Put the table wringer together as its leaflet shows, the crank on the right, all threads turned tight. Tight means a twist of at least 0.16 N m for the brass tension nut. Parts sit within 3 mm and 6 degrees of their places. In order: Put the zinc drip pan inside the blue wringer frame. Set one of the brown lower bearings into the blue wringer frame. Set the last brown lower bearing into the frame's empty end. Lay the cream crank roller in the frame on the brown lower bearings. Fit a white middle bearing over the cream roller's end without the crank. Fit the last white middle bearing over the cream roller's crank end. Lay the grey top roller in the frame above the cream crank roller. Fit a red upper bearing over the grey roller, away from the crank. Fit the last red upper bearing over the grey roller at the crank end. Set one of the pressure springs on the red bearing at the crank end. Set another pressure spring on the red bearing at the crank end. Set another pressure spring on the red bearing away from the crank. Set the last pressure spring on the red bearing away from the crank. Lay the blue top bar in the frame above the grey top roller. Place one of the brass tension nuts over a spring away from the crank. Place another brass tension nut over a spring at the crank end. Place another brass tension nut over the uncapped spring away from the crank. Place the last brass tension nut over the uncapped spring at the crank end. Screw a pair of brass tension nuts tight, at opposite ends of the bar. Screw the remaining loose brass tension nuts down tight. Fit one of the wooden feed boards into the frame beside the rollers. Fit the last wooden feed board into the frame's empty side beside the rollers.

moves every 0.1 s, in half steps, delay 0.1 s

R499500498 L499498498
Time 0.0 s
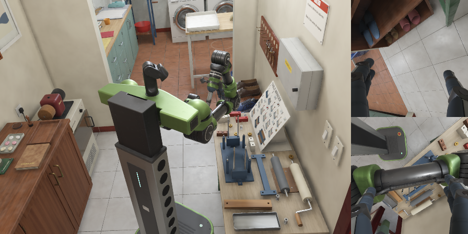C536 R532718581500600500558500581126t500425646i512574647m488574647e557743619 L511861736528588539449548429126t500575645i512426647m488426647e454798656

R499498498 L499496498
R499492498e500498500 L499490498e503490503
R499484496e500488500 L499482498e501482504
R497474497e500480500 L499474498e501470504
R497468497e500472500 L499466498e501462504
R497460499e500464500 L499458498e501454504
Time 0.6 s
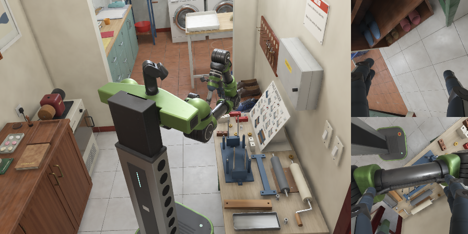C536 R532715581500600500558500581126t500425646i512574647m488574647e557739619 L511858736528588539449548429126t500575645i512426647m488426647e454794656

R499452498e500456500 L497450499e501450504
R499444498e502448499 L497442499e501446504
R499436496e502440499 L497436499e501444504
R499438496e500442500 L499438498e503444503
R499444496e500448500 L499444498e503444503
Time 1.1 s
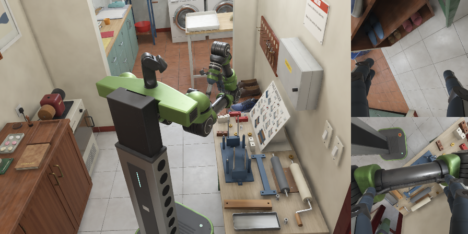C536 R532705581500600500558500581126t500425646i512574647m488574647e557730619 L511848736528588539449548429126t500575645i512426647m488426647e454786656

R499446498e500450500 L499444498e503446503
R499450498e500454500 L499448498e503446503
R497448499e500454500 L499448498e503446503
R497448499e500454500 L499448498e503446503
R497448497e500454500 L499448498e501446504
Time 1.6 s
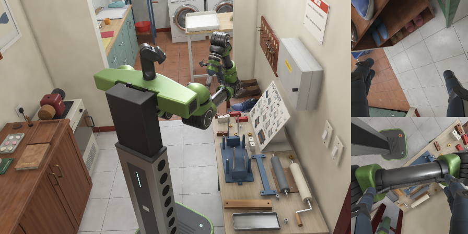C536 R532693581500600500558500581126t500425646i512574647m488574647e557718619 L511836736528588539449548429126t500575645i512426647m488426647e454775656

R499452496e499456498 L499450498e501446504
R499452496e499458498 L499450498e501446504
R499450498e500454500 L499448498e501446504
R499448498e500454500 L497446499e501446504
R499448498e500454500 L497448499e501446504
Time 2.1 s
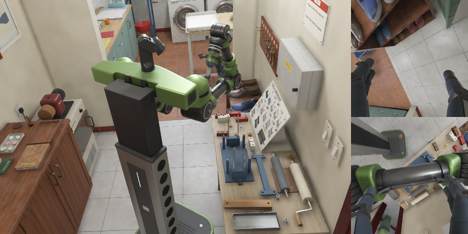C536 R532682581500600500558500581126t500425646i512574647m488574647e557707619 L511825736528588539449548429126t500575645i512426647m488426647e454764656

R499450496e500454500 L497448499e501446504
R497450497e500456500 L499450498e503446503
R497450497e500456500 L499448498e503446503
R499450498e500456500 L499448498e503446503
R499450498e500456500 L499448498e503446503
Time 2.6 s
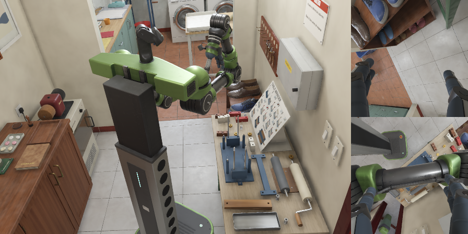C536 R532671581500600500558500581126t500425646i512574647m488574647e557696619 L511814736528588539449548429126t500575645i512426647m488426647e454753656

R499450498e499456498 L499450496e503446503
R499450496e499456498 L499450496e503444503
R499448496e500454500 L499448496e503442503
R499446496e500450500 L499444498e503442503
R497448497e500452500 L499446498e503444503
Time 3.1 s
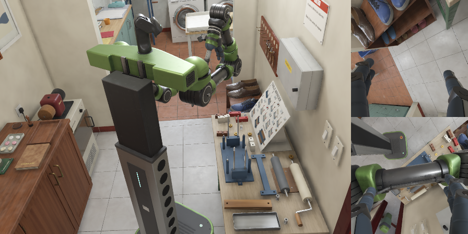C536 R532661581500600500558500581126t500425646i512574647m488574647e557685619 L511804736528588539449548429126t500575645i512426647m488426647e454742656

R497448499e500452500 L497446499e501446504
R497450499e500456500 L497450499e501446504
R499450498e500454500 L497448499e501446504
R499450496e500456500 L499448498e503446503
R499450496e502456499 L499448498e503446503
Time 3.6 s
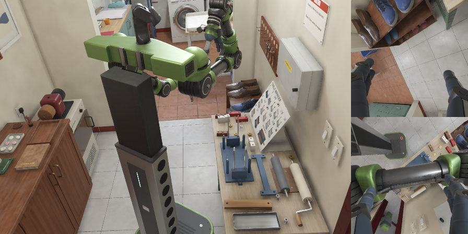C536 R532649581500600500558500581126t500425646i512574647m488574647e557674619 L511792736528588539449548429126t500575645i512426647m488426647e454731656

R499452496e499456498 L499450498e503446503
R499452496e500456500 L499450498e503446503
R499452496e500456500 L499450498e503446503
R497450499e500456500 L499450496e503446503
R497448499e500454500 L499448496e503444503
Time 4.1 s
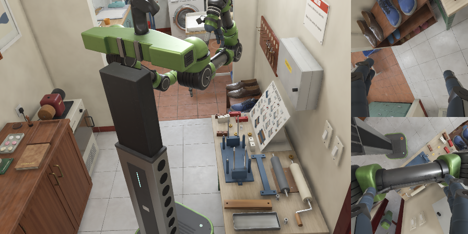C536 R532639581500600500558500581126t500425646i512574647m488574647e557664619 L511782736528588539449548429126t500575645i512426647m488426647e454721656

R497448499e500454500 L497448497e503444503
R499452496e499458498 L497452499e504444505
R499460496e499466498 L497458499e504444505
R499468496e499474498 L499466498e504450505
R499476496 L499474498e504462505
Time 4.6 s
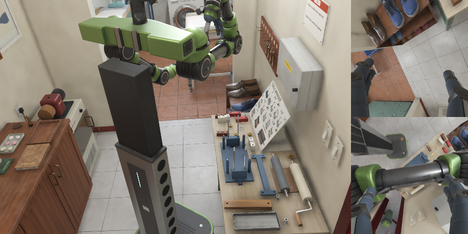C536 R532628581500600500558500581126t500425646i512574647m488574647e557652619 L511771736528588539449548429126t500575645i512426647m488426647e454708656

R499484496 L499484498e503478503
L499490498e503488503
hold
R497498499
hold
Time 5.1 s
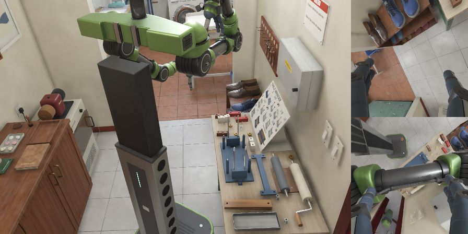C536 R532626581500600500558500581126t500425646i512574647m488574647e557651619 L511769736528588539449548429126t500575645i512426647m488426647e454706656

hold
hold
R500498496501502504500 L491500493499496498500t500492500i500508500m500508500
R502500495505504509500 L482504487497490499500t500488500i500512500m500512500
R510500492509508518500 L469510480493478498500t500488500i500512500m500512500
R517504489514512525500 L460514473490468497500t500489500i500511500m500511500
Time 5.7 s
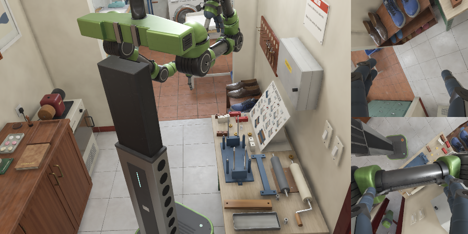C536 R532626581497600502559500581126t500425646i512574647m488574647e561651616 L510769735527588539452547426114t500566646i512435647m488435647e453707655

R524506484516518530500 L451518467489462498500t500498500i500501500m500501500
R530508482519522533500 L448520464488458496500t500489501i500508501m500508501
R531510480521522533500 L446520465486456497500t500496500i500504500m500504500
R533512479521522533500 L447520467486456497500t500491501i500507501m500507501
R530514478519522533500 L447520469486456497500t500501499i500500499m500500499
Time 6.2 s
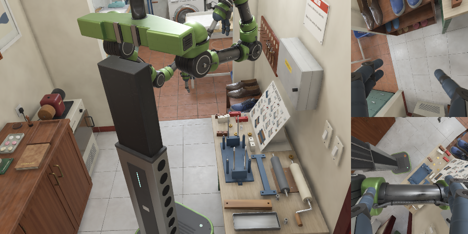C536 R537627579478596514568505573126t500425646i512574647m488574647e579657598 L500773730519591538474542413095t500555646i512444647m488444647e447713651

R528514479520522535500 L446520469486456497500t500494500i500504500m500504500
R527516481520520535500 L448518471487456494500t500487499i500510500m500510500
R525518482520520535500 L448520471487456494500t500502499i500499499m500499499
R526520484520518535500 L451520472488456496500
R524520484520518535500 L451518472486456497500
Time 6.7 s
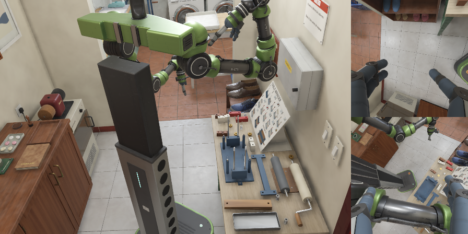C536 R543630576457584533576514563126t500425646i512574647m488574647e589671571 L489778723509594533506533406078t500546646i512451647m488451647e440718645

R523520487521516537500 L451518472486456497500i500497500m500497500
R521520488521516537500 L451518474485456495500t500502500
R519520488522514536500 L451518474488456496500
R519520488522514535500 L451518474488458496500
R519522488522514535500 L451518474488458496500
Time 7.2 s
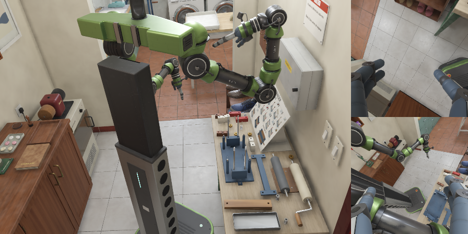C536 R549635573442563551578526557126t500425646i512574647m488574647e584689553 L479782717502597525538523410094t500556645i512445647m488445647e434722640

R518522491522514536500 L451518474485456495500
R518524491522514536500 L451518474485456495500
R518524491522514536500 L451518474486456497500
R518524491522516535500 L452518475488456496500
R518522491522516535500 L452518475488456496500
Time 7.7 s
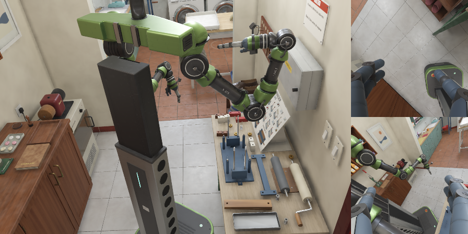C536 R553639572434536566575538554126t500425646i512574647m488574647e571706543 L469786711498599515566512426094t500556645i512445647m488445647e428725635

R517524489522516535500 L454518475488456496500
R517524489522516535500 L451518474486456497500
R517526489522518535500 L453518473486456497500
R517526489522518535500 L451518474486456497500
R517526489522518535500 L452518475488456496500
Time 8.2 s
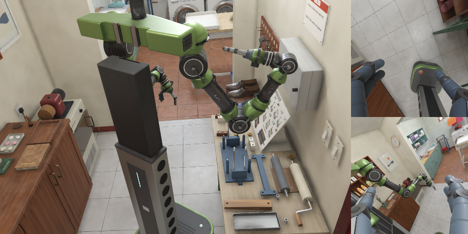C536 R558644570438504579569549552126t500425646i512574647m488574647e550720537 L458791705498600503588503453094t500556645i512445647m488445647e422728627

R517526489522518535500 L452518475488456496500
R517528487520520535500 L451520474488456496500
R517530487520520535500 L451520474488458496500
R517530487520520535500 L451520472488458496500
R517530487519520533500 L451518472486456497500
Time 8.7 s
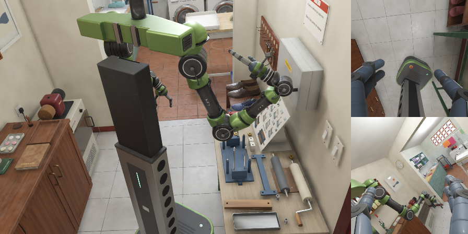C536 R563649568451478585563558551126t500425646i512574647m488574647e535726537 L449794700501600494598498481094t500556645i512445647m488445647e419729621

R518530487517522534500 L451518472486456497500
R518532485517522534500 L451518474486456497500
R520534484518522536500 L451520472488456496500
R519534482517522534500 L449520472488456496500
R519536482515522535500 L448520471488456496500
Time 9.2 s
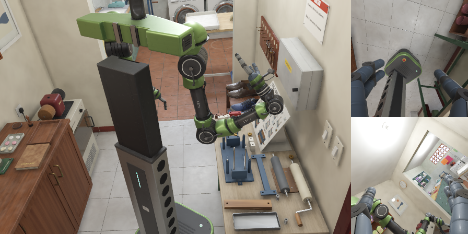C536 R568656565476454586554567551126t500425646i512574647m488574647e512730539 L437799693508598484598495518094t500556645i512445647m488445647e417730613

R519536482515522535500 L446520471486456497500
R519538482516524537500 L446522469486456497500
R518538480516524537500 L445522468486456497500
R518540480514524535500 L445522468489458498500
R517540478514522535500 L444522466489458498500
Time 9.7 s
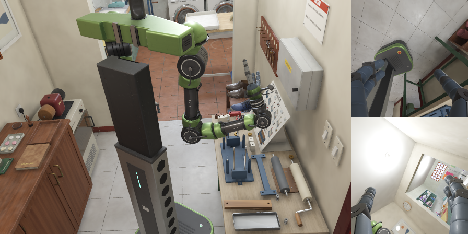C536 R573663561502443582545574550126t500425646i512574647m488574647e498730542 L427803688517596479588495547094t500556645i512445647m488445647e417730608

R519540478511522534500 L444522466489458498500
R517538478510520532500 L447522467489460498500
R514530482508516527500 L456518474489468498500
R510522486507510519500 L469512482493478498500
R505510492504506511500 L481506490
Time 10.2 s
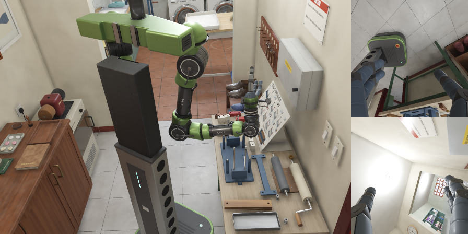C536 R578672557530440574533580551126t500425646i512574647m488574647e483727547 L415808680526594477569499573094t500556645i512445647m488445647e417731604

L493502494498496501500
hold
hold
L500498500
hold
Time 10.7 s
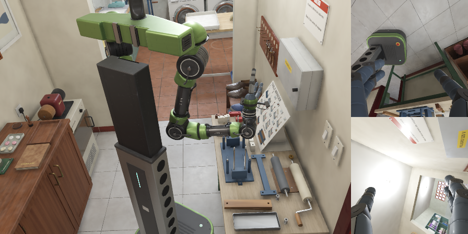C536 R579673556534440573531580551126t500425646i512574647m488574647e482727547 L414809680527593476566500575094t500556645i512445647m488445647e418731603

hold
R499500496
L497498499
R499500496
R499498496
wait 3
R502506495501502504500t500508500i500492500m500492500
R505512492504506509500t500512500i500488500m500488500
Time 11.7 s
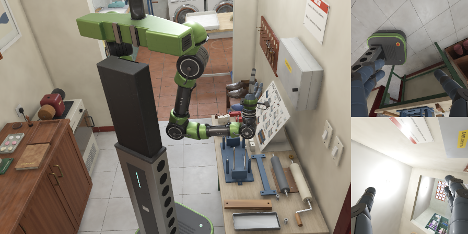C536 R578673556534440573531580551126t500425646i512574647m488574647e482727547 L414809680527593476566500575094t500556645i512445647m488445647e418731604

R510524486505510519500t500511500i500489500m500489500
R514534480508516527500t500503500i500500499m500500499
R516544475510520532500t500510501i500493501m500493501
R519548471512522536500t500501500i500499500m500499500
R520552469511522539500t500511501i500490501m500490501
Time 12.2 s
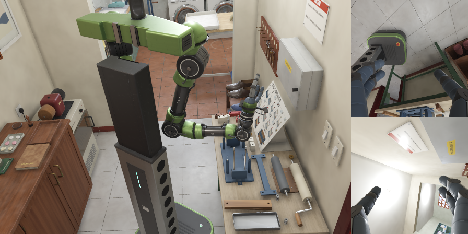C536 R581678553548443567524582553109t500437646i512563647m488563647e476725550 L414809680527593476566500575094t500556645i512445647m488445647e418731604

R521554466511520541500t500499499i500499499m500499499
R519558465511520541500t500505500i500496500m500496500
R519560465511520541500t500496499i500502499m500502499
R518562463511520541500
R518564463511520541500
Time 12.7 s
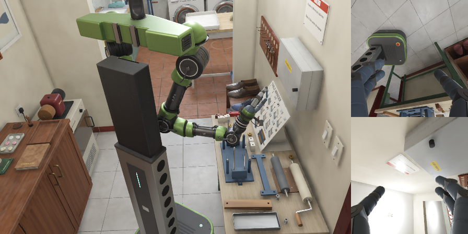C536 R587692545574458552506582558097t500443646i512557647m488557647e465719556 L414809680527593476566500575094t500556645i512445647m488445647e418731604

R515566462511520541500
R514568463512520543500i500501500m500501500
R513570461512520543500
R512572459512520543500
R510574458512520543500
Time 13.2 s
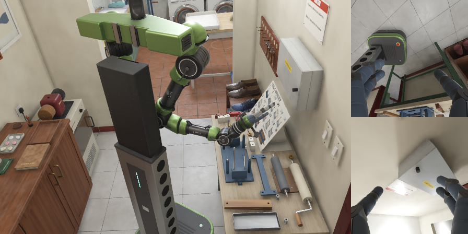C536 R590706538589477539492576564102t500440646i512559647m488559647e460716560 L413809680527593476566500575094t500556645i512445647m488445647e418731604

R510576458514518542500
R507578457514518542500
R506580455513518540500
R504580455514518542500
R502580454516518541500
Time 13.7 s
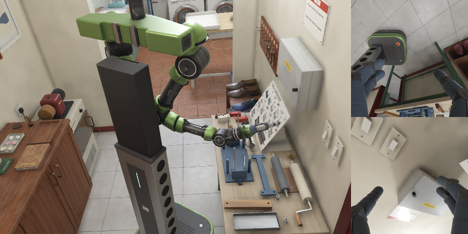C536 R592723529597503525479565573102t500440646i512559647m488559647e458714563 L413809680527593476566500575094t500556645i512445647m488445647e418731604

R502580454516518541500
R501582452516518541500
R501582452518518540500
R501584452518518540500
R499584451518518540500
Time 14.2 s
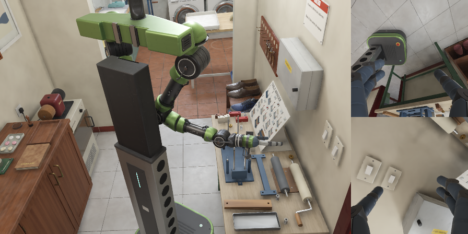C536 R593741519594530515472548583102t500440646i512559647m488559647e461715565 L413809680527593476566500575094t500556645i512445647m488445647e418731604

R500584451518518542500
R500584449518518542500
R499584447518518542500
R497584448516518541500
R495582446516518541500
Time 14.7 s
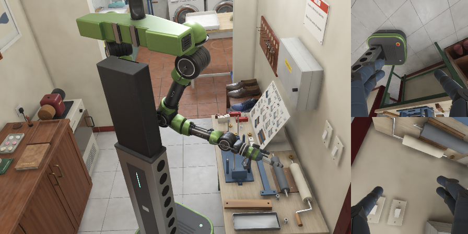C536 R593762508581558508473525593102t500440646i512559647m488559647e470720562 L413809680527593476566500575094t500556645i512445647m488445647e418731604

R494580445514518542500
R491578443515518544500
R487576445513518544500
R483574444512518543500
R479574444510518543500
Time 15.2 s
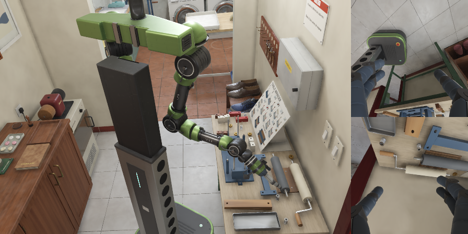C536 R591779498563577507479509597102t500440646i512559647m488559647e480725558 L414809680527593476566500575094t500556645i512445647m488445647e418731604

R474572444508518544500
R466570445504518545500
R460566445503518546500
R454564447500516545500
R448562449498516546500
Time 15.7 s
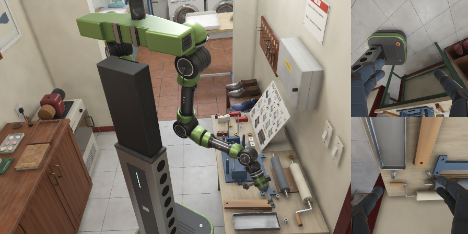C536 R584795486536593505491498600102t500440646i512559647m488559647e493729550 L414809680527593476566500575094t500556645i512445647m488445647e418731604

R444558453497514544500
R443550458497512542500
R451538467496508534500
R464526478497506525500
R480514488497502514500
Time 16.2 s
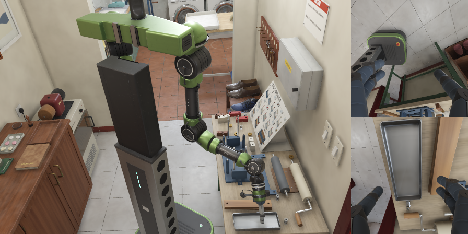C536 R571808475504600501502499600102t500440646i512559647m488559647e503730543 L414809680527593476566500575094t500556645i512445647m488445647e418731604

hold
hold
hold
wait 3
R500502500
hold
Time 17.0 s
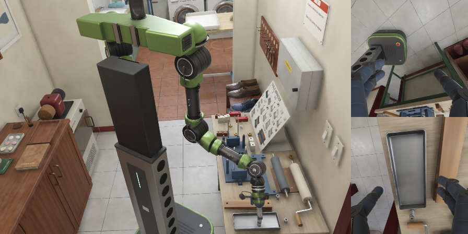C536 R569809475500600500503500600102t500440646i512559647m488559647e504730543 L414809680527593476566500575094t500556645i512445647m488445647e418731604

hold
hold
R499514498
R499530498
R502554499
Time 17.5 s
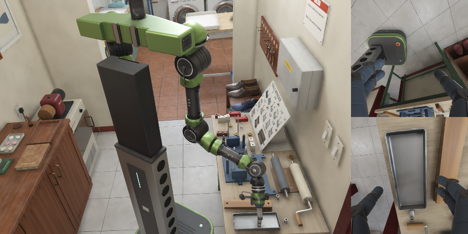C536 R570810475500600500503500600102t500440646i512559647m488559647e504730543 L414809680527593476566500575094t500556645i512445647m488445647e418731604

R502570499
R500568500
R500554500
R500530500
hold
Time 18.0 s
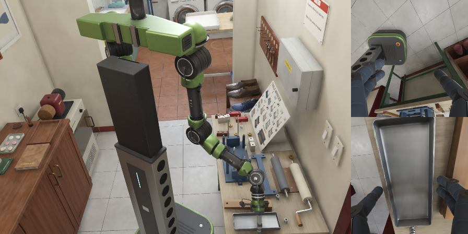C536 R570823475500600500503500600102t500440646i512559647m488559647e508731540 L414809680527593476566500575094t500556645i512445647m488445647e418731604

hold
hold
Rt500503500i500496500m500496500
Rt500504500i500495500m500495500
Rt500504500i500495500m500495500
Rt500504500i500495500m500495500
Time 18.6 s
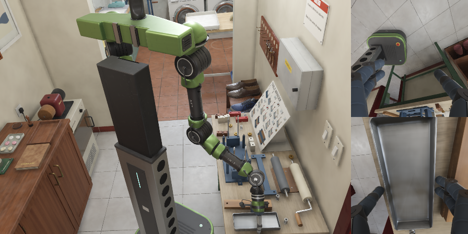C536 R570824475500600500503500600094t500444646i512555647m488555647e509730539 L414809680527593476566500575094t500556645i512445647m488445647e418731604

Rt500504500i500495500m500495500
Rt500504500i500495500m500495500
Rt500504500i500495500m500495500
Rt500501500i500499500m500499500
Rt500510500i500492500m500492500
Rt500521499i500484500m500484500
R499498498t500528497i500478499m500479499
R499486498t500527498m500479499
R500470500t500528497i500476498m500476498
R499456503
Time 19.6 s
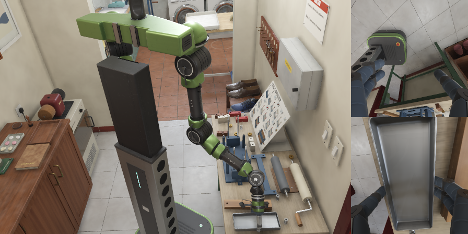C536 R570823474500600500503500600084t500449645i512550646m488550646e508731540 L414809680527593476566500575094t500556645i512445647m488445647e418731604

R498444507
R497432525
R497418544
R496408563
R497398576502498499500
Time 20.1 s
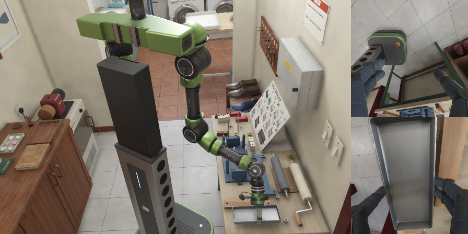C536 R570811478500600500503500600084t500449645i512550646m488550646e503730544 L414809680527593476566500575094t500556645i512445647m488445647e418731604

R499394586503488503500
R498394591505476507500
R497398593506466510500
R498400595509462512500
R498404597511460511500
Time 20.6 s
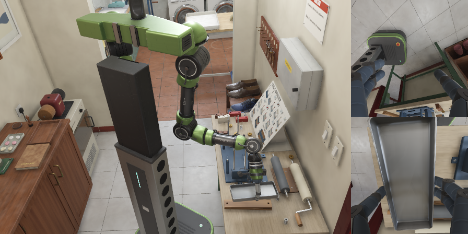C536 R569789497497600501492499600084t500449645i512550646m488550646e490729548 L414809680527593476566500575094t500556645i512445647m488445647e418731604

R499406599511460511500
R497410604511458511500
R498414608510456509500
R496420613511456506500
R497426615513454506500
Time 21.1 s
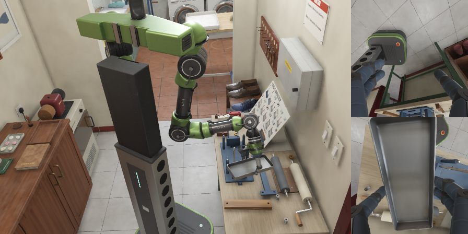C536 R569769519489599504462492592084t500449645i512550646m488550646e484728543 L414809680527593476566500575094t500556645i512445647m488445647e418731604

R496434619512454504500
R497444625511454502500
R494456631511454500500
R493468633510454498500
R494484635507454495500
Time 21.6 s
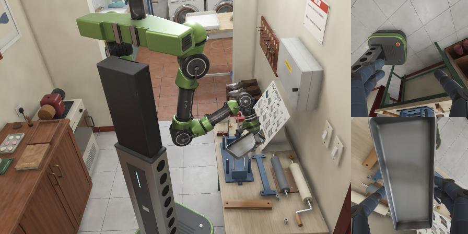C536 R568755545485599506434485573084t500449645i512550646m488550646e486728535 L414809680527593476566500575094t500556645i512445647m488445647e418731604

R492500636506454493500
R490524630505456492500
R488548620505456492500
R483576596505458490500
R480600572505458490500
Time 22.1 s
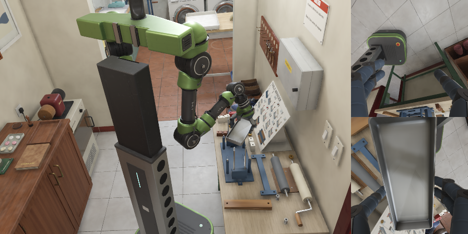C536 R566757574488599504413487547084t500449645i512550646m488550646e493729530 L414809680527593476566500575094t500556645i512445647m488445647e418731604

R480620542502458489500
R483632522501460487500
R486638508499460487500
R489638500499462487500
R494624496498468490500
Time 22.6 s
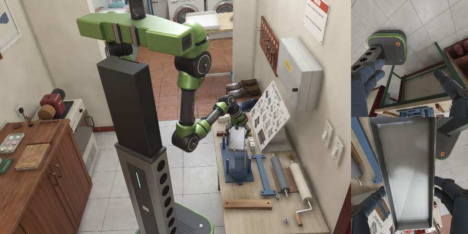C536 R562785584496600501401496515084t500449645i512550646m488550646e490727521 L414809680527593476566500575094t500556645i512445647m488445647e418731604

R496606495499478492500
R497580499500488496500
R499558498501494497500
R499532498
hold
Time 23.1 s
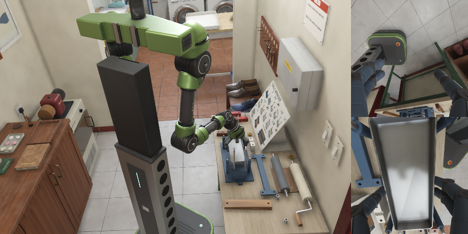C536 R562803584500600500400500502084t500449645i512550646m488550646e490727520 L414809680527593476566500575094t500556645i512445647m488445647e418731604

hold
R499500498
hold
R499502498
R500510500
R498524501
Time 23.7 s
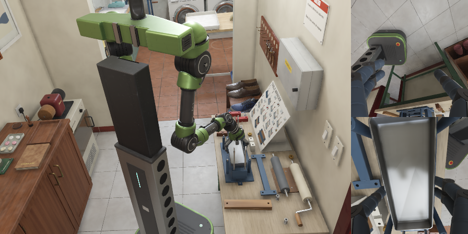C536 R562805584500600500400500502084t500449645i512550646m488550646e490727520 L414809680527593476566500575094t500556645i512445647m488445647e418731604

R497540503
R497552503501500497500
R499554503
R498548501
R499536498
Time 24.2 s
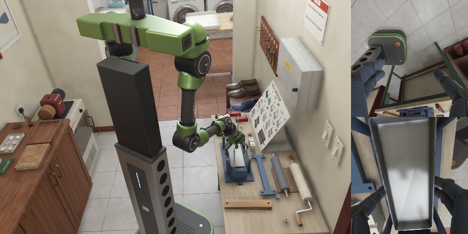C536 R562815585501600500400501502084t500449645i512550646m488550646e493728523 L414809680527593476566500575094t500556645i512445647m488445647e418731604

R497528499
R499520498
R499516498
hold
R499506498
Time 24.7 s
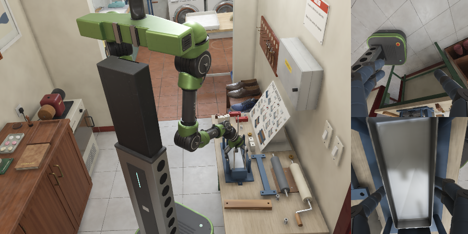C536 R562820585501600500400501502084t500449645i512550646m488550646e494728524 L414809680527593476566500575094t500556645i512445647m488445647e418730604

hold
hold
R499494498
R499482498
R499464498
R499450498
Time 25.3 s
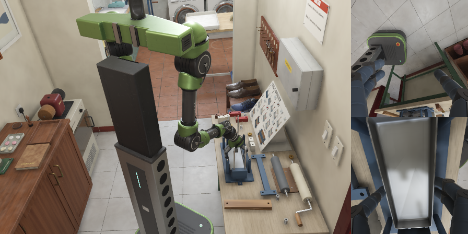C536 R561820585501600500400501502084t500449645i512550646m488550646e494728524 L414809680527593476566500575094t500556645i512445647m488445647e418731604

R499442498
R499442496
R499448498
R500458500
R499474498
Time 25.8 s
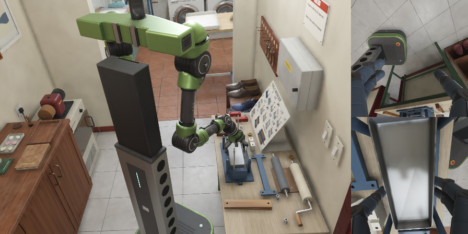C536 R562808585501600500400501502084t500449645i512550646m488550646e491727521 L414809680527593476566500575094t500556645i512445647m488445647e418731604

hold
R499496498
hold
hold
R499510498501500502500
R500524500
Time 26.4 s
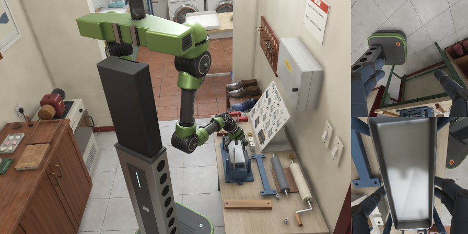C536 R561806585501600500400501502084t500449645i512550646m488550646e491727520 L414809680527593476566500575094t500556645i512445647m488445647e418731604

R500542500
R500552500501500502500
R502552499
R502546499
R499536498
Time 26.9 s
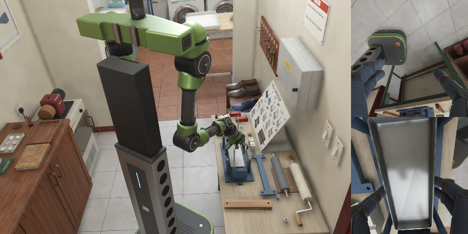C536 R562816585499600501400499502084t500449645i512550646m488550646e493728523 L414809680527593476566500575094t500556645i512445647m488445647e418731604

R499528496
R499520498
R499516498
R499510498
hold
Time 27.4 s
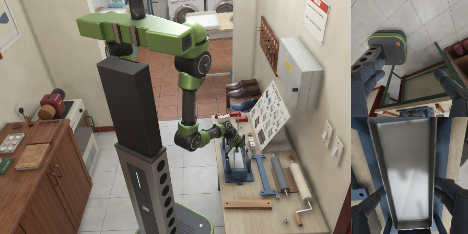C536 R562821585500600501400500502084t500449645i512550646m488550646e494728525 L414809680527593476566500575094t500556645i512445647m488445647e418731604

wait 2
Rt500514500i500488500m500488500 L498498494
R499498498t500501500i500500501m500500501 L495498493
Rt500499500i500502500m500502500
Rt500498500i500503500m500503500
R499498498t500497500i500503500m500503500
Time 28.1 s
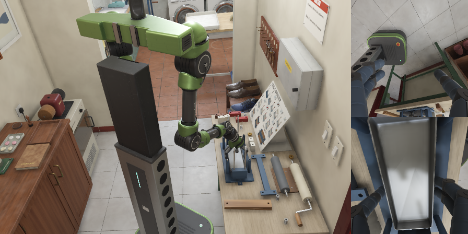C536 R562821585500600501400500502087t500447645i512552647m488552647e494728525 L413809679527593476566500575094t500556645i512445647m488445647e418731603

R499496498t500493500i500507500m500507500
R499486498i500505500m500505500
R497474499t500496500
R496458500503498501500
R488444502504492500500
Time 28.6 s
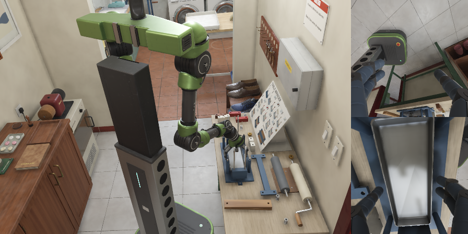C536 R561817585499600501400499502100t500441645i512558647m488558647e493728523 L413809679527593476566500575094t500556645i512445647m488445647e418731603

R468432510508482503500
R441426518510472505500
R421428528513464506500
R413434535515460507500
R411442541516458509500
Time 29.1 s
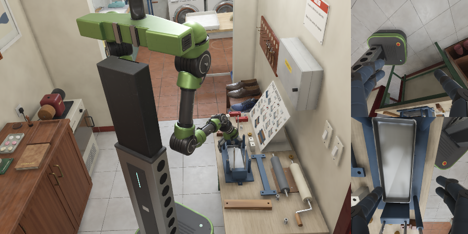C536 R549802590496600508402497481100t500441645i512558647m488558647e489724512 L413809679527593476566500575094t500556645i512445647m488445647e418731603

R409448543516458509500
R410454545516458509500
R411458547516458509500
R412460551516458509500
R410462551516458509500 L499500498
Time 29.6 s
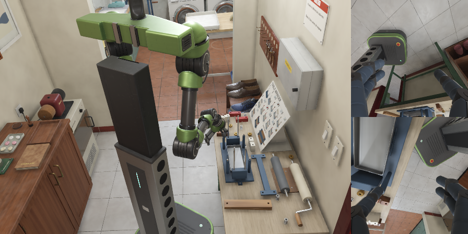C536 R530792600487598516413496452100t500441645i512558647m488558647e494721502 L413809679527593476566500575094t500556645i512445647m488445647e418731603

R407462555516458509500
R406464555516460509500
R404464558516460509500
R407466555514464508500
R427470543511470506500
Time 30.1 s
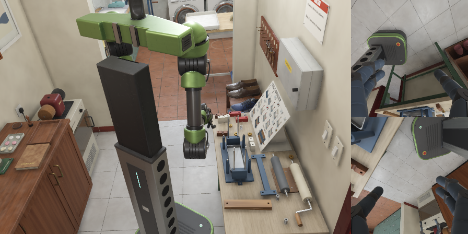C536 R509784612476595521431499428100t500441645i512558647m488558647e504722501 L413809679527593476566500575094t500556645i512445647m488445647e418731603

R448478531508480505500
R470488518
hold
hold
hold
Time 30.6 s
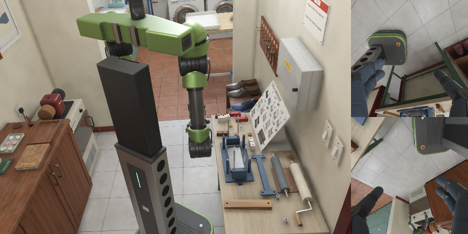C536 R502781616472593522438500422100t500441645i512558647m488558647e507723504 L413809679527593476566500575094t500556645i512445647m488445647e418731603

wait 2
B500499495
B501498486
B503497476
B504497466
B504495457
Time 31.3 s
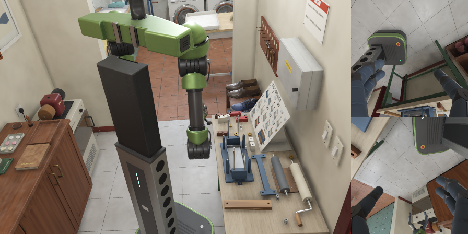C536 R507781613474593524433500426100t500441645i512558647m488558647e505723500 L422809681526593475571500570094t500556645i512445647m488445647e422731605

B505494448
R501498497 B506493441
B506492434
B506491428
B507491424
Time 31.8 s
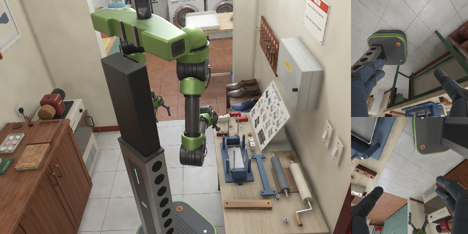C536 R522781601479593529419500441100t500441645i512558647m488558647e499723492 L452809685520593470584500555094t500556645i512445647m488445647e435731610

B507491421
B507490418
B507490417
B508490418
B508490420
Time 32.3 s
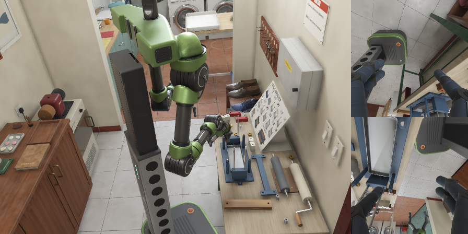C536 R539781575489593534405500470100t500441645i512558647m488558647e481723478 L500809677509593465597500525094t500556645i512445647m488445647e462731611

B507491423
B506492427
B506492433
B506492440
B505494447
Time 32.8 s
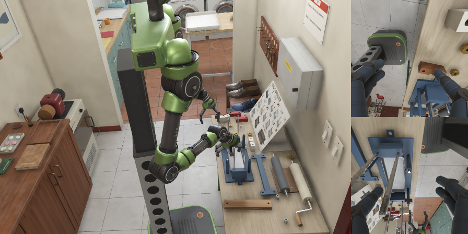C536 R547781551498593536400500496100t500441645i512558647m488558647e465723473 L535809660500593464600500499094t500556645i512445647m488445647e481731606

B504495455
B503496464
B503497474
B502498484
hold
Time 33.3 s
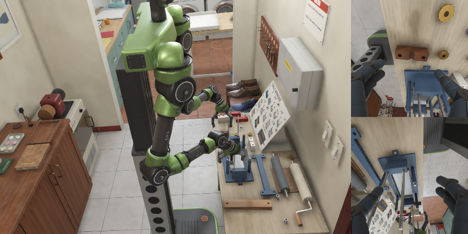C536 R548781539503593536400500508100t500441645i512558647m488558647e458723472 L550809649495593464599500487094t500556645i512445647m488445647e490731602

hold
B500500500
hold
hold
hold
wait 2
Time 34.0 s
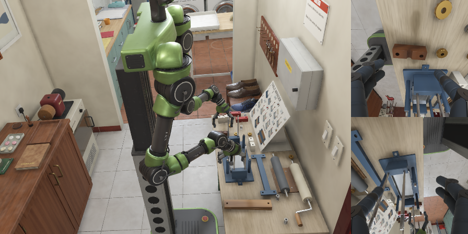C536 R548781539503593536400500508100t500441645i512558647m488558647e458723472 L550809648495593464599500487094t500556645i512445647m488445647e490731602

L497514499
L497530499500498500500
L497556499
L498572501
L497570499
L497554499
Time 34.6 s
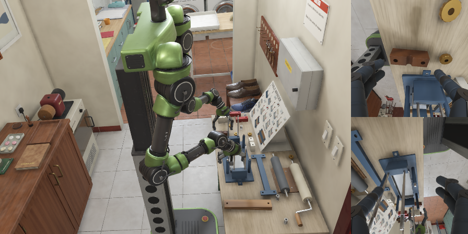C536 R548781539503593536400500508100t500441645i512558647m488558647e458723472 L550817648496593464599500488094t500556645i512445647m488445647e492731605

L500530500502498499500
hold
hold
hold
hold
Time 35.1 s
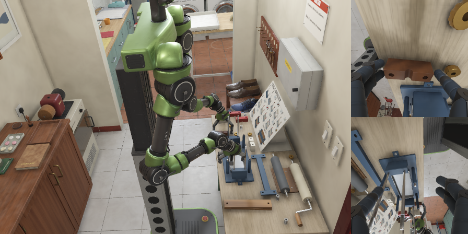C536 R548781539503593536400500508100t500441645i512558647m488558647e458723472 L550824648496593464599500489094t500556645i512445647m488445647e493730607

hold
Lt500494500i500505500m500505500
hold
Li500505500m500505500
Lt500495500i500505500m500505500
Lt500494500i500505500m500505500
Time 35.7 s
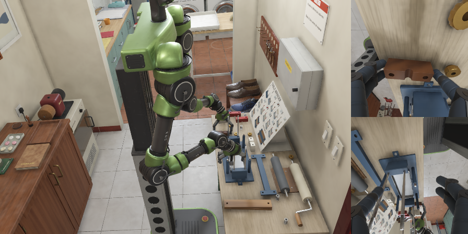C536 R548781539503593536400500508100t500441645i512558647m488558647e458723472 L550824648496593465599500489084t500551645i512450647m488450647e493730607

Lt500499500i500505500m500505500
Lt500494500i500504500m500504500
Lt500484499i500511500m500511500
Lt500473497i500518499m500518499
Lt500472496i500521498m500521498
L497490499t500472496i500523498m500523498
L497478499m500524498
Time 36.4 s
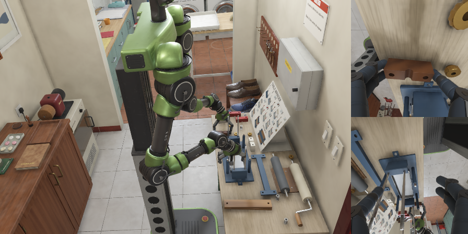C536 R548781539503593536400500508100t500441645i512558647m488558647e458723472 L550824648496593465599500489078t500547645i512452646m488452646e493730607

L499458498
L502438493
L507416485
L515396473500498500500
L522382462500496500500
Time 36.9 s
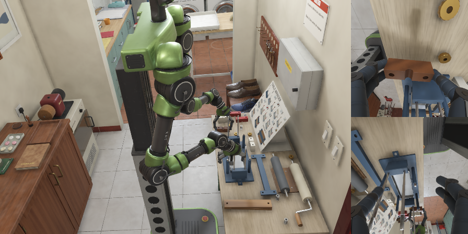C536 R548781539503593536400500508100t500441645i512558647m488558647e458723472 L551810646496594465599500489078t500547645i512452646m488452646e489730601

L527376453498494501500
L528374449498494501500
L529374448497494499500
L528372449497494499500
L528372449497494499500
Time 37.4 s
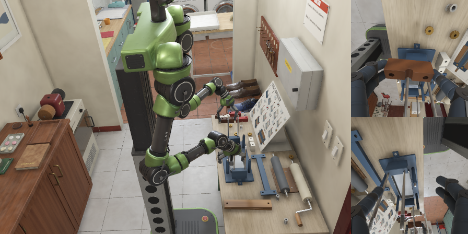C536 R548781539503593536400500508100t500441645i512558647m488558647e458723472 L557783636498594465600500493078t500547645i512452646m488452646e482730594

L524374446498492501500
L521380438498492501500
L518396435
L512420437498496501500
L507452452
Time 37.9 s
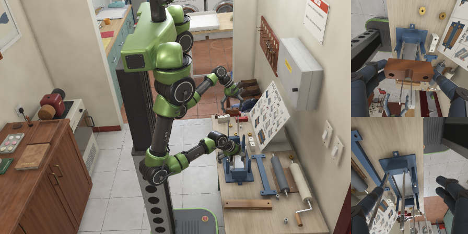C536 R548781539503593536400500508100t500441645i512558647m488558647e458723472 L562760625499594465600500498078t500547645i512452646m488452646e479729594

L502484471
L499504487
hold
hold
hold
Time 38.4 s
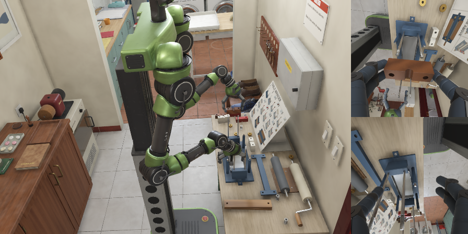C536 R548781539503593536400500508100t500441645i512558647m488558647e458723472 L563757619499593464600501498078t500547645i512452646m488452646e477729594

hold
L498512501502500499500
L498524501
L497530499504500499500
L497526499
L497522499
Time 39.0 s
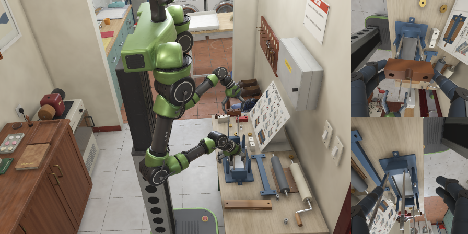C536 R548781539503593536400500508100t500441645i512558647m488558647e458723472 L563761619499594465600500499078t500547645i512452646m488452646e475729593

L498522501
L498526501
L498530501
L500530500
L497528499
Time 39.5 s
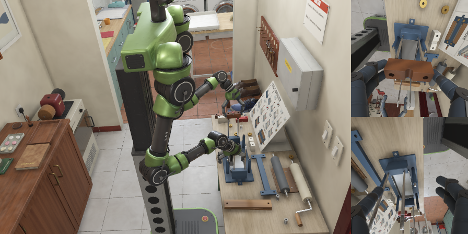C536 R548781539503593536400500508100t500441645i512558647m488558647e458723472 L563767620500594466600500498078t500547645i512452646m488452646e474728592

L497520499
hold
hold
hold
L500514500
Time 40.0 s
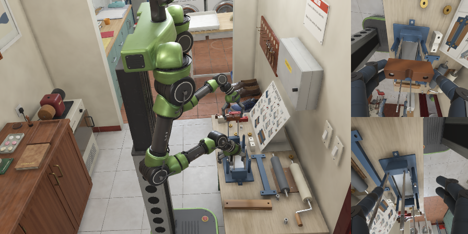C536 R548781539503593536400500508100t500441645i512558647m488558647e458723472 L562770619500594466600500499078t500547645i512452646m488452646e474728592

L500532500
L500558500
L498578501
L498592501
L498596501
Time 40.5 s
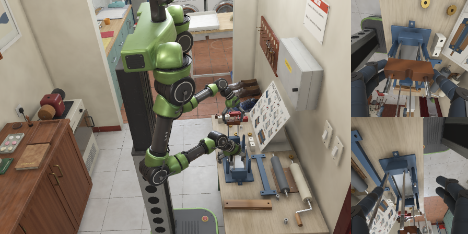C536 R548781539503593536400500508100t500441645i512558647m488558647e458723472 L563781620499594465600500498078t500547645i512452646m488452646e473728592

L498596501
L498594501
L498580501
L498562501
L498542501
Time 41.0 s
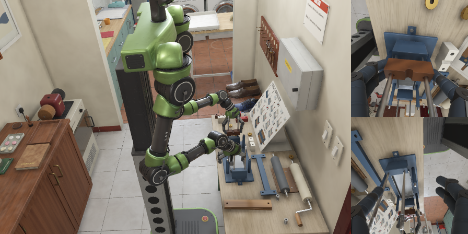C536 R548781539503593536400500508100t500441645i512558647m488558647e458723472 L562801620499594465600500498078t500547645i512452646m488452646e475729593

L498526501
L498514501
hold
hold
hold
R486502503t500503500i500498500m500498500 L498500501t500486499i500512500m500512500
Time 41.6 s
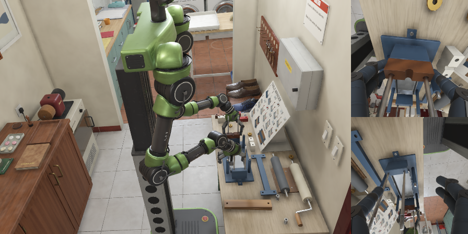C536 R548781539503593536400500508100t500441645i512558647m488558647e458723472 L562805620500594466600500499078t500547645i512452646m488452646e476729593

R471508509t500510501i500494501m500494501 Lt500499500i500500501m500500501
R443516520t500504500i500498500m500498500 L498498501t500502500i500498500m500499500
R423522534t500510501i500492501m500492501 Lt500503500i500497500m500497500
R418524555t500498500i500500499m500500499 Lt500503500i500497500m500497500
R429520577t500497500i500501500 Lt500508500i500494500m500493500
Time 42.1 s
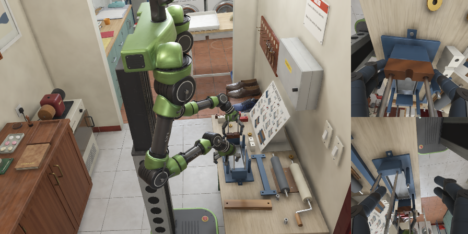C536 R540784542503593535400500508089t500447646i512554647m488554647e458721465 L562805620499594466600500498083t500550645i512450647m488450647e476729593

R451516600 L499494509i500496500m500495500
R470514617m500502500 L502488521t500505501m500498500
R493512622499500503500 L501478536
R510508616 L500466549
R517506590 L499452565500498500500t500499500
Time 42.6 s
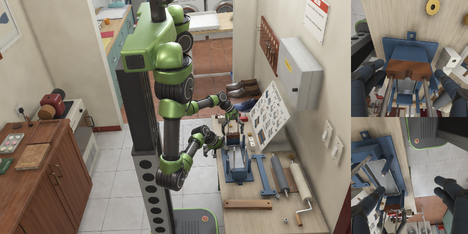C536 R530788565503594535400500508093t500444646i512555647m488555646e479727470 L562803624500594466600500498095t500557646i512445647m488445647e478729594

R517504560501500502500 L500440577502494499500
R510502531 L499430586506486500500
L499426588509480501500
R500498500 L499428586510482503500
L498434580507488502500
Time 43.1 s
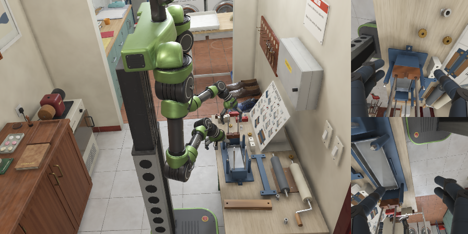C536 R533789576502594535400499508093t500444646i512555647m488555647e482729478 L563791639503595468600499505094t500556646i512445647m488445647e483730595

L498448563503494501500
L499464543
L500482522
L499492509
L498496501
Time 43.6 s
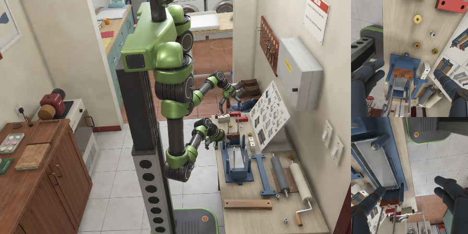C536 R533788576502594535400499508093t500444646i512555647m488555647e482729478 L563781652504595470599500511094t500556646i512445647m488445647e488730600

hold
hold
hold
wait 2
L499500496
hold
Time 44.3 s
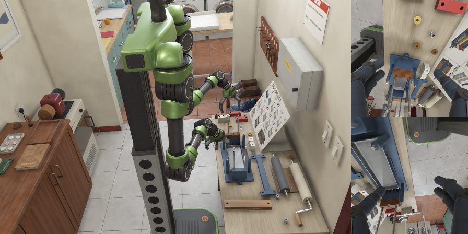C536 R533788576502594535400499508093t500444646i512555647m488555647e482729478 L563781652503596471599500511094t500556646i512445647m488445647e488730600

hold
hold
hold
B499504500
B498512500
R498500501 B496521500
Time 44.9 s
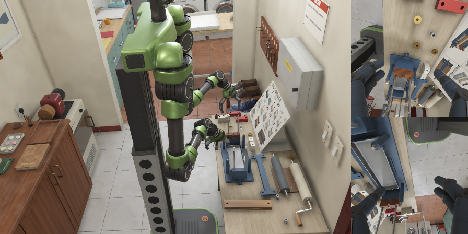C536 R533788576502593535400499508093t500444646i512555647m488555647e482729478 L563781652503596471599500511094t500556646i512445647m488445647e488730601

L497502508500500500500 B495529501
B493537501
B492544501
B490550501
L498498501 B490555501
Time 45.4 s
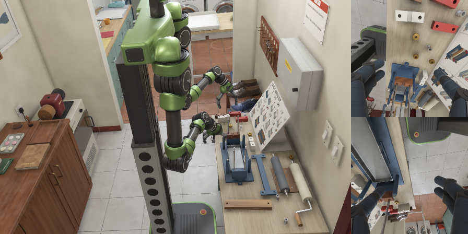C536 R530789593502593536400499508093t500444646i512555647m488555647e479729495 L560781669503596471599500511094t500556646i512445647m488445647e486730617

B489559501
B488562502
B487564502
B488565502
B488564501
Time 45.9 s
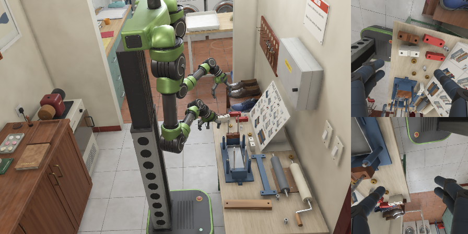C536 R524789628502594535400499507093t500444646i512555647m488555647e473729533 L553781705503596471599500512094t500556646i512445647m488445647e479730656

B488563501
B489560501
B490556502
B490551501
B491545501
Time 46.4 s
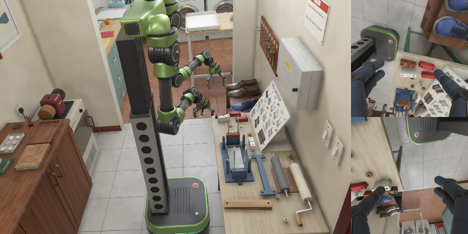C536 R519789661501594535400499507093t500444646i512555647m488555647e468729565 L547781738504596471599500512094t500556646i512445647m488445647e473730687

B493539501
B495531501
B496523500
B497514500
hold
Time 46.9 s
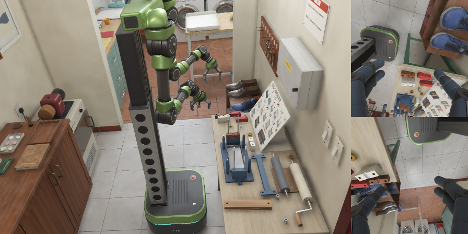C536 R516789678501594535400499507093t500444646i512555647m488555647e466729578 L544781755504596471599500513094t500556646i512445647m488445647e470730701

hold
hold
hold
hold
hold
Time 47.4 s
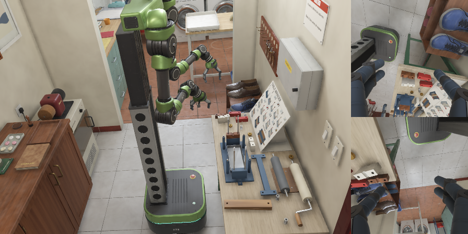C536 R516789678501593536400499507093t500444646i512555647m488555647e466729580 L544781755504596471599500513094t500556646i512445647m488445647e470730702

R498504501 L498504501
R497518499e500518500 L497516499e500518500
R499536496e500536500 L499534496e500536500
R499548496e500550500 L499548496e500550500
R499548498e500552500 L499548496e500552500
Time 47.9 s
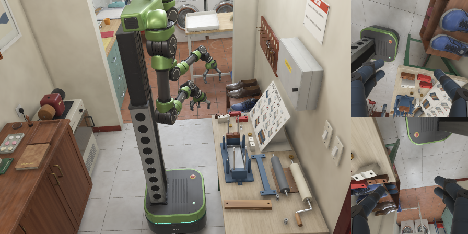C536 R515792679501594535400499507093t500444646i512555647m488555647e466731580 L544784756504596471599500513094t500556646i512445647m488445647e470733702

R499538498e500544500 L497538499e500544500
R497522499 L497522499
hold
hold
hold
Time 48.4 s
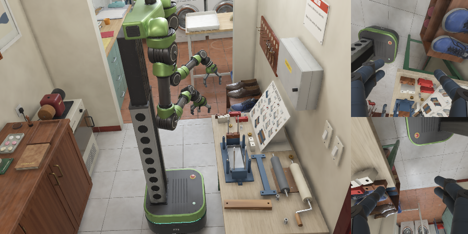C536 R515799679501594535400499507093t500444646i512555647m488555647e466739580 L544791755504596471599500513094t500556646i512445647m488445647e470741702

R500500500
R513502506
R529504515
R556510530
R581514544
R602518553
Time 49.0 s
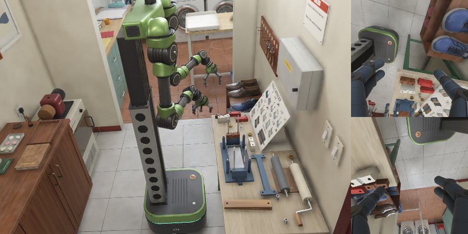C536 R522800682501594535400499507093t500444646i512555647m488555647e468740587 L544791755504596471599500513094t500556646i512445647m488445647e470741702

R611518556501500497500
R614518557
R611516554
R589516543501500497500
R563518530
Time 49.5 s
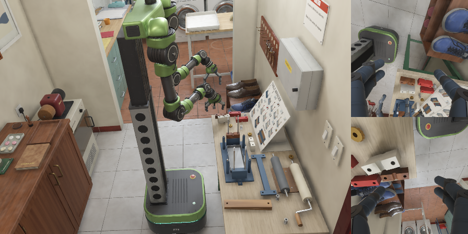C536 R543804693501593536400499506093t500444646i512555647m488555647e477740603 L544791755504596471599500513094t500556646i512445647m488445647e470741702

R532522516
R513522506
R502516499
hold
hold
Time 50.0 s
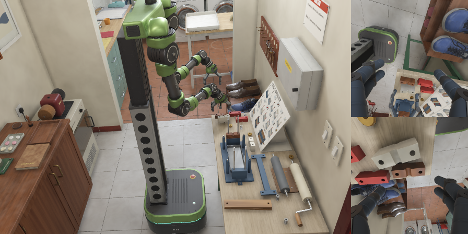C536 R552808697502593536400500506093t500444646i512555647m488555647e483739610 L544791755504596471599500513094t500556646i512445647m488445647e470741702

hold
hold
hold
R497498497
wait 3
R496512501
R495528504500498500500
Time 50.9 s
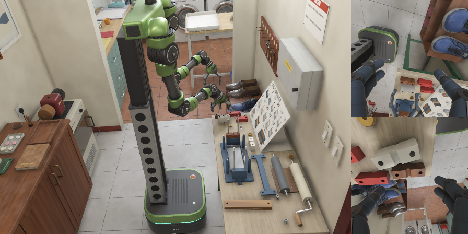C536 R552809697502593536400500506093t500444646i512555647m488555647e483739610 L544791755504596471599500513094t500556646i512445647m488445647e470741702

R495552504
R497568503500498500500
R496566501
R497552499
R497528499
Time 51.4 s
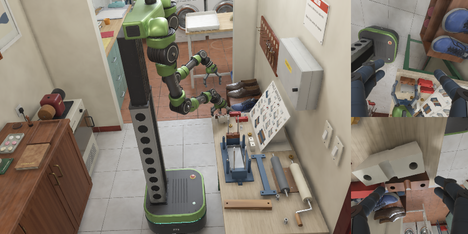C536 R551821698501593536400500505093t500444646i512555647m488555647e485738613 L544791755504596471599500513094t500556646i512445647m488445647e470741702

hold
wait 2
Rt500504500i500497500m500496500
Rt500505500i500496500m500495500
Rm500495500
Rt500505500i500496500m500495500
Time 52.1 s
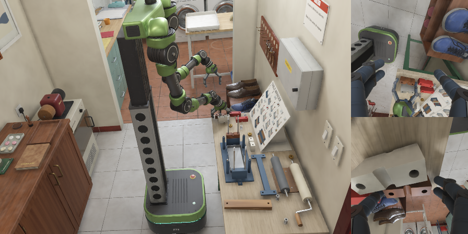C536 R551823698502593536400500505088t500447646i512553647m488552647e486738615 L544791755504596471599500513094t500556646i512445647m488445647e470741702

Rt500505500i500496500m500495500
Rt500505500i500496500m500495500
Rt500499500i500496500m500499500
Rt500505500i500497500m500496500
Rt500516499i500490500m500488500
Rt500527497i500483499m500481499
R499496498t500528496i500480498m500478498
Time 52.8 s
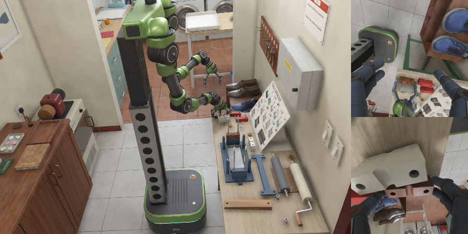C536 R551823698502593536400500505079t500452645i512549647m488548646e486738615 L544791755504596471599500513094t500556646i512445647m488445647e470741702

R499484498t500528496i500477498m500476498
R499468498
R498444494
R496426489
R492404469500498500500
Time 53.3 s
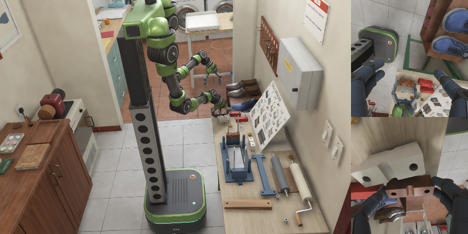C536 R551817698502593536400500505078t500453645i512548647m488548646e484738611 L544791755504596471599500513094t500556646i512445647m488445647e470741702

R489392449
R488386430
R485386420500498500500
R484388414
R484388412500496500500
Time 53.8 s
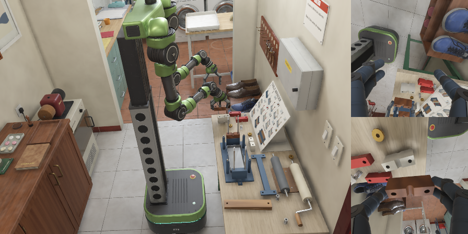C536 R550797687502593536400500504078t500453645i512548647m488548646e476740601 L544791755504596471599500513094t500556646i512445647m488445647e470741702

R484390412
R484390412
R484390412500498500500
R484390412
R484394414
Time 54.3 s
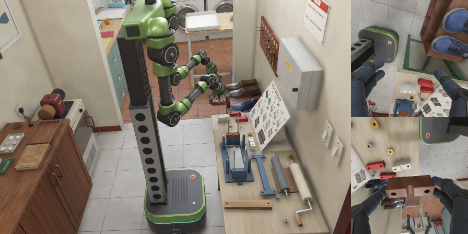C536 R547773669501593536400500503078t500453645i512548647m488548646e467741591 L544791755504596471599500513094t500556646i512445647m488445647e470741702

R486400420498498501500
R488420436
R491442454
R494470474500498500500
hold
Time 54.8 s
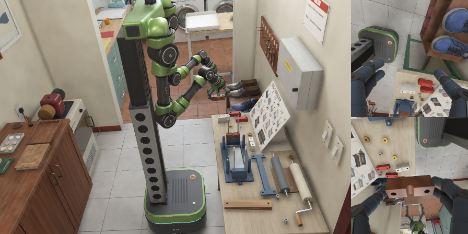C536 R544753653501593536400500501078t500453645i512548647m488548646e463740589 L544791755504596471599500513094t500556646i512445647m488445647e470741702

hold
hold
R497498499
B501495500
B502487500
B504477500
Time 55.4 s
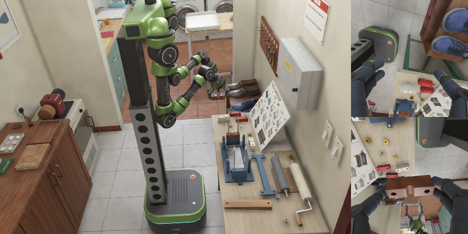C536 R544752651501593536400500501078t500453645i512548647m488548646e462740588 L544791755504596471599500513094t500556646i512445647m488445647e470741702

B506468500
B508459500
B509452499
B510446499
B511440500
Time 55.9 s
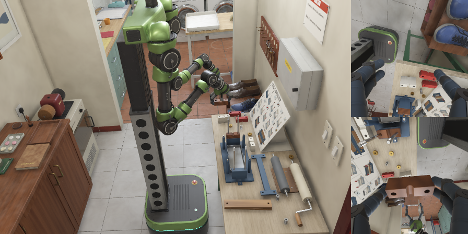C536 R547752633501593536400500501078t500453645i512548647m488548646e465740570 L547791737504596471599500512094t500556646i512445647m488445647e473741683

B511436500
B512433500
B512431499
B513430499
B513431499
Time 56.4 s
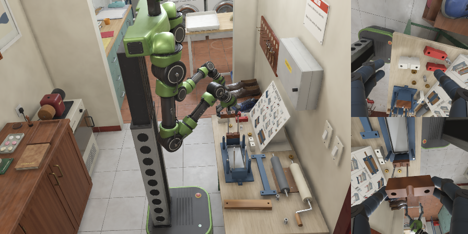C536 R553752599501593536400500501078t500453645i512548647m488548646e471740536 L553791702504596471599500512094t500556646i512445647m488445647e479741649

B512433500
B511437500
B510442500
B510448499
B508455500
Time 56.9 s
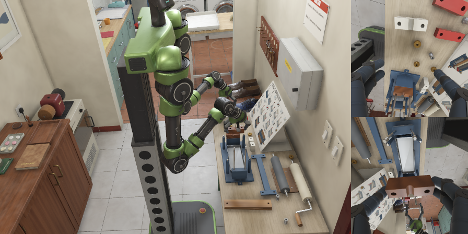C536 R559752560501593536400500501078t500453645i512548647m488548646e478740496 L560791664503596471599500512094t500556646i512445647m488445647e486741609

B507463500
B505471500
B504480499
B502490500
hold
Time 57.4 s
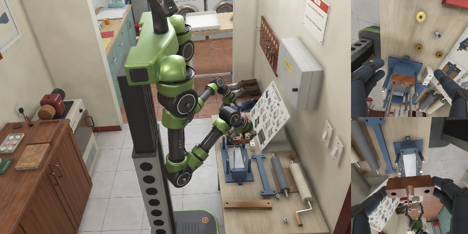C536 R562752544501593536400500501078t500453645i512548647m488548646e480740482 L563791647503596471599500512094t500556646i512445647m488445647e488741595

R498498507498500501500
L498500505
hold
hold
hold
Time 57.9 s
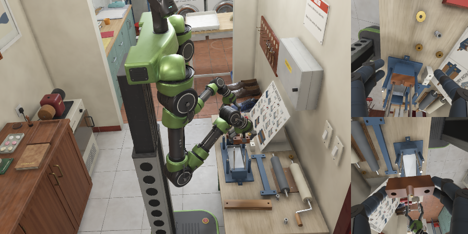C536 R562752545500594535400500501078t500453645i512548647m488548646e481740483 L562791649504596471599500512094t500556646i512445647m488445647e488741596

hold
hold
hold
R497502508
R498508516
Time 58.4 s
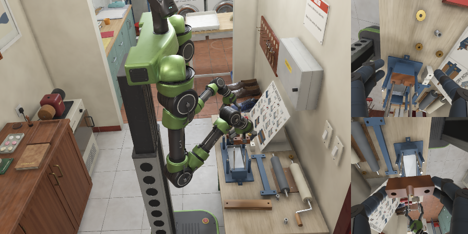C536 R562752545500593536400500501078t500453645i512548647m488548646e481740482 L563791648503596471599500512094t500556646i512445647m488445647e489741596

R498516522
R497520525500498500500
R496522519
R497522510
hold
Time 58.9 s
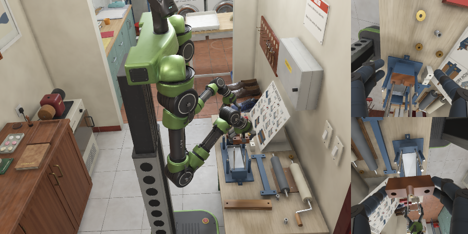C536 R562756549500594535400500500078t500453645i512548647m488548646e482740482 L563791648503596471599500512094t500556646i512445647m488445647e488741596

R497508499
hold
hold
hold
R496510495
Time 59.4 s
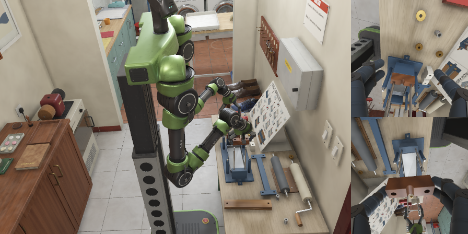C536 R562757549500593535400500500078t500453645i512548647m488548646e481740482 L563791648503596471599500512094t500556646i512445647m488445647e488741596

R493520492503502501500
R492526490
R493524492
R496520495
R497520499
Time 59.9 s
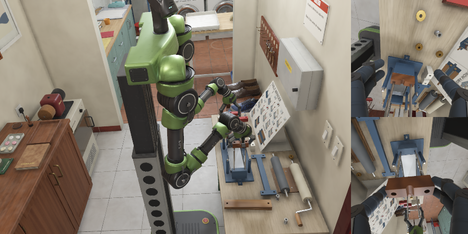C536 R561762548500593536400499501078t500453645i512548647m488548646e479740480 L563791648503596471599500512094t500556646i512445647m488445647e488741596

R497526499
R497530499
R497530499
R497528499
hold
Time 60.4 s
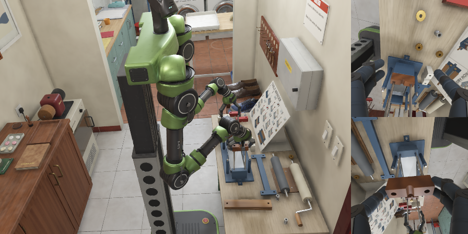C536 R561768548500593536400499501078t500453645i512548647m488548646e477739479 L563791648503596471599500512094t500556646i512445647m488445647e488741596

R497508499
hold
hold
hold
R497514499
R497532499
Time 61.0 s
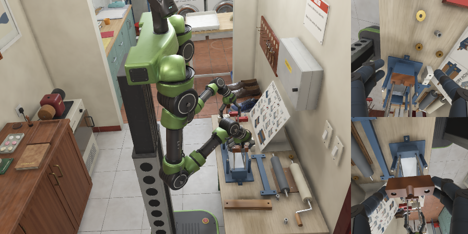C536 R561770548500593537400499501078t500453645i512548647m488548646e476739479 L563791648503596471599500512094t500556646i512445647m488445647e488741596

R497560497
R497578497
R499592496
R499596498
R499596496
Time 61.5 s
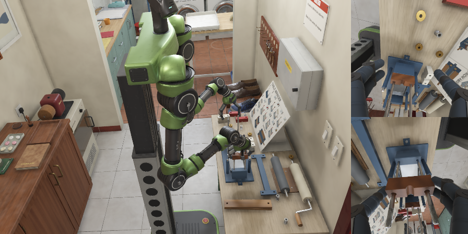C536 R561787548499593536400499501078t500453645i512548647m488548646e474739477 L563791648504596471599500512094t500556646i512445647m488445647e488741596

R497594497
R497580497
R497564497
R499542496
R499528496
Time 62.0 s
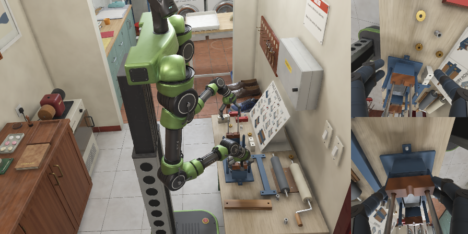C536 R561803548500593537400499501078t500453645i512548647m488548646e474739477 L563791649503596471599500512094t500556646i512445647m488445647e488741596

R499514496
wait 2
Rt500521498i500483499m500482499
R499498496t500507500i500494500m500494500
Rt500499500i500501500m500501500
Rt500498500i500502500m500502500
Rt500497500i500503500m500503500
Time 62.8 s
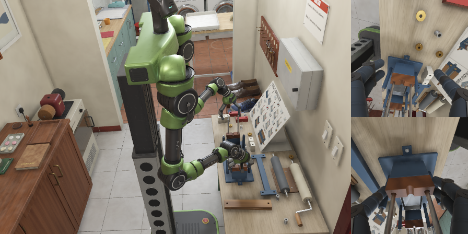C536 R561805548500593537400499501081t500452645i512550647m488550646e475739477 L563791649503596471599500512094t500556646i512445647m488445647e488741596

R499496496t500496500i500504500m500504500
R498492490t500492500i500506500m500506500
R497486482t500494500i500504500m500504500
R499480470i500502500m500502500
R505476462
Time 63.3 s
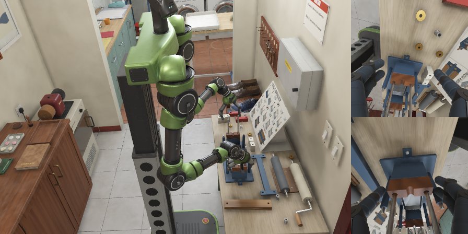C536 R561803545500593536400499501094t500444645i512555647m488555646e473739477 L563791648503596471599500512094t500556646i512445647m488445647e489741596

R523478459
R546480463
R571486467497500499500
R585490470
R578494474497500499500
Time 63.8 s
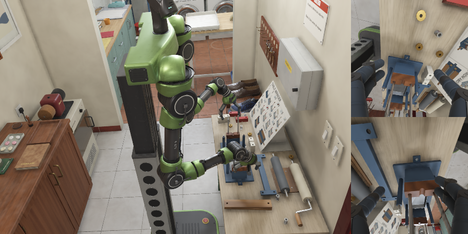C536 R570799538500593536400499501094t500444645i512555647m488555646e473739480 L562791648504596471599500512094t500556646i512445647m488445647e488741596

R559496482497500497500
R531498490
R510498494
R501498497
hold
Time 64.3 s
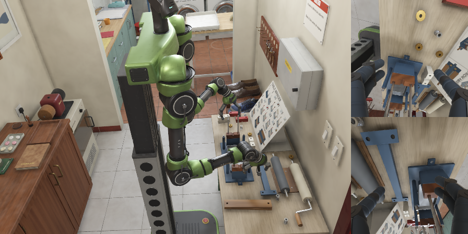C536 R580799535501594535400500501094t500444645i512555647m488555646e481740485 L563791648504596471599500512094t500556646i512445647m488445647e488741596

hold
hold
hold
R511498496497500499500t500509500i500492500m500491500
R529498491495500498500t500513500i500488500m500488500
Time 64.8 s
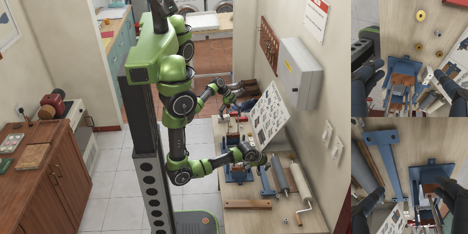C536 R580799535501594534400501501092t500445645i512554647m488554647e481740485 L563791648503596471599500512094t500556646i512445647m488445647e488741596

R563498485491502493500t500513500i500488500m500488500
R591500480485502489500t500501500i500495500m500496500
R615500475481504484500t500507500i500495500m500494500
R625502474478504483500t500504500i500497500m500497500
R629502474476504481500t500501500i500499500m500499500
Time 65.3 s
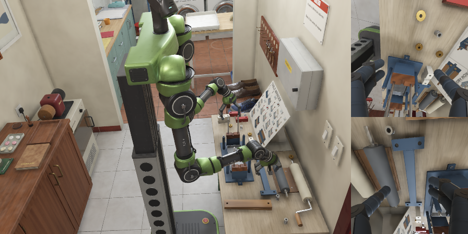C536 R600799531509597524400509502067t500458645i512542647m488542646e495741490 L563791648503596471599500512094t500556646i512445647m488445647e488741596

R627504475475504480500t500510499i500491499m500491499
R627506475475504480500t500501500i500497500m500498500
R625510474477504479500t500507500i500495500m500495500
R613510476480502480500t500497500i500501500m500502500
R597510480483502483500i500501500
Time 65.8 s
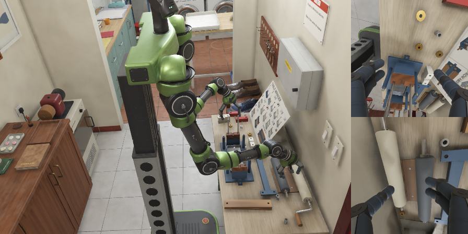C536 R628801525523597506403523502057t500463645i512537647m488537646e516736497 L563791648504596471599500512094t500556646i512445647m488445647e488741596

R574512487487502488500m500502500
R552514491490502491500
R528518494
R511518496
R501514497
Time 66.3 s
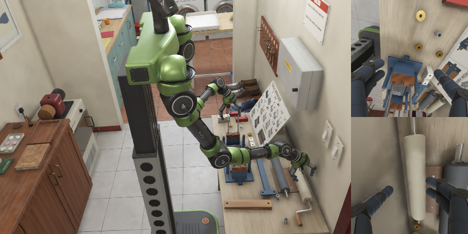C536 R640805523529596499404529501061t500460645i512538646m488539646e527732499 L563791648503596471599500512094t500556646i512445647m488445647e488741595

hold
hold
hold
R497512499
R497530499
R497554497
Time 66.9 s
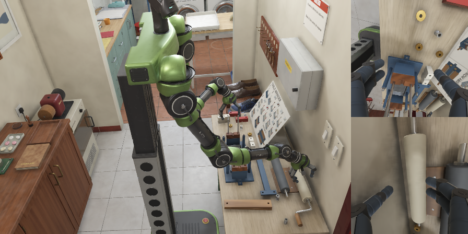C536 R640807523529596499404529501061t500460645i512538646m488539646e528732500 L563791648503596471599500512094t500556646i512445647m488445647e488741596

R497570497
R497568497
R497552499
R497528499
hold
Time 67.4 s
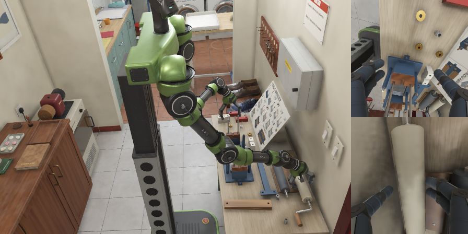C536 R640820523529596499404529501061t500460645i512538646m488539646e535728502 L563791648503596471599500512094t500556646i512445647m488445647e488741596

R497500499
hold
R497498499
hold
Rt500504500i500496500m500496500
Rt500505500i500495500m500495500
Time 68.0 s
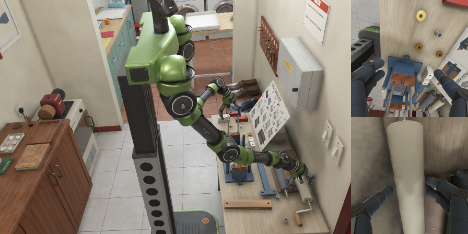C536 R640821523529596499404529501061t500460645i512538646m488539646e536727502 L563791648503596471599500512094t500556646i512445647m488445647e488741596

hold
Rt500505500i500495500m500495500
Rt500504500i500495500m500495500
Rt500505500i500495500m500495500
Rt500504500i500501500m500501500
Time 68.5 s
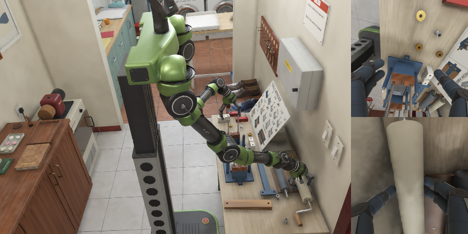C536 R640821523529596499404529501049t500467645i512533647m488533646e536727502 L563791648503596471599500512094t500556646i512445647m488445647e488741596

Rt500500501i500499500m500499500
Rt500509498i500492498m500492498
Rt500518495i500483497m500484497
R497496499t500524492i500479495m500479495
R499482498
R497468499t500524492i500479495m500479495
R498452501i500479494
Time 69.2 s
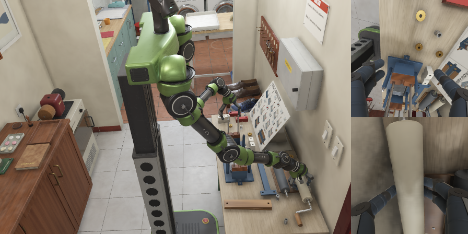C536 R640821523529596499404529501044t500470645i512531647m488531646e534728502 L563791648503596471599500512094t500556646i512445647m488445647e488741596

R493440505
R476426516500500500500
R458418531501500504500
R438410545500500506500
R426406554501500508500
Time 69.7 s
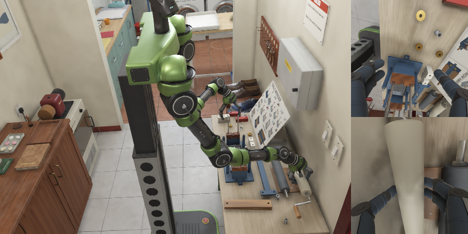C536 R637809525528596499404528501044t500471645i512531646m488531647e525733500 L563791648503596471599500512094t500556646i512445647m488445647e488741595

R418404561501500508500
R415404563502500510500
R414406565502500510500
R414408565502500510500
R412412568502500510500
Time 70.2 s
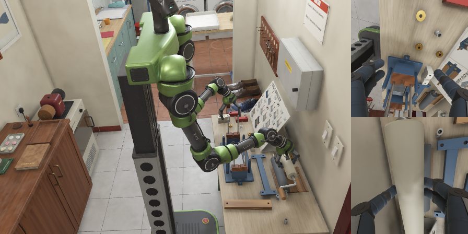C536 R618788539522598499402522501044t500471645i512531646m488531647e510738500 L563791648503596471599500512094t500556646i512445647m488445647e488741596

R411414570500500511500
R410418573500500511500
R410420573500500511500
R409426575502500510500
R408430578502502510500
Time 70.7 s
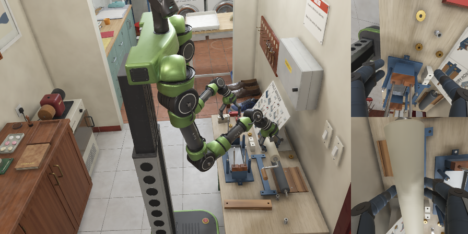C536 R600773553515599499401515501044t500470645i512531646m488531647e507738502 L563791648503596471599500512094t500556646i512445647m488445647e488741596

R405436581502502510500
R402442580502502510500
R397450578502500510500
R396462570502500510500
R405480553501500508500
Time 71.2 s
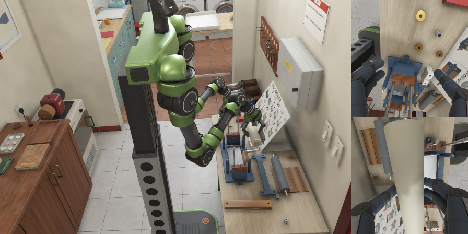C536 R577761572507600499400507501044t500470645i512531646m488531647e505737509 L563791649503596471599500512094t500556646i512445647m488445647e488741596

R419506533500502506500
R439544515500502506500
R456578504500502506500
R473604497503500507500
R485614495502500506500
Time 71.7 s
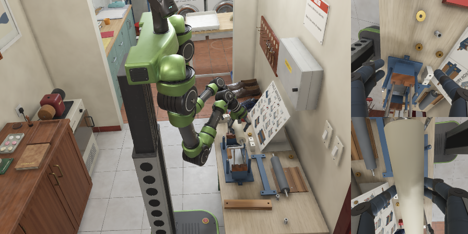C536 R563769578502600499400502501044t500470645i512531646m488531647e500738507 L563791649503596471599500512094t500556646i512445647m488445647e488741596

R494602496501500504500
R497584497
R497562499
R497544497
R497524497
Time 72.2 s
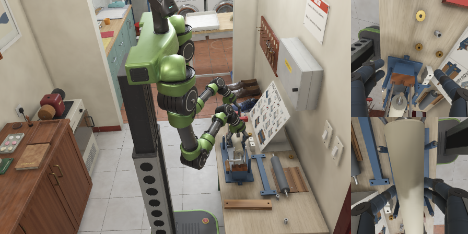C536 R562788578500600499400500501044t500470645i512531646m488531647e499739504 L563791649503596471599500512094t500556646i512445647m488445647e488741596

hold
hold
hold
R497504499507500502500
R498516501513500501500
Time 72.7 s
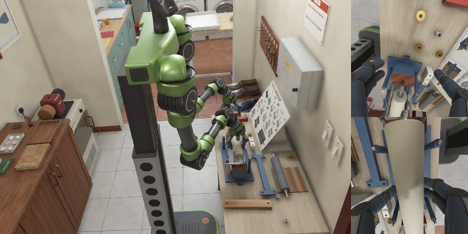C536 R562792577500600499400500501044t500470645i512531646m488531647e499739504 L563791649503596471599500512094t500556646i512445647m488445647e488741596

R497528499517500500500
R497532499517500500500i500479495m500478493
R497530499513500499500
R499528498508500499500
R497522499
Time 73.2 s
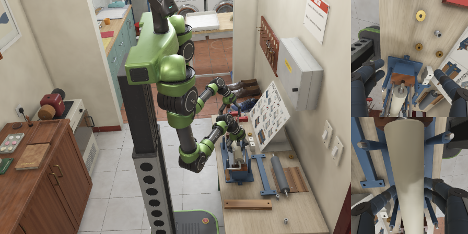C536 R562800578500600509400500501044t500470645i512531646m488531647e497740500 L563791648503596471599500512094t500556646i512445647m488445647e488741596

R499518498
R497508499
hold
hold
hold
R499500498t500512497i500489498m500489497 L495502510
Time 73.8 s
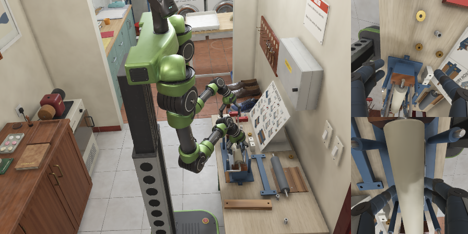C536 R562803578500599510400500501044t500470645i512531646m488531647e497740500 L563791648503596471599500512094t500556646i512445647m488445647e488741596

Rt500499500i500499500m500500501 L494508528
Rt500498500i500501500m500502500 L488516558
Rt500497500i500503500m500503500 L483522586
Rt500497500i500503500m500503499 L479526607
R497496499t500493500i500507500m500506499 L477528618
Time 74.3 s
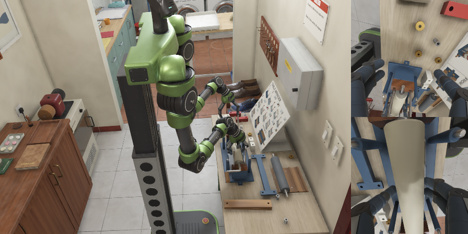C536 R562803578500599510400500501048t500468645i512534647m488534647e497740500 L561794657504596471599500512094t500556646i512445647m488445647e492741600

R497486499t500493501 L475528619
R497472497i500503500m500503500 L474524613
R495452493 L480522587
R491434488 L485520561
R483416472 L491522533
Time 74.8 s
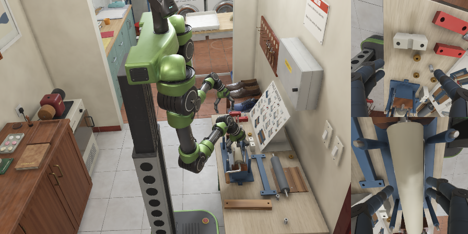C536 R562799578500599510400500501061t500461646i512539647m488539647e497740500 L557800682504595470599500512094t500556646i512445647m488445647e500738618

R474404454 L494520513
R464400434 L498514501
R463400424497500499500
R461408414 L499500498
R467416408 L499498498500500500500
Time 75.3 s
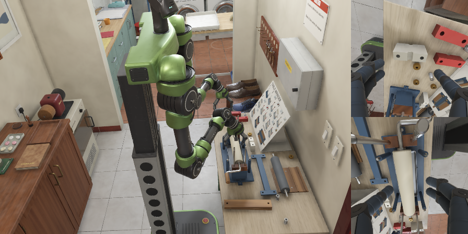C536 R556777567501599510400501501061t500460646i512539647m488539647e490741489 L556804686504596471599500512094t500556646i512445647m488445647e501737622

R477434402
R489454397496500500500
R503486396
R515516398494500500500 L497498497
R522548400
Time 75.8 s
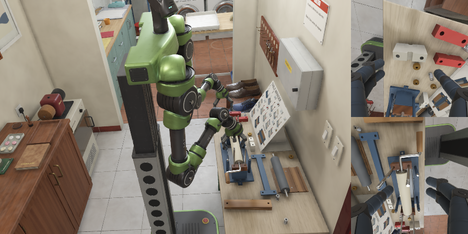C536 R553766548501600509400501501061t500460646i512539647m488539647e482740480 L556804686503595471599500512094t500556646i512445647m488445647e501737622

R522570406494500500500
R515588411494500500500
R509596417494500500500
R503602419494500500500
R500604423493500498500
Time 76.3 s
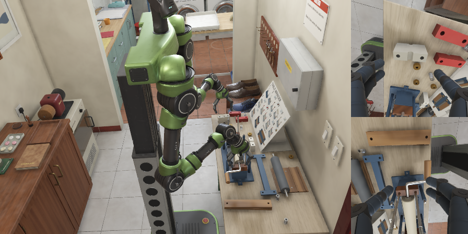C536 R557784526500600504400500501061t500460646i512539647m488539647e468737474 L556804686503596471599500512094t500556646i512445647m488445647e501737622

R498602428493500498500
R498596434494500500500
R497574448
R496552463
R497526480
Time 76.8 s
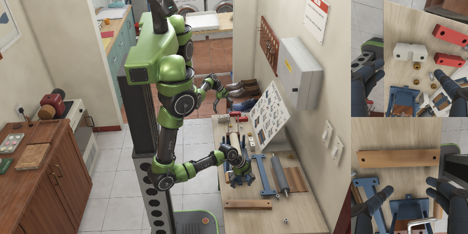C536 R558803513499600500400499501061t500460646i512539647m488539647e463736476 L556804686503596471599500512094t500556646i512445647m488445647e501737622

hold
R499502496499500498500
R499500498
hold
L499500498
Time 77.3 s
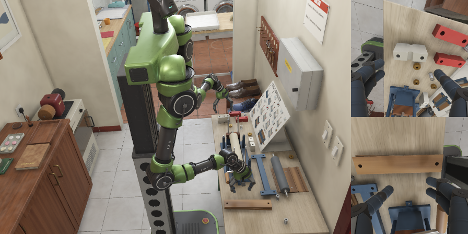C536 R557806510500600500400500501061t500460646i512539647m488539647e462736476 L556804686503596471599500512094t500556646i512445647m488445647e501737622

L500512500
L502528499500498500500
L501552497
L501568497502496499500
L499566498502498499500
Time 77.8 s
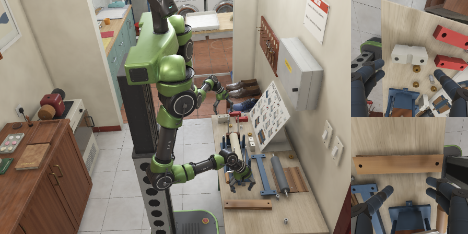C536 R558806510500600500400500501061t500460646i512539647m488539647e462736476 L556809686503595470599500513094t500556646i512445647m488445647e502737623

L499552498
L499528498
hold
hold
hold
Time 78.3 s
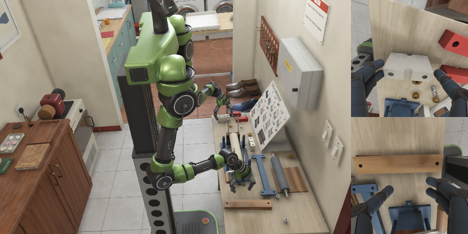C536 R558806510500600500400500501061t500460646i512539647m488539647e462736476 L556819686504596471599500514094t500556646i512445647m488445647e503736625

L497498499
hold
Lt500495500i500504500m500504500
hold
Lt500495500i500504500m500504500
Lt500495500i500505500m500504500
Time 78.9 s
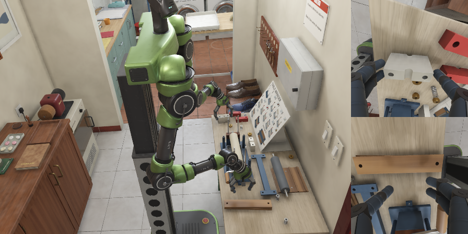C536 R558806510500600500400500501061t500460646i512539647m488539647e462736476 L556819686504596471599500514087t500552646i512448647m488448647e503736625

Lt500495500m500504500
Lt500495500i500505500m500505500
Lt500499500i500501500m500501500
Lt500490500i500508500m500507500
Lt500480498i500515499m500515499
Lt500472496i500521499m500521499
L497490499i500521499
L497476499t500472495i500524498m500523498
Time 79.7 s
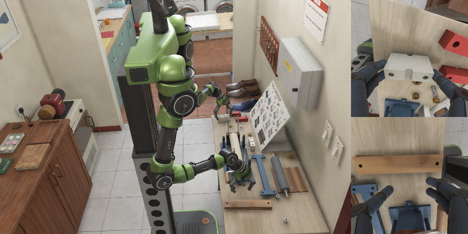C536 R558806510500600500400500501061t500460646i512539647m488539647e462736476 L556819686504596471599500514078t500546645i512451647m488451647e503736625

L499460496
L500448494t500473496
L500436478
L501424457
L504414432500504500500
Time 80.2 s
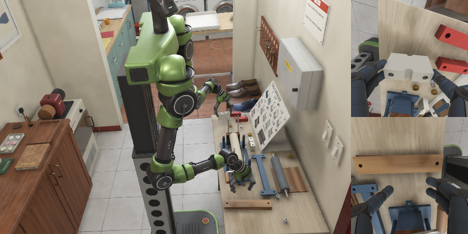C536 R558806511500600500400500501061t500460646i512539647m488539647e462736476 L556808683504596471599500514078t500546645i512451647m488451647e501738619

L505410412498512501500
L507408401498518501500
L508406398498522501500
L508408396500520500500
L508408396499516498500
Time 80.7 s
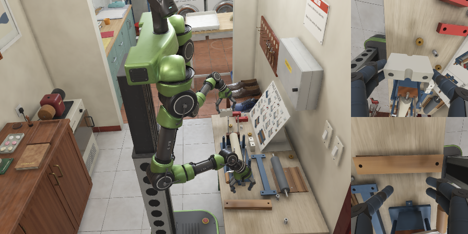C536 R558806510500600500400500501061t500460646i512539647m488539647e462736476 L558790665501596472600500503078t500546645i512451647m488451647e496740608

L508408396
L508408396
L508408396
L508408396
L508408396
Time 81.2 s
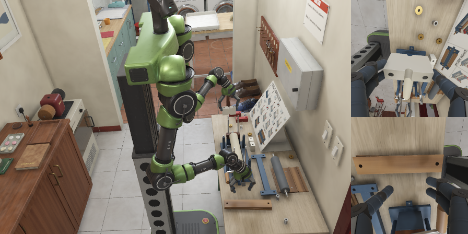C536 R558806510500600500400500501061t500460646i512539647m488539647e462736476 L560770643500596472600500498078t500546645i512451647m488451647e489741597

L508408398
L509416405
L507428418
L505454440
L502482467
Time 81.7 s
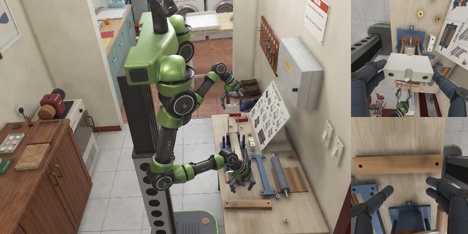C536 R558806510500600500400500501061t500460646i512539647m488539647e462736476 L562753622500596472600500498078t500546645i512451647m488451647e484740593

L501502485
hold
hold
L498500501
hold
hold
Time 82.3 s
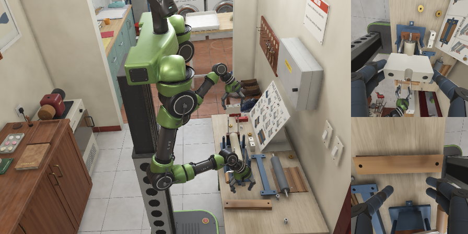C536 R558806510500600500400500501061t500460646i512539647m488539647e462736476 L562752620500596471600500498078t500546645i512451647m488451647e482740593

L500512500498500501500
L502524499499500503500
L502528499
L500526500
L498522501
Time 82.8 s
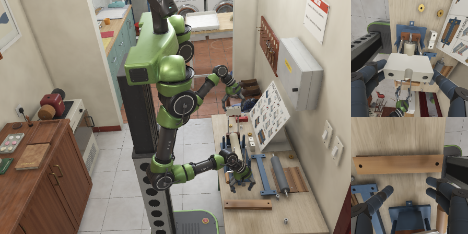C536 R558806510500600500400500501061t500460646i512539647m488539647e462736476 L563756619499596470600501498078t500546645i512451647m488451647e482740592

L497522499
L497524499
L497528499
L498530501
L498528501
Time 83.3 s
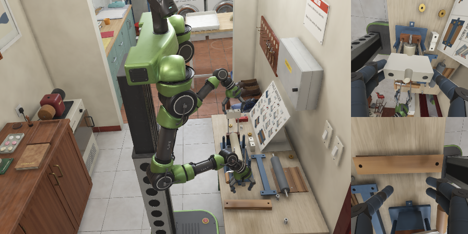C536 R557806510500600500400500501061t500460646i512539647m488539647e462736476 L563762619499596470600501498078t500546645i512451647m488451647e480740591

L498518501
hold
hold
hold
L499510498
L499524498
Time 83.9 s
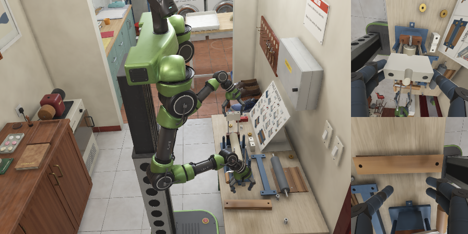C536 R558806510500600500400500501061t500460646i512539647m488539647e462736476 L563765620499596471600501498078t500546645i512451647m488451647e478739590

L500546500
L498562501
L498576501
L498580501
L498580501
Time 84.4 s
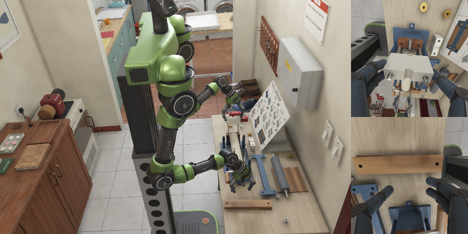C536 R558806510500600500400500501061t500460646i512539647m488539647e462736476 L563775620498595470600501498078t500546645i512451647m488451647e476739589

L498574501
L497560499
L498544501
L498528501
L498518501
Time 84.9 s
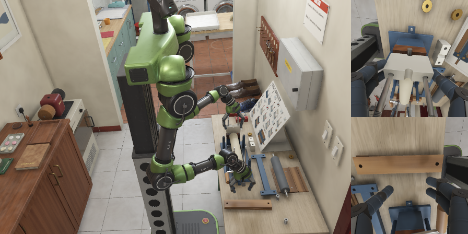C536 R558806510500600500400500501061t500460646i512539647m488539647e462736476 L563790620498595470600501498078t500546645i512451647m488451647e475739588

L498510501
hold
hold
hold
hold
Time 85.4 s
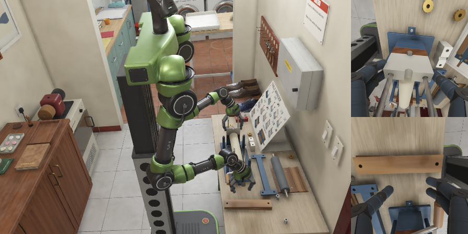C536 R557806510500600500400500501061t500460646i512539647m488539647e462736476 L563793620499596471600501498078t500546645i512451647m488451647e475739588

hold
Lt500480498i500518499m500518499
L500498500t500493500i500506500m500506500
Lt500501500i500499500m500499500
Lt500502500i500498500m500498500
Lt500503500i500497500m500497500
L498496501t500504500i500496500m500496500
L498486505t500509500i500493500m500493500
L499474509t500507500i500496500m500496500
L499458513500504500500i500499500m500499500
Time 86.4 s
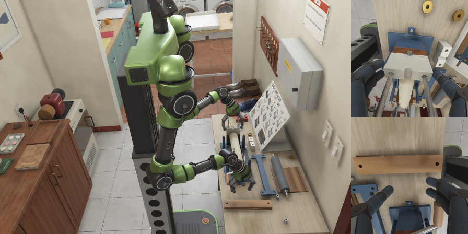C536 R557806510500600500400500501061t500460646i512539647m488539647e462736476 L563791620499596471600501498093t500553645i512444647m488444647e475739588

L499446515500510500500i500502500m500502500
L503438518500522500500
L505438518500534500500
L511440517500542500500
L518446513500546500500
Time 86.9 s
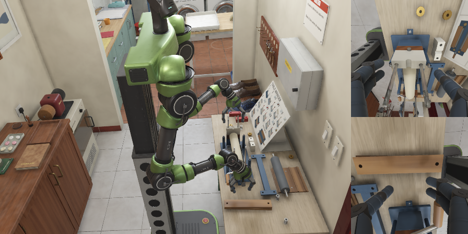C536 R557806510500600500400500501061t500460646i512539647m488539647e462736476 L563779624494596472598500481095t500556645i512445647m488445647e482740592

L531456508500546500500
L539470500498548501500
L545488494498546501500
L547504488498546501500
L547516484500546500500
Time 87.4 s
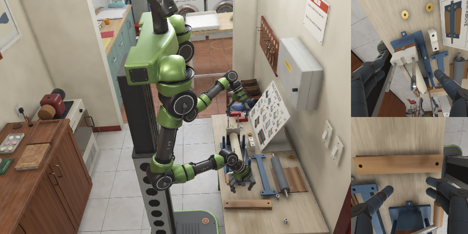C536 R558806510500600500400500501061t500460646i512539647m488539647e462736476 L572773624484596475586501448095t500556645i512445647m488445647e495741601

L545520483500546500500
L538526481500546500500
L531532482499546498500
L527538481499546498500
L527540481499546498500
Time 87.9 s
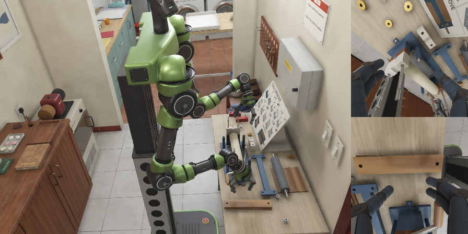C536 R558806510500600500400500501061t500460646i512539647m488539647e462736476 L580779621477596481565501424095t500556645i512445647m488445647e504740606

L527540481499546498500
L527542481500546500500
L526542479500546500500
L526544479500546500500
L526546479499546498500
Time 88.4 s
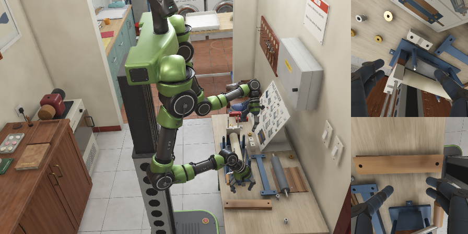C536 R558806510500600500400500501061t500460646i512539647m488539647e462736476 L586788617472596490535501406095t500556645i512445647m488445647e513738608

L524548480499546498500
L521548481499542498500
L518548485499538498500
L513546489500526500500
L507540495
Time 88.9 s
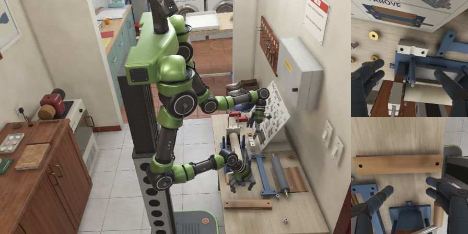C536 R558806510500600500400500501061t500460646i512539647m488539647e462736476 L591800613471596499502500400095t500556645i512445647m488445647e525734608

L501526497
hold
hold
hold
L498498501
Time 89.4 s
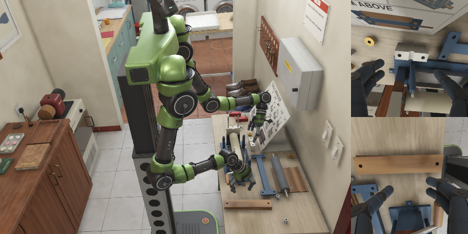C536 R557806510500600500400500501061t500460646i512539647m488539647e462736476 L591804613470596500501500400095t500556645i512445647m488445647e526733608

hold
hold
L497512499
L497530497499500498500
L497554497
L499570498
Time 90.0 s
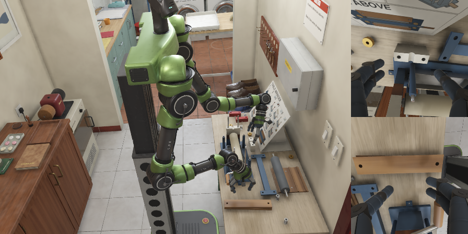C536 R558806510500600500400500501061t500460646i512539647m488539647e462736476 L591807613471596500501500400095t500556645i512445647m488445647e526733608

L499566498
L497552499
L498528501
L498512501
hold
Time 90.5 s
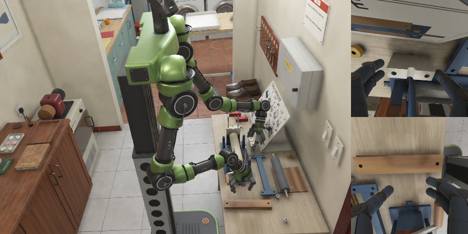C536 R558806510500600500400500501061t500460646i512539647m488539647e462736476 L591818613471596500501500400095t500556645i512445647m488445647e531731610

hold
hold
Lt500494500i500505500m500505500
hold
Lt500494500i500505500m500505500
Lt500499500i500505500m500505500
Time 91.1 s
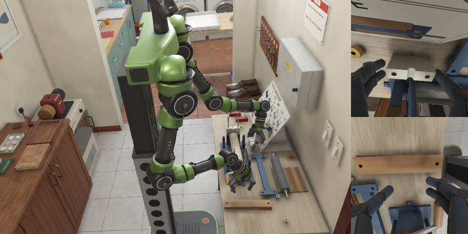C536 R558806510500600500400500501061t500460646i512539647m488539647e462736476 L591818613471596500501500400086t500552645i512449646m488449646e531731610

L497498499i500505500m500505500
Li500505500m500505500
Li500505500m500505500
Lt500493500i500503500m500503500
Lt500482500i500510500m500510500
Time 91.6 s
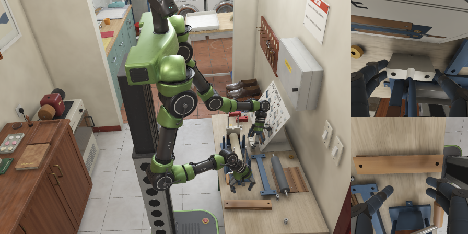C536 R558806510500600500400500501061t500460646i512539647m488539647e462736476 L591818613471596500501500400082t500552645i512453646m488453646e530731610

Lt500472498i500517499m500517499
L497490499t500471496i500520498m500520498
L498478501t500472496i500523498m500523498
L497462499501502497500
L497452499500506494500
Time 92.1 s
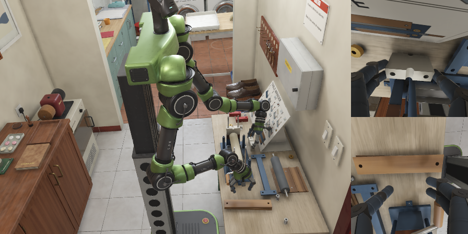C536 R558806510500600500400500501061t500460646i512539647m488539647e462736476 L591817613471596500501500400078t500548645i512453646m488453646e529732609

L496450495501514487500
L492456490501522480500
L489462487501530474500
L487466483502534471500
L487468482502536471500
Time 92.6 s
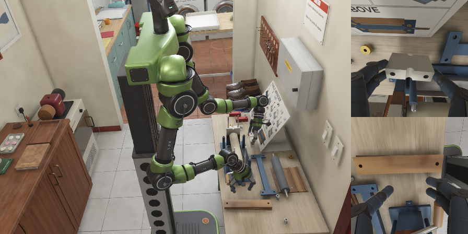C536 R558806510500600500400500501061t500460646i512539647m488539647e462736476 L591807611484599503487501401078t500548645i512453647m488453647e518737606

L486470480502536471500
L486472480502536471500
L486472480502536471500
L486474480502536471500
L486474480502536471500
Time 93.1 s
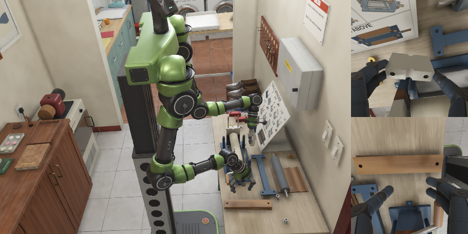C536 R558806510500600500400500501061t500460646i512539647m488539647e462736476 L589802608505600506464508407078t500548645i512453647m488453647e508739602

L486476480503538473500
L486476480503538473500
L487478482503538473500
L484478480501538474500
L484478480501538474500
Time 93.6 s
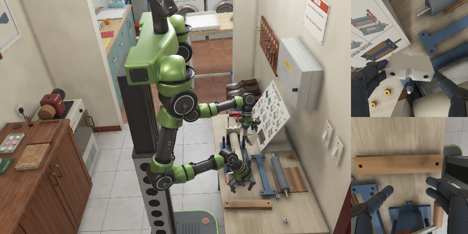C536 R558806510500600500400500501061t500460646i512539647m488539647e462736476 L587797603527596503442519421078t500548645i512453647m488453647e497741600

L486478480503538473500
L487478482503538475500
L487480482503538475500
L487480483503538475500
L487480482503538475500
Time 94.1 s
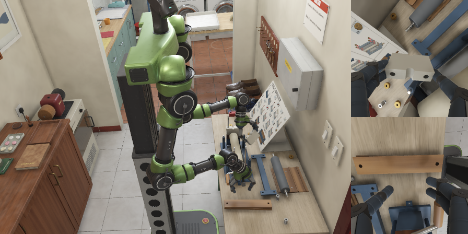C536 R558806510500600500400500501061t500460646i512539647m488539647e462736476 L584792599545589494427533441078t500548645i512453647m488453647e487741598

L487480482503540475500
L487480482503540475500
L487480483503540475500
L487482483506538476500
L487482483506540476500
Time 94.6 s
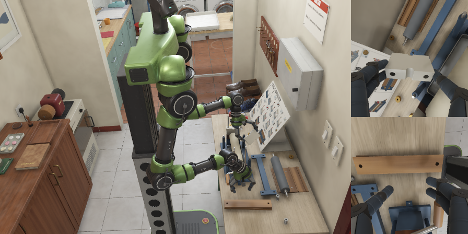C536 R558806510500600500400500501061t500460646i512539647m488539647e462736476 L582788595557580481420549465078t500548645i512453647m488453647e480740597

L489482483506540476500
L489480483504540477500
L489480483505540479500
L489480483507540478500
L489482483507540478500
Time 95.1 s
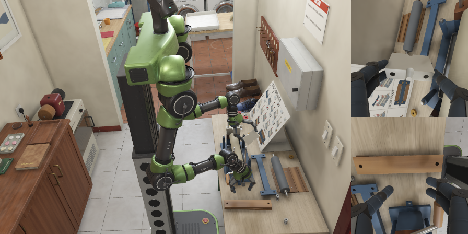C536 R557806510500600500400500501061t500460646i512539647m488539647e462736476 L580783590562569464424565493078t500548645i512453647m488453647e474739595

L489482483507540478500
L489482483507540478500
L489482483507540478500
L489482483507540478500
L492484486506532483500
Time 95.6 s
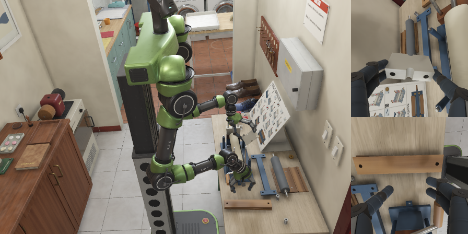C536 R557806510500600500400500501061t500460646i512539647m488539647e462736476 L578780586560562449437576519078t500548645i512453647m488453647e471739595

L495490491505520490500
L497494497502508495500
hold
hold
hold
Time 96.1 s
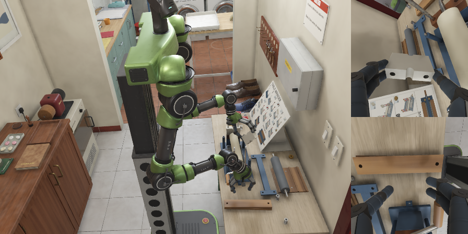C536 R558806510500600500400500501061t500460646i512539647m488539647e462736476 L577778585557559443445579527078t500548645i512453647m488453647e471738595

L496494495502514493500
L493488488505528485500
L492482484507538480500
L491480482509540479500
L491480482509540479500
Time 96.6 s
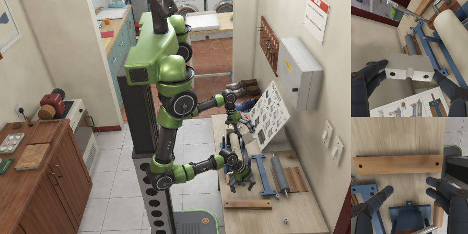C536 R558806510500600500400500501061t500460646i512539647m488539647e462736476 L576776583552557436457582538078t500548645i512453647m488453647e471738595

L491480482511540479500
L491480482512540480500
L491480482512540480500
L491480482512540480500
L491480482511540479500
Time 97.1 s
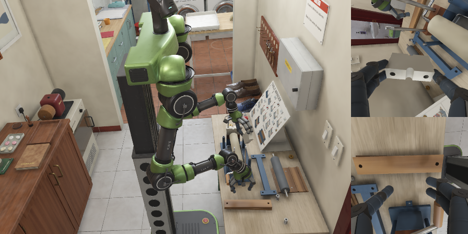C536 R557806510500600500400500501061t500460646i512539647m488539647e462736476 L574772578540555427483583554078t500548645i512453647m488453647e471739595

L491480482511540479500
L490480480512540480500
L490480480512540480500
L490478480514540480500
L492478479514538480500
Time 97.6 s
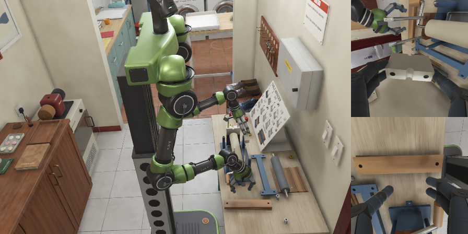C536 R557806510500600500400500501061t500460646i512539647m488539647e462736476 L572768574525557422513578562078t500548645i512453647m488453647e472739596

L492478479514538480500
L492478479514538480500
L490478480516540479500
L490478478516540481500
L490478478516538481500
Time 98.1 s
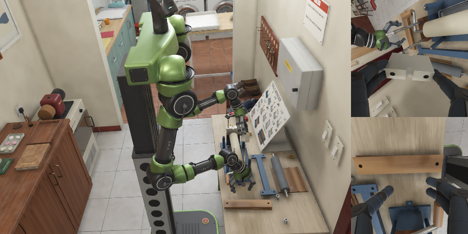C536 R558806510500600500400500501061t500460646i512539647m488539647e462736476 L570763569510564424546565561078t500548645i512453647m488453647e474739598

L491476478516538481500
L490476478516538479500
L489476476516538479500
L489476476518538480500
L489476476518538480500
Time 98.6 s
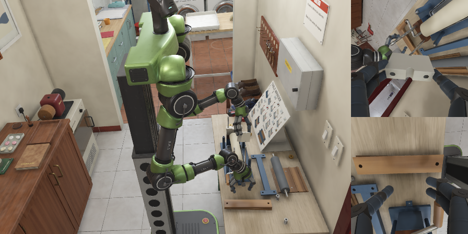C536 R558806510500600500400500501061t500460646i512539647m488539647e462736476 L568759564499573432571549551078t500548645i512453647m488453647e475739600

L489476476518536480500
L488478475518536480500
L487476473520536480500
L487476473520536480500
L486476473520536480500
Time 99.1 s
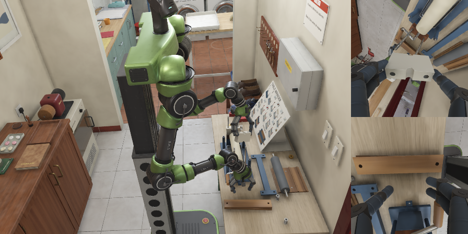C536 R558806510500600500400500501061t500460646i512539647m488539647e462736476 L566754559494583445589530535078t500548645i512453647m488453647e478740602

L485476472520536480500
L485478472519536478500
L484478470521534477500
L483482468522534479500
L483488468522532479500
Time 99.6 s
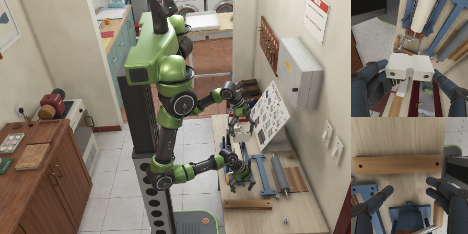C536 R558806510500600500400500501061t500460646i512539647m488539647e462736476 L563750554495591459598512516078t500548645i512453647m488453647e479740603

L485498472519530482500
L488510481514522486500
L492518490509514490500
L497516497
L498508501
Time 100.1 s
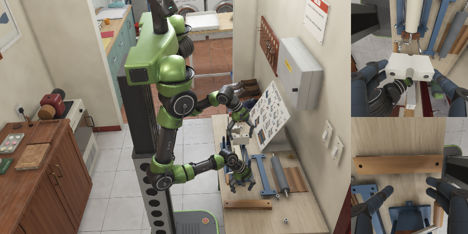C536 R558806510500600500400500501061t500460646i512539647m488539647e462736476 L561751549500596471600500499078t500548645i512453647m488453647e480740606

hold
hold
hold
L496510501501500502500
L494522502
L494528502
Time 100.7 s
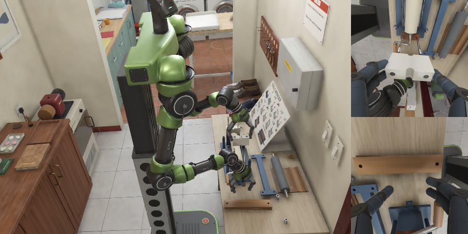C536 R558806510500600500400500501061t500460646i512539647m488539647e462736476 L561753549499596471600500498078t500548645i512453647m488453647e479740606

L496524501
L498520501
L498520501
L498526501
L498530501
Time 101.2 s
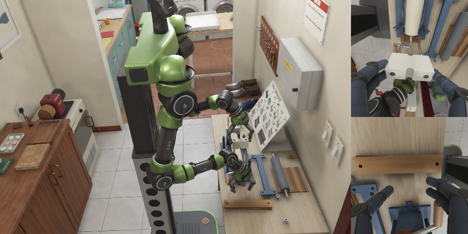C536 R557806510500600500400500501061t500460646i512539647m488539647e462736476 L561758550499596471600500498078t500548645i512453647m488453647e477739608

L498530501
L498526501
L498518501
hold
hold
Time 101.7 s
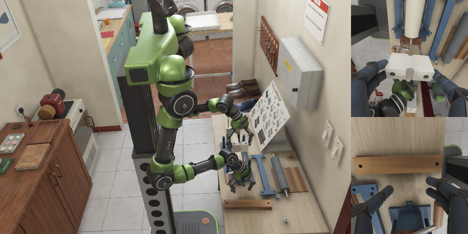C536 R557806510500600500400500501061t500460646i512539647m488539647e462736476 L561764550499596471600500498078t500548645i512453647m488453647e474739609

hold
L498510501
L498524501
L498546501
L498564501
L498576501
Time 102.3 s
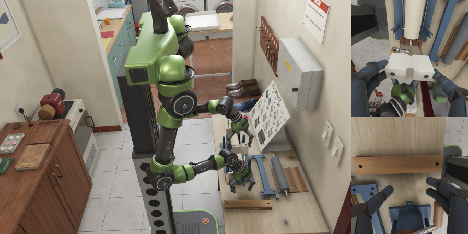C536 R557806510500600500400500501061t500460646i512539647m488539647e462736476 L561770550499596471600501498078t500548645i512453647m488453647e472738610

L498580501
L498578501
L498574501
L500560500
L499544498
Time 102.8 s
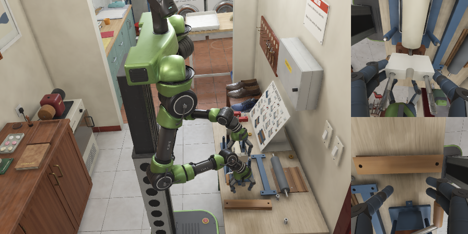C536 R557806510500600500400500501061t500460646i512539647m488539647e462736476 L561785550499596471600501498078t500548645i512453647m488453647e470738611

L499528498
L497518499
L498510501
hold
hold
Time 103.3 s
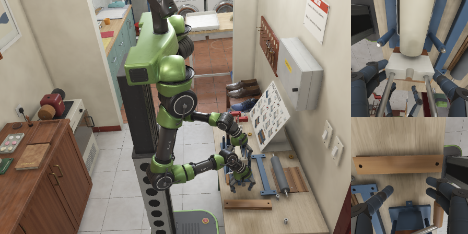C536 R557806510500600500400500501061t500460646i512539647m488539647e462736476 L561792549499596471600500498078t500548645i512453647m488453647e470738612

hold
hold
hold
R511498506 Lt500486499i500512499m500512499
R525496514 L500498500t500501500i500500501m500500501
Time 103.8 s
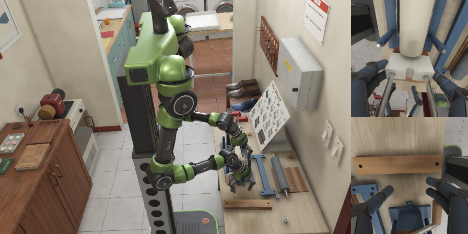C536 R558806510500600500400500501061t500460646i512539647m488539647e462736476 L561792549499596471600500498078t500548645i512453647m488453647e470738612

R551492528 Lt500501500i500498500m500498500
R573488541 L500498500t500502500i500497500m500497500
R595486552 Lt500503500i500497500m500497500
R604488559 L499498503t500507500i500494500m500494500
R605490563 L499492509
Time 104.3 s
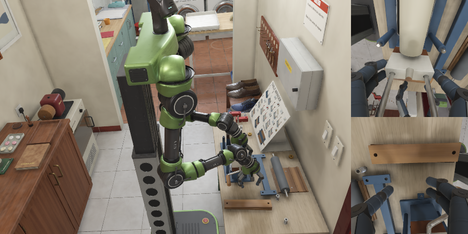C536 R571804518500600500400500501061t500460646i512539647m488539647e473739481 L561792549499596471600500498085t500552645i512450647m488449647e470738612

R605492567 L498486518t500504501
R605494567 L497478527
R605494567 L492476531
R604494565 L476480533t500499500
R604494565 L454488530
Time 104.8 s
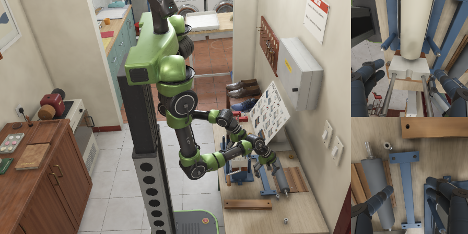C536 R597803533499600500400499501061t500460646i512539647m488539647e503740495 L560788555499596471600500498095t500557646i512445647m488445647e466737612

R601496562 L425498533
R593498559 L401506533
R571502546 L387510535
R548506531 L382514532
R524514517 L385516525
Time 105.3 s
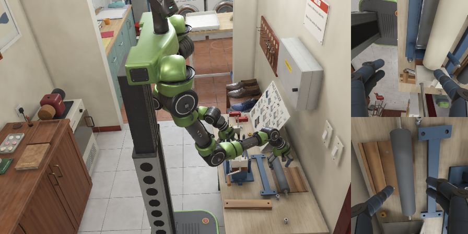C536 R615803544499600500400499501061t500460646i512539647m488539647e520734504 L543789561499596471600500498094t500556646i512445647m488445647e454730621

R508518505 L394518519
R500516500 L418514510
L445510506
L470506501
R499498498
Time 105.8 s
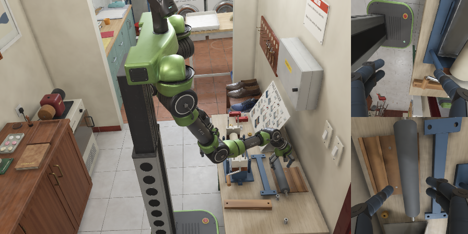C536 R617806546500600500400500501061t500460646i512539647m488539647e524732507 L524792565499596471600500498094t500556646i512445647m488445647e451719644

hold
hold
hold
hold
hold
R499512498
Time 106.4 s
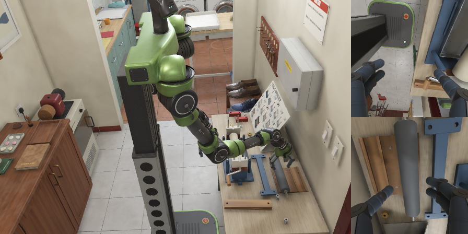C536 R617806546500600500400500501061t500460646i512539647m488539647e524732507 L523792565499596471600500498094t500556646i512445647m488445647e451719645

R499528498
R497554499500502500500
R497568499
R497566499
R497550499
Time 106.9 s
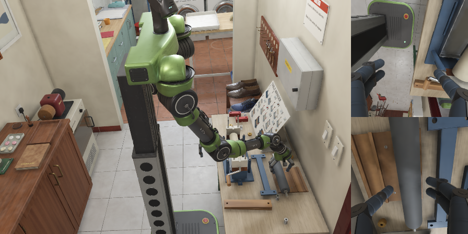C536 R617816546500600500400500502061t500460646i512539647m488539647e527731508 L524792565499596471600500498094t500556646i512445647m488445647e451719644

R497528497
hold
hold
hold
Rt500504500i500496500m500496500
Rt500505500i500495500m500495500
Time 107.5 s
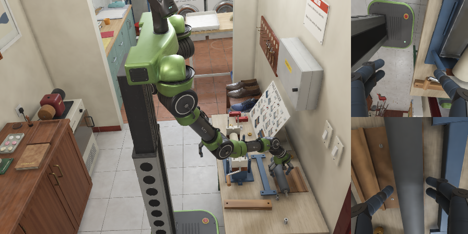C536 R617821546500600500400500502060t500461646i512539647m488539647e530729509 L523792565499596471600500498094t500556646i512445647m488445647e451719645

Rt500505500i500495500m500495500
Rt500505500i500495500m500495500
Rt500505500i500495500m500495500
Rt500505500i500495500m500495500
Rt500506500i500500499m500499500
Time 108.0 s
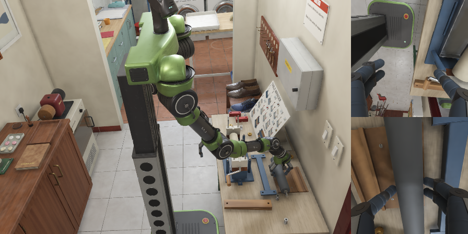C536 R617821546500600500400500502048t500468646i512533647m488533647e530729509 L523792565499596471600500498094t500556646i512445647m488445647e451719644

Rt500509498i500493499m500493499
Rt500518494i500486496m500486496
Rt500525491i500479495m500479494
R497496499
R497484499t500524492i500479495m500479495
R497470499
R499452503
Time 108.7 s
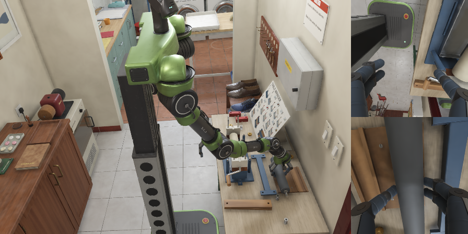C536 R617821546500600500400500502044t500471645i512532646m488532647e529729509 L524792565499596471600501498094t500556646i512445647m488445647e451719645

R496438506
R481424518
R467414532501500502500
R452404548500500504500
R443400558497500508500
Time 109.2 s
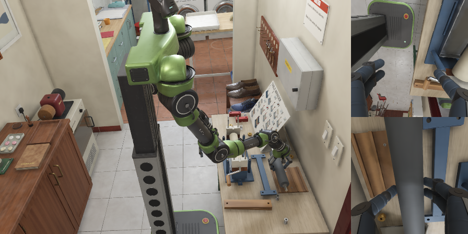C536 R614809548500600500400500502044t500471645i512532647m488532647e523732507 L524792565499596471600501498094t500556646i512445647m488445647e451718645

R436396563497500510500
R436396563498500511500
R434396564499500513500
R434396562501500515500
R431396561501500515500
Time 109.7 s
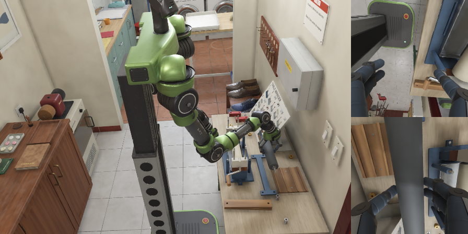C536 R601788561493600498400493502044t500471645i512532647m488531647e518733510 L524792565499596471600501498094t500556646i512445647m488445647e451719645

R430396559503500514500
R427398556502498512500
R420402554
R410414551
R405432547
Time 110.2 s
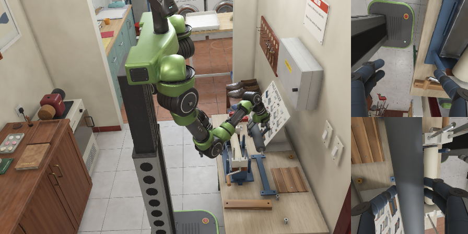C536 R584765575485599500401485501044t500471645i512531647m488531647e516732517 L524792565499596471600501498094t500556646i512445647m488445647e451719645

R404464539
R409498531
R422536521
R439564513
R462578506
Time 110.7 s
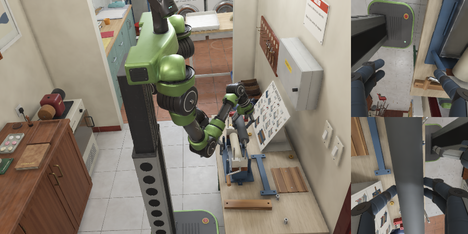C536 R567762583485599500401485501044t500471645i512531647m488531647e510734517 L523792565499596471600500498094t500556646i512445647m488445647e451719644

R479578502
R493564498
R497546499
R499524498
hold
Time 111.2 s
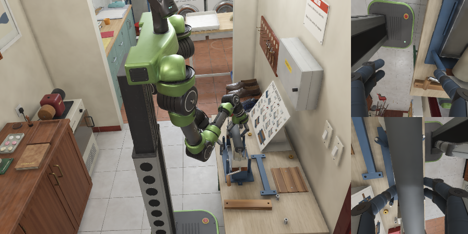C536 R562779584484599499401484501044t500470645i512531647m488531647e506736513 L524792565499596471600501498094t500556646i512445647m488445647e451719644

hold
hold
R497506499502502499500
R498518501
R498528501500502500500m500478494
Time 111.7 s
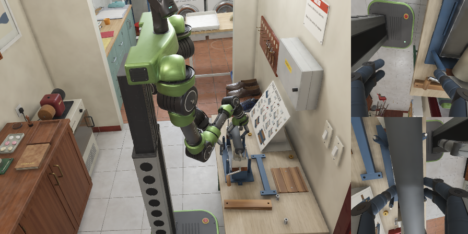C536 R562781584484599500401484501044t500471645i512531647m488531647e506736513 L524792565499596471600500498094t500556646i512445647m488445647e451719644

R500530500500502500500
R499528498
R499524498
R497520497
R497514499
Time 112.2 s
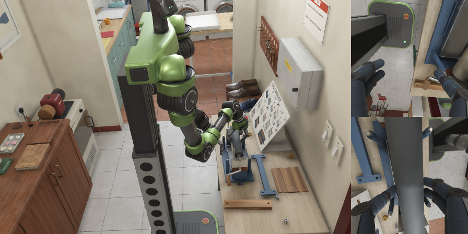C536 R562788584484599500401484502044t500470645i512531647m488531647e506736513 L524792565499596471600500498094t500556646i512445647m488445647e451719644

R497508499
R499500498
hold
hold
hold
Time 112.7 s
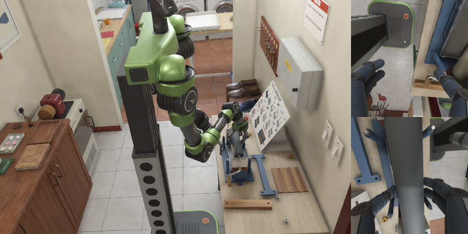C536 R562790584484599500401484502044t500471645i512531647m488531647e506736513 L523792565499596471600500498094t500556646i512445647m488445647e451719644

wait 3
Rt500521493i500481495m500480494
R497498499t500510498i500491498m500491498
Rt500499500i500501500m500501500
Rt500498500i500502500m500502500
Rt500498500i500503500m500503500
R499496496t500497500i500504500m500504500
R499488496t500492500i500507500m500506500
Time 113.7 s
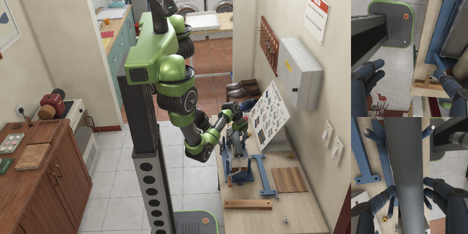C536 R562790584484599500401484502049t500468645i512534647m488534647e505736513 L523792565499596471600500498094t500556646i512445647m488445647e451719644

R499474496i500505500
R499456496500504500500i500503500m500503500
R498436490502510499500t500498500
R496416474501520497500
R493404453503530497500
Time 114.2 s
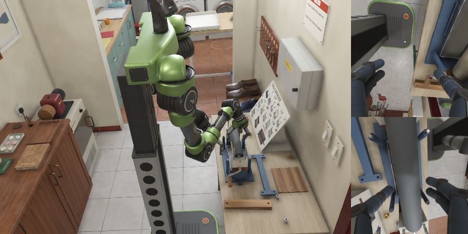C536 R562781584485599502401485506062t500460645i512539647m488539647e505736512 L523792565499596471600500498094t500556646i512445647m488445647e451719644

R490408429503536497500
R490420412504538499500
R491444416502532499500
R493462436500524500500
R496482463
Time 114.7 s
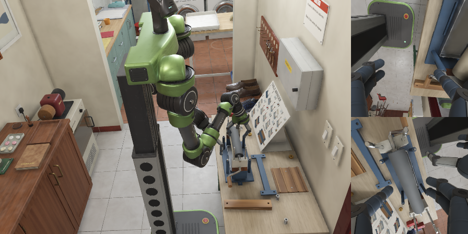C536 R561765570488599507405486528062t500460645i512539647m488539647e502738506 L523792565499596471600500498094t500556646i512445647m488445647e451719644

hold
R498498494
hold
hold
R498496484502506499500t500504500i500496500m500496500
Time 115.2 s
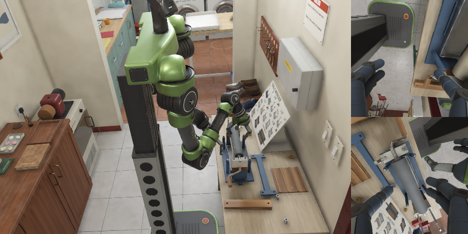C536 R560763566488599508407486533062t500460645i512539647m488539647e502739504 L523792565499596471600500498094t500556646i512445647m488445647e451719644

R498494467502512499500t500512500i500488500m500488500
R497492435502522499500t500512500i500488500
R495492410502530499500t500512500i500488500m500488500
R496496388503538501500t500502500i500499500m500498500
R499502379503542501500t500507499i500494499m500494499
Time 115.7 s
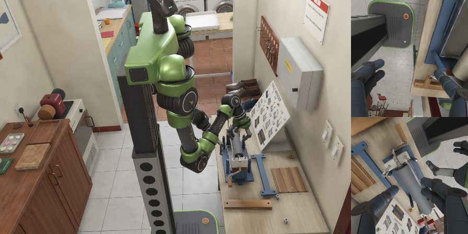C536 R560762555490599511412486545036t500473645i512527647m488527647e497740497 L523792565499596471600500498094t500556646i512445647m488445647e451719644

R500512378502544499500t500503500i500496500m500496500
R504520381500544500500t500504500i500495500m500494500
R505530385500546500500t500501500i500499500m500499500
R506534386498546501500t500509497i500493498m500493498
R504538387498544501500t500502500i500498500m500499500
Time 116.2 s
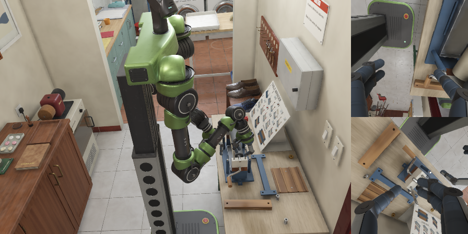C536 R561766529493599516432484571028t500477645i512523646m488522647e486741486 L523792565499596471600500498094t500556646i512445647m488445647e451719644

R502538388498544501500t500505499i500495499m500494499
R496536388497544503500t500496502i500502501m500501501
R489534388496544501500t500498501i500501500
R482530387494544502500i500502501
R475526385494544502500
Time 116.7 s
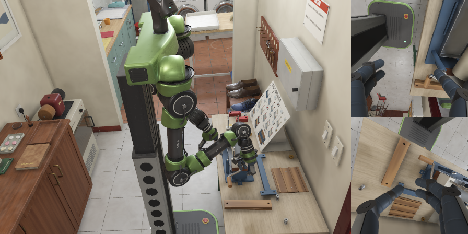C536 R561773505497599516459484590023t500479645i512520646m488519647e476740484 L523792565499596471600500498094t500556646i512445647m488445647e451719644

R469522385494544502500m500501500
R465518387494544502500
R459514387493544503500
R456510384493544503500
R451506384491544504500
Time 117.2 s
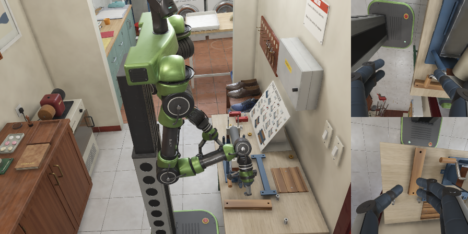C536 R555777482500599514488486598025t500479645i512521647m488520647e469738487 L523792565499596471600500498094t500556646i512445647m488445647e451719644

R449504383491544504500
R447504383491544504500
R448502385490540502500
R453502400490534502500
R462500418493526503500
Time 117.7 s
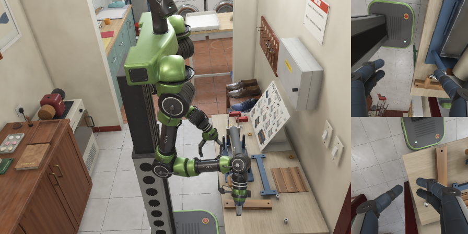C536 R543779455502600508523491597025t500479645i512521647m488520647e467737498 L523792565499596471600500498094t500556646i512445647m488445647e451719644

R473500442494520502500
R482500458496514501500
R489500476
hold
hold
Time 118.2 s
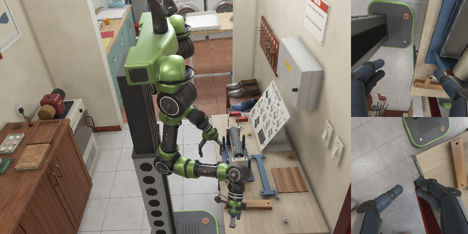C536 R538779444502600505535494593025t500479645i512521647m488520647e469738500 L523792565499596471600500498094t500556646i512445647m488445647e451719644

hold
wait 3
R501502502
hold
R500500500
hold
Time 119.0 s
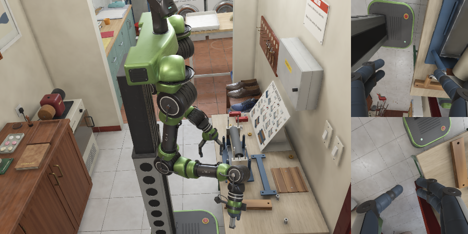C536 R538779444502600505535495593025t500479645i512521647m488520647e469738500 L523792565499596471600500498094t500556646i512445647m488445647e451719644

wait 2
R500496500 L500494500
R500482500e500482500 L500482500e497482497
R500464500e500464500 L500464500e497464497
R500450500e500450500 L498452501e499450498
R500452500e498448501 L498450501e499448498
R500462500e498458501 L498460501e500458500
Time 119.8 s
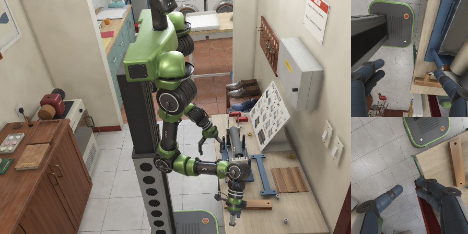C536 R538774444502600505535495593025t500479645i512521647m488520647e470733500 L523787565499596471600501498094t500556646i512445647m488445647e451714644

L500478500
hold
hold
hold
B500503500
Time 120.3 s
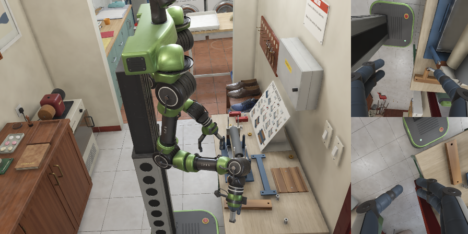C536 R538769444502600505535495593025t500479645i512521647m488520647e469728500 L523782565499596471600500498094t500556646i512445647m488445647e451709644

B499509500
R498498501 B497517500
B495525500
B494533500
B494540500
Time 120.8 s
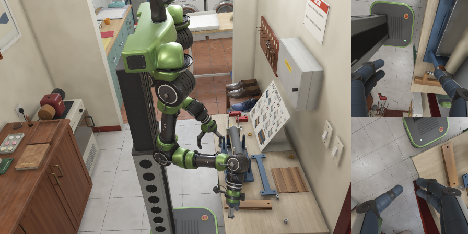C536 R537769451502600505535494593025t500479645i512521647m488520647e468728506 L522782572499596471600501498094t500556646i512445647m488445647e450709651

B493546500
B491552500
B490557500
B490561500
B490564500
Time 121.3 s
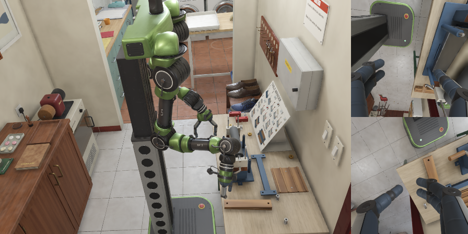C536 R533769479502600505535495593025t500479645i512521647m488520647e465728532 L518782600499596471600500498094t500556646i512445647m488445647e446709676

B489567500
B488568500
B488568500
B489567500
B490565500
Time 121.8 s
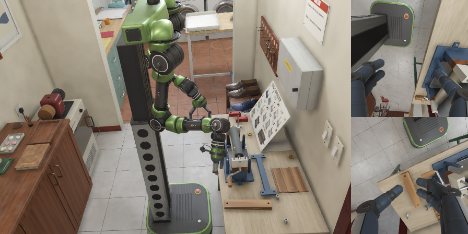C536 R527769515502600505535495593025t500479645i512521647m488520647e459728567 L512782636499596471600500498094t500556646i512445647m488445647e440709711

B490562500
B490558500
B491554500
B492549500
B493542500
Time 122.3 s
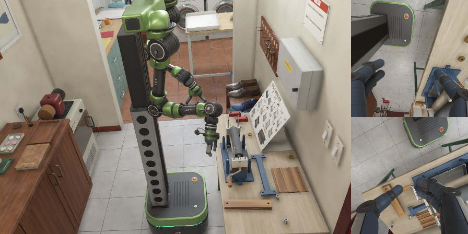C536 R522769547502600505535495593025t500479645i512521647m488520647e454728599 L508782668499596471600500498094t500556646i512445647m488445647e436709744

B494535500
B495528500
B496520500
B498512500
hold
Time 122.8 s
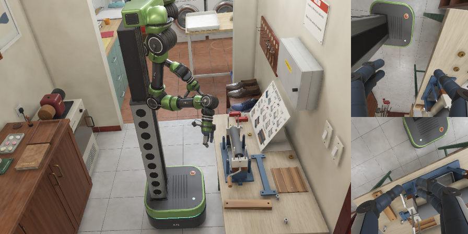C536 R520769563502600505535495593025t500479645i512521647m488520647e452728618 L505782684499596471600500498094t500556646i512445647m488445647e433709762

hold
hold
hold
hold
hold
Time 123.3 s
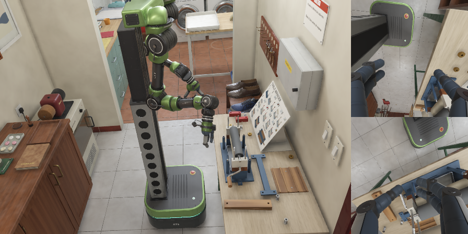C536 R520769562502600505535495593025t500479645i512521647m488520647e451728618 L505782683499596471600500498094t500556646i512445647m488445647e433709763

L513504506502500499500
L531508508506500500500
L563516512511502500500
L588524518517502500500
L612532524523504498500
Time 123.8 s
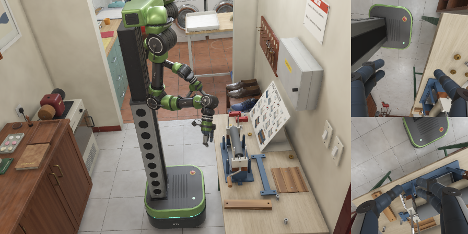C536 R520769562502600505535495593025t500479645i512521647m488520647e451728618 L514785685499597476600501498094t500556646i512445647m488445647e429714749

L621534526525504497500
L625536529526504496500
L625538531529504497500
L625538529529504497500
L627538529529504497500
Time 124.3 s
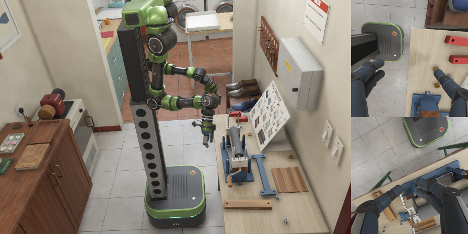C536 R520769562502600505535495593025t500479645i512521647m488520647e451728618 L538792691500600493600500495094t500556646i512445647m488445647e440724732

L625538525529504497500
L623538526529504497500
L621538525526502496500
L614538525524502495500
L591534521518502497500
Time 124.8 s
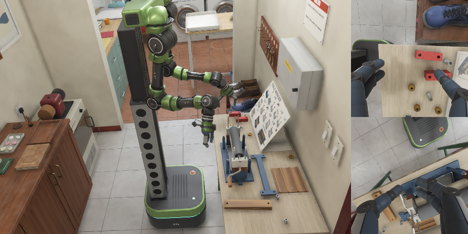C536 R520769562502600505535495593025t500479645i512521647m488520647e451728618 L565801697501599514600500492094t500556646i512445647m488445647e465730720

L564530516512502498500
L535526508
L512524504
L501516502
hold
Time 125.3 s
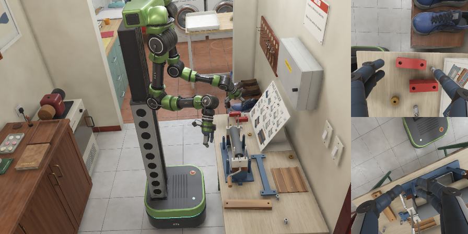C536 R520769562502600505535495593025t500479645i512521647m488520647e451728618 L577808700502598521600500491094t500556646i512445647m488445647e478731715

hold
hold
L503514501
L503530501
L503556503500502500500
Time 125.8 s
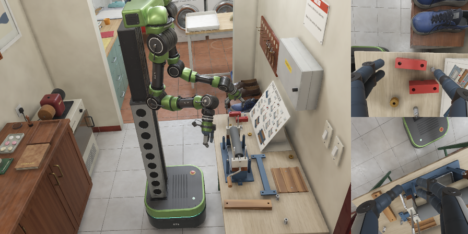C536 R520769562502600505535495593025t500479645i512521647m488520647e451728618 L577810700502598521600500491094t500556646i512445647m488445647e480731715

L503572503
L501570502
L500554500
L498530501
L498512501
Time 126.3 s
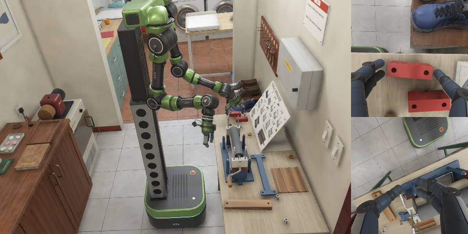C536 R520769562502600505535495593025t500479645i512521647m488520647e451728618 L578823700502598521600500490094t500556646i512445647m488445647e485730713

hold
hold
Lt500496500i500504500m500504500
hold
Lt500496500i500504500m500505500
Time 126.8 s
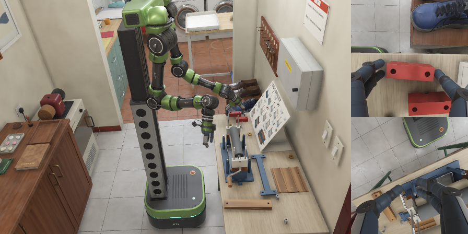C536 R520769562502600505535495593025t500479645i512521647m488520647e451728618 L578824700502598521600500490091t500554646i512446647m488446647e485730713

Lt500496500i500505500m500505500
Lt500496500m500505500
Lt500495500i500505500m500505500
Lt500501500i500505500m500500499
Lt500496500i500503500m500503500
Lt500485499i500510500m500511500
Lt500474497i500517499m500518499
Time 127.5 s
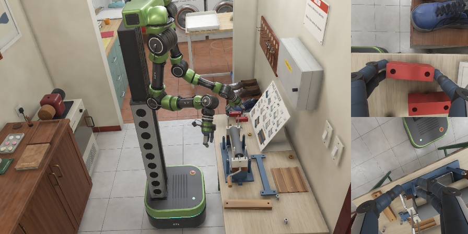C536 R520769562502600505535495593025t500479645i512521647m488520647e451728618 L578824700502598521600500490080t500550645i512452647m488452646e485730713

L498496501t500472496i500520498m500521498
L498484501t500472496i500523498m500523498
L498470501m500524498
L497456497
L496446491
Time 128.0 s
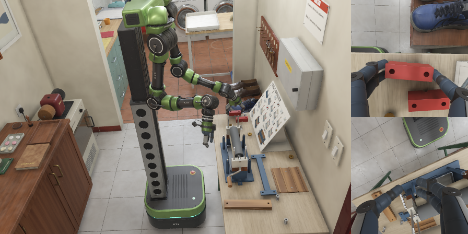C536 R520769562502600505535495593025t500479645i512521647m488520647e451728618 L578821700502598521600500490078t500547645i512452647m488452646e484730713

L494436468
L489428442
L483422417499496503500
L481418400499490503500
L480418392498486501500
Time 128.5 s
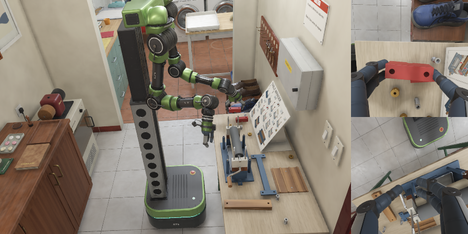C536 R520769562502600505535495593025t500479645i512521647m488520647e451728618 L575805687502598521600500492078t500547645i512452647m488452646e481730713

L479418388500486500500
L479418388
L479418388
L479418388500498500500
L479418388
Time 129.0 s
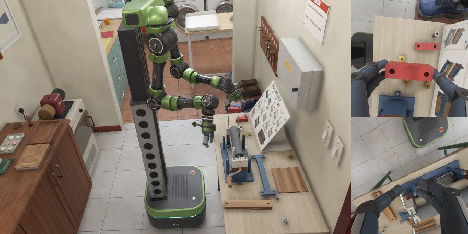C536 R520769562502600505535495593025t500479645i512521647m488520647e451728618 L572789666501598521600500498078t500547645i512452647m488452646e485730708

L479418388
L479418390
L479416388
L479418390
L479418390
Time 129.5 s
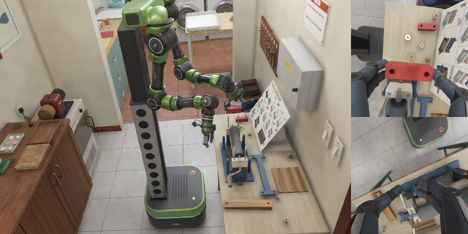C536 R520769562502600505535495593025t500479645i512521647m488520647e451728618 L567771641501598521600499499078t500547645i512452647m488452646e492726696

L480420392
L483430404
L485446422
L488472451
L493494477
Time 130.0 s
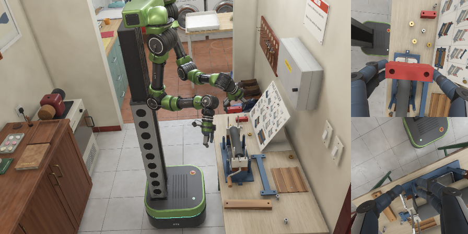C536 R520769562502600505535495593025t500479645i512521647m488520647e451728618 L564756619501598521600500499078t500547645i512452647m488452646e499719678

L496506495
hold
hold
hold
hold
hold
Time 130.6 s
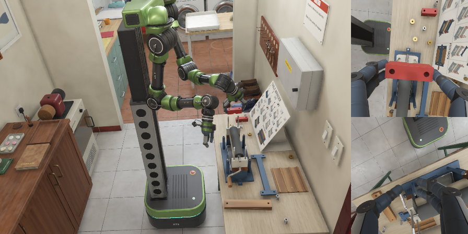C536 R520769562502600505535495593025t500479645i512521647m488520647e451728618 L564757618501598521600500499078t500547645i512452647m488452646e499718678

hold
L497498503
L498498505
hold
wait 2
L493508503
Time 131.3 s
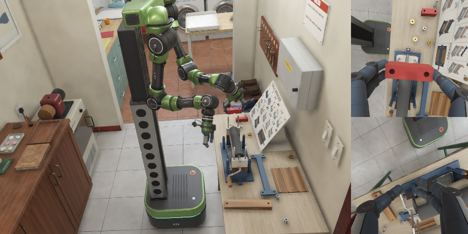C536 R520769562502600505535495593025t500479645i512521647m488520647e451728618 L564757618501598521600500499078t500547645i512452647m488452646e499718678

L488520502501502502500
L489526504
L491526504
L495522504
L496520501
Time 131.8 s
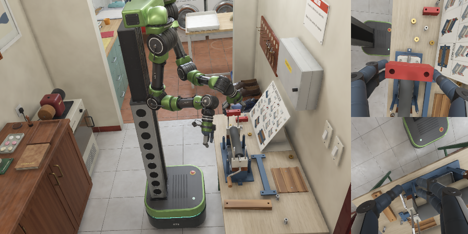C536 R520769562502600505535495593025t500479645i512521647m488520647e451728618 L562762619500598521600501498078t500547645i512452647m488452646e498719679

L498524501
L499528503
L499530503
L499526503
L497518503
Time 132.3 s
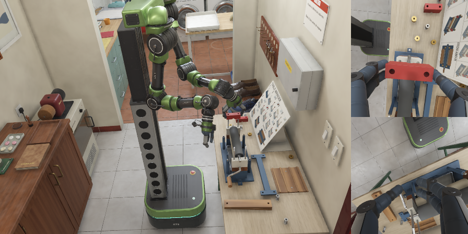C536 R520769562502600505535495593025t500479645i512521647m488520647e451728618 L562768619500598521600501498078t500547645i512452647m488452646e498719679

hold
hold
hold
L498510501
L498526501
L498550501
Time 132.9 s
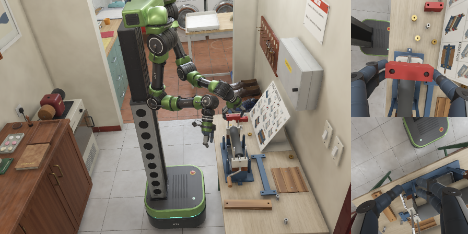C536 R520769562502600505535495593025t500479645i512521647m488520647e451728618 L562770619500598521600501498078t500547645i512452647m488452646e497720680

L499564503
L497560503
L499548503
L498532501
L498520501
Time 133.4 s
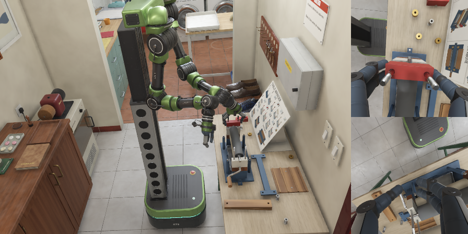C536 R520769562502600505535495593025t500479645i512521647m488520647e451728618 L562782619500598521600501498078t500547645i512452647m488452646e498719679

L496510501
hold
L497500503
hold
hold
Lt500486500i500512500m500512500
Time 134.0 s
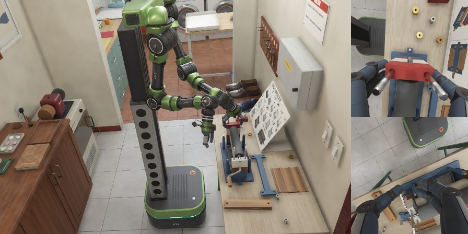C536 R520769562502600505535495593025t500479645i512521647m488520647e451728618 L562785618500598521600501498079t500548645i512452647m488452647e498719679

L499496503t500501500i500500501m500500501
Lt500502500i500498500m500499500
Lt500502500i500497500m500497500
Lt500503500i500497500m500497500
L498496501t500507500i500494500m500493500
L496486501i500495500m500495500
L497476503t500504500i500497499
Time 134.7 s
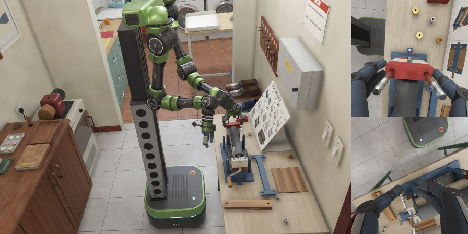C536 R520769562502600505535495593025t500479645i512521647m488520647e451728618 L562784619500598521600501498088t500552645i512448647m488448647e498719679

L498466505
L497464510
L496474529496498500500
L495490555494498500500
L497512587489498500500
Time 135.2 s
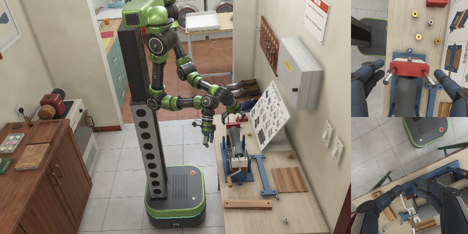C536 R520769562502600505535495593025t500479645i512521647m488520647e451728618 L562778621500598520600500498094t500556645i512445646m488445647e496722684

L501526609487498499500
L510538620482498498500
L522544620482496498500
L537548614480496499500
L550552607480496499500
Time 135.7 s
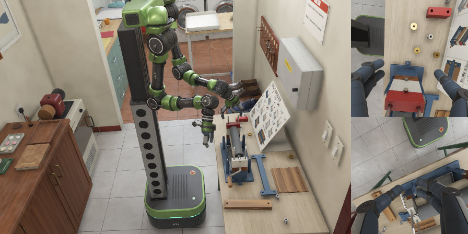C536 R520769562502600505535495593025t500479645i512521647m488520647e451728618 L564784641500600510600500500095t500556645i512445646m488445647e488728700

L561552603478498500500
L565552602478498500500
L563552602480496497500
L559552604480496497500
L554550603480496497500
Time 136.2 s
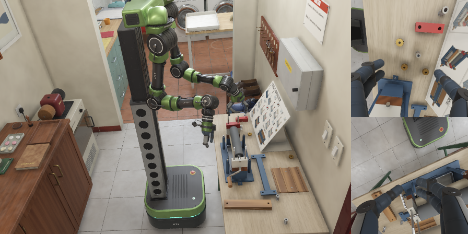C536 R520769562502600505535495593025t500479645i512521647m488520647e451728618 L578797666500600493600501503095t500556645i512445646m488445647e485730711

L550546598482498498500
L539540579489498498500
L528534556
L514528531
L503524514
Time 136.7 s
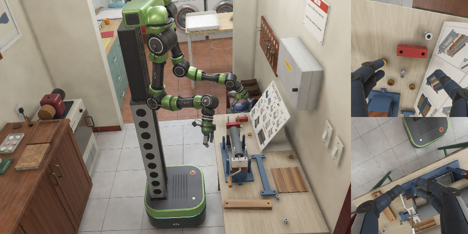C536 R520769562502600505535495593025t500479645i512521647m488520647e451728618 L587806682500598483600501504095t500556645i512445646m488445647e488729713

L499516503
hold
hold
hold
hold
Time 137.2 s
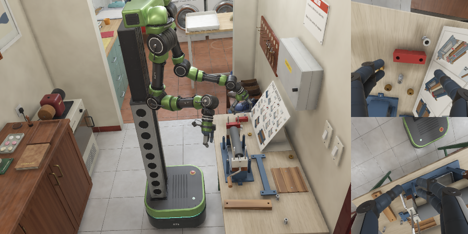C536 R520769562502600505535495593025t500479645i512521647m488520647e451728618 L588809684501599483600500504095t500556645i512445646m488445647e489729713

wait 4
L499514498
L499530498
L499556498
L500570500
L498568501
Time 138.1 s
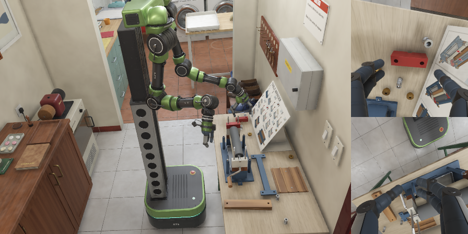C536 R520769562502600505535495593025t500479645i512521647m488520647e451728618 L588815683500599483600500504095t500556645i512445646m488445647e491729712

L498550501499498498500
L496530501
hold
L498502501
hold
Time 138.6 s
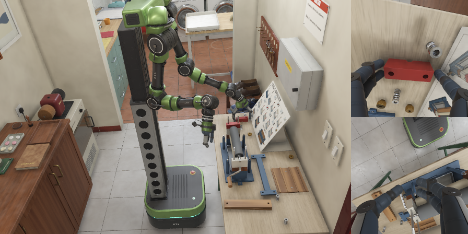C536 R520769562502600505535495593025t500479645i512521647m488520647e451728618 L588824683501598483600500505095t500556645i512445646m488445647e496728711

hold
Lt500495501i500505501m500504500
Lt500494501i500506501
Lt500494500i500506500m500505500
Lt500496500i500505500m500505500
Lt500496500i500504500m500505500
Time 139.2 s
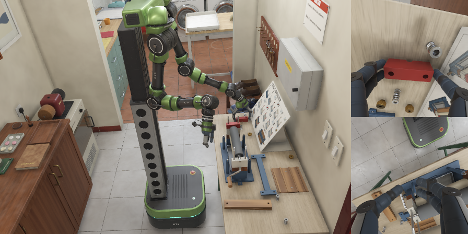C536 R520769562502600505535495593025t500479645i512521647m488520647e451728618 L588824683501598483600500505084t500550646i512450647m488449647e496728711

Lt500501500i500500499m500505500
Lt500499500i500501500m500501500
Lt500490500i500508500m500507500
Lt500478498i500516500m500514500
Lt500471496i500521499m500521499
L498496501t500473496
L498486501t500473496i500524498m500523498
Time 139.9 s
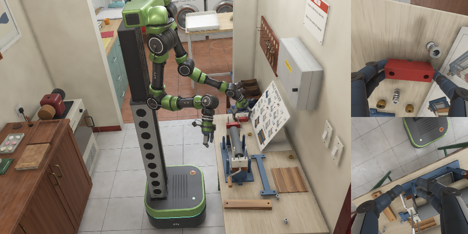C536 R520769562502600505535495593025t500479645i512521647m488520647e451728618 L588824683501598483600500505078t500547645i512452646m488452647e496728711

L498472501
L497452499
L492436495
L476420481500502500500
L460410468
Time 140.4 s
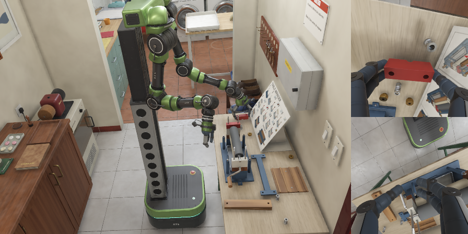C536 R520769562502600505535495593025t500479645i512521647m488520647e451728618 L587816683501598483600500505078t500547645i512452647m488452647e490729712

L444406453
L434406444500502500500
L427410438
L424412437499504503500
L424414437
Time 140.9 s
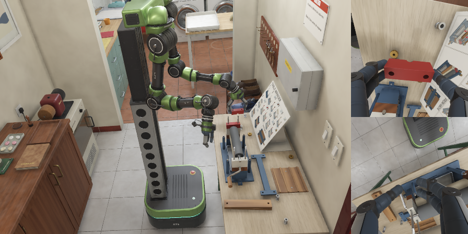C536 R520769562502600505535495593025t500479645i512521647m488520647e451728618 L576798673502599483600499504078t500547645i512452647m488452647e479731715

L424414435499504503500
L424414435
L424414435
L424414435500502500500
L424414435500504500500
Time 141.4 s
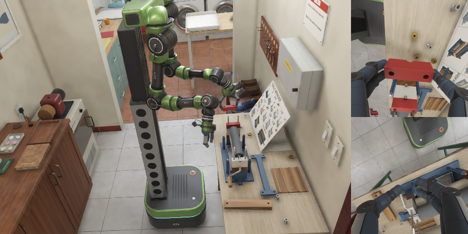C536 R520769562502600505535495593025t500479645i512521647m488520647e451728618 L560779659501598483600500502078t500547645i512452647m488452647e472731718

L424414435
L424414435
L426418436499502503500
L430424441
L446440454499502503500
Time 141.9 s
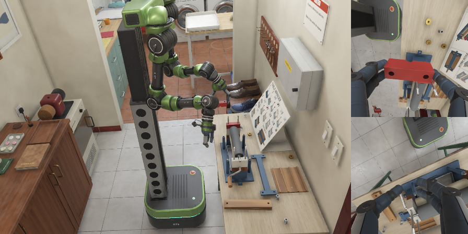C536 R520769562502600505535495593025t500479645i512521647m488520647e451728618 L543759644501598483600499500078t500547645i512452647m488452647e473731717

L462458467
L478478483501502502500
hold
hold
hold
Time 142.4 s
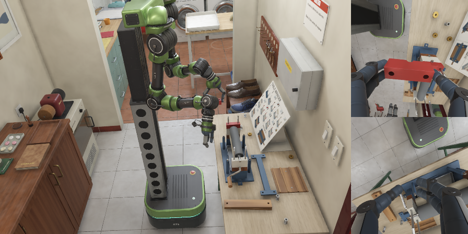C536 R520769562502600505535495593025t500479645i512521647m488520647e451728618 L536752638500599483600500499078t500547645i512452647m488452647e475731714

hold
L498498501 B502495500
B504487500
B507477500
B509468500
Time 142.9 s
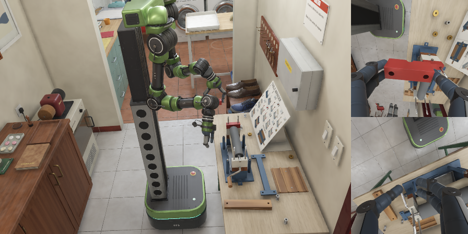C536 R521769560502600505535495593025t500479645i512521647m488520647e452728616 L537752636500598482600500499078t500547645i512452647m488452647e476731712

B512460500
B514453500
B516447499
B518442499
B519439500
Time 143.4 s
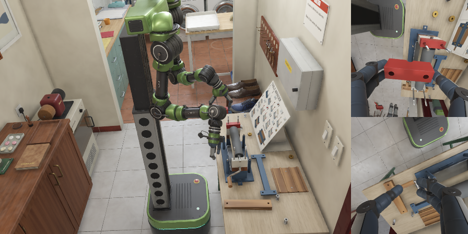C536 R528769535502600505535495593025t500479645i512521647m488520647e458728594 L544752611500598483600500499078t500547645i512452647m488452647e482731690

B519437500
B519436500
B519437499
B518439499
B517443500
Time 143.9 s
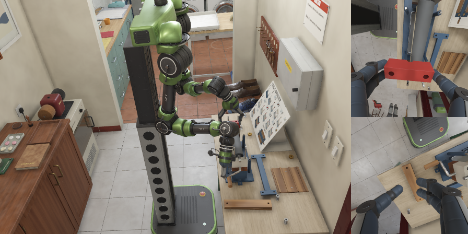C536 R538769497502600505536495593025t500479645i512521647m488520647e470728554 L555752573499599483600500498078t500547645i512452647m488452647e493731650

B516449500
B514455500
B512462500
B509471500
B506480500
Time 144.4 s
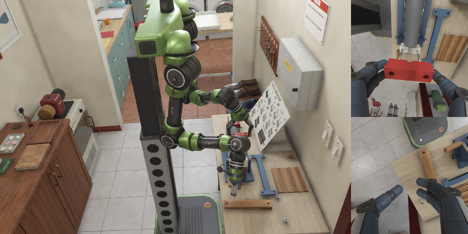C536 R545769474502600505536494593025t500479645i512521647m488520647e476728531 L561752550499599483600500498078t500547645i512452647m488452647e500731627

B503489500
hold
hold
hold
hold
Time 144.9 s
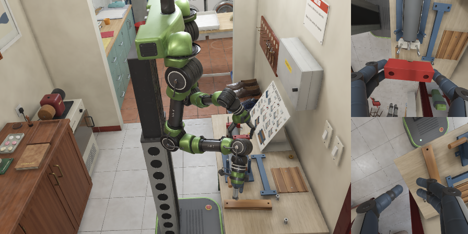C536 R545769473502600505536495593025t500479645i512521647m488520647e477728528 L562752549500598483600500498078t500547645i512452647m488452647e501731625

hold
hold
hold
hold
hold
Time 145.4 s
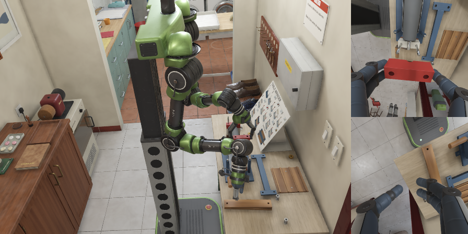C536 R546769472502600505536495593025t500479645i512521647m488520647e477728528 L562752548499599483600500498078t500547645i512452647m488452647e501731624

L496508506
L494520507
L492528507
L492528507
L494520507
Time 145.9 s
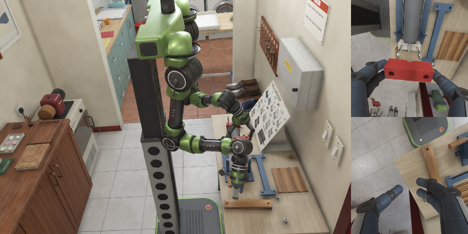C536 R546769472502600505536495593025t500479645i512521647m488520647e477728528 L561755549499599483600500498078t500547645i512452647m488452647e500731626

hold
hold
hold
L499510498500498500500
L499522498502498499500
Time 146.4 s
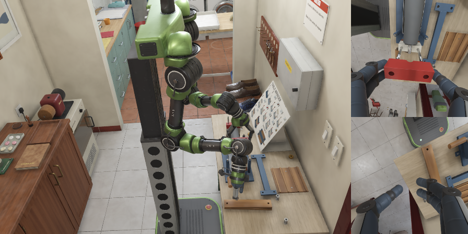C536 R546769472502600505536495593025t500479645i512521647m488520647e477728528 L561758549499599483600500499078t500547645i512452647m488452647e499731628

L499528498
L497526499
L498522501
L498520501
L499524503
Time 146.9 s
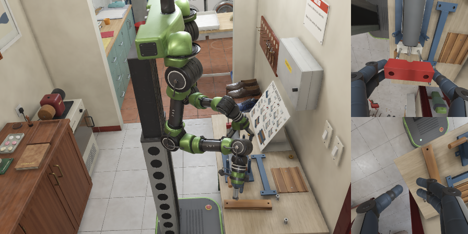C536 R546769472502600505536495593025t500479645i512521647m488520647e477728528 L561763549500599484600500499078t500547645i512452647m488452647e498731628

L498530501
L498532501
L496528501
L497518503
hold
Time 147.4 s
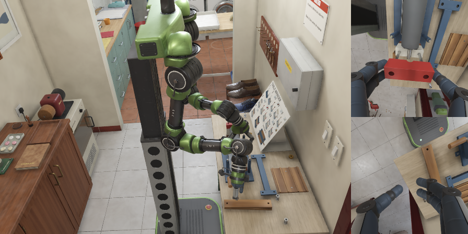C536 R546769472502600505536495593025t500479645i512521647m488520647e477728528 L561770549500599484600500499078t500547645i512452647m488452647e497731629

hold
hold
L498512501
L498526501
L498550501
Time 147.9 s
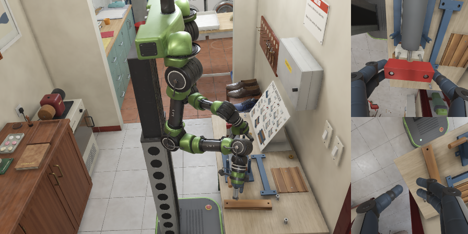C536 R546769472502600505536495593025t500479645i512521647m488520647e477728528 L561771549500599484600500499078t500547645i512452647m488452647e497731630

L498564501
L498562501
L498548501
L498532501
L499522503
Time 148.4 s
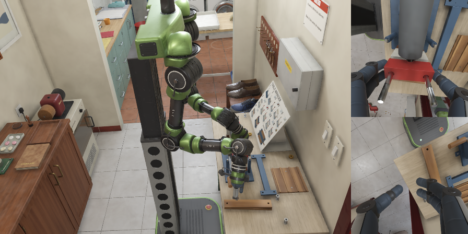C536 R546769472502600505536495593025t500479645i512521647m488520647e477728528 L561783549500599484600500499078t500547645i512452647m488452647e497731631

hold
hold
L498500501
hold
hold
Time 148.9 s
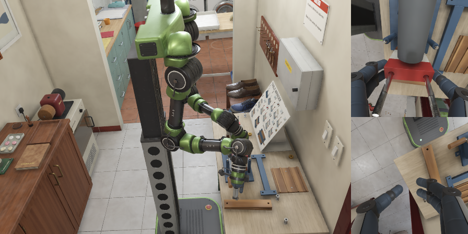C536 R546769472502600505536495593025t500479645i512521647m488520647e477728528 L561785549500599484600500499078t500547645i512452647m488452647e497731631

R509506501 Lt500486499i500512499m500512499
R522512500 L498498501t500499500i500500501m500500501
R540524500 Lt500501500i500498500m500498500
R558532499 Lt500502500i500497500m500497500
R581546499 Lt500503500i500497500m500497500
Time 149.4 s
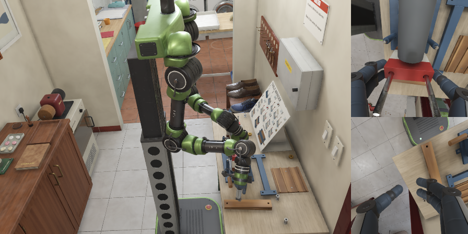C536 R550772472502600505536495593025t500479645i512521647m488520647e479729526 L561785549500599484600500499082t500549645i512450647m488449647e497731631

R599558501 L500496500t500508500i500494500m500494500
R611566500 L498488501i500495500m500495500
R616570501 L499478503t500505500i500498500m500498500
R616570501 L498468505
R615570499 L500462511
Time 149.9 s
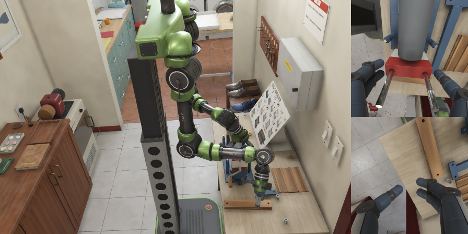C536 R575787472501600505536495593025t500479645i512521647m488520647e500731516 L561782549500599484600500499095t500556645i512445647m488444647e496731631

R615568499 L500460528
R611568500 L500460551
R601562502 L503462576
R584556502 L504464588
R563542502 L503472580
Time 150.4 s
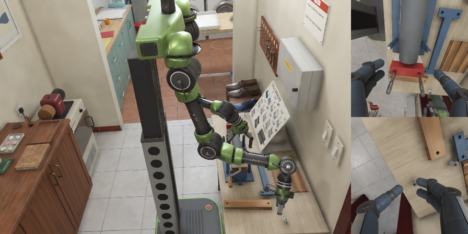C536 R597801472501600505536495593025t500479645i512521647m488520647e519728510 L562775558500599484600500499095t500556645i512445647m488445647e493730635

R543532501 L500480562
R523518500 L500488534
L499494515
hold
hold
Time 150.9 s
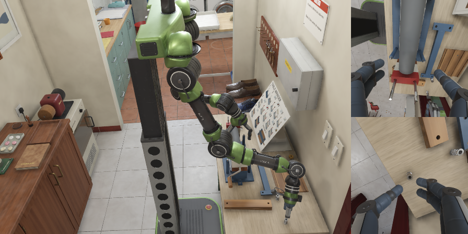C536 R605806471501600505536495593025t500479645i512521647m488520647e530724507 L562771568500599483600500499095t500556645i512445647m488445647e487729640

hold
hold
hold
R497496503 L497500503
hold
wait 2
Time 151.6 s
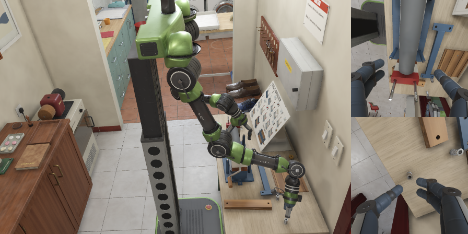C536 R605806472502600505536495593025t500479645i512521647m488520647e530724508 L562771568500599484600500499095t500556645i512445647m488445647e487729640

R498504501 L499494515t500495500i500504500m500503500
R498508501 L500490534t500487500i500511500m500511500
R498512501 L504480567500498500500i500512500m500511500
R498512501 L508474593500496500500t500487500i500512500m500511500
L511468618501490502500t500488500i500512500m500511500
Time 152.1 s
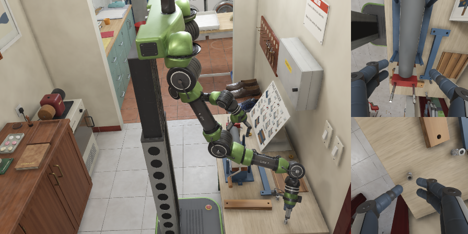C536 R605808472502600505536495593025t500479645i512521647m488520647e531724507 L563769578500599484600500500071t500544645i512456647m488455647e481728642

L513468628501484502500t500488500i500512500m500512500
R499500503 L516468631501476504500t500488500i500512500m500512500
L518474632501472504500t500488500i500512500m500512500
R498500501 L523482633504468505500t500489500i500512500m500512500
L525494632504464505500t500495500i500506500m500511500
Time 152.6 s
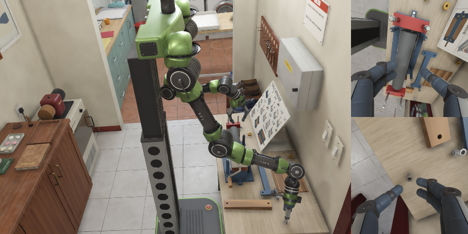C536 R605809472502600505536495593025t500479645i512521647m488520647e531724507 L567763603500599483599503514040t500528645i512471647m488470647e471726639

L528510630506462504500t500496500i500506500m500506500
L530526628507462506500t500499500i500501500m500501500
L531548621507462506500t500494499i500505499m500503499
L530566613507462506500t500499500i500501500m500501500
L528584601508462505500t500496499i500504499m500505499
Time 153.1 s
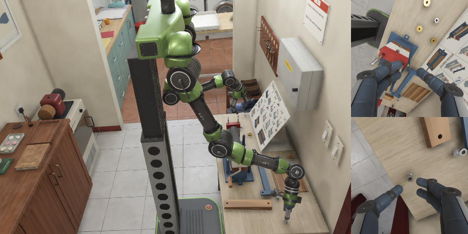C536 R604809472502600505536495593025t500479645i512521647m488520647e531724507 L574769632499599486590507544025t500520645i512479646m488478646e474727625

L527596593511462506500t500501500i500501500m500501500
L525604582511462506500
R498498501 L526610578511464506500i500499500
L525612572510466505500
L523610566510470505500
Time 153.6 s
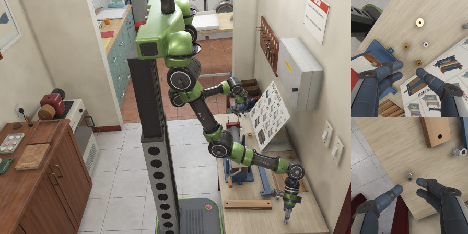C536 R604809472502600505536495593025t500479645i512521647m488520647e531724507 L579789649497600491576508565024t500521645i512480646m488480646e482729624

L519596555510476503500
L515578544507484502500
L510558532504490500500
L507540523
L502522512
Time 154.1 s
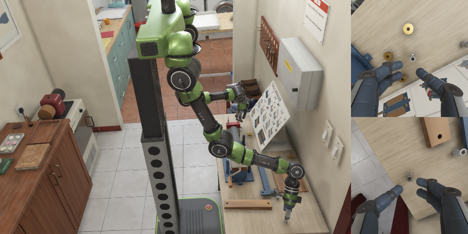C536 R605809472502600505536495593025t500479645i512521647m488520647e531724507 L583807660496600495565506575025t500521645i512479646m488480646e492731625

hold
hold
hold
R500512500
R500530500
R499556498
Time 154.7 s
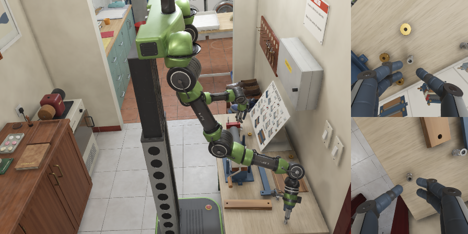C536 R605810472502600505536495593025t500479645i512521647m488520647e532724507 L583809661496600496565506576025t500521645i512479646m488480646e494731626

R499572498
R499568498
R498552501
R498528501
hold
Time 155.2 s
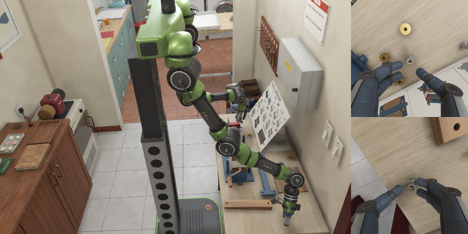C536 R605823471501600505536495593025t500479645i512521647m488520647e540719505 L584809660496600496565506576025t500521645i512479646m488480646e494731626

hold
hold
hold
Rt500504500i500495500m500496500
Rm500495500
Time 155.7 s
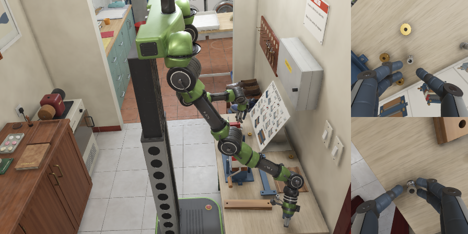C536 R605824471502600505536495593024t500479645i512520647m488520647e541719504 L583809661496600496565506576025t500521645i512479646m488480646e494731626

Rt500504500i500495500m500495500
Rt500504500i500494500m500495500
Rt500504500i500495500m500495500
Rt500504500i500494500m500495500
Rt500504500i500494500m500495500
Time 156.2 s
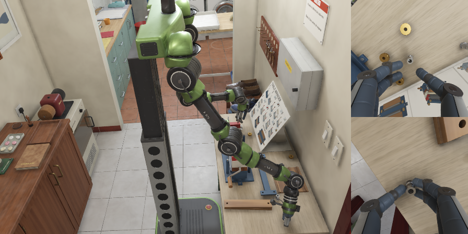C536 R605824471502600505536495593011t500485645i512513647m488513647e541719504 L583809661496600496565506576025t500521645i512479646m488480646e494731626

Rt500499500i500499500m500495500
Rt500501500i500498499m500499500
Rt500504498i500496498m500498498
Rm500499499
R498484501i500497499m500498499
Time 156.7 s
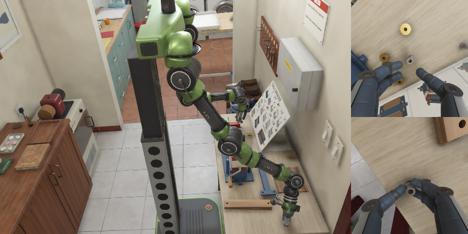C536 R605824471502600505536495593007t500486645i512511647m488510647e541719504 L583809661496600496565506576025t500521645i512479646m488480646e494731626

R498470501
R496456501499502498500t500503499
R494450507500508496500
R485450516500518489500
R477454528502528484500
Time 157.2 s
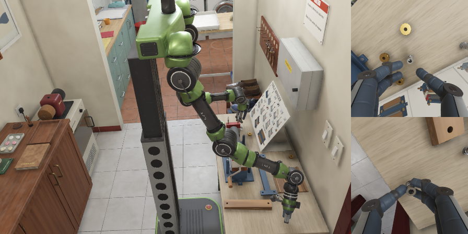C536 R604817472503600505538494592007t500487645i512511647m488511647e535722506 L583809661496600496565506576025t500521645i512479646m488480646e494731626

R470458535503536480500
R468460540505540479500i500496499m500497499
R468462540505542479500
R468464540505542479500
R470466539505542481500
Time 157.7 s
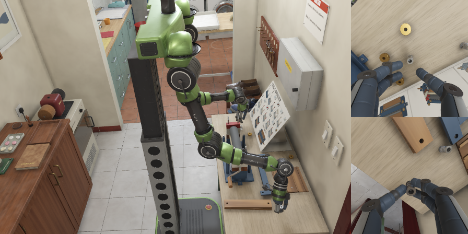C536 R599808480520598504560485578007t500487645i512511647m488510647e519728511 L583809661496600496565506576025t500521645i512479646m488480646e494731626

R470468539507542480500
R470468539508542482500
R469468537508542482500
R470468539507542485500
R470470539508544486500
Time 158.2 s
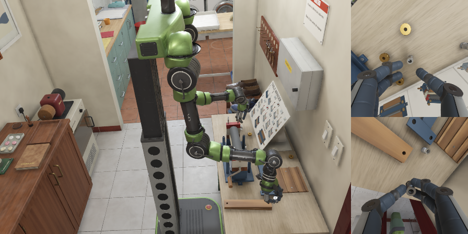C536 R593801488534594500579472555007t500487645i512511647m488510647e505730515 L583809661496600496565506576025t500521645i512479646m488480646e494731626

R472470539510544486500
R471470537510544486500
R472472539510544488500
R472472539510544488500
R474472538511544489500
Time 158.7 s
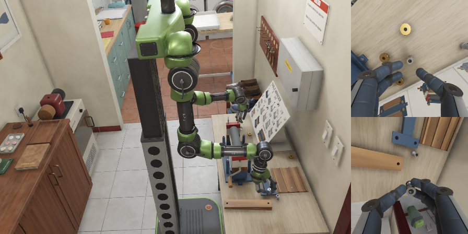C536 R588795496543590492589460524007t500487645i512511647m488510647e495731517 L583809661496600496565506576025t500521645i512479646m488480646e494731626

R474470538511544489500
R473470536512544491500
R474470538514544491500
R473472536514544492500
R474472538514544492500
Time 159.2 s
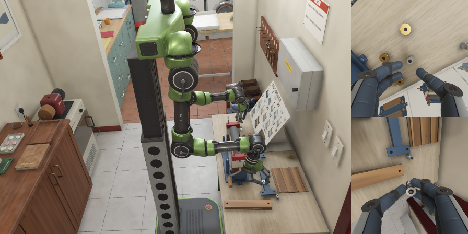C536 R582788504545588485588453491007t500487645i512511647m488510647e487730518 L583809661496600496565506576025t500521645i512479646m488480646e494731626

R474472538513544495500
R474470540513544495500
R474470538514544497500
R474470538516544498500
R474468540516544498500
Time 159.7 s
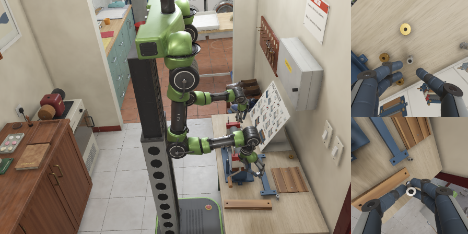C536 R576781513542588478576453455007t500487645i512511647m488510647e480729517 L583809661496600496565506576025t500521645i512479646m488480646e494731626

R473468540517542500500
R471468541517542500500
R471468541518542502500
R471466543519544504500
R472464545517544506500
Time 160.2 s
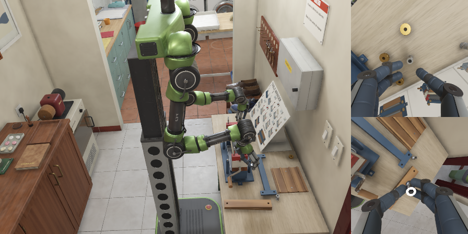C536 R571775522535591477559460430007t500487645i512511647m488510647e477729515 L583809661496600496565506576025t500521645i512479646m488480646e494731626

R472464545518542508500
R470464546518542508500
R469462548521542509500
R468460551519542510500
R466458551520540512500
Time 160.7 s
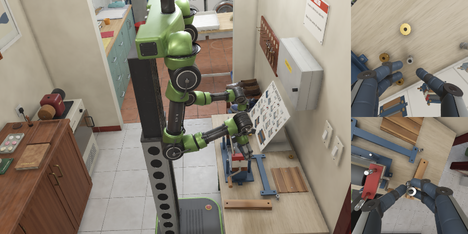C536 R565768532522596480535473410007t500487645i512511647m488510647e475728513 L583809661496600496565506576025t500521645i512479646m488480646e494731626

R463456555520540514500
R460454558521540516500
R458454559520538518500
R461460555517532517500
R467468549515526516500
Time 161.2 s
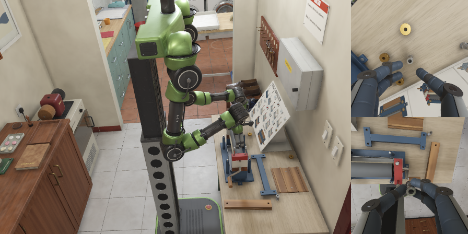C536 R557758544507599490508489401007t500487645i512511647m488510647e475728511 L583809661496600496565506576025t500521645i512479646m488480646e494731626

R476486533509518512500
R487502518
R493510505
hold
R497502499
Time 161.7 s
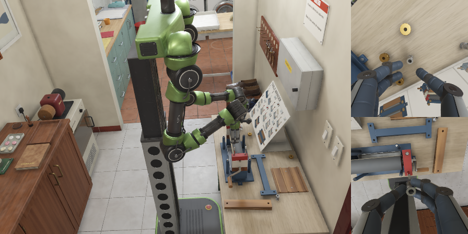C536 R553757550500600494499494400007t500487645i512511647m488510647e476728510 L583809661496600496565506576025t500521645i512479646m488480646e494731626

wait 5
R499500498
hold
hold
hold
R497512499497500497500
R497526499495500493500
R497534499495500493500
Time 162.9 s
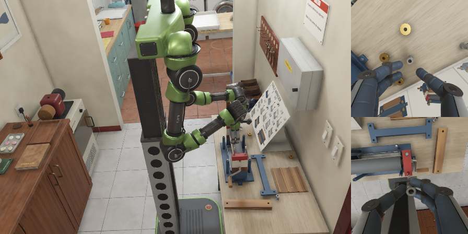C536 R553758550500600494499494400007t500487645i512511647m488510647e474728509 L583809661496600496565506576025t500521645i512479646m488480646e494731626

R497530499496500495500
R497524499
R497522499
R497526499
R498530501
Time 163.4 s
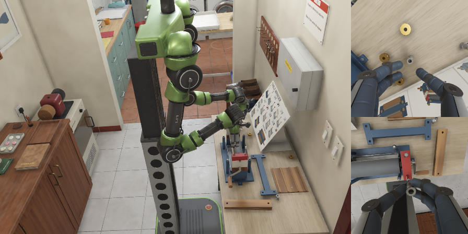C536 R553764550503600491498491400007t500487645i512511647m488510647e472727508 L583809661496600496565506576025t500521645i512479646m488480646e494731626

R498532501
R497530499
R497520499
hold
hold
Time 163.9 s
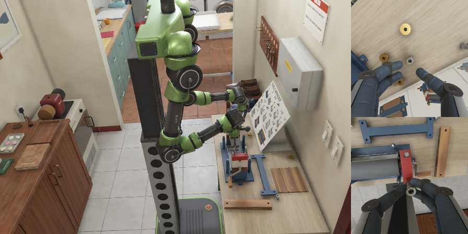C536 R553770550503600491499491400007t500487645i512511647m488510647e471727507 L583809661496600496565506576025t500521645i512479646m488480646e494731626

hold
R497510499
R497524499
R497532499i500495498
R497534499
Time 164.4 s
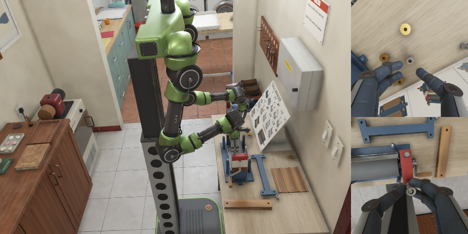C536 R553772550503600491498491400007t500487645i512511647m488510647e471727507 L583809661496600496565506576025t500521645i512479646m488480646e494731626

R497528499
R497522499
hold
hold
hold
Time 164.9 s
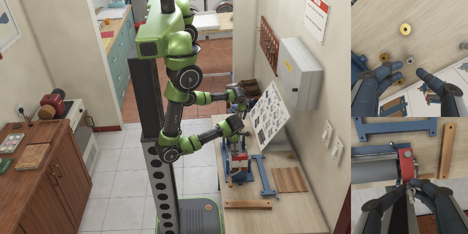C536 R553778550503600491498491400007t500486645i512510647m488510646e470726507 L583809661496600496565506576025t500521645i512479646m488480646e494731626

Rt500502500i500497499
R498498501t500501500i500499500m500499500
Rt500499500i500501500m500501500
Rt500498500i500502500m500503500
Rt500497500i500504500m500504500
R497498499t500496500i500505500m500505500
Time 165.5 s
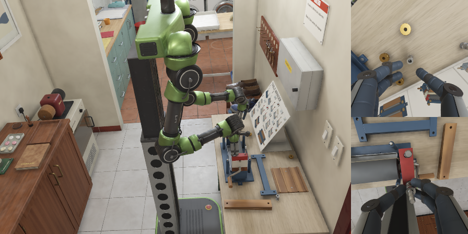C536 R553778550503600491498491400009t500485645i512512647m488511647e470726507 L583809661496600496565506576025t500521645i512479646m488480646e494731626

R497488499t500494500i500509500m500508500
R497474499t500496500i500507500m500507500
R500458500t500497500
R502444499500502500500
R514438491500508500500
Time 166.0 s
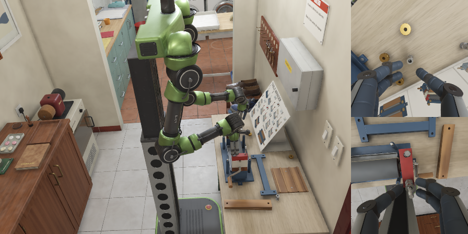C536 R553773550503600491498491400024t500479645i512520647m488520647e471727507 L583809661496600496565506576025t500521645i512479646m488480646e494731626

R528436479500516500500
R555442460502526499500
R577454443502534499500
R591478431501540502500
R594502426501542502500
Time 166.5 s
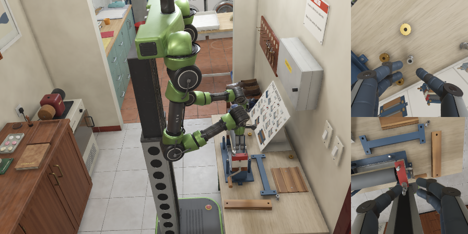C536 R561762544502600492485493401025t500478645i512521647m488520647e477728512 L583809661496600496565506576025t500521645i512479646m488480646e494731626

R590528427500544500500
R585548431500544500500
R576566437500544500500
R570576441502544499500
R565584445501544497500
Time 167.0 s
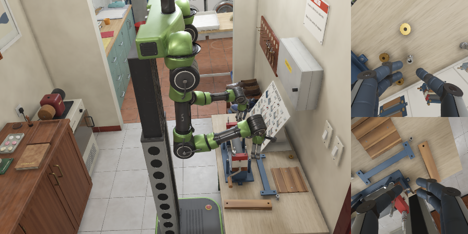C536 R581768529498600493454493411025t500478645i512521647m488520647e490731517 L584809661496600496565506576025t500521645i512479646m488480646e494731626

R562590449499544498500
R561594451499544498500
R558600450499544498500
R557602453501542497500
R553604454501540497500
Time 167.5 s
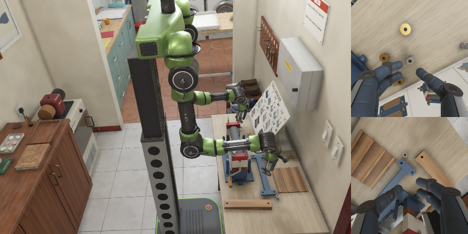C536 R596789516495600496426494433025t500478645i512521647m488520647e501731516 L583809661496600496565506576025t500521645i512479646m488480646e494731626

R545594461499534498500
R535580469499528498500
R519562482499518498500
R508546493
R499526498
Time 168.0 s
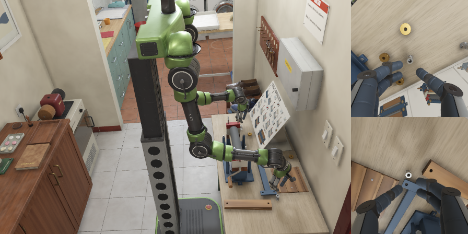C536 R605806509495600498413494450025t500478645i512521647m488520647e509730515 L584809661496600496565506576025t500521645i512479646m488480646e494731626

hold
hold
hold
hold
R498512501
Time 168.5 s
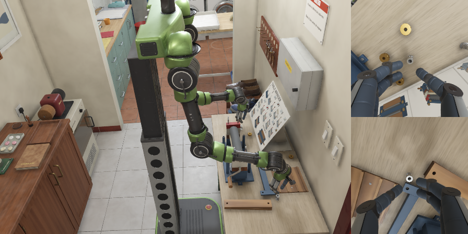C536 R605809509495600497413495451025t500478645i512521647m488520647e510730515 L583809661496600496565506576025t500521645i512479646m488480646e494731626

R498530501
R500554500
R500568500
R500564500
R497550499
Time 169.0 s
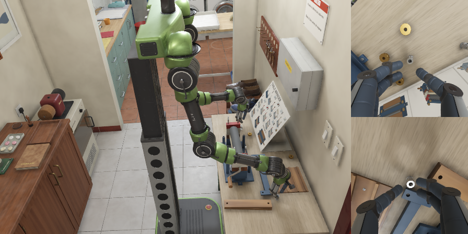C536 R605819509495600497413494451025t500478645i512521647m488520647e513729514 L583809661496600496565506576025t500521645i512479646m488480646e494731626

R500528500
R497512499
hold
hold
Rt500504500i500495500m500496500
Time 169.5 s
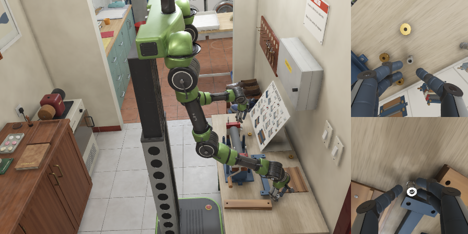C536 R605824509495600497413495451025t500478645i512521647m488520647e516729514 L583809661496600496565506576025t500521645i512479646m488480646e494731626

Rt500505500i500494500m500495500
Rt500505500i500494500m500495500
Rt500505500i500494499m500495500
Rt500505500i500494500m500495500
Rt500505500i500494500m500495500
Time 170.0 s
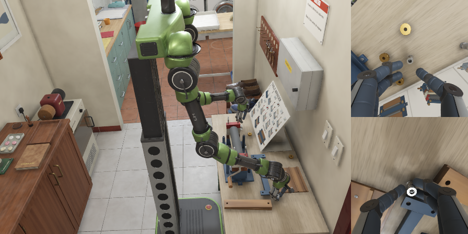C536 R605824509495600497413495451013t500484645i512514647m488515647e516729514 L583809661496600496565506576025t500521645i512479646m488480646e494731626

Rt500505500i500495500m500495500
Rt500501500i500498500m500499500
Rt500504498i500497498m500497498
Ri500496498
R498498501t500506498i500495498m500495498
R498486501m500496499
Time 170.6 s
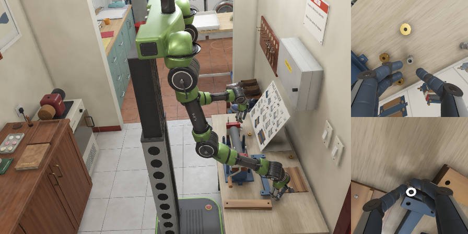C536 R605824509495600497413495451007t500487645i512511647m488512646e516729514 L583809661496600496565506576025t500521645i512479646m488480646e494731626

R498472501
R496456501
R493446505
R482434515500498500500
R468424529500494500500
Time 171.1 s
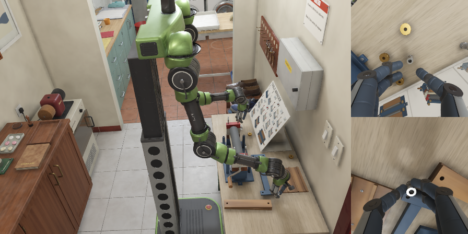C536 R605816510496600497413495451006t500488646i512511647m488512647e510730515 L583809661496600496565506576025t500521645i512479646m488480646e494731626

R455414545500486500500
R443408554500476500500
R439406560500468500500
R438404562501464502500
R439404564501460502500
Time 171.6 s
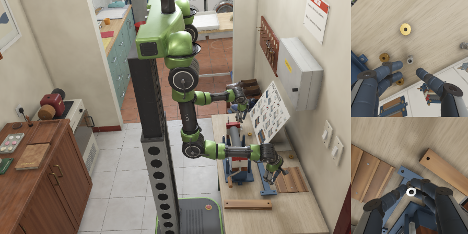C536 R596800518497600497419495441006t500488646i512511647m488512647e498731517 L583809661496600496565506576025t500521645i512479646m488480646e494731626

R441404563501460502500
R441404565501460502500
R441404565501460502500
R441402565501460502500
R441404565501460502500
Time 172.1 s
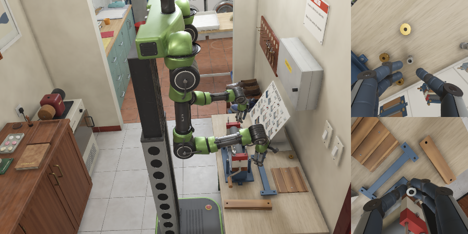C536 R582777534498600495442494419006t500488646i512511647m488512647e487730516 L583809661496600496565506576025t500521645i512479646m488480646e494731626

R444404566501462502500
R445408564501466502500
R450422555501476502500
R461442545503486501500
R474474527
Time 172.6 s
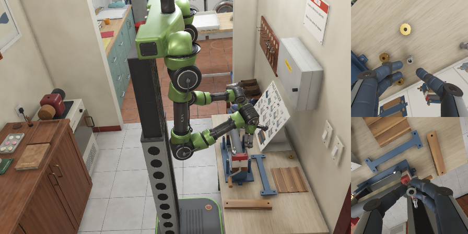C536 R571758547499600494463494407006t500488646i512511647m488512647e486730514 L583809661496600496565506576025t500521645i512479646m488480646e494731626

R486498514
hold
hold
hold
hold
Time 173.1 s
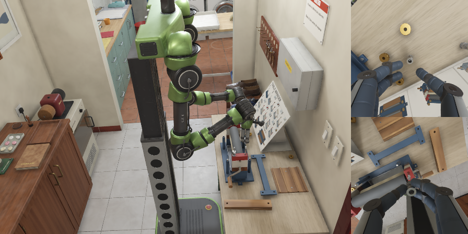C536 R569757550498600495465495407006t500488646i512511647m488512647e485730513 L583809661496600496565506576025t500521645i512479646m488480646e494731626

R498514501
R498528501
R497534499
R499532498
R499526498
R497524499499500498500
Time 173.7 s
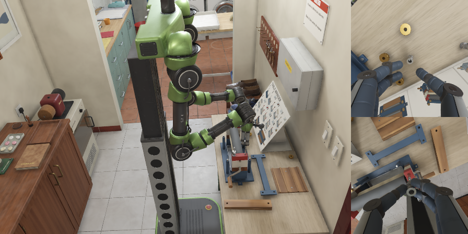C536 R569762550498600495465495407006t500488646i512511647m488512647e484730513 L583809661496600496565506576025t500521645i512479646m488480646e494731626

R497526499
R496530500
R497532499
R497528499
R498518501
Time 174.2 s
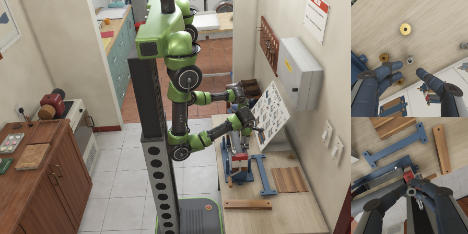C536 R569768550499600495465495407006t500488646i512511647m488512647e482729512 L583809661496600496565506576025t500521645i512479646m488480646e494731626

hold
hold
R497500499
hold
R497502499
R497510499
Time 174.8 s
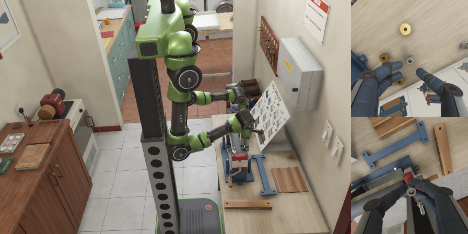C536 R569771550499600495465495407006t500488646i512511647m488512647e481729512 L583809661496600496565506576025t500521645i512479646m488480646e494731626

R497522499
R497532499
R497534499
R498528501
R497520499
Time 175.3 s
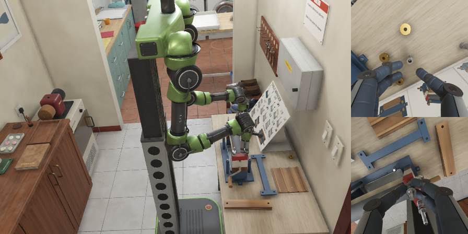C536 R569777550499600495465495407006t500488646i512511647m488512647e481729512 L583809661496600496565506576025t500521645i512479646m488480646e494731626

R498510501
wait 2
R497502499
hold
Rt500503499i500497499m500497499 L498498501
Rt500501500i500499500m500499500 L495498504
R497500499t500499500i500501500m500501500 L494498507
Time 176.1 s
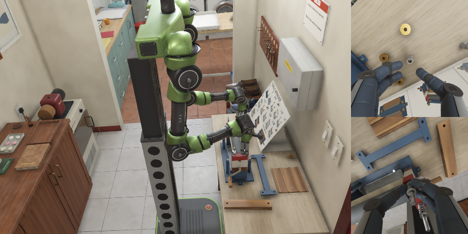C536 R569778550499600495465495407006t500488646i512511647m488512647e480729512 L583809661496600496565506576025t500521645i512479646m488480646e494731626

Rt500498500i500502500m500502500
Rt500497500i500504500m500504500
R497498499t500496500i500505500m500505500
R497496499t500490500i500511500m500509500
R497486499t500492500i500508500m500507500
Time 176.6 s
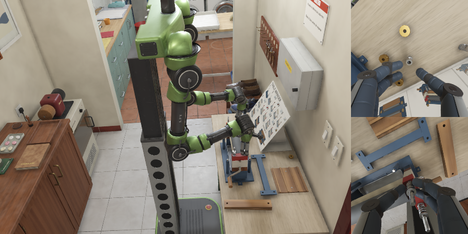C536 R569778550499600495465495407017t500482646i512516647m488517647e480729512 L583809662496600496565506576025t500521645i512479646m488480646e494731626

R497472499
R498456501
R499446498
R510446486500504500500
R521452466502508499500
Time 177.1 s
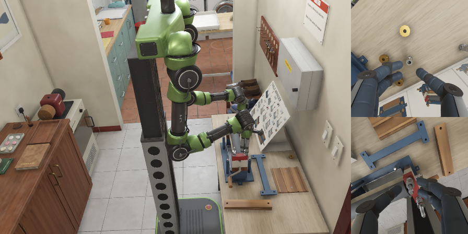C536 R569769549499600495464495407028t500477646i512522647m488522647e482729513 L583809662496600496565506576025t500521645i512479646m488480646e494731626

R541462439502514499500
R558468416502520499500
R571474400502524499500
R577478393504526499500
R578484391504526499500
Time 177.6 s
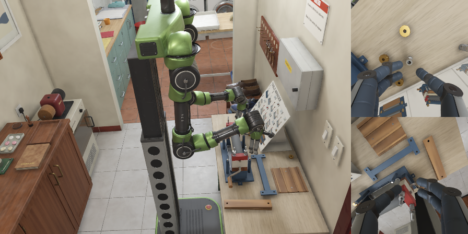C536 R582763532499600498451497413028t500477646i512522647m488522647e491731517 L583809662496600496565506576025t500521645i512479646m488480646e494731626

R579486393501526497500
R576488396501524497500
R572490404501522497500
R556494423501518497500
R539496446499512498500
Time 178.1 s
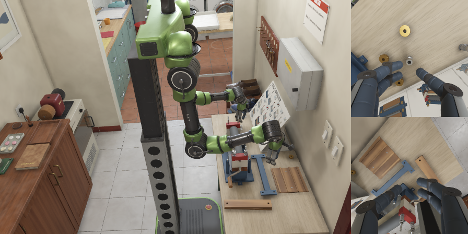C536 R598760510500600500437500423028t500477646i512522647m488522647e506730515 L583809661496600496565506576025t500521645i512479646m488480646e494731626

R519496471 L496500501
hold
hold
hold
hold
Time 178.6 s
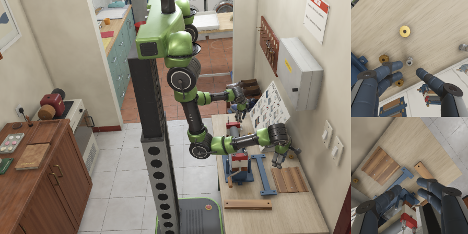C536 R601760507500600500435500424028t500477646i512522647m488522647e509730514 L583809662496600496565506576025t500521645i512479646m488480646e493731626

L502512499
L504530499
L504554499
L501570497
L501568497501500497500
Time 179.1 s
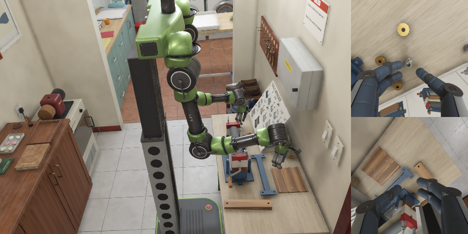C536 R601760507500600500435500424028t500477646i512522647m488522647e509730514 L583817661496600496565506576025t500521645i512479646m488480646e497731627

L500552500
L498530501
L498512501
L497502499500500500500
hold
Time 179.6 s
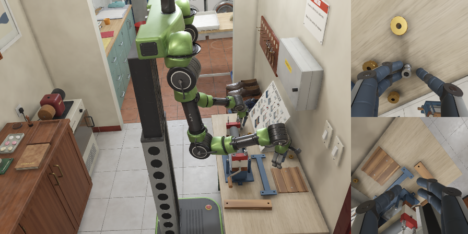C536 R601760507500600500435500424028t500477646i512522647m488522647e509730514 L584824661497600496565505576025t500521645i512479646m488480646e499731627

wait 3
Lt500497500i500504500m500505500
hold
Lt500497500i500504500
Lt500497500i500504500m500505500
Lt500497500i500504500m500505500
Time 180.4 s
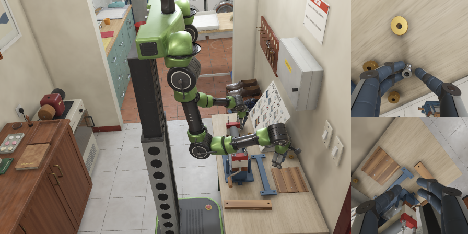C536 R601760507500600500435500424028t500477646i512522647m488522647e509730514 L584824661497600496565505576018t500518645i512483646m488484646e499731627

Lt500497500i500504500
Lt500497501i500504500m500505500
Lt500497501i500504500m500505500
Lt500496500i500504500m500505500
Lt500501500i500502500m500500499
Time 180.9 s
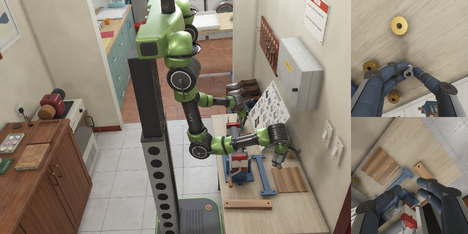C536 R601760507500600500435500424028t500477646i512522647m488522647e509730514 L584824661497600496565505576008t500514646i512488647m488490647e499731627

Lt500496498i500502499m500502498
Lm500503498
L498492501t500495498m500503499
L498478501
L497458499t500497499
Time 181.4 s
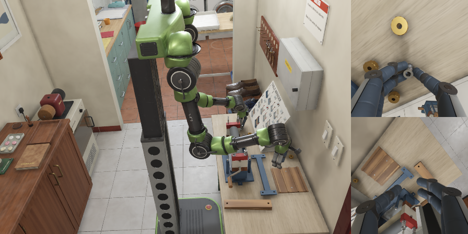C536 R601760507500600500435500424028t500477646i512522647m488522647e509730514 L583823661497600496565505576008t500513645i512488646m488490646e498731627

L497436497
L491416486i500503499
L478400470
L468392455
L458390441
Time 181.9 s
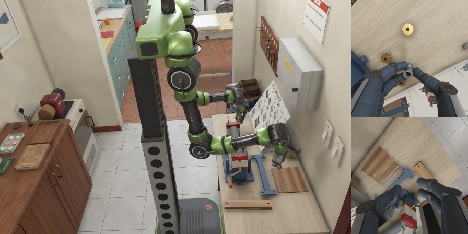C536 R601760507500600500435500424028t500477646i512522647m488522647e509730514 L582808658497600497565505576008t500514645i512488646m488490646e492731625

L451392433
L448394430
L447396428
L449396428
L448398426
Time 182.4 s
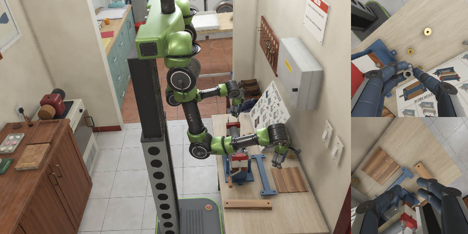C536 R601760507500600500435500424028t500477646i512522647m488522647e509730514 L571784644497600497565504576007t500514645i512488646m488490646e477728625

L447400424
L445402423
L444404421
L449412428
L457428437
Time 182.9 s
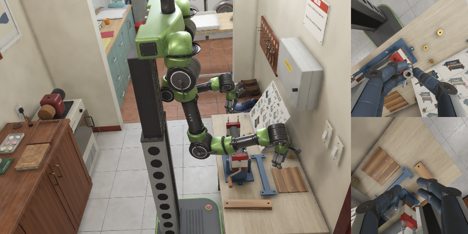C536 R601760507500600500435500424028t500477646i512522647m488522647e509730514 L559761626497600497565504575007t500514645i512488646m488490646e468725635

L470454454
L480484471
L491502486
hold
hold
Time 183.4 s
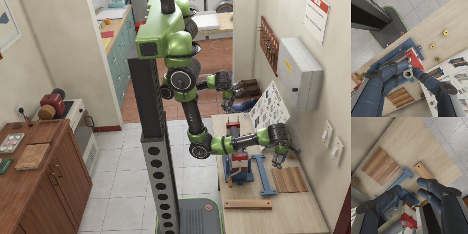C536 R601760507500600500435500424028t500477646i512522647m488522647e509730514 L555756620497600497565505576007t500514645i512488646m488490646e469725639

hold
hold
L498514501499500503500
L500526500498500505500
L498534501
L497532499500500504500
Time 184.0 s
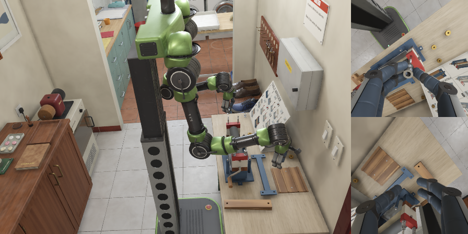C536 R601760507500600500435500424028t500477646i512522647m488522647e509730514 L555760619494600495565507575007t500514645i512488646m488490646e469725639

L497526499
L497524499
L498526501
L498530501
L498532501
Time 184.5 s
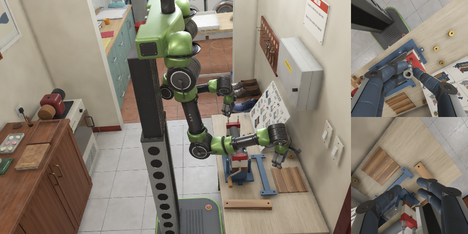C536 R601760507500600500435500424028t500477646i512522647m488522647e509730514 L555766619493600496565508575007t500514645i512488646m488490646e469725639

L498528501
L498520501
hold
hold
hold
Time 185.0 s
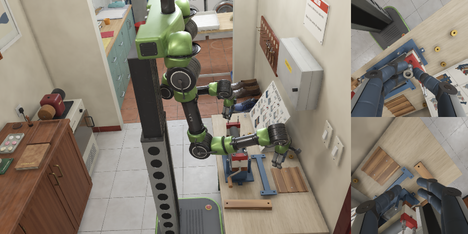C536 R601760507500600500435500424028t500477646i512522647m488522647e509730514 L555770619493600496565508576007t500514645i512488646m488490646e468725639

L496510501
L496522501i500504498
L496532501
L497534499
L497528499i500502500m500502500
L498522501
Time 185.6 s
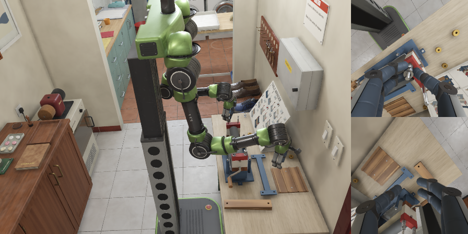C536 R601760507500600500435500424028t500477646i512522647m488522647e509730514 L555775619493600496565508576007t500514645i512489646m488490646e467724639

Li500502499
hold
hold
Lt500498499i500502499
L497498499t500499500i500501500m500501500
Lt500501500i500499500m500499500
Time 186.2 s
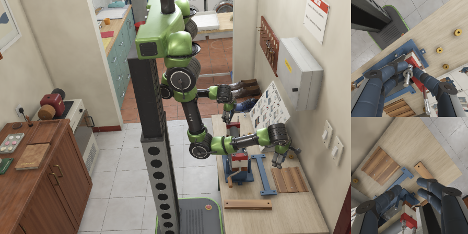C536 R601760507500600500435500424028t500477646i512522647m488522647e509730514 L555778619493600496565508576008t500514645i512488646m488490647e467724639

Lt500502500i500498500m500498500
L498498501t500504500i500496500m500496500
L498496501t500505500i500495500m500495500
L498486501t500506500i500493500m500491500
L498472501t500504500
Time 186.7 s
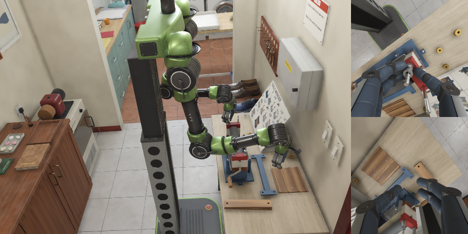C536 R601760507500600500435500424028t500477646i512522647m488522647e509730514 L555777619493600496565508575016t500518645i512484646m488486647e467724640

L498452501
L499436503
L502432516
L508438531
L520460557
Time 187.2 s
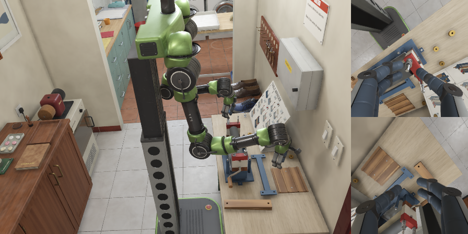C536 R601760507500600500435500424028t500477646i512522647m488522647e509730514 L556765622493600495565508575025t500521645i512480646m488480647e468725638

L529484581501500497500
L540512600
L546532609
L553548610
L556556607501500497500
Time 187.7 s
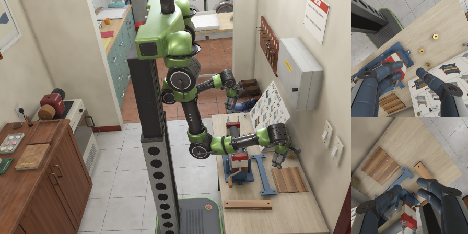C536 R601760507500600500435500424028t500477646i512522647m488522647e509730514 L564766639494600495565508576025t500521645i512480646m488480647e470726628

L559562604
L558566602502500495500
L558568600
L557570598
L557572598
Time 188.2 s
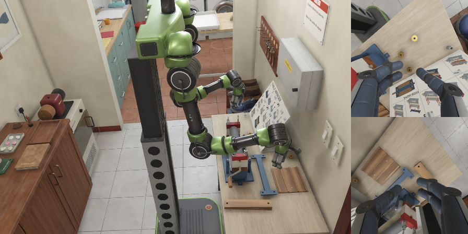C536 R601760507500600500435500424028t500477646i512522647m488522647e509730514 L578781664495600495565507576025t500521645i512480646m488480647e488730623

L555572599
L555572599503500497500
L554574597
L553574595
L549570590
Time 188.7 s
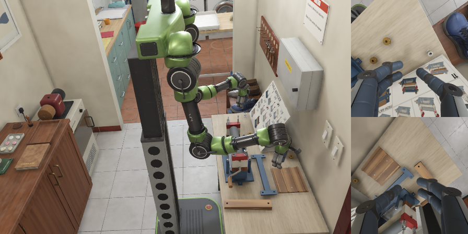C536 R601760507500600500435500424028t500477646i512522647m488522647e509730514 L589796683496600496565506576025t500521645i512480646m488480647e502731629

L539560573
L528548551
L514538527
L506528510
L500516500
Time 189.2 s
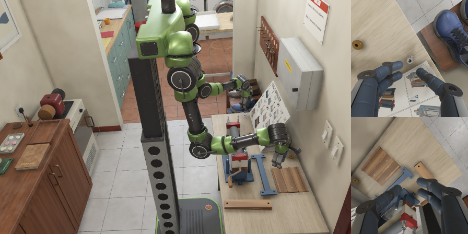C536 R601760507500600500435500424028t500477646i512522647m488522647e509730514 L596808696497600496565505576025t500521645i512480646m488480647e517728639

hold
L497502499
hold
hold
L500512500
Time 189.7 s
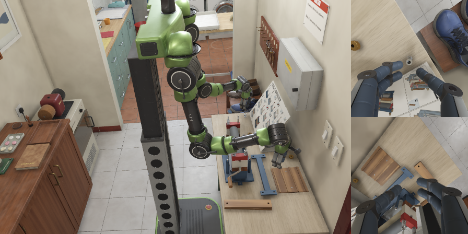C536 R601760507500600500435500424028t500477646i512522647m488522647e509730514 L596809696497600496565505576025t500521645i512480646m488480647e517728639

L501530497
L501554497
L502570499500502500500
L500568500
L498552501
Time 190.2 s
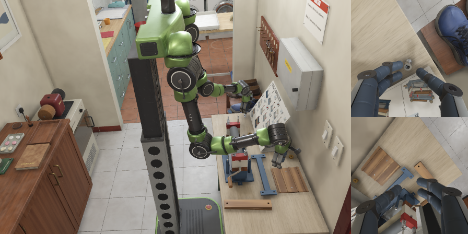C536 R601760507500600500435500424028t500477646i512522647m488522647e509730514 L597819696496600496566505575025t500521645i512480646m488480647e520727641

L497530499
hold
hold
hold
hold
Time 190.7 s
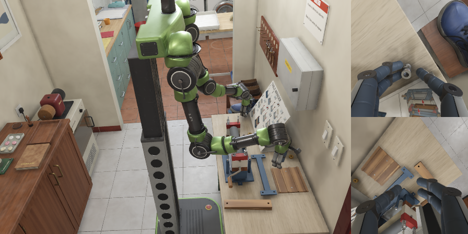C536 R601760507500600500435500424028t500477646i512522647m488522647e509730514 L597824696497600496566505575025t500521645i512480646m488480647e523726643

hold
hold
L499498498
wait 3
Lt500496500i500503500m500505499
Lt500495500i500504500m500506499
hold
Lt500495500i500504500m500505500
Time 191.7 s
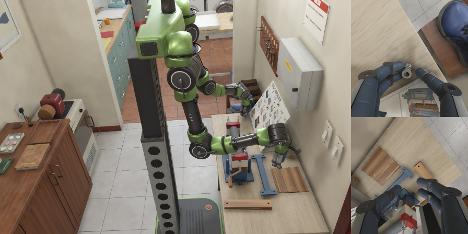C536 R601760507500600500435500424028t500477646i512522647m488522647e509730514 L597824696497600496566505575020t500519645i512481646m488482646e523726643

Lt500495500i500504500m500504500
Li500504500m500504500
Lt500495500i500504500m500504500
Lt500498500i500504500m500504500
Lt500499500i500501500m500501500
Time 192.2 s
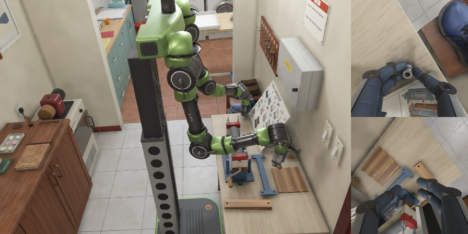C536 R601760507500600500435500424028t500477646i512522647m488522647e509730514 L597824696497600496566505575009t500513646i512486646m488488646e523726643

Lt500496498i500502499m500502499
L497496499
L497484499t500495498i500503499m500504499
L499468498i500504499
L499454496
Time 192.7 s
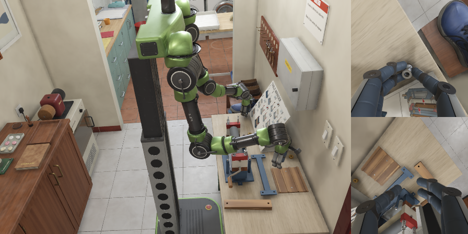C536 R601760507500600500435500424028t500477646i512522647m488522647e509730514 L597823696497600496566505575007t500512645i512487647m488488647e522727642

L496446491
L486440469
L479432446
L469426420
L464420405
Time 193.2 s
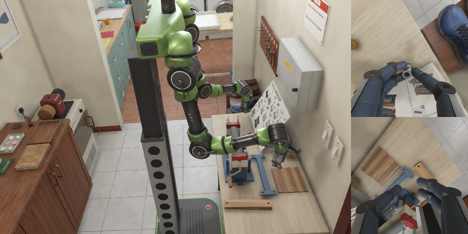C536 R601760507500600500435500424028t500477646i512522647m488522647e509730514 L595811690497600497566505575007t500512645i512487647m488489647e512730635

L460418395
L461420393
L461420393
L461420393
L462416395
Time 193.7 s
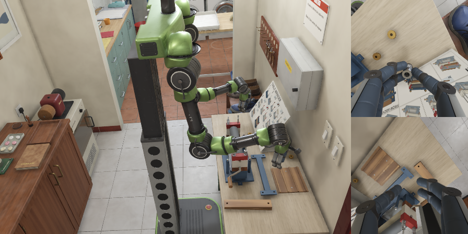C536 R601760507500600500435500424028t500477646i512522647m488522647e509730514 L588795670497600497566504575007t500512645i512487647m488489647e497731627

L464416394
L464414396
L464414396
L463414397
L463416397
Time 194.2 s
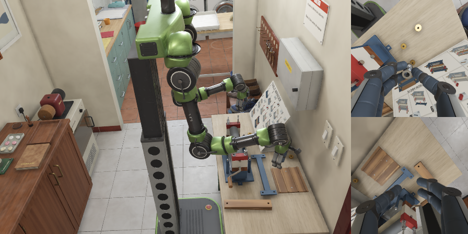C536 R601760507500600500435500424028t500477646i512522647m488522647e509730514 L580777647497600497566504575007t500512645i512487647m488489647e485730626

L463416397
L463418398
L468428410
L474444426
L484472453
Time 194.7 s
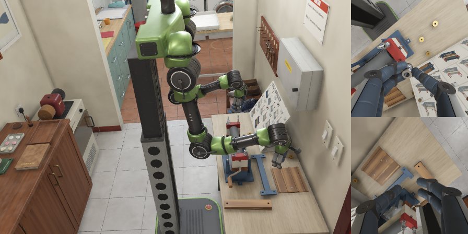C536 R601760507500600500435500424028t500477646i512522647m488522647e509730514 L572759625497600497566504575007t500512645i512487647m488489647e482729631

L493496475
L496506491
hold
hold
hold
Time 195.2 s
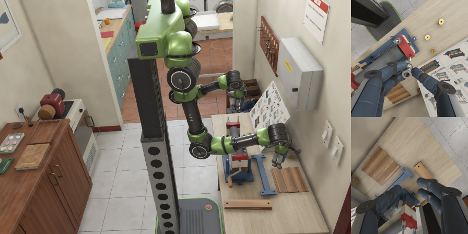C536 R601760507500600500435500424028t500477646i512522647m488522647e509730514 L570756619497600497566505575007t500512645i512487647m488489647e483729632

L498510501496498501500
L498522501494498502500t500497500m500504498
L499530503492500501500
L497532503492500501500
L497528503
L498522501
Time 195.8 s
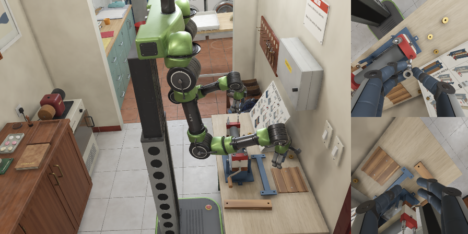C536 R601760507500600500435500424028t500477646i512522647m488522647e509730514 L570761619495600492565509575007t500512646i512488647m488490646e482729632

L498518501
L498518501
L498524501
L497528499
L497528499
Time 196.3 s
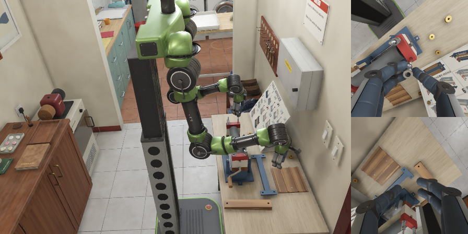C536 R601760507500600500435500424028t500477646i512522647m488522647e509730514 L570766619495600491565510575007t500512646i512488647m488490646e480729632

L498524501
L498516501
Lt500496498m500503499
hold
hold
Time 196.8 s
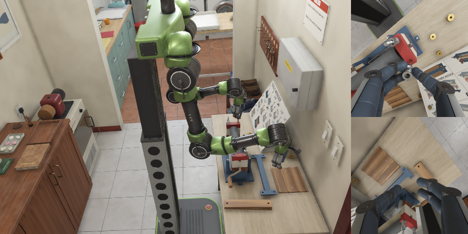C536 R601760507500600500435500424028t500477646i512522647m488522647e509730514 L570770619495600491565510575006t500512646i512488647m488490646e479729632

hold
hold
L501502502
L499498503
L497498503
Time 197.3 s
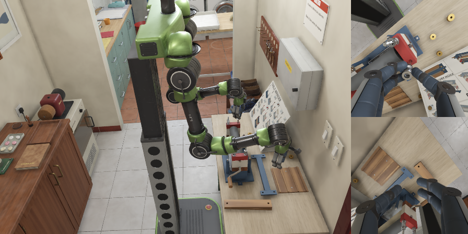C536 R601760507500600500435500424028t500477646i512522647m488522647e509730514 L571771619495600491565510575007t500512646i512487647m488490646e479729632

L494498500
L493500498
L497500497
L500500496
L502500499
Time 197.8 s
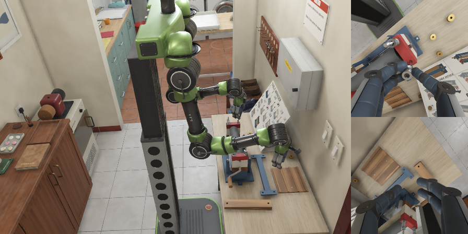C536 R601760507500600500435500424028t500477646i512522647m488522647e509730514 L570771619495600491565510575007t500512646i512488647m488490646e479728633

L503500501
L499500503
L496500501
L496502501
L496504501
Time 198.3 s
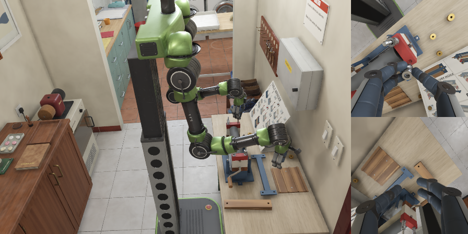C536 R601760507500600500435500424028t500477646i512522647m488522647e509730514 L571771619495600491565510575007t500512646i512487647m488490646e479729632

hold
hold
hold
L497512499
L497524499
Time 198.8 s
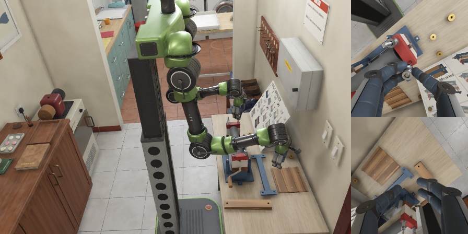C536 R601760507500600500435500424028t500477646i512522647m488522647e509730514 L570772619495600491565510575007t500512646i512487647m488490646e479729632

L498532501
L498532501
L498528501
L498522501
hold
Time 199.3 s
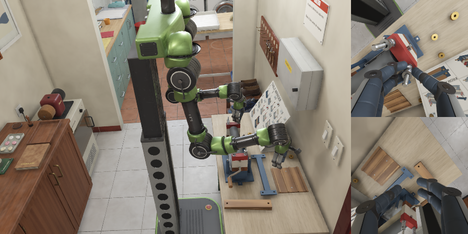C536 R601760507500600500435500424028t500477646i512522647m488522647e509730514 L570778619495600491565510575007t500512646i512487647m488490646e478728633

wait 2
Lt500498499i500502499m500501499
L498500501t500499500i500501500m500501500
L498498501t500502500i500498500m500498500
Lt500503500i500497500m500497500
Lt500504500i500496500m500496500
Lt500509500i500492500m500491500
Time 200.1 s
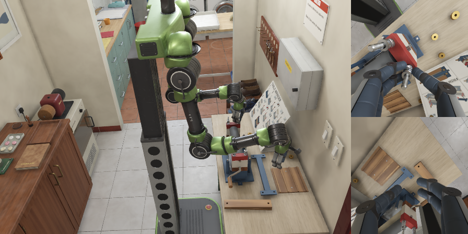C536 R601760507500600500435500424028t500477646i512522647m488522647e509730514 L571779619495600491565510575010t500514646i512486647m488488646e478728633

L497488499t500516500i500485500m500484500
L497474499i500487500
L497456499m500490500
L497446499
L502452493500504500500i500499500
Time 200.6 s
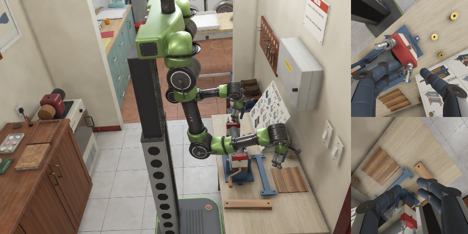C536 R601760507500600500435500424028t500477646i512522647m488522647e509730514 L570775619496600491565510575041t500530646i512471647m488473646e478728633

L506468483497506499500
L516492458497514497500
L524514433494520496500
L532532411493530494500
L538542398491534493500
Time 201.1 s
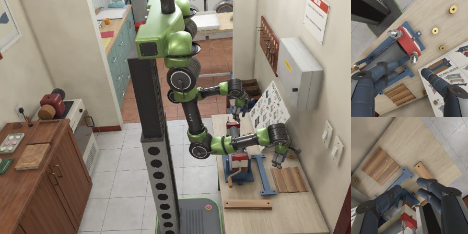C536 R601760507500600500435500424028t500477646i512522647m488522647e509730514 L573770613496599490570510570043t500531646i512470647m488471646e482729633

L540548391491538493500
L541552390488540492500
L541556390488542492500
L538560393488542490500
L537564396488542490500
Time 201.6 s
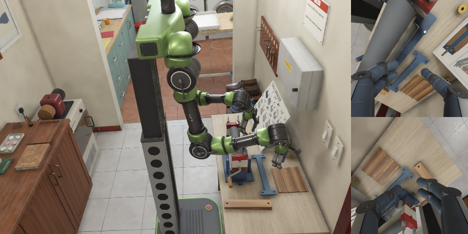C536 R601760507500600500435500424028t500477646i512522647m488522647e509730514 L583782587497599484589509544043t500531646i512470647m488471646e494731630

L536570398488542490500
L535574401488542490500
L535574401488540492500
L534574404488538492500
L531570409488534492500
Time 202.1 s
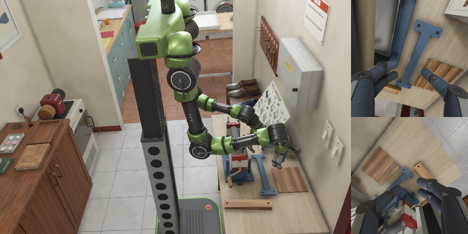C536 R601760507500600500435500424028t500477646i512522647m488522647e509730514 L591797565497597477599506514043t500531646i512470647m488471646e506730623

L524560429491526493500
L517548450493518494500
L509536473497510497500
L502528489
L499518498
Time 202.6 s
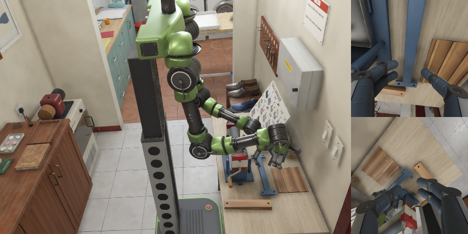C536 R601760507500600500435500424028t500477646i512522647m488522647e509730514 L596808552497596473600503498043t500531646i512470647m488471646e513729617

hold
hold
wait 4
L497498503
hold
hold
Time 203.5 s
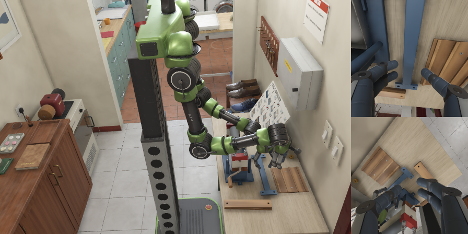C536 R601760507500600500435500424028t500477646i512522647m488522647e509730514 L596811552497596473600503498043t500531646i512470647m488471646e514729616

hold
L498514501
L497530499
L497554499497500499500
L497568499
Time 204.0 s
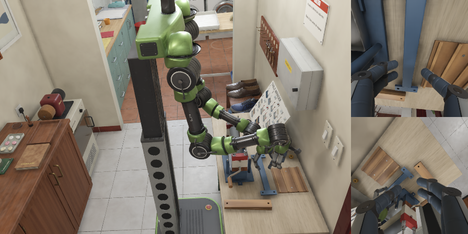C536 R601760507500600500435500424028t500477646i512522647m488522647e509730514 L595815552497596473600503498043t500531646i512470647m488471646e515729615

L498566501
L498552501
L498528501
hold
L498502501
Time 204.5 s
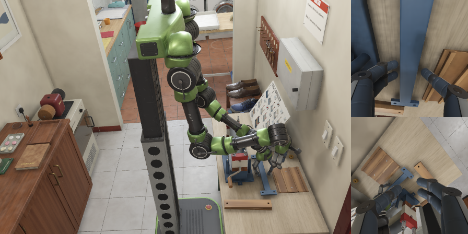C536 R601760507500600500435500424028t500477646i512522647m488522647e509730514 L596825552497596472600502498043t500531646i512470647m488471646e519727612

hold
hold
Lt500495500i500504500m500504500
Li500505500
Lt500495500m500504500
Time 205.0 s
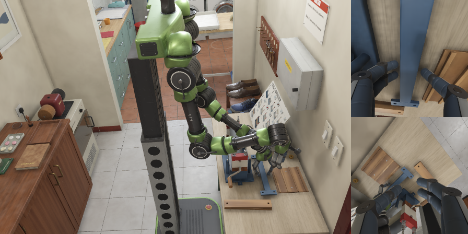C536 R601760507500600500435500424028t500477646i512522647m488522647e509730514 L595826552497596472600502498040t500529646i512471646m488472646e520727612

Lt500495500m500504500
Lt500495500i500505500m500504500
Lt500495500m500504500
Lt500495500i500505500m500499500
Lt500500499i500505500m500499500
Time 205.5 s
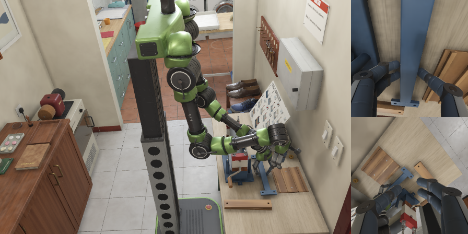C536 R601760507500600500435500424028t500477646i512522647m488522647e509730514 L595826552497596472600503498030t500522646i512474646m488476647e520727612

Li500505500
Li500505500
hold
Lt500501500i500505500
Lt500492498i500506498m500507498
Lt500483494i500514496m500514496
L499498503t500476490i500519493m500519494
L499486503i500519494
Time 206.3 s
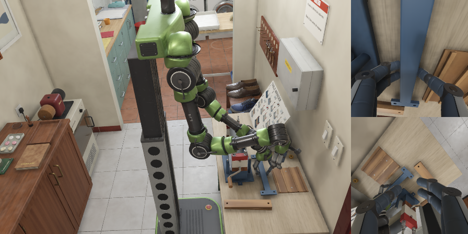C536 R601760507500600500435500424028t500477646i512522647m488522647e509730514 L595826552497596472600503498027t500521644i512477646m488477646e520727612

L499468503t500481492i500517495m500517495
L500440500t500484494i500514496m500514496
R496498501 L498416501t500482493i500516495m500516495
L496390501t500479491i500518493m500517494
L497370503t500478491i500519493m500518494
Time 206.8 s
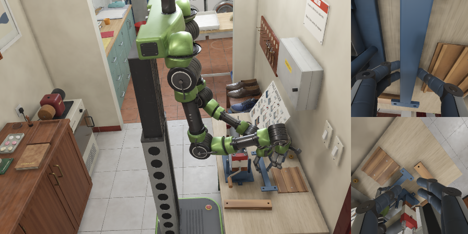C536 R601760507500600500435500424028t500477646i512522647m488522647e509730514 L595813552497596472600502498027t500520644i512477646m488477646e514729616

L497358503
L495356504
L492358507
L488360513
L478380526
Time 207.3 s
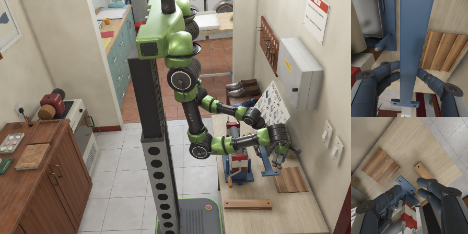C536 R601760506500600500435500424028t500477646i512522647m488522647e509730514 L595787553498596472600502498026t500520644i512477646m488477646e509730620

L467398538
L454416558
L439422575
L426426586
L414432589
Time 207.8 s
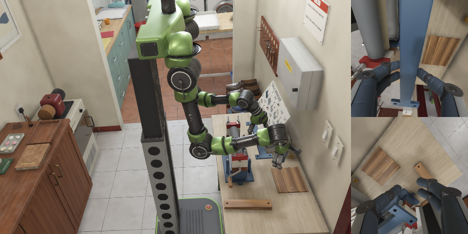C536 R601760506500600500435500424028t500477646i512522647m488522647e509730514 L584765565498596472600502498026t500520644i512477646m488477646e498731628

L406450590
L400472585503500501500
L406492572
L423506555
L451516534
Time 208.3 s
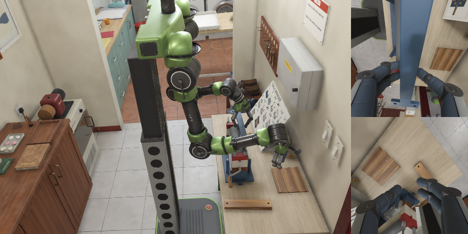C536 R601760507500600500435500424028t500477646i512522647m488522647e509730514 L566759581498596473600502498026t500520644i512477646m488477646e480728638

L476520516
L491514505
hold
hold
hold
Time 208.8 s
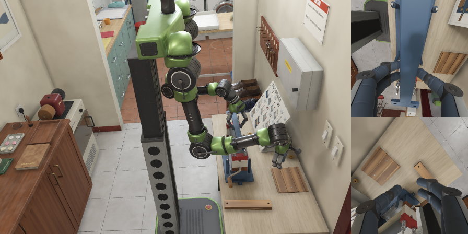C536 R601760507500600500435500424028t500477646i512522647m488522647e509730514 L562762584497596473600502498026t500520644i512477646m488477646e473726642

hold
hold
L497508499499502503500
L497520499
L499524498499502503500
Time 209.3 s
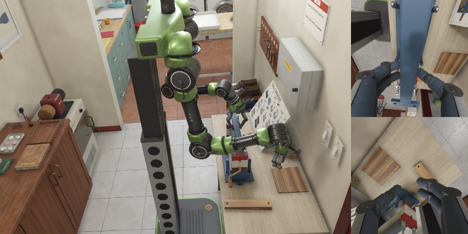C536 R601760507500600500435500424028t500477646i512522647m488522647e509730514 L562764584496596473600503497026t500520644i512477646m488477646e473726642

L497522499499502503500
L497518499
L498518501
L498520501
L498526501
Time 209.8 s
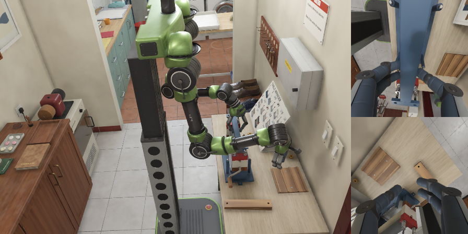C536 R601760507500600500435500424028t500477646i512522647m488522647e509730514 L562769584495596472600505496026t500520644i512477646m488477646e473726642

L498528501
L498526501
L496514501
L496506501
Lt500479491m500519493
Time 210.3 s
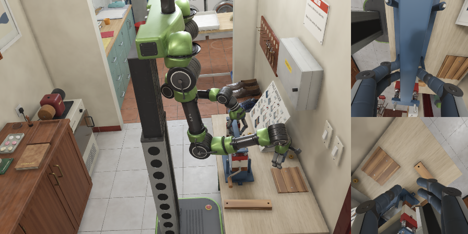C536 R601760507500600500435500424028t500477646i512522647m488522647e509730514 L562774584495596472600504496026t500520644i512477646m488477646e472726642

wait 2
L498498501
L501496502
L499496503
L497498503
L494498502
L494500500
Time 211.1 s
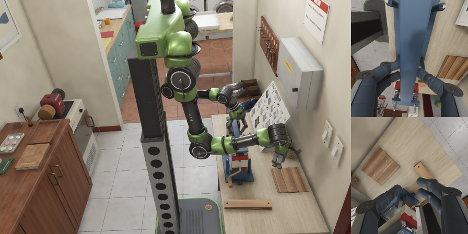C536 R601760507500600500435500424028t500477646i512522647m488522647e509730514 L562774584495596472600505496026t500520644i512477646m488477646e472726642

L495500498
L499498496
L501496497
L503496501
L501498502
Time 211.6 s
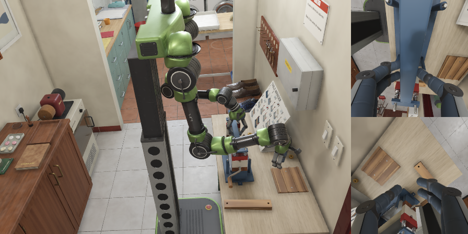C536 R601760507500600500435500424028t500477646i512522647m488522647e509730514 L562775584495596472600505496026t500520644i512477646m488477646e472726642

L499498503
L496498501
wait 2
Lt500489496i500510497m500510497
Lt500499500i500501500m500501500
Lt500501500i500499500m500499500
Lt500502500i500497500m500497500
Lt500503500i500496500m500496500
L498498501t500506500i500495500m500495500
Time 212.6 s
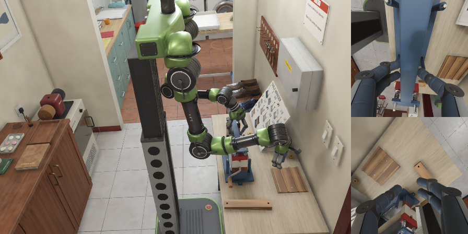C536 R601760507500600500435500424028t500477646i512522647m488522647e509730514 L562774584495596472600504496031t500523645i512475647m488475646e472726642

L499490509t500507500i500497500m500497500
L502482521t500505501
L504470537502498499500
L507462551502494499500
L511454575506484500500
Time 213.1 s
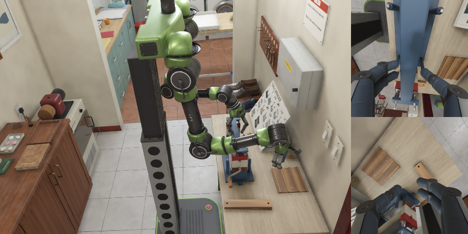C536 R601760507500600500435500424028t500477646i512522647m488522647e509730514 L562772587495596472600505497042t500530645i512471647m488471647e471725641

L513454596509474501500
L516460614513466499500
L515470623513462501500
L514484627516458502500
L513498628516458502500
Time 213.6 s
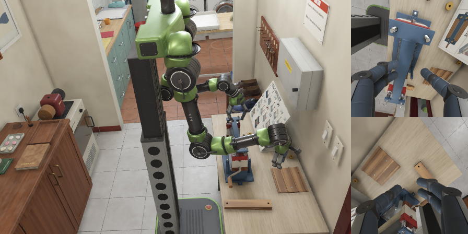C536 R601760507500600500435500424028t500477646i512522647m488522647e509730514 L566763607499597477599504515042t500530646i512471647m488471646e466724634

L509518625517456504500
L506538622515456505500
L501558615513458506500
L496572608513458506500
L492582604514460508500
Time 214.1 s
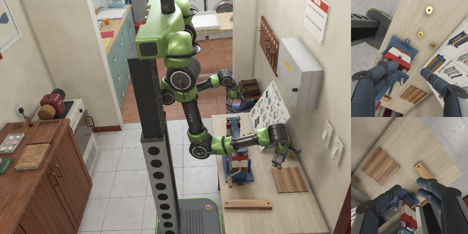C536 R601760507500600500435500424028t500477646i512522647m488522647e509730514 L568769636501599488587505549042t500530646i512471647m488471646e468725622

L491586600512460508500
L489588600510462509500
L491588600507466508500
L491592595507474506500
L492598586506482504500
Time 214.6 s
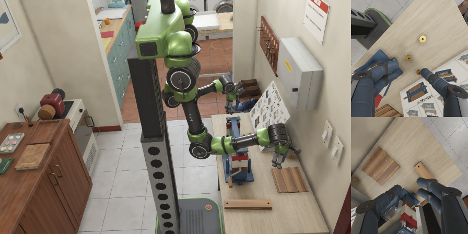C536 R601760507500600500435500424028t500477646i512522647m488522647e509730514 L567786656498600494572506570042t500530646i512471647m488471646e474727618

L493602567
L496600545503496501500
L497582525
L497558510
L499532503
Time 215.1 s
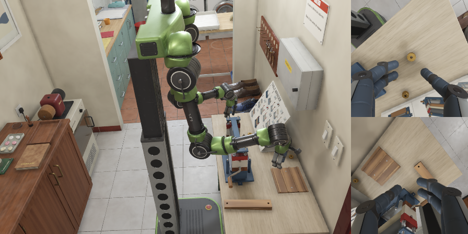C536 R601760507500600500435500424028t500477646i512522647m488522647e509730514 L566807669496600495566507575042t500530646i512471647m488471646e483729619

hold
hold
hold
L498514501t500497500i500503500m500503500
L498530501t500495499i500503499
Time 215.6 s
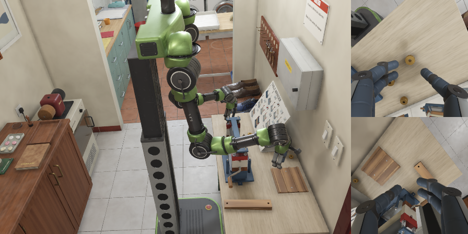C536 R601760507500600500435500424028t500477646i512522647m488522647e509730514 L566811670496600496566506575041t500530646i512472647m488472646e484729619

L499554503t500498500i500502500m500502500
L499570503t500495499i500504500m500503500
L501568502t500501500i500500501m500501500
L500552500m500500501
L498530501i500499500m500499500
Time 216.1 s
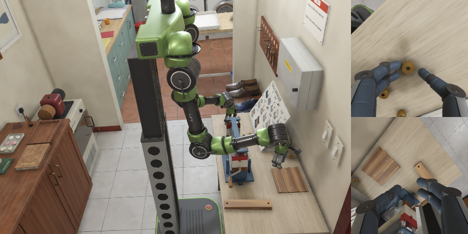C536 R601760507500600500435500424028t500477646i512522647m488522647e509730514 L566823670496600496566506575034t500526645i512475647m488475646e488730621

hold
hold
hold
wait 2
Lt500496500i500505500m500505500
hold
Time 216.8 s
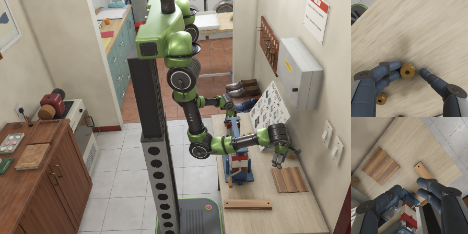C536 R601760507500600500435500424028t500477646i512522647m488522647e509730514 L566826670496600496566506575036t500527645i512475647m488475646e489730622

Li500505500
Lt500496500i500505500m500505500
Lt500496500i500505500m500505500
Lt500496500i500505500m500505500
Lt500496500i500505500m500505500
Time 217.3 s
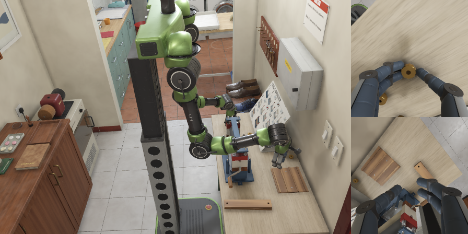C536 R601760507500600500435500424028t500477646i512522647m488522647e509730514 L566826670496600496566506575022t500521645i512482647m488482647e489730622

Lt500501500i500501500m500501500
Lt500492497i500507497m500507497
Lt500483493i500513495m500513495
Lt500476489i500518492m500518492
hold
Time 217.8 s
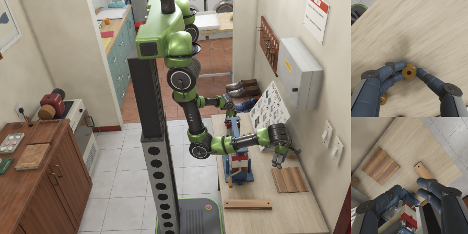C536 R601760507500600500435500424028t500477646i512522647m488522647e509730514 L566826670496600496566506575018t500519644i512484646m488483646e489730622

L500490500m500518493
L500476500t500480491i500518493
L499458496
L495440493
L495420481
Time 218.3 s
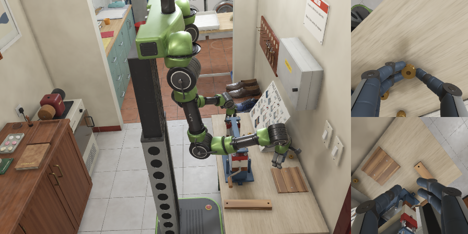C536 R601760507500600500435500424028t500477646i512522647m488522647e509730514 L566822670496600496566506575017t500518644i512485646m488483646e488730621

L492402462
L491390442
L486386430
L482384425
L481386424
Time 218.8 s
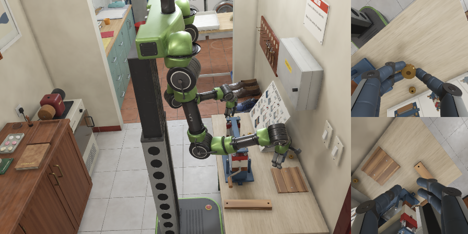C536 R601760507500600500435500424028t500477646i512522647m488522647e509730514 L564800660496600496566505575017t500518644i512485646m488483646e477728618

L479386422
L478388421
L479392416
L477396412
L477402406
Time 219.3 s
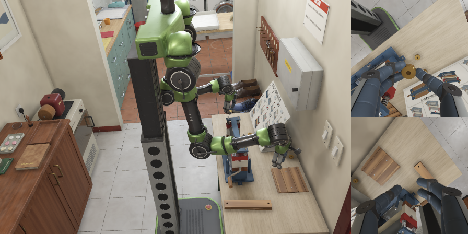C536 R601760507500600500435500424028t500477646i512522647m488522647e509730514 L560773640497600497566505575017t500518644i512485646m488483646e464724626

L477408402
L478420403
L482438415
L486464437t500480492m500519492
L490490463
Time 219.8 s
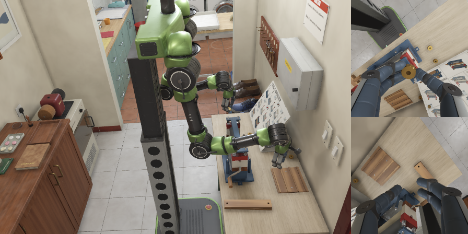C536 R601760507500600500435500424028t500477646i512522647m488522647e509730514 L556758623497600496566505575017t500518644i512485646m488483646e467725637

L495506482
hold
L497504499
hold
hold
L498512501498500501500
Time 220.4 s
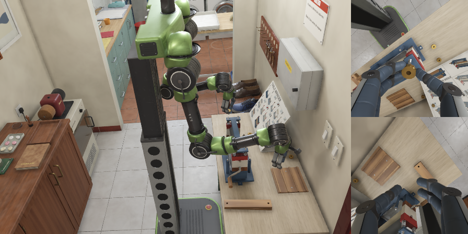C536 R601760507500600500435500424028t500477646i512522647m488522647e509730514 L555759619496600496566506575017t500518644i512485646m488484646e469725639

L496522500
L496530500
L496528500498500501500
L496526500
L496522501
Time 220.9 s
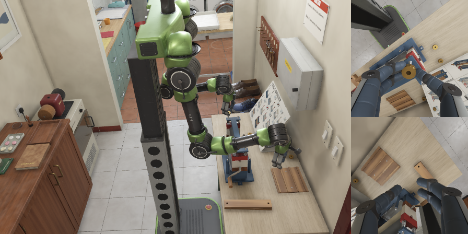C536 R601760507500600500435500424028t500477646i512522647m488522647e509730514 L555764619495600495566507575017t500518644i512485646m488484646e467724639

L496520501
L498518501
L498516501
L498514501
hold
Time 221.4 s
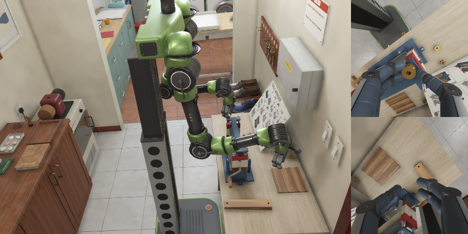C536 R601760507500600500435500424028t500477646i512522647m488522647e509730514 L555768619495600494566508575017t500518644i512485646m488484646e466724640

hold
L498500501
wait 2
Lt500490497i500509497m500510497
L498498501t500501500i500501500m500501500
Lt500501500i500499500m500499500
Lt500502500i500497500m500497500
Lt500503500i500496500m500497500
L498498501t500506500i500491500m500493500
L498488501t500507501i500491500m500493500
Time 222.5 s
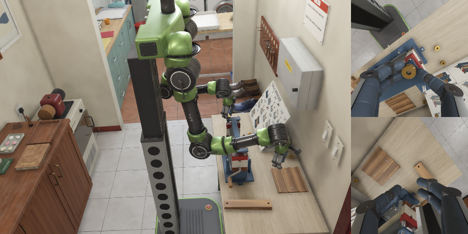C536 R601760507500600500435500424028t500477646i512522647m488522647e509730514 L555769619495600494566507575025t500522644i512481647m488480647e466724640

L497474499t500504501i500494500m500495500
L498464501
L502462506
L519472521500504500500
L538484539500508500500
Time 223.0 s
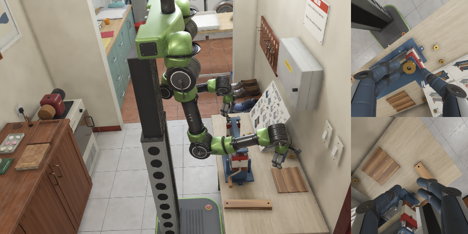C536 R601760507500600500435500424028t500477646i512522647m488522647e509730514 L555764620495600494566507575036t500527645i512474647m488474647e467724639

L561502560502512499500
L575516574502514499500
L579538579502516499500
L578554575502518499500
L570578561502518499500
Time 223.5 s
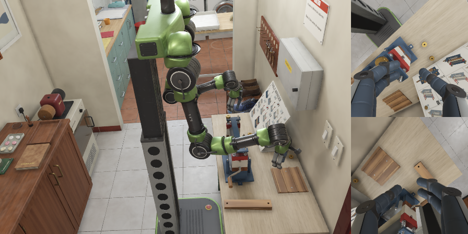C536 R601760507500600500435500424028t500477646i512522647m488522647e509730514 L568765632494600495572508569036t500527645i512474647m488474647e475728629

L565594546501518497500
L563606530501520497500
L563610519501520497500
L564612510501520497500
L562612504500518496500
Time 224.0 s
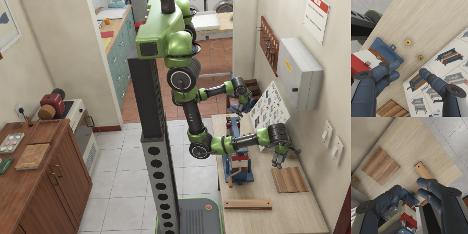C536 R601760507500600500435500424028t500477646i512522647m488522647e509730514 L583784642493600496581507559036t500527645i512474647m488474647e486730626

L552608502500516496500
L539600502501514497500
L522582500
L508558499
L501532497499502498500
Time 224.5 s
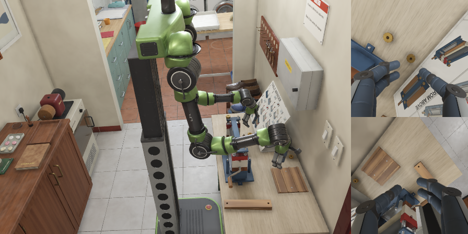C536 R601760507500600500435500424028t500477646i512522647m488522647e509730514 L594807643494600498587507549036t500527645i512474647m488474647e498731627

hold
hold
hold
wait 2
L498514501
L498530501
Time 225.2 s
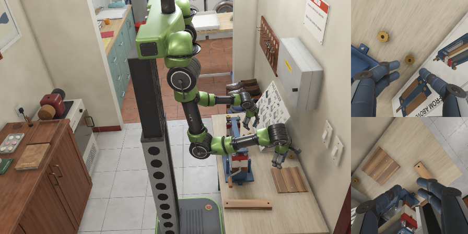C536 R601760507500600500435500424028t500477646i512522647m488522647e509730514 L595811642495600497587506548036t500527645i512474647m488474647e499731627

L498554501
L498570501
L498568501
L498552501499500498500
L498530501
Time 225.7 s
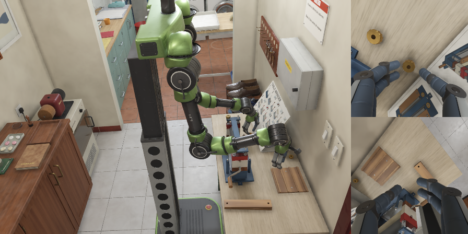C536 R601760507500600500435500424028t500477646i512522647m488522647e509730514 L595822643494600497587506548036t500527645i512474647m488474647e503731628

hold
hold
Lt500501500
hold
hold
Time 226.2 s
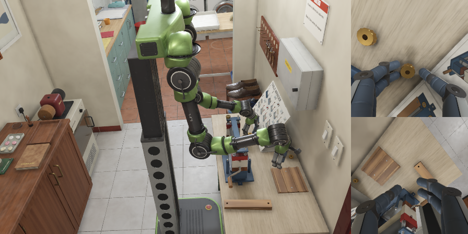C536 R601760507500600500435500424028t500477646i512522647m488522647e509730514 L595826643495600497587506548036t500527645i512474647m488474647e505731628

hold
Lt500496500i500505500m500505500
hold
Lt500496500i500505500m500505500
Lt500496500i500505500m500505500
Lt500496500i500505500m500505500
Lt500496500i500505500m500505500
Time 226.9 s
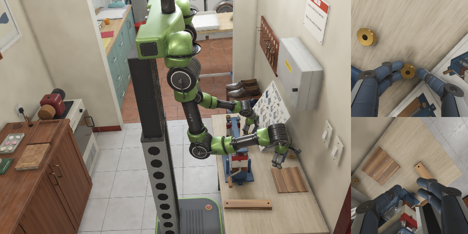C536 R601760507500600500435500424028t500477646i512522647m488522647e509730514 L595826643495600497587506548025t500522645i512480647m488480647e505731628

Lt500496500i500505500m500505500
Lt500501500i500501500m500501500
Lt500492497i500507497m500507497
Lt500483492i500513494m500513494
Lt500476489i500518492m500518492
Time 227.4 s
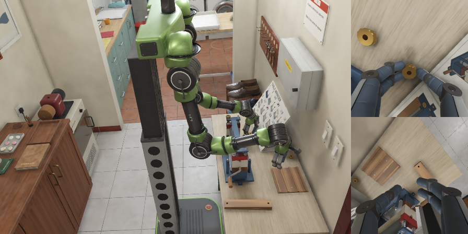C536 R601760507500600500435500424028t500477646i512522647m488522647e509730514 L594826643495600497587506548019t500520645i512484646m488484646e505731628

hold
L500490500t500479491
L499478498
L497464499
L497456499
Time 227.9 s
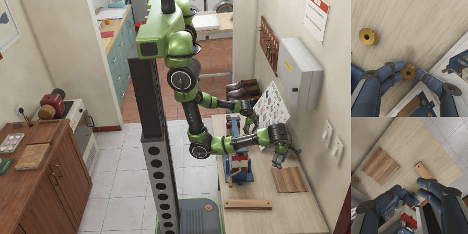C536 R601760507500600500435500424028t500477646i512522647m488522647e509730514 L595824642495600497587506548016t500517644i512484646m488484646e504731628

L497450486
L494446468500504500500
L491438443503510501500
L489430421503518501500
L487424404503526501500
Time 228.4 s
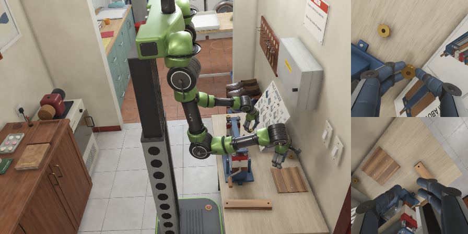C536 R601760507500600500435500424028t500477646i512522647m488522647e509730514 L594811634495600499590505544016t500517644i512484646m488484646e497731627

L486422396500530500500
L483422393500530500500
L483422393498530501500
L483424393496528501500
L483424393496524501500
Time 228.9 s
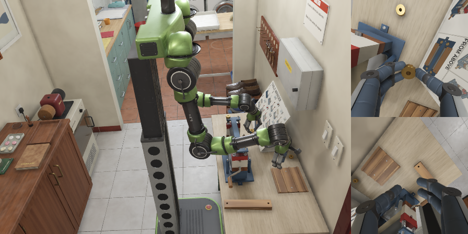C536 R601760507500600500435500424028t500477646i512522647m488522647e509730514 L591794612495600500597505523016t500517644i512484646m488484646e493731629

L482426391496518501500
L479426390
L478426391
L474428392
L469430392
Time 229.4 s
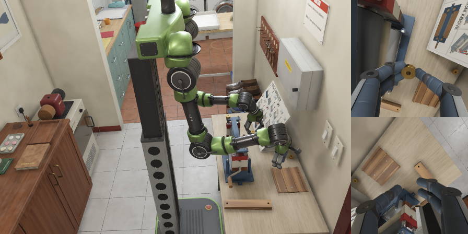C536 R601760507500600500435500424028t500477646i512522647m488522647e509730514 L587780590495600500599505516016t500517644i512484646m488484646e496731629

L460434391
L454436391
L447440394
L445442395
L446442397
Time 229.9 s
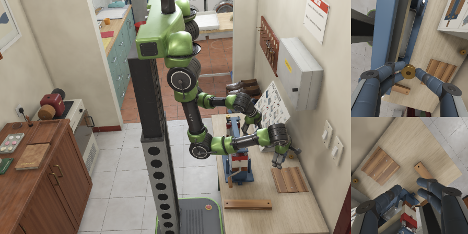C536 R601760507500600500435500424028t500477646i512522647m488522647e509730514 L578766567495600500599505516016t500517644i512484646m488484646e503731624

L454448406
L464456422
L475476445m500518492
L487496471
L492508490
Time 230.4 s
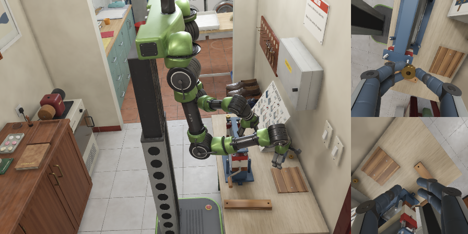C536 R601760506500600500435500424028t500477646i512522647m488522647e509730514 L570758549494600500599506516016t500517644i512484646m488484646e508729613

hold
hold
hold
hold
L497510503498500501500
L495522504499500503500
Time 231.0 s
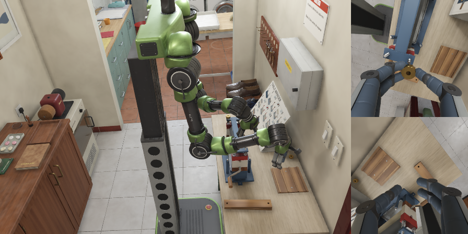C536 R601760506500600500435500424028t500477646i512522647m488522647e509730514 L569759549494600499599506516016t500517644i512484646m488484646e508729613

L495530504497500503500
L495530504
L495526504
L497520503
L496518501
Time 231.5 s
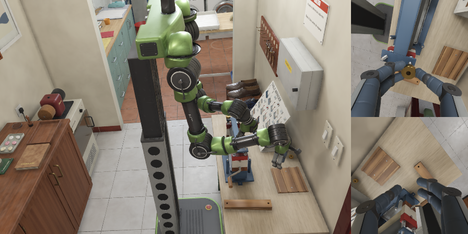C536 R601760506500600500435500424028t500477646i512522647m488522647e509730514 L569764549492600498598508516016t500517644i512484646m488484646e507730615

L498516501
L498516501
L499514503
L499510503
hold
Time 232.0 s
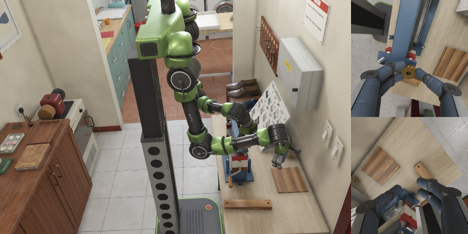C536 R601760506500600500435500424028t500477646i512522647m488522647e509730514 L569769549492600498598508516016t500517644i512484646m488484646e507730616

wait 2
Lt500490496i500509497m500510496
L499498503t500501500i500501500m500501500
Lt500502500i500499500m500499500
Lt500503500i500498500m500498500
L498498501t500503500i500497500m500497500
L498496501t500506501i500493500m500492500
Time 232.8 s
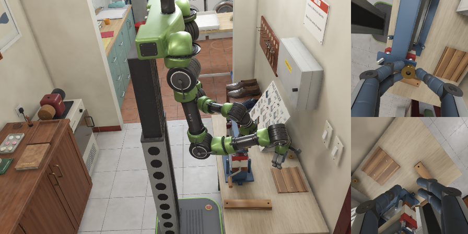C536 R601760506500600500435500424028t500477646i512522647m488522647e509730514 L569769549492600498598508516021t500520644i512482646m488482646e507730616

L498486501i500492500m500491500
L497472503t500504501i500493500m500494500
L496464506t500503501i500497500
L497462514
L496470540
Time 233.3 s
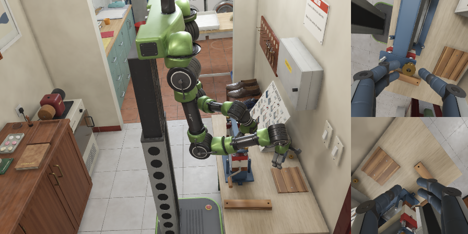C536 R601760506500600500435500424028t500477646i512522647m488522647e509730514 L569765549493600498598508516035t500526645i512474646m488474646e507730616

L495480570
L492490604500496500500
L491496623500494500500
L492498636500490500500
L493498640502488499500
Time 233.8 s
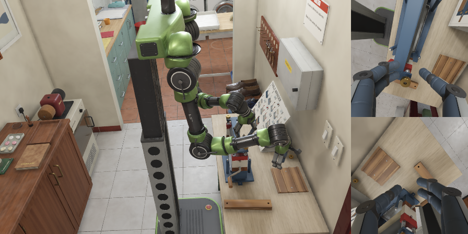C536 R601760506500600500435500424028t500477646i512522647m488522647e509730514 L568761567492600497598508518036t500527646i512474646m488474646e498731628

L495494639502488499500
L496492636502488499500
L499492637502488499500
L503494636502488499500
L505500637501486497500
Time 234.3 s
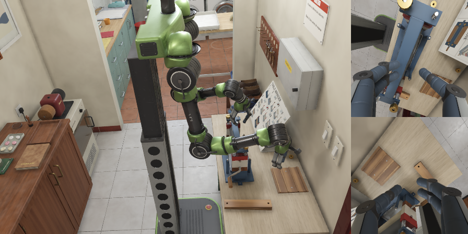C536 R601760507500600500435500424028t500477646i512522647m488522647e509730514 L568760594493600497596508526036t500527646i512474646m488474646e485729636

L507508636501486497500
L508526632502486499500
L507546626504486499500
L509572612504486499500
L507592598504488499500
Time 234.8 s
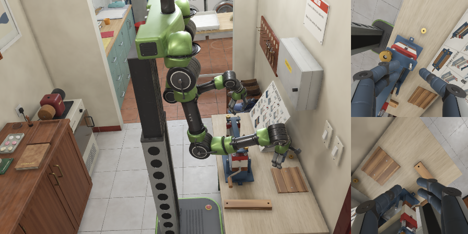C536 R601760507500600500435500424028t500477646i512522647m488522647e509730514 L569763623493600496593508535036t500527646i512474646m488474646e474727631

L507610579504488499500
L505620564504488499500
L505628552504488499500
L506630543501488497500
L504626533501492497500
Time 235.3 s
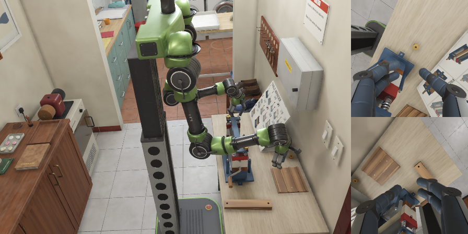C536 R601760507500600500435500424028t500477646i512522647m488522647e509730514 L571786640494600497589507544037t500527646i512474646m488474646e473727624

L503616525501494497500
L501590515
L501562508502498499500
L499534503
hold
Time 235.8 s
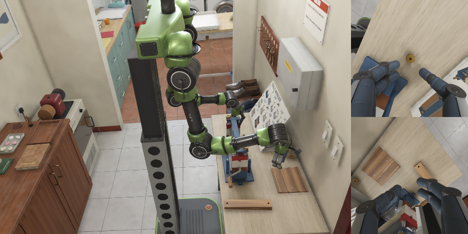C536 R601760507500600500435500424028t500477646i512522647m488522647e509730514 L572810646495600497587506548037t500527646i512474646m488474646e478728623

hold
hold
L498514501
L500530500
L500554500
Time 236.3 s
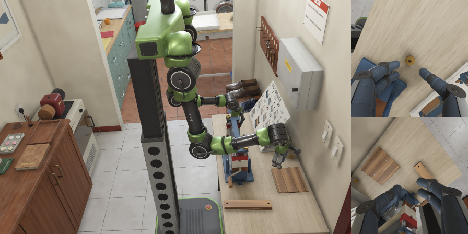C536 R601760507500600500435500424028t500477646i512522647m488522647e509730514 L572812646495600497587506548037t500527646i512474646m488474646e479729623

L500570500
L498568501
L498552501
L498530501
hold
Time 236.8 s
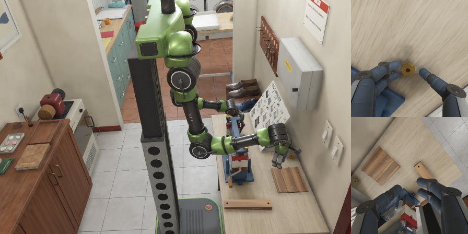C536 R601760507500600500435500424028t500477646i512522647m488522647e509730514 L572826646494600497587506548037t500527646i512474646m488474646e484730624

hold
hold
Lt500496500i500504500m500504500
Lt500495500m500505500
Lt500495500i500504500
Lt500495500i500504500m500505500
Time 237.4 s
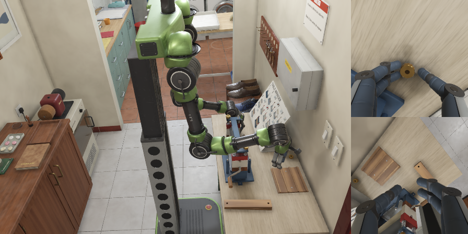C536 R601760507500600500435500424028t500477646i512522647m488522647e509730514 L572826646495600497587506548030t500523645i512477646m488477646e484730625

Lt500495500i500504500m500505500
Lt500495500i500504500m500505500
Lt500495500i500504500m500505500
Lt500500499i500501500m500499500
Lt500491496i500506498m500507497
Lt500482492i500513495m500514494
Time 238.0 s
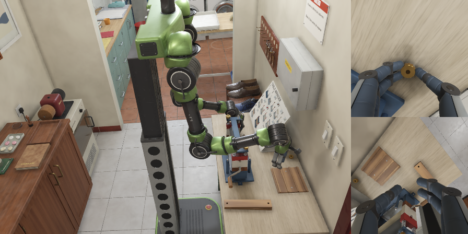C536 R601760507500600500435500424028t500477646i512522647m488522647e509730514 L572826646495600497587506548021t500519645i512481647m488481647e484730625

L498496501t500476489i500518493m500520492
L498484501
L498468501t500479490i500518493
L497444499
L497422499
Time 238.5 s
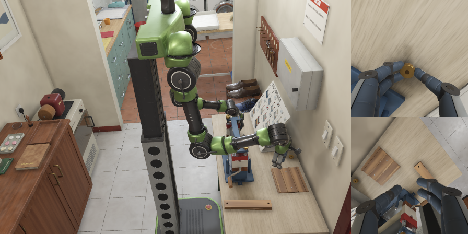C536 R601760507500600500435500424028t500477646i512522647m488522647e509730514 L572821646495600497587506549016t500515644i512481646m488483646e482729624

L494398496
L493378492
L491366486
L488362481
L488364475
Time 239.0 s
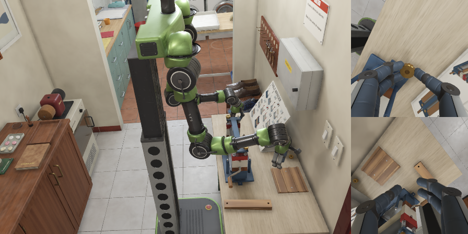C536 R601760507500600500435500424028t500477646i512522647m488522647e509730514 L571796644495600498587505548016t500515644i512481646m488483646e474727623

L489366466
L491372450
L493380436
L497390420
L501400414
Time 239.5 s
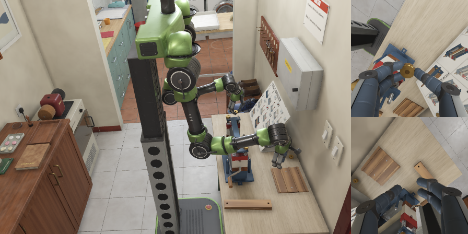C536 R601760507500600500435500424028t500477646i512522647m488522647e509730514 L569769633495600498587505548016t500515644i512481646m488483646e472727628

L505418417
L505440430
L504472454
L501498476
L499508492
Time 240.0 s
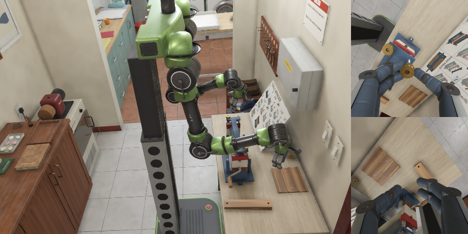C536 R601760507500600500435500424028t500477646i512522647m488522647e509730514 L571758619495600498587506548016t500515644i512481646m488483646e479728632

hold
hold
hold
L501512502499500503500
L501522502t500480491i500519492
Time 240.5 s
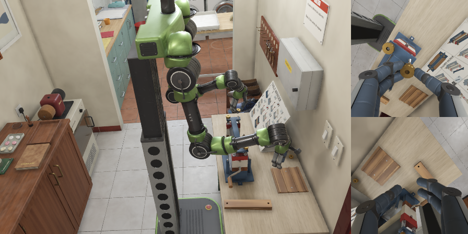C536 R601760507500600500435500424028t500477646i512522647m488522647e509730514 L570759619495600497587506548016t500515644i512481646m488483646e479728633

L501530502497500503500
L501528502497500503500
L499526503
L500520500
L498518501
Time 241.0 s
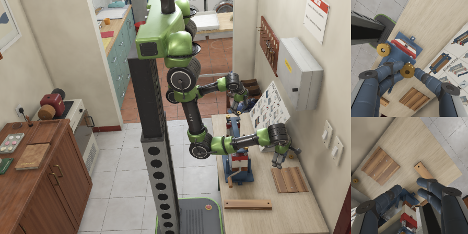C536 R601760507500600500435500424028t500477646i512522647m488522647e509730514 L571765619492600496587509548016t500516644i512482646m488483646e478728632

L498518501
L498518501
L498522501
hold
L496518501m500516494
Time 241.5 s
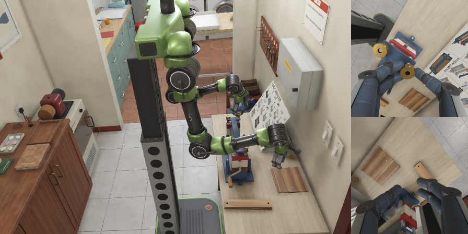C536 R601760506500600500435500424028t500477646i512522647m488522647e509730514 L571767619492600496587509548016t500516644i512482645m488484645e478728632

Lt500479490i500517495
hold
hold
L497498503
L498476501t500480491i500519493
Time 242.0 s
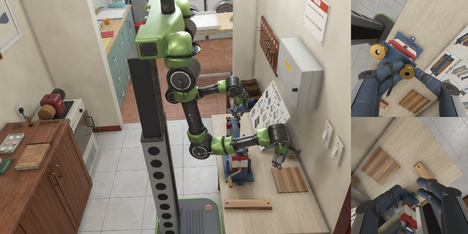C536 R601760507500600500435500424028t500477646i512522647m488522647e509730514 L571769619492600496587509548016t500515643i512480646m488483646e478728632

L498458501
L498450501
L498452501
L498460501
L496476501
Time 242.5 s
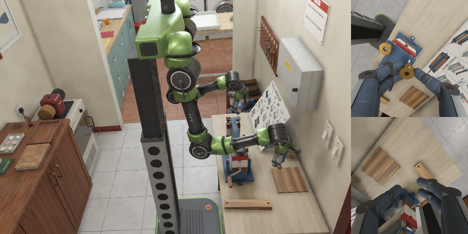C536 R601760507500600500435500424028t500477646i512522647m488522647e509730514 L571761619492600496587509548016t500515644i512480646m488483646e479729632

hold
L496496500t500481491i500520492m500518493
hold
hold
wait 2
L498506501499500496500
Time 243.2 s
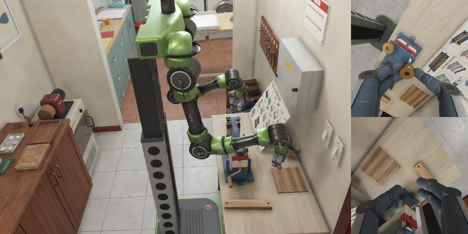C536 R601760507500600500435500424028t500477646i512522647m488522647e509730514 L571758619492600496587509548016t500515644i512481646m488483646e480729632

L498514501497500493500
L496524501495500487500
L494530502494500483500
L494530502494500485500
L494526502496500489500
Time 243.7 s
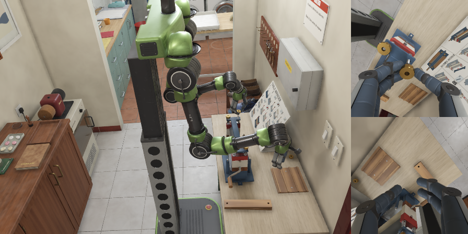C536 R601760507500600500435500424028t500477646i512522647m488522647e509730514 L571763619500600492588503548016t500515643i512481646m488483646e473727633

L498520501
L498518501
L498518501t500482492i500521491
L497516499
L498516501
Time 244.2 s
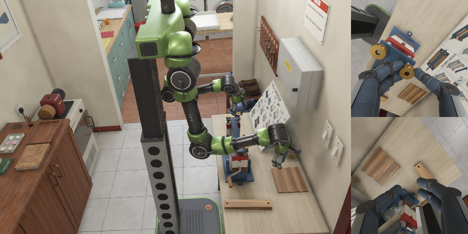C536 R601760507500600500435500424028t500477646i512522647m488522647e509730514 L571767619503600491588502548016t500515644i512481646m488483646e471726633

L498514501
hold
hold
hold
Lt500486495i500516494m500513495
L498496501t500495498i500506498m500505498
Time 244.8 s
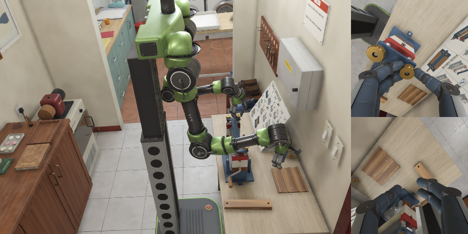C536 R601760507500600500435500424028t500477646i512522647m488522647e509730514 L571770619503600491588502548018t500516644i512480647m488482646e470726633

Lt500501500i500499500m500499500
Lt500502500i500498500m500498500
Lt500503500i500497500m500497500
L498496501t500504500i500497500m500496500
L498488501t500507501i500496500m500495500
L498478501i500496500m500494500
L500466500t500505501i500499500m500497500
L504460499
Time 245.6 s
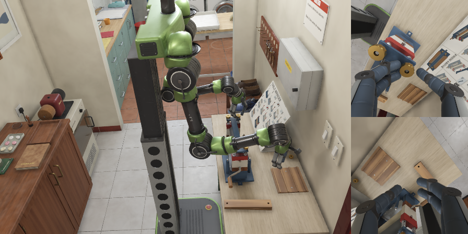C536 R601760507500600500435500424028t500477646i512522647m488522647e509730514 L571767619503600492588501548032t500523645i512474647m488475646e471726633

L522464490
L542474482501498502500
L570486471499488503500
L591496463497476503500
L598504458494468502500
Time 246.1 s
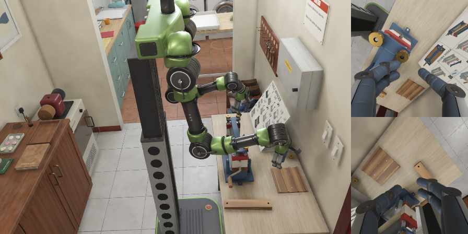C536 R601760507500600500435500424028t500477646i512522647m488522647e509730514 L579761616502600491586502551034t500525645i512475647m488475646e485730631

L590510461494468502500
L570512469494476502500
L546510480496484501500
L524504489t500501501
L507500495500496500500
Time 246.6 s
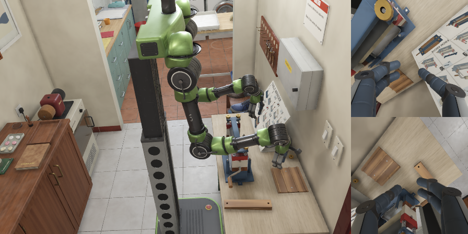C536 R601760507500600500435500424028t500477646i512522647m488522647e509730514 L596764609502599488575506566034t500525645i512475647m488475646e501731627

Lt500501500
L498500501
hold
hold
R498506501e504506499 L498506501e500508500
R498518501e504520499 L496518501e500520500
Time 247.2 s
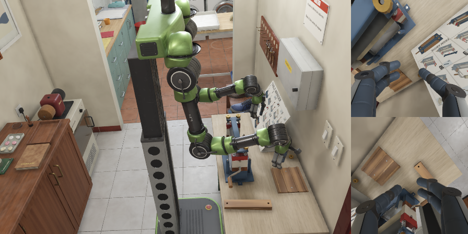C536 R601760507500600500435500424028t500477646i512522647m488522647e509730514 L597764608502599488574506567035t500526645i512475647m488475646e503731626

R498534501e504536499 L496534501e500536500
R498550501e502546499 L498550501e500546500
R498562501e498550501 L498562501e498550501
R498560501e498550501 L498560501e498550501
R498554501e500550500 L498554501e498550501
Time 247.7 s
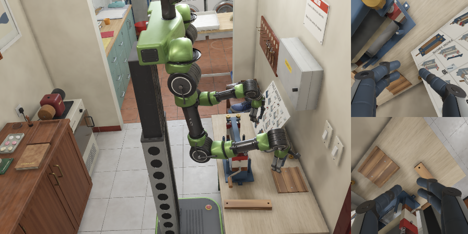C536 R601768507500600500435500424028t500477646i512522647m488522647e509737514 L597772608502599488574506567035t500526645i512475647m488475646e502738626

R496550501e502550499 L498550501e500550500
R496550501e502550499 L498550501e500552500
R496548501e502552499 L498550501e500552500
R498546501e504552499 L498548501e502552499
R498548501e504552499 L498548501e502552499
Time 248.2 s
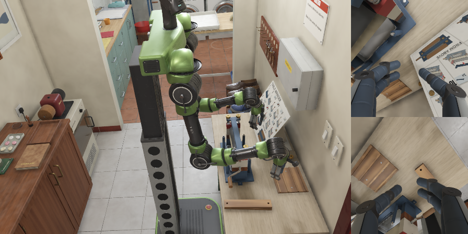C536 R601781507500600500435500424028t500477646i512522647m488522647e508750514 L597785608502599488574506567035t500526645i512475647m488475646e502751626

R498550501e504552499 L498548501e502552499
R498552501e502552499 L498550501e500552500
R498546501e504552499 L498546501e502552499
R498536501e506550498 L498536501e504550499
R498520501e506534498 L498522501e504534499
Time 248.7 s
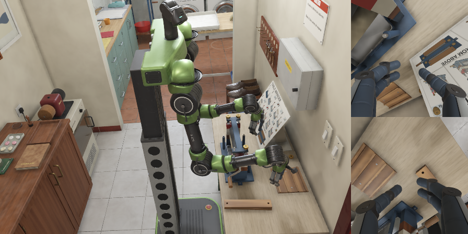C536 R601792507500600500435500424028t500477646i512522647m488522647e509762514 L597796608502599488574506567035t500526645i512475647m488475646e502762626

hold
hold
hold
L502498489499496498500
L508494471501494497500
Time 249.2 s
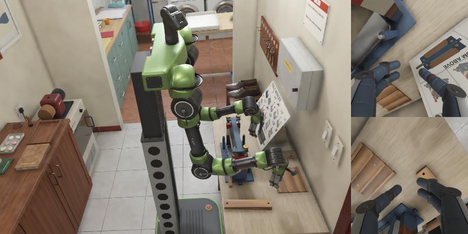C536 R601794507500600500435500424028t500477646i512522647m488522647e509764514 L597798608502599488574506567035t500526645i512475647m488475646e502764626

L525492441504486494500
L541492418506480493500
L558494401505474492500
L573496399505472490500
L588504411505470490500
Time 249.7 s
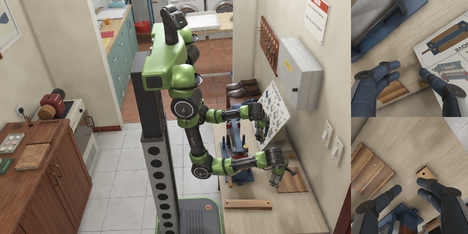C536 R601794507500600500435500424028t500477646i512522647m488522647e509764514 L605796594508599492565501576035t500526645i512475647m488475646e512763621

L599512428503470490500
L610524452499470492500
L617532475496470495500
L616540496494472496500
L611542509492476497500
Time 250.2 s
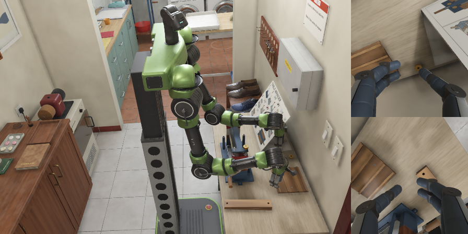C536 R601794507500600500435500424028t500477646i512522647m488522647e509764514 L631802581515599496544497590035t500526645i512475647m488475646e538754607

L587538514495484498500
L561532513495490498500
L530528510497494499500
L511526506
L501516504
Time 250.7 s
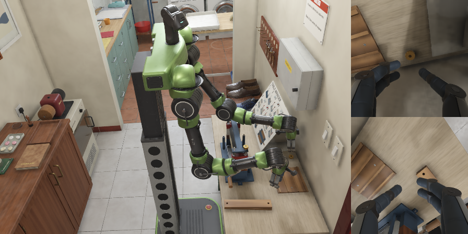C536 R601794507500600500435500424028t500477646i512522647m488522647e509764514 L644810583516599494536500593035t500526645i512475647m488475646e550746605

hold
hold
hold
L499514503
L499532503499500498500
L498556505
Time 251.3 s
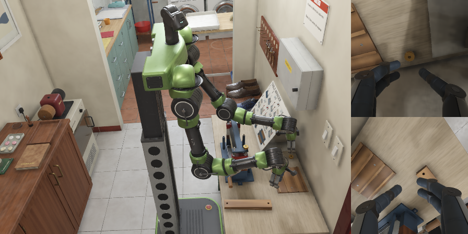C536 R601794507500600500435500424028t500477646i512522647m488522647e509764514 L644812583516599494536500593035t500526645i512475647m488475646e550746604

L497570503
L497568503
L499552503
L499528503
hold
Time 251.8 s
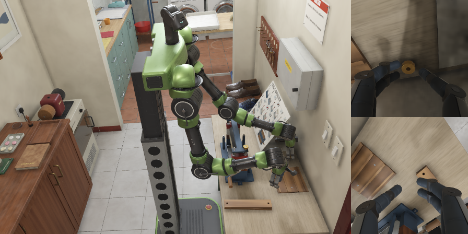C536 R601794507500600500435500424028t500477646i512522647m488522647e509764514 L644824583516598494536500593035t500526645i512475647m488475646e553744604

L498502501
hold
hold
Lt500496500i500504500m500503500
Lt500495500m500504500
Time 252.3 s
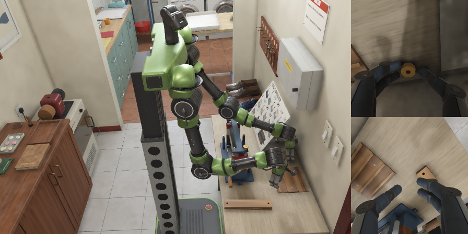C536 R601794507500600500435500424028t500477646i512522647m488522647e509764514 L644826583517598494536500593035t500526645i512475646m488475646e553743603

Li500504500
Lt500495500i500505500m500504500
L497500503t500495500m500504500
Lt500495500i500504500m500504500
Lt500495500i500504500m500504500
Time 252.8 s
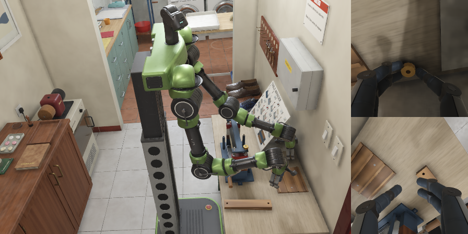C536 R601794507500600500435500424028t500477646i512522647m488522647e509764514 L644826583517598494536500593022t500519646i512479646m488481646e553743603

Lt500501500i500499500m500504500
Lt500497499i500502500m500501500
Lt500493497i500505498m500504498
Lt500488496i500508498m500506498
Li500509498
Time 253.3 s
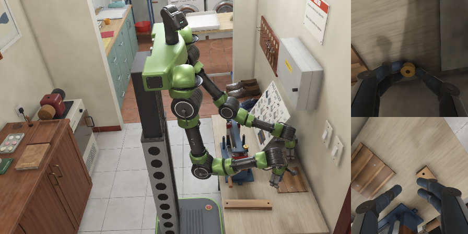C536 R601794507500600500435500424028t500477646i512522647m488522647e509764514 L644826583517598494536500593020t500517645i512479646m488482646e553743603

L497498503i500509498m500507498
L497486503
L496472501i500510497m500508497
L496456500499502498500
L490450497500504500500
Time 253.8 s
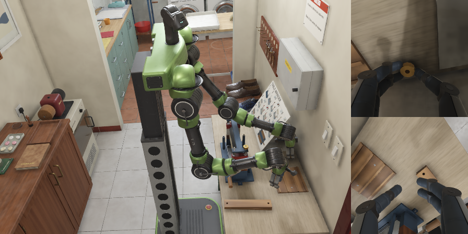C536 R601794507500600500435500424028t500477646i512522647m488522647e509764514 L644822583517598494536500593018t500516645i512479646m488482646e551745604

L474442493500512500500
L452434486500522500500
L428426478500532500500
L413418473500538500500
L403414471502542499500
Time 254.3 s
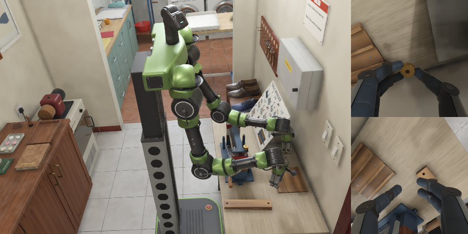C536 R601794507500600500435500424028t500477646i512522647m488522647e509764514 L633808580516598491551499586018t500516645i512480646m488483646e538754608

L401414469502546499500
L402416469502546499500
L405418470500546500500
L407420469501546502500
L408422471501548502500
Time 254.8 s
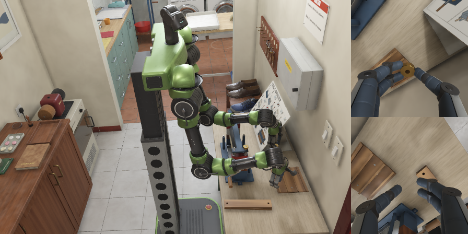C536 R601794507500600500435500424028t500477646i512522647m488522647e509764514 L615792573514598488574498567018t500516645i512480646m488483646e524760612

L408422471501548502500
L408422473501546502500
L406422474501546502500
L406422474501546502500
L403428471501548502500
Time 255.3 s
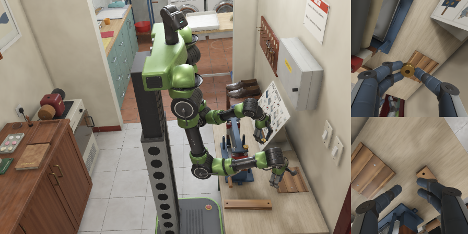C536 R601794507500600500435500424028t500477646i512522647m488522647e509764514 L593773567508599485594498534018t500516645i512480646m488483646e514763615

L399432466499548503500
L393442460499548503500
L388450453499546503500
L383458446499544503500
L385464445499542503500
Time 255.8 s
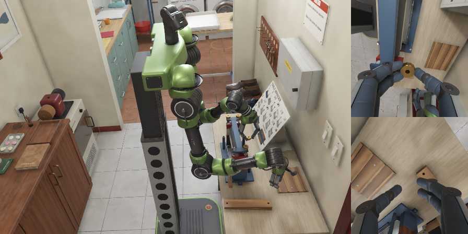C536 R601794507500600500435500424028t500477646i512522647m488522647e509764514 L572762559502599483600498504018t500516645i512480646m488483646e510763616

L400472451499536503500
L419482460499528503500
L448498475499518503500
L473508487
L490510495
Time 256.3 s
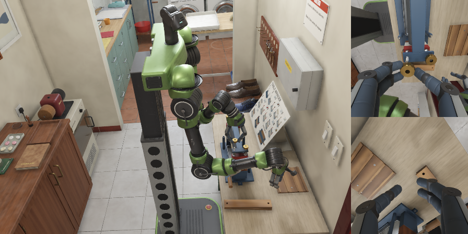C536 R601794507500600500435500424028t500477646i512522647m488522647e509764514 L554758550497599483598499481018t500516645i512480646m488483646e506763615

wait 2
L499500503
hold
L499502503
L497510499501500502500
L497522497504500505500
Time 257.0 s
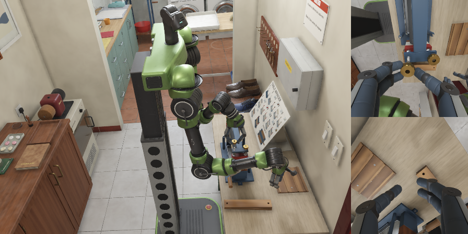C536 R601794507500600500435500424028t500477646i512522647m488522647e509764514 L554759550497598483598500481018t500516645i512480646m488483646e506764616

L499526496
L499526498503500503500
L497522499503500501500
L498520501
L498518501
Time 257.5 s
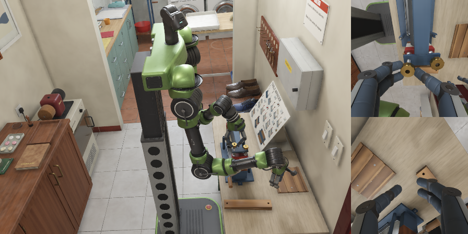C536 R601794507500600500435500424028t500477646i512522647m488522647e509764514 L554765549494599486598503481018t500516645i512480646m488483646e505764617

L499518503
L498516501
L498516501
hold
hold
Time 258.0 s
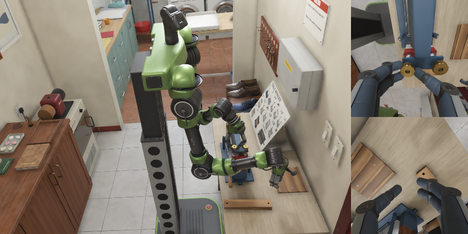C536 R601794507500600500435500424028t500477646i512522647m488522647e509764514 L554768549494599486598503481018t500516645i512479646m488482646e504764619

hold
L499500503t500494498i500508498m500505499
Lt500498499i500503499m500502499
Lt500501500i500499500m500499500
Lt500502500i500498500m500498500
Lt500503500i500497500m500497500
L497496503t500504500i500496500m500496500
L497484503m500496500
L497472503t500505500i500499500m500498500
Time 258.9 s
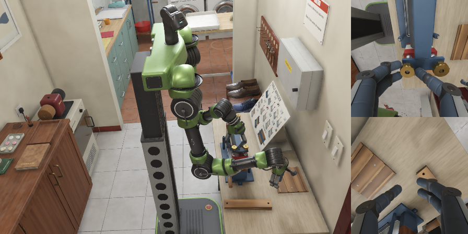C536 R601794507500600500435500424028t500477646i512522647m488522647e509764514 L554769549494599486598503481025t500520645i512476647m488479646e504764619

L500462504500498500500i500501500
L504458511501494502500m500499500
L518462531503484501500
L533472554503474501500t500501500
L546484575504464500500
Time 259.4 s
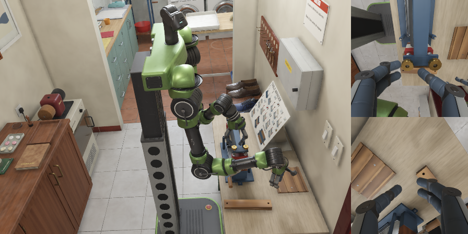C536 R601794507500600500435500424028t500477646i512522647m488522647e509764514 L555761551494599486599503485031t500524645i512476647m488476646e506763615

L551494583504458500500
L551502588504454500500
L550508586504452500500
L547516585504452500500
L546522581506454500500
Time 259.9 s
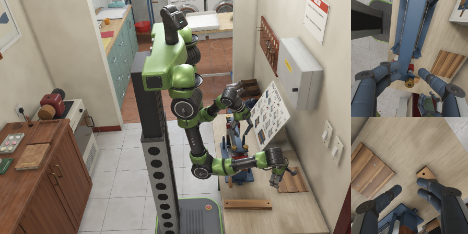C536 R601794507500600500435500424028t500477646i512522647m488522647e509764514 L566760568498599487599504515032t500525645i512476647m488476646e508764618

L545526579507454502500
L544528575507454502500
L544530575504454500500
L541532574504454500500
L539534575504454500500
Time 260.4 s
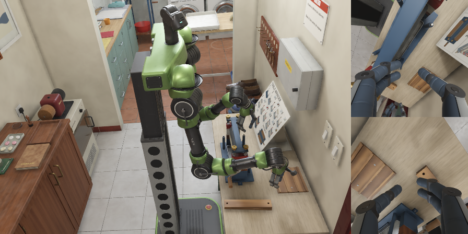C536 R601794507500600500435500424028t500477646i512522647m488522647e509764514 L577766585500600490587505548032t500525645i512476647m488476646e507764621

L539536573507454502500
L537538574507454502500
L537538576507454502500
L538540577504454500500
L537540580504454500500
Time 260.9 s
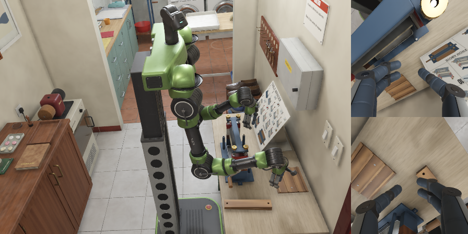C536 R601794507500600500435500424028t500477646i512522647m488522647e509764514 L586775602501600494563504578032t500525645i512476647m488476646e508764623

L534540583505454502500
L531540587505454502500
L524536590505454502500
L513530591504458500500
L501518577504466500500
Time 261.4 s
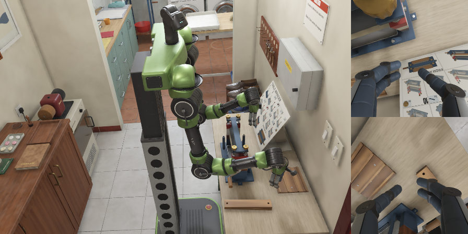C536 R601794507500600500435500424028t500477646i512522647m488522647e509764514 L593783619501600497536502593032t500525645i512476647m488476646e511764624

L494508558504476500500
L493502533
hold
L497500503
hold
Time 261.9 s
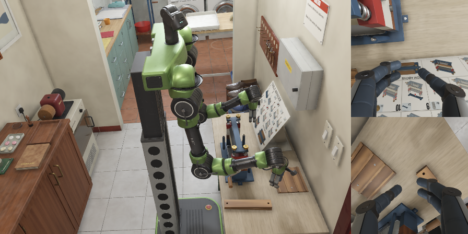C536 R601794507500600500435500424028t500477646i512522647m488522647e509764514 L593785631500600500519500598032t500525645i512476647m488476646e511764625

hold
R498496501 L497496499
R498486501e504486499 L498486501e502488499
R498470501e504472499 L498470501e502472499
R498454501e504456499 L498454501e502456499
R497440499e506450498 L498442501e504450499
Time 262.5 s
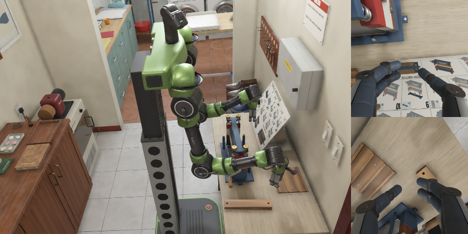C536 R601791507500600500435500424028t500477646i512522647m488522647e509760514 L593782630500600500520500598032t500525645i512476647m488476646e511760625

R497438499e506448498 L498438501e506448500
R498442501e504448499 L498442501e504448499
R498444501e504448499 L498444501e502448499
R498446501e504448499 L498446501e502448499
R498446501e504448499 L498446501e502448499
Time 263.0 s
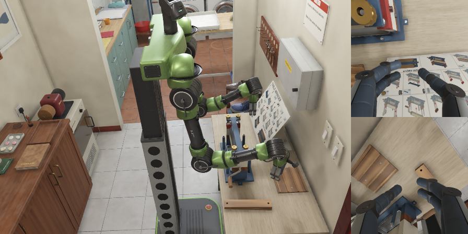C536 R601779507500600500435500424028t500477646i512522647m488522647e510751514 L593771630500600500520500598032t500525645i512476647m488476646e512751625

R498448501e502448499 L498448501e500448500
R498448501e502448499 L498448501e500448500
R498450501e502448499 L498450501e500448500
R498450501e502448499 L497450499e500448500
R498450501e502448499 L497450499e500448500
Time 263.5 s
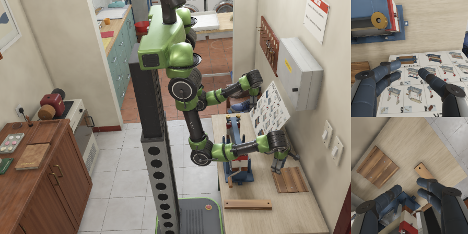C536 R601767507500600500435500424028t500477646i512522647m488522647e510737514 L594759631500600500520500598032t500525645i512476647m488476646e512737625

R498456501e500448500 L498456501e498448501
R496468501e498458501 L496470501e496458501
hold
hold
R497498499500500500500
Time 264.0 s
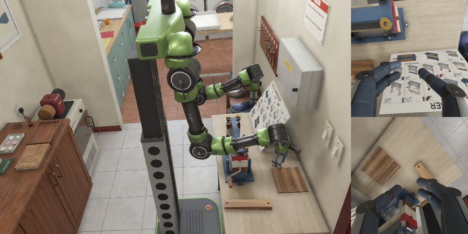C536 R601760507500600500435500424028t500477646i512522647m488522647e509730514 L593752630500600500520500598032t500525645i512476647m488476646e511730625

hold
hold
R498498501
B498499500
L498498501 B488495500
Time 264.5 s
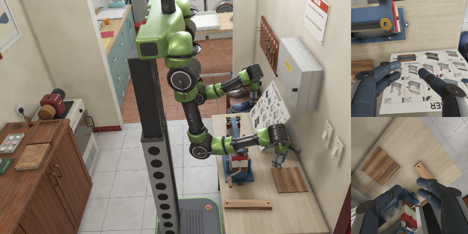C536 R601760507500600500435500424028t500477646i512522647m488522647e509730514 L593752630500600500520500598032t500525645i512476647m488476646e511730625

B473489500
B460483500
B453480500
B453479500
B459482500
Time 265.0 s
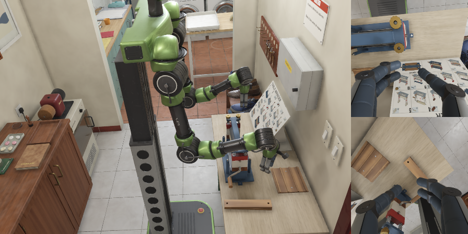C536 R583760500500600500435500424028t500477646i512522647m488522647e493730508 L575752624500600500520500598032t500525645i512476647m488476646e495730619

B471487500
B487495500
hold
hold
hold
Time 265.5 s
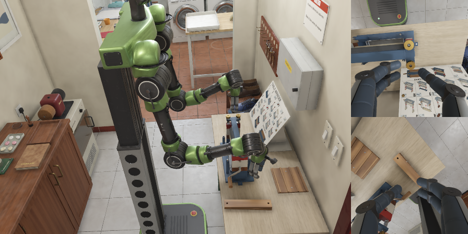C536 R574760496500600500435500424028t500477646i512522647m488522647e482730502 L567752620500600500520500598032t500525645i512476647m488476646e484730614

hold
hold
hold
hold
hold
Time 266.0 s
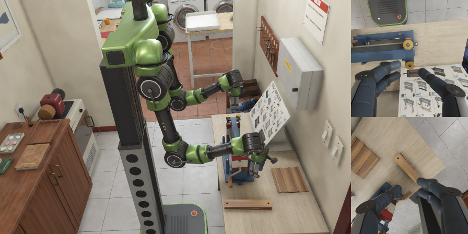C536 R572760495500600500435500424028t500477646i512522647m488522647e481730502 L565751619501600500520500598032t500525645i512476647m488476646e483730614

hold
hold
hold
hold
R492498514500496500500 L496514500t500499500i500501500
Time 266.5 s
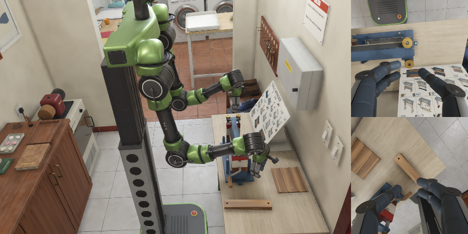C536 R574760496500600500435500424028t500477646i512522647m488522647e482730502 L566752619500600500520500598032t500525645i512476647m488476646e484730614

R492498535500492500500 L500532500t500494499i500505499m500504499
R489500571500482500500 L505546502t500498500i500502500m500501500
R485500600500474500500 L506546504t500493498i500506499m500506499
R479500624500466500500 L503532503t500501501i500499501m500500501
R476498633500462500500 Lt500502501
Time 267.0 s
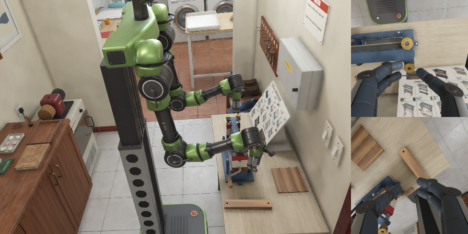C536 R571760511500600499446499416028t500477646i512522647m488522647e479730505 L567760619500600500520500598023t500520644i512480646m488480646e482730614

R473498637502458499500
R475498636502458499500 Li500499500
R476498633503460501500
R479498624503464501500
R483498601503472501500
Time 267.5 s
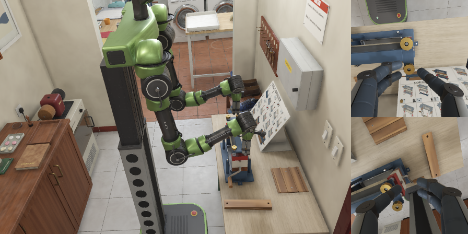C536 R566760540500600499473499404028t500477646i512522647m488522647e480730508 L567760619500600500520500598028t500523646i512478647m488478647e481730614

R487500571502482499500
R491500538
R493498515502496499500
R497498503
hold
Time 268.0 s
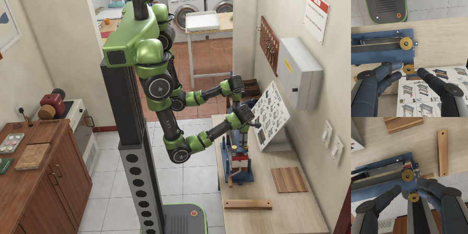C536 R565760549500600500481500402028t500477646i512522647m488522647e482730509 L567760620500600500520500598028t500523646i512478647m488478647e481730614

hold
R499516498 L497516499
R499532498 L495532498500498500500
R499544498 L494544496
R499542496 L496542495
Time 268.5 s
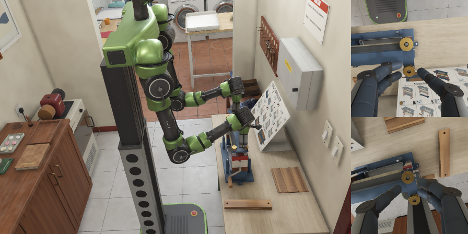C536 R565764549500600500482500402028t500477646i512522647m488522647e481730509 L567764619500600500519500598028t500523646i512478647m488478647e481730615

R503528486500502500500 L500528483
R509514473 L508514471500500500500
R530504471 L529504470
R550502479t500503499 L550500479
R551500510t500507498i500500499 L549500511t500494499
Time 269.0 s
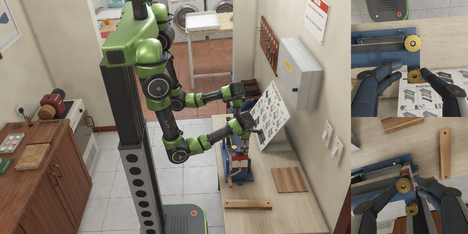C536 R567768547500600500481500402035t500470647i512522647m488522647e481730509 L568768616500600500518500598035t500529647i512478647m488478647e481730614

R532500539t500509498 L533500541t500491498
R494500547 L495498549
R461498538t500501500 L461498538t500499500
R438496524t500499500m500496499 L438498524i500505499
R435496514m500492498 L437498514i500509498
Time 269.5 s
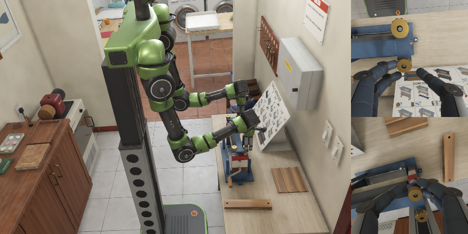C536 R569769552500600500481500402031t500478645i512524647m488528648e484730510 L571769621500600499519501598032t500522645i512472648m488475647e482730615

R459498494500500500500i500498500m500491498 L457500495t500501500i500510498
R487500477i500492499m500497499 L486500475i500503499m500508498
R509500462i500492499 L509500462i500500501m500509498
R520500456i500496499m500501500 L520500456i500498501
R536500460i500499500 L535500463m500501500
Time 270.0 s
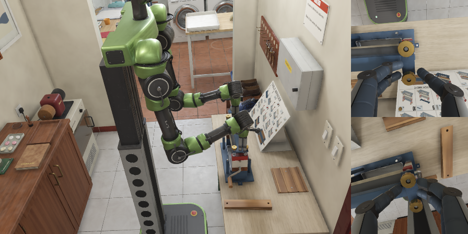C536 R565769548500600500481500402027t500476645i512521647m488521646e480730509 L567769618500600500519500598028t500523645i512479647m488479646e480730614

R549500477i500501500 L547498478
R545500511t500506499 L545498511t500494499
R526500541t500509499 L528500541t500492499
R493498550 L493498550t500495499m500499500
R461498538t500501500 L461498538t500499500
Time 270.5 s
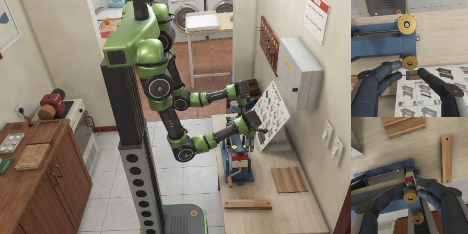C536 R573769550500600500481500402028t500478645i512522647m488526647e487729511 L575769620500600500519500598029t500522645i512474648m488479646e486730614

R441498525t500499500m500496500 L441498525t500501500
R437498514m500492499 L437500514i500509498
R459498494m500491499 L457500495i500509497
R486500475i500492498m500497499 L484502476i500504499m500508499
R507500461i500492498 L507500463i500501500m500509499
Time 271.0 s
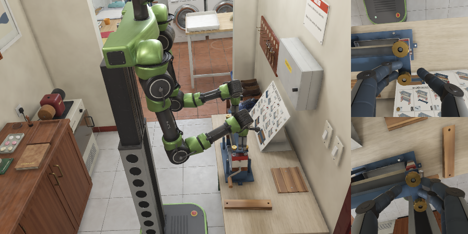C536 R564768551500600500481500402028t500477645i512524647m488521646e480730509 L565769621501600500519500598029t500523645i512479646m488475647e478731615

R518500457m500501500 L520500456i500499501m500506499
R535500463i500499500 L537500462m500501499
R549500477i500501501 L549498477i500499500m500499500
R547500510t500506499 L545500511t500494499
R528502541t500508498 L526500541t500492499
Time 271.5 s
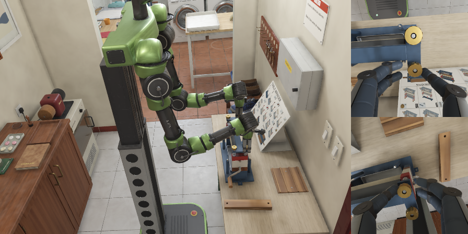C536 R571769546500600500481500402033t500471646i512521647m488521646e483730509 L572769616500600500518500598033t500528646i512479647m488479646e484730614

R493500550t500505499 L491498550t500495499m500499500
R461498538t500501500 L461496538t500499500
R438496524 L441498525t500501500
R437498514m500492499 L439498515i500509498
R459498494t500499500i500498499m500491498 L457500495i500509498
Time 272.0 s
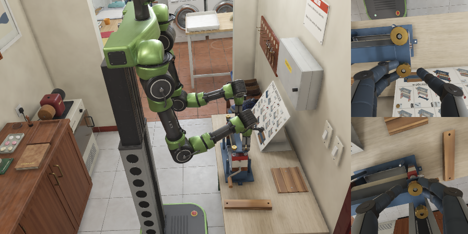C536 R568769552500600499481500402032t500478645i512527648m488526647e484730510 L569769622500600499519500598033t500522645i512474647m488472648e482730615

R486500475i500492498m500497499 L484502476i500503500m500509499
R507500461i500492498 L507502461m500509498
R518500457i500496499m500501501 L520502456i500499501m500506499
R535500463i500499500 L535500463i500499500m500501500
R550500479i500501500 L549498477
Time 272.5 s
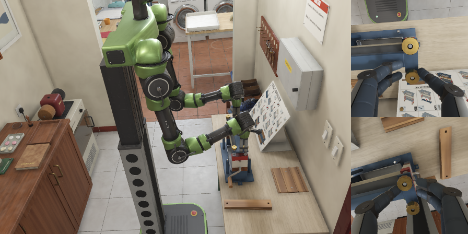C536 R567769547500600500481500402032t500471646i512521646m488522647e481730509 L568769617500600500518500598032t500528646i512479647m488480646e482730614

R547500510t500506499 L545498511t500494499m500498501
R532502539t500509498 L533500541t500492498
R512500543t500505499 L513498544t500495499m500499500
R500498528t500501500 Lt500499500
Rm500498499
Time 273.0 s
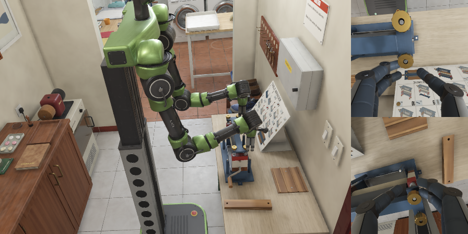C536 R574769550500600500481499402029t500478645i512522646m488527648e488729511 L575769620500600500519501598030t500522645i512473648m488478647e487729614

Rm500495498 Lt500501500i500506499
R496498506t500499500m500493498 Li500508498
Rm500491497 Li500510498
R491498505m500489497 L492500507i500511497
R476498511m500488497 L475500512i500512497
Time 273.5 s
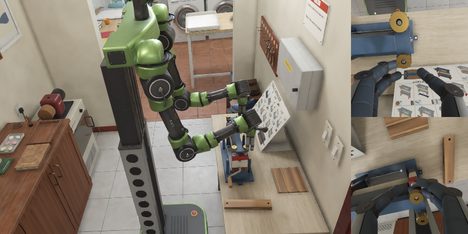C536 R574769551500600500481500402031t500477645i512522646m488528648e488729511 L575769621500600500518500598031t500523645i512472648m488478647e487730614

R457498516m500487497 L455500517i500514497
R441496518m500485496 L439500519i500515496
R439496513m500483496 L439498515i500517496
R460498496m500486496 L460500496i500516495
R487500477i500492499m500498500 L486500475i500504499m500509498
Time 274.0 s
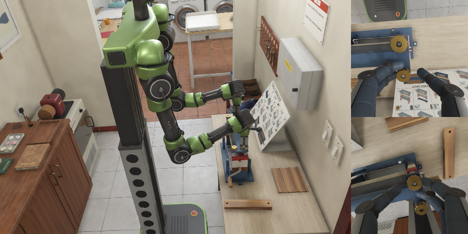C536 R564769552500600500481500402027t500477645i512528648m488514644e480730509 L566769622500600500519500598028t500523645i512485644m488471648e478731615

R507500463i500491498m500506502 L507500461i500495502m500510498
R518500457m500508503 L518500457i500492503m500507498
R534500461i500499500 L535500463i500493502m500502499
R549500477 L549498477m500499500
R547500510t500506499 L547500510
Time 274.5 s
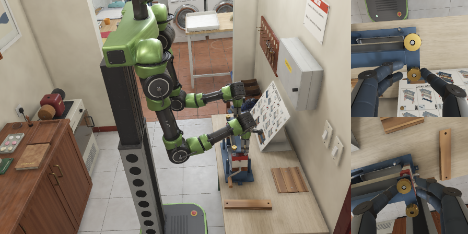C536 R568769547500600500481500402033t500470646i512520646m488521647e481730509 L569769616500600500518500598032t500529646i512480646m488480646e481730614

R528502541t500509499i500501500m500501500 L528500541t500492499m500498501
R493500550 L493498550i500499500
R461498538t500501500 L461498538t500499500
R438496524t500499500 L439498525
R437498514m500492498 L437498515i500509499
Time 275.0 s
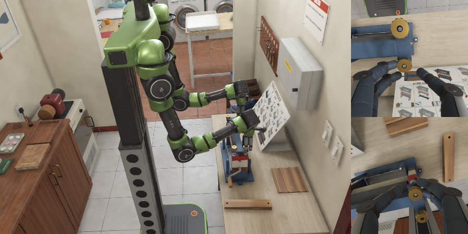C536 R569769552500600499481499402031t500478645i512524647m488528648e484730510 L571769621500600499519501598032t500522645i512471648m488475647e482730615

R459498494m500491498 L457500495i500509498
R486498475i500493499m500497500 L484502476i500504499m500509498
R507500461i500492498 L507502461i500501500m500509498
R518500457i500496499m500501500 L518500457i500499500m500506498
R535502463i500499500m500501500 L535500463m500501500
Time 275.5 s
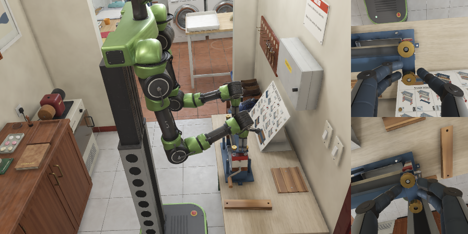C536 R565769548500600500481500402028t500476646i512521646m488521647e480730509 L567769618500600500519500598027t500523645i512479646m488480646e480730615

R550500479 L550498479i500499500m500499500
R547500510t500506499i500501500 L547500510m500498501
R528502541t500508498i500501500 L528500541t500492499
R493500548t500505499 L493498550
R461498538t500501500 L461496538t500499500
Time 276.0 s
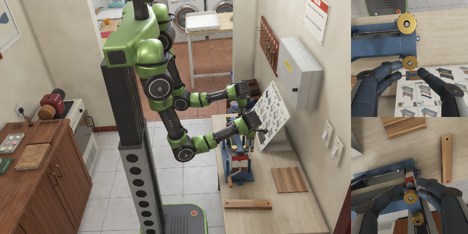C536 R573769550500600500481500402029t500478645i512522646m488526647e487729511 L575769620500600500519501598029t500522646i512474647m488478647e486730614

R441496525 L441498525
R437498514t500499500m500492498 L437498514i500509499
R459498494t500499500m500491498 L457500495t500501500i500509498
R486500475i500492498m500497499 L484502476i500503500m500508498
R507500461i500492498 L507502463m500509498
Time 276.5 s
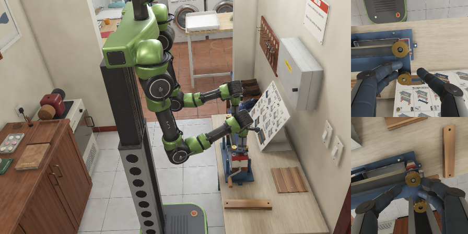C536 R564769552500600500481500402029t500477645i512526647m488521646e480730509 L565769621500600500519500598030t500523646i512479646m488473648e478731615

R518500457i500496499m500501500 L520502456i500499500m500506498
R535500463i500499500 L535500463i500499500m500501500
R549500477i500501501m500501501 L549498477
R547500510t500506499 L545498511t500494499m500498501
R528500541t500509499 L528498541t500492498
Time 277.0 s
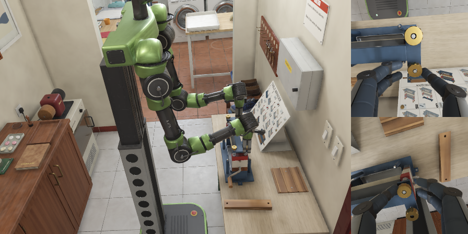C536 R572769546500600500481500402031t500473646i512522647m488522647e486729509 L573770616500600500519500598031t500526646i512478646m488479646e486730613

R493498550 L493498550t500495499
R461498538t500501500 L461498538t500499500
R440498523m500496499 L439498525t500501500
R437498514m500492498 L437498514i500509498
R459498494t500499500m500491498 L457500495t500501500i500509498
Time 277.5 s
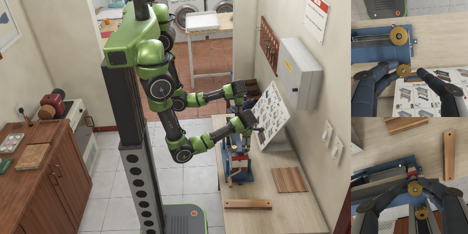C536 R567769552500600500481500402031t500478646i512528648m488524647e482730509 L568769622500600499519500598033t500523645i512476647m488471648e480730615

R486500475i500493498m500497499 L486502475i500503499m500509498
R507500461i500492498 L507502463m500509498
R518500457i500496499m500501500 L520502456i500499500m500506498
R535500463i500499500 L535500463i500499501m500501500
R549500473i500501500 L548498473m500499500
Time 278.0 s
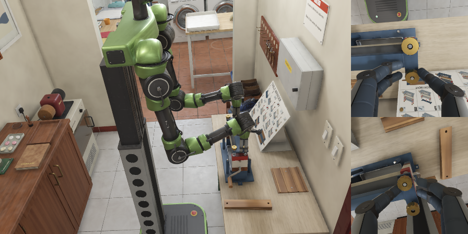C536 R567769547500600500481500402032t500471647i512521646m488521646e481730509 L568770617500600500518500598032t500528646i512479646m488480646e481730614

R544500481 L542498482t500494499m500498501
Rt500509498 Lt500492499
Rt500508498 Lt500493499
Rt500502499 Lt500498500
Rt500499500 Lt500501500
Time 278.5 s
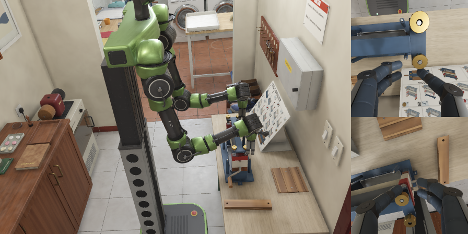C536 R573769544500600500481500402026t500479645i512522646m488521646e486729509 L574770614500600500519500598027t500522645i512478647m488478647e487729613

hold
hold
R501500530 L501500530
R502500555 L502500555
R485500557 L485498557
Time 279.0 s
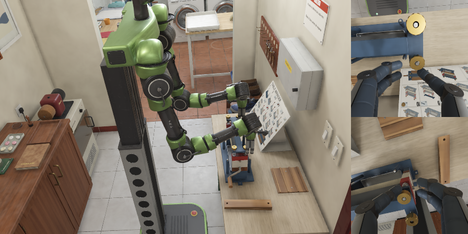C536 R573769546500600500481500402027t500477645i512522646m488521646e486729509 L574770616500600500519500598028t500523646i512478647m488478647e487730613

R464500540 L464498541
R445500523 L445500523
R440500512m500491498 L440500512i500510498
R457500495m500491499 L459500494i500510498m500504499
R483498477i500492499m500497500 L483502477i500504499m500509498
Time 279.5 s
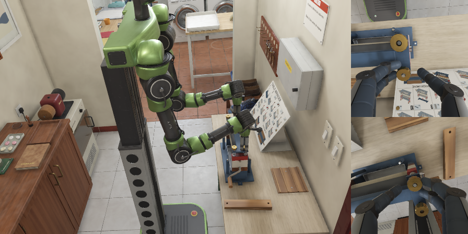C536 R566769552500600500481500402031t500477645i512529647m488523646e482730510 L567769622500600499519500598033t500523646i512477647m488470648e480730615

R505498462i500491499m500500501 L505500464i500500499m500509498
R520500456i500495499m500501500 L518502457i500498500
R537502462i500499500m500501500 L537500462m500501500
R551500476i500501500 L551498476m500498500
R547502510t500506499 L547498510t500495499
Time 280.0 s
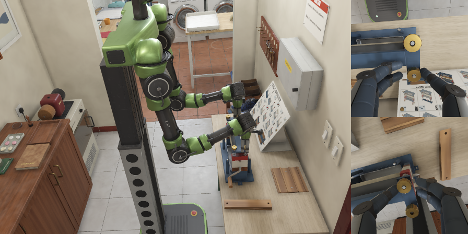C536 R569769546500600500481500402033t500471646i512521646m488522647e483730509 L570770616500600500518500598034t500530647i512478646m488480646e484730614

R528502541t500508499 L530498540t500491498
R491500550i500501500 L493498550t500495499
R461496538t500501500 L461496538t500499500
R438496524t500499500 L439498525
R437498514m500491498 L435498514i500510498
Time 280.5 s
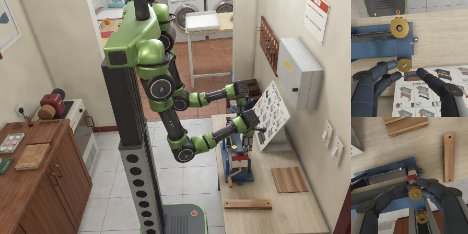C536 R570770551500600499481499402030t500478645i512522646m488529648e486729510 L572770621500600500519501598031t500522645i512470648m488478646e485730614

R459498494m500491498 L457500495t500501500i500510498
R484498476i500492498m500497499 L482500475i500506499m500508499
R505500462i500492498 L505500462i500501500m500509499
R518502457i500496499m500501500 L518502457i500499500
R537502462i500499500 L538502464i500498501m500501500
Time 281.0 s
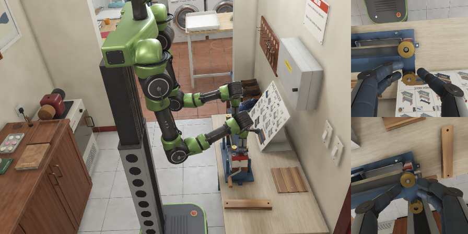C536 R565769548500600500481500402027t500476645i512521646m488521646e480730509 L566770618500600500518500598027t500523645i512480646m488479647e480730615

R552500478i500501501m500501501 L552500478m500499500
R549500509 L547498510
R528500541t500508499 L528498541t500492499
R491498549 L491498550
R459498539t500501500 L459496539t500499500
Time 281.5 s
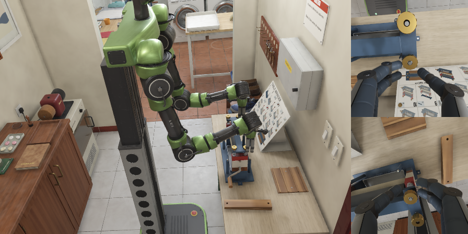C536 R573770550500600500481500402029t500477645i512522647m488526648e487729510 L575770620500600500519501598030t500523646i512474648m488478647e486730614

R439498525m500496499 L440498523
R437498514m500492498 L437498514i500510498
R459498494i500497499m500491498 L457500495i500510497
R486498475i500492498m500497499 L484500476i500505498m500508498
R507500461i500492498m500499500 L507500463i500500499m500509498
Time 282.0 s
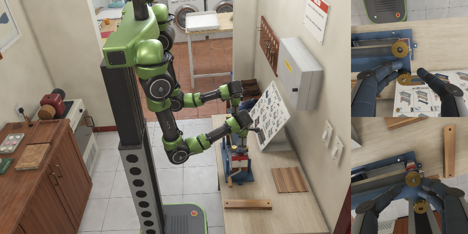C536 R564769552500600500481500402029t500477645i512526647m488521646e480730509 L565769622500600500519500598029t500523646i512480646m488474647e478731615

R520500456m500501500 L520502456i500498501m500505499
R537502462i500499500 L535500463m500501500
R549500477i500501500 L549498477m500499501
R549500509t500506499 L547498510
R528500541500498500500t500509498 L530498540t500492498
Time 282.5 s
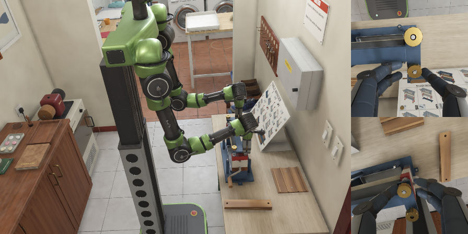C536 R570769546500600500481500402033t500471647i512521646m488521646e483730509 L571770616500600500518500598033t500528647i512478647m488479647e484730614

R491498549500484500500 L493498550m500499500
R457496538499470498500t500501499 L459496539t500499500
R434496519500458500500t500499500 L441498525
R432498502502454499500m500492499 L437498514i500509498
R460498485501454502500m500493499 L457500495i500510497
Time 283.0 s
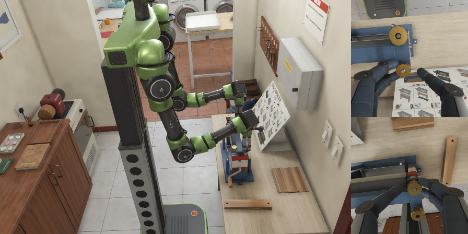C536 R567770551500600499498499400031t500478645i512527647m488525647e485729510 L570769622501600499519500598033t500523646i512473648m488473648e482730615

R492500473501454502500i500492499m500498500 L485500478i500505499m500509498
R523498481500454500500i500493499 L517500476i500501500m500509498
R536500493501456502500i500494499m500501500 L532502483i500499501
R529500504500468500500 L528500494
Li500499500m500501500
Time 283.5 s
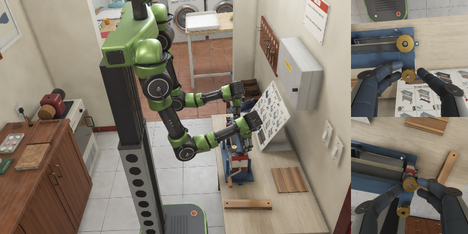C536 R568770549500600500534500406026t500477645i512520646m488521647e491728511 L569770619500600500519500598027t500523646i512479647m488479646e482730614

Ri500501500 L500498500m500499500
hold
R493498498500500500500
R497498499i500502500
hold
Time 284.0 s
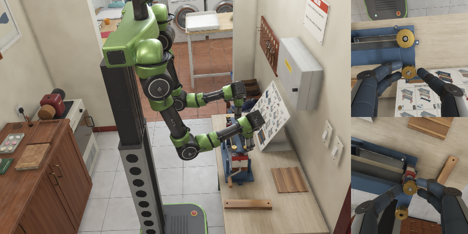C536 R568769549500600500536500407027t500477645i512521646m488522647e492728511 L569770619500600500519500598028t500523646i512478646m488479646e482730614

hold
L501500497
hold
hold
hold
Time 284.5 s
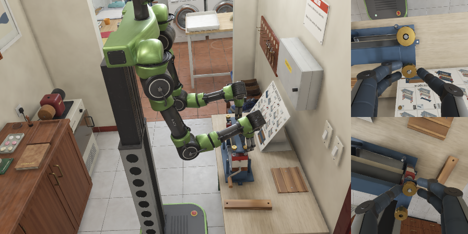C536 R569770549500600500536500407027t500477645i512522646m488522647e492728511 L570770619500600500519500598028t500523646i512478646m488478646e483730614

hold
hold
R496500500t500504500i500496500m500495500 Lt500495500i500505500m500504500
R493500498500506500500 L498498501500504500500
R493500498500532500500m500495500 L498498501500532500500t500495500m500504500
R496498500500562500500t500499500i500496500m500495500 L497498499500564500500t500500499i500502500m500504500
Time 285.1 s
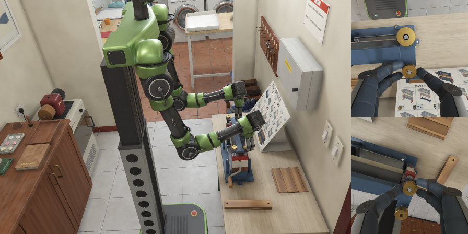C536 R568770549500600500535500406023t500479645i512520646m488519647e491728511 L570770619500600500519500598023t500521646i512481647m488481646e483730614

R496500500500592500500i500501500m500495500 L497498499500592500500i500500499m500504500
R496498500499608498500m500495500 L496498500500608500500t500494498i500505498m500503499
R497498499499614498500t500505499i500497499m500497499 L496498501499614498500t500484494i500512496m500508497
R500498500499608498500t500514495i500490497m500492496 L498498501499608496500t500476490i500518494m500515494
R500498500501574497500t500522491i500483494m500486493 L498498501499576496500t500475489i500517494m500517493
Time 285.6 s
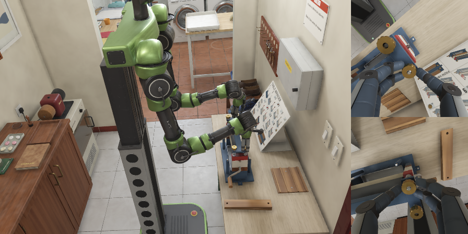C536 R568770549499600499473499404021t500478645i512519646m488513647e481730509 L570770619499600500574501567018t500519645i512483646m488484646e473731616

R498498501501538497500t500524489i500483493m500484492 L498498501
Lt500477489i500517493
R499498496 Li500518493
hold
R499498496499504498500 L496498501502506499500
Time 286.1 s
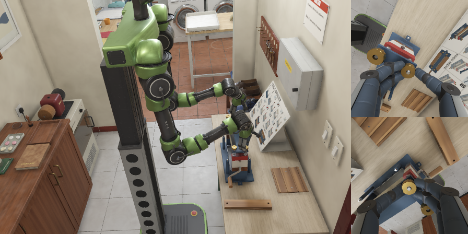C536 R568770549500600500443500418016t500481644i512516645m488512645e477731508 L570770619500600499592500540017t500517645i512483646m488484646e469731616

R499498496499526498500 L496498501502526499500
R499498496500546500500 L496498501500548500500
R499498496500542500500 L496498501500544500500
hold
L496498506502510499500t500478490i500521492m500514493
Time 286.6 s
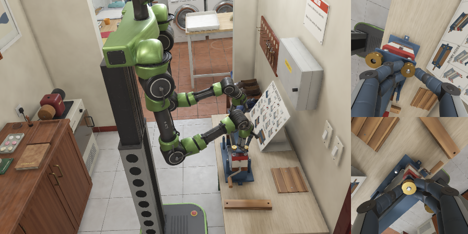C536 R568770550500600501428500430016t500481644i512516645m488512645e475731508 L571770618500600499598500522016t500516644i512481646m488486646e468731616

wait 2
R498496494t500517493i500488496m500489496
Rt500506498i500496499m500496499
Rt500499500i500501500m500501500
R499496496t500498500i500502500m500502500
Rt500499500i500503500m500502500
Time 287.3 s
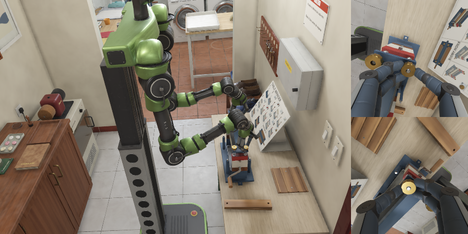C536 R568770549500600501426500433018t500479645i512516646m488512646e475731508 L570770618500600499598500518015t500516644i512481646m488487645e468731616

Ri500502500
R498498501498494501500
R498498501498488501500t500501499m500501499
R498498501500476500500
R498498501500466500500t500502499
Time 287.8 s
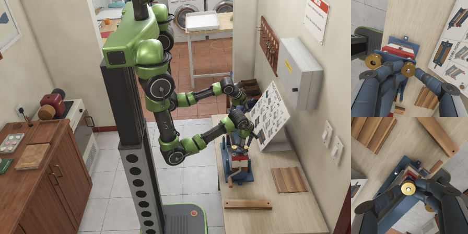C536 R568769549500600500428500431023t500477645i512519646m488515646e475731508 L570770618500600500598500518015t500516644i512481646m488487645e468731616

R498500501500460500500
R498500501500456500500 Lt500479490i500522491m500512495
R497500503500454500500
R497498503500452500500
R499498503500452500500
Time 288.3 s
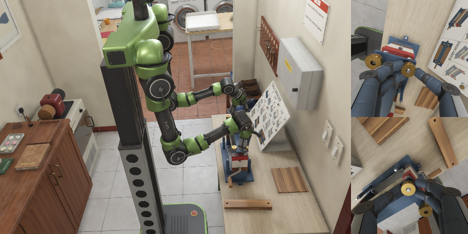C536 R568769549500600500450500413023t500477644i512519646m488515645e478730508 L570770618500600500598500518015t500516644i512481646m488487645e468731616

R499498503500452500500m500499501
R499498503500454500500t500502500
R499498503500454500500
R498500501500454500500
R499498503500452500500t500503499m500498499
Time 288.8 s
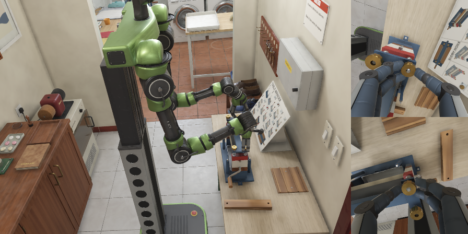C536 R568769549500600500487500401023t500477645i512519646m488516646e484730510 L570770618500600500598500518015t500516644i512481646m488487645e468731616

R497500503501452502500
R499498503501454502500
R499498503500456500500
R499498503500458500500
R499498503500466500500
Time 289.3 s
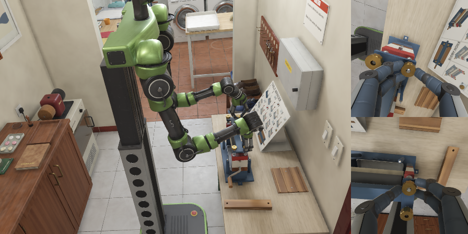C536 R568770549500600500519500402021t500478644i512519646m488515645e489729511 L570770618500600500598500518015t500516644i512481646m488487645e468731616

R499498503500476500500
R499498503498486501500t500501500
hold
hold
R499498503500500500500
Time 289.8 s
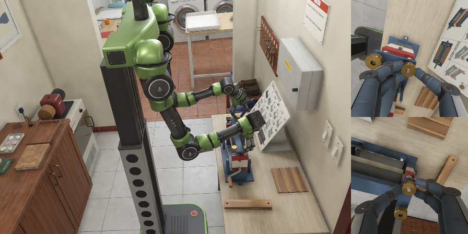C536 R568770549500600500536500407021t500478644i512519646m488515645e492728511 L570770618500600500598500518015t500516644i512481646m488487645e468731616

hold
Rt500498501i500498501m500502501
R497500503i500497501m500503501
R495500504500506500500t500498501
R493500505500532500500i500496500
R495498504499562498500i500495500
R494498502499592498500t500504499i500497499m500497499
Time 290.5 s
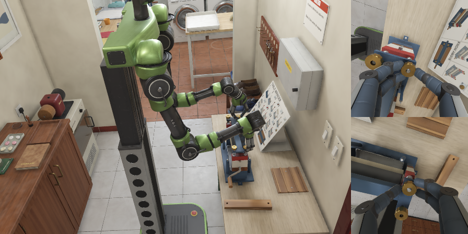C536 R568770549500600500531500405024t500476645i512516647m488518646e491728511 L570770618500600500598500518015t500516644i512481646m488487645e468731616

R494498502499608498500t500513495i500491496m500490497
R493498503500614500500t500522491i500485493m500484494
R495498504499608498500t500523490i500482492m500484493
R497498503501576497500m500484494
R495498504501540497500
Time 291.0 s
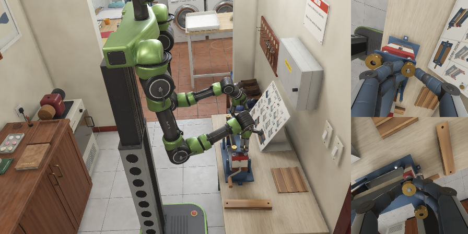C536 R568770549499600499458499409016t500480644i512513646m488514645e480730509 L570770618500600500598500518015t500516644i512481646m488487645e468731616

Rt500520492m500483493
Lt500479491i500523490
hold
R493498505500506500500
R493498505500526500500
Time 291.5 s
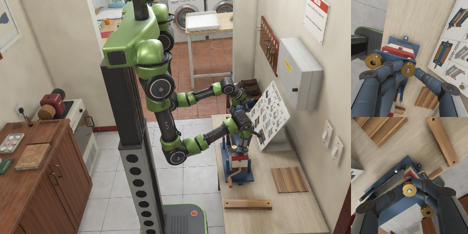C536 R569770549500600500443500418015t500481644i512512645m488515646e477730508 L570770618500600500598500518015t500516644i512481646m488487645e468731616

R493498505500546500500
R493498505500544500500
hold
hold
hold
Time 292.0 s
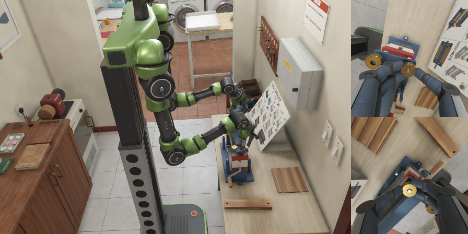C536 R569770549500600500427500432015t500481644i512512645m488515646e475731508 L570770618500600500598500518015t500516644i512481646m488487645e468731616

Ri500486494m500482492
Rt500515495i500490496m500486495
R493496505t500505499i500496499m500495499
Rt500499500i500501500m500501500
R493496505t500498500i500502500m500502500
Ri500502499
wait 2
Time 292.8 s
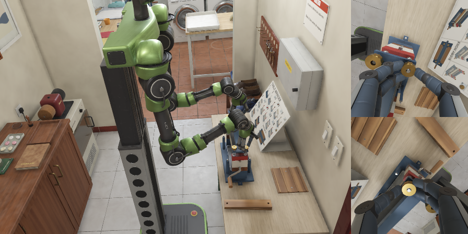C536 R568769549500600500426500433021t500478644i512515646m488517646e475731508 L570770618500600500598500518015t500516644i512481646m488487645e468731616

R495498504498496501500t500500499m500501500
R495498504500488500500
R493498503500476500500
R492498501500466500500i500498500
R490500502500458500500t500501500
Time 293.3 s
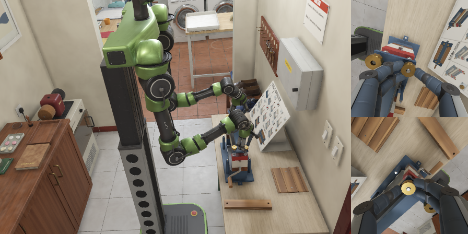C536 R568769549500600500432500427023t500477644i512516645m488518646e475731508 L570770618500600500598500518015t500516644i512481646m488487645e468731616

R490500502500454500500 Lm500511496
R488500502500454500500t500502500
R488500502500452500500i500498500
R490498502500454500500t500504499i500497499
R492498501500456500500
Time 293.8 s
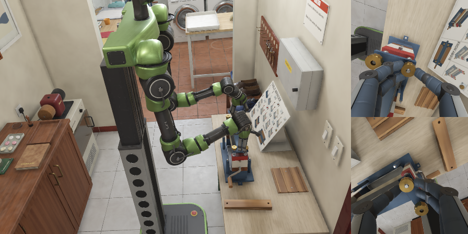C536 R566770549501600500464500407023t500477644i512516646m488518646e478730508 L570770618500600500598500518015t500516644i512481646m488487646e468731616

R493498503501466502500
R494498500501476502500
R499498487t500503500
R508498476498494501500
R530498471i500496499
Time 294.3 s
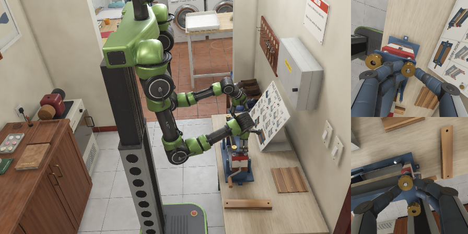C536 R565769547500600501481501402025t500474645i512514645m488518646e480730508 L570770618500600499598500518015t500516644i512481646m488487646e468731616

R548500480t500507498i500500499
R549502511t500511497i500501500
R533500541t500515496i500502501
R494500552t500510497
R464498541t500501500i500506501m500503500 Lt500480491i500524489
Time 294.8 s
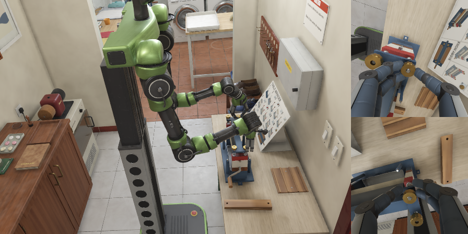C536 R573770549499600500481499402019t500481643i512514645m488521647e487729510 L571770618500600500598500518015t500516644i512481646m488487646e468731616

R444498526t500498502
R439498515i500505500m500490497
R455500496t500498501i500499499m500489497
R479498478i500491497m500493498
R504498464i500490497m500499500
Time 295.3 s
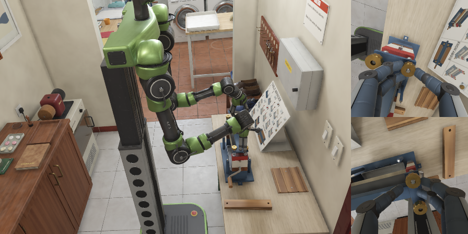C536 R564770551500600499481499402024t500480644i512523646m488519645e480730509 L570770618500600500598500518015t500516645i512481646m488487646e468731616

R515498460i500495499 L497500508
R532500466t500499500i500500501m500503501
R552500478t500503500m500502501
R551500510t500509499
R531500542499500498500t500514498
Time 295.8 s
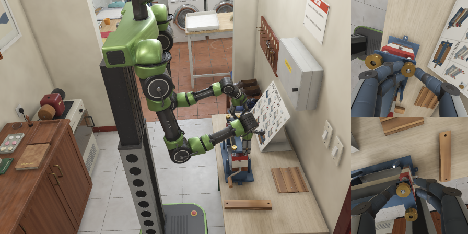C536 R570770546500600500482500402033t500470646i512520646m488521646e483730509 L570770618500600499598500518015t500516645i512481646m488487646e468731616

R490498553499486498500t500510498
R457498540499470498500t500501500i500501500
R437498520500458500500t500498500
R437498503501454502500t500496501m500491498
R459500483501454502500m500492498
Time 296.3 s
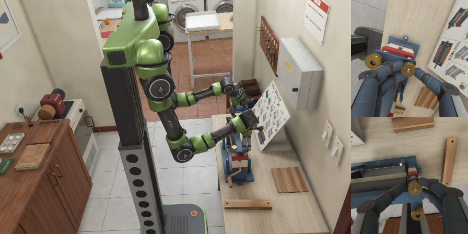C536 R568769552501600499499499400029t500480645i512528648m488525647e485729510 L571770618500600500598500518015t500516644i512481646m488487646e468731616

R492498473501454502500i500491498m500497499
R521498481500454500500i500491498m500500501
R531498497501456502500i500496499m500501501
R524498508500468500500i500500501m500502500
Ri500502501m500501500
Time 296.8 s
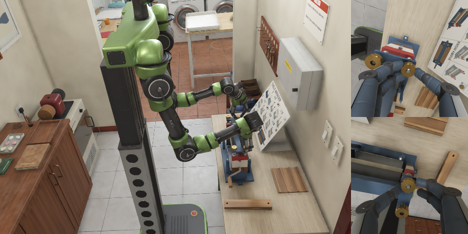C536 R568770548500600500532500405026t500477645i512520646m488521647e489729511 L570770618500600500598500518015t500516644i512481646m488487646e468731616

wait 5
R497498503
hold
hold
R493500505i500495500m500495500
R491500505500506500500
R493500505500532500500i500495500m500495500
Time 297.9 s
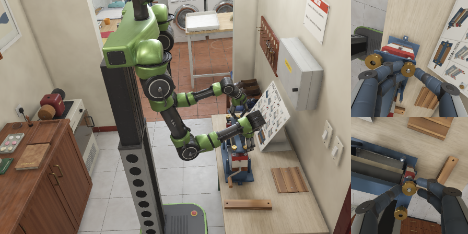C536 R568770549500600500536500407027t500477645i512521647m488521647e492728511 L570770618500600500598500518015t500516644i512481646m488487646e468731616

R495498504500564500500i500494500m500495500
R497498503500592500500i500499500m500494500
R494498502500608500500t500506498i500495498m500496498
R495498504499614498500t500514495i500489495m500491496
R495498504499608498500t500521491i500483493m500485493
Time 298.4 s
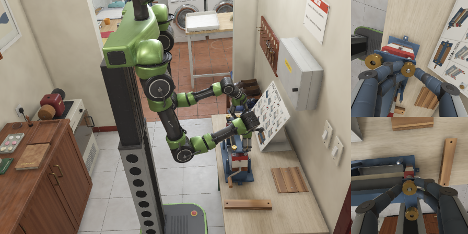C536 R568770549499600500490500401021t500478645i512517647m488515647e484730510 L570770618500600500598500518015t500516644i512481646m488487646e468731616

R498498505499576498500t500523490i500482492m500485493
Ri500481492m500488495
Rm500491496
R498496501m500490496
hold
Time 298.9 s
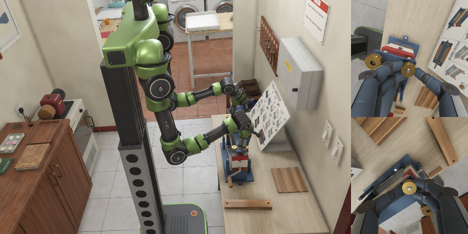C536 R568770549499600500443499418015t500481644i512516646m488511644e477730508 L570770618500600500598500518015t500516644i512481646m488487646e468731616

R498498501499506498500
R498498501499526498500
R496498501499546498500
R496498501500542500500
R496498501500526500500
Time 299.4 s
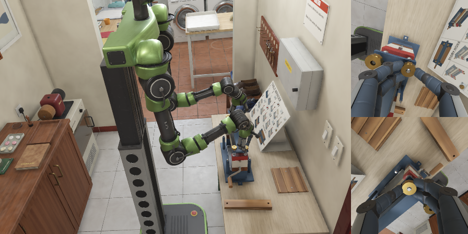C536 R568770549500600500431500428015t500481644i512515646m488512645e476731508 L570770618500600500598500518015t500516644i512481646m488487646e468731616

hold
Rm500486495
hold
Rt500517493i500487495m500489496
Rt500506498i500495498m500496498
R494496502t500499500i500501500m500501500
Rt500498500i500502500m500502500
Rt500498500i500502500m500503500
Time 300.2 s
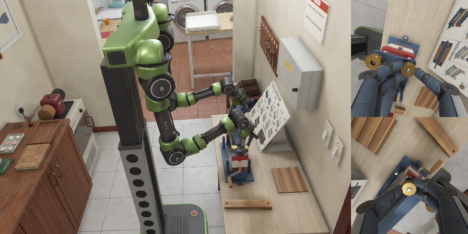C536 R568770549500600500426500433018t500480644i512516646m488513645e475731508 L570770618500600500598500518015t500516644i512481646m488487646e468731616

R497498503
R497498503
R497498503500494500500
R494498502500488500500
R494498502500476500500
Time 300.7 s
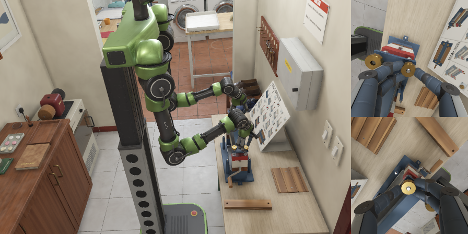C536 R568769549500600500428500431023t500477645i512518647m488516645e475731508 L570770618500600500598500518015t500516644i512481646m488487646e468731616

R493498503500466500500
R491500504500458500500t500501499
R490500502500454500500
R490500502500454500500
R490498502500452500500
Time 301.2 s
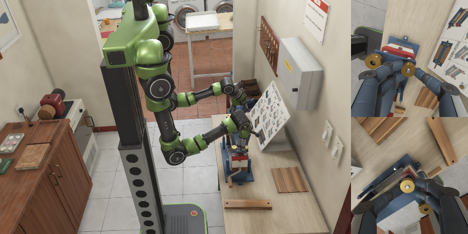C536 R567769549500600500448500415024t500476644i512518647m488516645e476731508 L570770618500600500598500518015t500516644i512481646m488487646e468731616

R492498501500454500500t500502500
R492498501500456500500
R493498503500466500500
R494500500500476500500
R499500487t500499500
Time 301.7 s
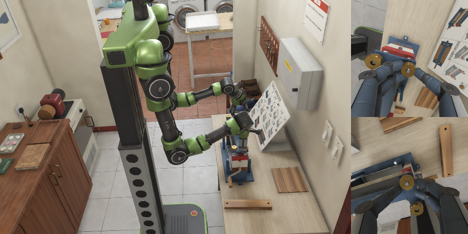C536 R565769549500600500477500403022t500478644i512518647m488516645e479730508 L570770618500600500598500518015t500516644i512481646m488487646e468731616

R508500476501494502500t500501500
R530498473
R550498481
R550500513t500510498
R531500542t500514497
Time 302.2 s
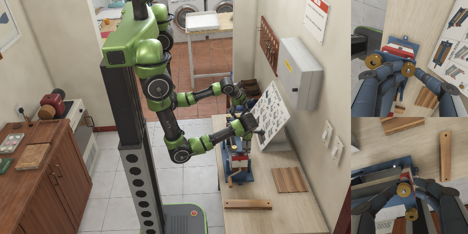C536 R570769546500600500482500402029t500471646i512518647m488516645e483730509 L570770618500600499598500518015t500516644i512481646m488487646e468731616

R492500552t500510498
R463496542t500502500i500503500m500503500
R442498528t500498501m500495499
R440498517m500489497
R456500497m500488497
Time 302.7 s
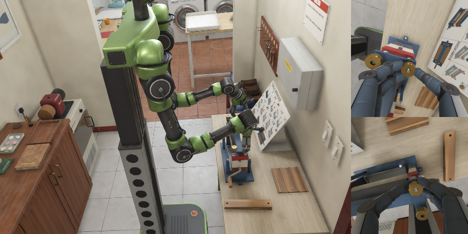C536 R567770552500600500482500402029t500480644i512530648m488524647e482730510 L571770618500600500598500518015t500516644i512481646m488487646e468731616

R481498477i500490497m500493498
R504498464i500490497m500499500
R517498459i500494498
R532500466t500498500i500499500m500503501
R550500479t500502500i500502501
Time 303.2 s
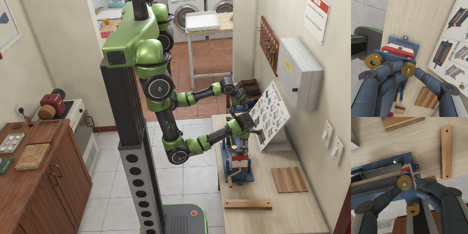C536 R565769547499600501482501402028t500474646i512519645m488518645e480730508 L570770618500600499598500518015t500516644i512481646m488487646e468731616

R549500511t500508499
R532500544497500499500t500513498
R491498555499486498500t500508498
R458498542499470498500t500501500
R437498520500458500500t500498500
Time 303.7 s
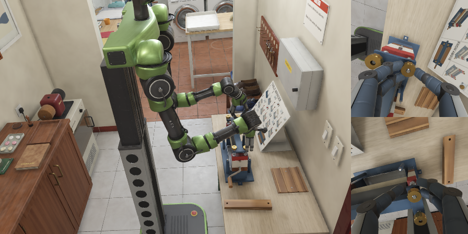C536 R572770551500600500486500401027t500480644i512521646m488528647e487729511 L571770618500600500598500518015t500516644i512481646m488487646e468731616

R435498503500454500500m500489498
R458500484501454502500m500490498
R492498473501454502500i500491498m500496499
R521498481501454502500i500490498m500500501
R531498497501456502500m500502501
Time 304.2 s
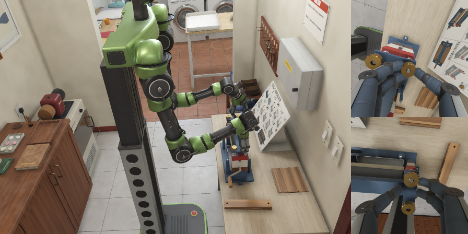C536 R565770548500600500523500403025t500478645i512522646m488519646e487729510 L570770618500600500598500518015t500516644i512481646m488487646e468731616

R523498509500468500500t500499501i500499500
R509498507m500501500
Ri500502501
Rm500501500
hold
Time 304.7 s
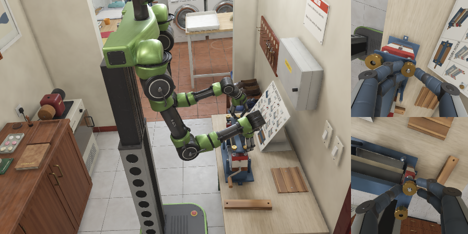C536 R568770549500600500536500407027t500477646i512521646m488521647e492728511 L570770618500600500598500518015t500516644i512481646m488487646e468731616

Rt500505500i500496500m500496500
Ri500494500m500495500
R495500504500506500500t500506500
R494500502500532500500t500500499i500494500m500495500
R494500502498564501500t500503499i500498500m500499500
R496500501498592501500t500511496i500492497m500492497
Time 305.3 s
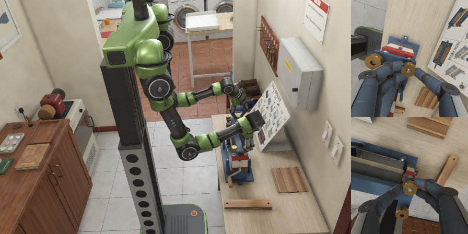C536 R568770549500600500531500405021t500480646i512517647m488518647e491728511 L570770618500600499598500518015t500516644i512481646m488487646e468731616

R494498502499608498500t500521492i500486494m500487495
R494498502499614498500t500526488i500481491m500482492
R494498502499608498500m500484493
R498498501501578497500m500485494
Rt500524489i500480491m500492497
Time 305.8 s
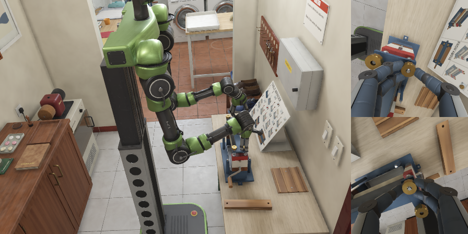C536 R568770550499600499458499409015t500481645i512517647m488510644e479730509 L570770618500600499598500518015t500516644i512481646m488487646e468731616

R501498497i500478491m500493498
hold
hold
R497498499497526499500
R497498499497548499500
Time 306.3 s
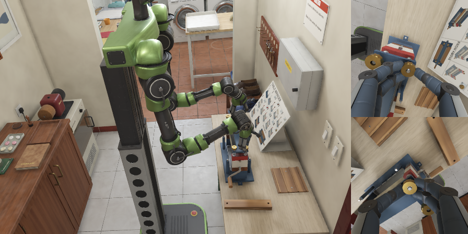C536 R568770550500600500443500418015t500481645i512517647m488511645e477730508 L570770618500600499598500518015t500516644i512481646m488487646e468731616

R497498499500546500500
Ri500480491m500489496
R496498500500510500500
hold
hold
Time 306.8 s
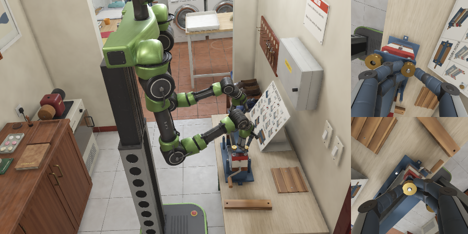C536 R568770549500600501426500432015t500482645i512515647m488513645e475731508 L571770618500600499598500518015t500516644i512481646m488487646e468731616

Rt500518492i500486494m500491496
Rt500506498i500495498m500497499
Rt500499500i500501500m500501500
R494496502t500498500i500502500m500502500
Rt500497500i500503500m500503500
R496498501i500503500m500504500
R496498501500494500500
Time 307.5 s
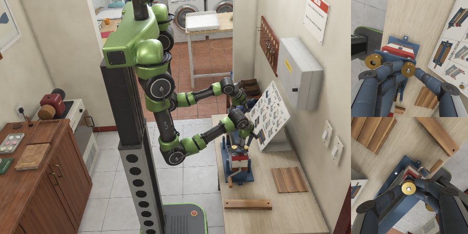C536 R568769549500600500426500433022t500478646i512518647m488515645e475731508 L570770618500600500598500518015t500516644i512481646m488487646e468731616

R496498501500488500500t500499500
R494498502500476500500
R493500503500466500500
R491500504500458500500
R490500502500454500500
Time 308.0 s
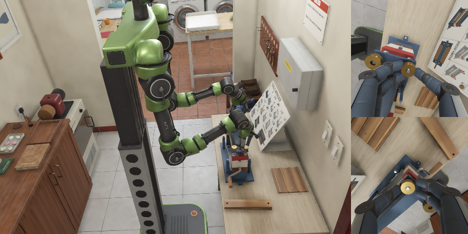C536 R567769549500600500434500425026t500476646i512520647m488518646e476731508 L570770618500600500598500518015t500516644i512481646m488487646e468731616

R490498502500454500500t500501499
R490498502500452500500
R493498503500454500500
R493498503500456500500
R493500503500466500500
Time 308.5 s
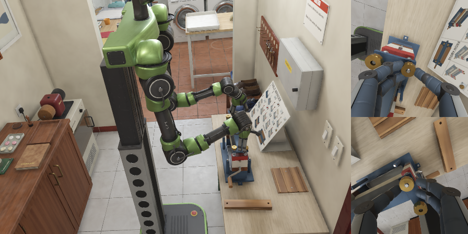C536 R566769549500600500467500406026t500476645i512520647m488518646e479730508 L570770618500600500598500518015t500516644i512481646m488487646e468731616

R494500500500476500500t500501501i500502500m500502501
R499500487m500503501
R508498476500494500500
R529498474
R549498481
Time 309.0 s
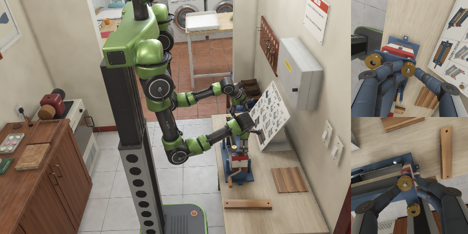C536 R566770547500600501481500402030t500474646i512522647m488521646e480730508 L570770618500600499598500518015t500516644i512481646m488487646e468731616

R548500514t500508498
R532500544t500512497
R493500554
R463498542t500501500m500501500
R444498526t500498501m500495499
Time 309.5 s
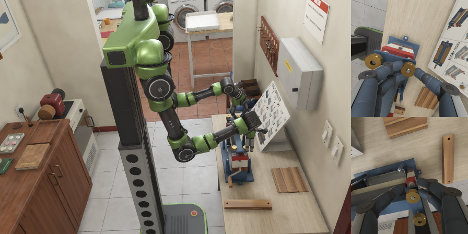C536 R572770551500600500481500402029t500479645i512522647m488529648e486729511 L571770618500600500598500518015t500516644i512481646m488487646e468731616

R441498514m500489498
R455500496i500496499m500489498
R483498477i500490498m500494499
R503498463i500490497m500499500
R517498459i500495499m500502500
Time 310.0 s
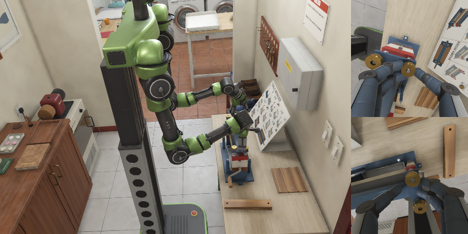C536 R564770550500600500481500402027t500477646i512523647m488520646e480730509 L570770618500600499598500518015t500516644i512481646m488487646e468731616

R532498466i500499500
R549498481i500501500
R548500514t500508498i500502500
R530500544497498499500t500512497
R488500554500486500500
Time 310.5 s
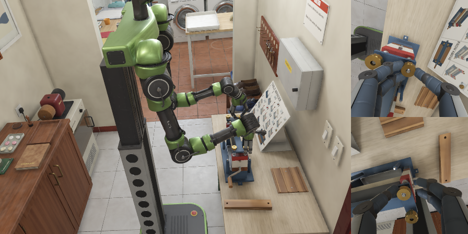C536 R572770546500600500481500402031t500473646i512521646m488522646e485729509 L570770618500600499598500518015t500516644i512481646m488487646e468731616

R458498542500470500500t500501500
R437498520500460500500t500498501
R437498503500454500500t500498501m500490498
R459500483501454502500m500490498
R492498473501454502500i500491499m500496500
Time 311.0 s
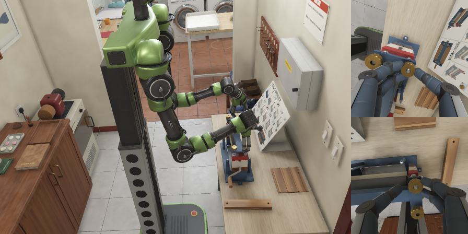C536 R565770551500600500505500400032t500477645i512530648m488523646e483730510 L571770618500600500598500518015t500516644i512481646m488487646e468731616

R521498481500454500500i500490498m500500501
R531498497500456500500i500494499
R522498507500468500500i500499500
R509498507m500501500
Ri500502501
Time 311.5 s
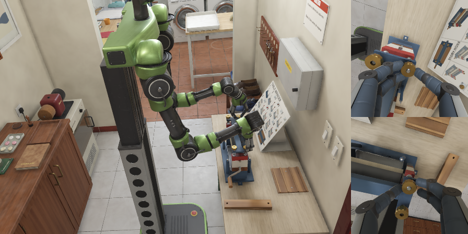C536 R568770549500600500534500406026t500477646i512520646m488521647e491728511 L571770618500600500598500518015t500516644i512481646m488487646e468731616

hold
Ri500501500
Rt500504500i500495500m500495500
R497498503t500505500m500494500
R495498504500506500500t500505500i500495500
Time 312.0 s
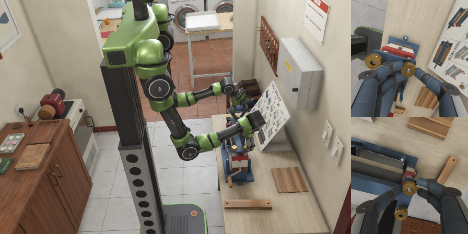C536 R568770549500600500536500407023t500479646i512519647m488519647e492728511 L570770618500600500598500518015t500516644i512481646m488487646e468731616

R494498502500532500500t500499500i500494500m500494500
R494500502498562501500t500502499i500499499m500498499
R494500502498592501500t500511496i500492497m500491497
R494500502499608498500t500521492i500487495m500486494
R495498504499614498500t500526488i500481492m500482492
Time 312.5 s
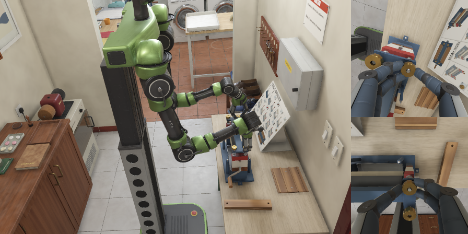C536 R568770549499600499499499400018t500481645i512516646m488515646e487729510 L570770618500600500598500518015t500516644i512481646m488487646e468731616

R494498502499608498500m500484493
R498496501501576497500i500480492
R502496499501542497500t500523489i500479491m500493497
Rm500495498
Ri500477490
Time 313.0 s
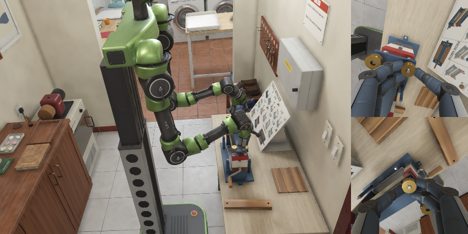C536 R567770550499600500444500417014t500482645i512518647m488508644e477731508 L570770618500600499598500518015t500516644i512481646m488487646e468731616

hold
Rt500518493i500481493m500497499 Lt500484493i500518493m500509496
Rt500506498i500493498m500499500 L495498508t500495498i500506498m500503499
Rt500499500i500501500m500501500 Lt500501500i500499500m500499500
R505494496t500498500i500502500m500503500 Lt500502500i500498500m500498500
Rt500497500i500503500m500504500 L497498508t500503500i500497500m500497500
Ri500503500m500503500 L496498506i500497500m500498500
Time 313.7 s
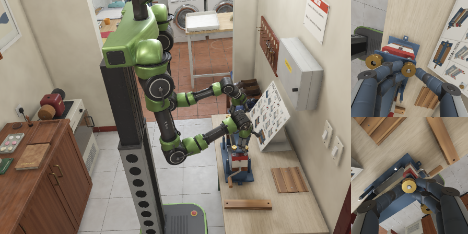C536 R567770550499600500443500418018t500479645i512520647m488509644e477730508 L570770618500600500598500518020t500519645i512480646m488484646e468731616

R499496498 L497496503i500499500m500500499
R499486498 L498484501i500501500
R497476499499498498500t500501500 L497470499500498500500
R485470499499490498500m500500499 L491466499500486500500
R468470499500480500500m500502500 L484472498500474500500
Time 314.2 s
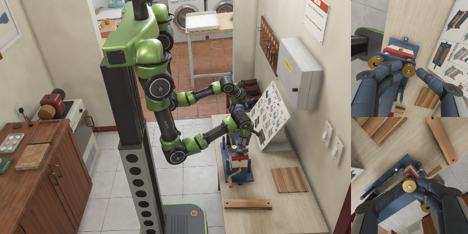C536 R568767550500600500443500418023t500478645i512523647m488513644e477730508 L570768619500600500598500518024t500521645i512479646m488481646e468731616

R453478501500470500500t500499500i500500499m500506501 L477482500500462500500t500501500m500497500
R444488500500464500500i500499499m500507502 L474490499500458500500i500499500
R438496500501460502500m500507502 L472496500500456500500t500502501m500496501
R438500500501460502500 L474498499500454500500
R444506500501464502500m500503501 L474500499500454500500
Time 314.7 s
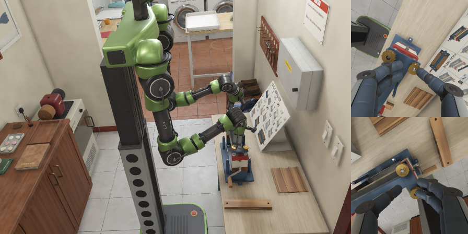C536 R559764550501600500461500408026t500477645i512522647m488519645e473731507 L566764619500600500591500542026t500522645i512479646m488480646e467731616

R453514501500470500500 L474500499501454502500
R468522499500480500500 L474500499501454502500
R484526498 L474498499501454502500
R496520484 L474498499500454500500
R509512473 L474498499500456500500
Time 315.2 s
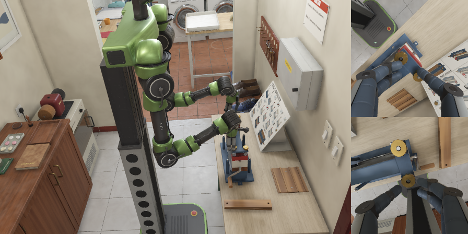C536 R550767549500600500481500402027t500477645i512522646m488522646e467731505 L560764619500600500568500573028t500523646i512478646m488478647e465731617

R529504470 L474500499500456500500
R548502480 L474498499501456502500
R549502511 L476500499501454502500
R531500542t500509499 L477500496501454502500
R495498549t500507499 L477504496501456502500
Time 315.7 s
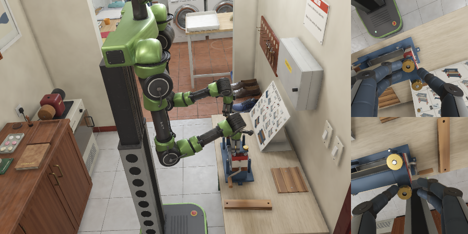C536 R556768547500600500481500402032t500473646i512522646m488522646e471731506 L555764620500600499543501590028t500523646i512478646m488478647e466731617

R465498537t500502500 L476508499500462500500
R443498524500500500500t500499500m500493499 L479520502500474500500
R440498512m500489498 L485528501500486500500
R459500494m500489498 L498524488
R486500475i500489498m500497499 L510512475
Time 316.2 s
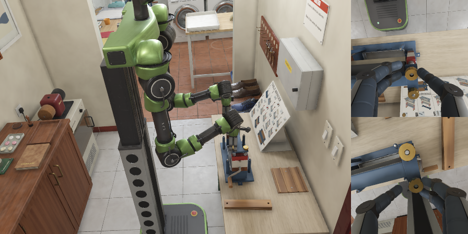C536 R550768553500600499481499402032t500477645i512530648m488522647e467731505 L551768618500600500519500598028t500523646i512478646m488478647e465731617

R507500461i500490498m500501500 L532504473
R517500455i500492498 L552502480t500497499
R534502461i500498500 L553500510t500493498
R551500476i500501500 L532498539t500490498
R549500509i500503501 L495498549
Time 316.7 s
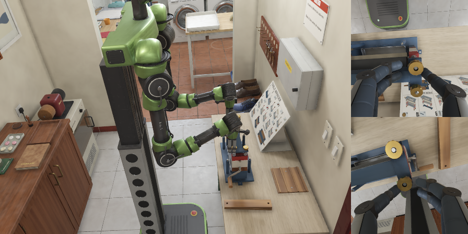C536 R553768547500600500481500402033t500471646i512519646m488522646e470731506 L559769617500600500518500598030t500525646i512478646m488478647e473731616

R526500541t500508499 L465498537t500499500
R490498553t500505499 L442498522t500501500i500505500
R461498543t500501500 L438500511i500510499
R442498527 L457500493i500510498
R441498514m500491499 L482500475i500504499m500507498
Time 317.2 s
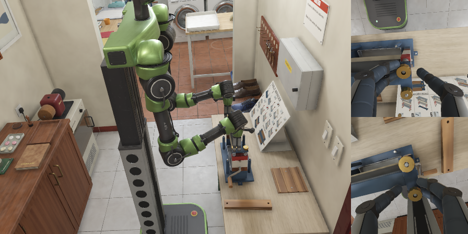C536 R556769552500600499481499402031t500478645i512522647m488530648e473731507 L554769622500600499519501598032t500522645i512475647m488472648e466731617

R461500493m500491499 L505500462i500501500m500508498
R487500473i500489498m500497500 L517500459i500498500m500503499
R508500460i500489498 L534500466
R517500455i500492498m500501500 L553500477i500499500m500499500
R534500461i500498500 L551500510t500493499
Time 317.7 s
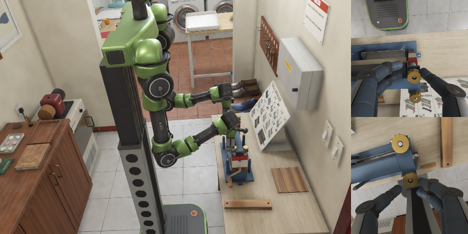C536 R549768550500600500481500402027t500477645i512522647m488521647e467731505 L553769617500600500518500598034t500529646i512478646m488479646e467731617

R551500476i500502500m500501500 L530500540t500490499
R549500509 L493498550t500494499
R527502543t500509498 L463498538t500499500
R490498553t500505499 L442500522t500501500
R461498543t500501500 L438500511i500510498
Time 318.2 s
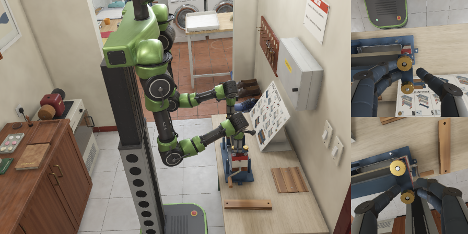C536 R558769548499600500481500402028t500476646i512521646m488522647e473731507 L558769621500600499519501598030t500521645i512470648m488478646e471731616

R441496525 L457500493i500510498m500502500
R440498512m500491498 L482500475i500504499m500507499
R459500494m500491498 L505500462i500500501m500508499
R487500477i500490499m500497500 L512500459m500503500
R505500474i500490498m500500501 L510500470
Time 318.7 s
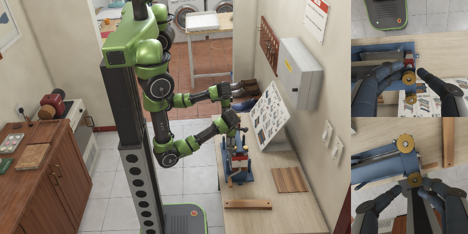C536 R549769552500600499481499402030t500477646i512527647m488521646e467731505 L551769618500600500519500598028t500523646i512479646m488479646e466731617

Ri500492499m500501501 Li500499500m500499500
Rm500501500 Lt500494499
Ri500496499 Lt500491499
Lt500489498
Ri500498499 Lt500488497
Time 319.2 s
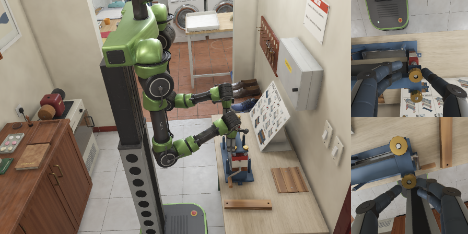C536 R550769550500600500481500402026t500477646i512520646m488522647e467731505 L552769616500600500518500598036t500531647i512478647m488478646e467731617

Lt500486497
R500500496i500499500 Lt500484496
R501500491i500499500 Lt500484496
Ri500501500 Lt500483496
Ri500501500 Lt500482496
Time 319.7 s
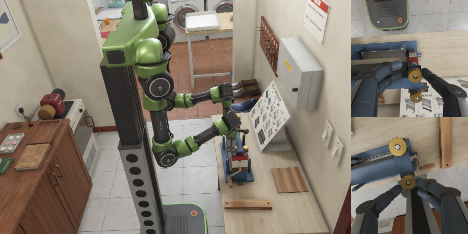C536 R550769550500600499481499402026t500477646i512519646m488522647e467731505 L552769617500600500518500598035t500529646i512478647m488478646e467731617

Ri500502500 Lt500481495
Lt500480495
Lt500480495
R499498492 L508500486t500479494
R503500480 L531500482t500478494
R513500467 L548500486
R537500467 L547500512t500477493
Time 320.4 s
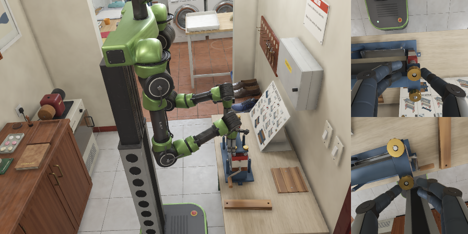C536 R550769548500600499481499402028t500477646i512521646m488522647e467731505 L555769617500600500518500598033t500528646i512478647m488478646e468731617

R552500480 L521500539t500477493
R548502514t500508498i500501500 L487498544t500487495
R519500544t500510498 L459498533t500502501
R483498551 L440500521t500514505i500506499
R455496539t500501500 L438500511t500517505i500510498
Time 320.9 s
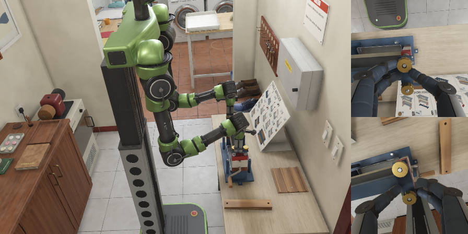C536 R558769550500600500481500402028t500478645i512522646m488524647e474731507 L556769622500600499519501598020t500511642i512472648m488476647e468731616

R440498523t500499500 L460500490t500515504i500510498
R445498508m500493498 L487500471t500507501i500503499m500507499
R468500489i500495499m500494498 L508500459i500499500m500507499
R497500469i500491498m500498499 L521500460m500503500
R511500457i500492499 L539500468m500501500
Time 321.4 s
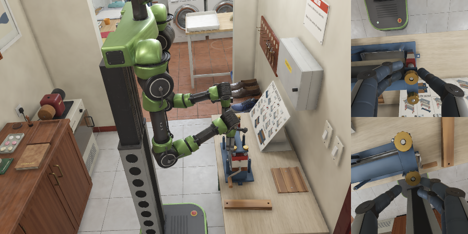C536 R549769551500600500481500402028t500477645i512524647m488521646e467731505 L552769617500600500519500598031t500526646i512479646m488479647e466731617

R520500456 L554500484t500497500m500499500
R538500464i500500501 L548500518t500491499
R550500481m500501501 L522500545t500490499
R546502514t500508499i500502500 L486498548t500495499
R519502544t500510499 L458498531t500499500
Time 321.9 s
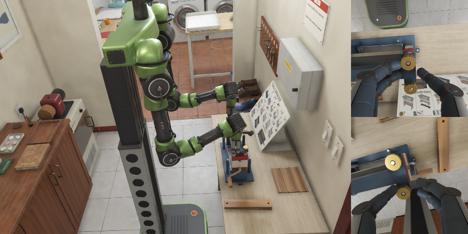C536 R556769546500600500481500402033t500471646i512521647m488522646e470731506 L559769620500600499519501598029t500522646i512474647m488478647e473731616

R485498551t500505499 L441500518t500501500i500507499
R457498538t500501500 L442500509t500502500i500510498
R440498523t500499500m500497499 L464500490i500510498
R443498509m500492498 L487500473i500503500m500508499
R468500489m500493498 L506500459i500500501m500508498
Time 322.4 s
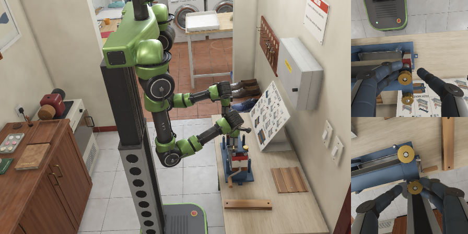C536 R552769552500600499481499402031t500478645i512529648m488525647e470731506 L551769621500600500519500598029t500523645i512480646m488474647e464731617

R495500470t500499500i500491499m500498500 L518500459m500503499
R511500457i500492498 L539500468i500499500
R520500456i500496499m500501500 L554500484m500499501
R538500464i500499500m500501500 L548500518t500492499
R550500481i500501501 L522500545t500490499i500499500
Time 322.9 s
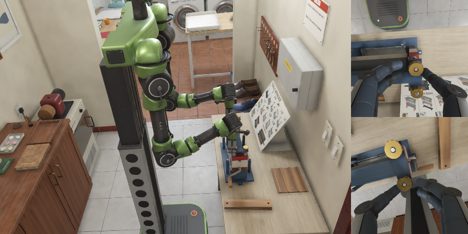C536 R551769547500600500481500402031t500472646i512520646m488521646e467731505 L557769616500600500518500598033t500528646i512479647m488479646e470731616

R544502515t500508498 L488498547t500495499
R520500546t500510498i500501500 L458498531t500499500
R485498551 L441500518t500501500i500507499
R457496538t500501500 L442500509t500502500i500510498
R440498523t500499501 L464500490i500510498m500503499
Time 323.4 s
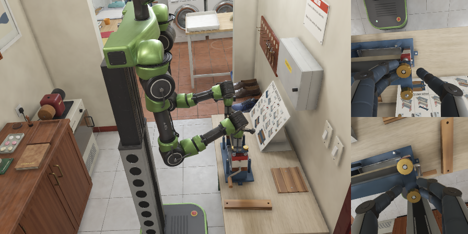C536 R557769551500600499481499402029t500479645i512522647m488527647e474731507 L554769622500600499519501598032t500522645i512474647m488473648e467731616

R445498508m500493499 L487500473i500504499m500507498
R468500489m500493498 L506500459i500499500m500508497
R495500470i500491499m500498500 L518500459m500503499
R510500458i500492499 L539500468m500501500
R520500456i500496499 L554500484m500499501
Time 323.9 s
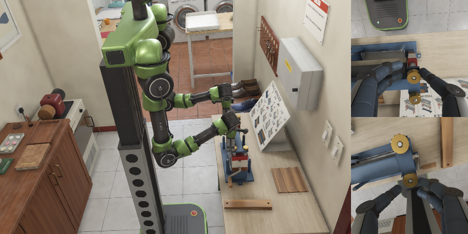C536 R550769549500600500481500402027t500477646i512522647m488522647e467731505 L553769617500600500518500598035t500530646i512478646m488479646e468731617

R538500464i500500499 L547500516t500491499
R552500480t500502499i500501500 L522500545t500490498
R544502515t500508498 L486498548t500495499
R519502544t500510498 L459498533t500499500
R483498551t500505499i500501500 L441498518t500502501i500507499
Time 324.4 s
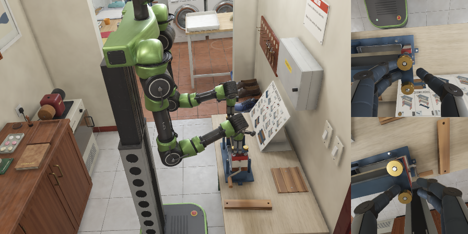C536 R558769548499600500481500402028t500477645i512522647m488522647e473731507 L558769621500600499519501598030t500521645i512470648m488478647e470731616

R457498538t500501500 L441500508i500510499
R440498523t500499500 L462500489t500501500i500510498
R443498509m500493498 L487500473i500503499m500507498
R468498489i500496499m500493498 L507500461i500499500m500507498
R495500470t500499500i500491498m500498499 L519500461m500503499
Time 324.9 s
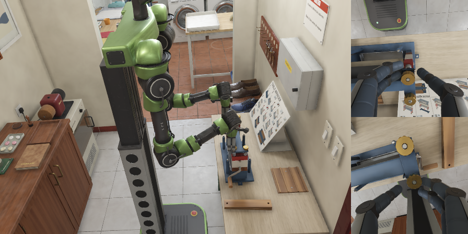C536 R549769553500600499481499402031t500478645i512529648m488522647e468731505 L551769619500600500519500598027t500523645i512480646m488477647e464731617

R511500457i500492499 L539500468m500501500
R520500456i500496499m500501500 L554500484m500499500
R538500464i500500501 L547500516t500492499
R552500480 L521500543t500491498
R544502515t500508499 L486498548t500496499
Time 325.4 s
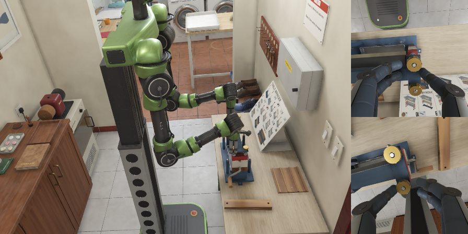C536 R555769546500600500481500402035t500469647i512521647m488522646e470731506 L559770619500600499519501598028t500523646i512478647m488478646e473731616

R525500544t500510499i500501500 L465498533t500499500
R506498545t500505499 L464500518t500501501i500507499
Rt500501500 L476500511i500511498
R496498512t500499500m500499500 Lt500501500i500512498m500501500
Rm500496500 Li500511498m500504500
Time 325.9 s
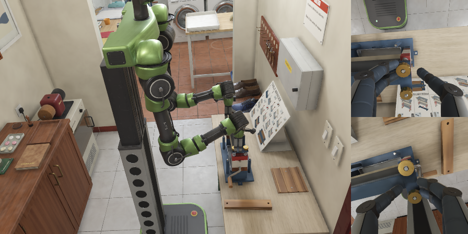C536 R559769551500600499481499402029t500478645i512522647m488526647e475731507 L555769622500600499519501598033t500523646i512473648m488473647e468731616

Rm500494500 Li500511497m500506499
Rm500493499 Li500512497m500508499
Rm500491499 Lm500509499
Rm500491498 L497500508i500512496m500510499
R492500507m500490498 L490500508i500513496m500511498
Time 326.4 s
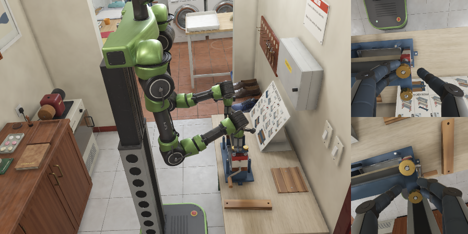C536 R559769551500600500481500402030t500477646i512522647m488527648e475731507 L555769622500600499519501598032t500523645i512475648m488473647e468731616

R475500512m500489497 L474500510i500513496m500511498
R455500517m500489497 L464500505i500513496m500512498
R441498518m500487497 L471500492m500513497
R444498511m500485496 L488502475i500499500m500515496
R467498491i500496499m500488497 L505500464i500492502m500513496
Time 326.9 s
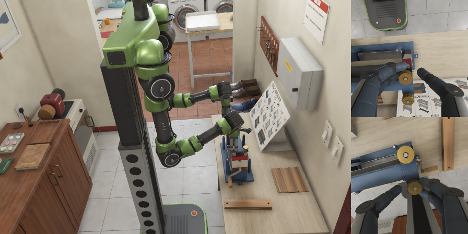C536 R551769552500600499481499402029t500477646i512529648m488518645e468731505 L551769620500600500519500598023t500523645i512487643m488479647e464731617

R491500471i500491498m500501500 L519500461i500491503
R510500458i500491498m500506502 L539498468m500502499
R520500456i500495499m500508502 L554500484m500494502
R538500464i500499500 L547500516t500492499m500492503
R552500480i500502500 L523500543t500491498i500499500m500492502
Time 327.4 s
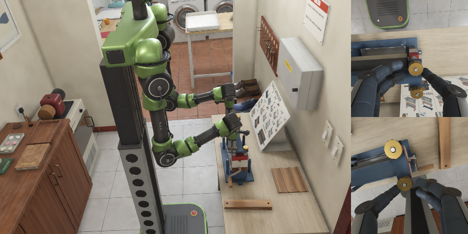C536 R551769547500600500481500402030t500472646i512520646m488520646e467731505 L557770616500600500518500598030t500528646i512479646m488484645e470731616

R544502515t500508498 L486500548t500496499
R519500544t500510498 L459498533t500499500
R483498551t500505499 L439500519t500501500i500506499
R457498538t500501500 L441500508i500510498
R440498523t500499500 L462500491t500501500i500510498
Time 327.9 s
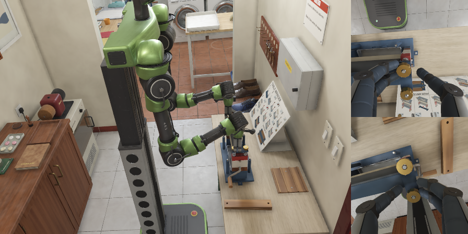C536 R557770551500600500481499402029t500479645i512522646m488527647e473731507 L554769622500600499519501598032t500522645i512474647m488473647e467731616

R445498508m500493499 L487500473i500503500m500507499
R468500489m500494499 L507500461i500500501m500507499
R495500470i500491499m500498500 L518500459i500498501m500503500
R511500457i500492499 L538500466m500501500
R520500456i500496499 L554500484m500499500
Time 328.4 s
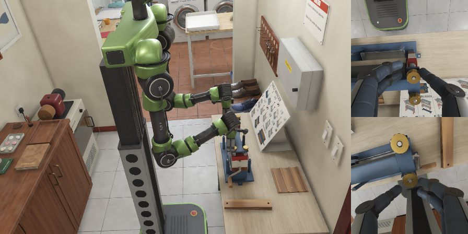C536 R550769549500600500481500402027t500477645i512522647m488522647e467731505 L553770617500600500518500598035t500530646i512479647m488479647e468731617

R538500464i500499500 L547500516t500492499
R550500481t500502500i500501500 L523500545t500490499
R544502515t500508499 L486498548t500495499
R521500543t500511498 L459498533t500499500
R485498551t500505499i500501500 L441500518t500501500i500507498
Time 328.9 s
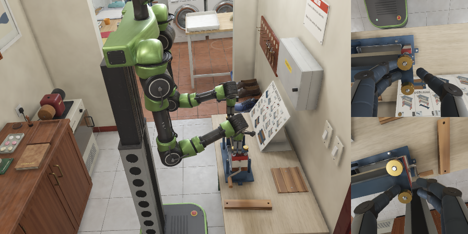C536 R558770548499600500481500402027t500477646i512521646m488522647e473731507 L558770621500600499519501598031t500521645i512470648m488478647e470731616

R457498538t500501500 L441500508t500502500i500511497
R440498523t500499500 L462500489i500510497
R443498509m500493498 L486500473i500503499m500507498
R463500488t500499500m500493498 L507500461i500499501m500507499
R493498471i500492498m500498499 L518500459m500503500
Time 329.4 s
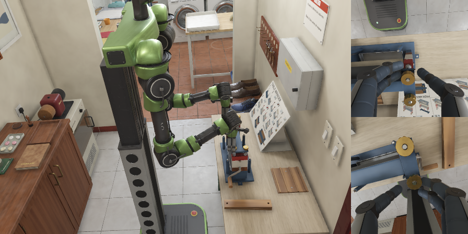C536 R550770552500600499481499402031t500478645i512529648m488523647e468731505 L551770620500600500519500598028t500523645i512480645m488477646e464731617

R511500457i500492498 L538500466m500501500
R522500457i500497500m500501501 L554500484m500499500
R540500463i500500501 L556498517t500493499
R555500481i500501501 L527500543t500489498
R554502513 L490500547t500494499
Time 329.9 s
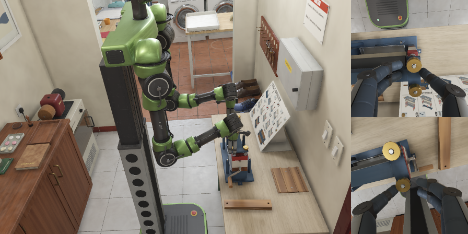C536 R554769546500600500482500402036t500468647i512522647m488522647e470731506 L559770619500600499519501598029t500524645i512477647m488478646e473731616

R523502543500496500500t500511498 L463500531t500499500
R483498550499482498500t500505499 L443500520
R450496536499468498500t500501500 L441498508i500510498
R434496517500458500500m500497499 L462498491i500511498
R441498497500454500500m500494498 L486500473t500501500i500504499m500508499
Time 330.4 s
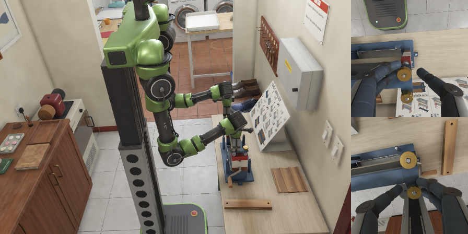C536 R553770552501600499496499400030t500478645i512526648m488526648e472731506 L551770622500600500519500598029t500522645i512479647m488473647e464731617

R471498479501454502500t500499500 L506500459i500499500m500507499
R506500470503454501500i500491498m500499500 L518500459i500498500m500503499
R529500480501454502500i500493498 L538500466m500500499
R533500496501458502500 L554500484m500499500
R522500502500472500500 L553498516t500492499
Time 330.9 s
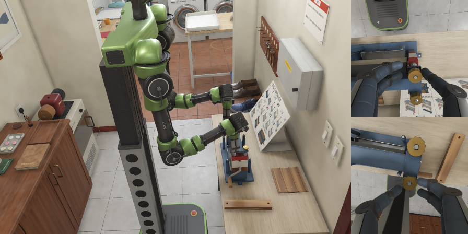C536 R551769549500600500527500404027t500477645i512522647m488522647e474731507 L554770616500600500518500598036t500532647i512478646m488479646e467731617

R511500500i500499500 L526500546t500489498
R499498498500496500500i500501500 L487498550t500495499
L455496534t500499500
Ri500502501 L435498521t500501500
Rt500502500 L441498508i500510498
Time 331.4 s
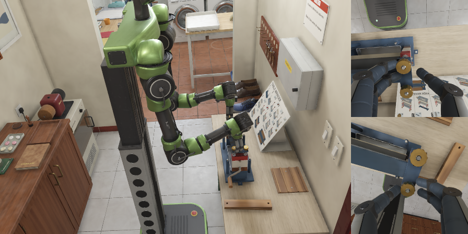C536 R554770549500600500536500407029t500475646i512521646m488522647e478730508 L556770622500600499519501598032t500522645i512470648m488477647e470731616

Rt500502500 L466500489t500501500i500510498
R501500502t500502500 L494500474i500503500m500509498
Rt500501500 L521500477i500500501m500508498
L531500486m500504499
Rt500499500 Li500499500m500501500
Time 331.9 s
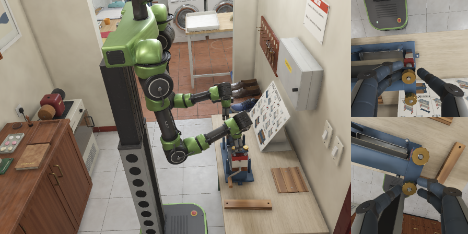C536 R554770549500600500536500407027t500477646i512522647m488522647e479730508 L554770619500600500519500598027t500523645i512479647m488479646e467731617

Lm500499500
L499498498
hold
Rt500501500
hold
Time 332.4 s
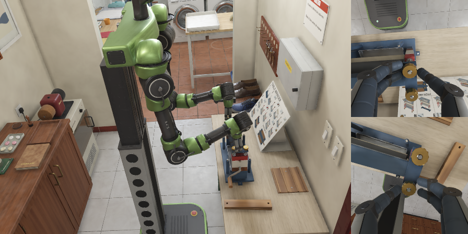C536 R553769549500600500536500407028t500476646i512522647m488522647e478730508 L555770619500600500519500598028t500523645i512479647m488478646e468731616

hold
R498500501
hold
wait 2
L496498501t500496500i500505500m500504500
L497498503500504500500
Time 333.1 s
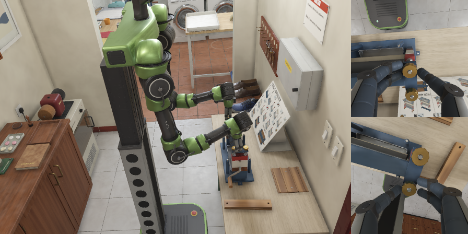C536 R554770549500600500536500407028t500477646i512522647m488522647e478730508 L555770619500600500519500598028t500523645i512479647m488478646e468731616

L497500503500532500500t500496500
L496500501500564500500t500501500i500501500m500504501
L496500500500592500500t500501500m500504501
L496498500499608498500t500499500m500499500
L498498501499614498500t500489497i500508498m500505498
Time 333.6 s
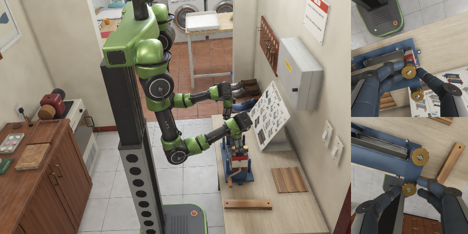C536 R554770549500600500536500407028t500477646i512522647m488522647e478730508 L555770619499600499547501588022t500521645i512481647m488482647e463731617

L498498501499608498500t500480492i500515495m500512495
L500498500500574496500t500475488i500519492m500517492
L498498501500538496500m500517493
Li500518493m500518493
Lt500478490
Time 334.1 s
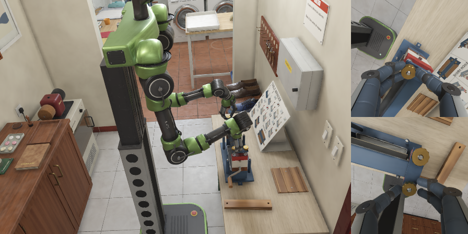C536 R554770549500600500536500407028t500477646i512522647m488522647e479730508 L555770619500600500591500540016t500517644i512484646m488484646e454729617

L498496501500502500500
hold
hold
L496498500500526500500
L496498500500548500500
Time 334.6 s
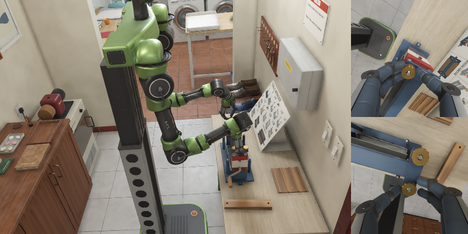C536 R554770549500600500536500407028t500477646i512522647m488522647e478730508 L555770619500600500592500540016t500517644i512484646m488484646e454729617

L496498501499544498500
L496498501499526498500
hold
hold
hold
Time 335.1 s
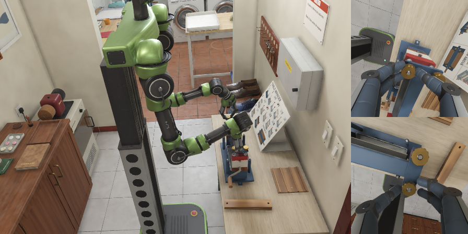C536 R554770549500600500536500407028t500477646i512522647m488522647e478730508 L555770619500600499598500519016t500517644i512484646m488485646e452729616

R498500501500504500500 L496496501t500483493i500514494m500513494
R496500501500510500500 Lt500494498i500505498m500505498
R494498500500520500500 Lt500501500i500499500m500499500
R489498500500528500500 L496496501t500502500i500498500m500498500
R489498500499536498500 Lt500503500i500497500m500497500
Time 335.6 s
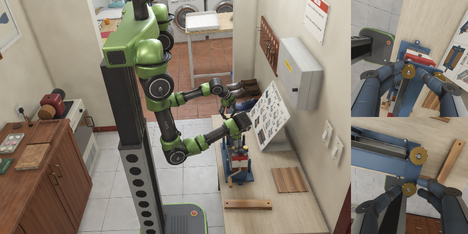C536 R553770549499600500529500404028t500477646i512522647m488522647e477730508 L555770619500600499598500518019t500519645i512482647m488483646e452729616

R489498500499540498500 Lm500498500
R489498500499542498500 L498498501500496500500
R489498500500542500500 L498498501500488500500
R489498500500540500500 L500500500500476500500
R491498499502538499500 L499500498500466500500t500499500
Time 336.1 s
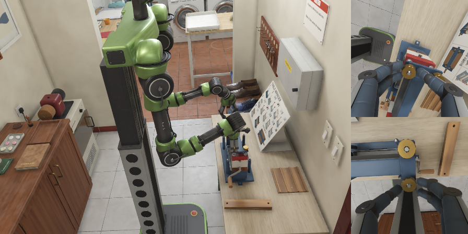C536 R551770549500600499499499400028t500477646i512522647m488522647e471731506 L555770620500600499598500522024t500521645i512480647m488480646e452729616

R491498499501530497500 L499500498500460500500
R495498498499520498500 L497498499500456500500
R499500485500510500500 L497498499501454502500t500501500i500498500m500499500
R507500474500504500500 L497498499501452502500m500498500
R529500470 L497500499502452499500
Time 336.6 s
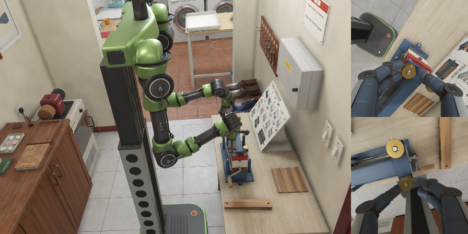C536 R550769548500600500481500402029t500476646i512522647m488522647e467731505 L555770619500600499586501551025t500521645i512479647m488480646e455729617

R550500479t500503499 L499500498502452499500m500499500
R553500510t500508499 L501500497500454500500
R532502539t500511498 L502500495501454502500
R497500548 L500498496501454502500t500501501
R465498537t500501500 L497498497501452502500
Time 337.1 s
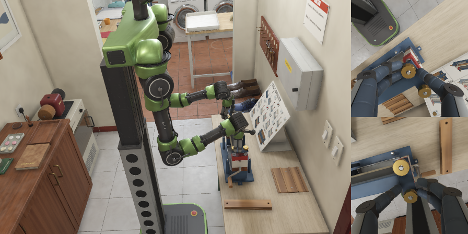C536 R558770550500600499481499402028t500479645i512522647m488526648e474731507 L556770619500600500560500580027t500522645i512478647m488479647e461730618

R443496524t500498500m500495499 L494498500500452500500
R440498510m500491498 L494498502500454500500
R460498492i500497499m500490497 L497500503500456500500
R486500473i500490498m500496499 L499500503500458500500
R507500461i500491497m500499500 L500500500500466500500
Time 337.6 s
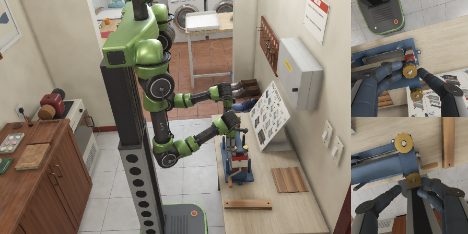C536 R549769551500600500481500402028t500477645i512525647m488520646e467731505 L555770619500600499529500596028t500523646i512478647m488479647e466731617

R516500458m500501501 L502500499501476502500
R533500464i500499500
R549498477i500502501m500501500 L499498498500494500500
R553500510t500507499
R531500542t500511498
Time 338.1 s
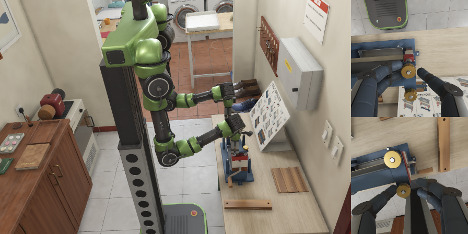C536 R555769546500600500482500402034t500470647i512521646m488521647e469731506 L555770620500600499519501598028t500523646i512478647m488479647e469731616

R493500550
R463498538t500501500 L496498500
R442498522
R440498512m500490498
R459500492m500490498
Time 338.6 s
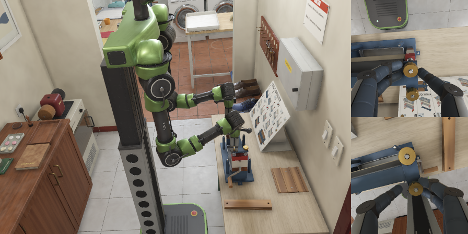C536 R553770552501600499481499402032t500478645i512528648m488526647e471731506 L555770619500600500519500598028t500523646i512478647m488479647e468731616

R486500473i500491498m500496499
R506498459i500491498m500500501
R516498458i500495499m500502501
R533500464i500499500
R550500479i500501500
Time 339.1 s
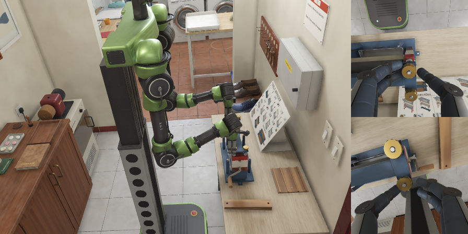C536 R551770547499600500482500402033t500471647i512521646m488522647e467731505 L555770619500600499519501598028t500523646i512478647m488479647e468731617

R553500510t500507498
R533500541498500501500t500510498
R493500550500486500500
R458498535500470500500t500501500
R435498516502458499500m500495499
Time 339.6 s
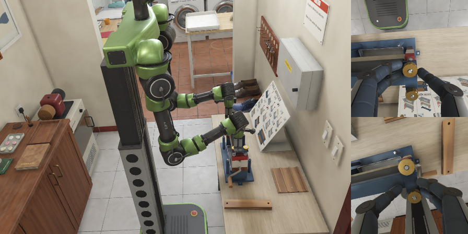C536 R557770551499600499485499401030t500478645i512522646m488529648e474731507 L556770619500600500519500598028t500523646i512478647m488479647e468731616

R436498501502454499500t500499500m500491498
R461498483502454499500m500491497
R493498471500454500500i500491498m500497499
R522498479500454500500i500491498m500501500
R532500494501456502500i500495499
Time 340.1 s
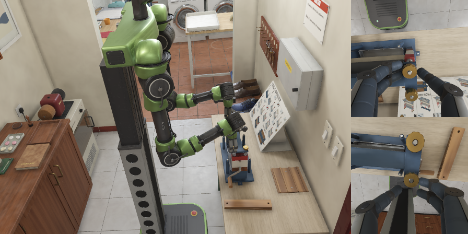C536 R549770549501600500519500402027t500477645i512523646m488520646e471731506 L555770619500600499519500598028t500523646i512478647m488479647e468731616

R525500503501468502500i500499500
hold
hold
hold
R496498500i500501500
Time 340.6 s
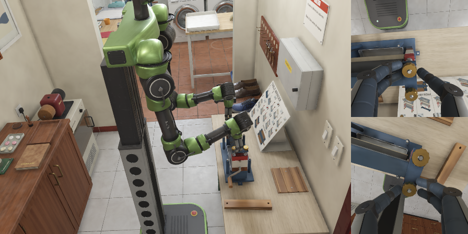C536 R554770549500600500536500407027t500477645i512521646m488522646e478730508 L555770619500600499519500598028t500523646i512478647m488479647e468731617

hold
L497498499
hold
hold
hold
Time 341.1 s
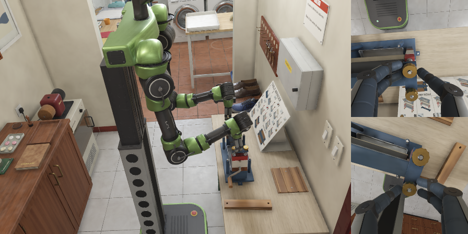C536 R554770549500600500536500407028t500477645i512522646m488522646e479730508 L555770619500600500519500598028t500523646i512478647m488479647e468731617

hold
R494500500t500505500i500496500m500496500 L496498501t500494500i500505500m500505500
R494500500500504500500 L499500503500506500500
R494500500500532500500m500496500 L499500503500532500500t500499500i500505500m500505500
R496498500500564500500t500499500i500496500m500496500 L498500501500562500500i500505500m500505500
R495498498499592498500i500501500m500496500 L496498500500592500500t500499499i500501499m500501500
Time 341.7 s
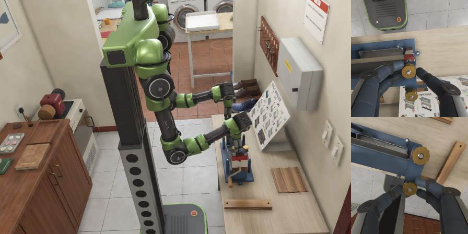C536 R553770550500600500531500405022t500480646i512519646m488519646e477730508 L555770619500600499524501597021t500520646i512481647m488482647e467731617

R497498499499608498500m500496500 L496498500500608500500t500488496i500508497m500506498
R497498499499614498500m500495500 L496498501499614498500t500479492i500514494m500512495
R500498500499608498500m500496500 L498498501499608496500t500474488i500518493m500518492
R498498501501574497500m500496500 L500498500500576496500m500519492
R500498500501538497500t500504499i500498500m500497499 Li500514494m500520491
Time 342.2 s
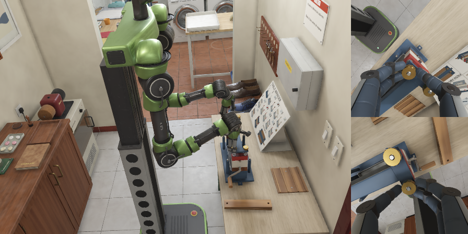C536 R553770549499600499457499410022t500478646i512520646m488514647e466731504 L555770620499600499584502555017t500519645i512486645m488483647e456730617

R499500498t500512496i500492498m500491497 L499498496501514497500i500512495
Rm500491496 Li500514494
Rt500512496i500492498m500490496
R499498498500504500500t500515494i500491496m500487494 L497498499500504500500
R499498496500524500500t500517493i500489496m500485494 L497498499500526500500
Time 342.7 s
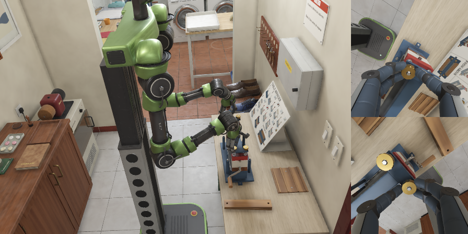C536 R553770550500600500442500418018t500480645i512517646m488513647e464731503 L555770620500600500592500540016t500517645i512486645m488484646e454729617

R499498496499544498500t500519492i500487495m500484493 L497498499500546500500
R499498496499542498500t500521491i500485495m500484493 L497498499500542500500
Rt500522490i500485494m500484493
L496498501499510498500
L496498501
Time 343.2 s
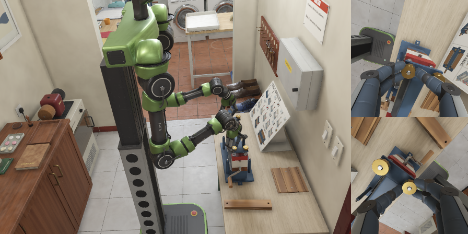C536 R553770550500600500427500432016t500480645i512516646m488511646e463731502 L555770619500600500598501520016t500517644i512484646m488485646e453729616

hold
hold
Rt500517493i500489496m500488495 Lt500483493i500513496m500514495
R498496494t500506498i500496499m500496499 L496496501503502501500t500494498i500504499m500505498
Rt500499500i500501500m500501500 Lt500501500i500499500m500499500
Rt500498500i500502500m500502500 Lt500502500i500498500m500498500
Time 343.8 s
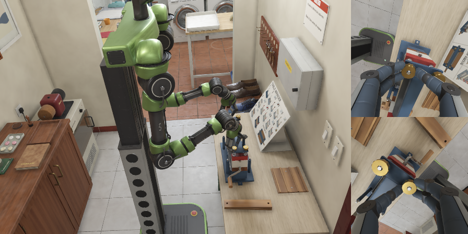C536 R553770550500600500426500433017t500479645i512516646m488512646e462731502 L555770619500600499598500519017t500518645i512484646m488484646e453729616

Rt500498500i500503500m500503500 Lt500503500i500497500m500497500
L496498501500500500500
R497498497500494500500 L497498499500496500500
R497500499500488500500 L497498499500488500500
R496500500500476500500t500500499m500500499 L496498500500476500500
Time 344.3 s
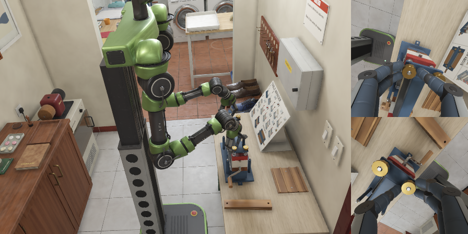C536 R553769549500600500428500431024t500476645i512519646m488515646e462731502 L555769619500600500598500520024t500521645i512481646m488481647e453729616

R494500500500466500500 L496498500500466500500
R491498499500458500500 L493500498500460500500
R489498500500454500500 L493500498500456500500
R489498500500452500500t500501500 L491500499500454500500
R489500500500452500500 L491500499500452500500
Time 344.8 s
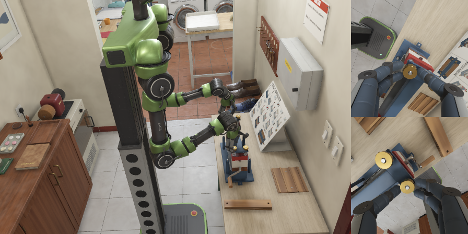C536 R552769549500600500451500413024t500476644i512519646m488515645e464731503 L554769619500600499588501548026t500523645i512480646m488481647e454729617

R491500499500454500500 L491500499500452500500t500497499
R491500499501458502500t500501500 L491500499500452500500
R493498498501466502500 L491498499502454499500
R494498496501476502500m500502500 L492498497503454501500t500496499
R501498485500486500500t500501501i500501500m500506501 L492498497501454502500t500495499
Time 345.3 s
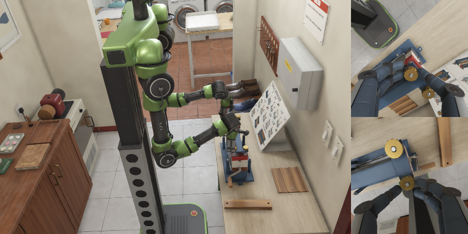C536 R550770549500600500478500402023t500477644i512519646m488515645e466731504 L553770619500600500566500575026t500523645i512480646m488481647e457730618

R509500473i500502501m500506501 L492498497501452502500
R529500470m500505501 L490498497500452500500t500495498
R549500477 L492498497500454500500t500494498
R552500508t500507499i500501500 L494500496500456500500
R532502539t500511498 L498500494501458502500
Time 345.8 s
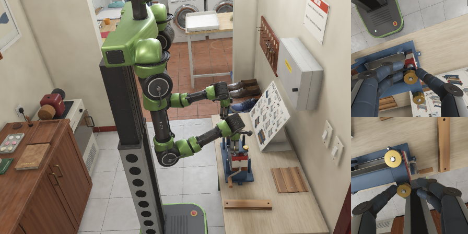C536 R555769546500600500482500402034t500470647i512521647m488521647e469731506 L551769620500600499539500592022t500519644i512480646m488481647e461730618

R497502548 L498500494501466502500
R465500537t500501500 L498498494500476500500t500499500
R442498522t500498500 L499498485500488500500t500499500
R440498510m500490498 L506498472
R459498492m500489497 L529500470
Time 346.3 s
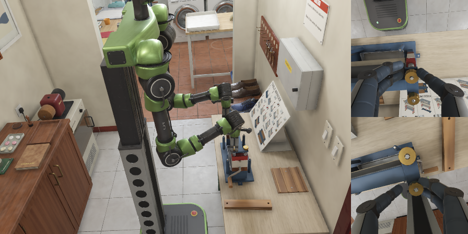C536 R553770552501600499481499402032t500478645i512529648m488526648e471731506 L552769618500600500519500598026t500523645i512480646m488481647e465731617

R486500473i500490498m500496499 L549500477
R508500459i500489498m500500501 L553502510t500489498
R520500452i500492498m500502501 L540500536497502499500t500485497
R537500458i500498499 L500500545t500488497
R549500477i500501500 L464498535t500498500m500498500
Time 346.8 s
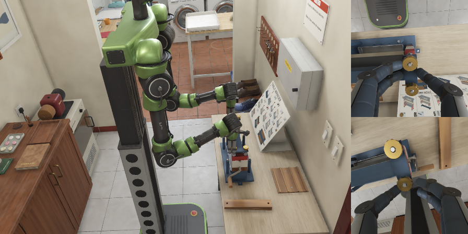C536 R551770547499600500481500402031t500472646i512519646m488521647e466731505 L559770620500600499518501598023t500518644i512477647m488481647e472731616

R549498511t500509499i500503501 L442500522t500503501
R525500544497498499500t500513498 L440500512t500505501i500512497
R488498554500484500500t500507499 L454502492t500504501i500513497m500501499
R456498541500470500500t500502500 L475498475i500510497m500507498
R434496519502460499500t500499500 L498498462i500501500m500509498
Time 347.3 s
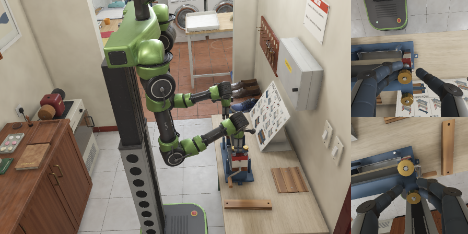C536 R556770552500600500489499401029t500479645i512522647m488529648e473731507 L551770620500600500518500598025t500521645i512482645m488476647e463731617

R438498500502456499500t500498500m500492498 L512498459i500498501m500504499
R465500481501454502500t500498500m500492498 L534500466t500501500i500496501m500501500
R499500468501454502500i500489497m500497499 L552500478i500497501m500499501
R526500477501454502500i500490497m500499500 L554500512t500492499
R535500491501456502500i500491498m500501500 L537500540t500487497m500499500
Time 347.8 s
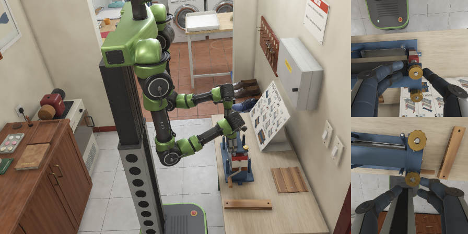C536 R549770550500600499519499402028t500477645i512524647m488521646e471731506 L556770616500600500518500598034t500531646i512480646m488479646e469731617

R528500500500468500500 L499500548t500490498
Ri500498500 L463498538t500498500
Ri500503501 L441498525t500502501
R493496503500498500500 L435498514i500510498
Rt500502500 L455500494i500511498m500501500
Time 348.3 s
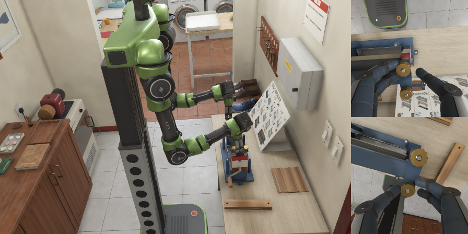C536 R554770549500600500536500407028t500476646i512519646m488522646e478730508 L555770622501600499518501598031t500521645i512472648m488473647e468731616

L484500476i500505499m500509499
Ri500501500 L516500475i500501500m500509499
L532500483i500498500m500504499
L527498492t500501500m500500499
L512498498m500499500
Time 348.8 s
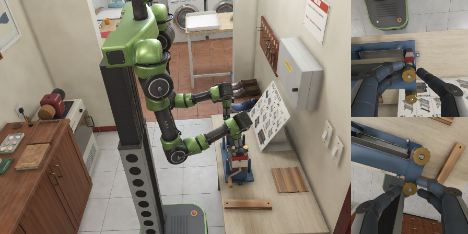C536 R554770549500600500536500407027t500477646i512522646m488522646e479730508 L554770619500600500518500598026t500522645i512479646m488480646e468731617

hold
hold
hold
hold
hold
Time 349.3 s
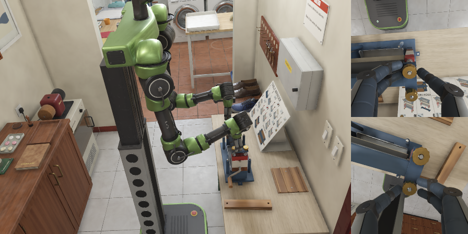C536 R553770549500600500536500407027t500477646i512522646m488522646e479730508 L554770619500600499519501598028t500523645i512478646m488478647e468731617

L502500499
hold
hold
hold
R494500500t500505500i500496500m500497500 Lt500496500i500503500m500504500
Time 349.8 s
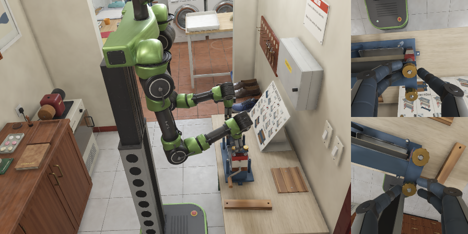C536 R554770549500600500536500407027t500477646i512522646m488522646e479730508 L555770619500600499519501598028t500523645i512478646m488478647e468731617

R494500500500506500500t500506500i500495500m500496500 L498500501500506500500t500495500i500504500m500505500
R494500500500532500500 L498500501500532500500m500505500
R496500500500564500500t500500499i500495500m500496500 L498500501500564500500t500501500i500504500m500505500
R496498500499592498500t500499499i500501500m500496500 L497498499500592500500i500499500m500505500
R497498499499608498500m500496500 L496498500499608498500m500502500
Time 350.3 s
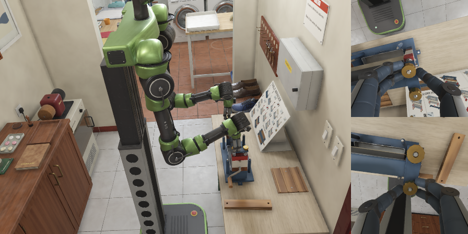C536 R553770550499600500514500401021t500480646i512518647m488518646e476731507 L555770619499600499540501591022t500521646i512481647m488484647e466731617

R497498499499614498500i500501500m500496501 L496498501499614498500t500489497i500507498m500506498
R498498501501608497500m500496500 L497498503501608497500t500480492i500514495m500512494
R498498501501574497500t500501500m500495500 L499498503500574496500t500474488i500519493m500518491
R500498500501538497500m500494500 L499498503500538496500m500519491
Rt500504499i500496499m500496499 L499498503t500478490i500518493m500518492
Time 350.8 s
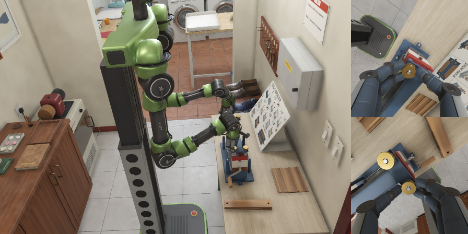C536 R553770549499600500445500417021t500478646i512519647m488514647e465731504 L555770619499600500591501542017t500518644i512483646m488486646e455729617

Rt500514495i500489496m500489495
Rt500523490i500483493m500483491
R498500501499504498500t500525488i500484493m500481490 L497498503500504500500
R499498498499524498500t500524489i500484494m500481491 L497498503500526500500
R499498498500544500500 L497498503500546500500
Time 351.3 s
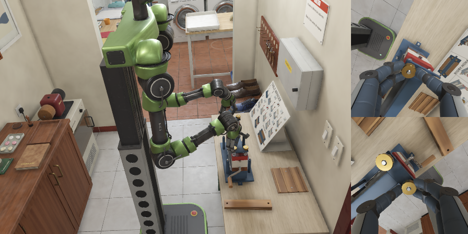C536 R553770550500600500441500419016t500480644i512515645m488512646e464731503 L555770619500600500592500538016t500517644i512482646m488486646e454729617

R499498498500542500500 L497498503500542500500
Rm500484493 L497498503502526499500
Li500519492m500517493
hold
L497498503500502500500
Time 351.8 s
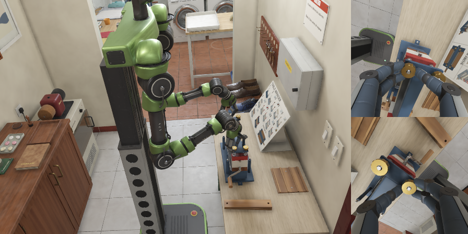C536 R553770550500600501426500433015t500480644i512516646m488510646e463731503 L555770619500600500598500518016t500517644i512483646m488486646e453729616

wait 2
Lt500484494i500515494m500512495
Ri500483493m500485493 L497496503t500494498i500505498m500504498
Lt500501500i500499500m500499500
Lt500502500i500498500m500498500
Lt500503500i500498500m500498500
hold
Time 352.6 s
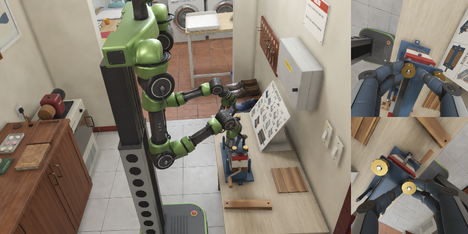C536 R553770550500600500426500432015t500480644i512516646m488510646e463731502 L555770619500600499598500518021t500520645i512480646m488483646e453729616

L496498501500494500500
L496498501500488500500t500499500
L496498500500476500500m500501499
L494498500500466500500
L493500498500458500500
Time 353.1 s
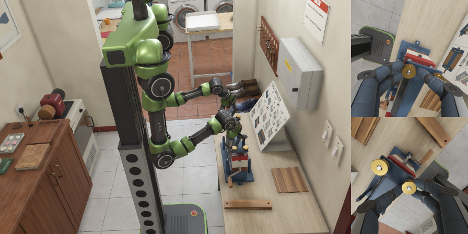C536 R553770550500600500426500433015t500480644i512516646m488510646e463731502 L555769619500600499596500526023t500520645i512479646m488482646e453729616

L493500498501454502500
L493500498501454502500
L493500498501454502500t500498499
L490500497502452499500t500497499
L490498497502452499500t500496498
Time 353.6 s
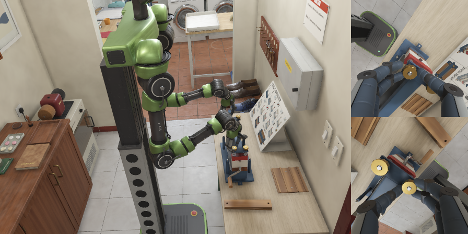C536 R553770550500600500426500433015t500481644i512516646m488510646e463731502 L554770620500600499582501557025t500522645i512479646m488483646e455729618

L490498497500452500500
L492498497500454500500t500495498
L492498497501454502500
L492500495501454502500t500495499
L492500495501452502500t500494499
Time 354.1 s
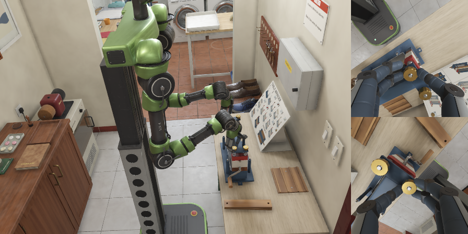C536 R553770550500600500426500433015t500481644i512516646m488510646e463731502 L553770620500600500560500580024t500522644i512479646m488483646e458730618

L492500495500452500500
Rt500522490i500482492 L492498495500454500500m500501500
L494498496500458500500t500494498
L494498496501466502500
L496498495501476502500
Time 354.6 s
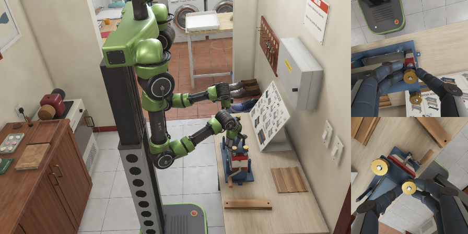C536 R553770550500600500426500433015t500481644i512516646m488510646e463731502 L552770619501600500529500596022t500519644i512479646m488482646e463731617

L500498483m500502500
L509498469500494500500t500497499
L530498465t500497499m500502500
L550500474m500501500
R500498496500502500500i500481492m500488495 L553500505t500488497m500499500
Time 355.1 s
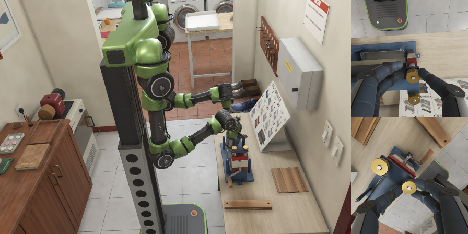C536 R553770550500600500426500432014t500481644i512516646m488508645e463731503 L552770617500600501518500598028t500526645i512479646m488483646e467731617

L537498535t500484496m500499500
L496498545t500487497
R500496494 L463498538t500501501m500496500
L442500522t500506502
L440500510500502500500i500512498
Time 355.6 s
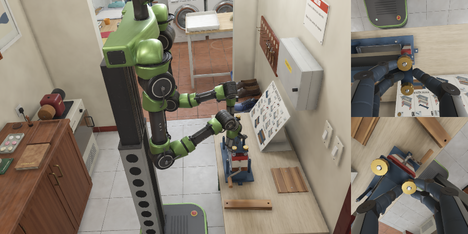C536 R553770550499600500426500433014t500481644i512516646m488508645e463731502 L557770622500600500518500598023t500515643i512469648m488481646e468731616

L453502490i500513497
L464504473i500514497m500504499
Rt500522490i500483493m500485492 L496498461i500504499m500511498
L515498456i500499500
Rm500487493 L537498462t500502501i500496501m500501500
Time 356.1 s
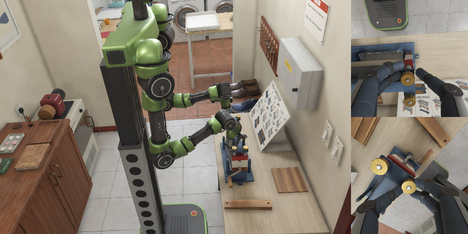C536 R552770550500600500426500433014t500481644i512516646m488507645e463731503 L551770619500600500518500598023t500521644i512482645m488479646e466731617

L553498476
L550498509t500493499
L530500540t500489498
L493500548m500499500
L462498536t500499500
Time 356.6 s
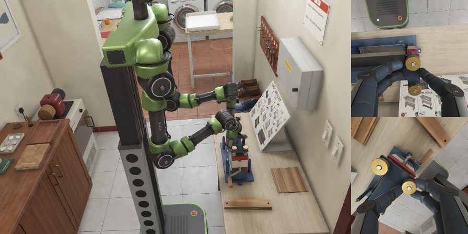C536 R553770550499600500426500433014t500481644i512516646m488508645e463731503 L559770618499600499519501598027t500523645i512479646m488479646e473731616

L441498520t500502500i500505499
L440498510i500511498
L455502489i500513497
L477500474i500509498m500508498
L512498474i500502500m500510498
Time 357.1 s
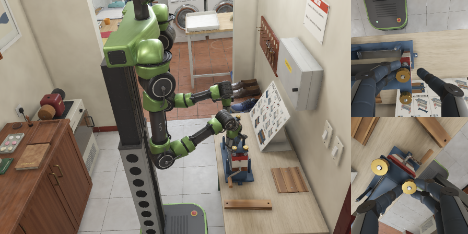C536 R553770550500600500426500433014t500481644i512516646m488508645e463731502 L551770622500600499518501598030t500523645i512479646m488473647e464731617

L530498482i500498501
L527498492m500501500
hold
L501498497
hold
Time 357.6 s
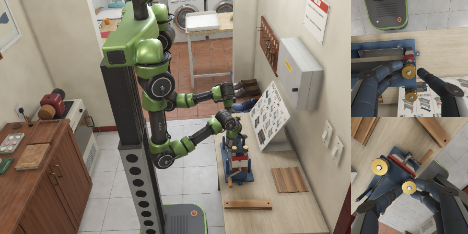C536 R553770550499600500426500433014t500481644i512516646m488508645e463731502 L555770619500600499519501598027t500523645i512479647m488479646e468731616

hold
Rt500523490i500482493m500488494
hold
L499498496
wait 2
Lt500496500i500505500m500504500
L499498496
Li500505500
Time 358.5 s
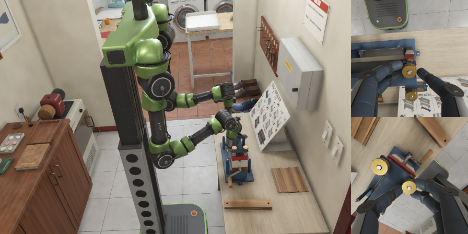C536 R553770550500600500426500433014t500481644i512516646m488508645e463731502 L555770619500600499519501598024t500521645i512480647m488480646e469731616

Lt500501500i500505500m500504500
Li500500499m500504501
hold
Li500500499m500505500
Lt500491497i500508498m500505497
Lt500484494i500514496m500511495
Li500513496
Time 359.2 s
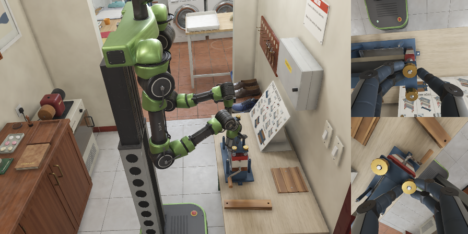C536 R553770550500600500426500433014t500481644i512516646m488508645e463731503 L555770619500600499519501598020t500521645i512483646m488485647e469731616

L497498499500516500500t500484494i500514495m500512495
L497498497500546500500
L497498497500578500500
L497498499501602497500t500483493i500516494m500512495
L496498500501614497500t500481492i500519493m500512495
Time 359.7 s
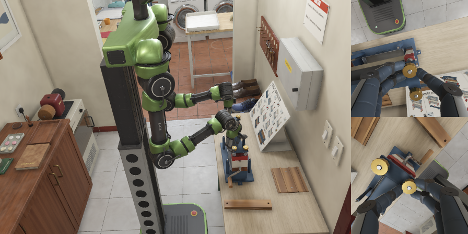C536 R553770550499600500426500433014t500481644i512517646m488508645e463731502 L555770619499600499546501589017t500519644i512483646m488488645e463730617

L496498500501616497500t500479491i500521491m500513494
L496496500501594497500
L495496504501558497500t500480491i500524490m500509496
Li500526489m500506497
Rm500488495
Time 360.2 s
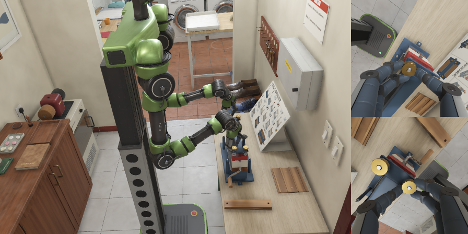C536 R553770550499600500426500433014t500481644i512516646m488508645e463731502 L556770618499600499591501541012t500517643i512481647m488494644e455729617

hold
hold
R500498494499514498500 Lt500481492i500528488m500504498
R500498494499526498500
R500498494499526498500
hold
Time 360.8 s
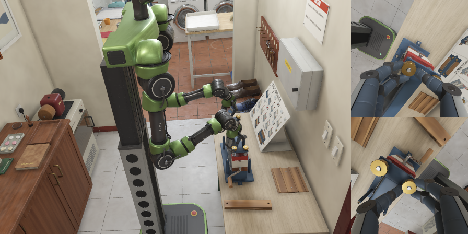C536 R553770550500600500422500437014t500481644i512516646m488508645e462731502 L556770618500600499592500540012t500516643i512481647m488494644e455729617

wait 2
Li500529487m500504499
Rt500518493i500486495m500490496 Lt500486494i500522491m500503499
R498496494t500506498i500495499m500496499 Lt500495499i500508498m500501500
Rt500499500i500501500m500501500 L494494507t500501500i500499500m500499499
Rt500498500i500502500m500502500 Lt500502500i500498500m500498499
Rt500498500i500503500m500503500 Lt500503500i500497500m500496500
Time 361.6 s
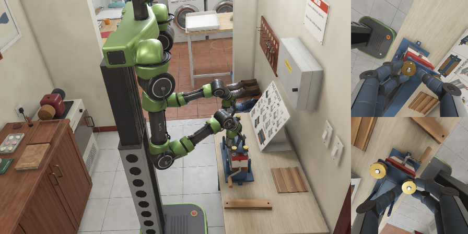C536 R553770550500600501418500442017t500479645i512517646m488510646e462731502 L556770618500600499592500540014t500517644i512480648m488493645e455729617

R499498496t500497500i500504500m500504500 Lt500504500i500497500m500495500
R499496496498500501500t500487500i500512500m500520499 L491494505t500506501i500496499m500485501
R497486499t500479500i500518500m500525499 L491488505t500504501i500498499m500482501
R496476500t500485500m500528498 L491478505m500480502
R497466499t500494500m500514500 L496462501t500501501i500501500m500490501
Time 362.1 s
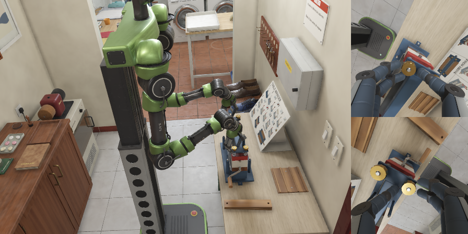C536 R553768549500600500418500443050t500463645i512531646m488530646e463731502 L555768619500600500592500540030t500524645i512475647m488479645e454729617

R501466491500498500500i500505500m500504500 L500448500m500499501
R506476472502492499500m500498501 L499448498
R510492447501484497500m500498501 L499458498t500501500m500504500
R516510419503474497500 L497474499
R521526398502466495500
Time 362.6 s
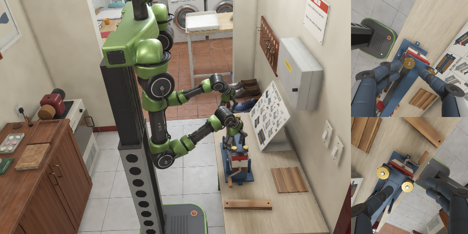C536 R554763545500600500421501439060t500461645i512538646m488538646e462731503 L555760619500600500592500540032t500525645i512476647m488475647e456730617

R523538386503460497500
R525546386504458494500
R525556392504456494500
R523568399504456494500
R519580409503456497500
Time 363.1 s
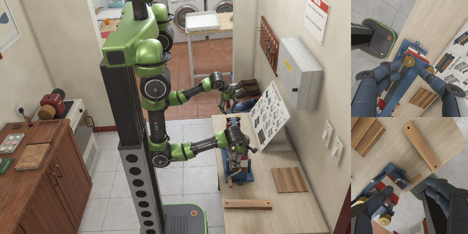C536 R559772522503600504441505419060t500461645i512538646m488538647e462731506 L555758619500600500592500540033t500525645i512476647m488476646e457730617

R515588417503456497500
R509594422504456499500
R507598422504456499500
R505600423504458499500
R504596426504462499500
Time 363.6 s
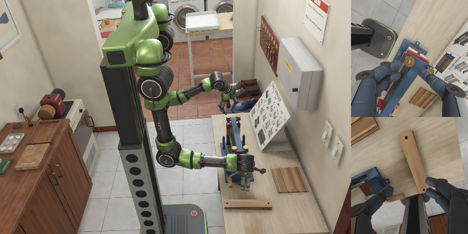C536 R563793502503600509474509404060t500461645i512538646m488538647e476731504 L555759619500600500592500540033t500525645i512476647m488476646e457730617

R502582437504468499500
R499566453502476499500
R499548475500486500500
R498534490
R499518498
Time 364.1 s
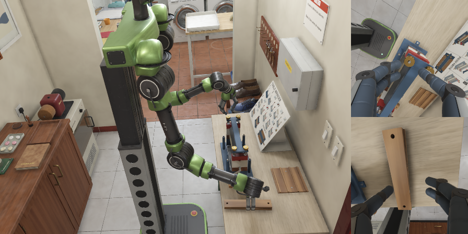C536 R564809491501599512493512401060t500461645i512538646m488538647e486729499 L555759619500600500592500540033t500525645i512476647m488476646e457730617

R498508501
hold
hold
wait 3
R496498501 L500498504
hold
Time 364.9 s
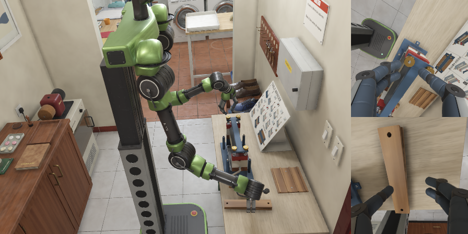C536 R564811491501599511493511401060t500461645i512538646m488538647e486729499 L555759619500600500592500540033t500525645i512476647m488476646e457730617

hold
hold
hold
Rt500481500i500489501m500488500
Rt500488502i500486499m500485499
Rt500489502i500483497m500483497
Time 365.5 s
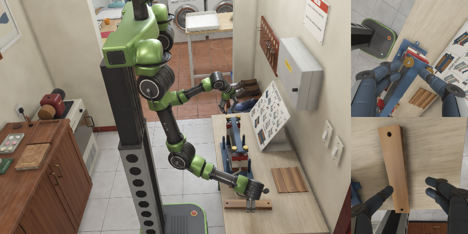C536 R564811491501599511493511401061t500458646i512537647m488537647e486729499 L555758619500600500592500540033t500525645i512476647m488476646e457730617

Rt500493502i500483496m500483496
Rt500491501i500484495m500484495
Rt500490500i500486496m500486496
Rt500489499i500487496m500487496
Rt500490499i500488497m500488497
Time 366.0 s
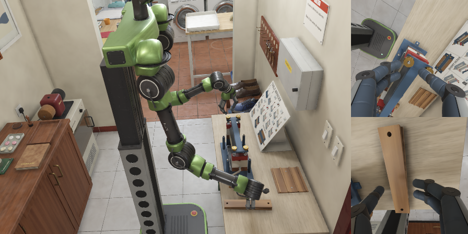C536 R564811491501599511493511401054t500439648i512510641m488510641e486729499 L555758619500600500592500540033t500525645i512476647m488476646e457730617

Rt500490498i500489496m500489496
Rt500490498i500489496m500489496
Rt500491497m500493497
Rt500494498
hold
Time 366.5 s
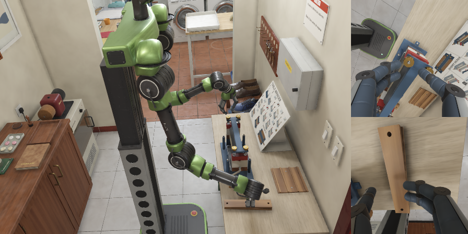C536 R564811491501599511493511401055t500424645i512496636m488496637e486729499 L555758619500600500592500540033t500525645i512476647m488476646e457730617

R498500501
R498512501
R496528501
R496552501
R496568501
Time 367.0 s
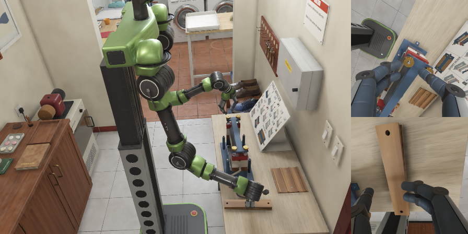C536 R563814491501599511493511401055t500422644i512494636m488495636e487729498 L555758619500600500592500540033t500525645i512476647m488476646e457730617

R498566501
R496552500
R497528499
L496500501
R498502501
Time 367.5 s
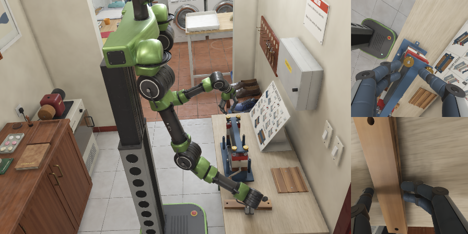C536 R563826491501599511493511401055t500422644i512494636m488495636e493727496 L555758619500600500592500540033t500525645i512476647m488476646e457730617

hold
hold
Rt500505501
Rt500508502
Rt500519506
Rt500521505
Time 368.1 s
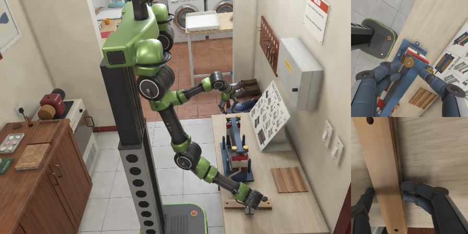C536 R563826491501599511493511401050t500427645i512494636m488495636e493727496 L555759619500600500592500540033t500525645i512476647m488476646e457730617

R498498501t500526505
Rt500527504m500498499
R497500499500500500500t500527503i500495498m500495498
Rt500527502i500491495m500491495
Rt500527502i500488493m500488493
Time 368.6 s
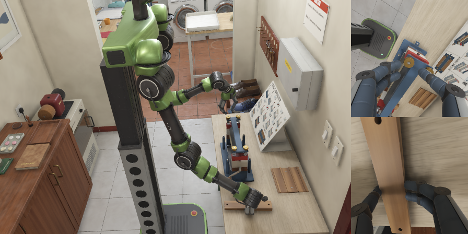C536 R563825491501599512493512401043t500439649i512499638m488499639e493727496 L555759619500600500592500540033t500525645i512476647m488476646e457730617

Rm500487492
Ri500487492m500486491
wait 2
R497488499
R497472499
R498454501497496499500
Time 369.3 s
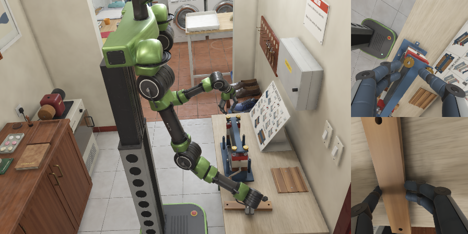C536 R563825491501599512493512401042t500440649i512499638m488499638e493727496 L555759619500600500592500540033t500525645i512476647m488476646e457730617

R497442503496490495500
R492440507492480490500
R488442509490470485500
R483446513487464482500
R480450516486462480500
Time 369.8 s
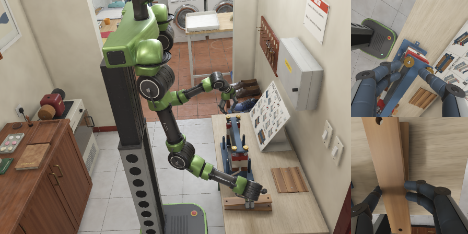C536 R562814492505600508503508400042t500440649i512499638m488499638e485729499 L555758619500600500592500540033t500525645i512476647m488476646e457730617

R477454519486460480500
R476456520488460479500
R474460521488460481500
R472462521488460481500
R472464521488460481500
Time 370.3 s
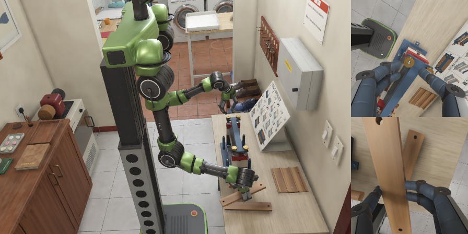C536 R558804496521598501535493407042t500440649i512499638m488499638e470731505 L555759619500600500592500540033t500525645i512476647m488476646e457730617

R473466523488460481500
R471470524488460481500
R469472525489460483500
R469472525489458483500
R471472524491458482500
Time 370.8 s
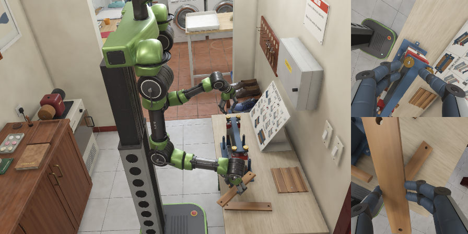C536 R552797501534594501560479422042t500440649i512499638m488499638e459730508 L555759619500600500592500540033t500525645i512476647m488476646e457730617

R471474524491458482500
R469476525491460482500
R469476525489458483500
R469478525490458485500
R471478524492458484500
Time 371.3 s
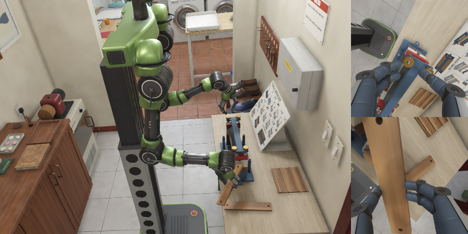C536 R546791506545589506577465447042t500440649i512499638m488499638e449729509 L555759619500600500592500540033t500525645i512476647m488476646e457730617

R471480526492458484500
R471480526492458484500
R471480526490458485500
R471482524492458486500
R471482524492456486500
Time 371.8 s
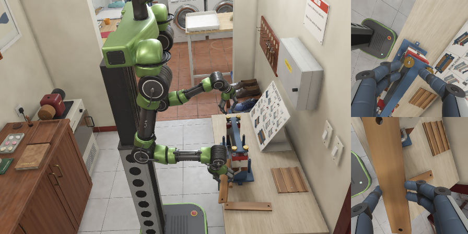C536 R541788512552584515584454472042t500440649i512499638m488499638e441727509 L555759619500600500592500540033t500525645i512476647m488476646e457730617

R471484524492456486500
R471482526491456486500
R471484526491458486500
R472484528491458486500
R474486527491458486500
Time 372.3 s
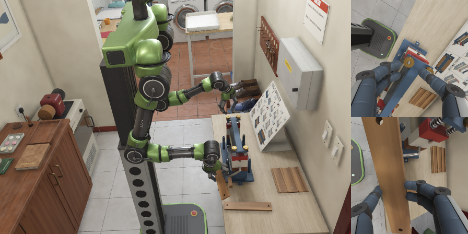C536 R535784517553580527583444503042t500440649i512499638m488499638e434724508 L555759619500600500592500540033t500525645i512476647m488476646e457730617

R473486525491456486500
R473486525491456486500
R474486527491456488500
R475488529491456488500
R476488526491458488500
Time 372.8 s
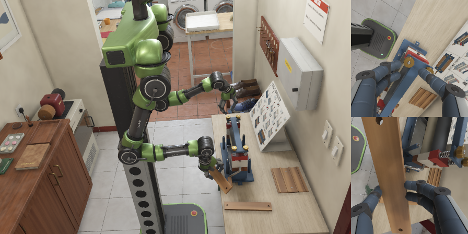C536 R529781524550577540569437536042t500440649i512499638m488499638e427721502 L555758619500600500592500540033t500525645i512476647m488476646e457730617

R481492518495472491500
hold
R497498503499496498500
hold
hold
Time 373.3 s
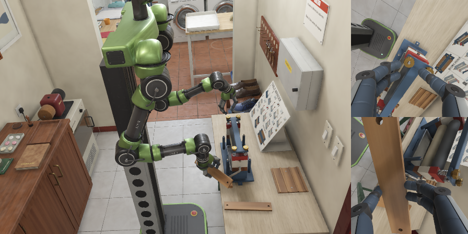C536 R526779527547576545559435548042t500440649i512499638m488499638e425720500 L555758619500600500592500540033t500525645i512476647m488476646e457730617

R491496510497486497500
R484492519493470492500
R477490528489460489500
R475490531489456489500
R476492533489456489500
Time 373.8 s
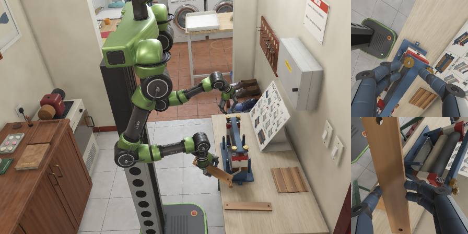C536 R524779530543576548550435558042t500440649i512499638m488499638e424719497 L555759619500600500592500540033t500525645i512476647m488476646e457730617

R478492532489456489500
R481494533488456490500
R481494533488456490500
R481496535488458490500
R481496535488458490500
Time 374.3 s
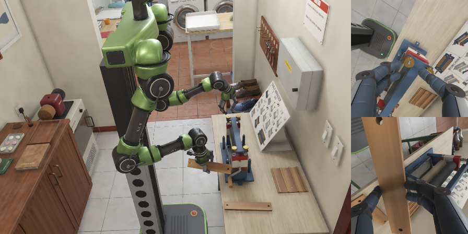C536 R519777537532578554522438576042t500440649i512499638m488499638e426718488 L555758619500600500592500540033t500525645i512476647m488476646e457730617

R482498537488458490500
R485498538488456490500
R487500539486456490500
R488502541486456490500
R490504542486458490500
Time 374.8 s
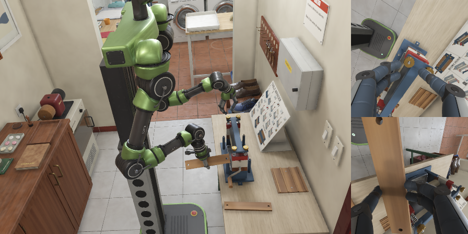C536 R516777545520581555492446584042t500440649i512499638m488499638e433719479 L555758619500600500592500540033t500525645i512476647m488476646e457730617

R493504543486458490500
R497504544486458490500
R499506543484458491500
R504508544484458491500
R508508544483458489500
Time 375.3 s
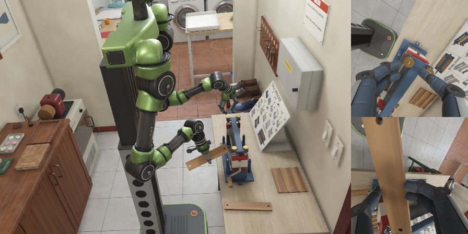C536 R514779555508587549459458581042t500440649i512499638m488499638e446724479 L555758619500600500592500540033t500525645i512476647m488476646e457730617

R512510543483458489500
R514510542483458489500
R516510541483458489500
R519510540480460488500
R522510541480460488500
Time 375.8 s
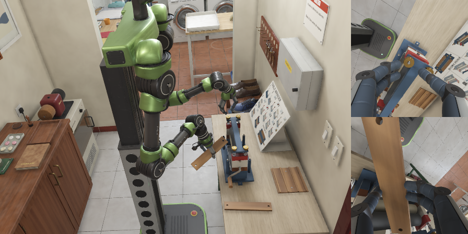C536 R517781563502592540434471570042t500440649i512499638m488499638e453727484 L555759619500600500592500540033t500525645i512476647m488476646e457730617

R524510540480460488500
R528510539480460488500
R529510538480460488500
R531510537480460488500
R531510537480460486500
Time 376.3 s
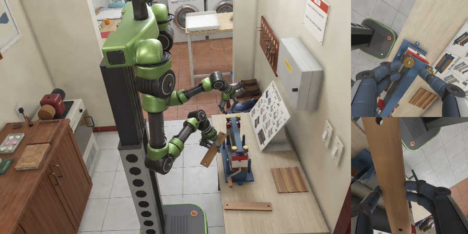C536 R523784573500597524413488547042t500440649i512499638m488499638e463730495 L555759619500600500592500540033t500525645i512476647m488476646e457730617

R533512537480462486500
R533512537479462484500
R536514533479462484500
R536516533479462484500
R534518532480466486500
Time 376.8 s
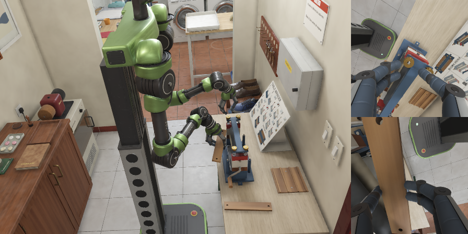C536 R531787580505599509402503520042t500440649i512499638m488499638e469731505 L555759619500600500592500540033t500525645i512476647m488476646e457730617

R530520527482470487500
R519522516488478490500
R509524507493488494500
hold
R497508499
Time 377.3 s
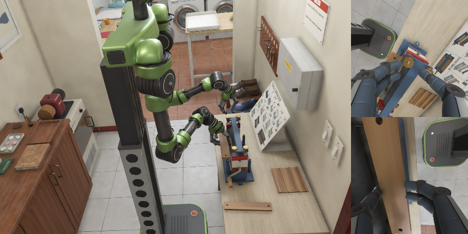C536 R537791584511599500401511502042t500440649i512499638m488499638e471731509 L555759620500600500592500540033t500525645i512476647m488476646e457730617

hold
hold
hold
R501506502499500496500
R506514504
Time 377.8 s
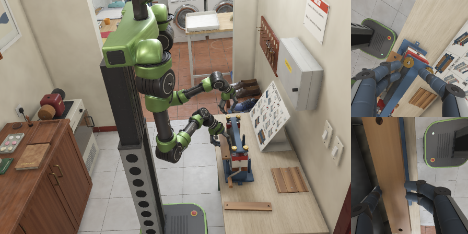C536 R537793584512599500401512502042t500440649i512499638m488499638e471731509 L555759619500600500592500540033t500525645i512476647m488476646e457730617

R508520505498498494500
R508520503
R505516502
R500514500501500497500
R499508498
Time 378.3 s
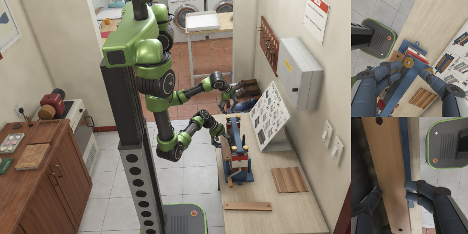C536 R539797586514599499401514501042t500440649i512499638m488499638e472731511 L555759619500600500592500540033t500525645i512476647m488476646e457730617

R498504494
hold
R499500496
R497502499
R498504501
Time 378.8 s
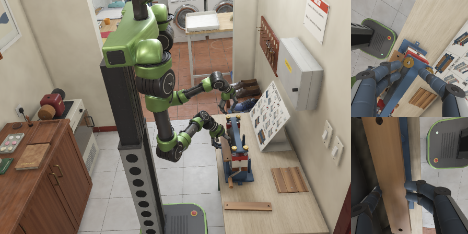C536 R539798585514599499401514501042t500440649i512499638m488499638e472731511 L555759619500600500592500540033t500525645i512476647m488476646e457730617

R498506501
R498508501
R497510499
R497510499
hold
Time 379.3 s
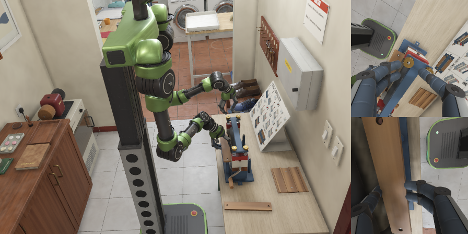C536 R538800585515599499401515501042t500440649i512499638m488499638e472731511 L555759619500600500592500540033t500525645i512476647m488476646e457730617

hold
hold
hold
Rt500494495i500508505m500508505
Ri500510506m500510506
Ri500512506m500512506
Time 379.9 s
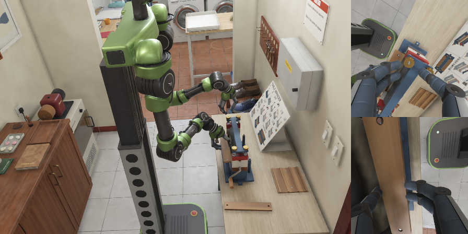C536 R538800585515599499401515501045t500439647i512502640m488502640e472731511 L555759619500600500592500540033t500525645i512476647m488476646e457730617

Rt500495497i500508505m500508505
Rt500495497i500500501m500501501
Ri500496499m500496499
hold
hold
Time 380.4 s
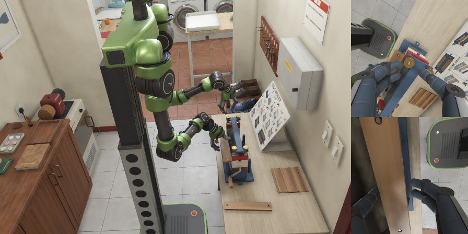C536 R538801585515599499401515501055t500437644i512509645m488509645e472731511 L555759619500600500592500540033t500525645i512476647m488476646e457730617

hold
R502494499500500496500t500529502i500531503m500531503
R500490500501500491500t500534501
R491484499501500485500t500536500i500527502
R476480499499500481500t500534498
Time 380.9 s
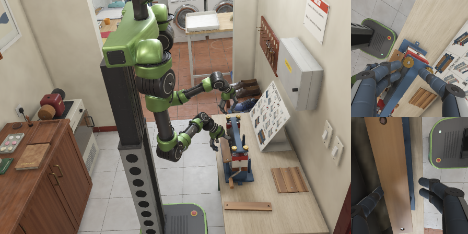C536 R540800585518598499402518501067t500446646i512530647m488530647e472731511 L556759619500600500592500539033t500525645i512476647m488476646e457730617

R452476493498502484500t500534496i500505499
R433478483499506492500t500535495
R447480452504516499500t500508498
R472482421506528504500t500488502
R490486397509538507500t500482503
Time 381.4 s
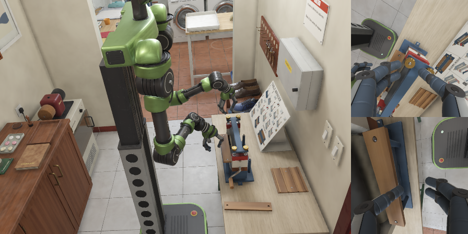C536 R530795579525597498404525509044t500477643i512538646m488537647e468731502 L554758620500600500592500540033t500525645i512476647m488476646e457730617

R497486390510542509500t500484502
R495486393510544509500
R494486395507544508500
R494486400507544508500
R496488401507544508500
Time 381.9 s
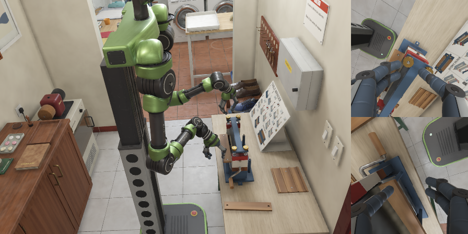C536 R530792557519598499409518538059t500461645i512538646m488537647e462729491 L555759619500600500592500540033t500525645i512476647m488476646e457730617

R501488401507544508500
R506490404507544508500
R510492404507544508500
R514494407509544507500
R521496409507544506500
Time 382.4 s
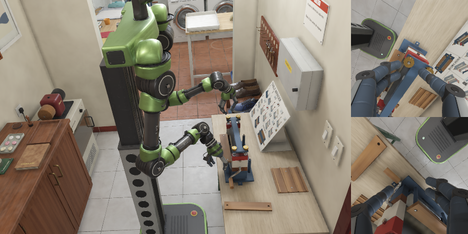C536 R531790536512599500426509567059t500461645i512538646m488537647e452727486 L555759619500600500592500540033t500525645i512476647m488476646e457730617

R528498412507542506500
R536504416507542508500
R543508417507542508500
R551516421507544508500
R554522424507544508500
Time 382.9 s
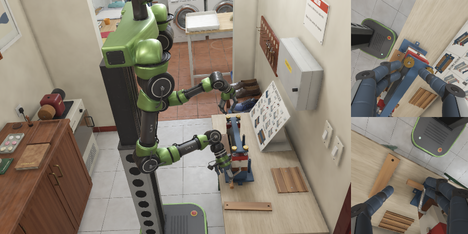C536 R538791517507600504451499587059t500461645i512538646m488537647e446727494 L555758619500600500592500540033t500525645i512476647m488476646e457730617

R560530428507544506500
R562536431507544506500
R562544433507544506500
R563552435509544507500
R563560435509542507500
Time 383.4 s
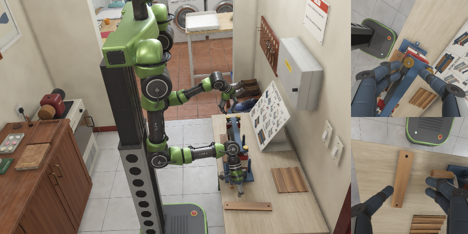C536 R553800501503599510486490598059t500461645i512538646m488537647e463731505 L555759619500600500592500540033t500525645i512476647m488476646e457730617

R561562440507540508500
R550556451505534507500
R536548465503526503500
R518538480
R505530492500506500500
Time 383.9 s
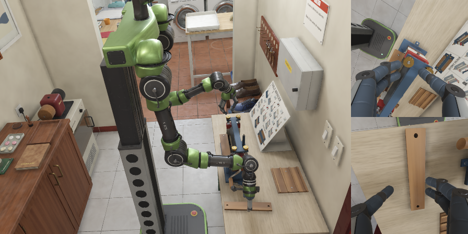C536 R563811491501599515509485599059t500461645i512538646m488537647e479730505 L555759619500600500592500540033t500525645i512476647m488476646e457730617

R499516498
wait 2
R498500501
hold
Rt500508501i500511501m500510500
Rt500512503i500515500m500518500
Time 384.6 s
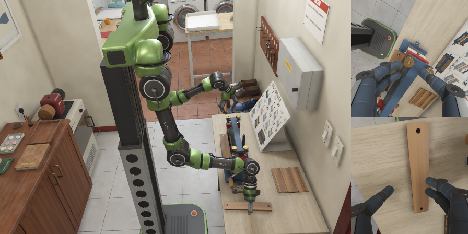C536 R563814491501599514510486598060t500461645i512538646m488537647e482730505 L555759619500600500592500540033t500525645i512476647m488476646e457730617

Rt500518499i500515500
Rt500521496i500512500m500513500
Rt500522493i500508500m500509500
Rt500519494i500507500m500508500
Rt500516495i500507500m500507500
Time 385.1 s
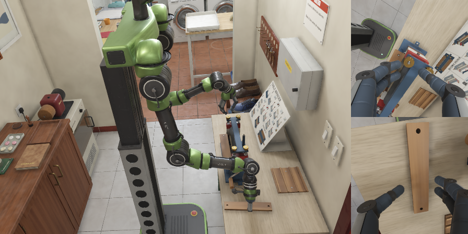C536 R563814491501599514510486598052t500488642i512557647m488558647e482730505 L555759619500600500592500540033t500525645i512476647m488476646e457730617

Rt500515495i500506500m500507500
Rt500514495i500506500m500507500
Rt500511496i500506500m500507499
Ri500506500m500507499
Ri500506499m500507498
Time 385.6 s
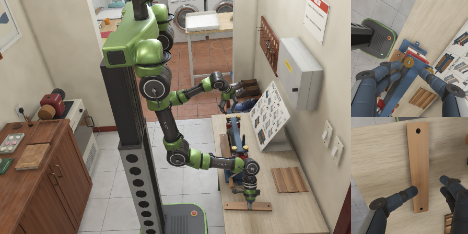C536 R563814491501599514510486598042t500509635i512567647m488569647e482730505 L555759619500600500592500540033t500525645i512476647m488476646e457730617

Rt500501499i500506499m500506498
Ri500506498m500506498
R500502500i500506499m500505499
R499512496i500506498m500504499
R498528490
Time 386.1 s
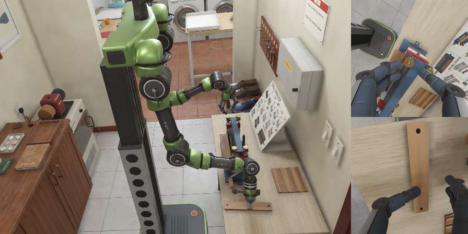C536 R563815491501599514510486598048t500511634i512575645m488577645e482730505 L555759619500600500592500540033t500525645i512476647m488476646e457730617

R499552487
R499570487
R499568492i500501500
R498552494
R499528498
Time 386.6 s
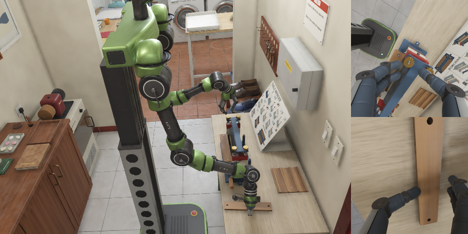C536 R563826489501599514510485598051t500511634i512579644m488579644e487729504 L555759619500600500592500540033t500525645i512476647m488476646e457730617

hold
R498502501
hold
hold
Ri500494502m500493502
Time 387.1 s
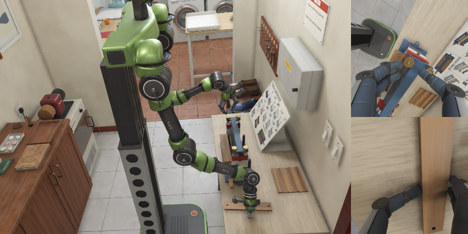C536 R563829488501599514510486598051t500511634i512580644m488579644e489729504 L555759619500600500592500540033t500525645i512476647m488476646e457730617

Ri500495501m500495501
Rm500495501
Ri500495501m500494501
Ri500495501m500493501
Ri500494501m500492502
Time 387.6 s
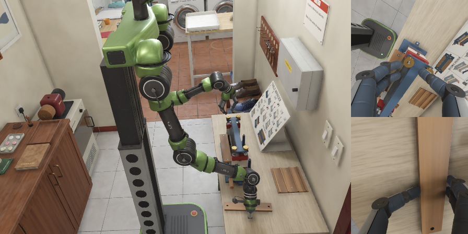C536 R563829488501599514510486598046t500510634i512574646m488573645e489729504 L555759619500600500592500540033t500525645i512476647m488476646e457730617

Ri500493501m500490502
Rt500501500i500492502m500488503
Rt500502500i500490502m500486503
Rt500504499i500489502m500484503
Rt500505498i500488502m500484503
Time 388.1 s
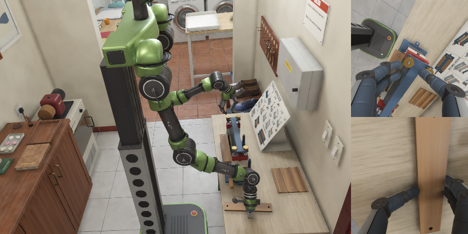C536 R563829488501599514510486598043t500509635i512569646m488569646e489729504 L555759619500600500592500540033t500525645i512476647m488476646e457730617

hold
hold
R497488499
R497472499
R499448503
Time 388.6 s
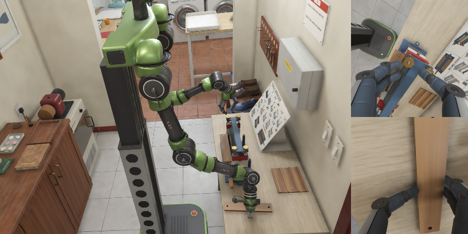C536 R563828488501599514510486598042t500507637i512567646m488567646e489729504 L555759619500600500592500540033t500525645i512476647m488476646e457730617

R503426507502498499500
R509406522504486499500
R518390536504474500500
R526386552506464500500
R534386562506460500500
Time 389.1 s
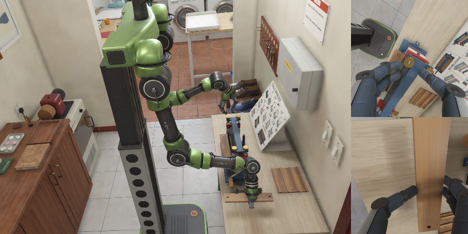C536 R566808494500599516498484599042t500507638i512567646m488566646e482730505 L555758619500600500592500540033t500525645i512476647m488476646e457730617

R537392569506456500500
R541396574506454498500
R542404576507454497500
R545410579507454497500
R546416581506456498500
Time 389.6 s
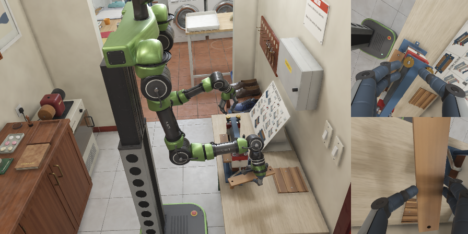C536 R575786510495598520465480591042t500507638i512567646m488566646e485729507 L555759619500600500592500540033t500525645i512476647m488476646e457730617

R547422585505454496500
R551430588503454497500
R554438591502454495500
R555448594500456496500
R556456596500456496500
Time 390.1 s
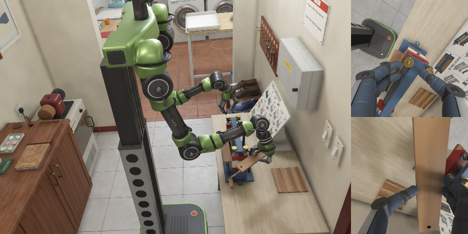C536 R585772527491598519438480576042t500507638i512567646m488566646e494727511 L555759619500600500592500540033t500525645i512476647m488476646e457730617

R556468601500454496500
R557480605500454496500
R554494608498454494500
R548508610496456495500
R535524613496456495500
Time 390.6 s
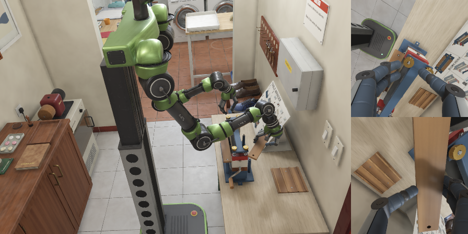C536 R599768552488598513414483548042t500507638i512567646m488566646e510720521 L555759619500600500592500540033t500525645i512476647m488476646e457730617

R520540614496456495500
R497556610496454495500
R473568604494454496500
R450576594494456496500
R436578580495460498500
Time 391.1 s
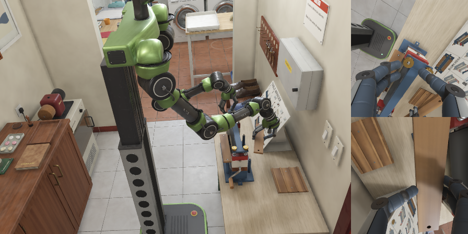C536 R598780575488599504402487517042t500507638i512567646m488566646e513716532 L555759620500600500592500540033t500525645i512476647m488476646e457730617

R435570559497470497500
R445558540497480499500
R465544522499488498500
R484530508
R494518500
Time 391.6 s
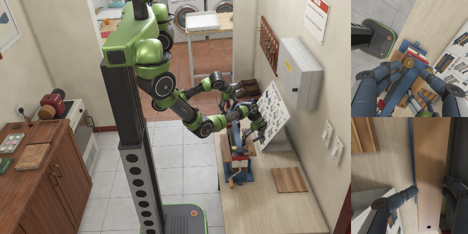C536 R589792584488599499401488502042t500507638i512567646m488566646e509717535 L555759620500600500592500540033t500525645i512476647m488476646e457730617

hold
R497500499
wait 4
R499498496
hold
hold
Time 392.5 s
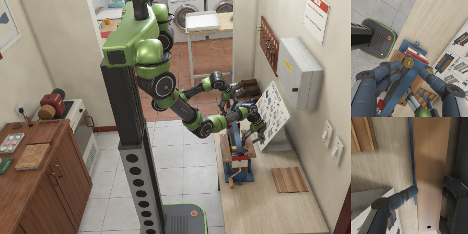C536 R589794584489599500401489501042t500507638i512567646m488566646e509717534 L555759620500600500592500540033t500525645i512476647m488476646e457730617

hold
R494504500503500501500
R490510502
R488514502503500501500
R487516501503500501500
R491514499
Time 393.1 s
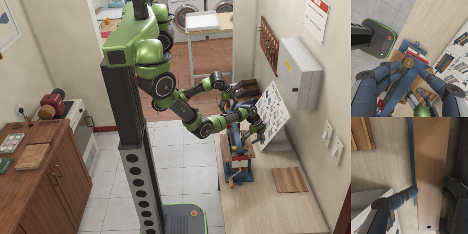C536 R587796585488599501401488501042t500507638i512567646m488566646e509717534 L555759620500600500592500540033t500525645i512476647m488476646e457730617

R493512498
R497506497
R499504496
hold
R498500494
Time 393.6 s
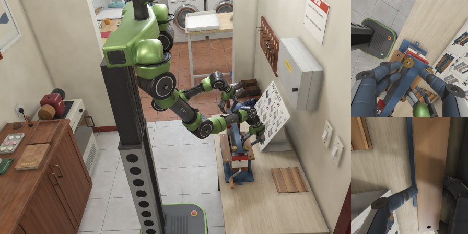C536 R587798584487599502401487501042t500507638i512566646m488566646e509717534 L555759620500600500592500540033t500525645i512476647m488476646e457730617

R497500497
R497502499
R498506501
R498508501
R497510499
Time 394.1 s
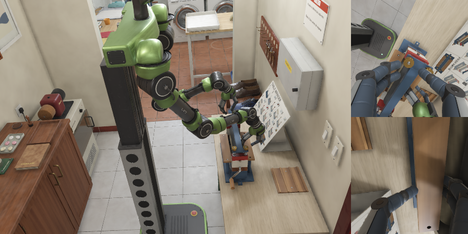C536 R587799584487599502401487501042t500507638i512566646m488566646e509717534 L555759620500600500592500540033t500525645i512476647m488476646e457730617

R497508499
hold
hold
hold
Rt500493504i500503500m500503500
Rt500489506i500504500m500504500
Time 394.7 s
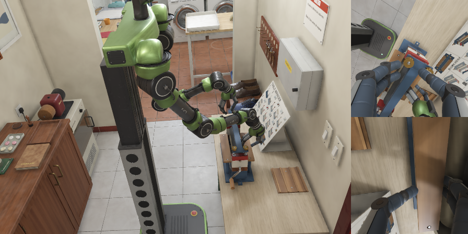C536 R587800584488599502401488501043t500506638i512567646m488566646e509717535 L555759619500600500592500540033t500525645i512476647m488476646e457730617

Rt500486508
Rt500493504
Rt500502499i500499500m500499500
Rt500506496i500498500
Rt500506496m500498500
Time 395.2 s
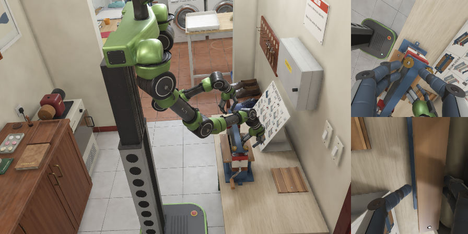C536 R587801584487599502401487501055t500497644i512569646m488569647e509717535 L555759620500600500592500540033t500525645i512476647m488476646e457730617

Rt500503498m500499500
hold
Ri500501500m500501500
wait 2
R499496498500500504500 L497490499
R500492500501500508500t500499500 L497482499
R506484500500500517500 L497468499
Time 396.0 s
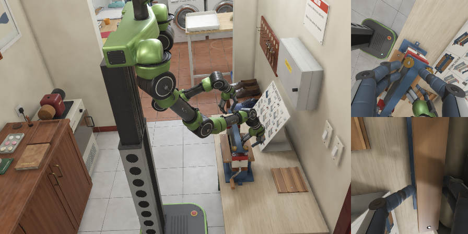C536 R587800584485599502401485501051t500501641i512569646m488569646e510716535 L555757620500600500592500540033t500525645i512476647m488476646e457730617

R515480499502500521500 L499458498
R533476496500500517500 L499452498
R544470496 L499450498
R533448498500500500500 L499458496
R508422499500500496500 L497468497
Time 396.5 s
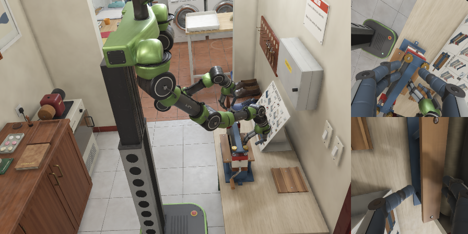C536 R593794584476597502403476501052t500500641i512569646m488569646e520709539 L555748620500600500592500540033t500525645i512476647m488476646e461730616

R487404499501500491500 L495482498
R478398500
R480416499500500494500
R487440499 L499498498
R493470498499500498500
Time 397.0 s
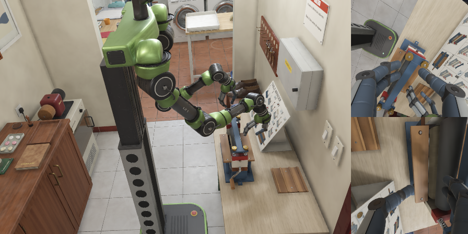C536 R590776584481598502402481501052t500500641i512569646m488569646e512715535 L555746619500600500592500540033t500525645i512476647m488476646e462730616

hold
hold
hold
hold
hold
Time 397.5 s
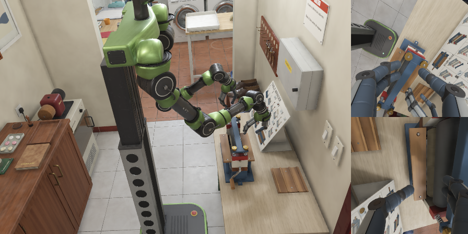C536 R591775585481598502402481501052t500500641i512569646m488569646e512716535 L555746620500600500592500540033t500525645i512476647m488476646e463730616

hold
R499498498 L497498497
hold
hold
L497498497
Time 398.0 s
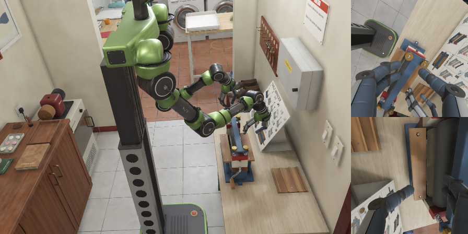C536 R591775585481598502402481501052t500500641i512569646m488569646e512715535 L555746619500600500592500540033t500525645i512476647m488476646e462730616

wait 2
R495482498499500498500t500466506i500478500m500478500
R491464499t500451505i500479501m500479500
R487430499500500494500m500483500
R482406498499500492500
R480400499501498491500i500498500m500498500
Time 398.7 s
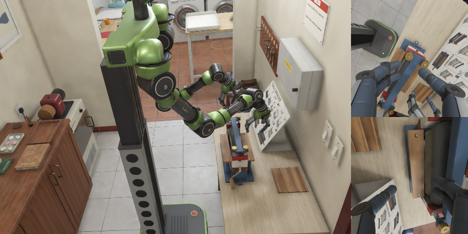C536 R589767585483599502401483501076t500456646i512549647m488549647e510717534 L555746619500600500592500540033t500525645i512476647m488476646e462730616

R482410498500498494500
R487434499
R491454499499500498500
R496474500
hold
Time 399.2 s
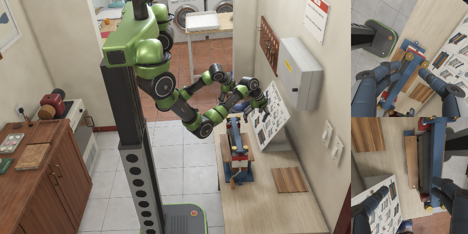C536 R587752585488599502401488501080t500451646i512548647m488548647e509717534 L555746619500600500592500540033t500525645i512476647m488476646e462730616

R497494499
hold
hold
hold
hold
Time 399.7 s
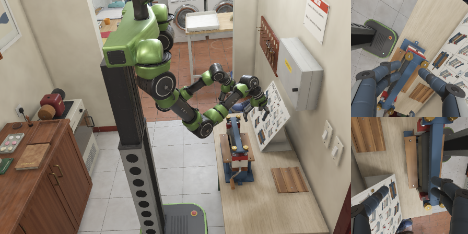C536 R587751585488599502401488501080t500451646i512548647m488548647e509717535 L555746619500600500592500540033t500525645i512476647m488476646e462730616

hold
hold
hold
hold
hold
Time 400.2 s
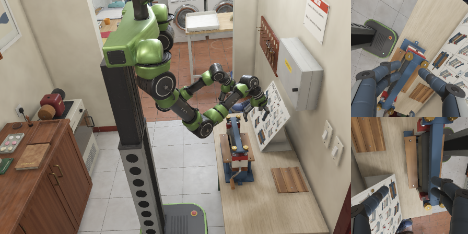C536 R587751585488599502401487501080t500451646i512548647m488548647e509717535 L555746619500600500592500540033t500525645i512476647m488476646e462730616

done
